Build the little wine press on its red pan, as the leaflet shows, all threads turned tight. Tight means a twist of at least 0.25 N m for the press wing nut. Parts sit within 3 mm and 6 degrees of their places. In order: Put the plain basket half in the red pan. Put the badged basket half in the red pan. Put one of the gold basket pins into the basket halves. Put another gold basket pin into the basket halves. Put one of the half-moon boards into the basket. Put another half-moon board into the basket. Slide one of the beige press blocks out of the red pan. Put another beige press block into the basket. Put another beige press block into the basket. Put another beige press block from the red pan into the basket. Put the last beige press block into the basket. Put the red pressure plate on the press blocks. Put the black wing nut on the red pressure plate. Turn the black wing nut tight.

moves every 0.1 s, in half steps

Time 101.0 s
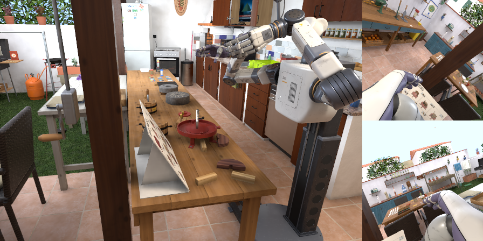C521 R532534591436537432423462551096t515488623i521606624m504606625r487607622l472604602e585579675 L547510496422534552549481585096t515512623i521394624m504394625r487393622l472396602e616537429

hold
R500494500 L500496500
R500482500e500482500 L500482500e500482500
R500466500e500464500 L500464500e500464500
R500450500e498452499 L500448500e498450501
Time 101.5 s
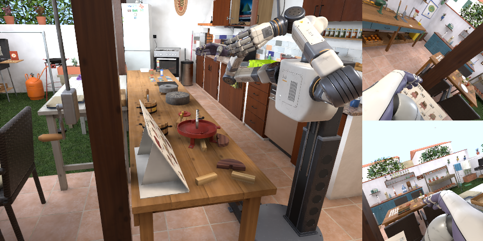C521 R532531591436537432423462551096t515488623i521606624m504606625r487607622l472604602e585576675 L547507496422534552549481585096t515512623i521394624m504394625r487393622l472396602e616534429

R502442499e494446495 L502442499e499446502
R500440500e493446496 L500440500e499446502
R500452500e498452499 L500452500e500452500
R500458500e500456500 L500458500e500456500
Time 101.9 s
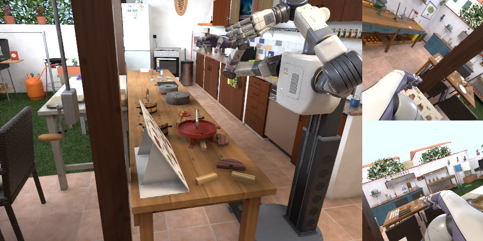C521 R532520591436537432423462551096t515488623i521606624m504606625r487607622l472604602e584566675 L547496496422533552549481585096t515512623i521394624m504394625r487393622l472396602e616524430

R500458500e502458499 L500460500e500458500
R500456500e502454501 L500456500e500456500
R500462500e507458504 L500462500e501458498
R500478500e510472505 Le503472497
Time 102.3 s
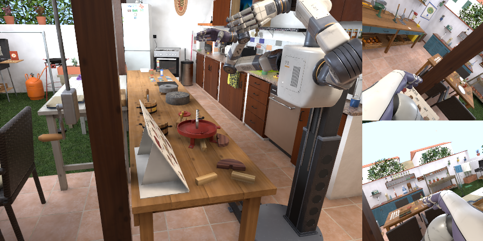C521 R532512591436537432423462551096t515488623i521606624m504606625r487607622l472604602e584558675 L547488496422534552549481585096t515512623i521394624m504394625r487393622l472396602e616516430

hold
hold
hold
hold
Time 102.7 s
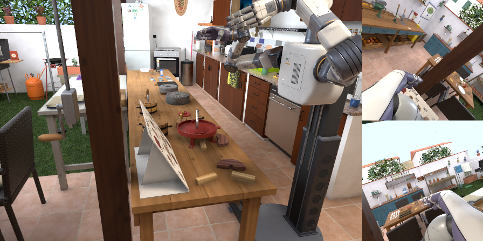C521 R532511591436537432423462551096t515488623i521606624m504606625r487607622l472604602e585556675 L547488496422534552549481585096t515512623i521394624m504394625r487393622l472396602e616515429

hold
B500498500
B500488500
B500474500
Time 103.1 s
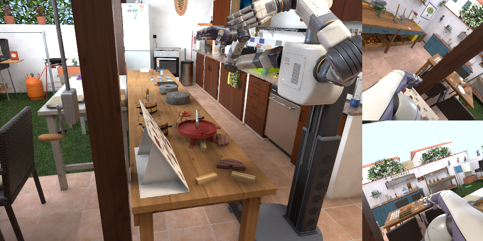C521 R532511591436537432423461551096t515488623i521606624m504606625r487607622l472604602e585556677 L547488497422533553549481585096t515512623i521394624m504394625r487393622l472396602e616515431

B500458501
B501447501
B501439501
L497498509 B500438500
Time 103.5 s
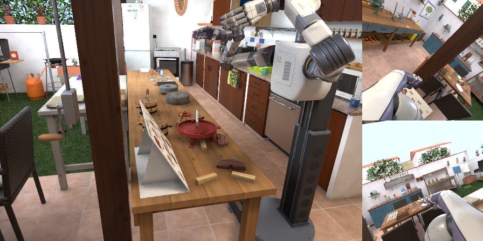C521 R528511612436537432423462551096t515488623i521606624m504606625r487607622l472604602e580556696 L543487517422534552549481585096t515512623i521394624m504394625r487393622l472396602e612515450

B500441501
B500450501
B500462501
B500477500
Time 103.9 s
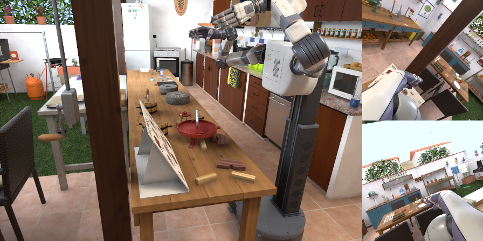C521 R523511633437536432423462551096t515488623i521606624m504606625r487607622l472604602e576556717 L539487539421534552548481585096t515512623i521394624m504394625r487393622l472396602e608515471

hold
hold
hold
hold
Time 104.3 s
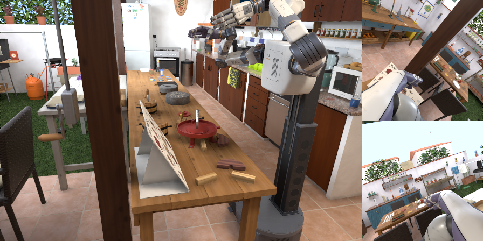C521 R523511633437537432423462551096t515488623i521606624m504606625r487607622l472604602e576556719 L539487539421533552548481585096t515512623i521394624m504394625r487393622l472396602e608515473

hold
hold
hold
hold
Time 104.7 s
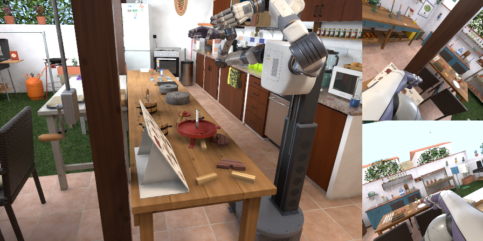C521 R523511635437537432423462551096t515488623i521606624m504606625r487607622l472604602e576556719 L538487540422534552549481585096t515512623i521394624m504394625r487393622l472396602e608515473

hold
R498504499506496498500 L494512500497508497500t500491501i500509501m500509500r500510500l500507504
R492512507513488494500 L481528508493516490500t500489501i500512501m500512500r500512500l500509505
R483524511524478489500 L465552515486530481500t500487501i500514501m500512500r500512500l501509504
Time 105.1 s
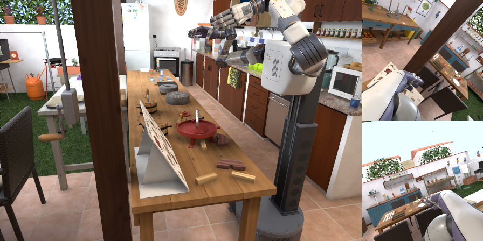C521 R523512634439540432421461548096t515488623i521606624m504606625r487607622l472604602e577555720 L537489540425536555552481583088t515505624i521403626m504401625r488401622l472401605e608516472

R477532513533470484500 L453572518480540477500t500488500i500511500m500512500r500512500l501510504
R472538512542464485500 L445588519475550472500t500488500i500511500m500512500r500512500l500508503
R472540512546462486500 L441594520473552473500t500488500i500511500m500512500r500512500l500515502
R472542512549460489500 L438596523469554474500t500488500i500511500m500512500r500512500l500513500
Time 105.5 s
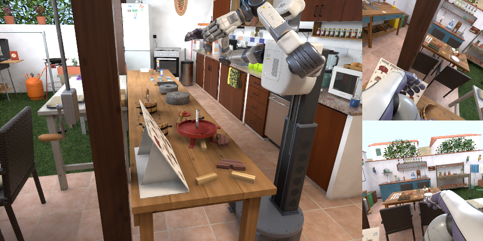C521 R519520636458562433410461520096t515488623i521606624m504606625r487607622l472604602e585551726 L529505544450556566571482568059t515490624i521417626m504416625r488416622l472414610e605524472

R473542514550460493500 L437596525466554477500t500489500i500512500m500512500r500512500l500510499e464526519
R472544512549460498500 L437596527465554481500t500490500i500512500m500512500r500512500l500509499e458518527
R474546512551460502500 L438598529462554484500t500491500i500506500m500505500r500505500l500506500
R474546510552460505500 L440598529461554487500t500498500i500504500m500505500r500504500l500505500
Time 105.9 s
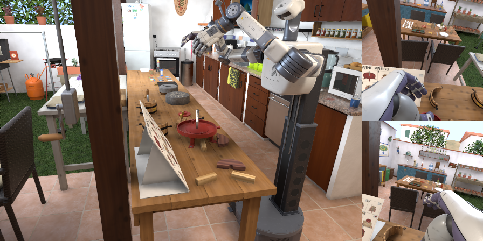C521 R515527639475580445408463488096t515488623i521606624m504606625r487607622l472604602e582550725 L520521548479573565587483547035t515479625i521429626m504429625r488429622l472426609e597528477

R476546509551460510500 L440598529459554489500t500497500
R476546509550460512500 L442596530460554493500t500497499i500504499
R478548511549460517500 L443598532460554497500t500498500i500501500
R478548511546460522500 L445598533459556502500t500499500
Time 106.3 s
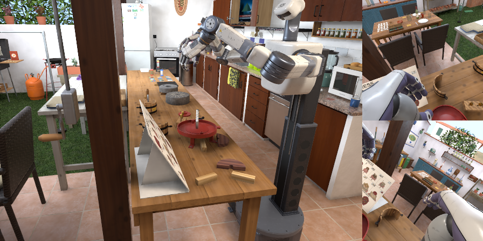C521 R510538642480594471420468449096t515488623i521606624m504606625r487607622l472604602e577551722 L508543554507590544598486514027t515475624i521433625m504432625r488431622l472429609e587532486

R480548510545460524500 L447598533458554506500
R480550510542460527500 L447598533459554508500i500499500e456516557
R483550511540460530500 L447598533460554512500e460520556
R483550513539460532500 L449600532463554515500e465522552
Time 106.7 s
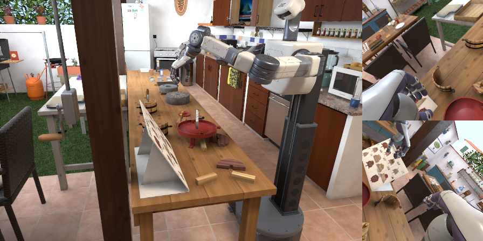C521 R506547645469595491442474423096t515488623i521606624m504606625r487607622l472604602e577552721 L498562559513598515598489482028t515475624i521432626m504432625r488431622l472429609e578535497

R483552513536460535500 L451602531463554517500
R483548513532460536500 L451600531465554521500
R485546513527464536500 L451600531466554525500
R488536510519472530500 L453602531469554528500
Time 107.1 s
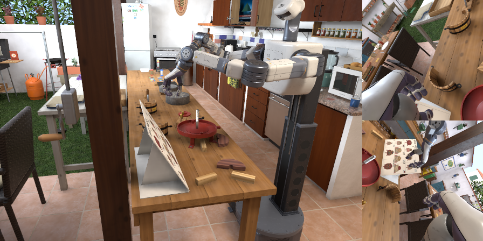C521 R502556648449586501469482407096t515488623i521606624m504606625r487607622l472604602e581555723 L489581564501599489587493451028t515475624i521432626m504432625r488431622l472429609e573542507

R492524507513482521500 L454602528471554529500
R497512503506490513500 L454604528474556533500
L454602526477554534500e497554530
L455600524479552535500e500552527
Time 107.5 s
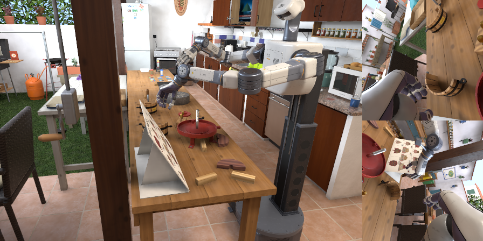C521 R501559649441581501478485404096t515488623i521606624m504606625r487607622l472604602e585555725 L479600569476594475565497424028t515475624i521431626m504432625r488431622l472429609e571552513

L459594523483548534500e502554529
L467574516488540529500e504546522
L478552511494528521500
L489524503497514511500
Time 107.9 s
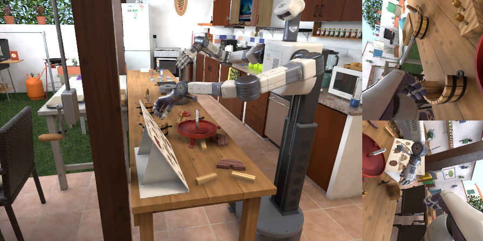C521 R501559649441581501478485404096t515488623i521606624m504606625r487607622l472604602e584555725 L471614572453585477544500410028t515475624i521431626m504432625r488431622l472429609e571560518

hold
hold
L500500500500500500500
hold
hold
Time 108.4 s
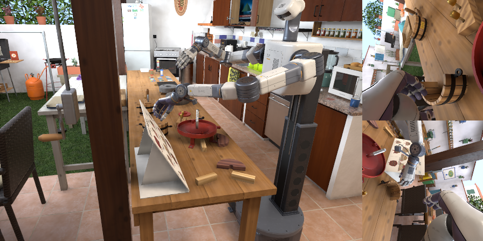C521 R501559649441581501478485404096t515488623i521606624m504606625r487607622l472604602e584555725 L471615572450584478542500409028t515475624i521431626m504432625r488431622l472429609e572561518

L498508501
L499518502
L497536503
L494546502
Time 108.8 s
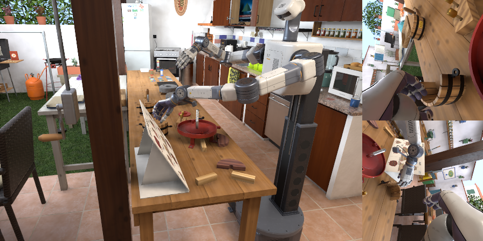C521 R501559649441581501478485404096t515488623i521606624m504606625r487607622l472604602e584555725 L470619573450584478541500409028t515475624i521431626m504432625r488431622l472429609e572563520

L496554501
L496548501
L498536501
L500522500
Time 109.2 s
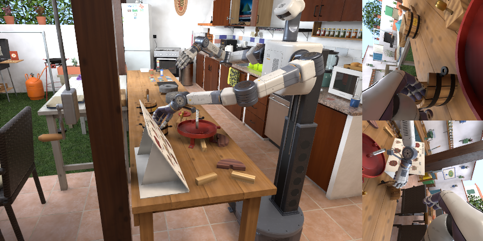C521 R501559649441581501478485404096t515488623i521606624m504606625r487607622l472604602e584555725 L470627573451584478542500409028t515475624i521431626m504432625r488431622l472429609e572567524

L500512500
hold
hold
Lt500495500i500506500m500505500r500505500l500505500
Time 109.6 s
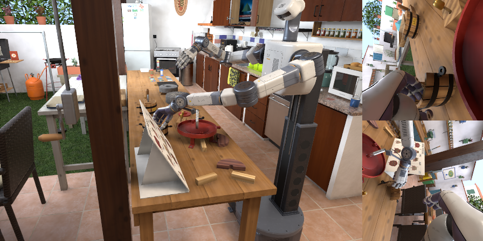C521 R501559649441581501478485404096t515488623i521606624m504606625r487607622l472604602e584555725 L470629573450584478542500409028t515475624i521431626m504432625r488431622l472429609e572568525

hold
Lt500495500i500506500m500505500r500505500l500505500
Lt500496500i500506500m500505500r500505500l500505500
Lt500496500i500506500m500505500r500505500l500505500
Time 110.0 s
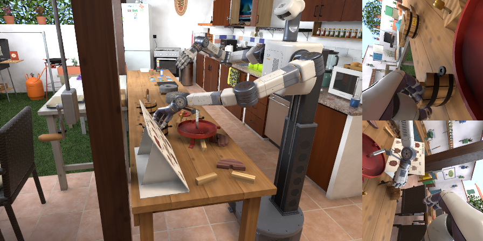C521 R501559649441581501478485404096t515488623i521606624m504606625r487607622l472604602e584555725 L470629573451584478542500409015t515469624i521440626m504439626r488438622l472436609e572568525

Lt500496500i500506500m500505500r500505500l500505500
Lt500496500i500506500m500506500r500505500l500505500
Lt500496500i500501500m500505500r500505500l500505500
Lt500495500m500506500r500506500l501505500
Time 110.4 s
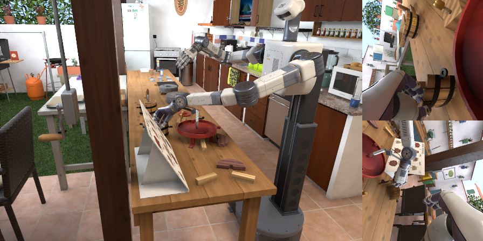C521 R501559649441581501478485404096t515488623i521606624m504606625r487607622l472604602e584555725 L470629573450584478542500409006t515465625i521444626m504444626r487443622l472442609e572568525

Lt500498499i500503499m500501499r500501499l501508500
L500500500t500490497i500508498m500503498r500502499
Lt501483493i499512496m500505497r500503499l500504500
Lt502477491i499514495m500506497r500502499
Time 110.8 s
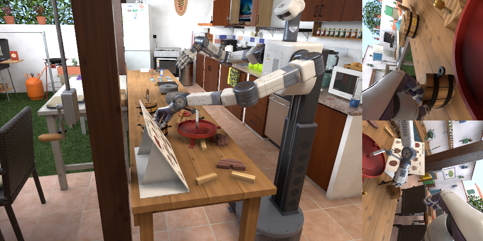C521 R501559649441581501478485404096t515488623i521606624m504606625r487607622l472604602e584555725 L470629573451584478542500409003t516464624i521445626m504445625r487446621l472449609e572568525

Lt502478491r501502499
Lt502478491i499514495m501507497r501503499l500501500
Li498514494r500502500
Lr500501500
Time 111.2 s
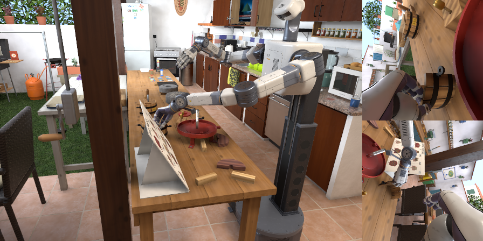C521 R501559649441581501478485404096t515488623i521606624m504606625r487607622l472604602e584555725 L470629573450584478542500409002t516463624i521446626m504446625r488447621l472450609e572568525

Lm500506497r500502499
L500496500
L500488500
L502468499500502500500
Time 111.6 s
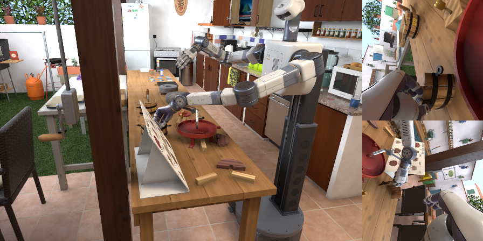C521 R501559649441581501478485404096t515488623i521606624m504606625r487607622l472604602e584555725 L470628573451584478542500409002t516463624i520445626m504446625r488447621l472450609e572568525

L506444498500506500500
L515420493500516500500e501462454
L528402488502528499500e506458438
L540398482502540501500t502480492m501509495e512464430
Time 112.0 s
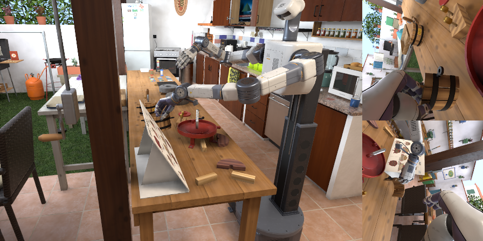C521 R501559649441581501478485404096t515488623i521606624m504606625r487607622l472604602e585555725 L473613572448584484530500405002t515462624i520445626m504444626r488448620l472450609e573562517

L551404476504552501500
L557416473504564501500
L560436471504570501500
L562456471506570500500
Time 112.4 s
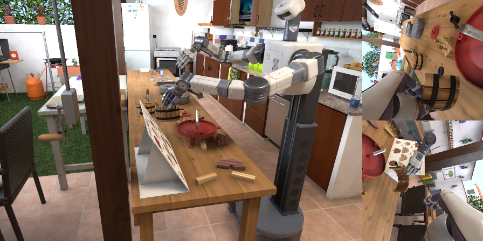C521 R501559649441581501478485404096t515488623i521606624m504606625r487607622l472604602e585555725 L482599568446584504496502400002t514462624i520445626m504444626r488448620l472450609e577559505

L562474471506570498500
L562490469506570498500
L561504473505572496500
L557520475505568496500
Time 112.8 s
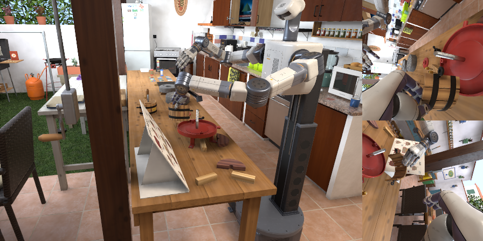C521 R501559649441581501478485404096t515488623i521606624m504606625r487607622l472604602e585555725 L495597563456584532448506415002t514462624i520445626m504444626r488448620l472450609e578560504

L554534478505564496500e485500527
L544544480503554497500e490502528
L533542486501540498500e487502527
R500500500 L521530492501524498500t504480492
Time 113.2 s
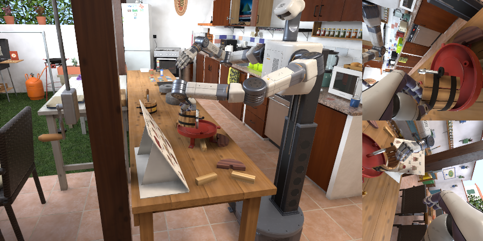C521 R501559649441581501478485404096t515488623i521606624m504606625r487607622l472604602e585555725 L503603560468583545425508434002t514462624i520446626m504444626r488448620l472450609e576561508

L510516497
hold
hold
hold
L500500500502498499500
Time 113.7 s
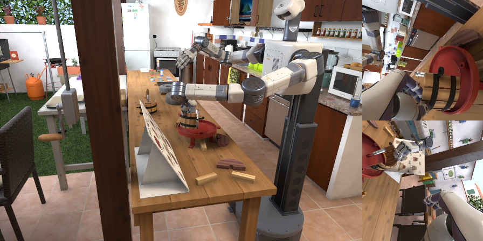C521 R501559649441581501478485404096t515488623i521606624m504606625r487607622l472604602e584555725 L504605560471583547422509437002t514462624i520445626m504444626r488448620l472450609e575561510

L502504499504498499500
L502508499508496500500
L504510499512494498500
L503514497516492497500
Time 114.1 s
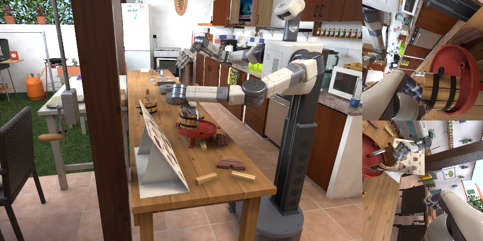C521 R501559649441581501478485404096t515488623i521606624m504606625r487607622l472604602e584555725 L505606560470582550424512436002t514462624i520445626m504444626r488448620l472450609e576563509

L503516497516492497500
L504520499515494500500
L507522502510494499500
L509524502
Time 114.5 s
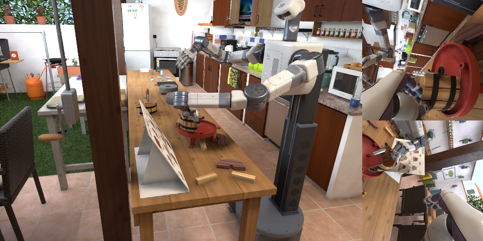C521 R501559649441581501478485404096t515488623i521606624m504606625r487607622l472604602e584555725 L505610560469577556427518434002t514462624i520446626m504444626r488448620l472450609e578567508

L509522503
L511516503
L514510504
L517504501
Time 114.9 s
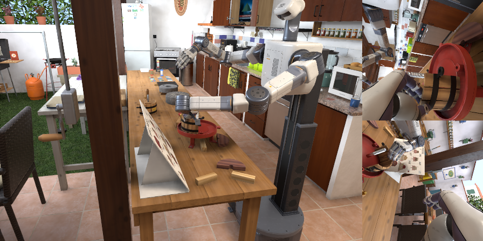C521 R500559649441581501478485404096t515488623i521606624m504606625r487607622l472604602e584555725 L507613561469577556428519433002t514462624i520446626m504444626r488448620l472450609e580570507

L515502502
L513500502t505480493m500510495
L509502502
L507502502
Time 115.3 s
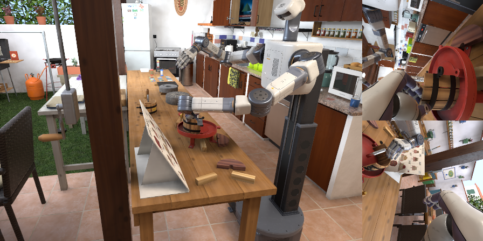C521 R501559649441581501478485404096t515488623i521606624m504606625r487607622l472604602e584555725 L510614561469577556428519433002t515463624i520445626m503444626r488448620l472450609e582572504

hold
hold
hold
R489512505501508498500t500505501i500495501m500494500r500494500l500496502 Lt503485494i500511496m501508496
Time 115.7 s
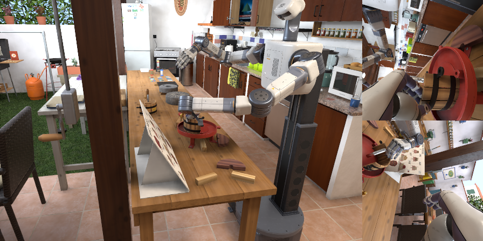C521 R501559649441581501478485404096t515488623i521606624m504606625r487607622l472604602e584555725 L510614561469577556428519433003t515463624i520446626m503444626r488448620l472450609e583572504

R477526515501518496500t500512501i500488501m500488500r500488500l500491505 Lt501495499i500504499m500503499
R456550528502532491500i500486501m500488500r500488500l500492504 Lt500501500i500499500m500499500r500499500l500499500
R441568539500546487500t500513500i500488500m500488500r500488500l500494503 Lt500503500i499497500m500497500r500496500l500496500
R426584545500556485500t500512500i500489500m500488500r500488500l501492503 Lt501505500i499494500m500495500r500494500l500495500
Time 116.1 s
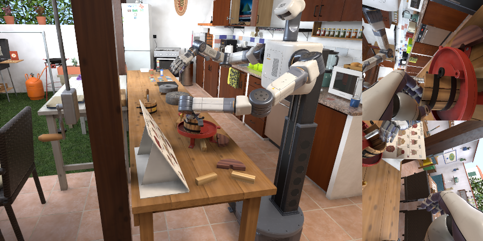C521 R494567654446584512460487409076t515501624i521591626m504593625r488593622l472596607e583557723 L510614561469577556428519434006t514465624i520444626m503442626r488447620l472449609e583572504

R421588549498562486500t500513500i500489500m500488500r500488500l501492503 Lt501511499i500487499m501492498r500488501l499483500
R419590551498562486500t500513500i500489500m500488500r500488500l500490502 L501494498t501510500i501490499m501491499l500486500
R418592554495564485500t500512500i500489500m500488500r500488500l500487500 L505484494t500505500i501494499m501494499r500492501
R418592554493564485500t500510500i500488500m500488500r500488500 L508466485500498500500i501499500m500498500r500496501l501495500e510486472
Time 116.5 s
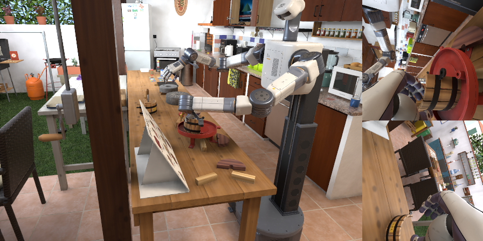C521 R478586665466589529424492436043t515518624i521576626m504576625r488576622l473580610e576565716 L511612561469577556428519434026t515474624i521433625m504433625r488435621l472433609e583572503

R418592554494564487500t500509500i500495500m500495500r500495500l500491499 L512452471501492502500t500498500i500501500e521482452
R418590554492564488500t500502500i500495500m500495500r500495500l500495500 L519448451499478502500
R417590556493564490500t500502500m500497500r500497500l500494500 L527452431496464501500
R420586553491560490500m500499500 L537466414494450502500
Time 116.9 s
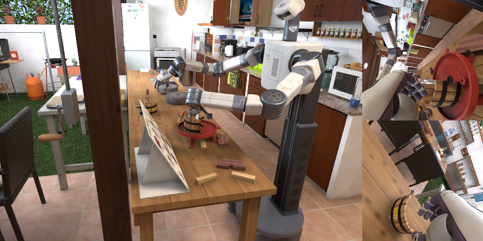C521 R463603676487593534404497472031t515523624i521569626m504570625r488570622l472572609e567571704 L514603551460578549439517422024t515473624i521434625m504433625r488434622l473431609e591569491

R427580549491556492500t501510498i500494499m500497499 L540476404494442502500
R443564540492544494500t500503499i500497499m500499499 L541486400492436502500e625482400
R461544529495532497500t501508498i500495499m500496499 L539490401492434500500e620470414
R479522515t499497501i500503500m500500501 L540492403492436500500e614462428
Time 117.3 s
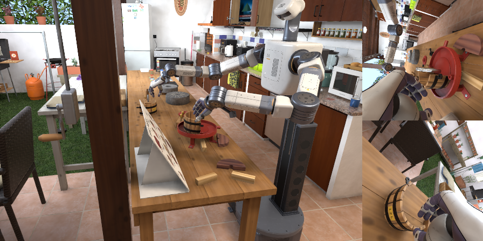C521 R454615683500595531400500498021t516530623i521565625m504567624r488569622l472571609e559573690 L521601531444579524476512404024t515473624i521434625m504433625r488434622l473431609e613566472

L540494403494436500500e608460443
R498502501500502500500 L537494401494436500500e602450451
R501500502 L535496400493436498500e593452462
Rt500499500 L532496405493438496500e581454472
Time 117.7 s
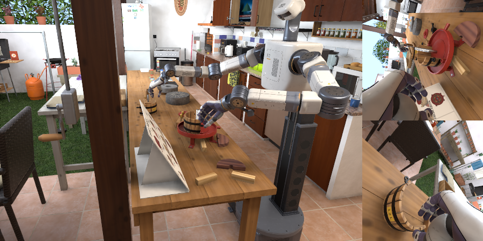C521 R454615683500595531400500500027t515526624i521568625m504568626r488569622l472571609e558572689 L527600511440580495517507402024t515473624i521434625m504433625r488434622l473431609e632558463

L528498412493442496500e567458480
L522500433495454497500
L515498454498468499500
L508500477499484498500
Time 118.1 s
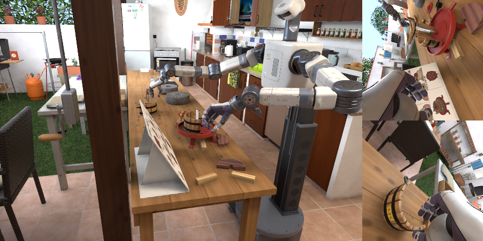C521 R454615683500595531400500500028t515525624i521568625m504568626r488569622l472571609e558572689 L532599499445581477543504410024t515473624i521434625m504433625r488434622l473431609e642552460

L503500489
hold
hold
hold
R498514501
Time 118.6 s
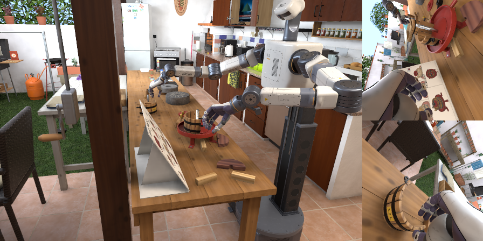C521 R454615683500595531400500500028t515525624i521568625m504568626r488569622l472571609e558572689 L532599498446581476545503411024t515473624i521434625m504433625r488434622l473431609e643551460

R497530503
R497554505501500502500
R498564507
R499558504
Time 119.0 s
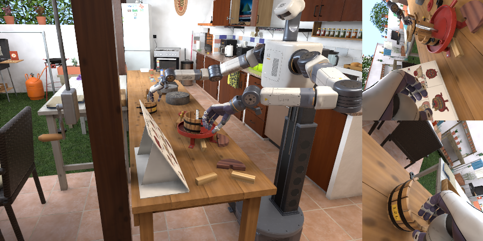C521 R453625684500595531400500500028t515525624i521568625m504568626r488569622l472571609e558575687 L532599498446581476544503410024t515473624i521434625m504433625r488434622l473431609e643551460

R499540504
hold
R501508502
hold
Rt500505500i500497500m500494499r500495500l500495500
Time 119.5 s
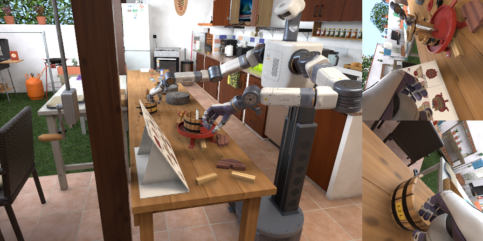C521 R453629685499595531400499500028t515525624i521568625m504568626r488569622l472571609e558576686 L532599498446581476544503410024t515473624i521434625m504433625r488434622l473431609e643551460

hold
Ri500497500m500495500r500495500l500495500
Rt500504500i500496500m500496500r500495500l500495500
Rt500503500m500496500r500495500
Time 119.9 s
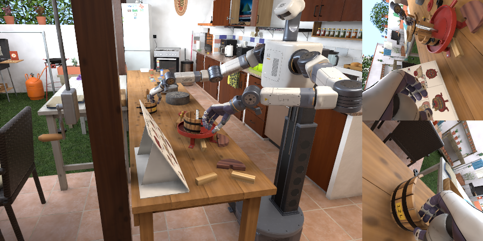C521 R453629684499595531400499500018t515530624i521565625m504562625r488563622l472565609e558576686 L532599498446581476544503410024t515473624i521434625m504433625r488434622l473431609e643551460

Rt500503500i500496500m500495500r500495500l500496500
Rt500504500i500496500m500495500r500495500l500496500
Rt500504500i500496500m500495500r500499500l500496500
Rt500502500i500496500m500495500l500496500
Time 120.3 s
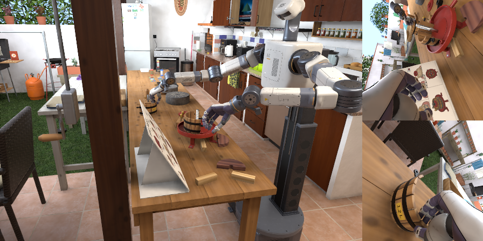C521 R453629684499595531400499500009t515534625i521560625m504556625r487558622l472560609e558576686 L532599498446581476544503410024t515473624i521434625m504433625r488434622l473431609e643551460

Rt500499500i500496500m500495500l500495500
Ri500496500m500500499l500495500
Ri500496500m500501499l500496500
Ri500496500
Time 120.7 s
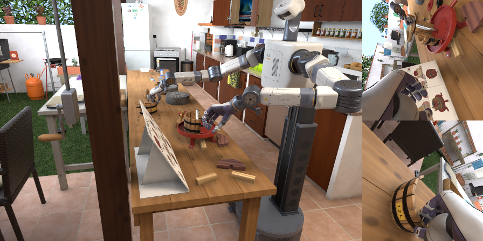C521 R453629684499595531400499500007t515532625i521555625m504554625r488559622l472554609e558576686 L532599498446581476544503410024t515473624i521434625m504433625r488434622l473431609e643551460

Ri500496500
Rt500506499i500499499r500499499l500498500
Rt501514496i499495497m500497499r500498499
Rt502522492i499491496m500495498r500497499
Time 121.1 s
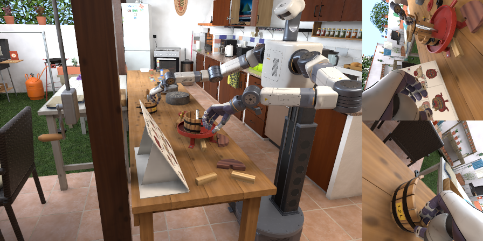C521 R453629684499595531400499500005t515535624i521554625m504555625r488558621l472552609e558576686 L532599498446581476544503410024t515473624i521434625m504433625r488434622l473431609e643551460

Rt502522491i499488495
R500500500t502521492m501494498
Ri499487494r501497499
hold
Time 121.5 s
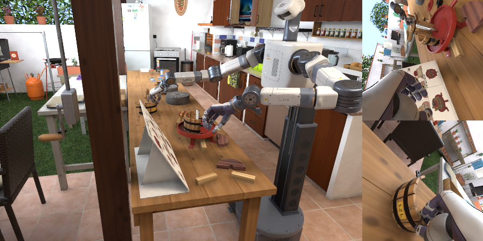C521 R453629684499595531400499500002t515536624i520554625m505554625r488557621l472552609e558576686 L532599498446581476544503410024t515473624i521434625m504433625r488434622l473431609e643551460

Ri500487495
R500500500
hold
R500496500
R499486498
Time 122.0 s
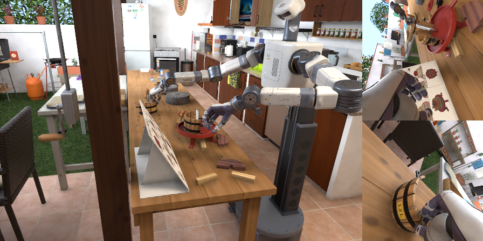C521 R453628684499595531400499500002t516536624i522554625m505554625r488557621l472552609e558576686 L532599498446581476544503410024t515473624i521434625m504433625r488434622l473431609e643551460

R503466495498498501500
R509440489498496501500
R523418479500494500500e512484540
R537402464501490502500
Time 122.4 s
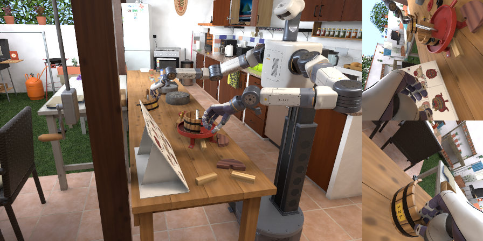C521 R455617682498595531400499497002t516537624i522554626m505554625r488557621l472552609e559575690 L532599498446581476544503410024t515473624i521434625m504433625r488434622l473431609e643551460

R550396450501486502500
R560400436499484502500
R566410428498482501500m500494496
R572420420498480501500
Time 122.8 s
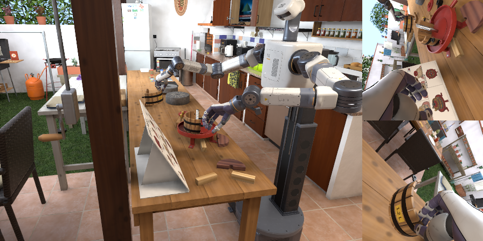C521 R466599670493595531401497487000t516543622i522551624m505551624r488556621l472552609e563573698 L532599498446581476544503410024t515473624i521434625m504433625r488434622l473431609e643551460

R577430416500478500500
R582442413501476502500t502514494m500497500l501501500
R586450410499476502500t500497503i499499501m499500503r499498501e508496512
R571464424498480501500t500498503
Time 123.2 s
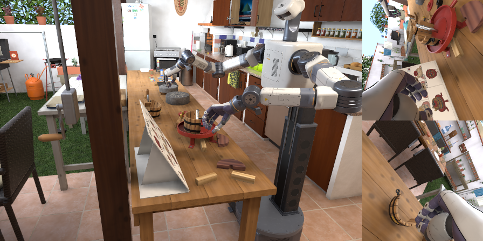C521 R481588654487595529404495472000t515542623i521552626m504550625r488554621l473552609e566572701 L532599498446581476544503410024t515473624i521434625m504433625r488434622l473431609e643551460

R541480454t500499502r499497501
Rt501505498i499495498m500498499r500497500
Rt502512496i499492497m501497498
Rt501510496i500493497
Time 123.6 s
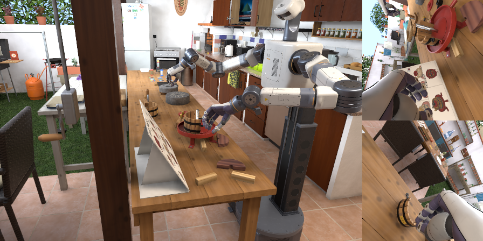C521 R484587650486595528405496469000t515543624i521551626m504549625r487551621l473553609e565572701 L532599498446581476544503410024t515473624i521434625m504433625r488434622l473431609e643551460

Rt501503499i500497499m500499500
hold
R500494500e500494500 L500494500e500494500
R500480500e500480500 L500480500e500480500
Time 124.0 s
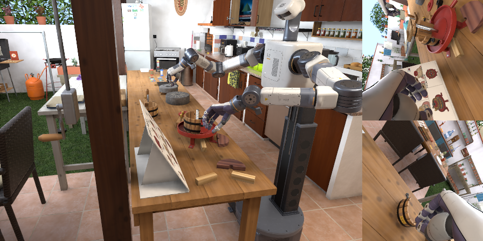C521 R484587650487595528405496469000t515542624i521552626m504549625r488551621l473553609e565572701 L532599498446581476544503410024t515473624i521434625m504433625r488434622l473431609e643551460

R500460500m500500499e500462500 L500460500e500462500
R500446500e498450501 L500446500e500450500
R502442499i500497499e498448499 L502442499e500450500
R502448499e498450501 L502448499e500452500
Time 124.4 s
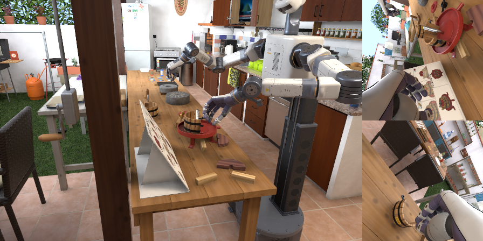C521 R485576650487595528405496469000t515542624i521552626m504550625r488551621l473553609e565563701 L532589498446581476544503410024t515473624i521434625m504433625r488434622l473431609e643543460

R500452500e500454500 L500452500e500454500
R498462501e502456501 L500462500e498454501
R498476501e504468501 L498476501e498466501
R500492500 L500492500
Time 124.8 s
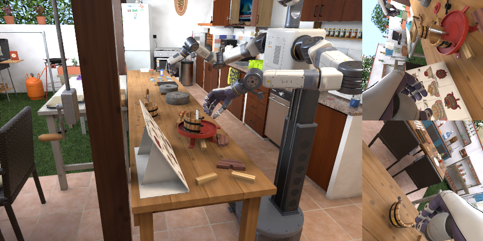C521 R484570650487595528405496469000t515542624i521552626m504550625r488551621l473553609e565555701 L532582498446581476544503410024t515473624i521434625m504433625r488434622l473431609e643535460

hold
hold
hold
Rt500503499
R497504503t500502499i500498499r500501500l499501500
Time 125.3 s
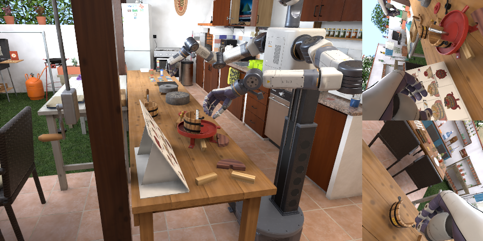C521 R484570650487595528405496469000t515542624i521552626m504550625r488551621l473553609e565555701 L532583498446581476544503410024t515473624i521434625m504433625r488434622l473431609e643534460

R490518507500502500500t500495500i500504500m500506501r500507501l499507501
R477542513500504500500t500487500i501513500m500513501r500510500l499513501
R461572522501508498500t500484501i501515501m500517501r500513500l500514500
R445596531501510498500i499513500m500512500r500508499l501508500
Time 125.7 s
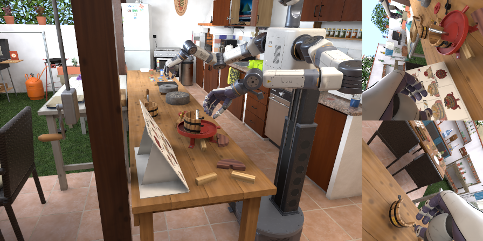C521 R482575651487595528405496470008t515535624i522559626m504558625r488558622l472562610e566557701 L532583498446581476544503410024t515473624i521434625m504433625r488434622l473431609e643534460

R438610535501510498500m500507500r500509500l501507499
R436614538499510498500
R436616538499510498500
R436614538499512498500
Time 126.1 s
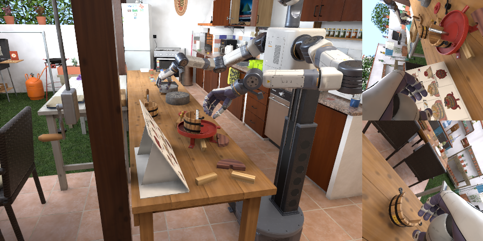C521 R469598659492595529402499478028t515525625i521568626m504568625r488569621l473571609e565562695 L532583498446581476544503410024t515473624i521434625m504433625r488434622l473431609e643534460

R438608535502510499500
R445596531502510499500
R457576523
R473548514501504502500
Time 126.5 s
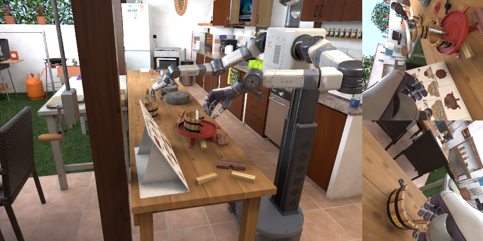C521 R459616665496595531401501484028t515525625i521568626m504568626r488569621l473571609e562565685 L532583498446581476544503411024t515473624i521434625m504433625r488434622l473431609e643534460

R486522508501502502500
hold
hold
hold
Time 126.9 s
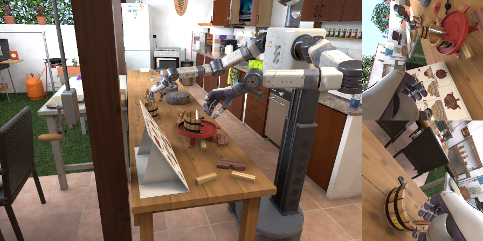C521 R457619666495595531401500485028t515525625i521568626m504568626r488569621l473571609e561565683 L532583498446581476544503410024t515473624i521434625m504433625r488434622l473431609e643534460

R500510500
R498522501
R498538501
R499546502
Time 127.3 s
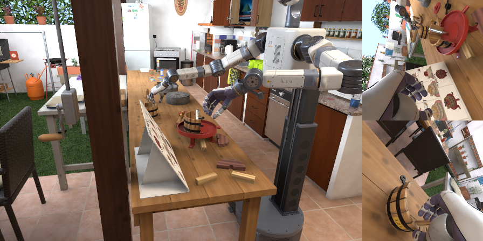C521 R457623666495595531401500485028t515525625i521568626m504568626r488569621l473571609e561566682 L532583498446581476544503410024t515473624i521434625m504433625r488434622l473431609e643534460

R499542504
R499530504
R499514502
hold
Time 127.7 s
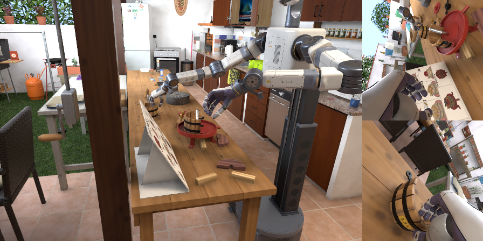C521 R457629667495595531401500485028t515525625i521568626m504568626r488569621l473571609e561567680 L532583498446581476544503410024t515473624i521434625m504433625r488434622l473431609e643534460

hold
Rt500507500i500494500m500494500r500495500l500495500
hold
Rt500507500i500494500m500494500r500495500
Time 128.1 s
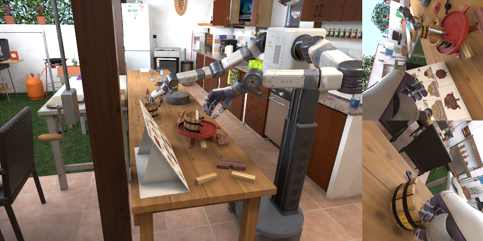C521 R457629667495595531401500485017t515531625i521563626m504563626r488565621l473567609e561567680 L532583498446581476544503410024t515473624i521434625m504433625r488434622l473431609e643534460

Rt500506500i500494500m500494500r500495500l500496500
Rt500505500i500494500m500494500r500495500l500496500
Rt500505500i500493500m500494500r500495500l500496500
Rt500501500i500493500m500494500r500495500l500496500
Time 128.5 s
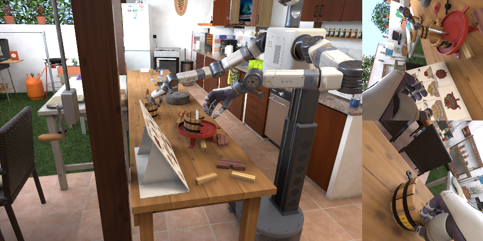C521 R457629667495595531401500485006t515535625i521557626m504557626r487560622l473562609e561567680 L532583498446581476544503410024t515473624i521434625m504433625r488434622l473431609e643534460

Ri500493499m500494499r500499500l500496500
Rt501507498i500496498m500498499r500499500l500490500
Rt502517494i500494497m501499498r500498499
Rt503525490i499491495m501497497
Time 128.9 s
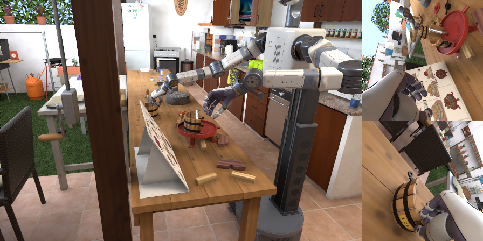C521 R457629667495595531401500485003t515537625i521555626m504555625r487558622l472553609e561567680 L532583498446581476544503410024t515473624i521434625m504433625r488434622l473431609e643534460

Rt503525490i499488495m501495497r500497499
Rt502523491i499487495l500499500
Ri499486494m500494497
Rr501497499
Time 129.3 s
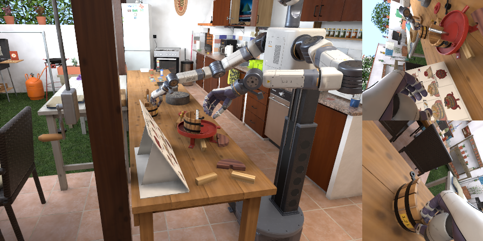C521 R457629667495595531401500485002t516538624i520556626m504555625r487558621l472551609e561567680 L532583498446581476544503410024t515473624i521434625m504433625r488434622l473431609e643534460

hold
hold
R500490500
R501478498
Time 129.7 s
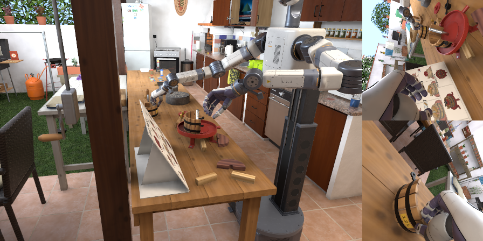C521 R457628667495595531401500485002t515538624i520556626m504555625r488557621l472551609e561567680 L532583498446581476544503410024t515473624i521434625m504433625r488434622l473431609e643534460

R507454494
R513434488e506486536
R526412475498498501500
R539402463498496501500
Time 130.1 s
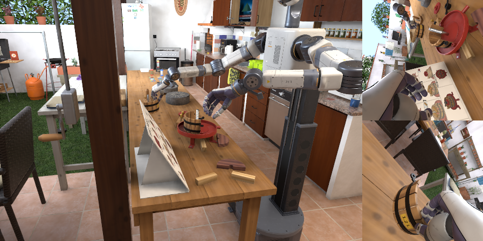C521 R460615664495595530401499484002t515539624i520556626m504555625r488557621l472551609e562565685 L532583498446581476544503410024t515473624i521434625m504433625r488434622l473431609e643535460

R552400451499494502500
R560406442501492502500t501521491i500484494
R568414434501492502500
R572422428499492502500
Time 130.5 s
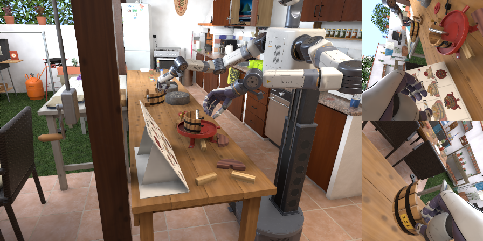C521 R471598653491595530402498479002t515539624i519557626m504555625r488557621l472551609e565564692 L532583498446581476544503410024t515473624i521434625m504433625r488434622l473431609e643535460

R580434424499492502500
R583440421499490502500
R587450415500490500500e499502496
R587456413498490501500e495502489
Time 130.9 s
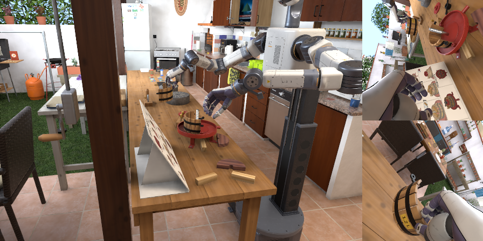C521 R486588638488595529404496474002t515539624i519557626m504555625r488557621l472551609e566564694 L532583498446581476544503410024t515473624i521434625m504433625r488434622l473431609e643535460

R590462410499490502500t500520492m500494498
R589466413499490502500
R589472413501490502500
R590474410499490502500
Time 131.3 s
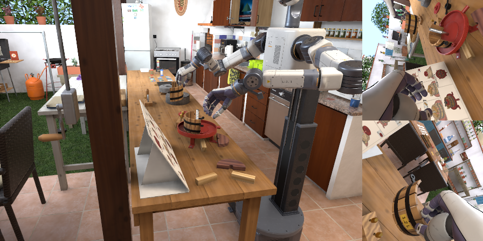C521 R501582624485595528405494468002t515539624i519557626m503555626r488557621l472551609e565566689 L532583498446581476544503410024t515473624i521434625m504433625r488434622l473431609e643534460

R592480410499490502500
R592484410499490502500
R592488410499490502500
R592492410499490502500e486516427
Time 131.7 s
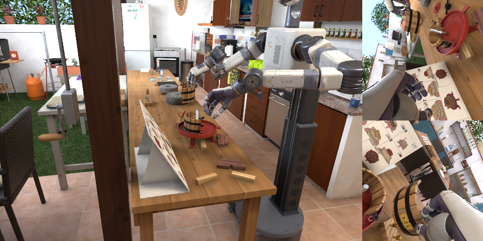C521 R520579605480595526408491461002t515539624i519556626m503555626r488557621l472551609e562570678 L532583498446581476544503410024t515473624i521434625m504433625r488434622l473431609e643535460

R592496410499490502500
R592500410499490502500
R587508415499490502500
R581520423498490501500
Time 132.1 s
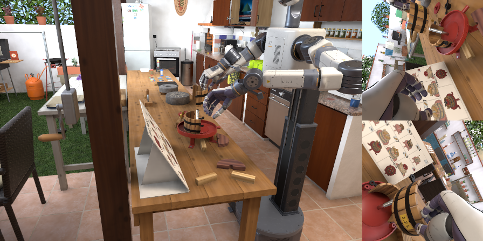C521 R537579589477594524411489456002t515539624i519556626m503555626r488557621l472551609e561574663 L532583498446581476544503411024t515473624i521434625m504433625r488434622l473431609e643535460

R562540442500492500500
R540556461
R520572482e523524508
R508580493e524522524
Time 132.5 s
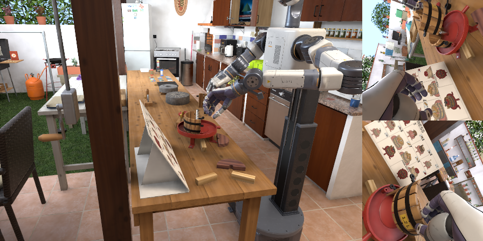C521 R544588582476594523412490453002t515539624i519556626m503555626r488557621l472551609e565579657 L532583498446581476544503410024t515473624i521434625m504433625r488434622l473431609e643534460

R501582502
R500576500t499520492m501494497r500498499
R500558500
R500540500
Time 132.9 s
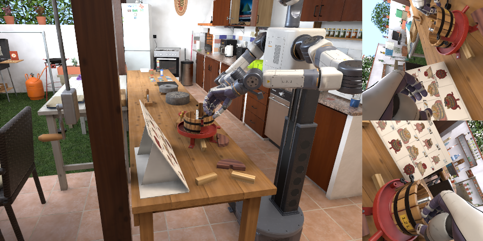C521 R544604582476594523412490453002t515538624i519556626m504555626r488557621l472551609e570583662 L532583498446581476544503410024t515473624i521434625m504433625r488434622l473431609e643534460

R500520500
hold
hold
hold
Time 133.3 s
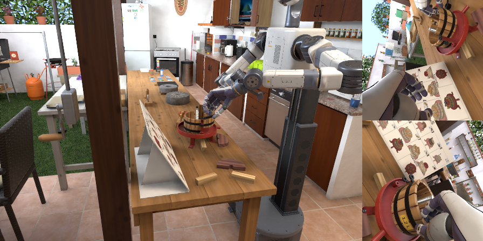C521 R544606582477594523412490453002t514538624i519556626m504555626r488557621l472551609e571584663 L532583498446581476544503410024t515473624i521434625m504433625r488434622l473431609e643534460

R500504500499496502500
R500510500498494501500
R500520500498492501500
R499524498498492501500
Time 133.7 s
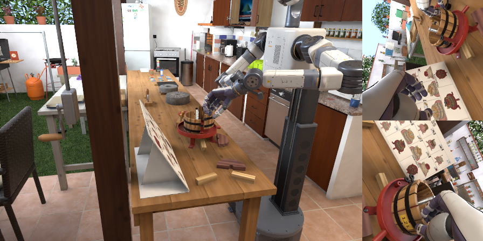C521 R544608582475595521414489450002t514538624i519556626m504555626r488557621l472551609e571584665 L532583498446581476544503410024t515473624i521434625m504433625r488434622l473431609e643534460

R498530499
R494528500
R491522498500498500500
R486512496
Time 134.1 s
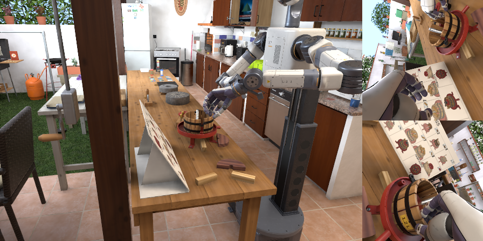C521 R542613581475594521415489448002t514538624i519556626m504555626r488557621l472551609e573585667 L532583498446581476544503410024t515473624i521434625m504433625r488434622l473431609e643534460

R484506496
R484502496
R487502498e491494498
R489500497
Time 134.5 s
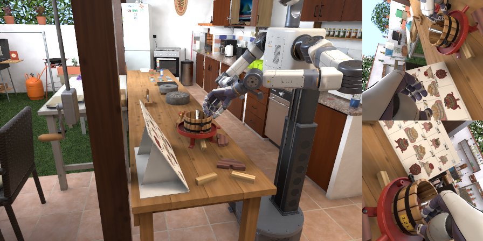C521 R540614581475594521415489448002t514538624i519556626m504555626r488557621l472551609e572584666 L532583498446581476544503410024t515473624i521434625m504433625r488434622l473431609e643534460

R493500498
hold
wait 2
R500500500t500510497i500492497m500497498r500499500
Rt501500500i500499500m500499500r500499500
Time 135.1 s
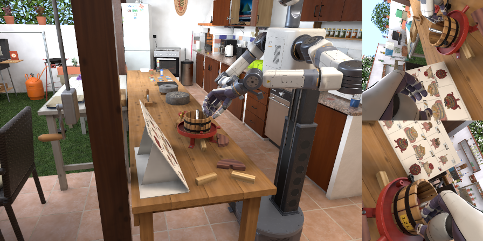C521 R539614581475595520415489448003t514538624i519556626m504555626r488558621l472551609e571584666 L532583498446581476544503410024t515473624i521434625m504433625r488434622l473431609e643535460

Rt500498500i500502500m500502500r500502500l500502500
Rt500496500i500504500m500504500r500504500l500505500
Rt500490499i500512500m500511499r500511500l500515500
Rt500488500i501511499m500511500l500513500
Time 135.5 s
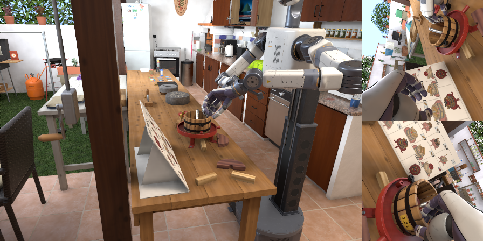C521 R539614581474594520415488448012t515534624i519561626m504560625r488562622l472557609e571583666 L532583498446581476544503410024t515473624i521434625m504433625r488434622l473431609e643535460

Rt500493500i501506499m500507500r500505500l500509500
Rt500498500i501500499l500506500
hold
Rm500499500
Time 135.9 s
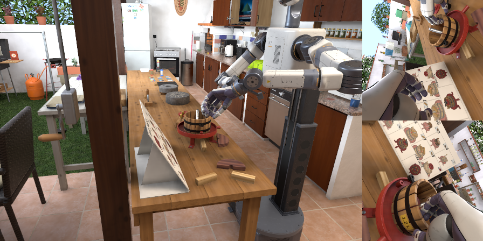C521 R539614581474594520415488448026t515526624i520567625m504567626r488567622l472567609e571584666 L532583498446581476544503410024t515473624i521434625m504433625r488434622l473431609e643535460

R500496500
R502490499
R503478497
R505464496
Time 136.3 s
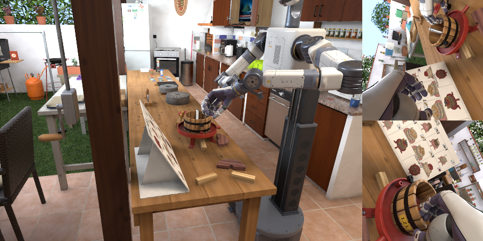C521 R539612581474594520415488448024t515527624i521567625m504566625r488567622l472569609e571583666 L532583498446581476544503410024t515473624i521434625m504433625r488434622l473431609e643535460

R505458494
R505462496
R503474497
hold
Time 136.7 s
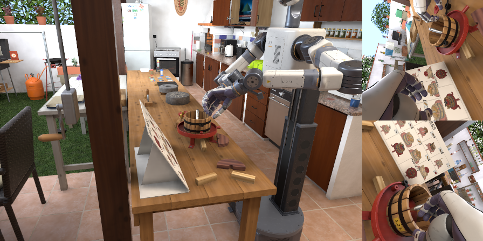C521 R540606580474594520416488448024t515527624i521567625m504566625r488567622l472569609e569582664 L532583498446581476544503410024t515473624i521434625m504433625r488434622l473431609e643535460

hold
hold
hold
Rt500496501i501505501m500503500r500499500
Rt500484503i501516503m500513502r501488493l502494499
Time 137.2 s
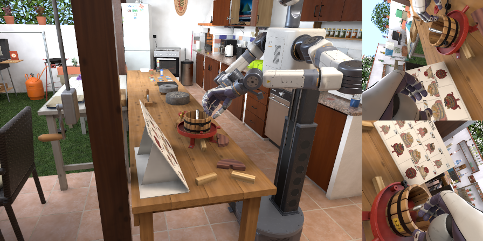C521 R540605580474594520415488448028t515525625i521569626m504568626r488566621l472569609e569582664 L532583498446581476544503410024t515473624i521434625m504433625r488434622l473431609e643535460

Rt500471501i502529501m501526502r502474475l505481489
Rt500467498i502530499m502532500r502475458l507471471
Rt501475496m502527498r502486454l505477460
Ri501512497m502516497l502489466
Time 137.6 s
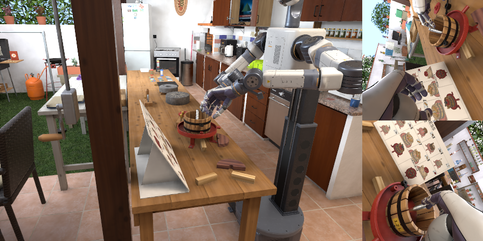C521 R540605580474594520415488448096t515491624i523602626m506602626r490539574l479539575e569582664 L532583498446581476544503410024t515473624i521434625m504433625r488434622l473431609e643535460

Rm501507499r500500490l500498481
Rr500500498l500500493
Rm500501500r500500498
Rr500501497l501500498
R501498502t500511502i500495501m500494500l500501497
R492486509498500499500t500518502i500489500m500488500
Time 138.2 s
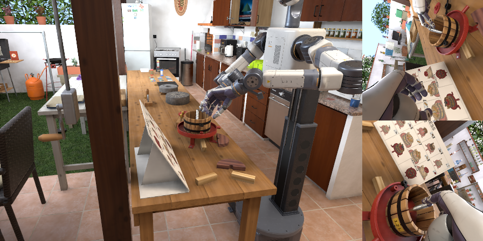C521 R540605580474594520415488448096t515488623i523603625m506606625r490540566l479538562e569582664 L532583498446581476544503410024t515473624i521434625m504433625r488434622l473431609e643535460

R480474518497500497500m500488500
R457460538493500492500t499512500m500488500e481472541
R436454557493500490500t499511500i501492499m500488500
R416460575490500486500t500513500i501488500m500488500
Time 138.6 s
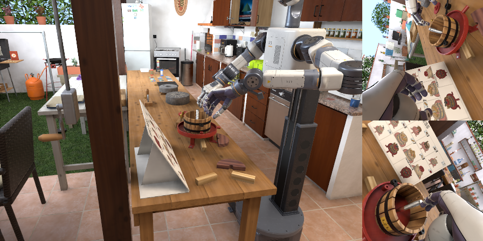C521 R533599586478596517415490448067t515508625i523591625m506589625r490540566l479539560e566578670 L532583498446581476544504410024t515473624i521434625m504433625r488434622l473431609e643535460

R406476584487498485500t500513500i500488500m500488500
R402500590487498483500t500510500i500488500m500488500
R403520587487498483500t500503500
R408544582487500485500t500503499i500496500m500497499r500500499l500500499
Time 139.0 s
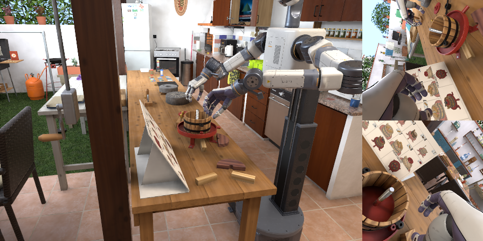C521 R516597601489599509415495448039t515521625i524575625m506575625r490540566l479539560e567572686 L532583498446581476544503410024t515473624i521434625m504433625r488434622l473431609e643535460

R416562575488500487500t500502500i500496500m500496500r499500500
R427580564490500488500t500505499m500497500r500500499e520494538
R442586551491498492500t501513497i499493498m500492498r500501498l501500498
R462576534494500495500t500503500i500498500m500498500r500500501l501500500
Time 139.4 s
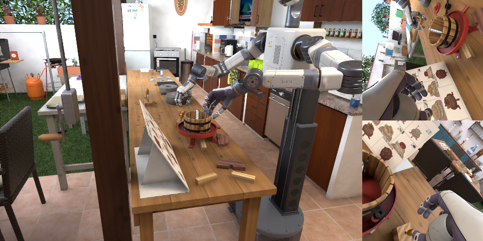C521 R502611614497600502415499448029t515526624i524571625m506570625r490540565l478539559e571570694 L532583498446581476544503410024t515473624i521434625m504433625r488434622l473431609e643534460

R477556521497500497500t501508498i500495499m500496499r500500499l501500499
R492530507t499493502i500502501m500502501r500500502l500500501
Rt500494501r500500501l500500501
hold
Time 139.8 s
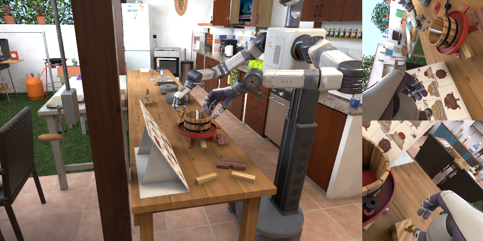C521 R499618616499600501415499447025t515528624i523569625m506568625r490540565l479539559e572572694 L532583498446581476544503410024t515473624i521434625m504433625r488434622l473431609e643534460

hold
Rt500499500
R499504502
R499514502498500501500
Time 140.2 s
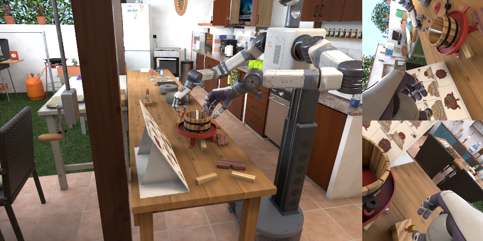C521 R499619616498600501415499448032t515523624i523571625m506570625r490540566l479539560e572572694 L532583498446581476544503410024t515473624i521434625m504433625r488434622l473431609e643535460

R501530504497500503500
R501544504
R501544504496500501500
R500536500498500501500
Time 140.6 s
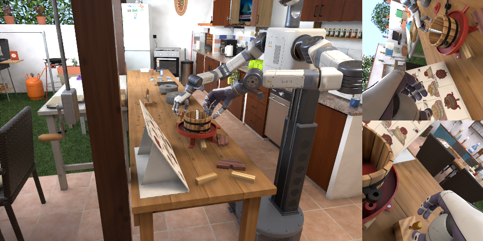C521 R499626617497600499415497448032t515523624i523571625m506570625r490540566l479539560e574574694 L532583498446581476544503410024t515473624i521434625m504433625r488434622l473431609e643535460

R500522500
hold
hold
hold
Rt500505500i500495500m500496500
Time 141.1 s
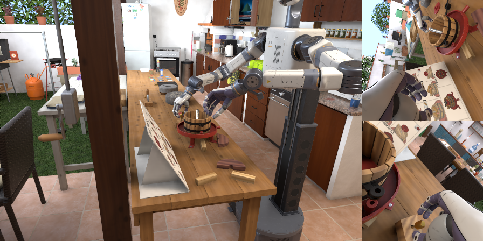C521 R499628617497600499415497448032t515523624i523571625m506570625r490540566l479539560e575575693 L532583498446581476544503410024t515473624i521434625m504433625r488434622l473431609e643535460

hold
Rm500496500
Rt500504500i500495500m500496500
Rt500504500i500495500m500496500
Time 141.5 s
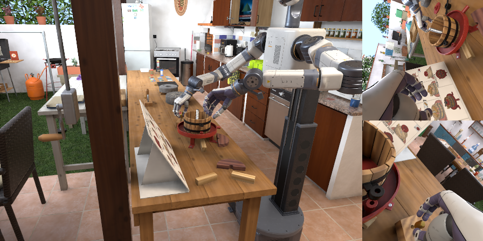C521 R499628617497600499415497448020t515529624i523564625m506564625r490540566l479539560e575575693 L532583498446581476544503410024t515473624i521434625m504433625r488434622l473431609e643535460

Rm500496500
Rt500504500i500495500m500496500
Rt500504500i500495500m500496500
Rt500504500i500495500m500496500
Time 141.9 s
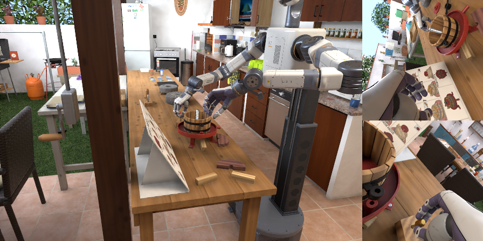C521 R499628617497600499415497448012t515533624i523559626m506560625r490540566l479539560e575575693 L532583498446581476544503410024t515473624i521434625m504433625r488434622l473431609e643535460

Rt500499500i500495500m500495500
Rt500504499i500498499m500499499
Rt501513496i499495498m500496498r500500498l500500498
Rt502521493i499494497m500494497r500500497
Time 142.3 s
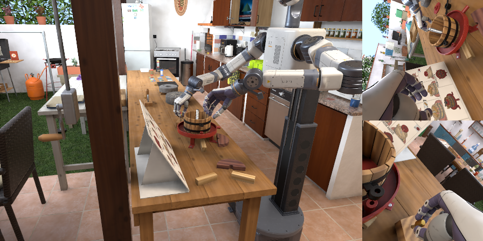C521 R499628617497600499415497448008t515534624i524557625m506559625r490540565l479539559e575575693 L532583498446581476544503410024t515473624i521434625m504433625r488434622l473431609e643535460

Rt502520492i498492496m499492496l501500497
Rt502519493i498490496m499490495r500500497
Rr500500497l501501497
Rt501517494
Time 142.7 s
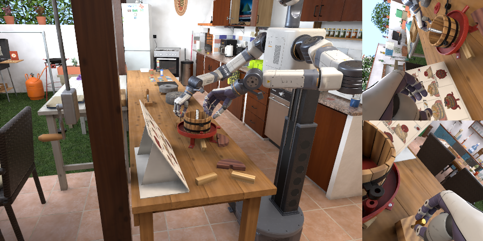C521 R499628617497600499415497448006t516536624i524556625m505559625r490540561l479540555e575575693 L532583498446581476544503410024t515473624i521434625m504433625r488434622l473431609e643535460

Rr500500497l500500498
Rl500500498
R500498500r500501497l500500498
R500492500
R500482500r500501498l500501498
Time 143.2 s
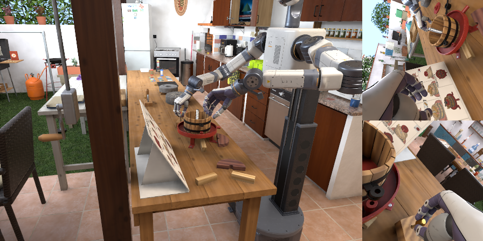C521 R499627617497600499415497448006t516536624i524556625m505558625r490541558l479540553e575575693 L532583498446581476544503410024t515473624i521434625m504433625r488434622l473431609e643535460

R500464500
R502448499
R505428496500504500500r499501499l500501499
R510416493499506498500
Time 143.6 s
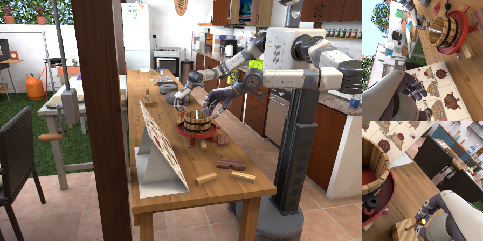C521 R500619617497600499415497448006t516536624i524556625m505558625r490541557l478541551e574572695 L532583498446581476544503410024t515473624i521434625m504433625r488434622l473431609e643535460

R517400480499514498500
R526394469499522498500r500502499e473480485
R540400453501534498500
R553418438501544498500
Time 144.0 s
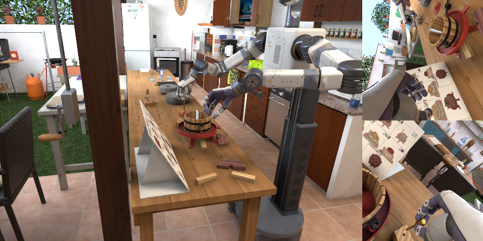C521 R505598610498600499407498463006t516536624i524556625m505558625r490543556l478542551e569569693 L532582498446581476544503410024t515473624i521434625m504433625r488434622l473431609e643534460

R560452428501550496500
R560482428501552498500
R547506442501542498500
R534514461501530498500
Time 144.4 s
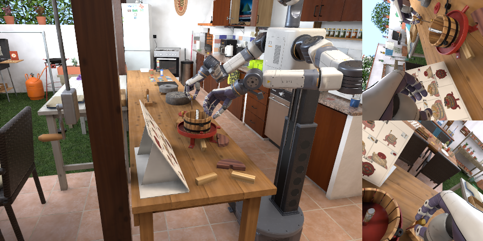C521 R515594599499600500400499490006t516536624i524556625m505558625r490543556l478542551e565574677 L532583498446581476544503411024t515473624i521434625m504433625r488434622l473431609e643534460

R516514483
R507508494
R500502500500500500500
R500500500
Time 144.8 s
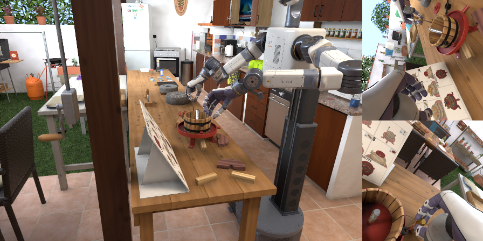C521 R517596597500600500400500497006t516536624i524556625m505558625r490543556l478542551e565576673 L532583498446581476544503410024t515473624i521434625m504433625r488434622l473431609e643534460

hold
hold
R502502499501500502500
R504504501500500506500
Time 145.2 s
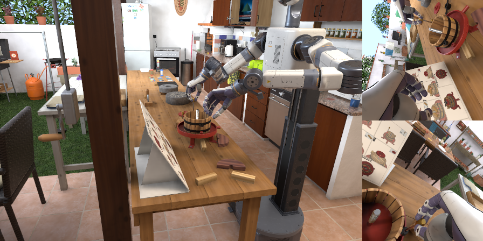C521 R517596597499600500400499497006t516536624i524556625m505558625r490543556l478542551e565576673 L532583498446581476544503410024t515473624i521434625m504433625r488434622l473431609e643534460

R507506502501500510500
R509508502502500512500
R509510502502500512500
R506512500501500510500
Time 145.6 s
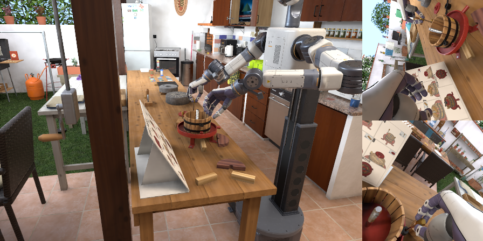C521 R518598597491600501400491497006t516536624i524556625m505558625r490543556l478542551e567577674 L532583498446581476544503410024t515473624i521434625m504433625r488434622l473431609e643534460

R502512501
R502512499
R502512499
R502512499
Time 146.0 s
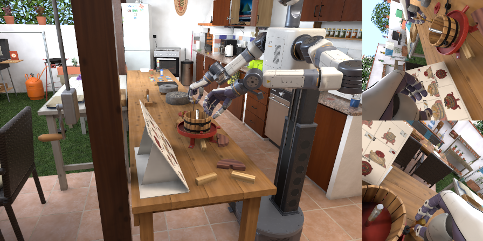C521 R518600597490599501401490497006t516536624i524556625m505558625r490543556l478542551e568578675 L532583498446581476544503410024t515473624i521434625m504433625r488434622l473431609e643534460

R500514500
R500514500
R500514500t500518494
R500512500e499500504
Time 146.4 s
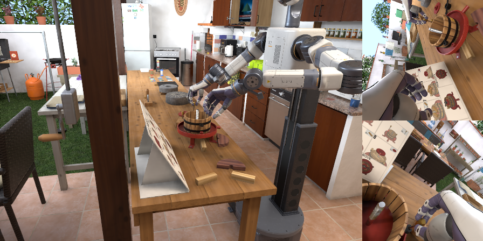C521 R519602597490599501401490497006t515536624i524556625m505559625r490543556l478542551e569579675 L532583498446581476544503410024t515473624i521434625m504433625r488434622l473431609e643534460

R498512501
R498512501
R500514500
R500514500
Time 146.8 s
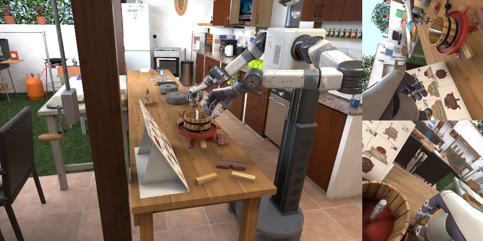C521 R518605597490599501401490497006t515536624i524556625m505559625r490543556l478542551e570579676 L532583498446581476544503410024t515473624i521434625m504433625r488434622l473431609e643535460

R500514500
R500512500
R500512500
R498512501
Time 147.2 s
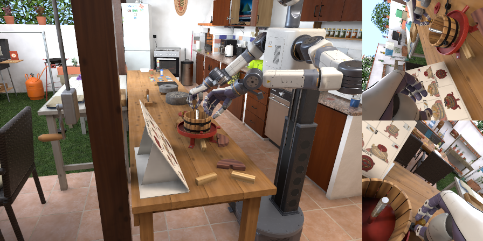C521 R518607597490599501401490497006t515536624i524556625m505559625r490543556l478542551e570580676 L532583498446581476544503410024t515473624i521434625m504433625r488434622l473431609e643535460

R498514501
R500514500
R500514500
R500512500
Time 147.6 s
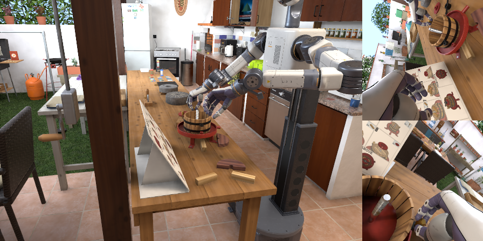C521 R518610597490599501401490497006t515536624i524556625m505559625r490543556l478542551e571581676 L532583498446581476544503410024t515473624i521434625m504433625r488434622l473431609e643535460

R498512501
R498512501499500498500
R498512501
R498510501
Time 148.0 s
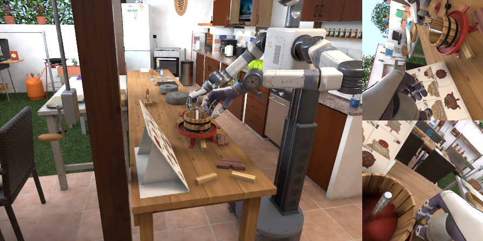C521 R518612597491600501400491497006t515536624i524556625m505559625r490543556l478542551e572581676 L532583498446581476544503410024t515473624i521434625m504433625r488434622l473431609e643535460

R499508498
hold
R500502500
hold
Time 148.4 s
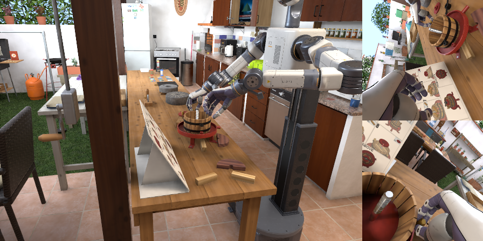C521 R518613597491600501400491497006t515536624i524556625m505559625r490543556l478542551e572582676 L532583498446581476544503410024t515473624i521434625m504433625r488434622l473431609e643535460

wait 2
Rt501514495i498493497m500492496
Rt500505499i499498499m500497499
Rt500499500i500501500m500501500
Rt500497500i500503500m500503500
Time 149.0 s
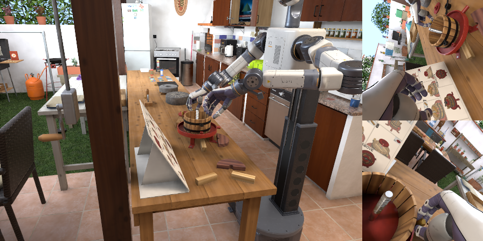C521 R518613597491600501400491497008t515535624i524557625m505559625r490543556l478542551e572582676 L532583498446581476544503410024t515473624i521434625m504433625r488434622l473431609e643535460

Rt500495500i500505500m500505500
Rt500491500i500510500m500509500r500498504l500498504
Rt500493500m501507500l500499503
Ri500505500m501503500r500498507l501498506
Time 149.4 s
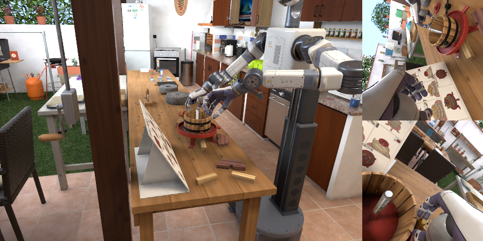C521 R518613597491600501400491497026t515527624i524567625m506568625r490541559l478540554e572582676 L532583498446581476544503410024t515473624i521434625m504433625r488434622l473431609e643535460

Rt500499500
Rl500500503
Rr500500502l500500502
R500492500r500500502l500500502
R501484502r500500502
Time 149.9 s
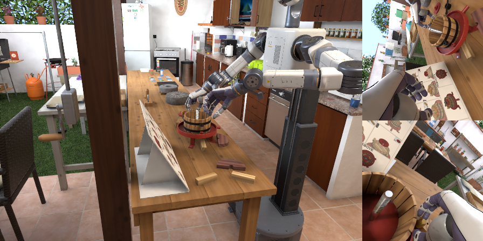C521 R518613597491600501400491497026t515526624i524567625m506567625r490541564l478540558e572582676 L532583498446581476544503410024t515473624i521434625m504433625r488434622l473431609e643535460

R493472512499494498500
R486468529501486498500t500497500i500503500m500503500r500499501
R469474557501474498500e495458575
R460490581501464496500
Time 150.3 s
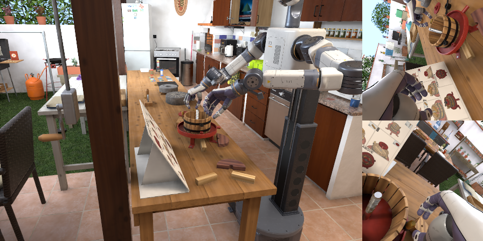C521 R516608602492600501401492488030t515524624i524569625m506570625r490540566l478539559e571578682 L532583498446581476544504410024t515473624i521434625m504433625r488434622l473431609e643535460

R451510600499456496500
R448524605499452496500
R450538598499454496500
R456546584499462496500
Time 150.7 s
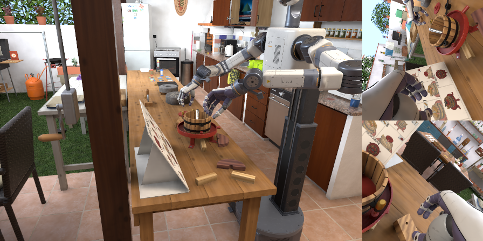C521 R506611620495600499408495460032t515523624i524570625m506570625r490540566l478539559e575567702 L532583498446581476544503410024t515473624i521434625m504433625r488434622l473431609e643534460

R468546560499472498500
R480538539500482500500
R491522517
hold
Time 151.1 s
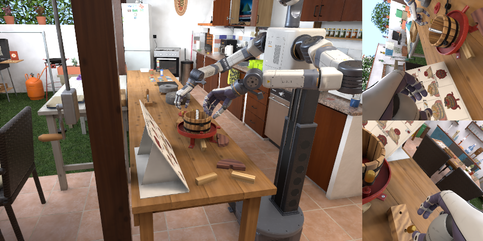C521 R502618629496600498415495448032t515523624i524570625m506570625r490540566l478539559e577564707 L532583498446581476544503410024t515473624i521434625m504433625r488434622l473431609e643534460

hold
R502500499
hold
hold
R500510500
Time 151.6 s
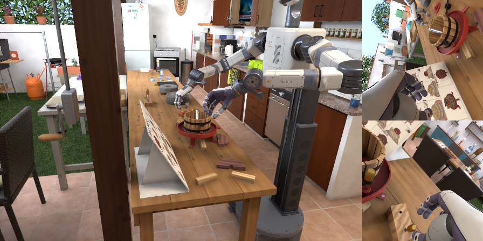C521 R502618629496600498415495448032t515523624i524570625m506570625r490540566l478539559e577564707 L532583498446581476544503410024t515473624i521434625m504433625r488434622l473431609e643534460

R502522499
R502538499501500498500
R500544500
R500540500
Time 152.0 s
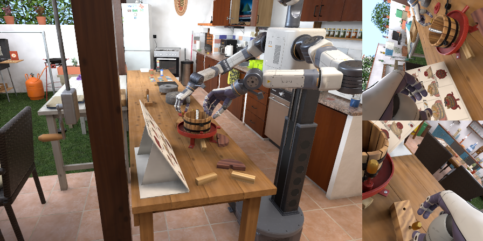C521 R502625629497600498415497448032t515523624i524570625m506570625r490540566l478539559e577566706 L532583498446581476544503410024t515473624i521434625m504433625r488434622l473431609e643534460

R500528500
R500514500
hold
hold
Rt500506500i500496500m500495500
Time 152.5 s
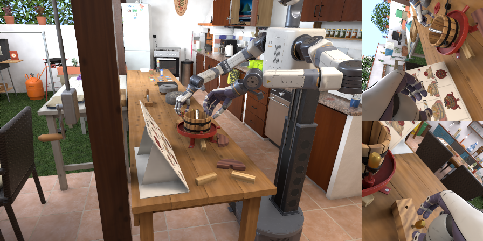C521 R502628629497600498415496448032t515523624i524570625m506570625r490540566l478539559e578568705 L532583498446581476544503410024t515473624i521434625m504433625r488434622l473431609e643534460

hold
hold
Rt500505500i500496500m500495500
Rt500504500i500496500m500495500
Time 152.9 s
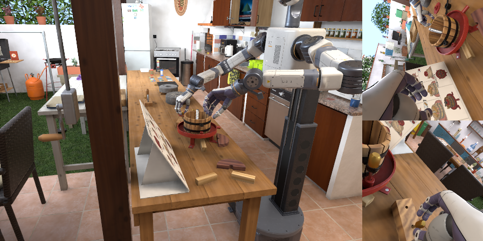C521 R502628629497600498415496448022t515529624i524566625m506566625r490540566l478539559e578568705 L532583498446581476544503410024t515473624i521434625m504433625r488434622l473431609e643534460

Rt500504500i500496500m500495500
Rt500504500i500496500m500495500
Rt500504500i500496500m500495500
Rt500500499i500496500m500499500
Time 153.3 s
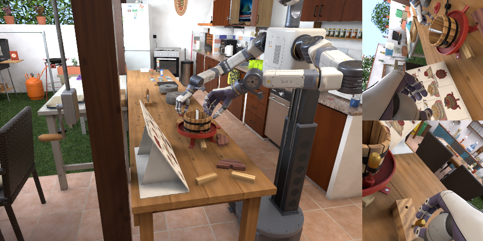C521 R502628629497600498415496448012t515533625i524561625m506560626r490540566l478539559e578568705 L532583498446581476544503410024t515473624i521434625m504433625r488434622l473431609e643534460

Rt500499500i500496501m500501500
Ri500496500
Ri500495500
Ri500493500
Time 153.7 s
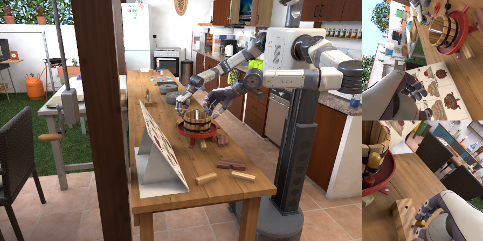C521 R502628629497600498415496448012t515532625i524556626m506561626r490540566l478539559e578568705 L532583498446581476544503410024t515473624i521434625m504433625r488434622l473431609e643534460

Ri500494500
Rt501507498i499498498m500496498
Rt501513497i498496498m500493498r500500497l501500498
Ri499498498
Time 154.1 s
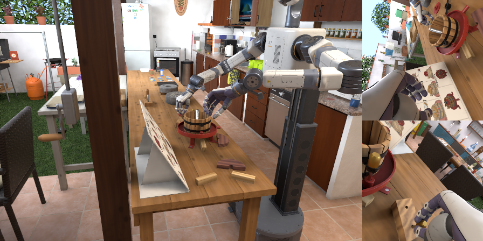C521 R502628629497600498415496448007t515534624i523552625m507560625r490540565l478539559e578568705 L532583498446581476544503410024t515473624i521434625m504433625r488434622l473431609e643534460

Rt500512497i499496498m499493498r500500497l501501497
Rt500513496i499494497m499491496r500500497
Ri499495498m499490496r500500497l501500498
Rt501513496r500500497l500500498
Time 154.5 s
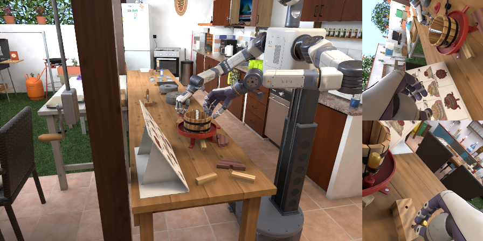C521 R502628629497600498415496448004t515536624i523550624m506560626r490540562l479540556e578568705 L532583498446581476544503410024t515473624i521434625m504433625r488434622l473431609e643534460

Ri499498499m500489495r500500497l500500498
R500496500l500500498
R500488500t500513495r500501497l500501498
R500472500i500499500m499489495l500501498
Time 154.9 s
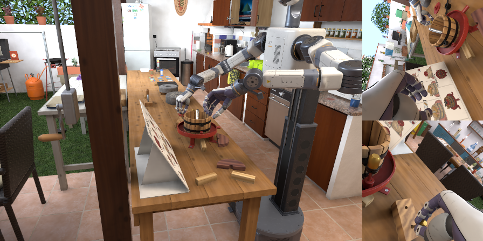C521 R502627629497600498415496448004t515536624i523549624m507560626r490540558l479541553e578567705 L532583498446581476544503410024t515473624i521434625m504433625r488434622l473431609e643534460

R502454499e494478514
R503434497e490472516
R505418490t500513496r499502499l500501499e487470512
R508404479t500514495e482474503
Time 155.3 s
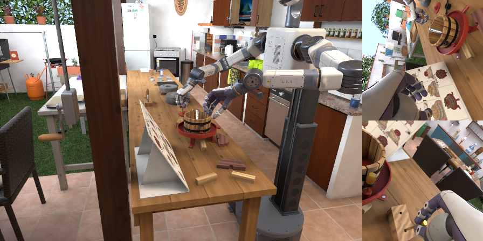C521 R503614628497600498415496448004t515536624i523549624m506560626r490542556l478542551e576563707 L532583498446581476544503410024t515473624i521434625m504433625r488434622l473431609e643534460

R511392466500502500500t500516495i499498499m499487494e473474493
R515388452t500518494i499497499
R519392438501504498500t500519493m499486493r500501500
R523398424501504498500t500518493
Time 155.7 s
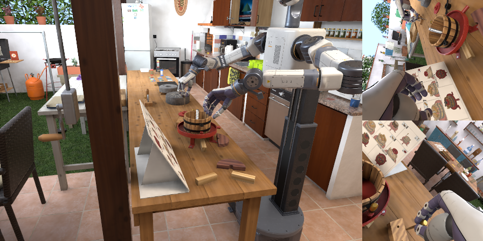C521 R506594619497600499414497450003t516537624i523549624m506560626r490543556l478542551e570559704 L532583498446581476544503411024t515473624i521434625m504433625r488434622l473431609e643535460

R527408415501506498500m500485493
R528422406
R532434397499506498500
R534448390499506498500
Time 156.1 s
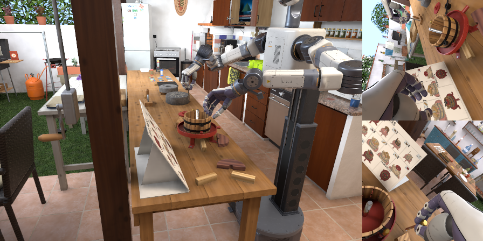C521 R511579601498600499412498453003t516537624i523549624m507560626r490543556l478542551e560558690 L532583498446581476544503411024t515473624i521434625m504433625r488434622l473431609e643535460

R536460383501508498500t499512496i500501500m499488494e448492390
R537474380502508499500
R537488378502508499500m498487494
R539504378501506498500t498512496
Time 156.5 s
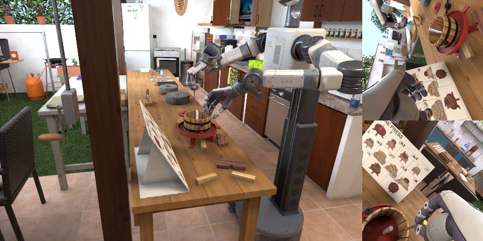C521 R518575578499600500409499458003t515537624i523550624m506560626r490543556l478542551e552557669 L532583498446581476544503411024t515473624i521434625m504433625r488434622l473431609e643535460

R535520381499506498500
R536538389499506498500
R532558398500506500500e510518409
R526572419500506500500
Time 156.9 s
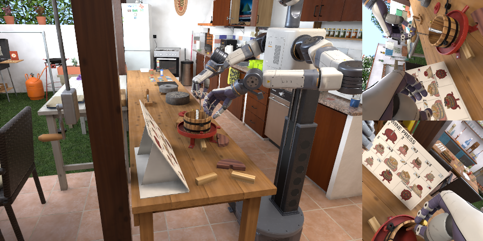C521 R525583558500600500408500461003t515537624i523550624m505560626r490543556l478542551e552560649 L532583498446581476544503411024t515473624i521434625m504433625r488434622l473431609e643535460

R517578445500504500500t498514495m501486493
R510570470t498516494i500499500
R504554486t498514495m500486493
R501532498t498513495i500501500
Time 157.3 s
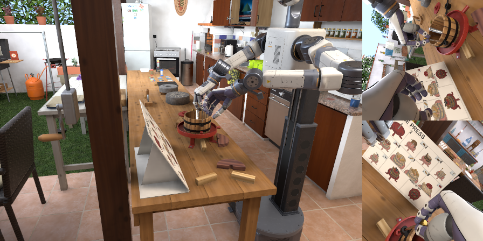C521 R526595552500600500407501462003t515537624i523549624m506560626r490543556l478542551e555565642 L532583498446581476544503410024t515473624i521434625m504433625r488434622l473431609e643535460

R500514500t498512496
hold
hold
R500500500
R500500500501500502500
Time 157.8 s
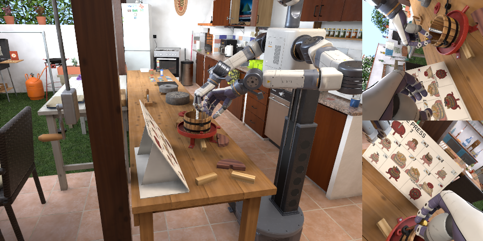C521 R526596552500600500407500462004t515536624i523551624m506560626r490543556l478542551e555566643 L532583498446581476544503410024t515473624i521434625m504433625r488434622l473431609e643535460

R499502498503500503500
R501506496506500505500
R500508494506500507500
R501510496506500507500
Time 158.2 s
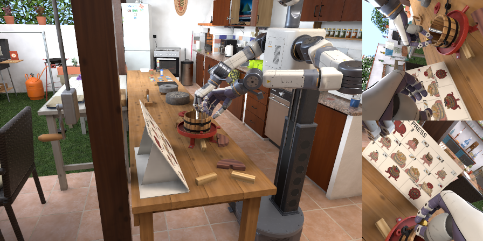C521 R526597551498600503407499462004t515536624i523551624m506560626r490543556l478542551e556565641 L532583498446581476544503410024t515473624i521434625m504433625r488434622l473431609e643535460

R499512498506500507500
R500512500
R502514499
R502512499
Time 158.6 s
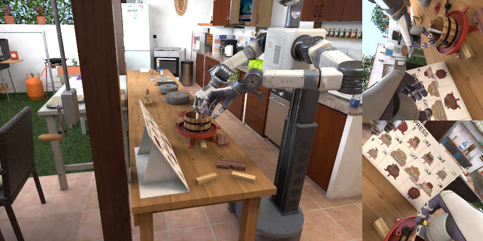C521 R526599551495600506407497462004t515536624i523551624m506560626r490543556l478542551e556566640 L532583498446581476544503410024t515473624i521434625m504433625r488434622l473431609e643535460

R502514499
R502514501t497514495i500499500
R500500500t498516494i500498500m500485493
Rt498518493m500485492
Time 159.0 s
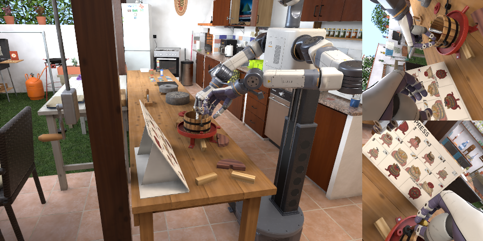C521 R527600551494600505408497462004t515536624i523550624m506560625r490543556l478542551e556566640 L532582498446581476544503410024t515473624i521434625m504433625r488434622l473431609e643535460

hold
hold
hold
hold
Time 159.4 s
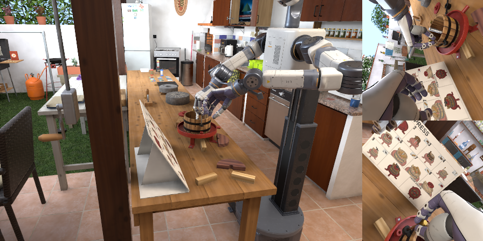C521 R526600551495600506407497462004t514536624i523550624m508560626r490543556l478542551e556566640 L532583498446581476544503410024t515473624i521434625m504433625r488434622l473431609e643535460

R501496502t498516494i499500500m498485493
R500492500t498513495i500501500m498487494
R500486500
R500482500m498486494
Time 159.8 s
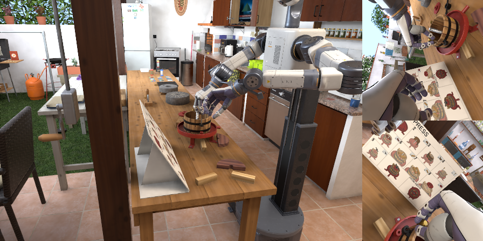C521 R526599551495600506407497462004t514536624i523550624m507560626r490543556l478542551e556566640 L532583498446581476544503410024t515473624i521434625m504433625r488434622l473431609e643535460

R500482500
R500486500
hold
hold
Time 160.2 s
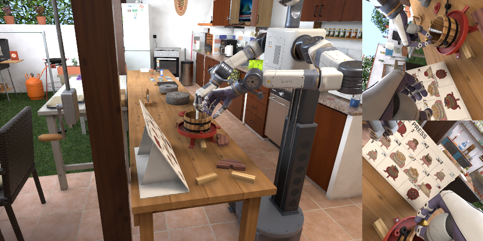C521 R526596551495600506407497462005t514536624i523551624m507560626r490543556l478542551e555565640 L532583498446581476544503410024t515473624i521434625m504433625r488434622l473431609e643535460

hold
Rt500513496i500499500
R500502500
R500504500
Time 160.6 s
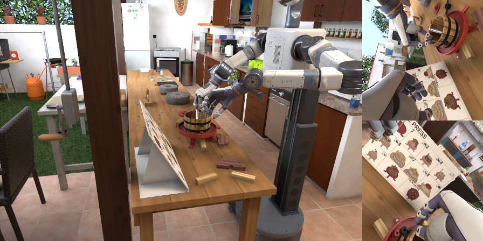C521 R526596551495600506407497462005t514535624i524550625m507560626r490543556l478542551e555565640 L532583498446581476544503410024t515473624i521434625m504433625r488434622l473431609e643535460

R500506500
R498508501499500498500
R498512501
R498512501
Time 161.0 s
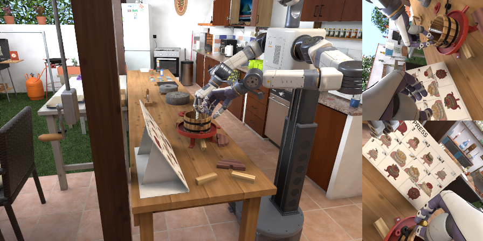C521 R526598551496600505407498462005t514535624i524550625m507560626r490543556l478542551e556566640 L532583498446581476544503410024t515473624i521434625m504433625r488434622l473431609e643535460

R500512500
R500512500
R502514499
R502514501t500514495m499487494
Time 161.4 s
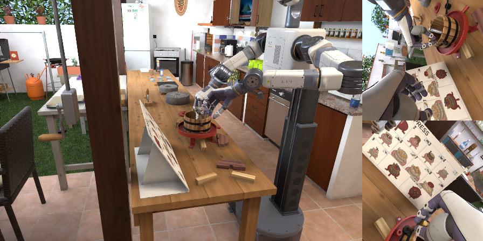C521 R526600551496600505407498462005t514535624i524550625m507560626r490543556l478542551e556567640 L532583498446581476544503410024t515473624i521434625m504433625r488434622l473431609e643535460

R502512501
R500512500
R500512500
R500512500
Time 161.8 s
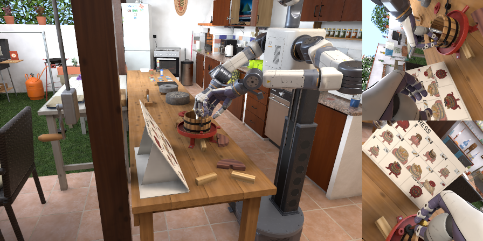C521 R527603551496600505407498462004t515536624i524550625m506560626r490543556l478542551e557568641 L532583498446581476544503410024t515473624i521434625m504433625r488434622l473431609e643535460

R500512500
R500512500
R500512500
R502512499
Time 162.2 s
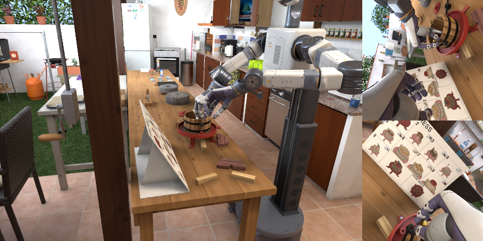C521 R526605551496600505407498462004t515536624i524550625m506560626r490543556l478542551e558569641 L532583498446581476544503410024t515473624i521434625m504433625r488434622l473431609e643535460

R500514500
R500514500
R500514500
R500512500
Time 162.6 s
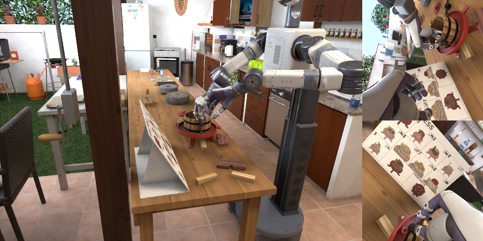C521 R527608551496600505407498462004t515536624i524550625m506560626r490543556l478542551e558570641 L532583498446581476544503410024t515473624i521434625m504433625r488434622l473431609e643535460

R502512501
R502512499
R500512500
R500512500
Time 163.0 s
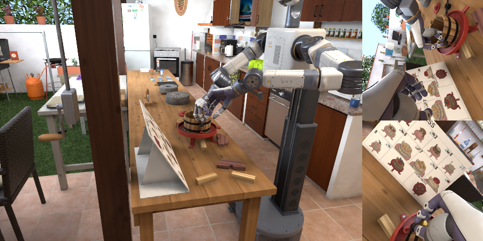C521 R527610551496600505407498462004t515536624i524550625m506560626r490543556l478542551e559571641 L532583498446581476544503410024t515473624i521434625m504433625r488434622l473431609e643535460

R500512500
R502514501499500502500e499500504
R502512501
R502510501
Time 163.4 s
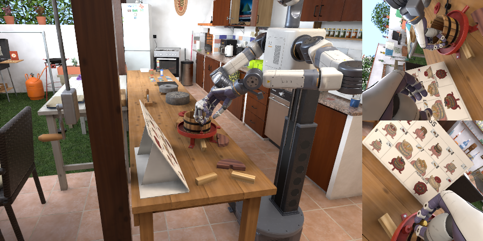C521 R527612551494600505407497462004t515536624i524550625m506560626r490543556l478542551e559571642 L532583498446581476544503410024t515473624i521434625m504433625r488434622l473431609e643535460

R500508500
R500506500501500502500
hold
hold
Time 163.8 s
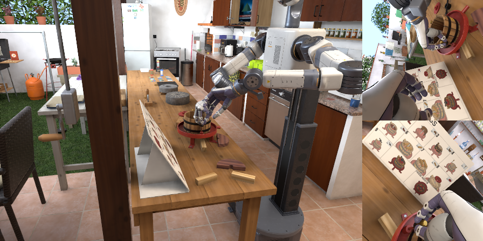C521 R527613551494600505408496462004t515536624i524550625m506560626r490543556l478542551e560571642 L532583498446581476544503410024t515473624i521434625m504433625r488434622l473431609e643535460

hold
Lt500501501i500498501m500501500
R500500500 Lt500509502i499488503m501508496r500504497l500501500
Lt500523502i497474502m501518478r501519484l503513495
Lt500533499i495468498m502520462r502527465l506527480
Lt500530497i495473495m503512459r502520456l507528461
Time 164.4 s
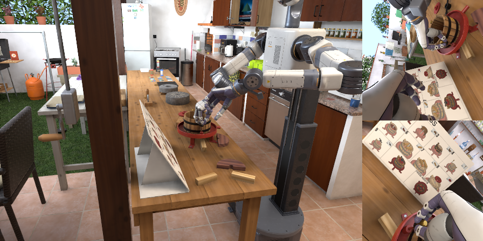C521 R527613551494600505408496462004t515536624i524550625m506560626r490543556l478542551e560571642 L532583498446581476544503410047t515493626i518410628m505452603r489453605l477445603e643535460

Lt500520496i497485496m502505475r501509465l502516458
Lt500509498m500502489r501500479l501504474
Li500498500m500501494r500499491l500498488
hold
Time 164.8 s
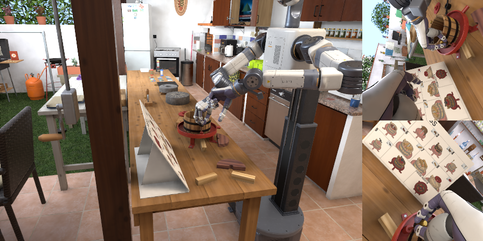C521 R527613551494600505408496462004t515536624i524550625m506560626r490543556l478542551e560572642 L532583498446581476544503410072t515512623i515394623m506457577r490460568l479462563e643535460

Lr500500498l500499497
Rt500512496m499489495 Lt500497501i500504501r500500499
Rt500505499m500495498 L506512500501504496500t500495502i500506502
Rt500499500i500501500m500501500 L515528502503508491500t500490503i500510503m500500499r500499498l501500499
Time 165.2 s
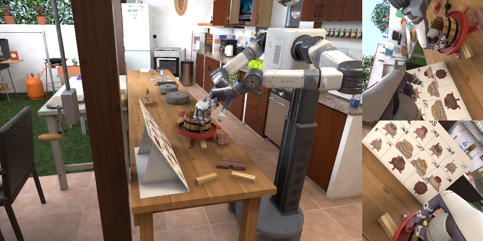C521 R527613551494600505408496462005t515535624i524550625m506560626r490543556l478542551e560571642 L532583498446581477544503410068t515510624i515397625m506456574r490460566l478461560e643535460

Rt500497500i500503500m500503500 L530558502509514481500t500495501i500507501m499500500r500499500l501500500
Rt500496500i500505500m500505500 L544584501510522472500t500496500i500503500
Rt500490500i501514501m500509500r500498503l501498502 L553604503512528463500i500499499m500500501r500500501
Rt500493500i500515501m500507500r500497504l500499503 L557612504511530459500t500498499
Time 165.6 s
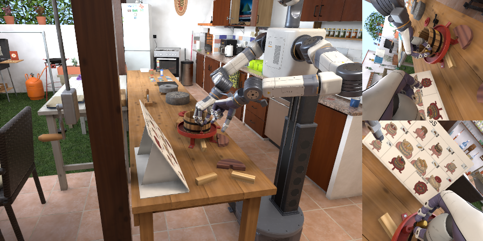C521 R527613551494600505408496462015t515530624i524556625m506565626r490543557l478542551e560571642 L540597499458590488533502406056t515503625i515407627m506456574r490459566l479461560e642538460

R500494500t500496500m500502500r500498506l501498506 L560616505508530458500
R500484500r500500504l500499503 L560616505506530458500
R498460509500498500500i500501500r500500503 L559614508504530459500t500494501i500498500m500500499r500500499
R496438520502494501500r500500502l500500502 L554610507504528459500t500500501i500493498e449544524
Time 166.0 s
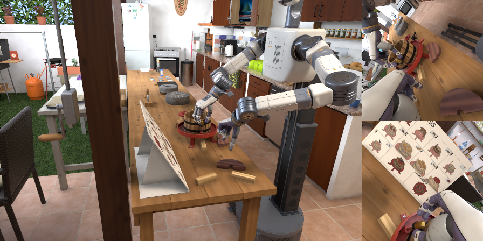C521 R527610551494600505408496462026t515526624i524567626m506568626r490541562l478540556e559571642 L552619500482598498514501401054t515501624i515407627m506456575r490460566l479461560e636546463

R488420545506488505500r500500502 L543588506502524466500t500501500i500496498
R483416568509482508500r500500502 L530562503499516475500i500499499
R476422593511476509500r500500502l500500502 L518534503498510488500t500497500i500503501
R472434609514472511500e474452610 L509514502498504494500t500486501i500513502m500500498r500500498l500500498
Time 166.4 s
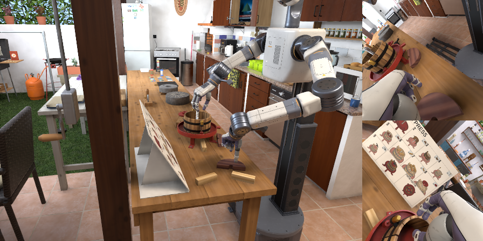C521 R524596563489599509412494452026t515526624i524567626m506567626r490540565l478540558e554565653 L559633501499600500502500400056t515501625i515403626m506456574r490460566l479461560e629552467

R470446617515468514500 L502502501t500498500i500502500m500500501r500500501l500501500
R470458622515466514500r500500501l501499501 Lt500495500i500505500m500500499r500500499l500500499
R470466622513466515500 Lt500509499i500493498m500500502r500500501l500500501
R467470627513466515500 Lm500500501
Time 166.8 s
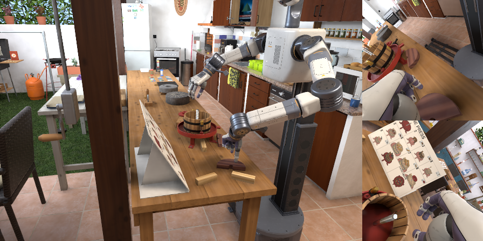C521 R518586585477596514425491434026t515526624i524567626m506567626r490540566l479539560e553556677 L560633501500600500501500400047t515495625i515409627m506456573r490460565l479461559e629552467

R467476627511466517500e542452640
R468480631510466518500e556450640
R468484631508466519500e569446634
R468488631508466519500e579444625
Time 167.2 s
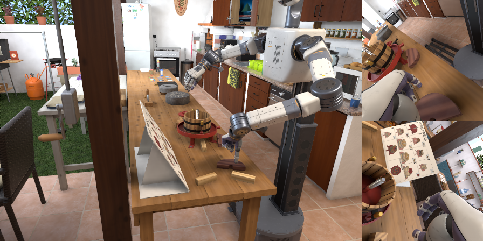C521 R511582610463592513443489419026t515526624i524567626m506567626r490540566l479539560e563547703 L560633501500600500501500400056t515502624i515405625m506456574r490460566l479461560e629552467

R466490631508466519500
R466494631506466519500
R468496629504466520500
R470500622504468520500
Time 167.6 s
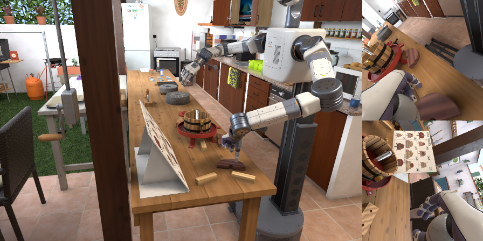C521 R505580634449586507464486408026t515526624i524567626m506567626r490540566l479539560e580536723 L559633501500600500501500400056t515502624i515405625m506456574r490460566l479461560e629552467

R475498597503474516500
R480498573502482512500
R488498537500488506500
hold
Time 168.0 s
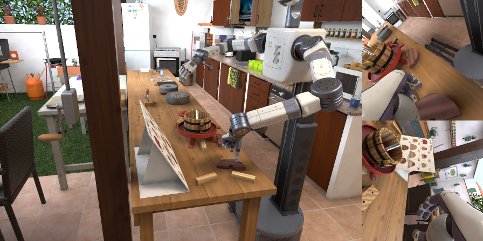C521 R501580649442581501478485404026t515526624i524567626m506567626r490540566l479539560e589530729 L560633501500600500501500400056t515502624i515405625m506456574r490460566l479461560e629552467

R498502501501498502500
hold
hold
hold
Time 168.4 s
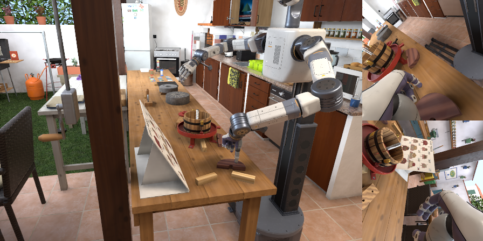C521 R500580649441581500479485403026t515526624i524567626m506567626r490540566l479539560e589530729 L560633501500600500501500400056t515502624i515405625m506456574r490460566l479461560e629552467

L498510501
R500500500 L498524501
L498540501
L500548500
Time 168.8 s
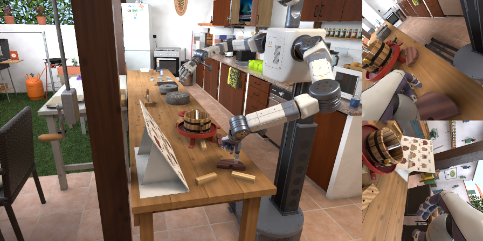C521 R500580649441581500479485403026t515526624i524567626m506567626r490540566l479539560e589530729 L559637501500600500501500400056t515502624i515405625m506456574r490460566l479461560e628554468

L500542500500498500500
L500530500
L498514501
hold
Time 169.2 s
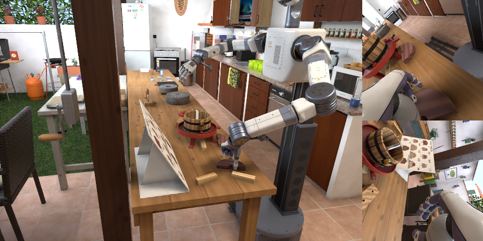C521 R500580649441581500479485403026t515526624i524567626m506567626r490540566l479539560e589530729 L559643501500600500502500400056t515502624i515405625m506456574r490460566l479461560e627557470

hold
Lt500495500i500506500
hold
Lt500495500i500505500
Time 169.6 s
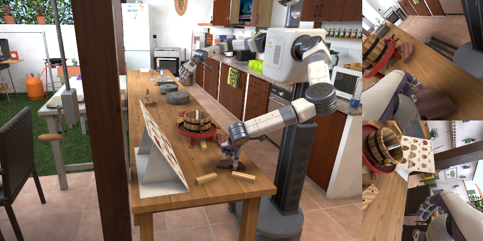C521 R500580649441581500479485403026t515526624i524567626m506567626r490540566l479539560e589530729 L559643501500600500502500400049t515498624i515410625m506456574r490460566l479461560e627557470

Lt500496500i500505500
Lt500495500i500506500
hold
Lt500496500i500505500
Lt500499500i500502500
Lt500494500i500507500m500500498r500500499l500500499
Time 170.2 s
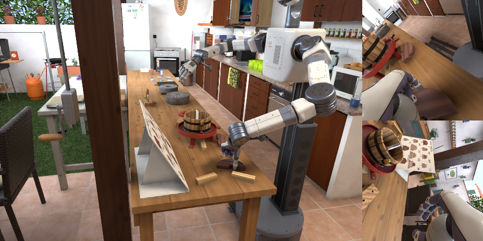C521 R500580649441581500479485403026t515526624i524567626m506567626r490540566l479539560e589530729 L559643501500600500502500400043t515494624i515415625m506456574r490460566l479461560e627557470

Lt500489500i500512500m500500497r500500497l500500497
Lt501487499i501513499m500500497l501500497
Lt501486499i501513499m500500497r500500497
Lt501486499i501513499m500500497r500500497l501499498
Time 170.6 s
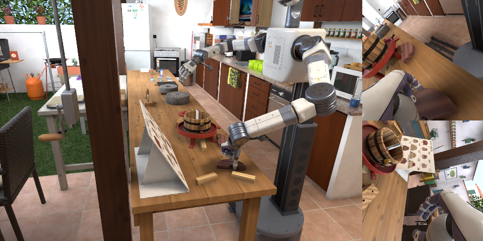C521 R500580649441581500479485403026t515526624i524567626m506567626r490540566l479539560e589530729 L559643501500600500502500400041t515492624i515417625m506456571r490460562l479461557e627557470

Lm500500497l501500498
Lm500500497r500500497l500500498
Lt500486499m500500497r500500497l500500498
L500496500
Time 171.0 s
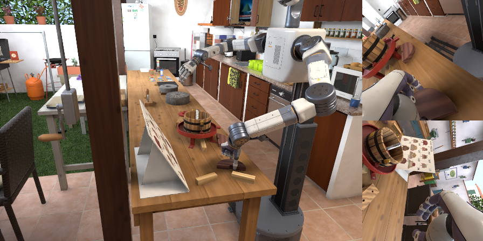C521 R500580649441581500479485403026t515526624i524567626m506567626r490540566l479539560e589530729 L559643501500600500502500400041t516492624i515417625m506456567r491460559l479460554e627557470

L501486502m500500497r500499498l500499498
L499466504500498500500
L495442510500494500500
L485420521500486500500t499487500m500499498r499499498l500499499
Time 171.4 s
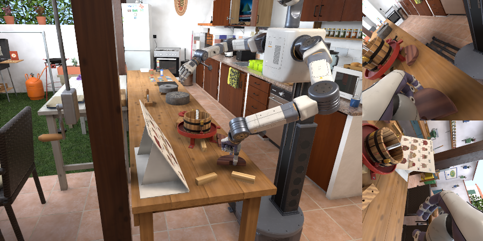C521 R500580649441581500479485403026t515526624i524567626m506567626r490540566l479539560e589530729 L559636502500600500505500400040t516492624i515417625m506456564r491459558l479459552e628555469

L475404537500474500500e515456479
L468400553500464500500e509456481
L459402566500454500500
L452410577500448500500t501486499r500498499l500499499
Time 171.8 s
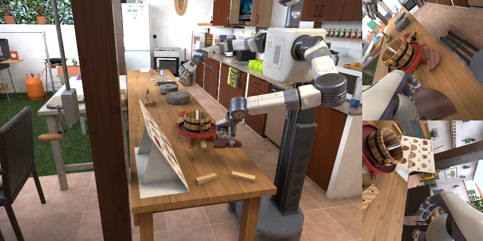C521 R500580649441581500479485403026t515526624i524567626m506567626r490540566l479539560e589530729 L552618512500600500529500404041t514492625i515417625m506455563r490458556l478459551e630547465

L448420584502442499500
L444430592500436500500
L442440599500432500500
L439446602500430500500
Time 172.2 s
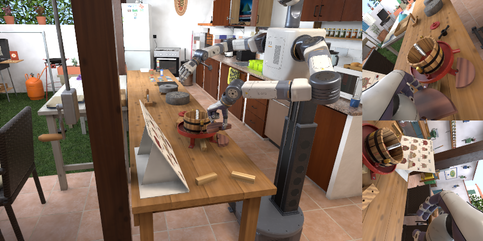C521 R500580649441581500479485403026t515526624i524567626m506567626r490540566l479539560e589530729 L542605529500600499564499423041t515492624i515417625m506455563r490457555l478458551e625545466

L435452605502428501500
L435458605502426501500
L435464605501426502500
L433466606501426502500
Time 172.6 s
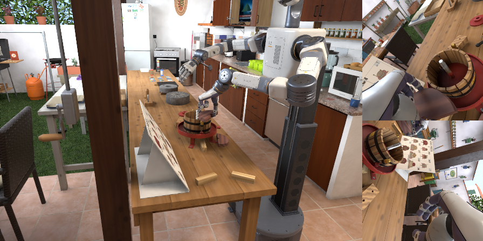C521 R500580649441581500479485403026t515526624i524567626m506567626r490540566l479539560e589530729 L530597549500600500592500460041t515492624i515417625m506455563r490457555l478458551e609550475

L433468606500426500500e385532603
L435472603500426500500e387522617
L436476601500428500500e391514631
L445488589498436501500e413512626
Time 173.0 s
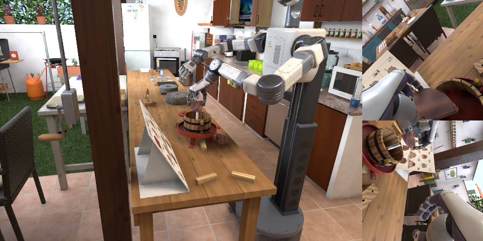C521 R500580649441581500479485403026t515526624i524567626m506567626r490540566l479539560e589530729 L518592568500600501600500505041t515492624i515417625m506455563r490457555l478458551e588555495

L457506571498450501500
L472532546498466501500
L487558520
L497562505500494500500
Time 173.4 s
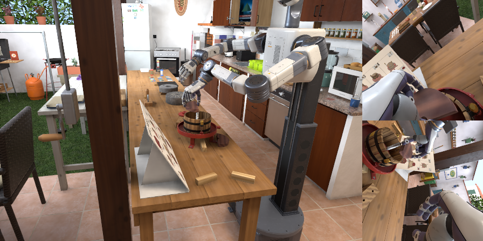C521 R500580649441581500479485404026t515526624i524567626m506567626r490540566l479539560e589530729 L513599577500600500597500525041t515492624i515417625m506455563r490457555l478458551e580558511

L499550498
L500530500
hold
hold
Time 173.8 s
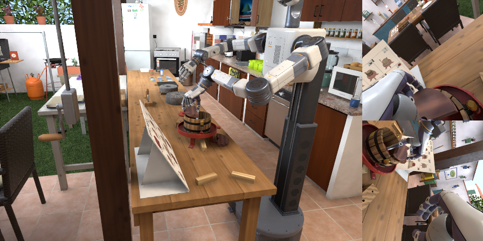C521 R500580649441581500479485403026t515526624i524567626m506567626r490540566l479539560e589530729 L513604577500600500597500525041t515492624i515417625m506455563r490457555l478458551e582562512

hold
hold
hold
L500500500
L500502500498502499500
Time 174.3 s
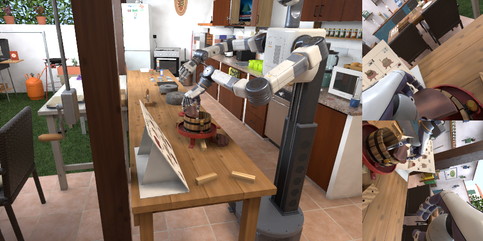C521 R500580649441581500479485403026t515526624i524567626m506567626r490540566l479539560e589530729 L513604577500600500597500525041t515492624i515417625m506455563r490457555l478458551e582562512

L502504501495504497500
L502504501495506497500
L502506501
L502508501498504499500
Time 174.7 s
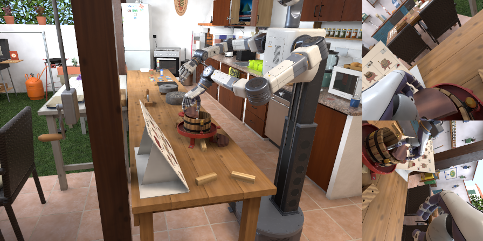C521 R500580649441581500479485404026t515526624i524567626m506567626r490540566l479539560e589530729 L513605577501600497597500522041t515492624i515417625m506455563r490457555l478458551e582562512

L502510499
L502510499
L500510500
L500510500
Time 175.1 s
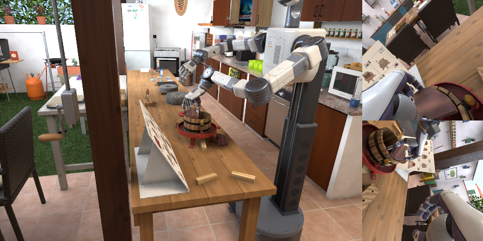C521 R500580649441581500479485403026t515526624i524567626m506567626r490540566l479539560e589530729 L513607577501600497598499521041t515492624i515417625m506455563r490457555l478458551e582562513

L500508500
hold
hold
L500502500t500490500i501510500
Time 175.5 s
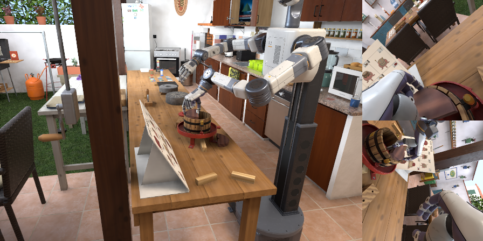C521 R500580649441581500479485403026t515526624i524567626m506567626r490540566l479539560e589530729 L513608577501600497598499521041t515492624i515417625m506455563r490457555l478458551e582563513

Lt500497500i500503500e496494499
Lt500501500i500499500
Lt500503500i500497500
Lt500505500i500495500
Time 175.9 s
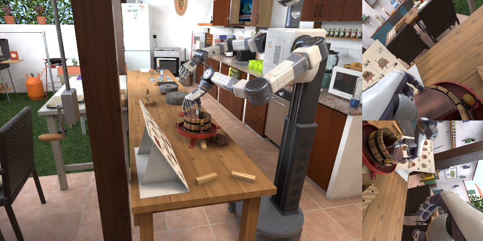C521 R500580649441581500479485403026t515526624i524567626m506567626r490540566l479539560e589531729 L513608577501600496598500521044t515494624i515415625m506455563r490457555l478458551e582562512

Lt500506500i500492500m500501505r500502504l500502503
Lt500503500i500491500m500500506l501503505
Li500496500m500500506r500502507l501503505
L500498500i501500500m500500506r500500504l501501505
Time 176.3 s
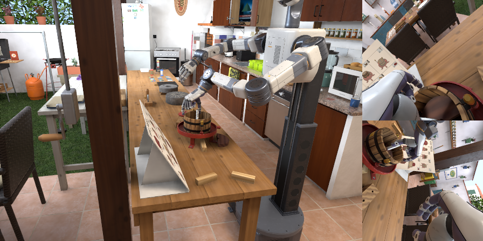C521 R500580649441581500479485403026t515526624i524567626m506567626r490540566l479539560e589530729 L513609577501600496598499521052t515498625i515407626m506456569r490459561l479461556e582562513

L500490500i500502500m500501505r500500503
L504480499m500501504r500500502l500500503
L517464493504500501500r500500502
L535454483511502503500t500504500i500496500m500500501r500500502
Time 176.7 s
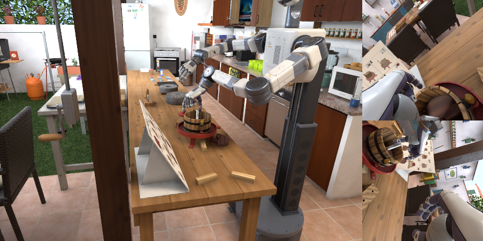C521 R500580649441581500479485404026t515526624i524567626m506567626r490540566l479539560e589530729 L514605576501600497598499521051t515498625i515408626m506457574r490459564l478461559e582561511

L566454468523502506500r500500502
L591466454533504507500
L609488446540506507500r500501501e609518382
L616506442542506506500e633514379
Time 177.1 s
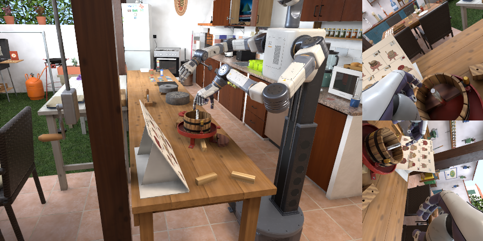C521 R500580649441581500479485404026t515526624i524567626m506567626r490540566l479539560e589530729 L529598570497599516598500519057t515502624i515405626m506456574r490459566l478461559e595563494

L617526444542506506500e648506387
L613542445539506505500
L601560453535506504500
L584576460530504503500
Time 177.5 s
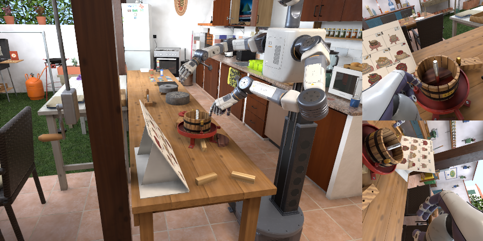C521 R500580649441581500479485403026t515526624i524567626m506567626r490540566l479539560e589530729 L552607560494591542599500515057t515502624i515405626m506456574r490460566l478461559e623564475

L562592471524502503500
L542596481515502502500
L521592492509502502500
L508582498
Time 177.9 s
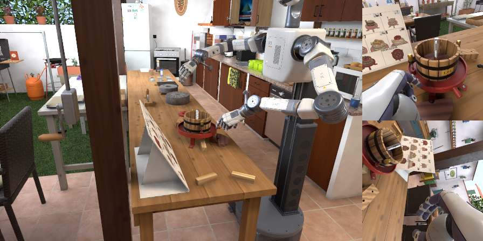C521 R500580649441581500479485404026t515526624i524567626m506567626r490540566l479539560e589530729 L559624557493586551599500513057t515502624i515405626m506456574r490460566l478461559e638566472

L500564500
L500542500e499514511
L500522500
hold
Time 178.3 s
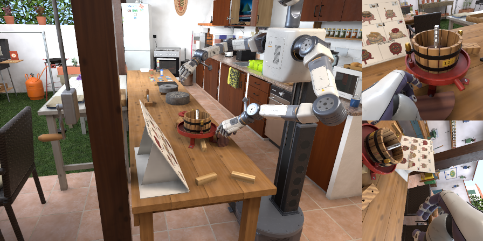C521 R500580649441581500479485403026t515526624i524567626m506567626r490540566l479539560e589530729 L559631557493586551599500513057t515502624i515405626m506456574r490460566l478461559e639569474

R500500500
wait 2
L499508502497498509500
L497514503495498518500
L499516504496498516500
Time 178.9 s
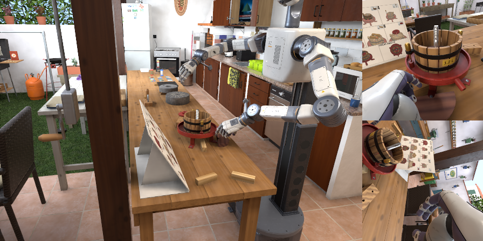C521 R500580649441581500479485403026t515526624i524567626m506567626r490540566l479539560e589530729 L559633557489586549599505514057t515502624i515405626m506456574r490460566l478461559e641571476

L501506502498500509500
hold
hold
hold
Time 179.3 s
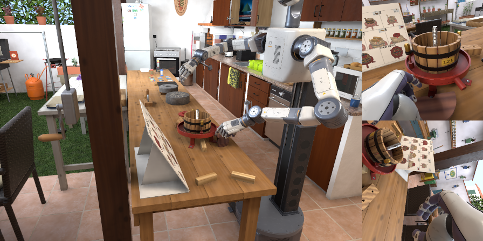C521 R500580649441581500479485403026t515526624i524567626m506567626r490540566l479539560e589530729 L559633557485586549599509514057t515502624i515405626m506456574r490460566l478461559e643573477

L499510502
L499522504
L498536509
L497544509
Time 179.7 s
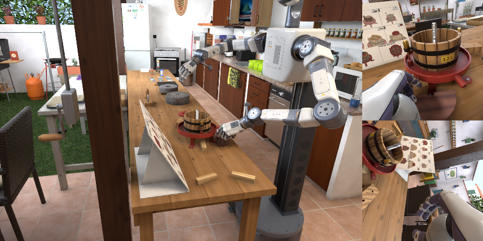C521 R500580649441581500479485403026t515526624i524567626m506567626r490540566l479539560e589530729 L558637558485586549599509514057t515502624i515405626m506456574r490460566l478461559e643575478

L497538509
L497528505
L499514504
hold
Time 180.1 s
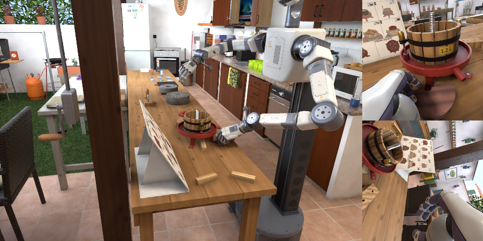C521 R500580649441581500479485403026t515526624i524567626m506567626r490540566l479539560e589530729 L558643559485586549599509514057t515502624i515405626m506456574r490460566l478461559e643578481

hold
Lt500496500i500504500
hold
Lt500496500i500504500
Lt500496500i500504500
Lt500496500i500504500
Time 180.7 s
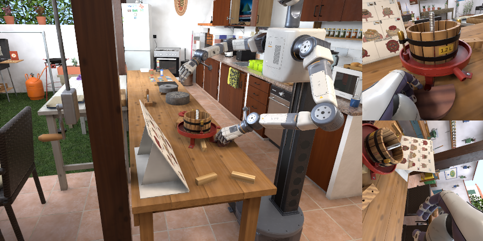C521 R500580649441581500479485403026t515526624i524567626m506567626r490540566l479539560e589530729 L558643560485586549599509514048t515497625i515410626m506456574r490460566l478461559e643579481

Lt500496500i500504500
Lt500496500i500504500
Lt500496500i500504500
Lt500496500i500504500
Lt500501500i500501500
Lt500496500i500505500m500500499r500500499
Lt501490500i501510500m500500497r500500497l501500498
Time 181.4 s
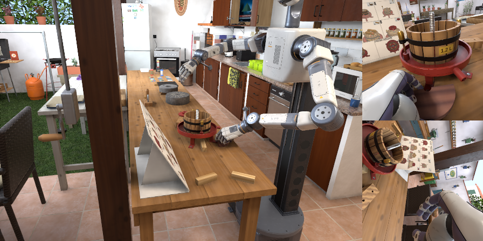C521 R500580649441581500479485403026t515526624i524567626m506567626r490540566l479539560e589530729 L558643559485586549599509514043t515493625i515415625m506456574r490460566l478461559e643579481

Lt501486499i501512499
Lm500500497r500500497l501499497
Lt501486499i501513499m500500497r500500497
Lm500500497l501500498
Lm500500497r500500497l500500498
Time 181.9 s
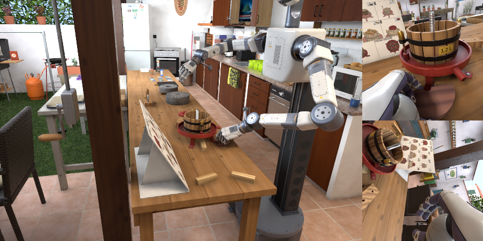C521 R500580649441581500479485403026t515526624i524567626m506567626r490540566l479539560e589530729 L558643559485586549599509514040t515491624i515416625m506456568r490460561l479460555e643579481

Lm500500497l500500498
L502496499
L508490498m500500497r500499497l500499498
L513480494
L521466492
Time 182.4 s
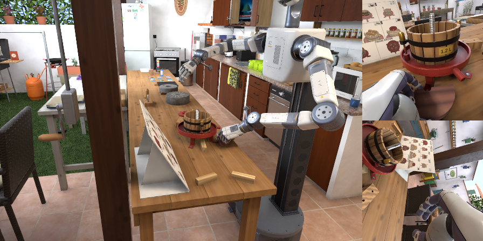C521 R500580649441581500479485403026t515526624i524567626m506567626r490540566l479539560e589530729 L559641559485586549599509514040t515491624i515416625m506456565r490459558l479459553e644578481

L522454489m500499498r500499499l500499498e510468472
L524444491e508464471
L519436492
L511428497t500487499r499499499
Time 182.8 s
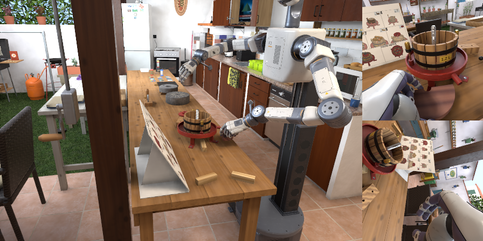C521 R500580649441581500479485403026t515526624i524567626m506567626r490540566l479539560e589530729 L563632557485586549599509514040t515491624i515416625m506455563r490458557l478458551e646572475

L497416503499498498500
L480406510499496496500
L460400520499494496500
L442402530499492496500e422498511
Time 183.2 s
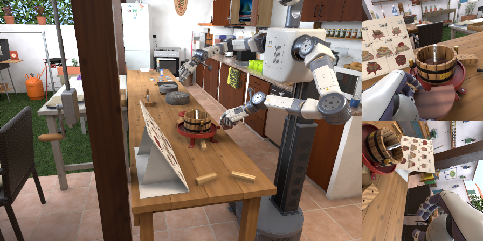C521 R500580649441581500479485403026t515526624i524567626m506567626r490540566l479539560e589530729 L560615559485587548598508517040t515491624i515416625m506455563r490458556l478458551e641567473

L425414537500490494500
L413428543498490492500
L405450545498488492500
L402466548498488492500
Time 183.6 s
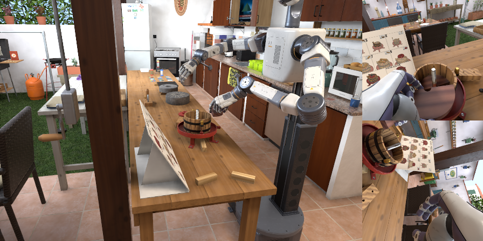C521 R500580649441581500479485403026t515526624i524567626m506567626r490540566l479539560e589530729 L548602565486587546597504522040t515491624i515416625m506455563r490458556l478458551e622570480

L415490542498488494500
L434512532499492496500
L460530520499494498500e470514532
L483532507
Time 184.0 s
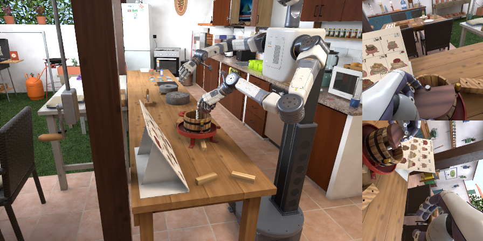C521 R500580649441581500479485404026t515526624i524567626m506567626r490540566l479539560e589530729 L532602573487589545596500529040t515491624i515416625m506455563r490458556l478458551e610574490

L496524501
hold
hold
hold
hold
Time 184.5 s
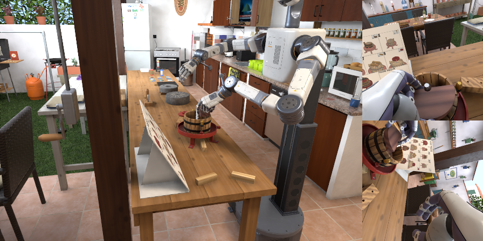C521 R500580649441581500479485403026t515526624i524567626m506567626r490540566l479539560e589530729 L531605573486588545596500529040t515491624i515416625m506455563r490458556l478458551e610575491

L500500500502500499500t502487499r500499500
L498502499504500501500
L497504497507502502500
L497506497507502504500
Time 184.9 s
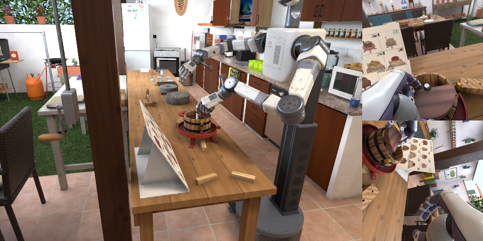C521 R500580649441581500479485403026t515526624i524567626m506567626r490540566l479539560e589530729 L531605573486587547596500529040t516491624i515416625m506455563r490457556l478458551e611575490

L498510499507502504500
L498512501
L500512500
L500510500
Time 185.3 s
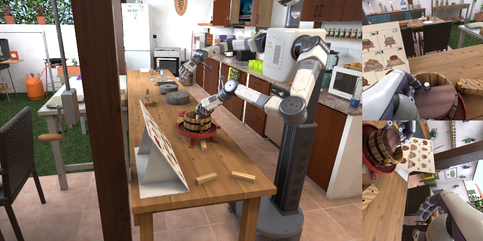C521 R500580649441581500479485403026t515526624i524567626m506567626r490540566l479539560e589530729 L531608573485586550596501528040t516491624i515416625m506455563r490457556l478458551e613576490

L500508500
L500506500
hold
hold
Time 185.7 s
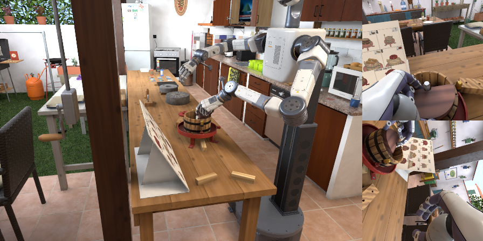C521 R500580649441581500479485403026t515526624i524567626m506567626r490540566l479539560e589530729 L531608573485586550596501528040t516491624i515416625m506455563r490457556l478458551e613576490

L500502500t500493500i500507500
Lt499500500i500501500
L500502500t500503500i500498500
Lt500505500i501496500
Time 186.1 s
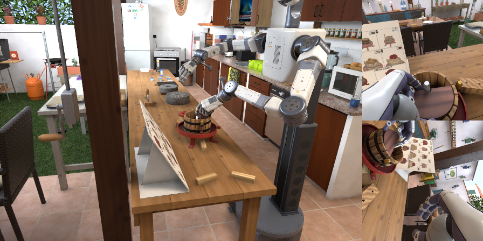C521 R500580649441581500479485403026t515526624i524567626m506567626r490540566l479539560e589530729 L530608573485586550596501528042t516492624i515415625m506455563r490457556l478458551e613576490

Lt499508500i500493500m500501503r500501502l500501501
Lt499506500m500500506r500500504l501503503
Lt499503500m500500506r500501504l501502505
Lm500500506r500503504
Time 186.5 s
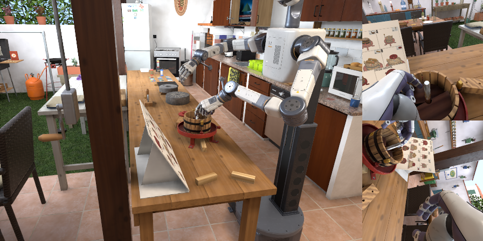C521 R500580649441581500479485403026t515526624i524567626m506567626r490540566l479539560e589530729 L531609573485586549596501528052t515499624i515408625m506456569r490458560l479461554e613576490

L499496498t500499500m500500505r500502504
L501488496t500499500m500501505r500502504l500499503
L506478484498498501500r500500502l500500503
L513470467496494499500r500500502l500500502
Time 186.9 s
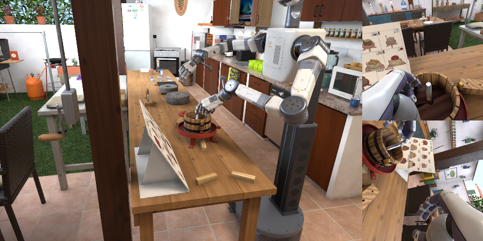C521 R500580649441581500479485404026t515526624i524567626m506567626r490540566l479539560e589530729 L531606571484586549596501529050t515498624i515408625m506457574r490460564l478460558e613575489

L523472443491488497500r500500502l500500502
L532480419486482494500e529468456
L541492400481478493500t500488500i500512500l501500501e541464448
L546498388479476492500e549462448
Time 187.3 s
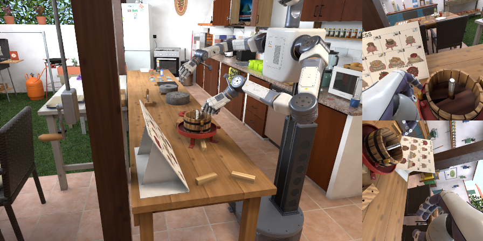C521 R500580649441581500479485404026t515526624i524567626m506567626r490540566l479539560e589530729 L536603558482590540592501538047t515496624i515410625m506457574r490460566l478460559e619570482

L547504386479474492500t500488500i500511500e553466453
L545508386478474490500t500495500i500506500e551464455
L545512386478474488500t500497500i500504500m500500499r500499499e551464460
L545514386478474488500i500504500m500499500r500499500e549460462
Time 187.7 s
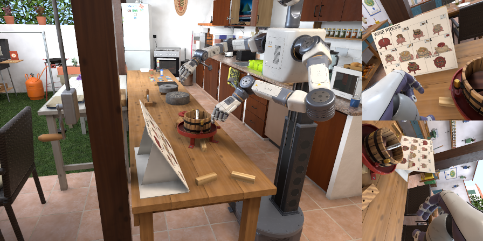C521 R500580649441581500479485403026t515526624i524567626m506567626r490540566l479539560e589530729 L545604535483595524585502553030t515485624i515422626m506457574r490460566l479460559e629563473

L545516386480474487500t500497500i500504500e548460467
L543520387480474487500t500496500m500500501e545460470
L543524387481474485500t500497500i500504500m500501500
L544528389481474485500t500492499i500509499m500500498r500500498l500500498
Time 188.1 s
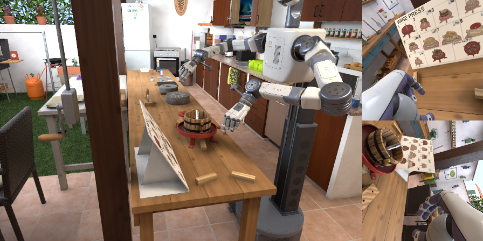C521 R500580649441581500479485403026t515526624i524567626m506567626r490540566l479539560e589530729 L555609511489599507574503568024t515481624i515427626m506457574r490460566l479460559e638556467

L542534389483474484500t500498500i500502500m500500499r500501500l500501500
L542540389483474484500t499500500i500498500m500500501
L541548394485476484500t500503500r500500501
L538554397485478484500t500502500m500500501
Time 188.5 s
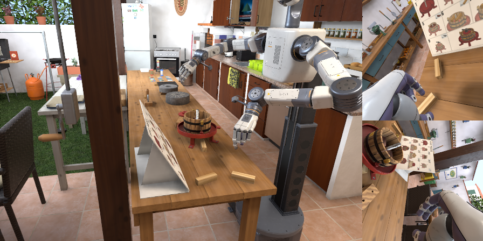C521 R500580649441581500479485404026t515526624i524567626m506567626r490540566l479539560e589530729 L562615492497600497563504577022t515480624i515427625m506457574r490460566l479461559e645551464

L536564404487478483500
L531572416488480487500e504504501
L525570436491486490500
L516556456494490493500
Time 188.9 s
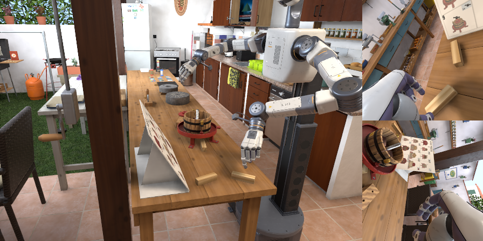C521 R500580649441581500479485403026t515526624i524567626m506567626r490540566l479539560e589531729 L569629475508599489553505585023t515480624i515427625m506457574r490460566l479461559e647551464

L508534477496494495500
L503516491
hold
hold
hold
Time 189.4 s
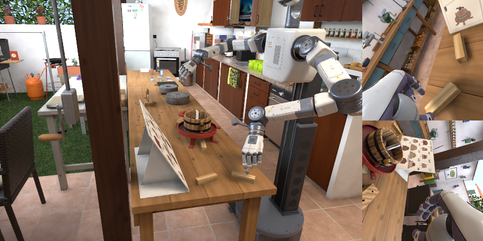C521 R500580649441581500479485404026t515526624i524567626m506567626r490540566l479539560e589531729 L570632473510599488551505586023t515480624i515427625m506457574r490460566l479461559e646553464

L497484509501506502500t500512500i500488500
L490468522501512502500t500524500i500476500
L479442542501522504500t500529499i500470498
L471428563500532506500
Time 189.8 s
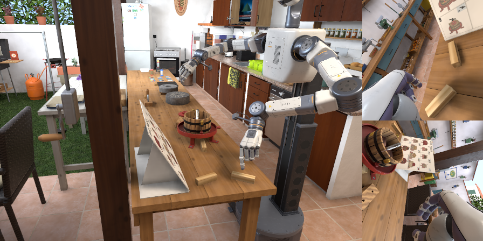C521 R500580649441581500479485403026t515526624i524567626m506567626r490540566l479539560e589531729 L567626478507599488559506580062t515505624i515400625m506457574r490460566l479461559e647551464

L462420582501544510500t500511498
L458426596503552510500
L454432604505556509500
L453442608505558509500e475498501
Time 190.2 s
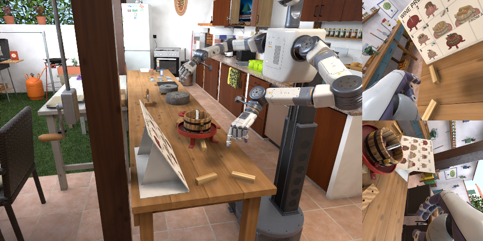C521 R500580649441581500479485403026t515526624i524567626m506567626r490540566l479539560e589531729 L559612495497599489582509557071t515512623i515395624m506457574r490460566l479461559e645549463

L450450611505560511500
L448456612507560510500
L448462614509562510500
L446464614509562510500
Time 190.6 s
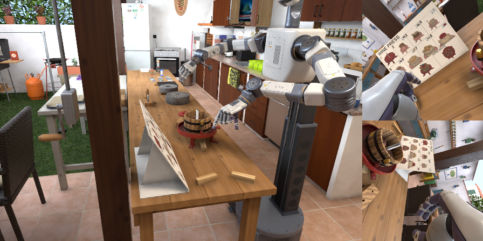C521 R500580649441581500479485403026t515526624i524567626m506567626r490540566l479539560e589530729 L549604517487599496597513521071t515512623i515395624m506457574r490460566l479461559e639551465

L446468614511564509500
L443472615511564507500e439512518
L445476615512564505500e431506521
L443476617512564505500e420504526
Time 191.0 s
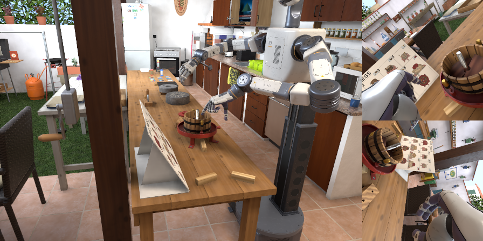C521 R500580649441581500479485403026t515526624i524567626m506567626r490540566l479539560e589530729 L540599536484599507598517486071t515512623i515395624m506457574r490460566l479461559e628553468

L443478615514564504500
L441480616513564502500
L441482616515564502500
L441482618515564500500
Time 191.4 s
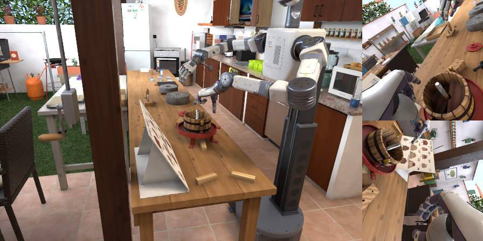C521 R500580649441581500479485403026t515526624i524567626m506567626r490540566l479539560e589530729 L528594562490597523581522445071t515512623i515395624m506457574r490460566l479461559e610553475

L439484618514564498500
L437484619511564497500
L437484617511564497500
L442486613511560497500
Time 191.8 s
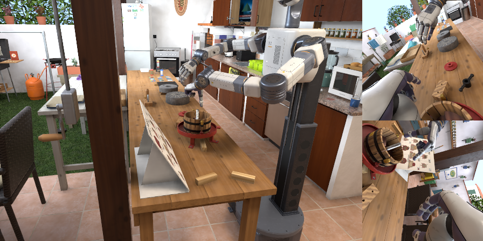C521 R500580649441581500479485403026t515526624i524567626m506567626r490540566l479539560e589530729 L516591584503595531553525419071t515512623i515395624m506457574r490460566l479461559e590553492

L454500597511552497500
L466520575508540498500
L479546542504524499500
L491564517
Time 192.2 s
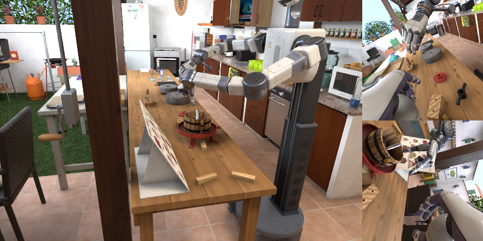C521 R500580649441581500479485404026t515526624i524567626m506567626r490540566l479539560e589530729 L511596597513593534533528410071t515512623i515395624m506457574r490460566l479461559e578556514

L499562502
L501546498
L499522498501500502500
hold
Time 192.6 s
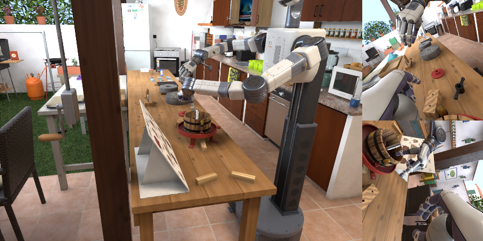C521 R500580649441581500479485403026t515526624i524567626m506567626r490540566l479539560e589530729 L511604597513593534532529410071t515512623i515395624m506457574r490460566l479461559e579561517

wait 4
L500500500
hold
hold
hold
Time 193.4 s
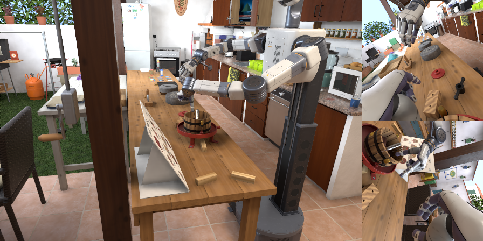C521 R500580649441581500479485404026t515526624i524567626m506567626r490540566l479539560e589530729 L511604597513593534532529410071t515512623i515395624m506457574r490460566l479461559e579561517

L500512500
L501524502
L501542504e502512514
L502552506e503516518
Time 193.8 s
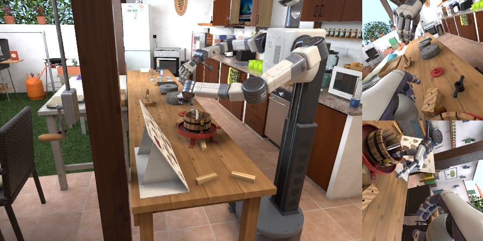C521 R500580649441581500479485403026t515526624i524567626m506567626r490540566l479539560e589530729 L511609598513593534532529410071t515512623i515395624m506457574r490460566l479461559e580562518

L503558503e504518520
L503554503
L501540504
L501528504
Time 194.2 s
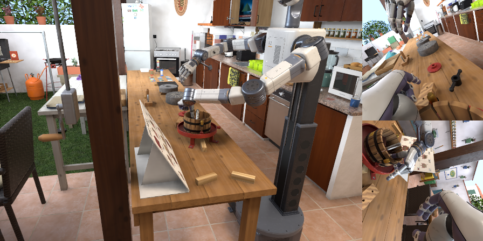C521 R500580649441581500479485403026t515526624i524567626m506567626r490540566l479539560e589530729 L511618598513593534532529410071t515512623i515395624m506457574r490460566l479461559e580565522

L500516500
L500510500
L500504500
hold
hold
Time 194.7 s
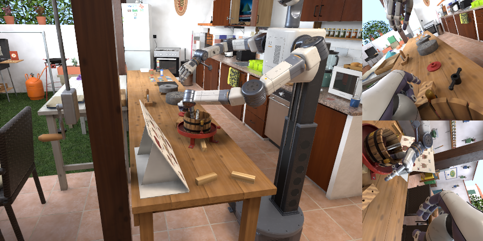C521 R500580649441581500479485403026t515526624i524567626m506567626r490540566l479539560e589530729 L511620598513593534532529410071t515512623i515395624m506457574r490460566l479461559e581566523

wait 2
L502502501
L504502501
L507502502
L509500502
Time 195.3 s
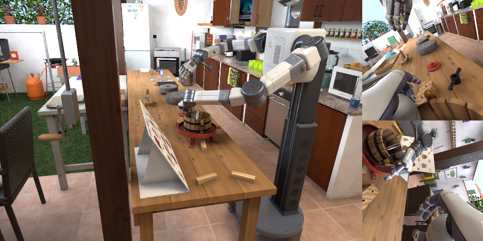C521 R500580649441581500479485403026t515526624i524567626m506567626r490540566l479539560e589530729 L512620599513593534532529410071t515512623i515395624m506457574r490460566l479461559e581567523

L511502503
L511502501
L509502502
L506502500
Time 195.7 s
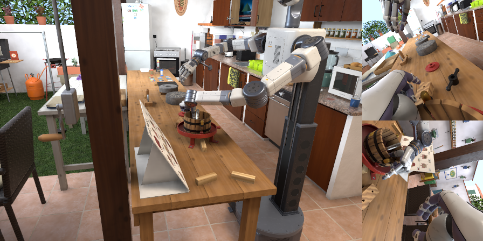C521 R500580649441581500479485403026t515526624i524567626m506567626r490540566l479539560e589530729 L514620599513593534532528410071t514512623i515395624m506457574r490460566l479461559e582567521

hold
Lt501500500
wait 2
Lt502501500
hold
Lt502501499
L496500499t502500499
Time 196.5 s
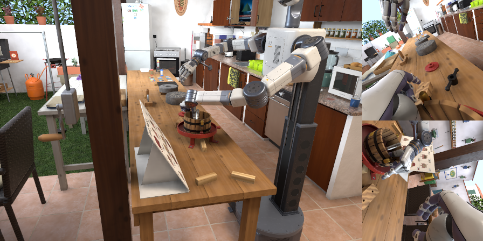C521 R500580649441581500479485403026t515526624i524567626m506567626r490540566l479539560e589530729 L514620599513593534532528410072t515512623i515395624m506457574r490460566l479461559e582568521

L491496498t501498500
L487488498t503496501
L486474496t501498501
L488460493t499501501
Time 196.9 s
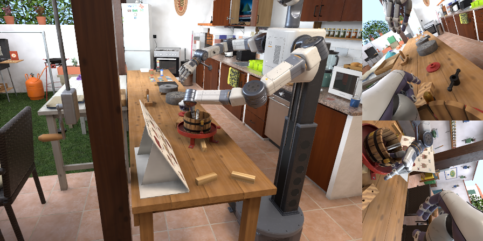C521 R500580649441581500479485403026t515526624i524567626m506567626r490540566l479539560e589530729 L512618599513593534532528410069t518510623i515395624m506457574r490460566l479461559e581566522

L489444493t497502500
L494430493t498502500
L500420494e490464466
L514418492e497464455
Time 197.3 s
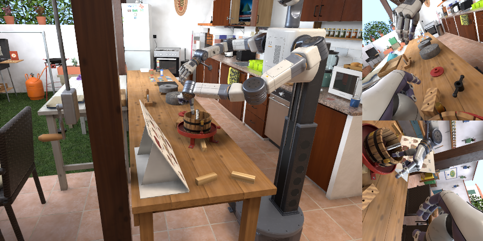C521 R500580649441581500479485403026t515526624i524567626m506567626r490540566l479539560e589530729 L511608598512593534532529410071t515512623i515395624m506457574r490460566l479461559e580562518

L536426487e509472441
L565444481e528488427
L577468479e538498426
L570482481
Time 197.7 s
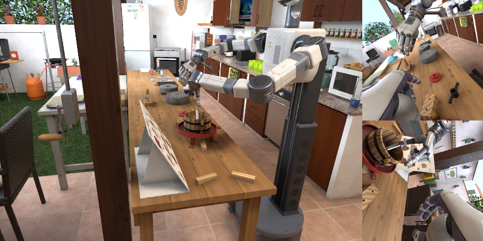C521 R500580649441581500479485404026t515526624i524567626m506567626r490540566l479539560e589530729 L521595594512593534532528410072t515512623i515395624m506457574r490460566l479461559e583558505

L548492488
hold
hold
hold
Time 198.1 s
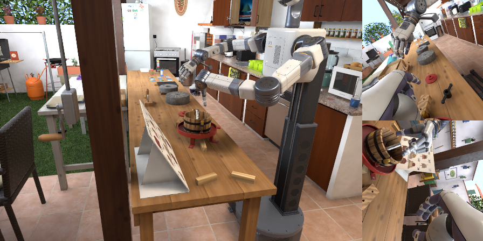C521 R500580649441581500479485404026t515526624i524567626m506567626r490540566l479539560e589530729 L527594593512593534532529410072t515512623i515395624m506457574r490460566l479461559e587558500

hold
hold
hold
hold
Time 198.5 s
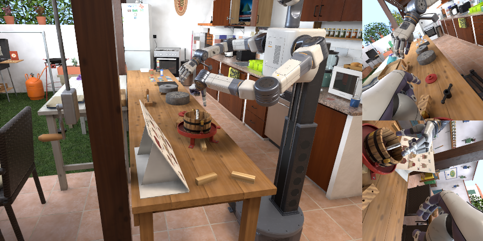C521 R500580649441581500479485403026t515526624i524567626m506567626r490540566l479539560e589530729 L527594593513593534532529410072t515512623i515395624m506457574r490460566l479461559e587558500

hold
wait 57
L508504498500496506500
L516506497500494515500
L530514495500488529500
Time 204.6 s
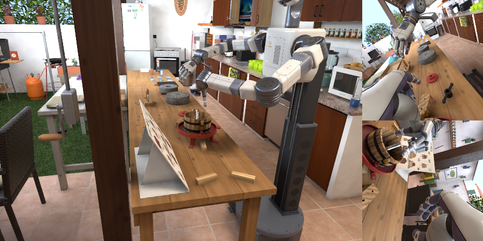C521 R500580649441581500479485404026t515526624i524567626m506567626r490540566l479539560e589530729 L528594593508594534533530410072t515512623i515395624m506457574r490460566l479461559e589559498

L540518494500484542500
L550522493500480550500
L553520495500480554500
L553522497500480554500e592564472
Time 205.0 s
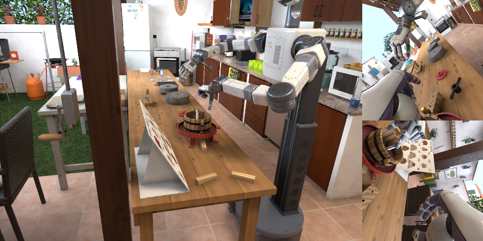C521 R500580649441581500479485403026t515526624i524567626m506567626r490540566l479539560e589530729 L535598591477592533533539414072t515512623i515395624m506457574r490460566l479461559e600562488

L549520498499482552500e605588496
L539518497498484542500e597586509
L528512496497488532500
L513508496497492518500
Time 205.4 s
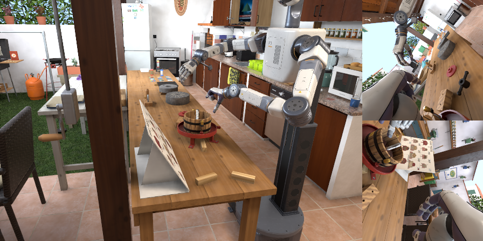C521 R501580649441581500479485403026t515526624i524567626m506567626r490540566l479539560e589530729 L542601591449581529529548417072t515512623i515395624m506457574r490460566l479461559e617577488

hold
L498502499
hold
hold
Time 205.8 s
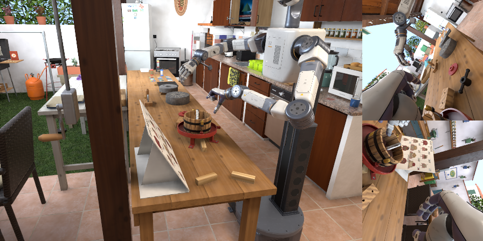C521 R500580649441581500479485404026t515526624i524567626m506567626r490540566l479539560e589530729 L542601591446580527529548417072t515512623i515395624m506457574r490460566l479461559e620579489

hold
L498512501
L496524501
L495542504
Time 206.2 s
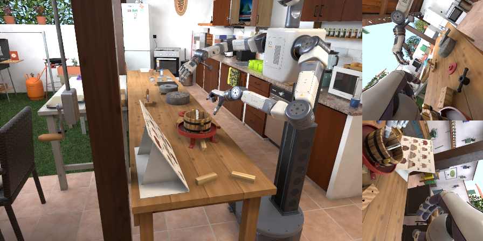C521 R500580649441581500479485403026t515526624i524567626m506567626r490540566l479539560e589530729 L542604591446580527529548417072t515512623i515395624m506457574r490460566l479461559e620579489

L495552504
L493558504
L492554502
L494540502
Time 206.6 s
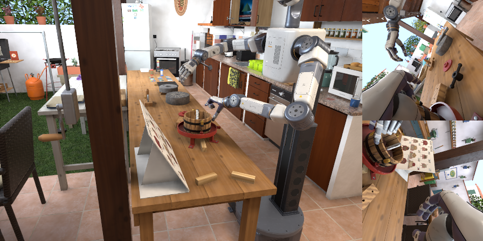C521 R500580649441581500479485403026t515526624i524567626m506567626r490540566l479539560e589530729 L540614591446580527529548417072t515512623i515395624m506457574r490460566l479461559e621582491

L496528501
L499516502
L500512500
L500506500
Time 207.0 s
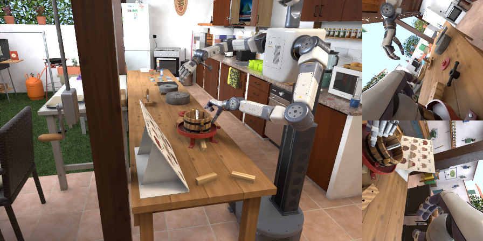C521 R500580649441581500479485403026t515526624i524567626m506567626r490540566l479539560e589530729 L540617591446580527529548417072t515512623i515395624m506457574r490460566l479461559e621583492

hold
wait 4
L498498501
L496498499
L494500500
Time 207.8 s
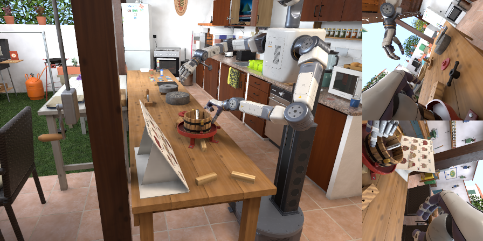C521 R500580649441581500479485403026t515526624i524567626m506567626r490540566l479539560e589530729 L540617591446580527529548417072t515512623i515395624m506457574r490460566l479461559e621582492

L491500498
L492500500
L492500500
hold
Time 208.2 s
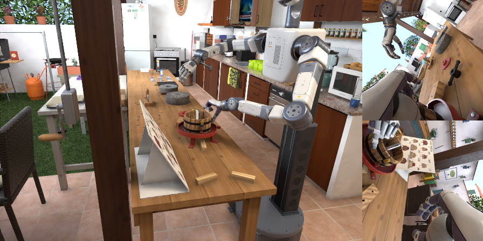C521 R500580649441581500479485403026t515526624i524567626m506567626r490540566l479539560e589530729 L538617591446580527529548417072t515512623i515395624m506457574r490460566l479461559e619582493

hold
hold
Lt499500500
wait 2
L499500498t499499500
L498500499
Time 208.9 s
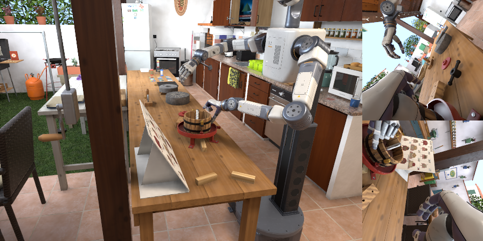C521 R500580649441581500479485403026t515526624i524567626m506567626r490540566l479539560e589530729 L538617591446580527529548417071t516512623i515395624m506457574r490460566l479461559e619582493

Lt498499500
Lt498500500
L498500501
hold
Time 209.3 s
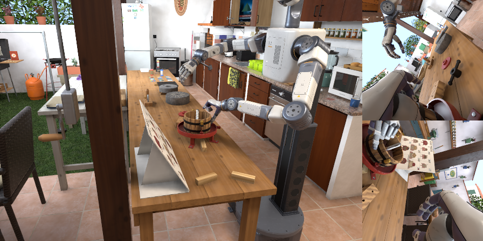C521 R500580649441581500479485403026t515526624i524567626m506567626r490540566l479539560e589530729 L538617591446580527529548417072t515512623i515395624m506457574r490460566l479461559e619582493

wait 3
L498500499
hold
L496500499t498499500
Lt497499500
hold
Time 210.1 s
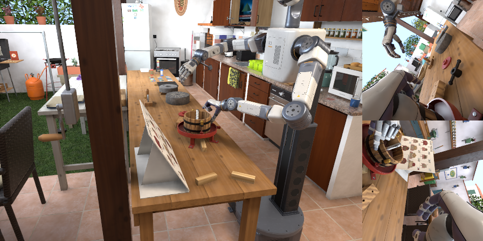C521 R500580649441581500479485403026t515526624i524567626m506567626r490540566l479539560e589530729 L537617591446580527529548417072t516513623i515395624m506457574r490460566l479461559e619582493

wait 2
L500500500
L504498501t496499500
L508492500
L515484500t497498500
L516470499
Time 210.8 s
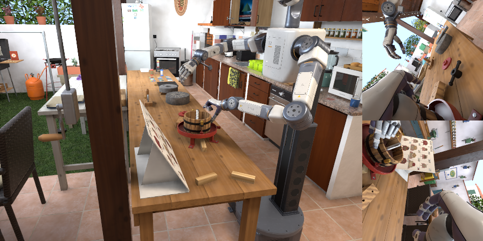C521 R500580649441581500479485403026t515526624i524567626m506567626r490540566l479539560e589530729 L539616591446580527529548417071t513512623i515395624m506457574r490460566l479461559e620582492

L516458499t501500500
L514444498t502501500
L511440497
L508446498t501501500
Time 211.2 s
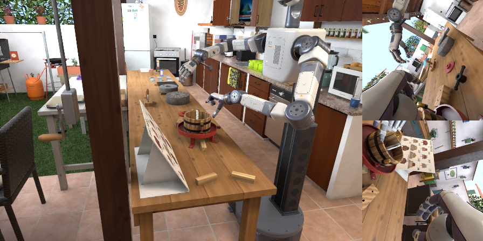C521 R500580649441581500479485403026t515526624i524567626m506567626r490540566l479539560e589530729 L541608591446580527529548417071t514512623i515395624m506457574r490460566l479461559e620580490

L506460498
Lt501500500
L502492499
hold
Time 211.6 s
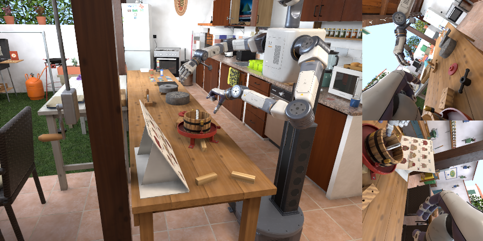C521 R500580649441581500479485403026t515526624i524567626m506567626r490540566l479539560e589530729 L542601591446580527529548417071t515512623i515395624m506457574r490460566l479461559e620579489

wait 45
Rt500499500i500502500m500499499
Rt500491501i499511502m499491493
Rt500478502i497524502m499478476
Rt500471500i495532499m499478462
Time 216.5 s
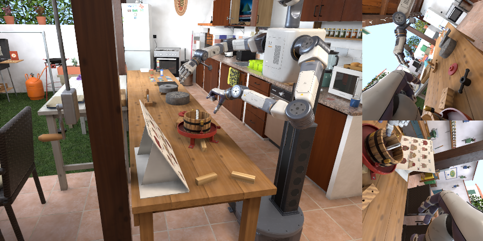C521 R500580649441581500479485403040t515512626i522584628m505551610r490540566l479539560e589530729 L542601591446580527529548417071t515512623i515395624m506457574r490460566l479461559e620579489

Rt500470497i495527496m501487459
Ri494516496m501497477
Rm501499490
Rm500500495
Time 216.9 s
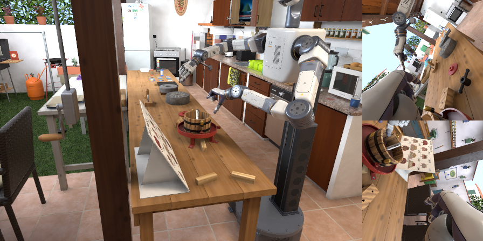C521 R500580649441581500479485403071t515488623i516606624m506543578r490540566l479539560e589530729 L542601591446580527529548417071t515512623i515395624m506457574r490460566l479461559e620579489

hold
hold
hold
R498504486496502495500 L499492496
R495508470491502490500 L499482490498500501500
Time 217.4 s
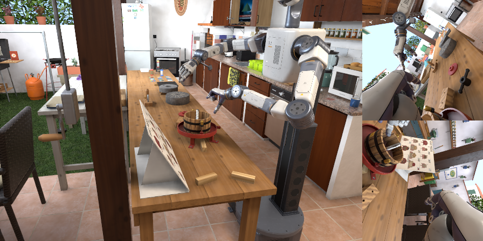C521 R500580649441581500479485404072t515488623i515606624m506543575r490540566l479539560e589531729 L542601591446580527529548417071t515512623i515395624m506457574r490460566l479461559e620579489

R490516440482504480500 L495476468494498502500
R488522418475506474500 L492476444490496501500
R486528398467508468500 L489486414487494500500
R486530389465510467500e435540444 L488496391483494499500
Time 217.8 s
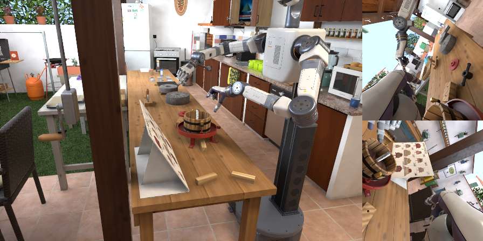C521 R499584634454588489472474408072t515488623i515606624m506543575r490540566l479539560e580536723 L541597581445581522531543415071t516512623i515395624m506457574r490460566l479461559e620572482

R485530386463510467500e439540441 L487504379481494499500
R485530386461510468500 L486504377481494499500
R485532388460508470500 L487506379481494499500
R484534390458508471500 L487506379481494499500
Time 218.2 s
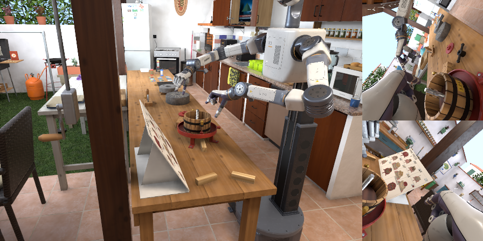C521 R497589615471591472461462417072t515488623i515606624m506543575r490540566l479539560e569545711 L539598561445583511534534412071t515512623i515395624m506457574r490460566l479461559e626558470

R486534389457508473500 L486506377481492499500
R486536389457510473500 L484506377481492499500
R487534393458510477500 L486506377481492499500
R488532403463510480500 L486506377481494499500
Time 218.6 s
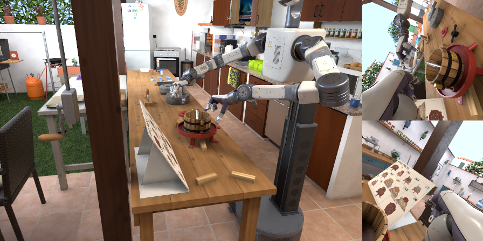C521 R495596593485584448448449432072t515488623i515606624m506543575r490540566l479539560e564559696 L536599537445583498538523411071t515512623i515395624m506457574r490460566l479461559e633546464

R490526426470508484500 L486506375479494500500
R493518450478504490500 L485506379479494500500
R497508476488502495500 L486508385480492497500
L489506393483494499500
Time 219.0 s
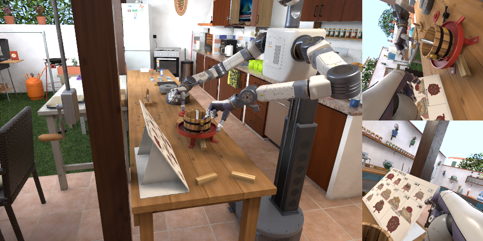C521 R493600579490575434440443444072t515488623i515606624m506543575r490540566l479539560e566571685 L533600514445582485542512410071t515512623i515395624m506457574r490460566l479461559e638538461

L492504417487496500500
L493502442490496501500
R500500500 L495500470494498500500
hold
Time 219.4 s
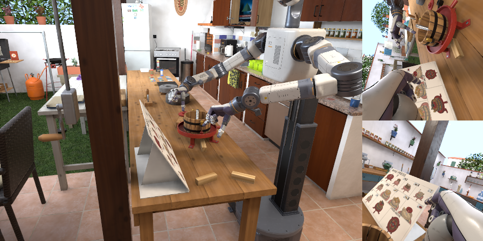C521 R493600579490574434440442445072t515488623i515606624m506543575r490540566l479539560e566571685 L532601498446581477545504411071t515512623i515395624m506457574r490460566l479461559e640537460

L499500498
hold
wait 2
R499510498
R499524496
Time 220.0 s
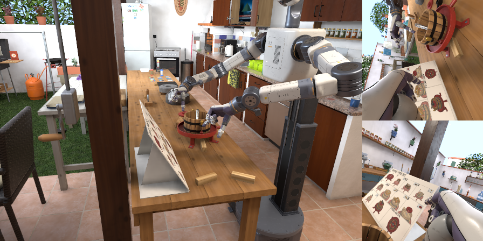C521 R493600579490574434440442445072t515488623i515606624m506543575r490540566l479539560e566571685 L532601498446581476545504411071t515512623i515395624m506457574r490460566l479461559e640536460

R500542494
R498552492
R500558492e519536467
R500552492
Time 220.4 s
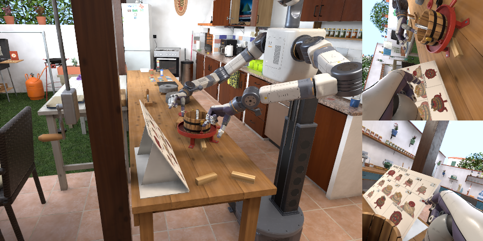C521 R493608578490574434440442445072t515488623i515606624m506543575r490540566l479539560e569577679 L532601498446581476545504411071t515512623i515395624m506457574r490460566l479461559e640536460

R500540494
R499528496
R499516498
R500510500
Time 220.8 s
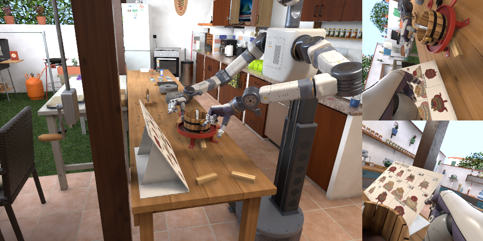C521 R493615577490574434440442445072t515488623i515606624m506543575r490540566l479539560e571581676 L532601498446581476545504411071t515512623i515395624m506457574r490460566l479461559e640536460

R500506500
hold
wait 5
R502500499
R505500496
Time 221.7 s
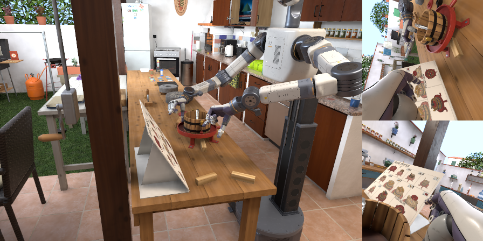C521 R493616576490574434440442445072t515488623i515606624m506543575r490540566l479539560e571581675 L532601498446581476545504411071t515512623i515395624m506457574r490460566l479461559e640536460

R507502496
R507502496
R506502498
hold
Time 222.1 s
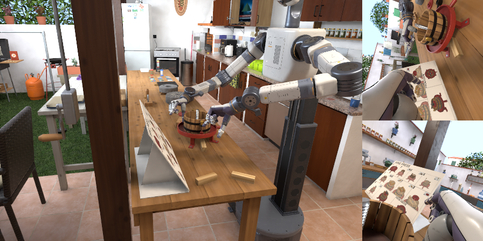C521 R494616576490574434440442445072t515488623i515606624m506543575r490540566l479539560e572582675 L532601498446581476545504411071t515512623i515395624m506457574r490460566l479461559e640536460

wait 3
R502502499
Rt501499500
R503500497
R503500497
hold
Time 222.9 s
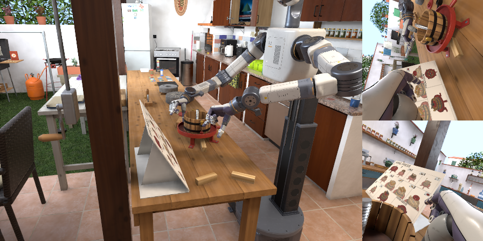C521 R495616576490574434440442444071t514488623i515606624m506543575r490540566l479539560e572582676 L532601498446581476545504411071t515512623i515395624m506457574r490460566l479461559e640536460

hold
Rt502499499
hold
Rt502498499
R502500499t501498499
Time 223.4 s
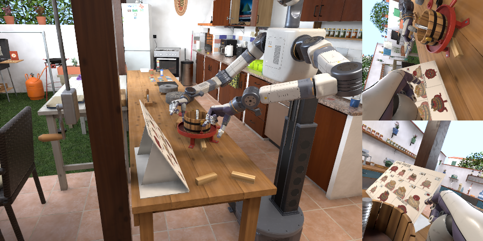C521 R495616576490574434440442444071t514488623i515606624m506543575r490540566l479539560e572582676 L532601498446581476545504411071t515512623i515395624m506457574r490460566l479461559e640536460

R504500499t499499499
Rt504498499
R504500499t500499499
Rt505498499
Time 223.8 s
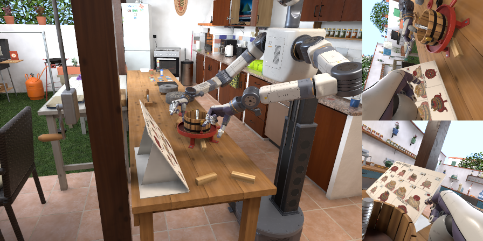C521 R495616575490574434440442444071t512488622i515606624m506543575r490540566l479539560e572582676 L532601498446581476545504411071t515512623i515395624m506457574r490460566l479461559e640536460

Rt502499499
Rt506498500
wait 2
Rt505499499
Rt505499499
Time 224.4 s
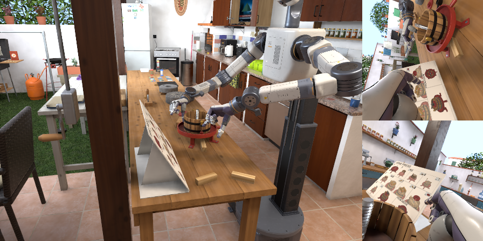C521 R495616576490574434440442444071t513489622i515606624m506543575r490540566l479539560e572582676 L532601498446581476545504411071t515512623i515395624m506457574r490460566l479461559e640536460

R500500500t505499499
R496496501
R493490504
R491478505
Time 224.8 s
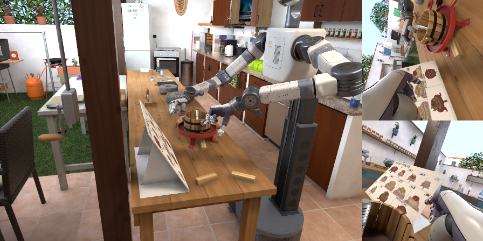C521 R494615576490574434440442444072t516488621i515606624m506543575r490540566l479539560e572582676 L532601498446581476545504411071t515512623i515395624m506457574r490460566l479461559e640536460

R490464509
R493448511t501500500
R496432514t495500501e470448545
R502422512t497500502e467436552
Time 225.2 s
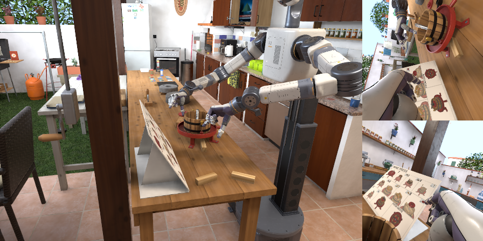C521 R493605578490574434440442445072t515488622i515606624m506543575r490540566l479539560e568576681 L532601498446581476545504411071t515512623i515395624m506457574r490460566l479461559e640536460

R510418518t496500501e467426558
R526424524t501500501
R547440540
R562460548
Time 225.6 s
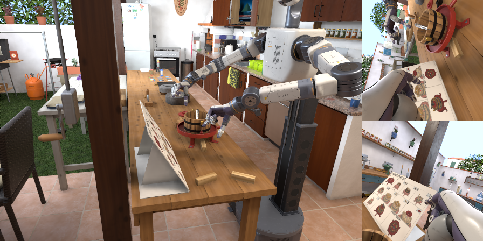C521 R499592583489574434440442445072t515488623i515606624m506543575r490540566l479539560e564561693 L532601498446581477545504411071t515512623i515395624m506457574r490460566l479461559e640537460

R560478547
R546488534
R524496518
R509500503
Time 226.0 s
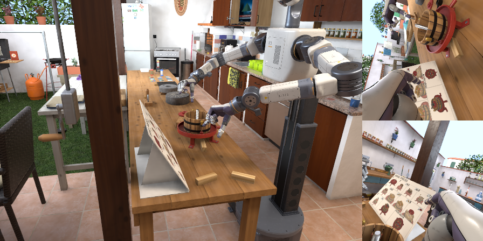C521 R506590589490574434440442445072t515488623i515606624m506543575r490540566l479539560e566553704 L532600498446581476545504411071t515512623i515395624m506457574r490460566l479461559e640537460

hold
hold
hold
hold
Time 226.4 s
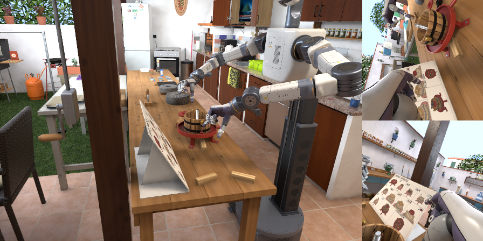C521 R506590589490574434440442445072t515488623i515606624m506543575r490540566l479539560e566553704 L532601498446581476545504411071t515512623i515395624m506457574r490460566l479461559e640537460

hold
hold
hold
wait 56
R502498499t500502501i500499501
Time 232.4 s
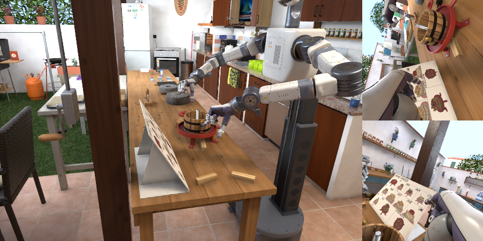C521 R506590589490574434440442445072t515488623i515606624m506543575r490540566l479539560e566553704 L532601498446581476545504411071t515512623i515395624m506457574r490460566l479461559e640537460

R510498497499500496500t500516501i500488502e515524500
R509500503502506493500e534552500
R511508516505518488500t500513501i500485501e558586499
R509510531507532481500t500505500i500488500
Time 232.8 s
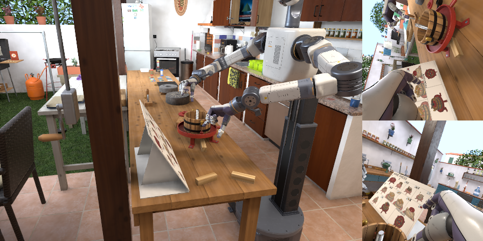C521 R508590590490575435436445446051t515502626i515593626m506543575r490540566l479539560e571561704 L532601498446581476545504411071t515512623i515395624m506457574r490460566l479461559e640536460

R514518540505542475500t500506499i500489500
R518528547505548469500t500500498i500489500
R521544548503550468500t500507499i500488500
R522562546500550466500t500509500i500490500
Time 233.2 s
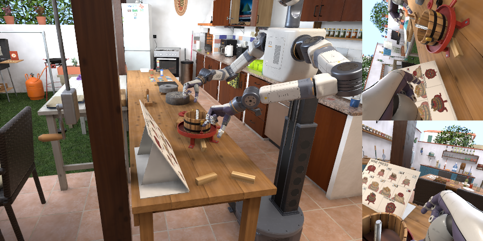C521 R512596599487580441412463470036t515509625i515576626m506543574r490540566l479539560e586578702 L532601498446581477545504411071t515512623i515395624m506457574r490460566l479461559e640536460

R521582544497548470500t500510500i500495500
R520598538494542473500t500510500i500497500
R517610530494534479500t500500499i500496500
R513616521495524485500t500505499i500490498m500500498r500500498l500500498
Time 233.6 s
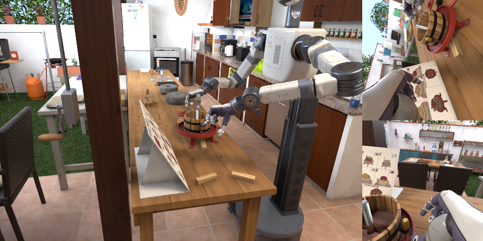C521 R515615606485580442402478495025t515517624i516571626m506543574r490540566l479539560e602590697 L532601498446581476545504411071t515512623i515395624m506457574r490460566l479461559e640536460

R508610514497516490500t500501500i500498500m501500500r500500499l500500499
R505598509498510494500t500509499i500494498m500500499r500500499
R503580503499506496500t500502501i500505501m500500501r500500501l500500501
R502554501t500501500
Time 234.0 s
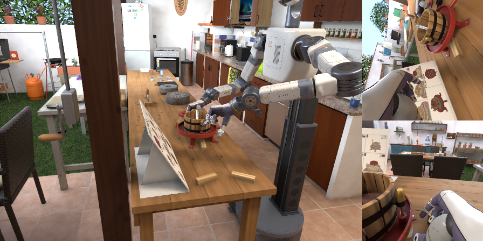C521 R516632608485580442402482502018t515523624i516569625m506543574r490540566l479539559e609595691 L532601498446581476545504411071t515512623i515395624m506457574r490460566l479461559e640536460

R502532499i499505501e502504493
R500514500e498500501
hold
hold
hold
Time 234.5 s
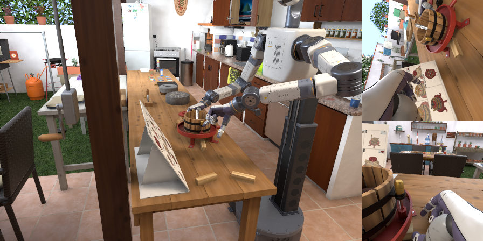C521 R516635608485580442402482502021t515522624i515572625m506543574r490540566l478539560e610595691 L532601498446581476545504411071t515512623i515395624m506457574r490460566l479461559e640536460

hold
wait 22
R503508491
R507518481
R508532471502500499500
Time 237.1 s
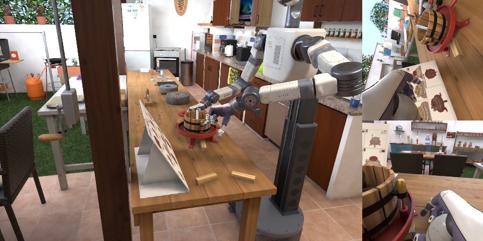C521 R517637607485580442402482502021t515522624i515572625m506543574r490540566l478539560e610596689 L532601498446581476545504411071t515512623i515395624m506457574r490460566l479461559e640536460

R505538467
R502536470
R498526480
R499514490
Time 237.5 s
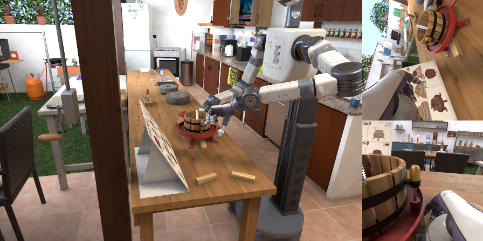C521 R517643601485580443402483502021t515522624i515572625m506543574r490540566l478539560e611599683 L532601498446581476545504411071t515512623i515395624m506457574r490460566l479461559e640536460

hold
hold
Rt500505500i500495500
hold
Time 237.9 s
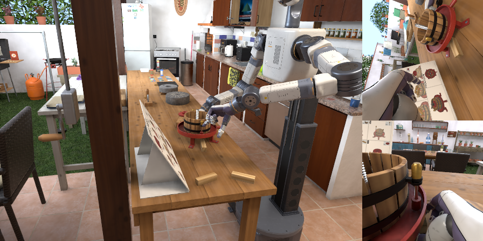C521 R517644601485580443402483502018t515523624i515570626m506543574r490540566l478539560e611599682 L532601498446581476545504411071t515512623i515395624m506457574r490460566l479461559e640536460

Ri500494500
Rt500504500i500494500
Rt500499500i500498500
Rt500505499i501494498m500500499r500500499l500500499
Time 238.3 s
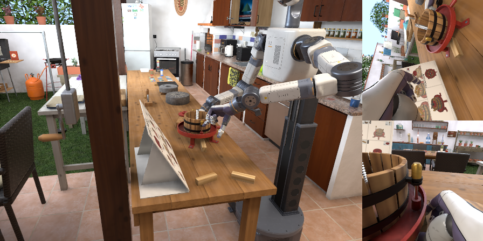C521 R517644601485580443402483502014t515525624i515566626m506543574r490540566l478539560e611599682 L532601498446581476545504411071t515512623i515395624m506457574r490460566l479461559e640536460

Rt501511497i502490496m500500497r500500497l501500497
Rt501515496i502487496
Ri501490497m500500497r500500497l501501497
Rm500500497r500500497l501501497
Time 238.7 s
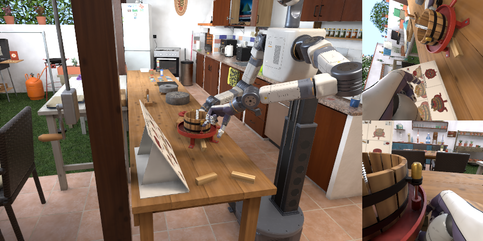C521 R517644601485580443402483502010t515528624i516563624m506543571r490540563l479539556e611599682 L532601498446581476545504411071t515512623i515395624m506457574r490460566l479461559e640536460

Ri501489497m500500497
Rm500500497r500500497l500500498
Rm500500497r500500497l500500498
hold
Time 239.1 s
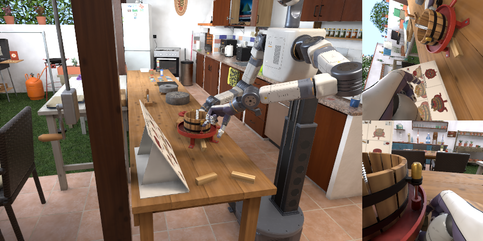C521 R517644601485580443402483502010t515528624i515563625m506543567r490540559l479540553e611599682 L532601498446581476545504411071t515512623i515395624m506457574r490460566l479461559e640536460

Rt501513497m500500497r500501497l500501498
hold
R499500504
R498500509m500501498r500501499l500501499
R499500519
R499500525
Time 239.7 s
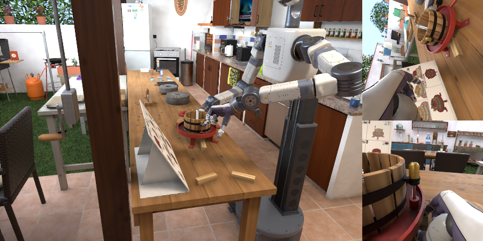C521 R517644602485580443402483502010t515529624i515563625m506544563r490541557l478541551e611599683 L532601498446581476545504411071t515512623i515395624m506457574r490460566l479461559e640536460

R500500534m500501499r499501499
R499498538
R499498538
R498498536
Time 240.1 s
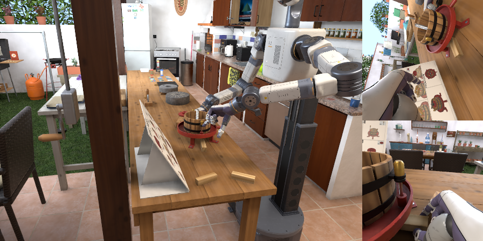C521 R517643609485580443402483502010t515529624i515563625m506545562r490542556l478542551e611597689 L532601498446581476545504411071t515512623i515395624m506457574r490460566l479461559e640536460

R498498530
R498498521
R499500511
hold
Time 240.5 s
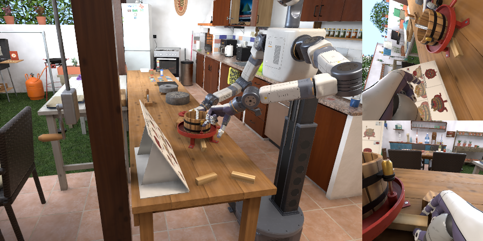C521 R517643613485580443402483502010t515529624i515563625m506545562r490542556l478542551e611595692 L532601498446581476545504411071t515512623i515395624m506457574r490460566l479461559e640536460

hold
R500500500
hold
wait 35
Rt502512497i502490498r500501500 L507508494501506498500t500496501i500504501
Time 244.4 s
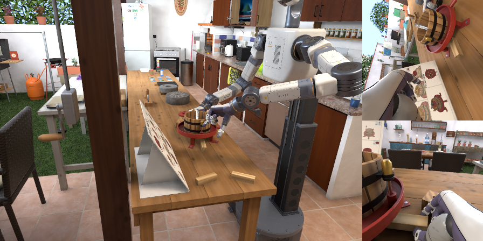C521 R517643613485580443402483502010t515529624i515563625m506545562r490542556l478542551e611595692 L532601498446581476545504411071t515512623i515395624m506457574r490460566l479461559e640536460

Rt501505499i501496499 L516518485502516493500t500483502i500518502
Rt500499500i500500499r500499500 L529532472504528486500
Rt500497500i500502500r500499500 L539542463507540481500t500487500i500514500
Rt500495500i500504500 L548554457508550477500t500490500i500511500
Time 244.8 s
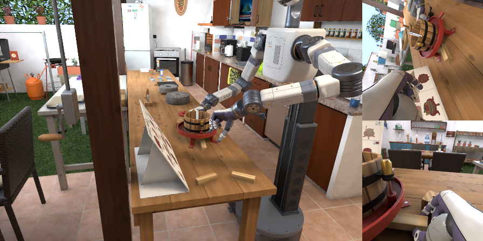C521 R517643613485580443402483502013t515527624i515565625m506545562r490542556l478542551e611595692 L537606494450586486531503405046t516496625i515412625m506457574r490460566l479461559e641538460

L549556456507556475500t500489500i500512500
R500492500t500497500i500503500m500499502r500500501l500499501 L551560455505558474500t500487500i500511500
R500482500i500502500m500499506r500498503 L553560453502560472500t500497500i500502500
R497460505504498501500i500502500r500499506l501498505 L553562453498560471500t500493499i501506499m500500498r500500498l500499499
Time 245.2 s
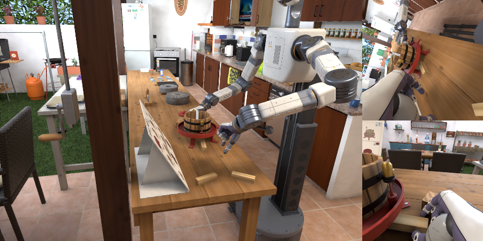C521 R517642613485580443402482502018t515523624i515569625m506544564r490541557l478541552e611595693 L547617486463593506495504400028t516484625i515424625m506457574r490460566l479461559e635544463

R493438512509496503500i500502500m500500506l501499504e481476533 L553562453496558472500t500498500i500502500m500499500r499500500l500499500
R486412529522490510500m500500506r500500503l501498504 L552560457492556473500t500497500r500500501
R480400544532486516500r500500502l500499504 L547556461491552476500t500499500i500501500m500500501r500500501l500500501
R475392556542482523500m500499503r500500502 L536544468490542480500t500493499i500507499m500500498r500500499l500500499
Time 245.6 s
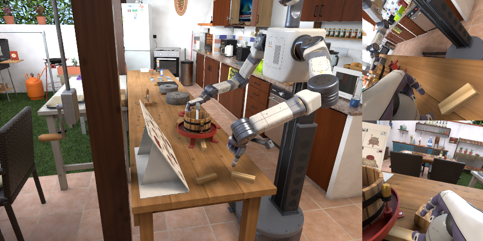C521 R514628618483586452403477494019t515523624i515571625m506544572r490540562l479539557e606588701 L557628478482598513460505408025t515481625i515426625m506456574r490460566l479461559e623549468

R472390561547480526500m500500502r500500502 L525530478492530486500t500499500i499500500m500501500r500499500l500501500
R469388565549478531500t500499500r500500502 L513516488495516491500i499498500r500500501
R471392565547478532500r500500502 Lr500500501
R472394567546480534500 L501502498m500500501l501500500
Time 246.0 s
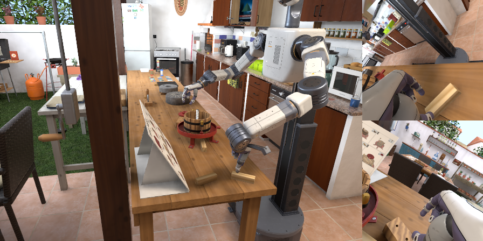C521 R509608631471593477410465473020t515523624i515571625m507544574r490540565l478539559e598574713 L561632476491599513449506414023t515480624i515427625m506457574r490460566l478461559e618551471

R472392567544480537500
R474396566541480538500l501500501
R475404562536480537500
R479424550528484531500
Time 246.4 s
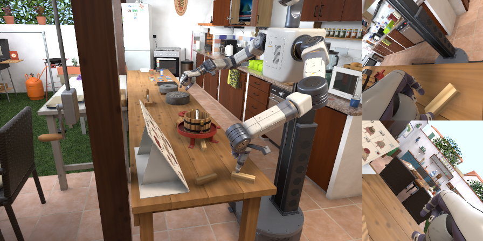C521 R503588644450587496425455451020t515522624i515571625m507544574r490540566l479539560e596558723 L561632475491599512449506414024t515480625i515426625m506457575r490460566l479461559e618551471

R486446536520488523500
R491470519
R496488507504498505500
hold
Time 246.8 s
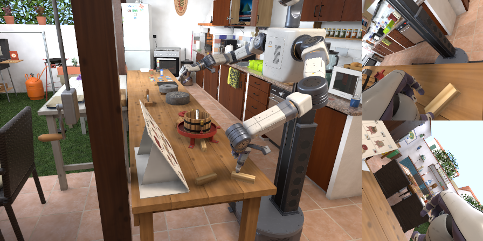C521 R500580649441581501433452443020t515522624i515571625m507544574r490540566l479539560e597552727 L561632475491599512449506414024t515480625i515426625m506457575r490460566l479461559e618551471

hold
L500510500498502501500
L499520502
L497536503
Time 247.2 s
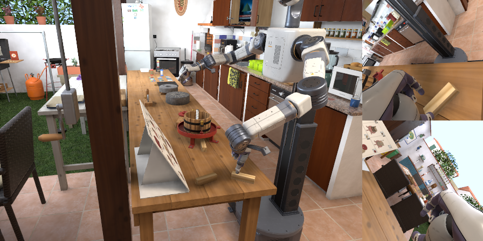C521 R500580649441581501433452443020t515522624i515571625m507544574r490540566l479539560e597552727 L561634475491599511448505415024t515480625i515426625m506457575r490460566l479461559e617552471

L495544504
L497540503
L497528503
L500514500
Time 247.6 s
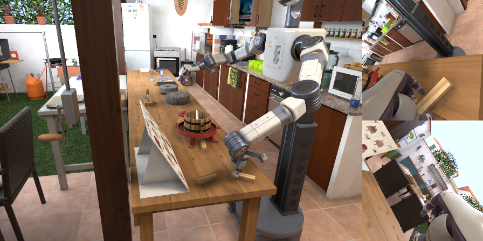C521 R500580649441581501433452443020t515522624i515571625m507544574r490540566l479539560e597552727 L560641476491599512448505415024t515480625i515426625m506457575r490460566l479461559e614556475

hold
hold
Lt499494500i500504500
hold
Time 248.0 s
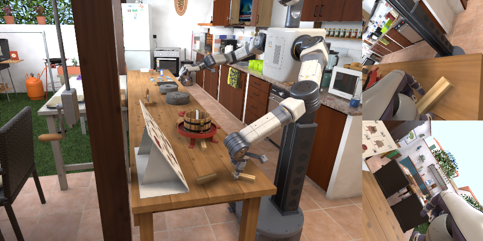C521 R500580649441581501433452443020t515522624i515571625m507544574r490540566l479539560e597552727 L560642476491599511448505415023t515480625i515426625m506457575r490460566l479461559e614556475

Lt500494500i500504500
Lt500495500i500504500
Lt500496500i500504500
Lt500496500i500504500
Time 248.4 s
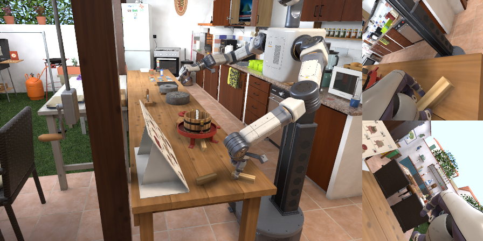C521 R500580649441581501433452443020t515522624i515571625m507544574r490540566l479539560e597552727 L560642476491599511448505415013t515472625i515432625m506457575r490460566l479461559e614556475

Lt500495500i500504500
Li500504500
Lt500498499i500502499
Lt501493498i501508498m500500498r500500498l500500499
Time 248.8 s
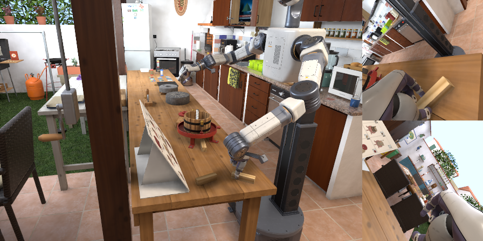C521 R500580649441581501433452443020t515522624i515571625m507544574r490540566l479539560e597552727 L560642476491599511448505415010t515470625i515433625m506457575r490460566l479461559e614556475

Lt501487495i502513496m500500497r500500497l500500497
Lt501485495i502515496m500500497l501500497
Lt501485495m500500497r500500497
Lm500500497r500500497l501499497
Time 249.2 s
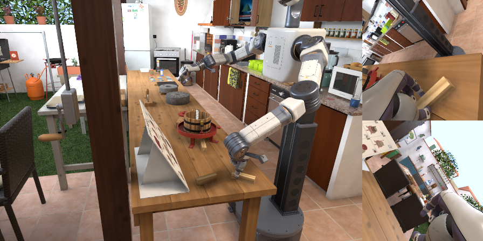C521 R500580649441581501433452443020t515522624i515571625m507544574r490540566l479539560e597552727 L560642476491599511448505415008t515469624i515435625m507457571r490460563l479461556e614556475

Lm500500497
Lm500500497r500500497
Lt502486496m500500497r500500497l500500498
hold
L500496500m500500497r500499497l500499498
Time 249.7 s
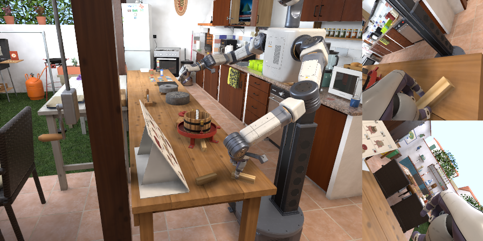C521 R500580649441581501433452443020t515522624i515571625m507544574r490540566l479539560e597552727 L560642476491599511448505415008t515469624i515435625m507457567r490460559l479460553e614556475

L498488501
L497468505
L495446512500498500500m500499498r500499499l500499499
L489424526500496500500
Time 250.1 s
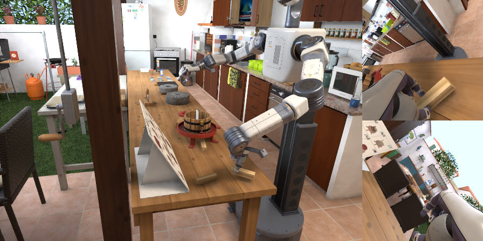C521 R500580649441581501433452443020t515522624i515571625m507544574r490540566l479539560e597552727 L560635477491599511449505414008t515469624i515435625m507456564r490459557l479459551e616554473

L482412543502494499500e523458472
Re499494502 L473406562504490499500m500499499r499499499e514460477
L469410576504488499500e507464483
L463418586506486498500
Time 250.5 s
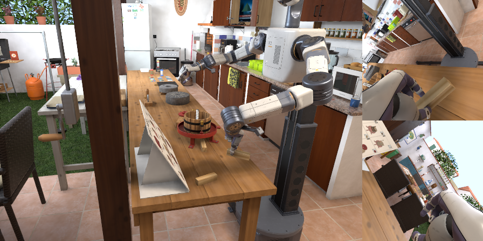C521 R500580649441581501433452443020t515522624i515571625m507544574r490540566l479539560e597551727 L555620487490599512453506412009t515469624i515435625m507455563r490458556l478458551e620547468

L460426596506486498500
L457436601506484498500
L456444603506484498500
L454450606506482498500
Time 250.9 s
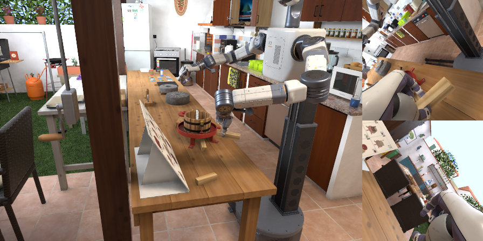C521 R500580649441581501433452443020t515522624i515571625m507544574r490540566l479539560e597551727 L548607506490599514462509408009t515469624i515435625m507455563r490458556l478458551e617545469

L453456608506482498500e465500517
L454462612506482500500e460502520
L453466614506482500500e457500523
L452468612506482500500e454504528
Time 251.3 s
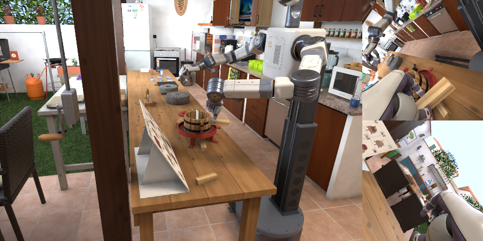C521 R500580649441581501433452443020t515522624i515571625m507544574r490540566l479539560e597551727 L539600526489598516473513404009t515469624i515435625m507455563r490458556l478458551e610545472

L452472612506482500500e451504531
L453474614506482500500
L453478614506482500500
R500500500 L451476615506480500500
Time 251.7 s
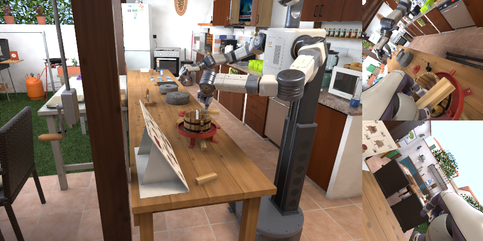C521 R500580649441581501433452443020t515522624i515571625m507544574r490540566l479539560e597551727 L529594551488597519486517402009t515469624i515435625m507455563r490458556l478458551e600546479

L451478615507480502500e445502548
L452480612507482502500e445498552
L454484610505482503500
L460494596504484501500
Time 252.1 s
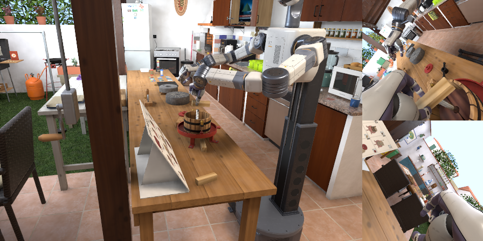C521 R500580649441581501433452443020t515522624i515571625m507544574r490540566l479539560e597551727 L519591572485597520498520402009t515469624i515435625m507455563r490458556l478458551e589547489

L470512574504488501500
L481536547502492501500
L490558522
L498560507
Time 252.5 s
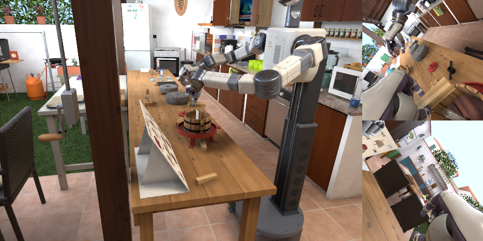C521 R500580649441581501433452443020t515522624i515571625m507544574r490540566l479539560e597551727 L516598580483596521503521402009t515469624i515435625m507455563r490458556l478458551e585550497

L499550498e504520507
L500530500
hold
hold
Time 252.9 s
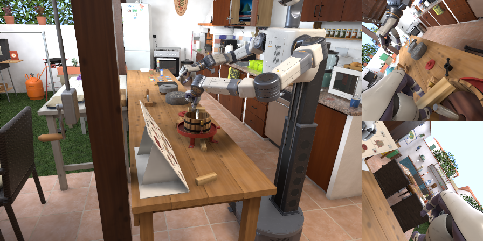C521 R500580649441581501433452443020t515522624i515571625m507544574r490540566l479539560e597551727 L516603580483596521503522402009t515469624i515435625m507455563r490458556l478458551e586553498

hold
hold
L499502496499498498500
L499506496501496498500
L498516494501494496500
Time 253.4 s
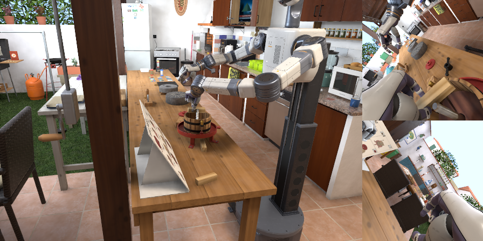C521 R500580649441581501433452443020t515522624i515571625m507544574r490540566l479539560e597551727 L516604580484596521504522402009t515469624i515435625m507455563r490458556l478458551e586553498

L499528496499494496500
L499540496
L499550498499498498500
L500552500
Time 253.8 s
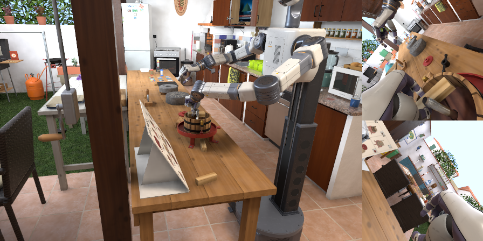C521 R500580649441581501433452443020t515522624i515571625m507544574r490540566l479539560e597551727 L516612579485597520507521402009t515469624i515435625m507455563r490458556l478458551e586556499

L500550500
L501540502
L500530500
L500518500
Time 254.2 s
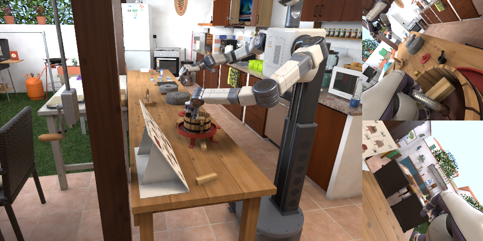C521 R500580649441581501433452443020t515522624i515571625m507544574r490540566l479539560e597551727 L516619579485597520507521403009t515469624i515435625m507455563r490458556l478458551e587561502

L500512500
L500504500
Le497494497
hold
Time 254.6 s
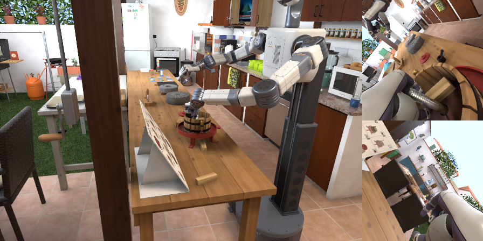C521 R500580649441581501433452443020t515522624i515571625m507544574r490540566l479539560e597551727 L516620579485597520507521403009t515469624i515435625m507455563r490458556l478458551e587561502

hold
hold
Lt500493498i501508498
Lt499500500i500501500
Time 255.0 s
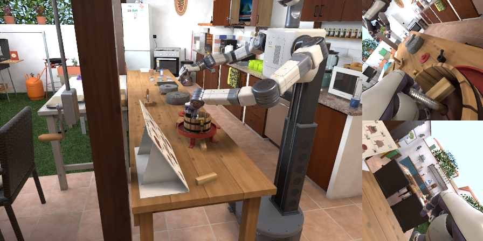C521 R500580649441581501433452443020t515522624i515571625m507544574r490540566l479539560e597552727 L515620579485597520507521403009t515469624i515435625m507455563r490458556l478458551e587561502

Lt500502500i500498500
Lt500502500i500497500
hold
hold
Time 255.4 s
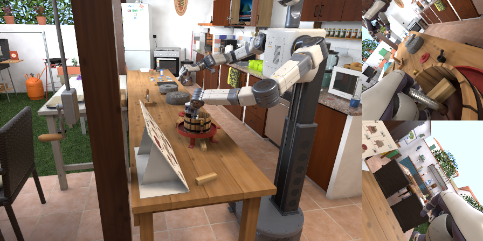C521 R500580649441581501433452443020t515522624i515571625m507544574r490540566l479539560e597552727 L516620579485597520507521403013t514472624i515432625m507455563r490458556l478458551e587561502

L500496500t500502500i500501500m500501502r500501501l500501501
L502490499m500501505r500503503l501502503
L501472498t501502500m500501506r500501506l500502505
L503452495m500500506r500501505
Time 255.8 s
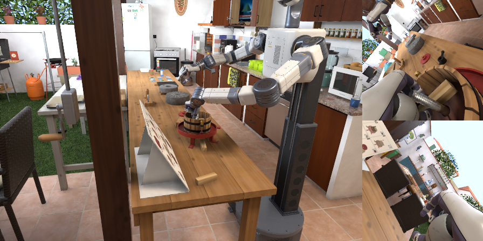C521 R500580649441581501433452443020t515522624i515571625m507544574r490540566l479539560e597552727 L516617579485597520507521403014t515473624i515433625m507456568r490460560l478461555e587560501

L504432493i500499500
L505418494t500501500m499499504r500500502l501500502
L503422495m499500502r500500502e497458476
L501436498m500500502r500500502l501500502
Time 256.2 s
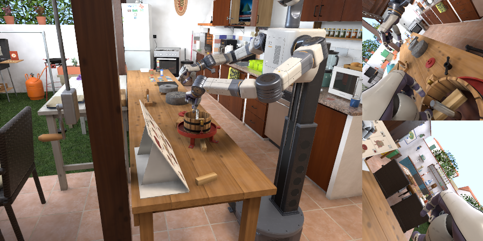C521 R500580649441581501433452443020t515522624i515571625m507544574r490540566l479539560e597551727 L516602578485597520507521403016t515474624i515431625m506456572r490460563l479461557e587553496

L501460498i500501500m500500502r500500502l500500502
Lr500500502
Lm500500502l500500502
hold
hold
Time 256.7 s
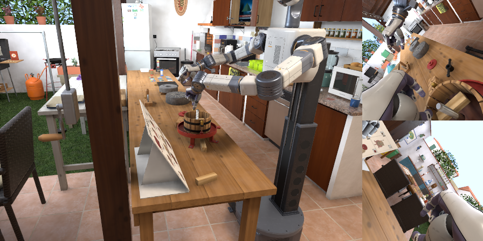C521 R500580649441581501433452443020t515522624i515571625m507544574r490540566l479539560e597551727 L517599578485597520507521403015t515474624i515432625m506456574r490460566l478461560e586550495

B500501501
B500507507
L500500500 B500519520
B500534535
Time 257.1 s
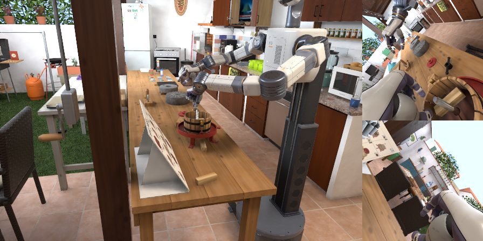C521 R499581641441581498435452441020t515522624i515571625m507544574r490540566l479539560e595551723 L518599570485597519510520403015t515474624i515432625m506456574r490460566l479461560e589551491

B501547549
B503557559
B505562565
B508565568
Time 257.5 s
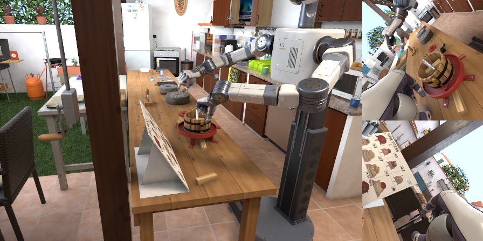C521 R500580589442581489446452431020t515522624i515571625m507544574r490540566l479539560e581551690 L530599522481597517527521406015t515474624i515432625m506456574r490460566l479461560e612550460

B511562565
B513556560
B514547551
B512535539
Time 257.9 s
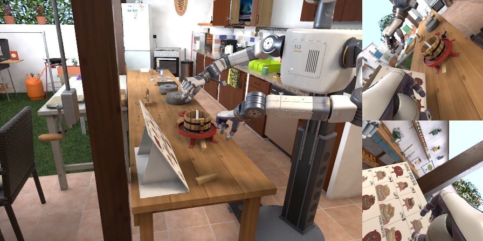C521 R504580539445581481458453423020t515522624i515571625m507544574r490540566l479539560e567551651 L545599479479597514542522412015t515474624i515432625m506456574r490460566l479461560e638551430

B507522524
B503509511
hold
hold
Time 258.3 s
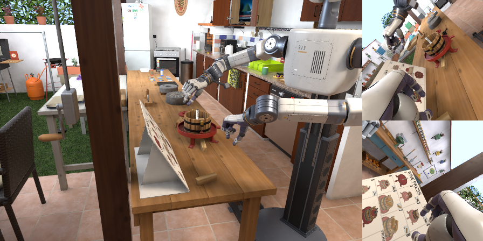C521 R506580531445581479460452421020t515522624i515571625m507544574r490540566l479539560e564551641 L548599472478597513544522413015t515474624i515432625m506456574r490460566l479461560e645551423

hold
hold
hold
hold
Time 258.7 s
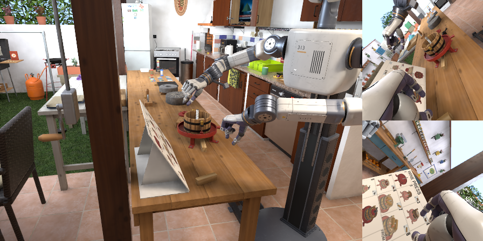C521 R505580532445581478460452422020t515522624i515571625m507544574r490540566l479539560e564551641 L548599472479597513544521413015t515474624i515432625m506456574r490460566l479461560e644551423

hold
hold
hold
hold
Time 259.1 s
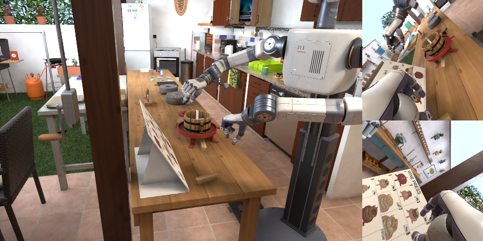C521 R505580532446581478460452422020t515522624i515571625m507544574r490540566l479539560e564551641 L548599473479597513544521413015t515474624i515432625m506456574r490460566l479461560e644551423

R501502496t500498500i500503500 L503500495
R504510486501492498500 L509500487499498502500
R506524471505484494500 L519500473495494504500
R511544447509470489500 L535502450490488509500
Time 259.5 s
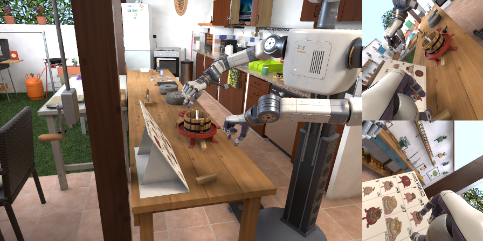C521 R506583529449583476465454418023t515521624i515574625m507544574r490540566l479539560e563552640 L550599469477597510546520414015t515474624i515432625m506456574r490460566l479461560e647550422

R518564421512460486500 L552502428487484512500
R522576406514450485500 L565504410483480513500e599482456
R524580399516446485500 L569504402481480514500e603474459
R522580398519446486500 L570504400479480515500
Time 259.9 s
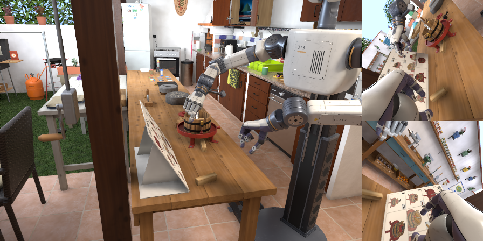C521 R511598511466589471489466407023t515520624i515574625m507544574r490540566l479539560e554553628 L561599452468595496555515418015t515474624i515432625m506456574r490460566l479461560e664547414

R522582398521446485500 L569504402479480515500
R522584398521446487500 L569504402479478513500
R523582397522444491500 L569504402481478512500
R527584394521444494500 L570504400479478513500
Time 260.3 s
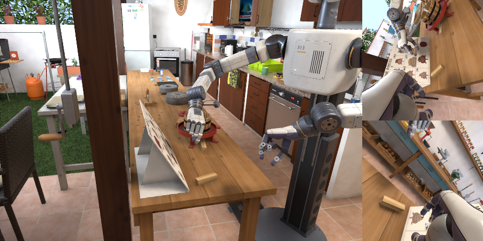C521 R515614492482595476520479404023t515520624i515574625m507544574r490540566l479539560e545555605 L574600433461590479565510425015t515474624i515432625m506456574r490460566l479461560e683543410

R529582393522444496500 L568504400479478513500
R526580398522448498500 L564504406478480511500e578472502
R522572408521452500500 L558504416481482508500
R517560426517462501500 L545504434485486507500
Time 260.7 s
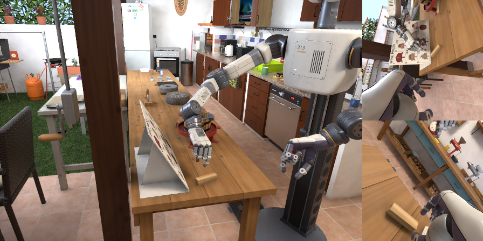C521 R520628473491598484551491414023t515520624i515574625m507544574r490540566l479539560e547561572 L586600415459583462574505432015t515474624i515432625m506456574r490460566l479461560e699539410

R512542448513472500500 L532502455489490503500
R507524473 L518500476
R502510491502494501500
hold
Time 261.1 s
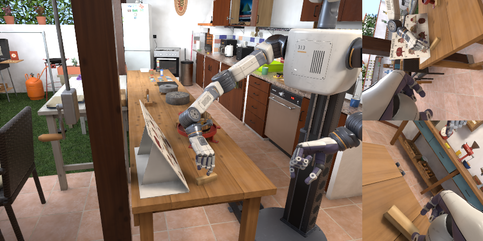C521 R522632468492599488559495419023t515520624i515574625m507544574r490540566l479539560e551561556 L589600410460581458576503435015t515474624i515432625m506456574r490460566l479461560e703537411

hold
hold
hold
R501510498
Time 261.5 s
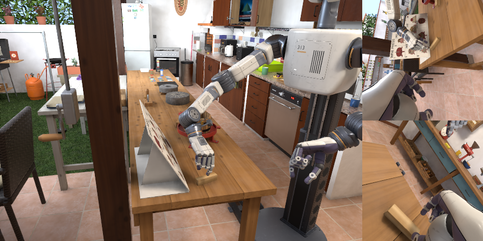C521 R522632468492599488559495419023t515520624i515574625m507544574r490540566l479539560e551561556 L589600410460581458576503435015t515474624i515432625m506456574r490460566l479461560e703537411

R501522496
R500538494
R500546494
R501540496
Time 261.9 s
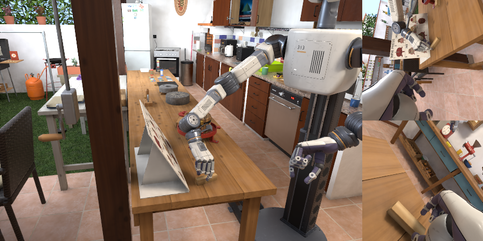C521 R522639468492599488558495419023t515520624i515574625m507544574r490540566l479539560e555563551 L589600411460581458576503435015t515474624i515432625m506456574r490460566l479461560e703537411

R501528496
R499514498
hold
hold
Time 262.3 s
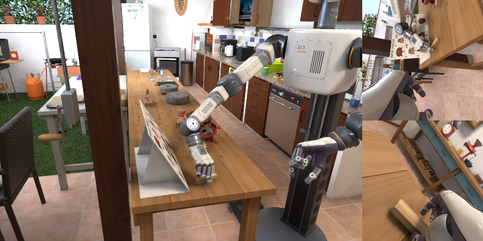C521 R522642467492599488558495419023t515520624i515574625m507544574r490540566l479539560e557563546 L589600411460581458576503435015t515474624i515432625m506456574r490460566l479461560e703537411

Rt500504500i500496500
hold
Rt500504500
Rt500503500i500496500
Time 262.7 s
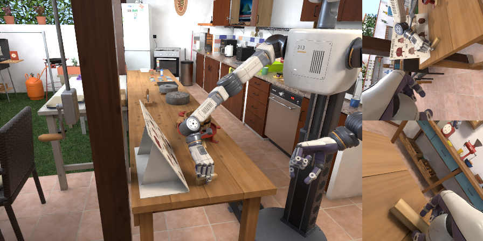C521 R522642467492599488558495419018t515524624i516570625m507544574r490540566l479539560e557563547 L589600411460581458576503435015t515474624i515432625m506456574r490460566l479461560e703537411

Rt500503500
Ri500497500
Rt500503500i500496500
Rt500503500
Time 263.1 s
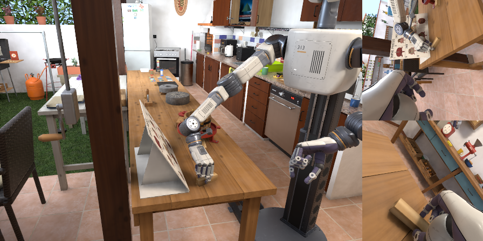C521 R522642467492599488558495419013t515527624i516566625m507544574r490540566l479539560e557563547 L589600411460581458576503435015t515474624i515432625m506456574r490460566l479461560e703537411

Rt500503500i500496500
Rt500498500i500496500
Rt500501500i500498500
Rt500508498i500493498m500500498r500500498l500501498
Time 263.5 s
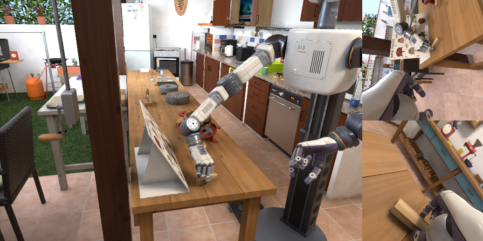C521 R522642467492599488558495419012t515527624i516564625m507544574r490540566l479539560e557563547 L589600411460581458576503435015t515474624i515432625m506456574r490460566l479461560e703537411

Rt501515496i501489496m500500497r500500497l500500497
Rt501516496i502487496m500500497l501500497
Rt501516496i502486496m500500497r500500497l501500497
Rm500500497r500500497
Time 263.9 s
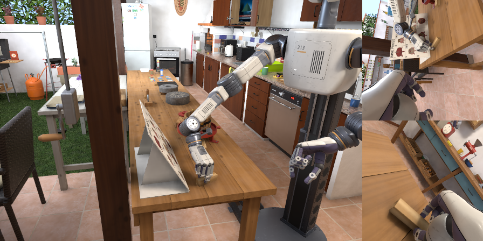C521 R522642467492599488558495419009t515530624i515563625m507544570r490540562l479539556e557563547 L589600411460581458576503435015t515474624i515432625m506456574r490460566l479461560e703537411

Rm500500497l500500498
Rm500500497r500500497l500500498
hold
Rm500500497r500501497l500501498
R500494500
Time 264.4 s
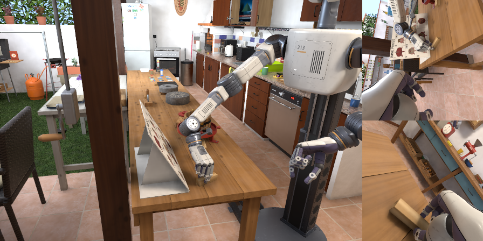C521 R522642467492599488558495419009t515530624i515563625m507544566r490541558l479540553e557563547 L589600411460581458576503435015t515474624i515432625m506456574r490460566l479461560e703537411

R500486500m500500497r500501498l500501498
R497470505
R497448511500502500500
R497424526m500501498r500501499l500501499
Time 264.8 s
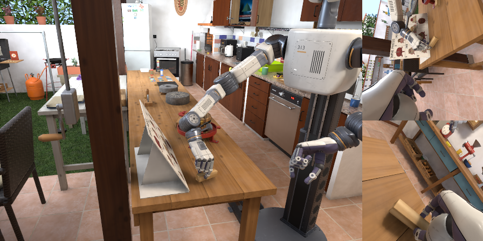C521 R521635468491599488558495419009t515530624i515564625m507544564r490541557l478540552e554563553 L589600410460581458576503435015t515474624i515432625m506456574r490460566l479461560e703537411

R499408546498504499500e445476608
R499402567497504497500e449470624
R499406582497506497500r499501499l500501500e458468625
R499416594495506497500e469470628
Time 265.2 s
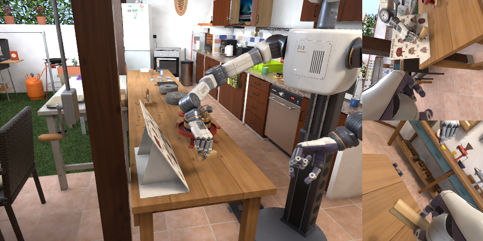C521 R521618481492599487555493417009t515530624i515564625m507545562r490542556l478542551e545558574 L589600411460581458576503435015t515474624i515432625m506456574r490460566l479461560e703537411

R497426603495506497500
R497436609494506495500
R496446614494508495500
R496454620494508495500
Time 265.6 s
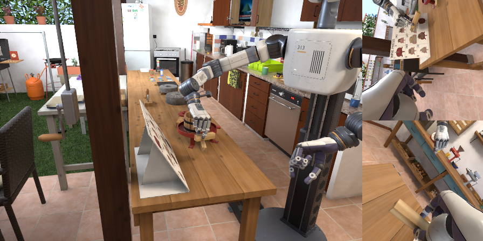C521 R521607499492598483552490415009t515530624i515564625m507545562r490543556l478542551e543553599 L589600411460581458576503435015t515474624i515432625m506456574r490460566l479461560e703537411

R497464622495508497500
R497470624495508497500 L500500500
R496476626495508497500e534458615
R496482626494508495500
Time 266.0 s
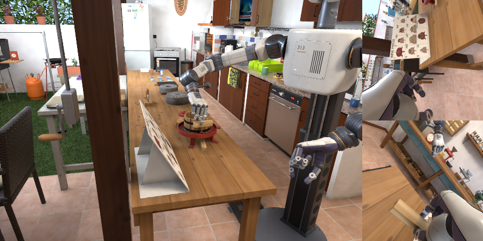C521 R520601522493598480547486413009t515530624i515564625m507545562r490543556l478542551e548547622 L589600411460581458576503435015t515474624i515432625m506456574r490460566l479461560e703537411

R496488626494508495500
R497496628495510497500
R495500629495508497500
R496508625495508497500
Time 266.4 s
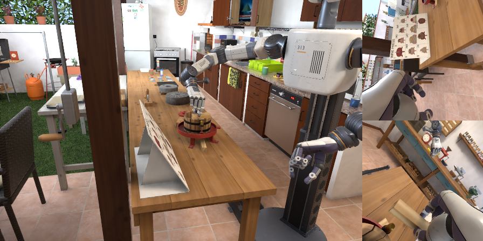C521 R520599546493597477541482411009t515530624i515564625m507545562r490543556l478542551e557538640 L589600411460581458576503435015t515474624i515432625m506456574r490460566l479461560e703537411

R494514619493508498500
R496518599496508499500
R497516572498506499500
R498512542
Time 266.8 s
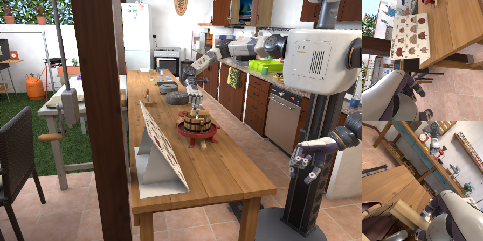C521 R519602566493596474536478409009t515530624i515564625m507545562r490543556l478542551e565530649 L589600411460581458576503435015t515474624i515432625m506456574r490460566l479461560e703537411

R499506519
hold
hold
hold
R500502500502502499500
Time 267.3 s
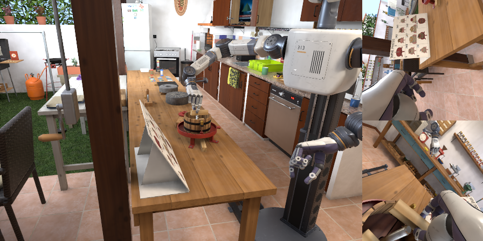C521 R519603567493596474536478409009t515530624i515564625m507545562r490543556l478542551e565529650 L589600411460581458576503435015t515474624i515432625m506456574r490460566l479461560e703537411

R500504500504504499500
R498506501506508500500
R498510501509510502500
R498518501509510502500
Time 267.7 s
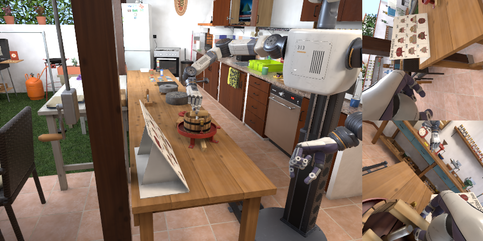C521 R518604567492597479532483407009t515530624i515564625m507545562r490543556l478542551e566529650 L589600411460581458576503435015t515474624i515432625m506456574r490460566l479461560e703537411

R498528501509508502500
R499540502
R498548501
R500552500
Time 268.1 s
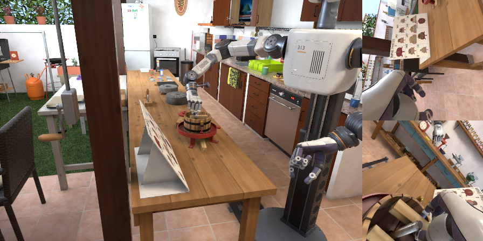C521 R518612568491598482529485405009t515530624i515564625m507545562r490543556l478542551e565531649 L589600411460581458576503435015t515474624i515432625m506456574r490460566l479461560e703537411

R500550500
R502540499
R500530500
R502518499
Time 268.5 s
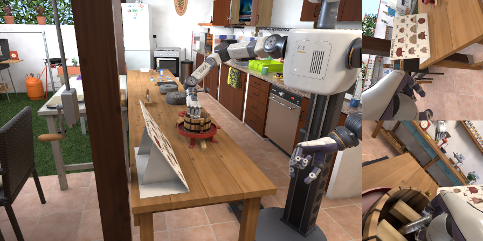C521 R518619568491598482529485405009t515530624i515564625m507545562r490543556l478542551e564535647 L589600411460581458576503435015t515474624i515432625m506456574r490460566l479461560e703537411

R502512499
hold
R503504495502502499500
hold
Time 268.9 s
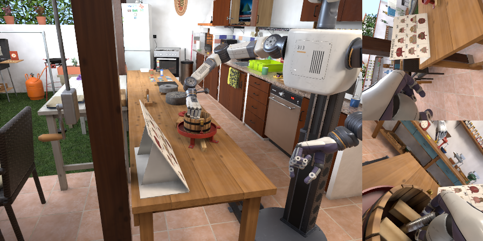C521 R518620568491598482529485405009t515530624i515563625m507545562r490543556l478542551e564536647 L589600411460581458576503435015t515474624i515432625m506456574r490460566l479461560e703537411

hold
hold
R499500498
hold
hold
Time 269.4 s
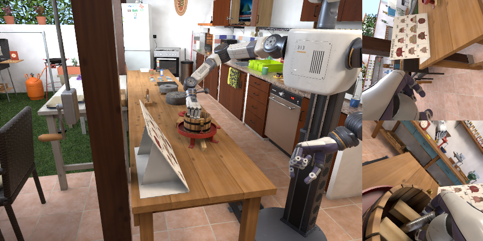C521 R518620568491598482529485405009t515530624i515564625m507545562r490543556l478542551e564536647 L589600411460581458576503435015t515474624i515432625m506456574r490460566l479461560e703537411

hold
R500500500500500500500
hold
hold
hold
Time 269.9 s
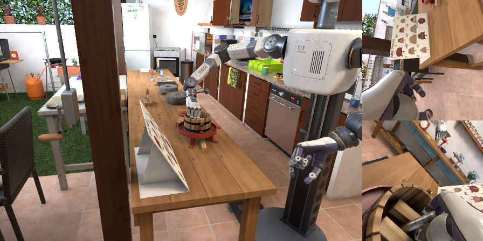C521 R518620569491598482529485405009t515530624i515564625m507545562r490543556l478542551e564536647 L589600411460581458576503435015t515474624i515432625m506456574r490460566l479461560e703537411

hold
R500500500
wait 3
Rt501508498i501491497
Rt500501500i500498500
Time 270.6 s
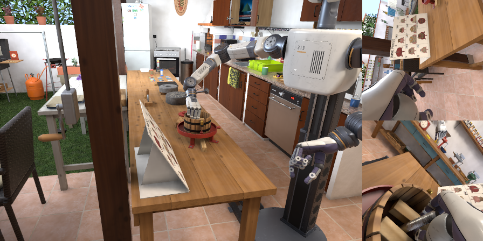C521 R518620569491598482529485405010t515529624i515564625m507545562r490543556l478542551e564536647 L589600411460581458576503435015t515474624i515432625m506456574r490460566l479461560e703537411

Rt500498500i500502500
Rt500497500i500504500
hold
hold
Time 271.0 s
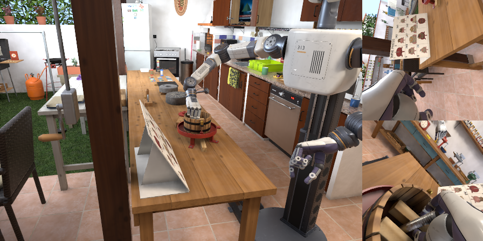C521 R518620569491598482529485405015t515526624i515567625m507545562r490543556l478542551e564536647 L589600411460581458576503435015t515474624i515432625m506456574r490460566l479461560e703537411

R502498499
R503490497
R505476496
R504456499
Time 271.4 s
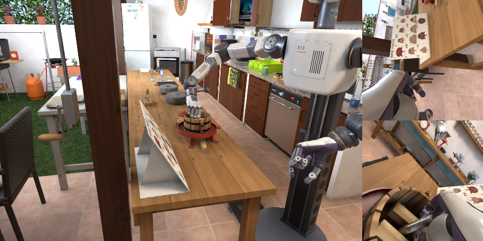C521 R518617568491598482529485405015t515526624i515568625m507545562r490543556l478542551e564535647 L589600411460581458576503435015t515474624i515432625m506456574r490460566l479461560e703537411

R503436503
R504420505m500499505r500500503l501498503
R504420505m500498507r500499504l500499503
R501434504m500498508r500498507l501498505
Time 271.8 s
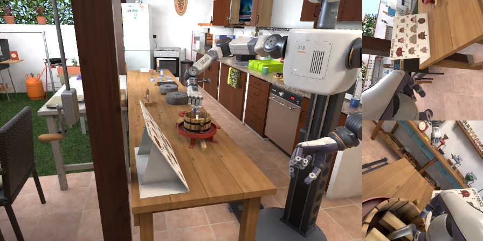C521 R519603569491598482529486405015t515526624i515568625m507543568r490542559l478541553e566528650 L589600411460581458576503435015t515474624i515432625m506456574r490460566l479461560e703537411

R499456502m499500506r500499504l500499503
R498480501m499500505r500501504l500500502
Rm500500502r500500502l500500502
Rm500500502r500500502
hold
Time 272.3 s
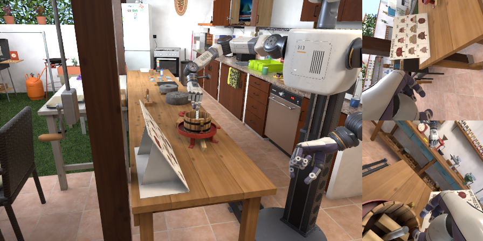C521 R519599569491598482529485405015t515526624i515568625m506543573r490541564l478540558e567525651 L589600411460581458576503435015t515474624i515432625m506456574r490460566l479461560e703537411

Rr500500501l501500502
Rr500499501 B498495495
B494485483
Rr500499501l500499501 B488471468
B483459455
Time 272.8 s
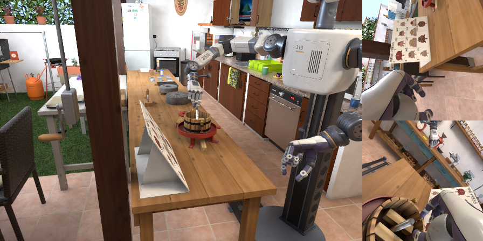C521 R519599579490598483524486404015t515526624i515568625m506543574r490540566l479539559e570525661 L582601418458581460573504431015t515474624i515432625m506456574r490460566l479461560e696537415

B481448445
B481441438
B482437434
B486438435
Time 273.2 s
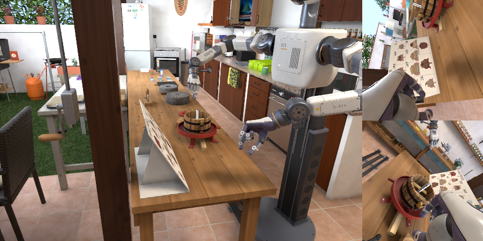C521 R520599630487598484508485401015t515526624i515568625m506543574r490540566l478539560e585525700 L555600460452581467560503420015t515474624i515432625m506456574r490460566l479461560e667537436

B489441438
B493449447
B496458457
B499471470
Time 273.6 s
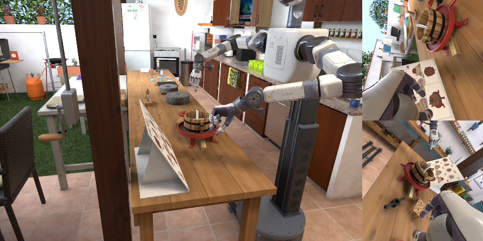C521 R525600673485598486492485401015t515526624i515568625m506543574r490540566l478539560e600525731 L533600500447581475547503412015t515474624i515432625m506456574r490460566l479461560e640537458

B500486484
hold
L503504489502500501500
hold
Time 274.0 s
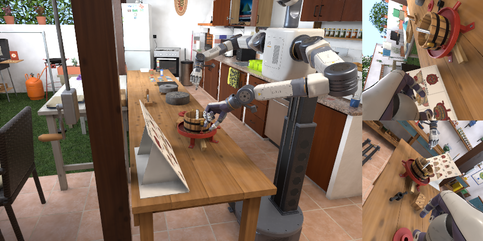C521 R527599679485598487490485402015t515526624i515568625m506543574r490540566l478539560e603525736 L530601506446581476545503411015t515474624i515432625m506456574r490460566l479461560e636537462

L501500502
hold
hold
R500500500
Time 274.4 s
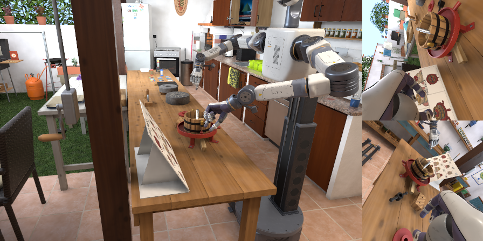C521 R527599679485598487490485402015t515526624i515568625m506543574r490540566l478539560e603525736 L530600506446581477544504411015t515474624i515432625m506456574r490460566l479461560e636537462

hold
hold
hold
hold
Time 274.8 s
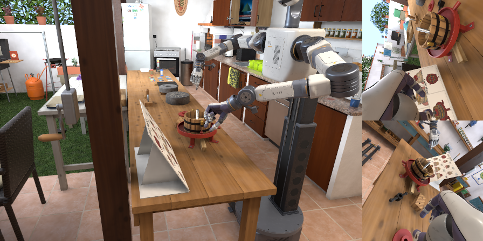C521 R527599679485598487490485402015t515526624i515568625m506543574r490540566l478539560e603525736 L530601505446581477544504411015t515474624i515432625m506456574r490460566l479461560e636537462

L497506511503492495500t500506500i500494500
L498518521507484489500
L497534539513470481500
L495546552519458473500
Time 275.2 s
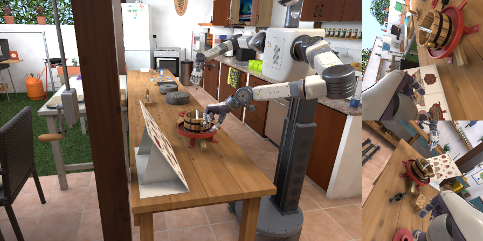C521 R527599679485598487490485402015t515526624i515568625m506543574r490540566l478539560e603525736 L530604509453585476553505415023t515480624i515426625m506456574r490460566l479461560e633540463

L492554563524448470500
L491556567529444471500
L491558567532444474500
L492558565535444477500
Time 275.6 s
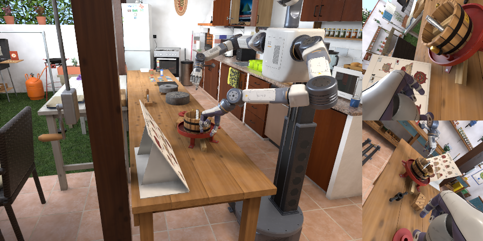C521 R527599679485598487490485402015t515526624i515568625m506543574r490540566l478539560e603525736 L529614521478596480579505439024t515480624i515426625m506456574r490460566l479461560e624552469

L494560564538444480500
L498560563539444482500
L497560561538446487500
L498556557536450489500
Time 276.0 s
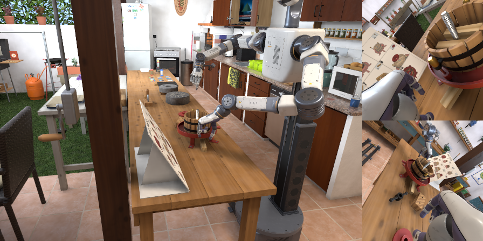C521 R527599679485598487490485402015t515526624i515568625m506543574r490540566l478539560e603525736 L529624532493600497594505467024t515480624i515426625m506456574r490460566l479461560e620565478

L499544544529460493500
L499530532520472498500
L498516515511484501500
L500506506504494501500
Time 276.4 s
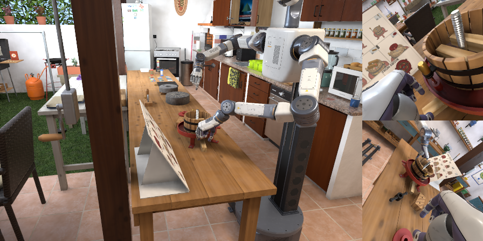C521 R527599679485598487490485402015t515526624i515568625m506543574r490540566l478539560e603525736 L529632541496599514600505493024t515480624i515426625m506456574r490460566l479461560e622574484

L500500500
hold
hold
L501484502t500512500i500488500
L499466504500498500500t500524500i500476500
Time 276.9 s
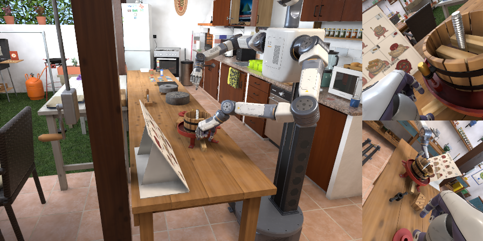C521 R527599679485598487490485402015t515526624i515568625m506543574r490540566l478539560e603525736 L529632542496599514600505494027t515482624i515424625m506456574r490460566l479461560e622574484

L495434510501494502500t500530499i500471499e489482491
L494412516499490504500e483482493
L488392524498484507500i500491498e475484499
L488388535498478509500i500497499
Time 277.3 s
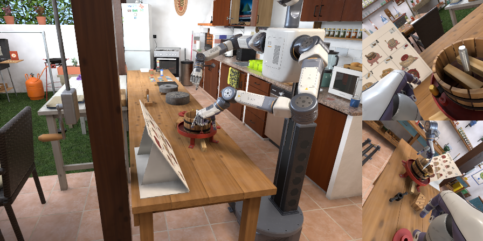C521 R527599679485598487490485402015t515526624i515568625m506543574r490540566l478539560e603525736 L527614545491599513600509501071t515512623i515395624m506456574r490460566l479461560e619571482

L479392550499470511500
L477406561496464514500
L469430576494456516500
L466460583491450517500e418536610
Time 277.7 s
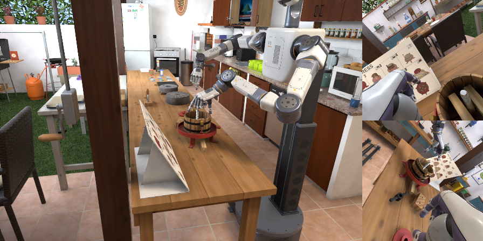C521 R527599679485598487490486402015t515526624i515568625m506543574r490540566l478539560e603525736 L522598556480598507595518525072t515512623i515394623m506456574r490460566l479461560e608574492

L467498585491450517500e427536620
L470524576490454516500
L479540556493468511500
L488536535496480507500
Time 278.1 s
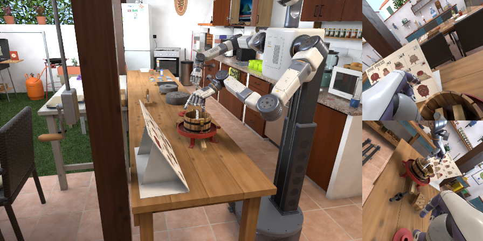C521 R527599679485598487490485402015t515526624i515568625m506543574r490540566l478539560e603525736 L517602569471595495583528548072t515512623i515394623m506456574r490460566l479461560e597580513

L494524514
L499510502499496502500
hold
hold
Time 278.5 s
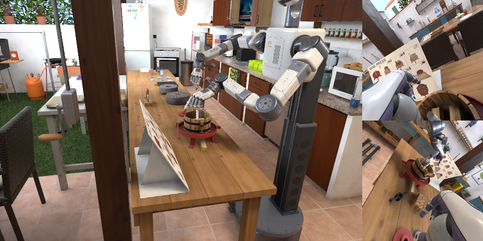C521 R527599679485598487490485402015t515526624i515568625m506543574r490540566l478539560e603525736 L516604570469595494581530550072t515512623i515394623m506456574r490460566l479461560e597582517

hold
hold
hold
L499514498
L498530499
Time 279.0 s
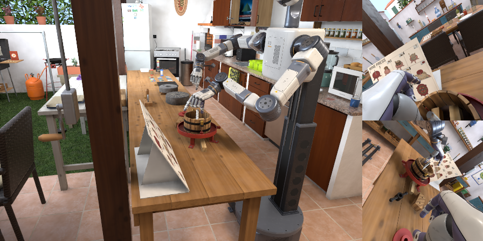C521 R527599679485598487490485402015t515526624i515568625m506543574r490540566l478539560e603525736 L516604570469595494581530550072t515512623i515394623m506456574r490460566l479461560e597582517

L498550499
L496558499
L498554499e510508499
L498538499
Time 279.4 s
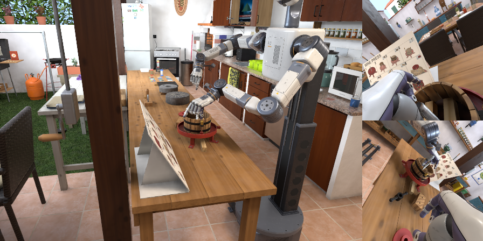C521 R527599679485598487490485402015t515526624i515568625m506543574r490540566l478539560e603525736 L516614570469595494581529550072t515512623i515394623m506456574r490460566l479461560e600584517

L498520499
L500512500
hold
hold
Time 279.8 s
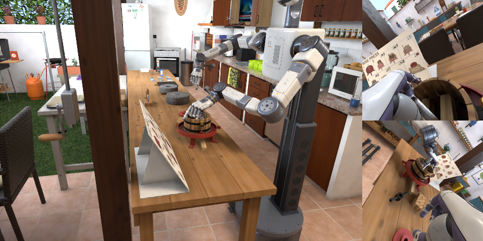C521 R527599679485598487490485402015t515526624i515568625m506543574r490540566l478539560e603525736 L516617569469595494581529550072t515512623i515394623m506456574r490460566l479461560e600585517

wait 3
L499500498
L501500496
L502500491
L503500489
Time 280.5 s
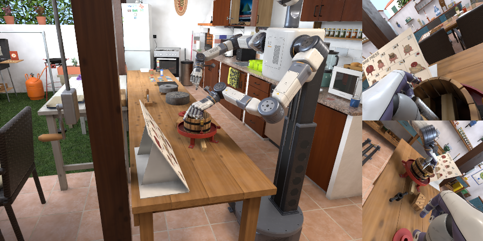C521 R527599679485598487490485402015t515526624i515568625m506543574r490540566l478539560e603525736 L516617569469595494581530550072t515512623i515394623m506456574r490460566l479461560e600585517

L503500491
L504500493
hold
hold
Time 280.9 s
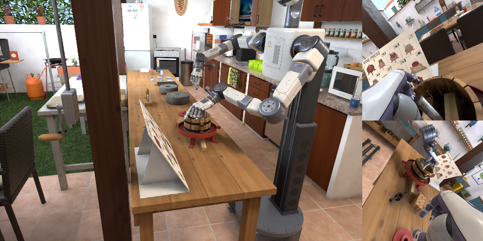C521 R527599679485598487490485402015t515526624i515568625m506543574r490540566l478539560e603525736 L516617567469595494581530550072t515512623i515394623m506456574r490460566l479461560e601585515

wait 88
L499498502
L499494504
L500486508
L500474508
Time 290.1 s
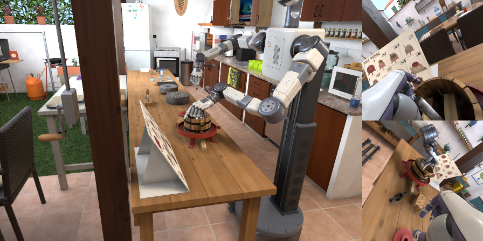C521 R527599679485598487490485402015t515526624i515568625m506543574r490540566l478539560e603525736 L516616568469595494581529550072t515512623i515394623m506456574r490460566l479461560e601585516

L502462506
L503452503
L502450501
L502458501
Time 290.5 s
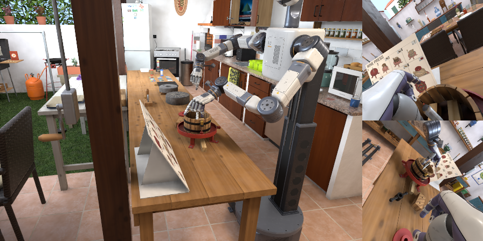C521 R527599679485598487490485402015t515526624i515568625m506543574r490540566l478539560e603525736 L517609569469595494581529550072t515512623i515394623m506456574r490460566l479461560e599583516

L502470499e488488495
hold
L500494500
hold
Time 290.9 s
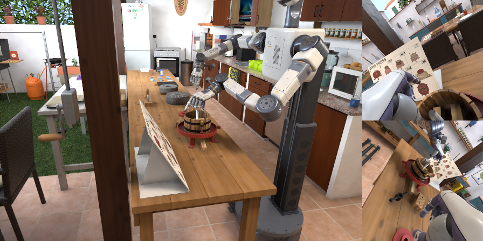C521 R527599679485598487490485402015t515526624i515568625m506543574r490540566l478539560e603525736 L517604569469595494581529550072t515512623i515394623m506456574r490460566l479461560e597582516

hold
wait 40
L499500498499502498500t500499500i500502501
L503500489501508498500t500489501i500518502
L509500474505516494500t500484501
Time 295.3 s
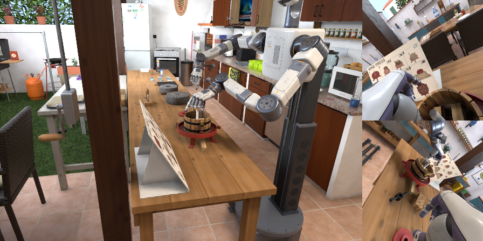C521 R527599679485598487490485402015t515526624i515568625m506543574r490540566l478539560e603525736 L517604568470595495583528548060t515506624i515405626m506456574r490460566l479461560e598582515

L519502451507530489500t500485501
L527502429508542485500t500487500i500510499
L533504415509552481500t500487500i500511500
L536506410508556479500t500487500i500512500e568438373
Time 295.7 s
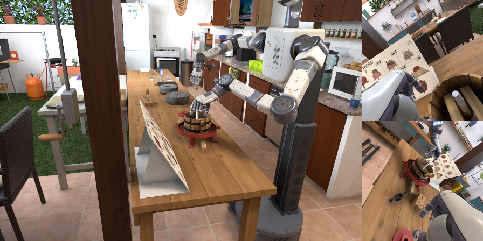C521 R527599679485598487490485402015t515526624i515568625m506543574r490540566l478539560e603525736 L522605558478598505594519529039t515491624i515418625m506456574r490460566l479461560e607577497

L535516414508554479500t500498500i500502500e564430387
L530526424507548481500t500494499i500506499m500500499r500500499l500500499
L521546446504536486500t500498500i500503500m500501500r500500501
L514562462502524491500
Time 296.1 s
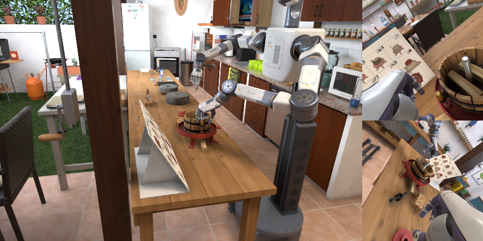C521 R527599679485598487490485402015t515526624i515568625m506543574r490540566l478539560e603525736 L528609544493599513600507499027t515483624i515426625m506456574r490460565l478461559e617566480

L507576481501512496500r500500501l501500500
L502580493t501493499i501507499m500500499r500499499l501500499
L500580500t500498500i500501500m500499500r500500499l500500501
L501576502t500495499i500504499r500500499l500501500
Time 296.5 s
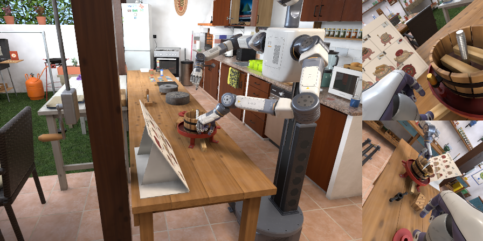C521 R527599679485598487490485402015t515526624i515568625m506543574r490540566l478539560e603525736 L529625541496599514600505493021t515479624i516429625m507457574r490460566l479461559e620570481

L500558500t499501500i499496500m500500501r500500501l500500501
L500538500
L500520500t500502501i500497501
hold
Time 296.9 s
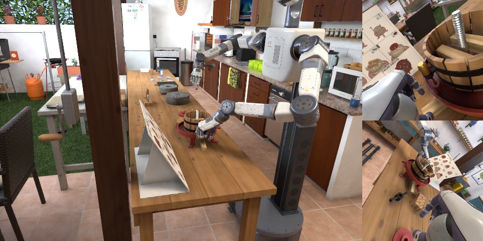C521 R527599679485598487490485402015t515526624i515568625m506543574r490540566l478539560e603525736 L529632541496599514600505493023t515480624i515426625m507457574r490460567l479461560e621573483

hold
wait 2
L500510500
L500522500
L501536502
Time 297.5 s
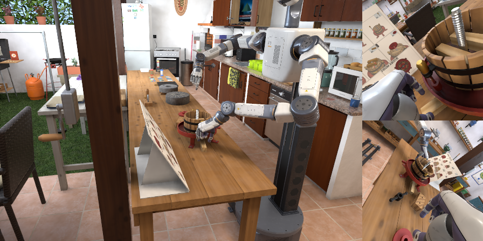C521 R527599679485598487490485402015t515526624i515568625m506543574r490540566l478539560e603525736 L529634541496599514600505493024t515480625i515426626m507457574r490460567l479461560e621574484

L501544502502498499500
L501540502e499512511
L500530500e498506507
hold
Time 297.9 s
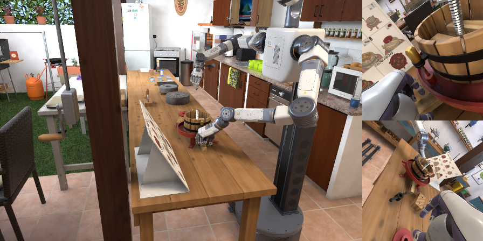C521 R527599679485598487490485402015t515526624i515568625m506543574r490540566l478539560e603525736 L529641542496599515600505494024t515480625i515426626m507457574r490460567l479461560e621576486

hold
L500500500
Lt500493500i500506500
hold
Li500506500
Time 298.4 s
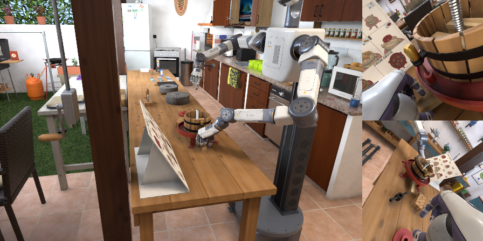C521 R527599679485598487490485402015t515526624i515568625m506543574r490540566l478539560e603525736 L529642542496599515600505494017t515476625i515430626m507457574r490460567l479461560e621576486

Lt500495500i500506500
Lt500495500i500506500
Lt500495500i500506500
Lt500499499i500503499
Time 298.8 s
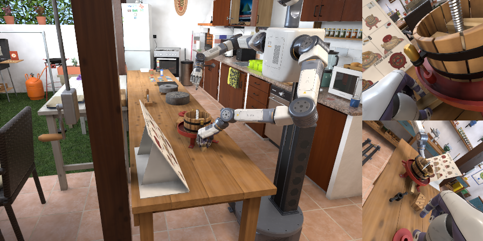C521 R527599679485598487490485402015t515526624i515568625m506543574r490540566l478539560e603525736 L529642542496599515600505494010t515471625i515435626m507457574r490460567l479461560e621576486

Lt500493498i501509498m500500499r500500498l500500499
Lt501487496i502514495m500500497r500500497l500500497
Lt501483495i502516495l501500497
Lt502483495m500500497r500500497
Lt502482495i503515495m500500497r500500497l501499497
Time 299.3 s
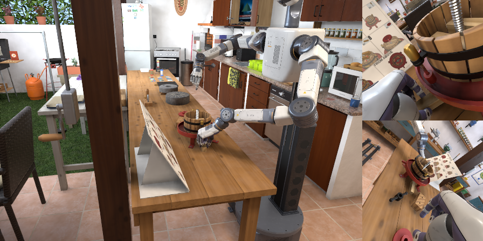C521 R527599679485598487490485402015t515526624i515568625m506543574r490540566l478539560e603525736 L529642542496599515600505494009t515471624i515437625m507457572r490460563l479461557e621576486

Lm500500497
Lt502483495m500500497r500500497
Li502516495m500500497r500500497l500500498
hold
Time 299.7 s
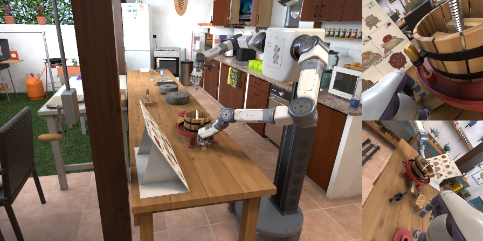C521 R527599679485598487490485402015t515526624i515568625m506543574r490540566l478539560e603525736 L529642542496599515600505494009t515471624i516437626m507456568r490460560l479460554e621576486

L501498496m500500497r500499497l500500498
L503496489
L507492473m500500497l500499498
L510488455
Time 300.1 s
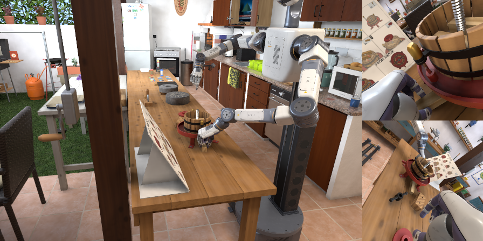C521 R527599679485598487490485402015t515526624i515568625m506543574r490540566l478539560e603525736 L530641540496599515600505494009t515471624i516437626m507456565r490459557l479460552e622575485

L510482443m500499498r500499499
L513476438
L512466442
L510454451r499499499l500499500
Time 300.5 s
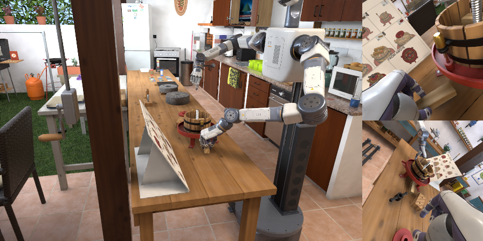C521 R527599679485598487490485402015t515526624i515568625m506543574r490540566l478539560e603525736 L532637529496599515600505494009t515471624i516437626m507455563r490458557l478459551e627569478

L507434467
L502410485500500500500
L496390507499500502500
L492376521499498502500e486460481
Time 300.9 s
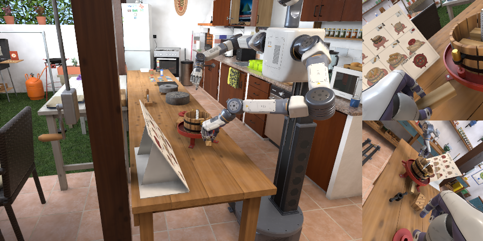C521 R527599679485598487490485402015t515526624i515568625m506543574r490540566l478539560e603525736 L532622525495599514600506494009t515471624i516437626m507455563r490458556l478458551e628562473

L488372535499498504500e476466488
L484376544501496504500e462474499
L482382558500496506500e453486510
L477392570500496506500e438496523
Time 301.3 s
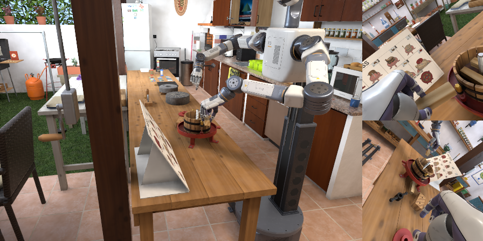C521 R527599679485598487490485402015t515526624i515568625m506543574r490540566l478539560e603525736 L529598533491599514600509497009t515471624i516437626m507455563r490458556l478458551e622556472

L471410586498496509500e424506537
L465438600499494511500e414520555
L464472609499492511500e416532569
L464512609499492511500e427544578
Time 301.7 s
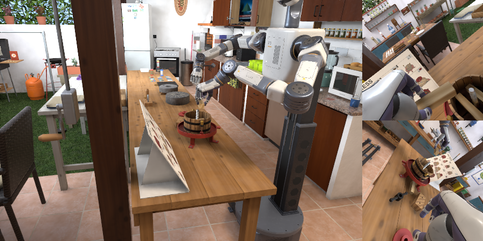C521 R527599679485598487490485402015t515526624i515568625m506543574r490540566l478539560e603525736 L523585550485598513599515500009t515471624i516437626m507455563r490458556l478458551e607559481

L467548598499494511500e448552578
L474578581498494509500e471558569
L482582558498496507500e489550553
L489572534499498504500t503483495r500499500e500538535
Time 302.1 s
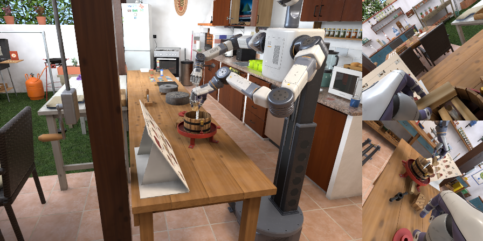C521 R527599679485598487490485402015t515526624i515568625m506543574r490540566l478539560e603525736 L518597566479597511598521504009t515471624i516437626m507455563r490458556l478458551e600569494

L494544516e505522517
L498522507e504510507
L501506502
hold
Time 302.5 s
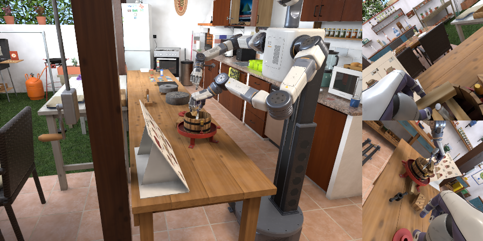C521 R527599679485598487490485402015t515526624i515568625m506543574r490540566l478539560e603525736 L517603568478597511598522504009t515471624i516437626m507455563r490457556l478458551e601572497

hold
L500500500502498499500
L499504498502494499500
L499514498504492499500
L498524499503492497500
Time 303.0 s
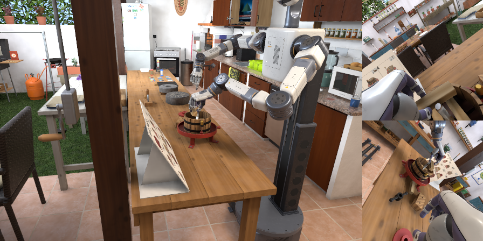C521 R527599679485598487490485402015t515526624i515568625m506543574r490540566l478539560e603525736 L517604568478597511597521507009t515471624i516437626m507455563r490457556l478458551e601573497

L500536500503494497500
L500542500
L500540500
L500532500
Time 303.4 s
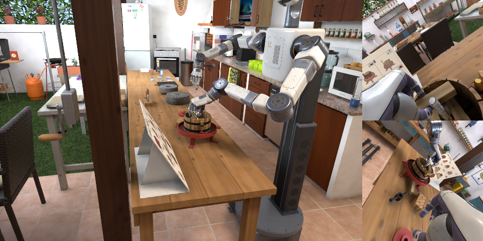C521 R527599679485598487490485402015t515526624i515568625m506543574r490540566l478539560e603525736 L517611568479597512597520510009t515471624i516437626m507455563r490457556l478458551e603576499

L500520500
L500510500
hold
L500502500
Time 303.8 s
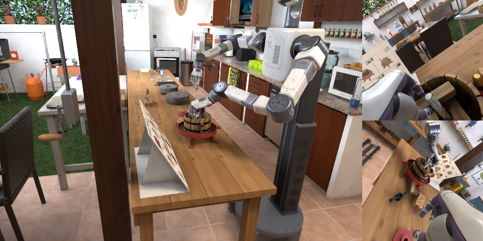C521 R527599679485598487490485402015t515526624i515568625m506543574r490540566l478539560e603525736 L517614568479597512597520510009t515471624i516437626m507455563r490457556l478458551e604577499

hold
hold
hold
R497506484499508498500t501494500i500506500 Lt502492498i501508498
R494516466501518496500 Lt499500500i500501500
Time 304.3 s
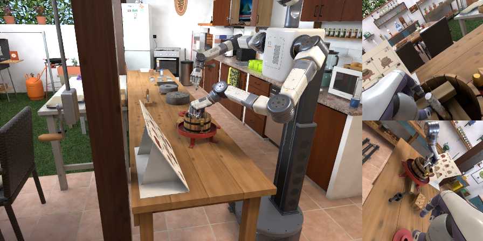C521 R526600678485598487487485402018t515523624i515571625m506543574r490540566l478539560e603525736 L517614568479597512597520510010t516471624i516437626m507455563r490457556l478458551e604577499

R492532438503536491500t500495500 Lt500502500i500498500
R488540418503548489500 Lt500504500i500496500
R487542408501552489500
R486538412499550490500
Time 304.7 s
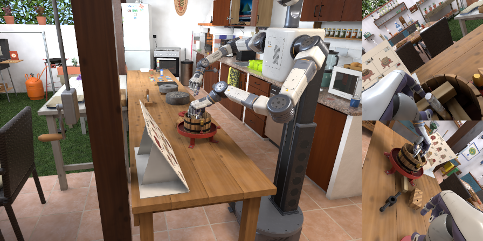C521 R524607663489599493458489410023t515520624i515574625m506543574r490540566l478539560e599531734 L517614568479597512597520510016t516475625i516433626m507455563r490457556l478458551e604577499

R488536418499548490500 L500498500i500498500m500501504r500502503l501502502
R489536420499546490500e467564472 L500494500m500502507r500501503l500501503
R488538418499548490500e471586465 L502488499t500499500m500501509r500502507l501502505
R486544412498552488500e473610452 L505476494i499500500l500501503
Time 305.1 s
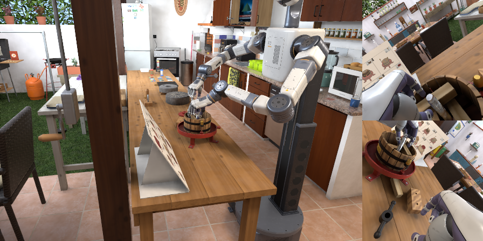C521 R523614648495600495433492426023t515520624i515574625m506543574r490540566l478539560e593543729 L517612568479597512597520510015t516475624i516431626m507457571r490459561l478460555e604576499

R481548403497560489500e472626433 L507458483499500502500m499499504r500500504e498480480
R479550396495566489500 L510444464495498506500r500500502l500500502e504470465
R480552391493568490500 L515440439490498509500t499500500m500500502r500500502
R482552391493566490500 L521446416487498512500
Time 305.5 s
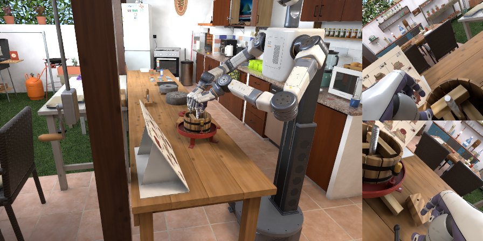C521 R519624628500600491409496459023t515520624i515574625m506543574r490540566l478539560e588567714 L519602560475596508596524510015t515474624i515431626m506457573r490459565l478460557e605572493

R485552394491564490500 L525454396484498515500m500500501l501500502
R487546408491556492500 L528468385484498515500r500501501
R490534432494542495500 L528480383482496518500e574460428
R494522458497526497500 L527488381482496518500l500501501
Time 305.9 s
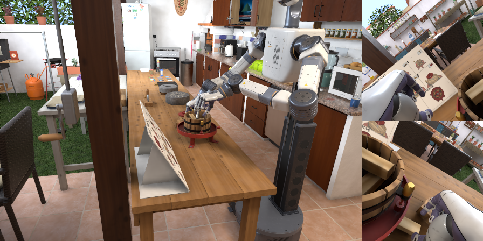C521 R517631612501599486400500491023t515520624i515574625m506543574r490540566l478539560e586585693 L523596539464593497593536509015t515474624i515431626m506457574r490460566l479460559e616566480

R497512482 L528494383480496518500
R499506496500504500500 L527500381480498518500
L528506383480498518500
R502500499 L528512383482496518500e580458461
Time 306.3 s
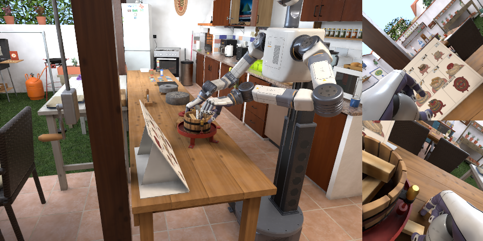C521 R517632610501599485400500495023t515520624i515574625m506543574r490540566l478539560e586587690 L528596516454587485588548505015t515474624i515431626m506457574r490460566l478461560e633558470

L526520390482496518500e571462471
L520524406486498515500
L515524431488498510500
L509516460493498506500
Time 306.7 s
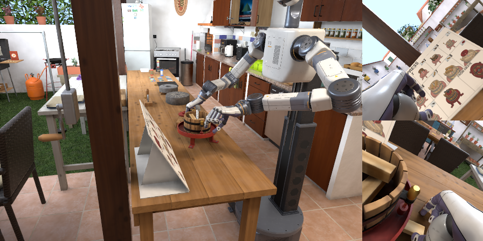C521 R517632610501599486400500495023t515520624i515574625m506543574r490540566l478539560e586587690 L531599500447582478584555502015t515474624i515431626m506457574r490460566l478461560e644552465

L503508482
hold
hold
hold
R499510498
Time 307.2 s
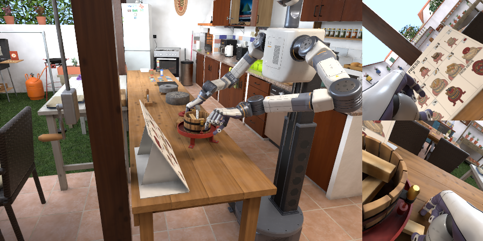C521 R517632610501599486400500494023t515520624i515574625m506543574r490540566l478539560e586587690 L532600498446581476583556502015t515474624i515431626m506457574r490460566l478461560e645552465

R499520496
R500536494
R500544494502500499500
R499542496
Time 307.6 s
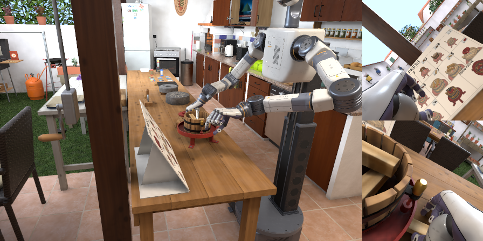C521 R517637609501599486400500494023t515520624i515574625m506543574r490540566l478539560e587589688 L532600498446581476583556502015t515474624i515431626m506457574r490460566l478461560e645552465

R499528498
R499514498
hold
hold
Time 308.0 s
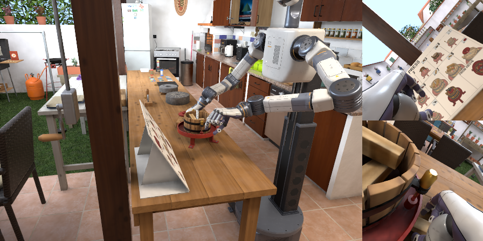C521 R517642609501599486400500494023t515520624i515574625m506543574r490540566l478539560e588589686 L532600498446581476583556502015t515474624i515431626m506457574r490460566l478461560e645552465

Rt500505500i500495500
hold
Rt500505500i500495500
Rt500504500i500495500
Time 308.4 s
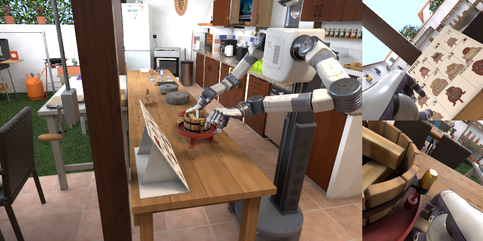C521 R517642609501599486400500494016t515525624i515569625m506543574r490540566l478539560e588589686 L532600498446581476583556502015t515474624i515431626m506457574r490460566l478461560e645552465

Rt500504500i500495500
Ri500495500
Rt500504500i500495500
Rt500504500i500495500
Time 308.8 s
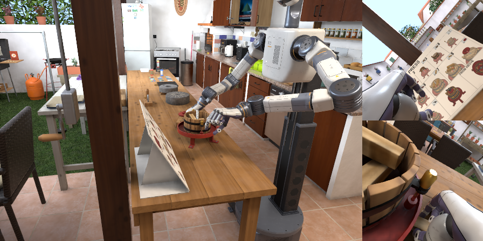C521 R517642609501599486400500494011t515528624i515565626m506543574r490540566l478539560e588589686 L532600498446581476583556502015t515474624i515431626m506457574r490460566l478461560e645552465

Rt500503499i500496499
Rt501509498i501490497m500500498r500501498l501501498
Rt501515495i502485494m500500497r500500497
Rm500500497l501501497
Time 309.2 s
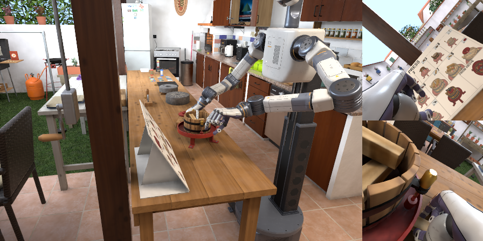C521 R517642609501599486400500494009t515529624i515563625m506543572r490540564l479540558e588589686 L532600498446581476583556502015t515474624i515431626m506457574r490460566l478461560e645552465

Rt501517495i502485495m500500497r500500497
Rm500500497r500500497l501500498
Rm500500497l500500498
Rm500500497r500500497l500500498
hold
Rm500500497r500501497l500501498
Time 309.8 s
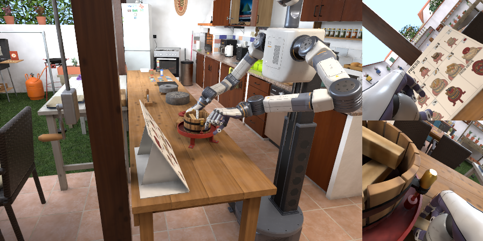C521 R517642609501599486400500494009t515529624i515563625m506544567r490540560l479540554e588589686 L532600498446581476583556502015t515474624i515431626m506457574r490460566l478461560e645552465

R499498504
R497496511m500500497r500501498l500501498
R497490526e499486523
R495484539e500480535
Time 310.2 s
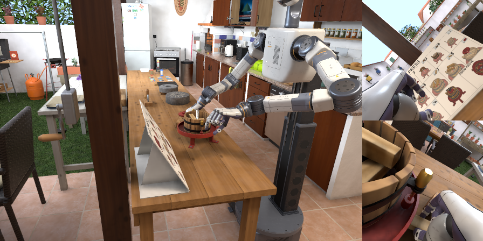C521 R516641610501599486400500495009t515529624i515563625m507544564r490541558l478541553e588589688 L532600498446581476583556502015t515474624i515431626m506457574r490460566l478461560e645552465

R494476550m500501499r500501499l500501498e501476546
R491470555e502474548
R493462554
R492456550r499501499 L500500500
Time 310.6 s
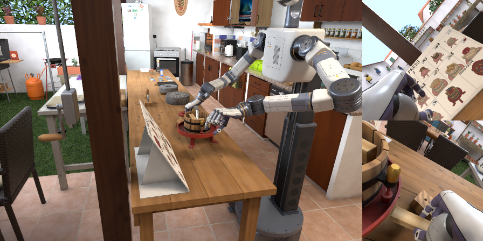C521 R515636621501599486400500494009t515529624i515563625m507545563r490542556l478542551e588584697 L532600498446581476583556502015t515474624i515431626m506457574r490460566l478461560e645552465

R494448542
R497434530
R500414513
R503396491
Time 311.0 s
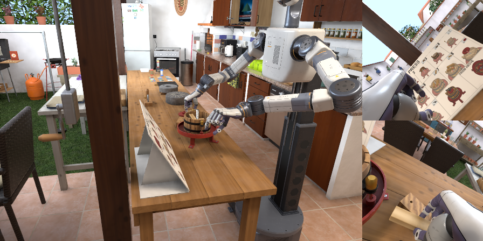C521 R514624627501599486400500495009t515529624i515563625m507545563r489543556l478542550e587578703 L532601498446581476583556502015t515474624i515431626m506457574r490460566l478461560e645552465

R507386469499500498500e460478491
R513384452499498498500e448482474
R517392437501498498500e441488455
R519402425501496498500
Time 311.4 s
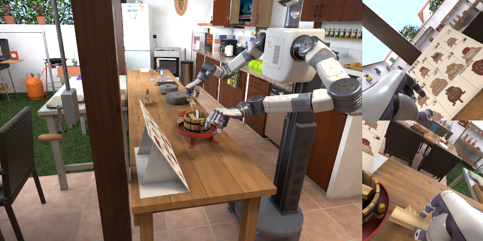C521 R516603619501599486400501494009t515530624i515563625m507545563r489543556l478542550e579575699 L532601498446581476583556502015t515474624i515431626m506457574r490460566l478461560e645552465

R523418410501496496500
R526440398501496496500
R527468389501496496500
R530498385
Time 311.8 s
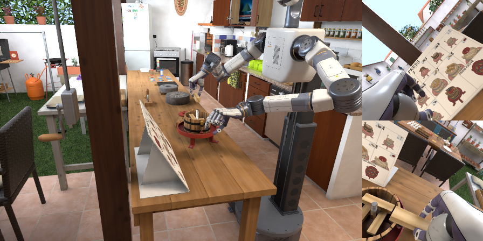C521 R521590601504599487400503491009t515530624i515563625m507545563r489543556l478542550e568576682 L532601498446581476583556502015t515474624i515431626m506457574r490460566l478461560e645552465

R529530393501498496500
R524554407499498496500
R519564432e509520453
R512556457500498500500
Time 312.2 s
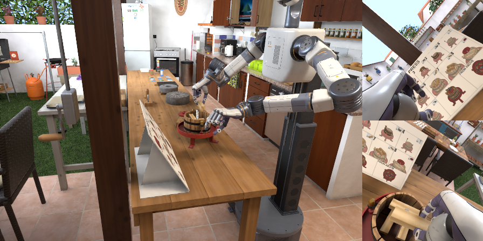C521 R526598583507599487401505490009t515530624i515563625m507545563r489543556l478542550e567580667 L532601498446581476583556502015t515474624i515431626m506457574r490460566l478461560e645552465

R506538477500498500500
R502518491
hold
hold
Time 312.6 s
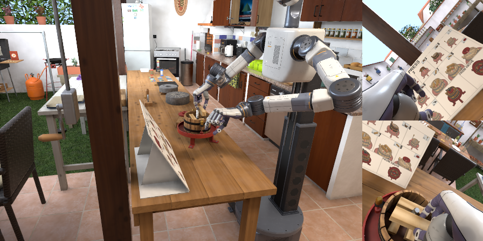C521 R527603580507599487401505489009t515530624i515563625m507545563r489543556l478542550e568581666 L532601498446581476583556502015t515474624i515431626m506457574r490460566l478461560e645552465

hold
R501504502498500501500
R501510502498500499500
R502520501496500499500
R502530501495500497500
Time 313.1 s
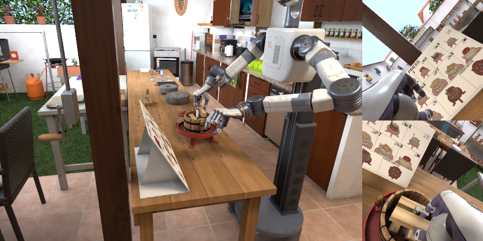C521 R527606580507599485401506489009t515530624i515563625m507545563r489543556l478542550e569582667 L532601498446581476583556502015t515474624i515431626m506457574r490460566l478461560e645552465

R502538501
R500540500
R500536500
R500526500
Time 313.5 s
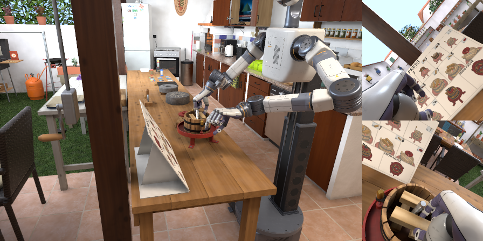C521 R527613580508598484401506489009t515530624i515563625m507545563r489543556l478542550e572584668 L532601498446581476583556502015t515474624i515431626m506457574r490460566l478461560e645552465

R500516500
R500508500
hold
hold
R500500500t501512497i502488497
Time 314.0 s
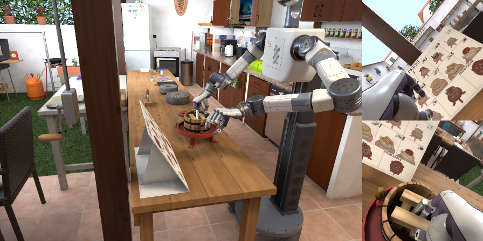C521 R527614580508598484401506489009t515530624i515563625m507545563r489543556l478542550e573585668 L532601498446581476583556502015t515474624i515431626m506457574r490460566l478461560e645552465

Rt500504499i500496499
Rt500499500i500501500
Rt500497500i500503500
hold
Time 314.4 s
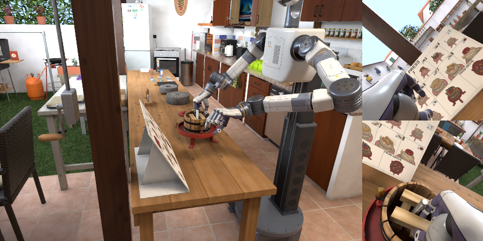C521 R527614580508598484401506489013t515527624i515566625m507545563r489543556l478542550e573585668 L532601498446581476583556502015t515474624i515431626m506457574r490460566l478461560e645552465

hold
Ri500501500m500500501r500500501l500500501
Ri500501500m500499505r500500503l500498504
R500498500t500499500i500501500m500498507r500499504l501498506
R498488501m500499507r500498507l501499503
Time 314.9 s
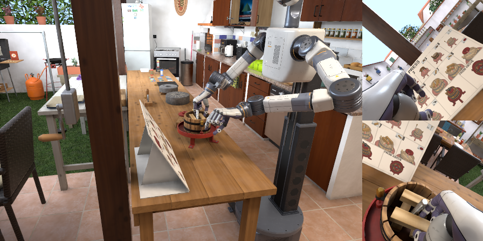C521 R527614580508598484401506489014t515526624i515568625m507543567r490542559l478540554e573585668 L532601498446581476583556502015t515474624i515431626m506457574r490460566l478461560e645552465

R499474502r500499504l501498503
R499462502m500501504r500501503l501498503
R499460502m500500502r500500502l501499504
R499472502m500500502r500500502
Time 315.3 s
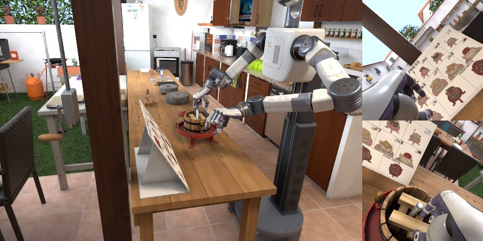C521 R527608581508598484401506489015t515526624i515568625m507543572r490542563l479538558e571584668 L532601498446581476583556502015t515474624i515431626m506457574r490460566l478461560e645552465

Rm500500502
Rr500499501
R500500500r500499501
hold
Rt500499501i500502501
Rt500491502i500511502m499501509
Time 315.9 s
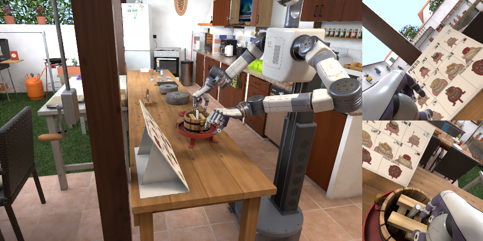C521 R527607581508598484401506489015t515526624i515568626m507543574r490540566l479539559e570583668 L532601498446581476583556502015t515474624i515431626m506457574r490460566l478461560e645552465

Rt500478502i503523502m498514535
Rt500469499i506531499m497541548
Rt501471497i506525497m499558539
Ri506515496m501543518
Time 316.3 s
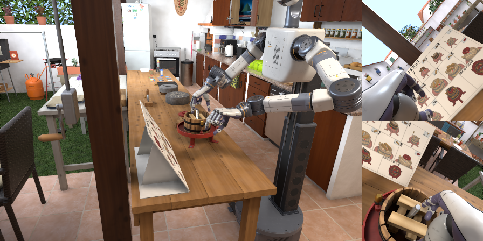C521 R527607581508598484401506489077t515496625i520599626m504578623r490540566l479539559e570583668 L532601498446581476583556502015t515474624i515431626m506457574r490460566l478461560e645552465

Rm502525502
Rt500497499m502512499
hold
hold
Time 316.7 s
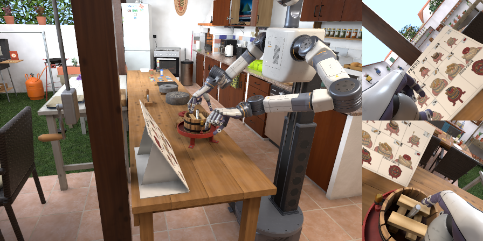C521 R527607581508598484401506489096t515488623i523601626m506605625r490540566l479539559e570583668 L532601498446581476583556502015t515474624i515431626m506457574r490460566l478461560e645552465

R499492504t500508501i500499499m500494500
R497482511500496500500t500517502i500491500m500487501
R492478536501488502500t500516501m500487500e491482540
R485482563503478503500t500513500m500488500e494474571
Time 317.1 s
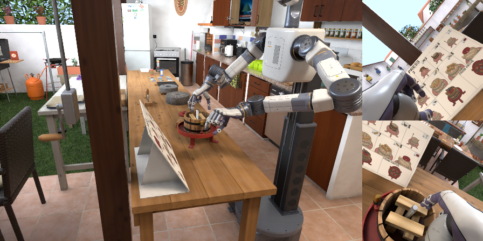C521 R526604583508598485401506486077t515502625i523593627m506595625r490540566l479539559e570582670 L532601498446581476583556502015t515474624i515431626m506457574r490460566l478461560e645552465

R478496594505468503500t500511500i501494499m500488500e506466605
R472504615505460503500t500507500i501491499m500489500e518458624
R471514626505456503500t500505500i500490500m500495500
R471516628506454505500i500496500m500497500
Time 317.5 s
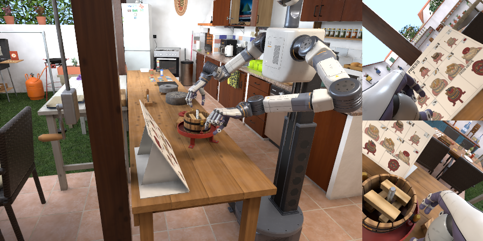C521 R522604603509599490407505464056t515512625i524584625m506582625r490540566l479539559e572575692 L532601498446581476583556502015t515474624i515431626m506457574r490460566l478461560e645552465

R471516628504454505500
R471516628504454507500t500506500i500498500m500496500r500500499l500500499
R471520628504456507500t500502500i500498500m500499500r500500501l500501500
R471522628504456507500t500507499i500495499m500496499r500500499l500500499
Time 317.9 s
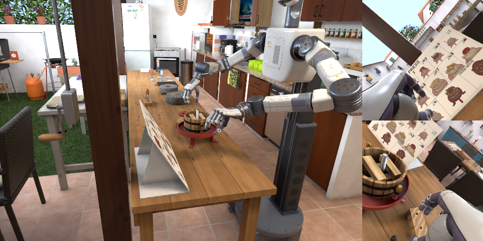C521 R516608627507600496422503438050t515516624i524581626m506580625r490540565l479539559e580563712 L532601498446581476583556502015t515474624i515431626m506457574r490460566l478461560e645552465

R471524626502456506500t500497500i500499500m500501500r500500501l500500501
R473528625502454506500
R474534623502456506500
R473542621502456508500i500501500
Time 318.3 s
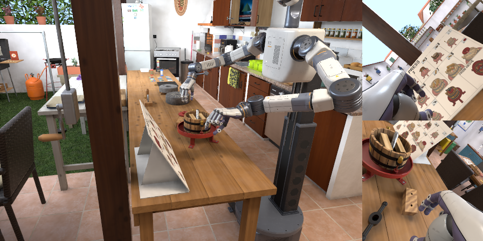C521 R511613651504600499442501418052t515513624i524580626m506581625r490540566l478539560e586555721 L532601498446581476583556502015t515474624i515431626m506457574r490460566l478461560e645552465

R476552614502460508500
R478564602502462506500
R484572578501470504500
R488574552501478504500
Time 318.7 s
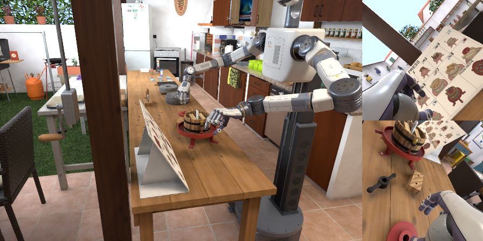C521 R507624671501600500463500407053t515513624i524581625m506581625r490540566l478539560e586557720 L532600498446581476583556502015t515474624i515431626m506457574r490460566l478461560e645552465

R493562527
R497544511
R501522502
hold
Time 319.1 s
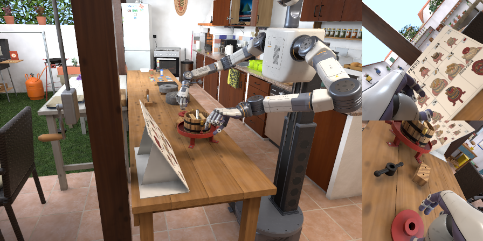C521 R506633674500600500468500405053t515513624i524581625m506581625r490540566l478539560e586561717 L532601498446581476583556502015t515474624i515431626m506457574r490460566l478461560e645552465

hold
R500500500
hold
R500506500
R499516498
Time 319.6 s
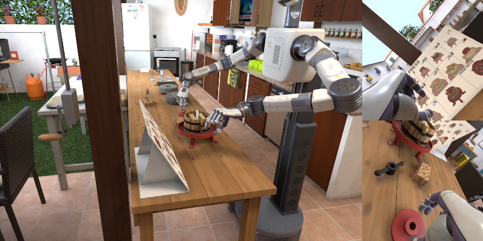C521 R506634674499600500468500405053t515513624i524581625m506581625r490540566l478539560e586561717 L532601498446581476583556502015t515474624i515431626m506457574r490460566l478461560e645552465

R501530498499500498500
R501542498
R501544498
R501536498
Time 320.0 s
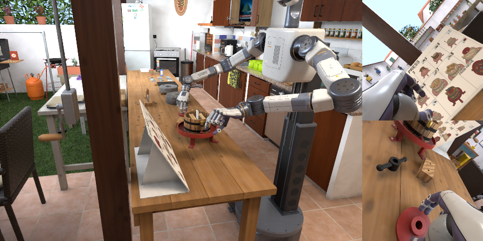C521 R506641674500600500468500405053t515513624i524581625m506581625r490540566l478539560e585565714 L532601498446581476583556502015t515474624i515431626m506457574r490460566l478461560e645552465

R500520500
R500508500
hold
Rt499500500
Rt500505500i500495500m500495500
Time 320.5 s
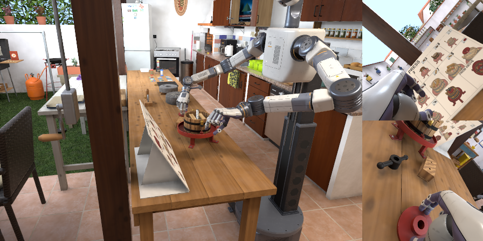C521 R506642673500600500468500405053t515513624i524581625m506580625r490540566l478539560e585566713 L532600498446581476583556502015t515474624i515431626m506457574r490460566l478461560e645552465

hold
Ri500495500
Rt500505500i500495500m500495500
Ri500495500m500495500
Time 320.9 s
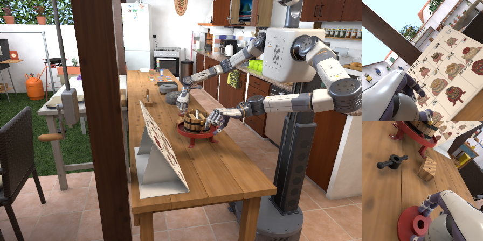C521 R506642674500600500468500405045t515516625i524576625m506575625r490540566l478539560e585566713 L532601498446581476583556502015t515474624i515431626m506457574r490460566l478461560e645552465

Rt500505500i500495500
Ri500495500m500495500
Rt500505500i500494500m500495500
Rt500506500i500494500
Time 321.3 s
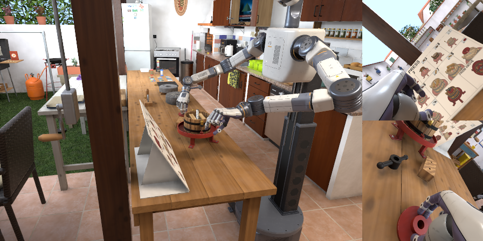C521 R506642674500600500468500405038t515518625i524571626m506570625r490540566l478539560e585566713 L532601498446581476583556502015t515474624i515431626m506457574r490460566l478461560e645552465

Ri500494500m500495500
Rt500502500i500494500m501500500
Ri500494500m500501500
Rt500514497i499494498m500495498r500500499l501500499
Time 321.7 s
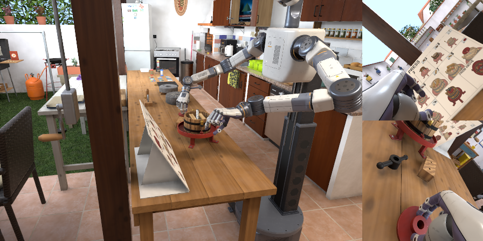C521 R506642673500600500468500405033t516518625i524565626m507568625r490540566l478539560e585566713 L532601498446581476583556502015t515474624i515431626m506457574r490460566l478461560e645552465

Rt501527493i498490496m499489496r500500497l501500497
Rt503536488i497486494m499485494
Rt503534489r500500497
Ri498484495m499485494r500500497l501500497
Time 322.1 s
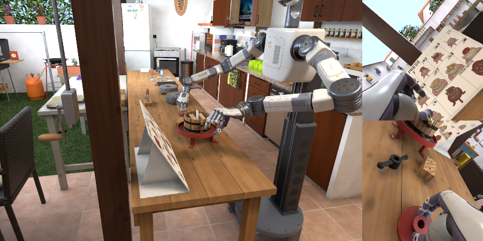C521 R506642674500600500467500405029t515522624i523565625m506566625r490540564l479539557e585566713 L532600498446581476583556502015t515474624i515431626m506457574r490460566l478461560e645552465

hold
Rm500485494r500500497
R500504500498500501500r500501497l500500498
hold
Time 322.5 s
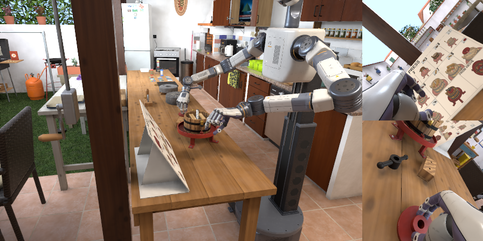C521 R506642674500600500467500405028t516522624i524565625m506566625r490540559l479539554e585566713 L532600498446581476583556502015t515474624i515431626m506457574r490460566l478461560e645552465

hold
R500496500r500501498l500501498
R501482498e499486511
R502456491500498500500e500472521
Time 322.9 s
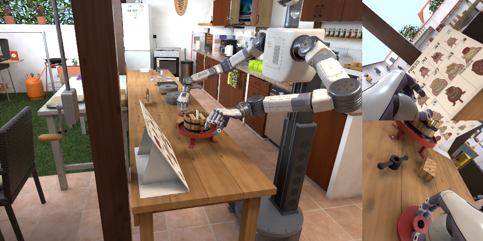C521 R506641674500600500468500405028t516522624i524565625m506566625r490541557l479540552e585566714 L532601498446581476583556502015t515474624i515431626m506457574r490460566l478461560e645552465

R501424483r500501499l500501499
R505396467500498500500
R508386452500498500500
R511386432498496501500i497487495m499484493r499501499l500501500
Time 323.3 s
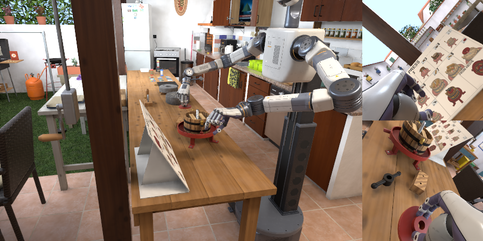C521 R507623667500600500469500405027t515523624i524563625m506566625r490542557l478541551e585558719 L532600498446581476583556502015t515474624i515431626m506457574r490460566l478461560e645552465

R513396419500494500500
R516406407500494500500
R516416399500494500500
R519428390
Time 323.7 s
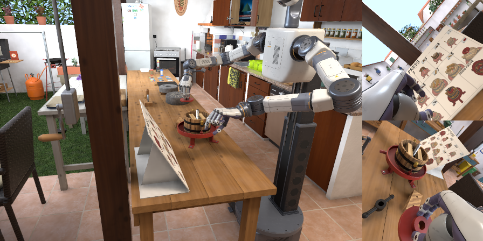C521 R510607650500600500473500404027t516523624i523563625m506566625r490543556l478542551e582554719 L532601498446581476583556502015t515474624i515431626m506457574r490460566l478461560e645552465

R519436384498494501500 L502500499
R520446379500494500500e454508457
R520454377500492500500e449512447
R520460373500492500500e446514437
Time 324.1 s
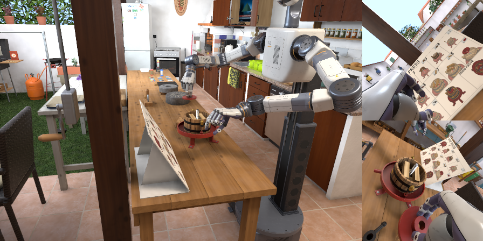C521 R513597627500600500477500403027t516523624i523564625m506566625r490543556l478542551e574556711 L532601498446581476583556502015t515474624i515431626m506457574r490460566l478461560e645552465

R522468372498492499500e445518429
R522476372498494501500
R522482372500494500500t501531489
R522490370500494500500
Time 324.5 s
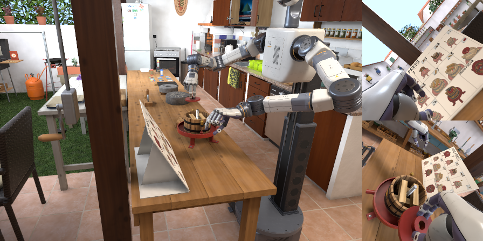C521 R517593603500600500481500402027t515523624i523563625m506566625r490543556l478542551e564560697 L532601498446581476583556502015t515474624i515431626m506457574r490460566l478461560e645552465

R522496370500492500500
R521506375498492501500
R520510385498494501500
R517512411498496501500
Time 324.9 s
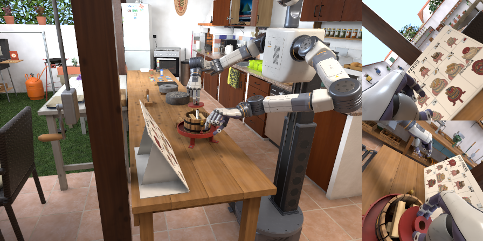C521 R521595580501600499485500401027t514523624i523563625m506566625r490543556l478542551e557563679 L532601498446581476583556502015t515474624i515431626m506457574r490460566l478461560e645552465

R511510440
R506506471
hold
hold
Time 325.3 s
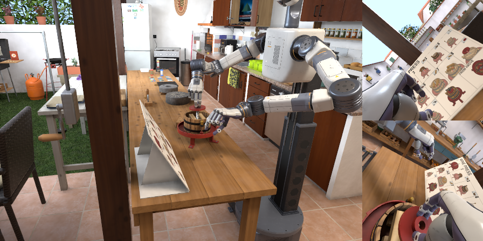C521 R522596574500600499486499401027t514523624i523563625m506566625r490543556l478542551e556565672 L532601498446581476583556502015t515474624i515431626m506457574r490460566l478461560e645552465

hold
hold
R500498500502498501500
R502498501503498503500
R504500501504500505500
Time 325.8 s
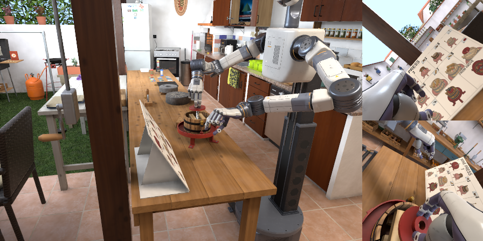C521 R522597574499600500487500401027t514523624i523563625m506566625r490543556l478542551e555564672 L532601498446581476583556502015t515474624i515431626m506457574r490460566l478461560e645552465

R505500503504500507500
R504504501504500507500
R502506501504500507500
R504508499
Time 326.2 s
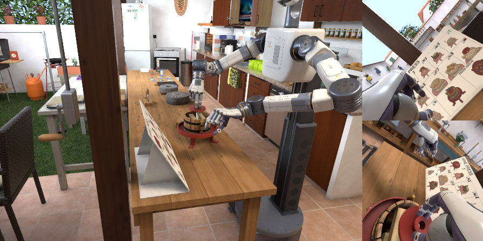C521 R523598575495600503486502401027t514523624i523563625m506566625r490543556l478542551e556564672 L532601498446581476583556502015t515474624i515431626m506457574r490460566l478461560e645552465

R502508499
R502510499t503531490m500483492
R501510502
R502510499
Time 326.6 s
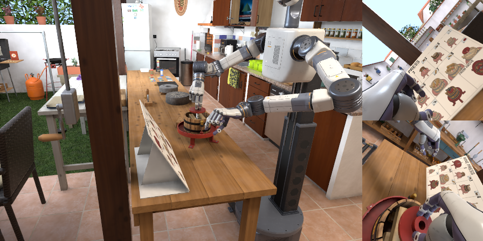C521 R523600575495600503486502401027t514523624i523563625m506566625r490543556l478542551e556565672 L532601498446581476583556502015t515474624i515431626m506457574r490460566l478461560e645552465

R500510500
R500510500
R500510500
R500508500
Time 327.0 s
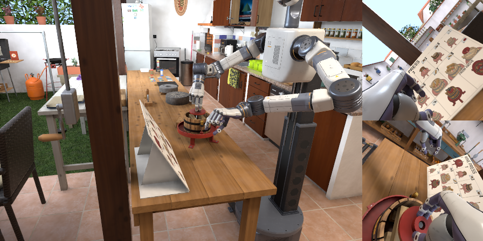C521 R523603575495600503486502401027t515523624i523563625m506566625r490543556l478542551e557566672 L532601498446581476583556502015t515474624i515431626m506457574r490460566l478461560e645552465

R502510499
R502510501
R502510501
R500508500
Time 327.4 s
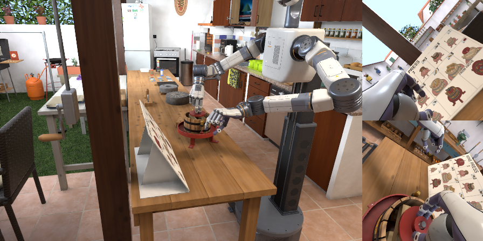C521 R523605575495600503486502401027t515523624i523563625m506566625r490543556l478542551e557567672 L532601498446581476583556502015t515474624i515431626m506457574r490460566l478461560e645552465

R500508500
R500510500
R500510500
R500506500
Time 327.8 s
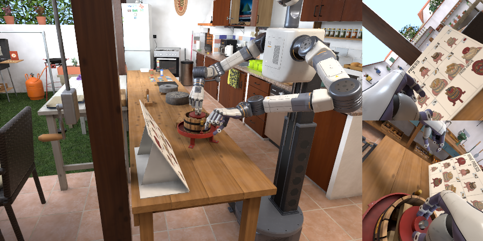C521 R523608575495600503486502401027t515523624i523563625m506566625r490543556l478542551e558568672 L532601498446581476583556502015t515474624i515431626m506457574r490460566l478461560e645552465

R502502499
R502500499
hold
hold
R501500502t502524493i499490497m500487494
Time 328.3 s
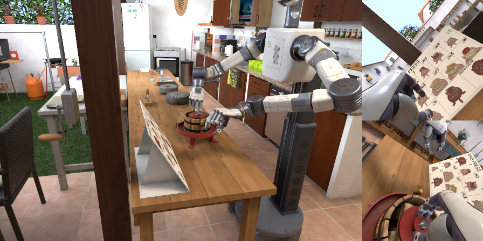C521 R523608574495600503486502401027t515523624i523563625m506566625r490543556l478542551e558569672 L532601498446581476583556502015t515474624i515431626m506457574r490460566l478461560e645552465

Rt501508498i500497499m500495498
Rt500499500i500501500m500501500
R500500500t500497500i499503500m500503500
Rt500495500i499505500m500505500
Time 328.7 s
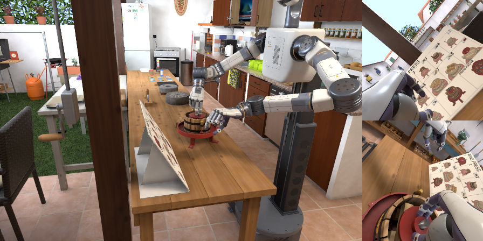C521 R523608575494600503486502401031t515521624i523565625m506568625r490543556l478542551e558569672 L532601498446581476583556502015t515474624i515431626m506457574r490460566l478461560e645552465

Rt500491500i500514500m500511500r500499502l501498502
Rt500494500m500509500r500498506l500499503
Rt500498500m500505500r500499504l501498506
Ri501505500r500499503
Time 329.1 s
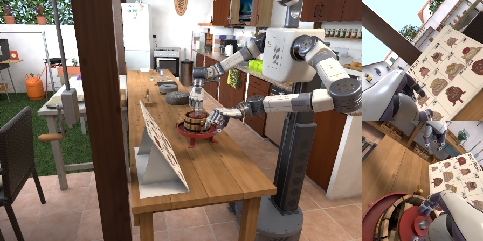C521 R523608575494600503486502401049t514514624i523577625m506578625r490541560l478540553e558569672 L532601498446581476583556502015t515474624i515431626m506457574r490460566l478461560e645552465

Rr500500502l500500503
R500500500l500500502
R500494500t500501500r500500502
R501482502i500500501r500500502l501499502
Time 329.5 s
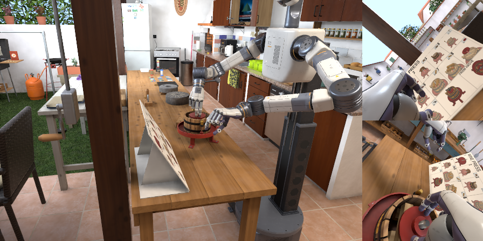C521 R523608575494600503486502401049t514515624i524580625m506578625r490541563l478539558e558569672 L532601498446581476583556502015t515474624i515431626m506457574r490460566l478461560e645552465

R502460508500496500500i500499500r500500502l501500501
R504442520500488500500i500498500r500500502l501500501
R507434544499474498500
R509438571499462498500t500499500i500501500m500502500
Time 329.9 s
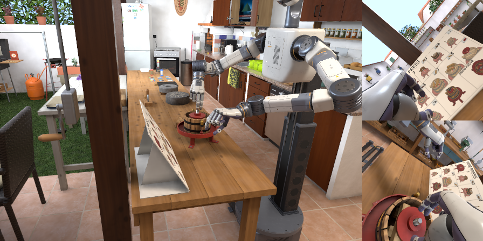C521 R524597580495600502497502400047t515516624i524579625m506578625r490541565l479539559e556565675 L532601498446581476583556502015t515474624i515431626m506457574r490460566l478461560e645552465

R510452595499448496500i500501500r500499501
R512472609501440496500m500501500
R514494615501436496500
R514514617501436496500
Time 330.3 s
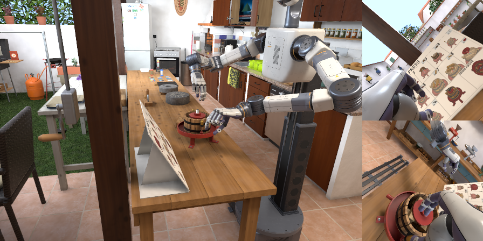C521 R526593600496600500534502406049t514515624i524579625m506579625r490540566l479539559e558559687 L532601498446581476583556502015t515474624i515431626m506457574r490460566l478461560e645552465

R514536615501436496500
R512554611501438496500
R510572603501442496500e520500532
R510584595503446495500
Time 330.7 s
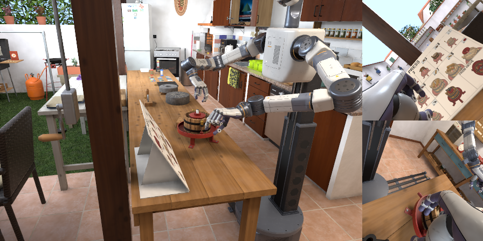C521 R528601618497600499564501423049t514515624i524579625m506579625r490540566l479539559e563559696 L532601498446581476583556502015t515474624i515431626m506457574r490460566l478461560e645552465

R510598581503454497500
R508606569503462497500
R505608553502470499500
R504602541502478499500
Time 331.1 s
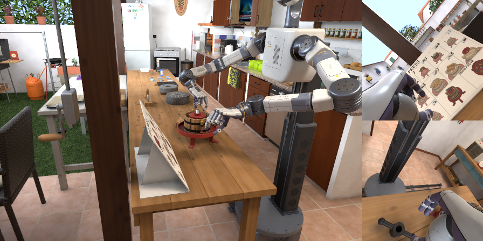C521 R530622632500600500583500444049t514515624i524579625m506579625r490540566l479539559e565562697 L532601498446581476583556502015t515474624i515431626m506457574r490460566l478461560e645552465

R504584526500484500500
R502556514500492500500
R502530506500496500500
hold
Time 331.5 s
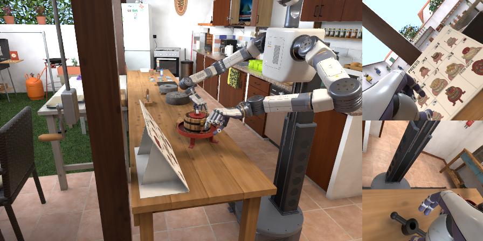C521 R530633635500600500586500449049t514515624i524579625m506579625r490540566l479539559e567566694 L532601498446581476583556502015t515474624i515431626m506457574r490460566l478461560e645552465

hold
hold
R501508502
R502520501
R503538503
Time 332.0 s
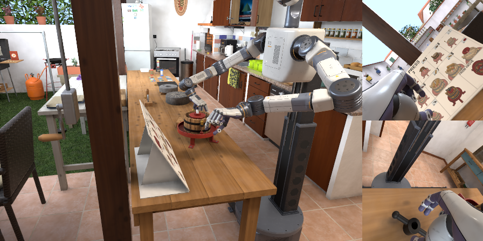C521 R531635635500600500586500449049t514515624i524579625m506579625r490540566l479539559e567567694 L532601498446581476583556502015t515474624i515431626m506457574r490460566l478461560e645552465

R502546501
R502540501
R500528500
R500514500
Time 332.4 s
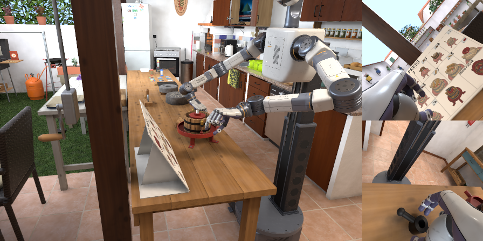C521 R531642636500600500586500449049t514515624i524579625m506579625r490540566l479539559e568569692 L532601498446581476583556502015t515474624i515431626m506457574r490460566l478461560e645552465

R500506500
hold
Rt501505500i500495500m500495500
hold
Ri500495500m500495500
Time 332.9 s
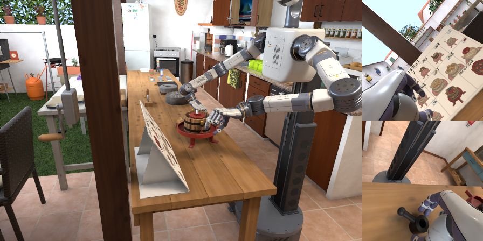C521 R531642636500600500586500449043t515518624i524576625m506576625r490540566l479539559e568570692 L532601498446581476583556502015t515474624i515431626m506457574r490460566l478461560e645552465

Rt500504500i500495500m500495500
Rt500504500i500495500m500495500
Ri500495500m500495500
Rt500504500i500495500m500495500
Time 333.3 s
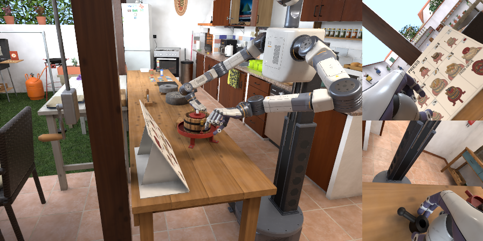C521 R531642636500600500586500449033t515521624i524570625m506570625r490540566l479539559e568570692 L532601498446581476583556502015t515474624i515431626m506457574r490460566l478461560e645552465

Rt500499500i500495500m500495500
Ri500495500m500495500
Ri500495500m500499500
Ri500495500
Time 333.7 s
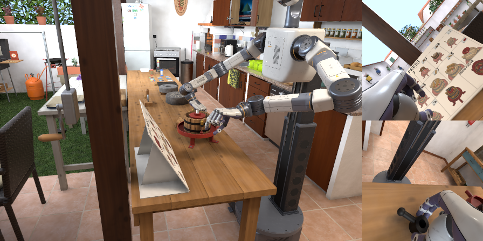C521 R531642635500600500586500449030t515520625i524565625m506565626r490540566l479539559e568570692 L532601498446581476583556502015t515474624i515431626m506457574r490460566l478461560e645552465

Ri500495500
Rt500508499i499498499m500496499
Rt501516497i498495498m500492498r500500497l500500498
Rt501517496m500492497
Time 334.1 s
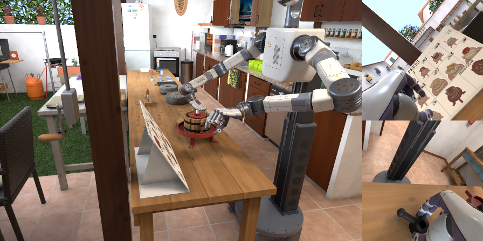C521 R531642636500600500586500449026t515522624i523563625m506564625r490540565l479539559e568570692 L532601498446581476583556502015t515474624i515431626m506457574r490460566l478461560e645552465

Rt501517496i499493498r500500497l501500497
Rt502519495i499491497m499491496r500500497
Rt502522495i499490497m499490496l501501498
Rr500500497l500500498
Rt502522494i498489497m500489496r500500497l500500498
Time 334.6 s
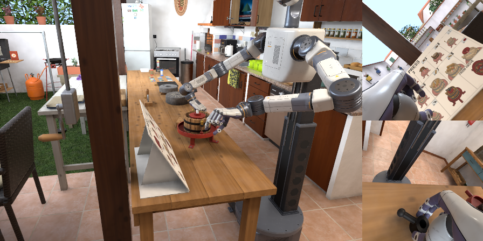C521 R531642636500600500586500449025t515524624i524563625m506564625r490540561l479540555e568570692 L532601498446581476583556502015t515474624i515431626m506457574r490460566l478461560e645552465

R500494500l500500498
R500486500r500501497l500501498
R499464496e494482514
R500436492500502500500t502525492i498487495m499487494l500501498
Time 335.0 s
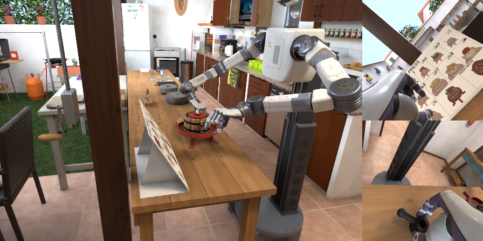C521 R531638635500600500586500449025t515524624i524563626m506564625r490541558l478540553e567569693 L532601498446581476583556502015t515474624i515431626m506457574r490460566l478461560e645552465

R497406482500504500500t502523494i498488496m499487495r500501499
R497388470500504500500t502526492i498486495m499486494
R492378452500506500500t503529490i498485494m500485493r500501499l500501499
R492378440500508500500t503531489m500485493r500501499
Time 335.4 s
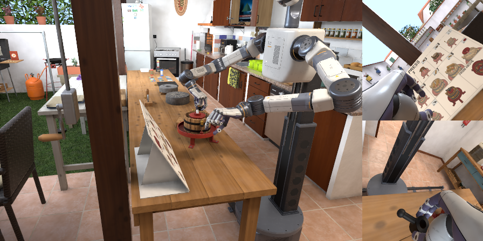C521 R530618629500600500584501446024t515524624i524562625m507564625r490541557l478541551e565563695 L532600498446581476583556502015t515474624i515431626m506457574r490460566l478461560e645552465

R490388424499510498500
R488400412499512498500r500502499
R486414398500514500500e456476438
R485426386500516500500
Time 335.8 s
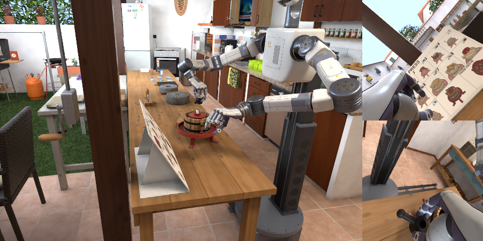C521 R527600612500600500579500439024t515524624i524562625m507564625r490543556l478542551e558559687 L532600498446581476583556502015t515474624i515431626m506457574r490460566l478461560e645552465

R484444377500518500500
R483462374500518500500
R483480374500518500500
R484496375500518500500
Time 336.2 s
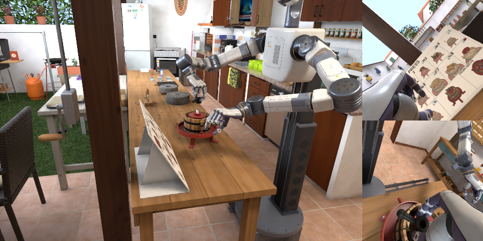C521 R524593588501600501572500430024t515524624i524562625m507564625r490543556l478542551e551556669 L532601498446581476583556502015t515474624i515431626m506457574r490460566l478461560e645552465

R487510395500514500500
R489516422499510502500
R493514454499506502500
hold
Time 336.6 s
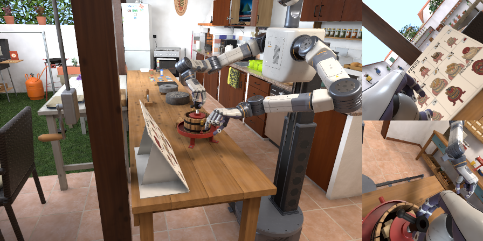C521 R522596575500600501567500426024t515524624i524562625m507564625r490543556l478542551e549556656 L532601498446581476583556502015t515474624i515431626m506457574r490460566l478461560e645552465

hold
R501500502
hold
hold
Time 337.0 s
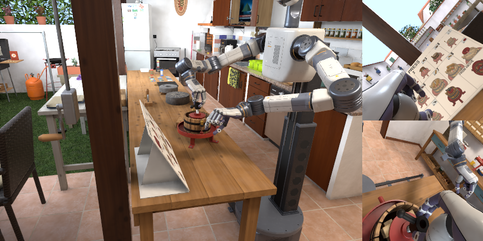C521 R522596574500600500567500426024t515524624i524562625m507564625r490543556l478542551e549556655 L532601498446581476583556502015t515474624i515431626m506457574r490460566l478461560e645552465

hold
hold
R500500500498500501500
R500504500
R500506500499500502500
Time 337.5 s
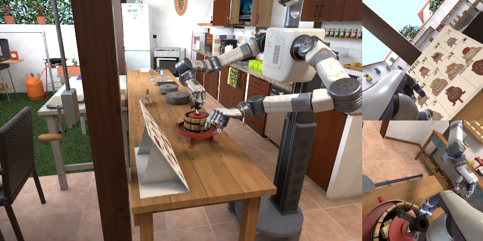C521 R522596574500600500567500426024t515524624i524562625m507564625r490543556l478542551e549557655 L532601498446581476583556502015t515474624i515431626m506457574r490460566l478461560e645552465

R501508498499500502500
R501510498e500500506
R502512499t504531489i497486495m498484492
R501512502
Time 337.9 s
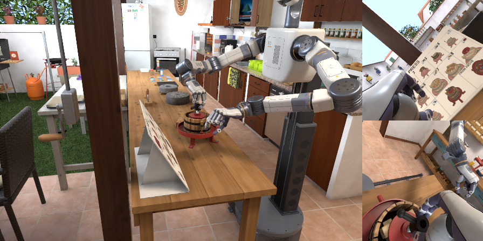C521 R523598574499600499567500426024t515524624i524562625m507564625r490543556l478542551e549557656 L532601498446581476583556502015t515474624i515431626m506457574r490460566l478461560e645552465

R501498502
hold
R498498501
hold
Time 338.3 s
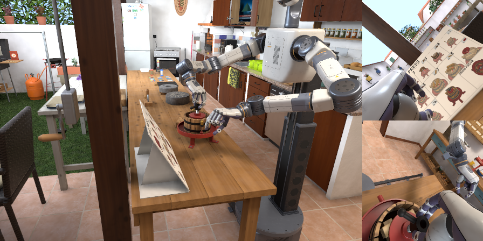C521 R522598574499600499567500426023t515524624i523562625m505563625r490543556l478542551e549557656 L532601498446581476583556502015t515474624i515431626m506457574r490460566l478461560e645552465

hold
hold
R500494500
R498490501
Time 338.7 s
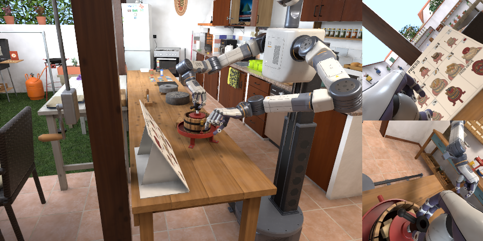C521 R523598574499600499567500426024t516524624i523562625m505563625r490543556l478542551e549557656 L532601498446581476583556502015t515474624i515431626m506457574r490460566l478461560e645552465

R497488503
R496492507501500502500
hold
hold
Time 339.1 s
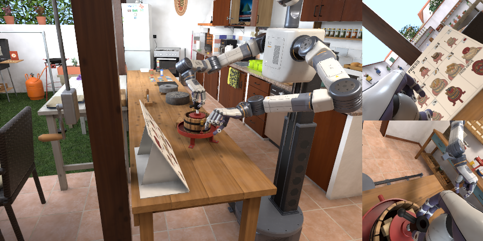C521 R522596575498600499567501426024t516524624i523562625m505563625r490543556l478542551e549556657 L532601498446581476583556502015t515474624i515431626m506457574r490460566l478461560e645552465

Rt502530489m501485493
hold
R500498500
hold
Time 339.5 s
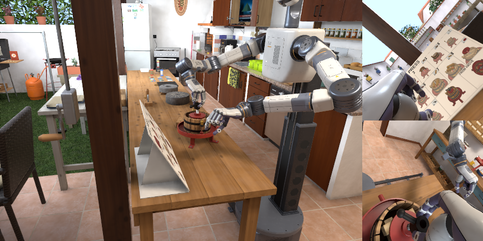C521 R522596575498600499567501426024t515524624i524562625m507564625r490543556l478542551e549556657 L532601498446581476583556502015t515474624i515431626m506457574r490460566l478461560e645552465

R502500499499500498500
R502502499
R504504499501500496500
R504506499
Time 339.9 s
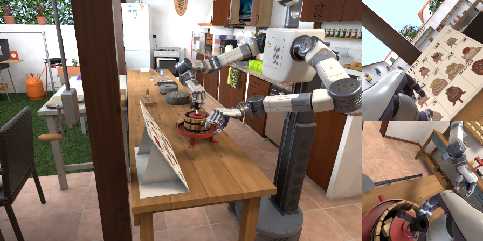C521 R522597575499600499567500426024t515524624i524562625m507564625r490543556l478542551e549556657 L532601498446581476583556502015t515474624i515431626m506457574r490460566l478461560e645552465

R504510499
R502510499
R500510500
R500508500
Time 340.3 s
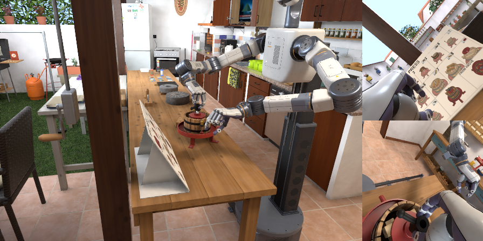C521 R522599575500600500567500426024t515524624i524562625m507564625r490543556l478542551e550557656 L532601498446581476583556502015t515474624i515431626m506457574r490460566l478461560e645552465

R499508498
R500498500
hold
hold
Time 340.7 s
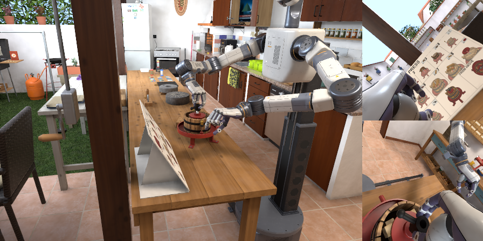C521 R523599575500600500567500426024t515524624i524562625m507564625r490543556l478542551e550557656 L532601498446581476583556502015t515474624i515431626m506457574r490460566l478461560e645552465

hold
hold
hold
R499500498500518500500
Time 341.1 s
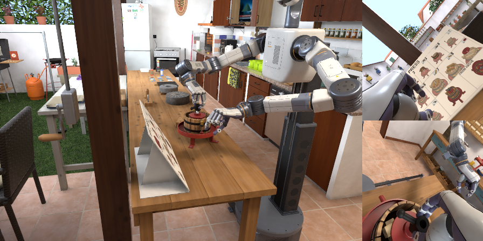C521 R523599575500600500567500426024t515524624i524562625m507564625r490543556l478542551e550557656 L532601498446581476583556502015t515474624i515431626m506457574r490460566l478461560e645552465

R499500498502554499500
R500502500502588499500
R500502500500604500500
R501502502500608500500
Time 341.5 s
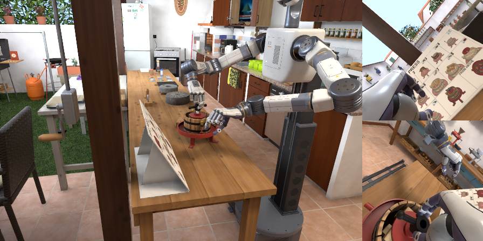C521 R523599575500600501535501406024t514524624i524562625m507564625r490543556l478542551e553562666 L532600498446581476583556502015t515474624i515431626m506457574r490460566l478461560e645552465

R501502502500606500500t506530490m498483493
R501500502500606500500
R501502502500606500500
R501502504502610499500
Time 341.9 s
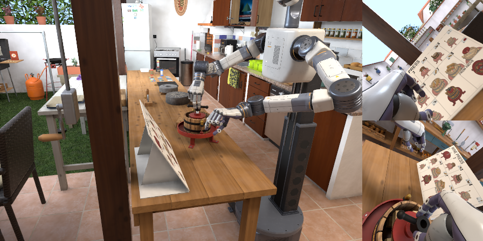C521 R522599574501600500459500409023t514525624i524562625m505565625r490543556l478542551e557566674 L532601498446581476583556502015t515474624i515431626m506457574r490460566l478461560e645552465

R501502504502598499500
R503502503502564499500
hold
R503502503502506499500
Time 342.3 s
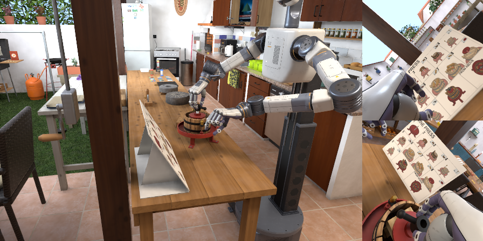C521 R522599574500600499424500435023t514525624i524562625m505565625r490543556l478542551e559571670 L532601498446581476583556502015t515474624i515431626m506457574r490460566l478461560e645552465

hold
hold
R504498505
R504496505
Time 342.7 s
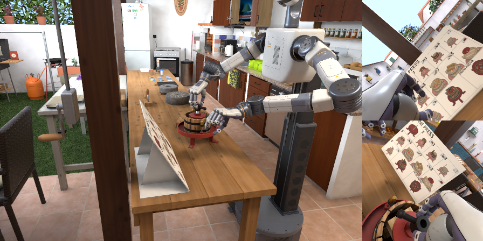C521 R522599574500600499423500436023t514525624i524563625m505565625r490543556l478542551e559571670 L532601498446581476583556502015t515474624i515431626m506457574r490460566l478461560e645552465

R503492503
R503490503
hold
hold
R502498501500500500500
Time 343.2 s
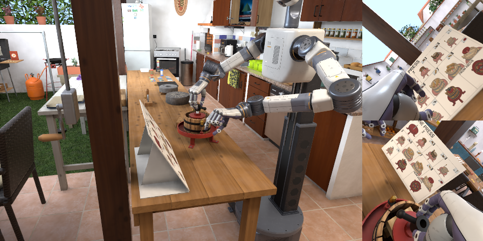C521 R522599574501600499423500436023t515526624i524563626m505565626r490543556l478542551e559570669 L531601498446581476583556502015t515474624i515431626m506457574r490460566l478461560e645552465

hold
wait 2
Rt502517495i499490497m500488495
Rt500503500i500498500m500498500
Rt500498500i500502500m500502500
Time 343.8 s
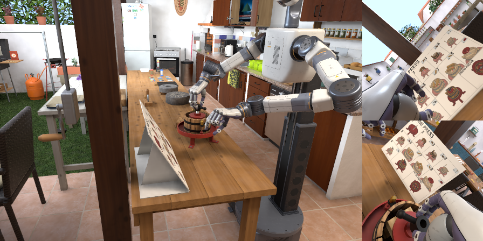C521 R522599574501600499423500436024t515525624i524563626m505565626r490543556l478542551e559571669 L532601498446581476583556502015t515474624i515431626m506457574r490460566l478461560e645552465

Rt500497500i499504500m500504500
Rt500493499i500510499m500507499r500499501l500499501
Rt500489500i500515499m500512499r500499502
Rt500494500i500511499m501509499r500498506l501498505
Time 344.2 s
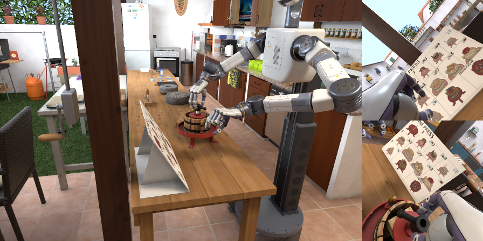C521 R522598574501600499423500436040t515518624i524573625m505573626r490543556l478541552e559570669 L532601498446581476583556502015t515474624i515431626m506457574r490460566l478461560e645552465

Ri500505500m501505500r500499504l501499503
Rm501500500r500498507l501499506
hold
R500496500i500499500r500499505l500499504
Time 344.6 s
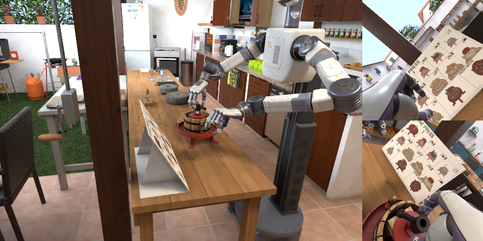C521 R522598574501600499423500436047t515516624i524578625m506578625r491540564l479539558e559570669 L532601498446581476583556502015t515474624i515431626m506457574r490460566l478461560e645552465

R501486502l500500502
R504474505l500500501
R507466510502498499500
R514466519504498499500
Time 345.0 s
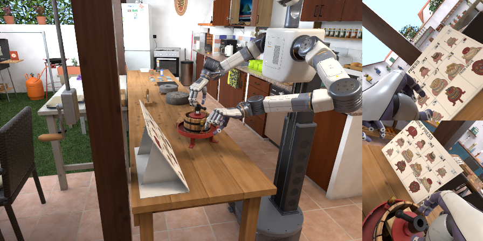C521 R523594575501600500424500435047t515516624i524577625m506578625r490540566l479539559e558569670 L532601498446581476583556502015t515474624i515431626m506457574r490460566l478461560e645552465

R522472531507496496500
R528482538507496496500
R527492536507496496500
R520498525
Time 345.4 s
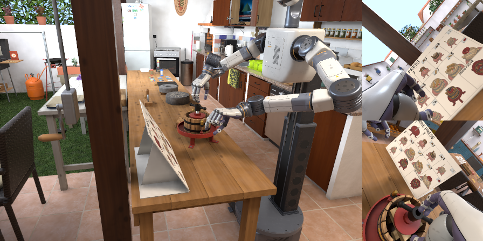C521 R527590582503600504425504434047t515516624i524577625m506578625r490540566l479539559e558567674 L532601498446581476583556502015t515474624i515431626m506457574r490460566l478461560e645552465

R510500514503498497500
hold
hold
hold
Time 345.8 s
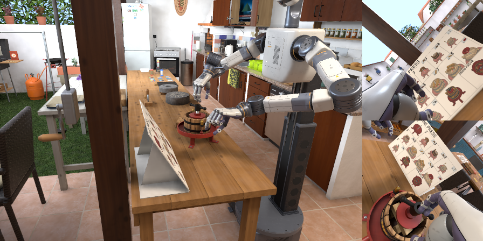C521 R529590583504600505426506433047t515516624i524577625m506578625r490540566l479539559e558567675 L532601498446581476583556502015t515474624i515431626m506457574r490460566l478461560e645552465

hold
Rt509506501i500508500m500502501
Rt537525495i501524498m500519503r500498510l500500502
Rt552546481i502547487m499545498r496519544l498504525
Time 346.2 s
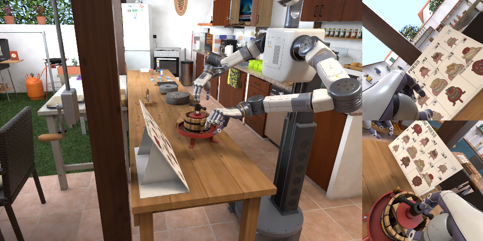C521 R529590583504600505426506433047t538528624i524593625m507588628r491538572l478539561e558567675 L532601498446581476583556502015t515474624i515431626m506457574r490460566l478461560e645552465

Rt543563463i502551479m498562484r493568551l489534544
Rt508566454i501538478m498550480r491601522l485572531
Rt490547465r494586490l487578503
Rt493520483i500507493m499510491r500536485l488548487
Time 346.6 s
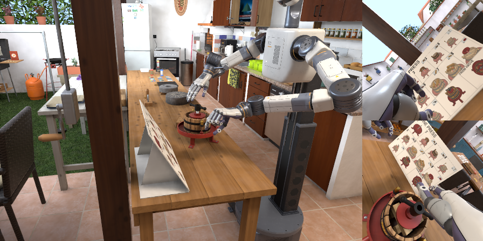C521 R529590583504600505426506433031t565595580i526638603m505646610r482631610l465602601e558567675 L532601498446581476583556502015t515474624i515431626m506457574r490460566l478461560e645552465

Rt496504498i498497503m500502498r501508494
Rt498488509i492470521m499473513r502485510l497500499
Rt488475514i490437527m500421511r503441514l502469514
Rt477462510i493424519m501401474r506408486l511432501
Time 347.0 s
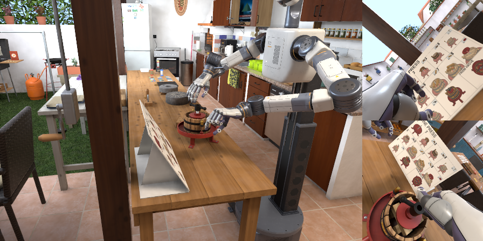C521 R529590583504600505426506433000t554585588i517598626m504594625r485600620l463601600e558567675 L532601498446581476583556502015t515474624i515431626m506457574r490460566l478461560e645552465

Rt466455496i498440505m502428452r506421454l516426473
Rt474468492i501469498m502471457l511452459
Rl506486467
Rt494493498m501499495r501499492
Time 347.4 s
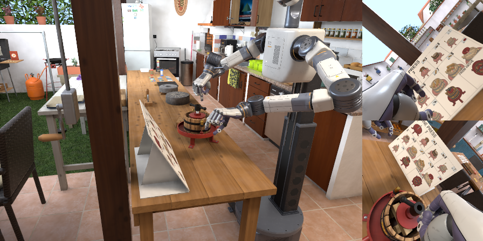C521 R529590583504600505426506433000t525548582i517554626m506544576r490540571l477538565e558567675 L532601498446581476583556502015t515474624i515431626m506457574r490460566l478461560e645552465

R500502500t498498499i500496499r500501495l501500495
R503512497t498498499i500496499m500500499r500501496
R506528492t498498499i500496499l501500499
R512542476
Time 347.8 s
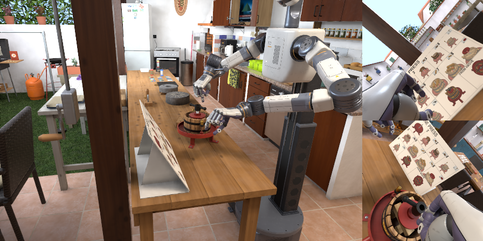C521 R529594582504600505426506433000t522544580i517548625m506544574r490540566l478538560e559568675 L532601498446581476583556502015t515474624i515431626m506457574r490460566l478461560e645552465

R514548456
R504540436
R485524423
R455508432
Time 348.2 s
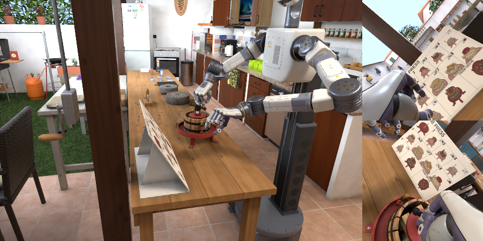C521 R529600571504600505426507433000t521544580i518546624m506544574r490540566l478539560e559571666 L532600498446581476583556502015t515474624i515431626m506457574r490460566l478461560e645552465

R433502451e479480450
R417502489e482476480
R420502524i499503501e487478512
R439500560
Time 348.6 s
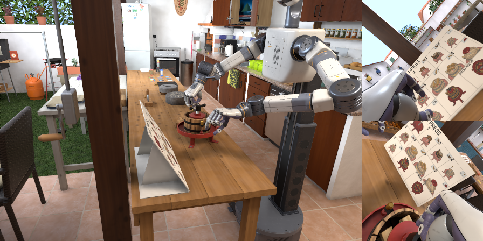C521 R515600569504600505426507433000t521544580i517547624m506544574r490540566l478539560e556568660 L532601498446581476583556502015t515474624i515431626m506457574r490460566l478461560e645552465

R466500581i499504501
R505500586
R538500578
R567500551
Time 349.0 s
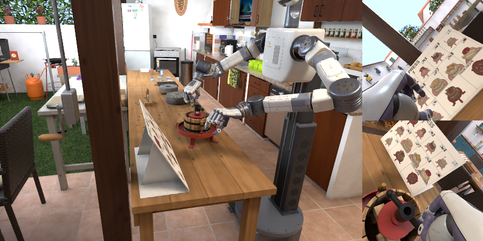C521 R516600584504600505426506433000t521544580i517548625m506544574r490540566l478539560e558568674 L532601498446581476583556502015t515474624i515431626m506457574r490460566l478461560e645552465

R584502523i500502501
R584502481
R571502452
R542502425i500499500
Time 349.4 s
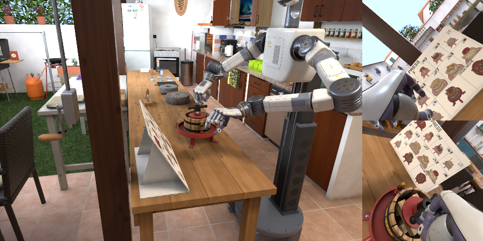C521 R531601581504600505426506433000t521544580i517550625m506544574r490540566l478539560e561571676 L532600498446581476583556502015t515474624i515431626m506457574r490460566l478461560e645552465

R512502413e482504420
R473502418e477492423
R443502434i499500500e478484434
R422502469i500501500e482480461
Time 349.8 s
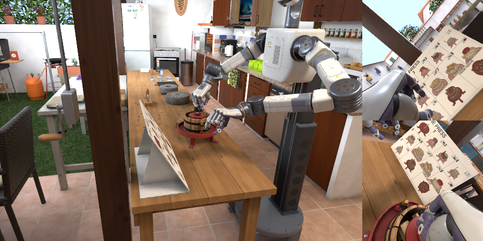C521 R527601568504600505426507433000t521544580i517547624m506544574r490540566l478539560e558571661 L532601498446581476583556502015t515474624i515431626m506457574r490460566l478461560e645552465

R415502501e484478490
R424502539
R443502567i499503501
R475500585i499504502
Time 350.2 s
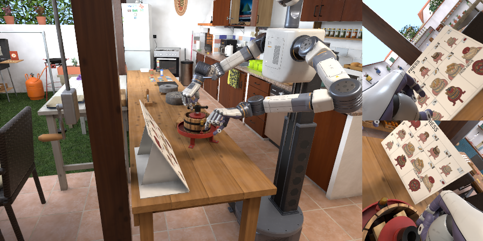C521 R512601574504600505426507433000t521544580i517549625m506544574r490540566l478539560e556568663 L532601498446581476583556502015t515474624i515431626m506457574r490460566l478461560e645552465

R511500586i499504502
R548500569i500501500
R573500547i500497499
R584500510i501494498
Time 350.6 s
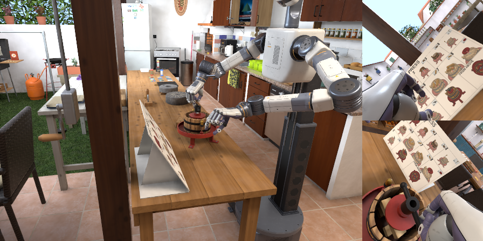C521 R521601586504600505426506433000t521544580i516553626m506544574r490540566l478539560e560569677 L532601498446581476583556502015t515474624i515431626m506457574r490460566l478461560e645552465

R583502477
R564502443
R539502420i500497499
R501502412i500501500e482500418
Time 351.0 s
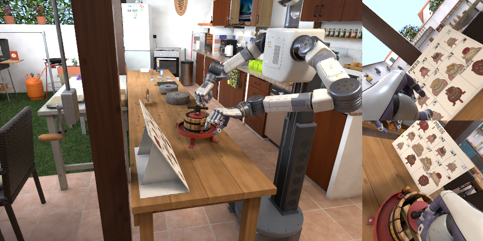C521 R532602576504600505426506433000t521544580i517546624m506544574r490540566l478539560e561573671 L532600498446581476583556502015t515474624i515431626m506457574r490460566l478461560e645552465

R465504419i500501500e476488421
R433502445i500501501
R419504474
R417502515i499503501
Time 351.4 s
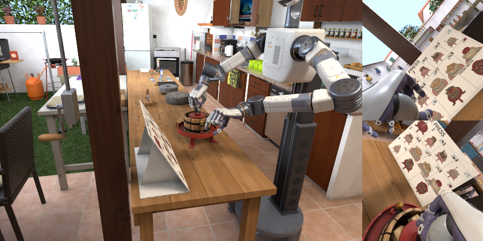C521 R520602566504600505426507433000t521544580i518546624m506544574r490540566l478539560e557570659 L532601498446581476583556502015t515474624i515431626m506457574r490460566l478461560e645552465

R426502545i499501500
R453500573
R482500587i499502501
R523500583i499503501
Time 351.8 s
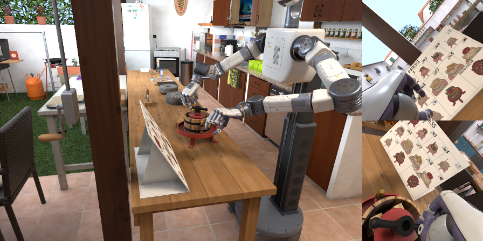C521 R513602579504600505426506433000t521544580i517550625m506544574r490540566l478539560e557568667 L532601498446581476583556502015t515474624i515431626m506457574r490460566l478461560e645552465

R554500569
R577500535i501496498
R587500503i500498499e519514521
R579502464e507516483
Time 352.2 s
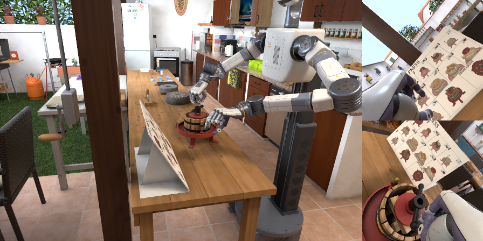C521 R526602585504600505426506433000t521544580i518546624m506544574r490540566l478539560e562571678 L532600498446581476583556502015t515474624i515431626m506457574r490460566l478461560e645552465

R560502436i500501500e496514451
R525504417i500501500
R493502412t500501500
R455502428i499504501
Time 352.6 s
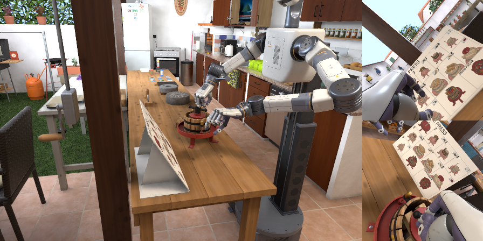C521 R530603571504600505426507433000t521543581i518544623m506544574r490540566l478539560e560573666 L532601498446581476583556502015t515474624i515431626m506457574r490460566l478461560e645552465

R432502447i499505501
R416502485i499506502
R414502519
R433502556i499504501
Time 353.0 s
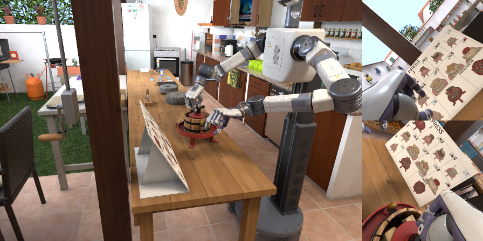C521 R516603569504600505426507433000t521544580i517547624m506544574r490540566l478539560e557570659 L532601498446581476583556502015t515474624i515431626m506457574r490460566l478461560e645552465

R456500578498502501500i499504501
R496500583i499504501
R521500577i499505501e517500578
R541500554
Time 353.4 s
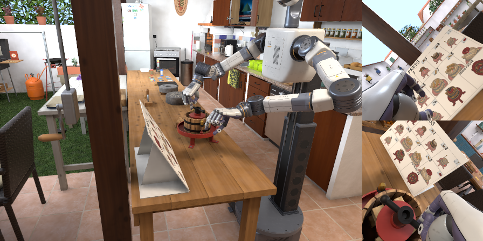C521 R515603583504600504425506434000t521544580i517549625m506544574r490540566l478539560e559569672 L532601498446581476583556502015t515474624i515431626m506457574r490460566l478461560e645552465

R548500534i499504501
R544500514
R535502506
R521502502
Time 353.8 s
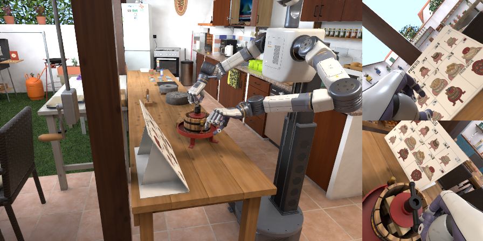C521 R522603586504600504425506434000t521544580i517550625m506544574r490540566l478539560e561570678 L532601498446581476583556502015t515474624i515431626m506457574r490460566l478461560e645552465

hold
Ri499502500
hold
hold
R504500499
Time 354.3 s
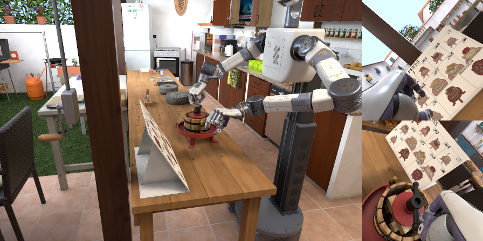C521 R523604586504600505425506434000t521544580i517549625m506544574r490540566l478539560e562571678 L532601498446581476583556502015t515474624i515431626m506457574r490460566l478461560e645552465

R508500498i499502501
R512500498
R514500498i500501500
R513500496
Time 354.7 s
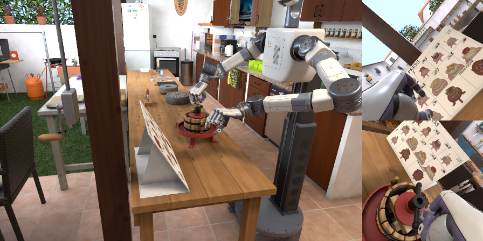C521 R524603586504600504425506434000t521544580i517551625m506544574r490540566l478539560e562571679 L532601498446581476583556502015t515474624i515431626m506457574r490460566l478461560e645552465

R513500494i500497499
R512500492i500496499
R513500494
R513500494i500499500
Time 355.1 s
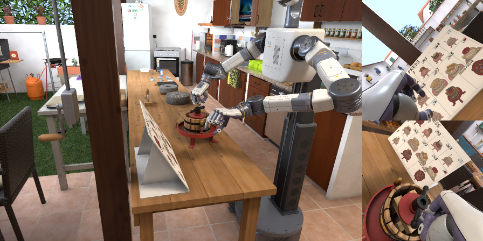C521 R526604585504600505425506434000t521544580i517549625m506544574r490540566l478539560e562572678 L532601498446581476583556502015t515474624i515431626m506457574r490460566l478461560e645552465

R512500492i500499500
R512500490
R510500491
R510500491
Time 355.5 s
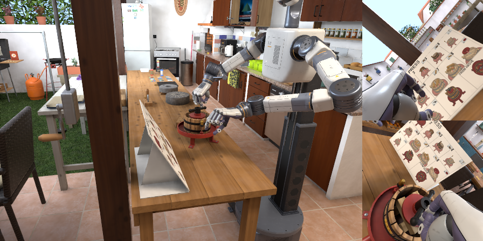C521 R529604583504600505425506434000t521544580i517549625m506544574r490540566l478539560e563572677 L532601498446581476583556502015t515474624i515431626m506457574r490460566l478461560e645552465

R509500489i500499499
R512500486
R512500484
R502500501i499503501
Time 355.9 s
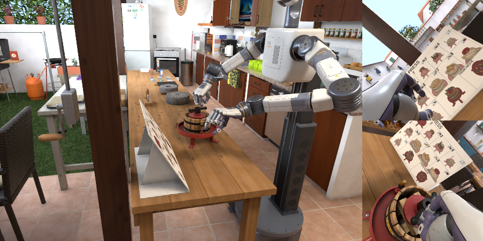C521 R530604582504600505425506434000t521544580i517548624m506544574r490540566l478539560e563573675 L532601498446581476583556502015t515474624i515431626m506457574r490460566l478461560e645552465

Ri499504502
Ri500499500
hold
Ri500497499
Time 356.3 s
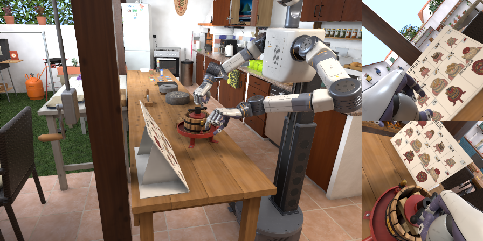C521 R530604583504600505425506434000t521544580i517549625m506544574r490540566l478539560e563573676 L532601498446581476583556502015t515474624i515431626m506457574r490460566l478461560e645552465

Ri500497499
R502500499
Ri500499500
R503498495i500501501
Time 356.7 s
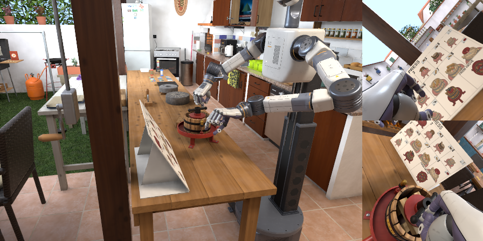C521 R530604583504600505425506434000t521544580i517546624m506544574r490540566l478539560e563573676 L532601498446581476583556502015t515474624i515431626m506457574r490460566l478461560e645552465

R503498491i500501500
R502498487498500501500i500501500
R506498484
R507498481i499504502
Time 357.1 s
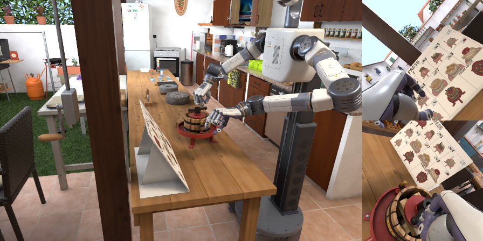C521 R530603582504600504425506434000t521544580i518545623m506544574r490540566l478539560e563573675 L532600498446581476583556502015t515474624i515431626m506457574r490460566l478461560e645552465

R509498481
hold
hold
R506498486
Ri499505502
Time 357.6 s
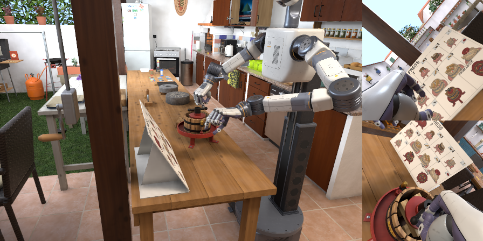C521 R530604581504600504425506434000t521544580i518545623m506544574r490540566l478539560e563573674 L532600499446581476583556502015t515474624i515431626m506457574r490460566l478461560e645552465

hold
Ri499506502
R503498489
R500498492i499507502
R494498500
R484496509i499507502
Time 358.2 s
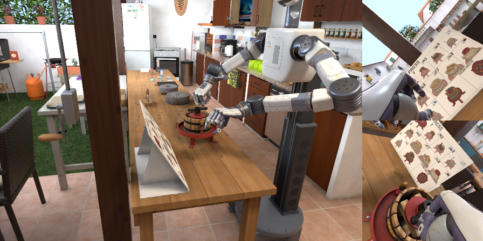C521 R530603581504600504425506434000t521544580i517546624m506544574r490540566l478539560e563573675 L532600498446581476583556502015t515474624i515431626m506457574r490460566l478461560e645552465

R477486515i499507502
R477476520i499507502
R487462512i500501500
R501454502500498500500i500498499
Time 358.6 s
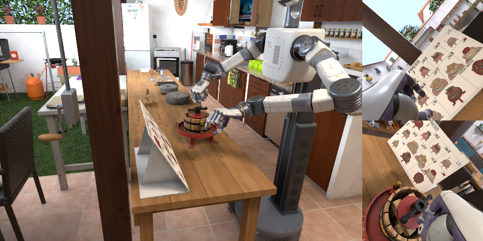C521 R526599584504600504425506434000t521544580i517551625m506544574r490540566l478539560e561571677 L532601498446581476583556502015t515474624i515431626m506457574r490460566l478461560e645552465

R510454497501496504500
R514464506503492510500i500501500
R500474535503486516500i500502501
R482480572504480522500i500502501
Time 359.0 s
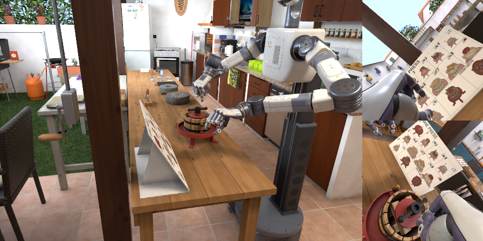C521 R528592586498600505429502430000t521544580i518546624m506544574r490540566l478539560e560568679 L532601498446581476583556502015t515474624i515431626m506457574r490460566l478461560e645552465

R463480601506476525500
R459482613507474529500
R455482614507474529500e543450616
R455480614507472529500
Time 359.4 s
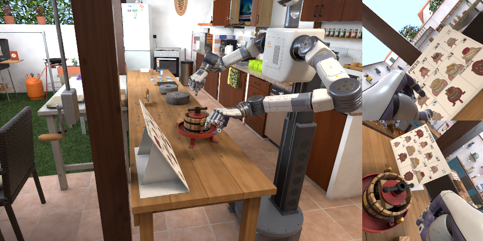C521 R520589605480598507441493419000t521544580i518548625m506544574r490540566l478539560e566561699 L532600498446581476583556502015t515474624i515431626m506457574r490460566l478461560e645552465

R454480612507472529500
R454482612507474529500
R455482614507474529500
R453482616507474529500
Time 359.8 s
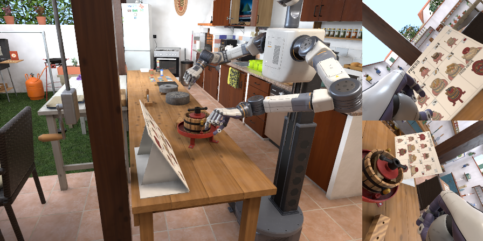C521 R510585626460592506458488410000t521544580i518548625m506544574r490540566l478539560e577550718 L532601498446581476583556502015t515474624i515431626m506457574r490460566l478461560e645552465

R454482612507474529500
R458482602504476528500
R466486581504480522500
R476492559503486516500
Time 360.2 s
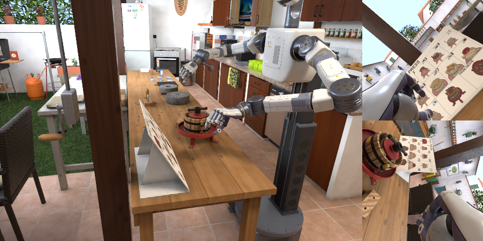C521 R502581646444583501475485404000t521544580i518548625m506544574r490540566l478539560e588539729 L532600498446581476583556502015t515474624i515431626m506457574r490460566l478461560e645552465

R485496534
hold
hold
hold
hold
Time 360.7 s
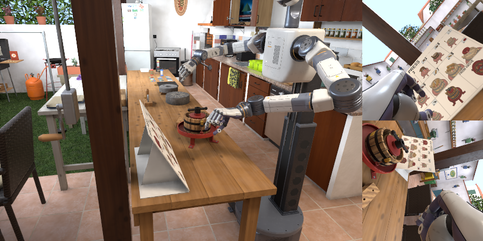C521 R500580650441581500479485403000t521544580i518548625m506544574r490540566l478539560e590537730 L532601498446581476583556502015t515474624i515431626m506457574r490460566l478461560e645552465

hold
Rt500500501i499502500
Rt499499513i499513503m500500508r500499503
Rt497486535i498532504m499506527r500498519l501498510
Rt494459543i501549502m498533546r498520547l499506534
Rt495447529i503543499m498557541r498555552l495536548
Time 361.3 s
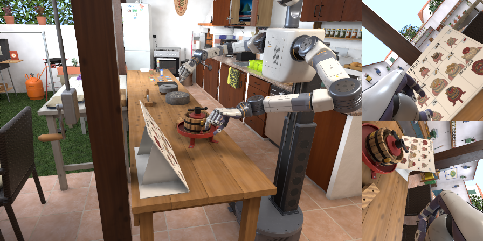C521 R500580650441581500479485403014t518532614i516573629m505550602r490539588l478536572e590537730 L532601498446581476583556502015t515474624i515431626m506457574r490460566l478461560e645552465

Rt497456509i502528496m500555523r498561536l493564532
Rt500480499i502511498m499534506r500545510l496555511
Rt500493499i502509498m500513500r500519499l499530496
Rt500497500m499505500r500511498l500510496
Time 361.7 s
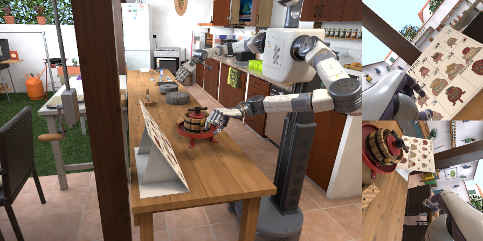C521 R500580650441581500479485403096t515490624i520601626m504604626r488600623l472598605e590537730 L532601498446581476583556502015t515474624i515431626m506457574r490460566l478461560e645552465

Rl500506497
Rr500504499l499505497
Rt500499500
hold
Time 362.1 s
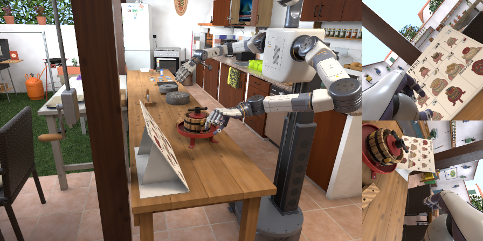C521 R500580650441581500479485403096t515488623i521604625m504607626r488607622l472602603e590537730 L532601498446581476583556502015t515474624i515431626m506457574r490460566l478461560e645552465

hold
hold
hold
hold
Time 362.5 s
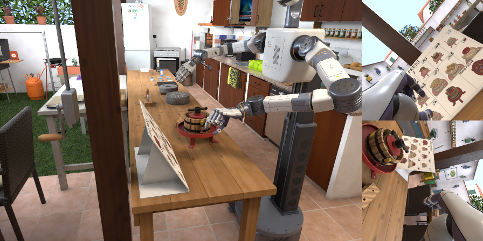C521 R500580650441581500479485403096t515488623i521604625m504607626r488607621l473601604e590537730 L532601498446581476583556502015t515474624i515431626m506457574r490460566l478461560e645552465

hold
hold
hold
hold
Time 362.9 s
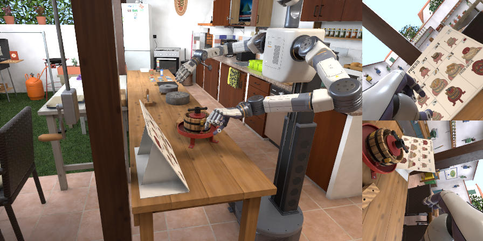C521 R500580650441581500479485403096t515488623i521604625m504607626r488607621l473601604e590537730 L532601498446581476583556502015t515474624i515431626m506457574r490460566l478461560e645552465

done
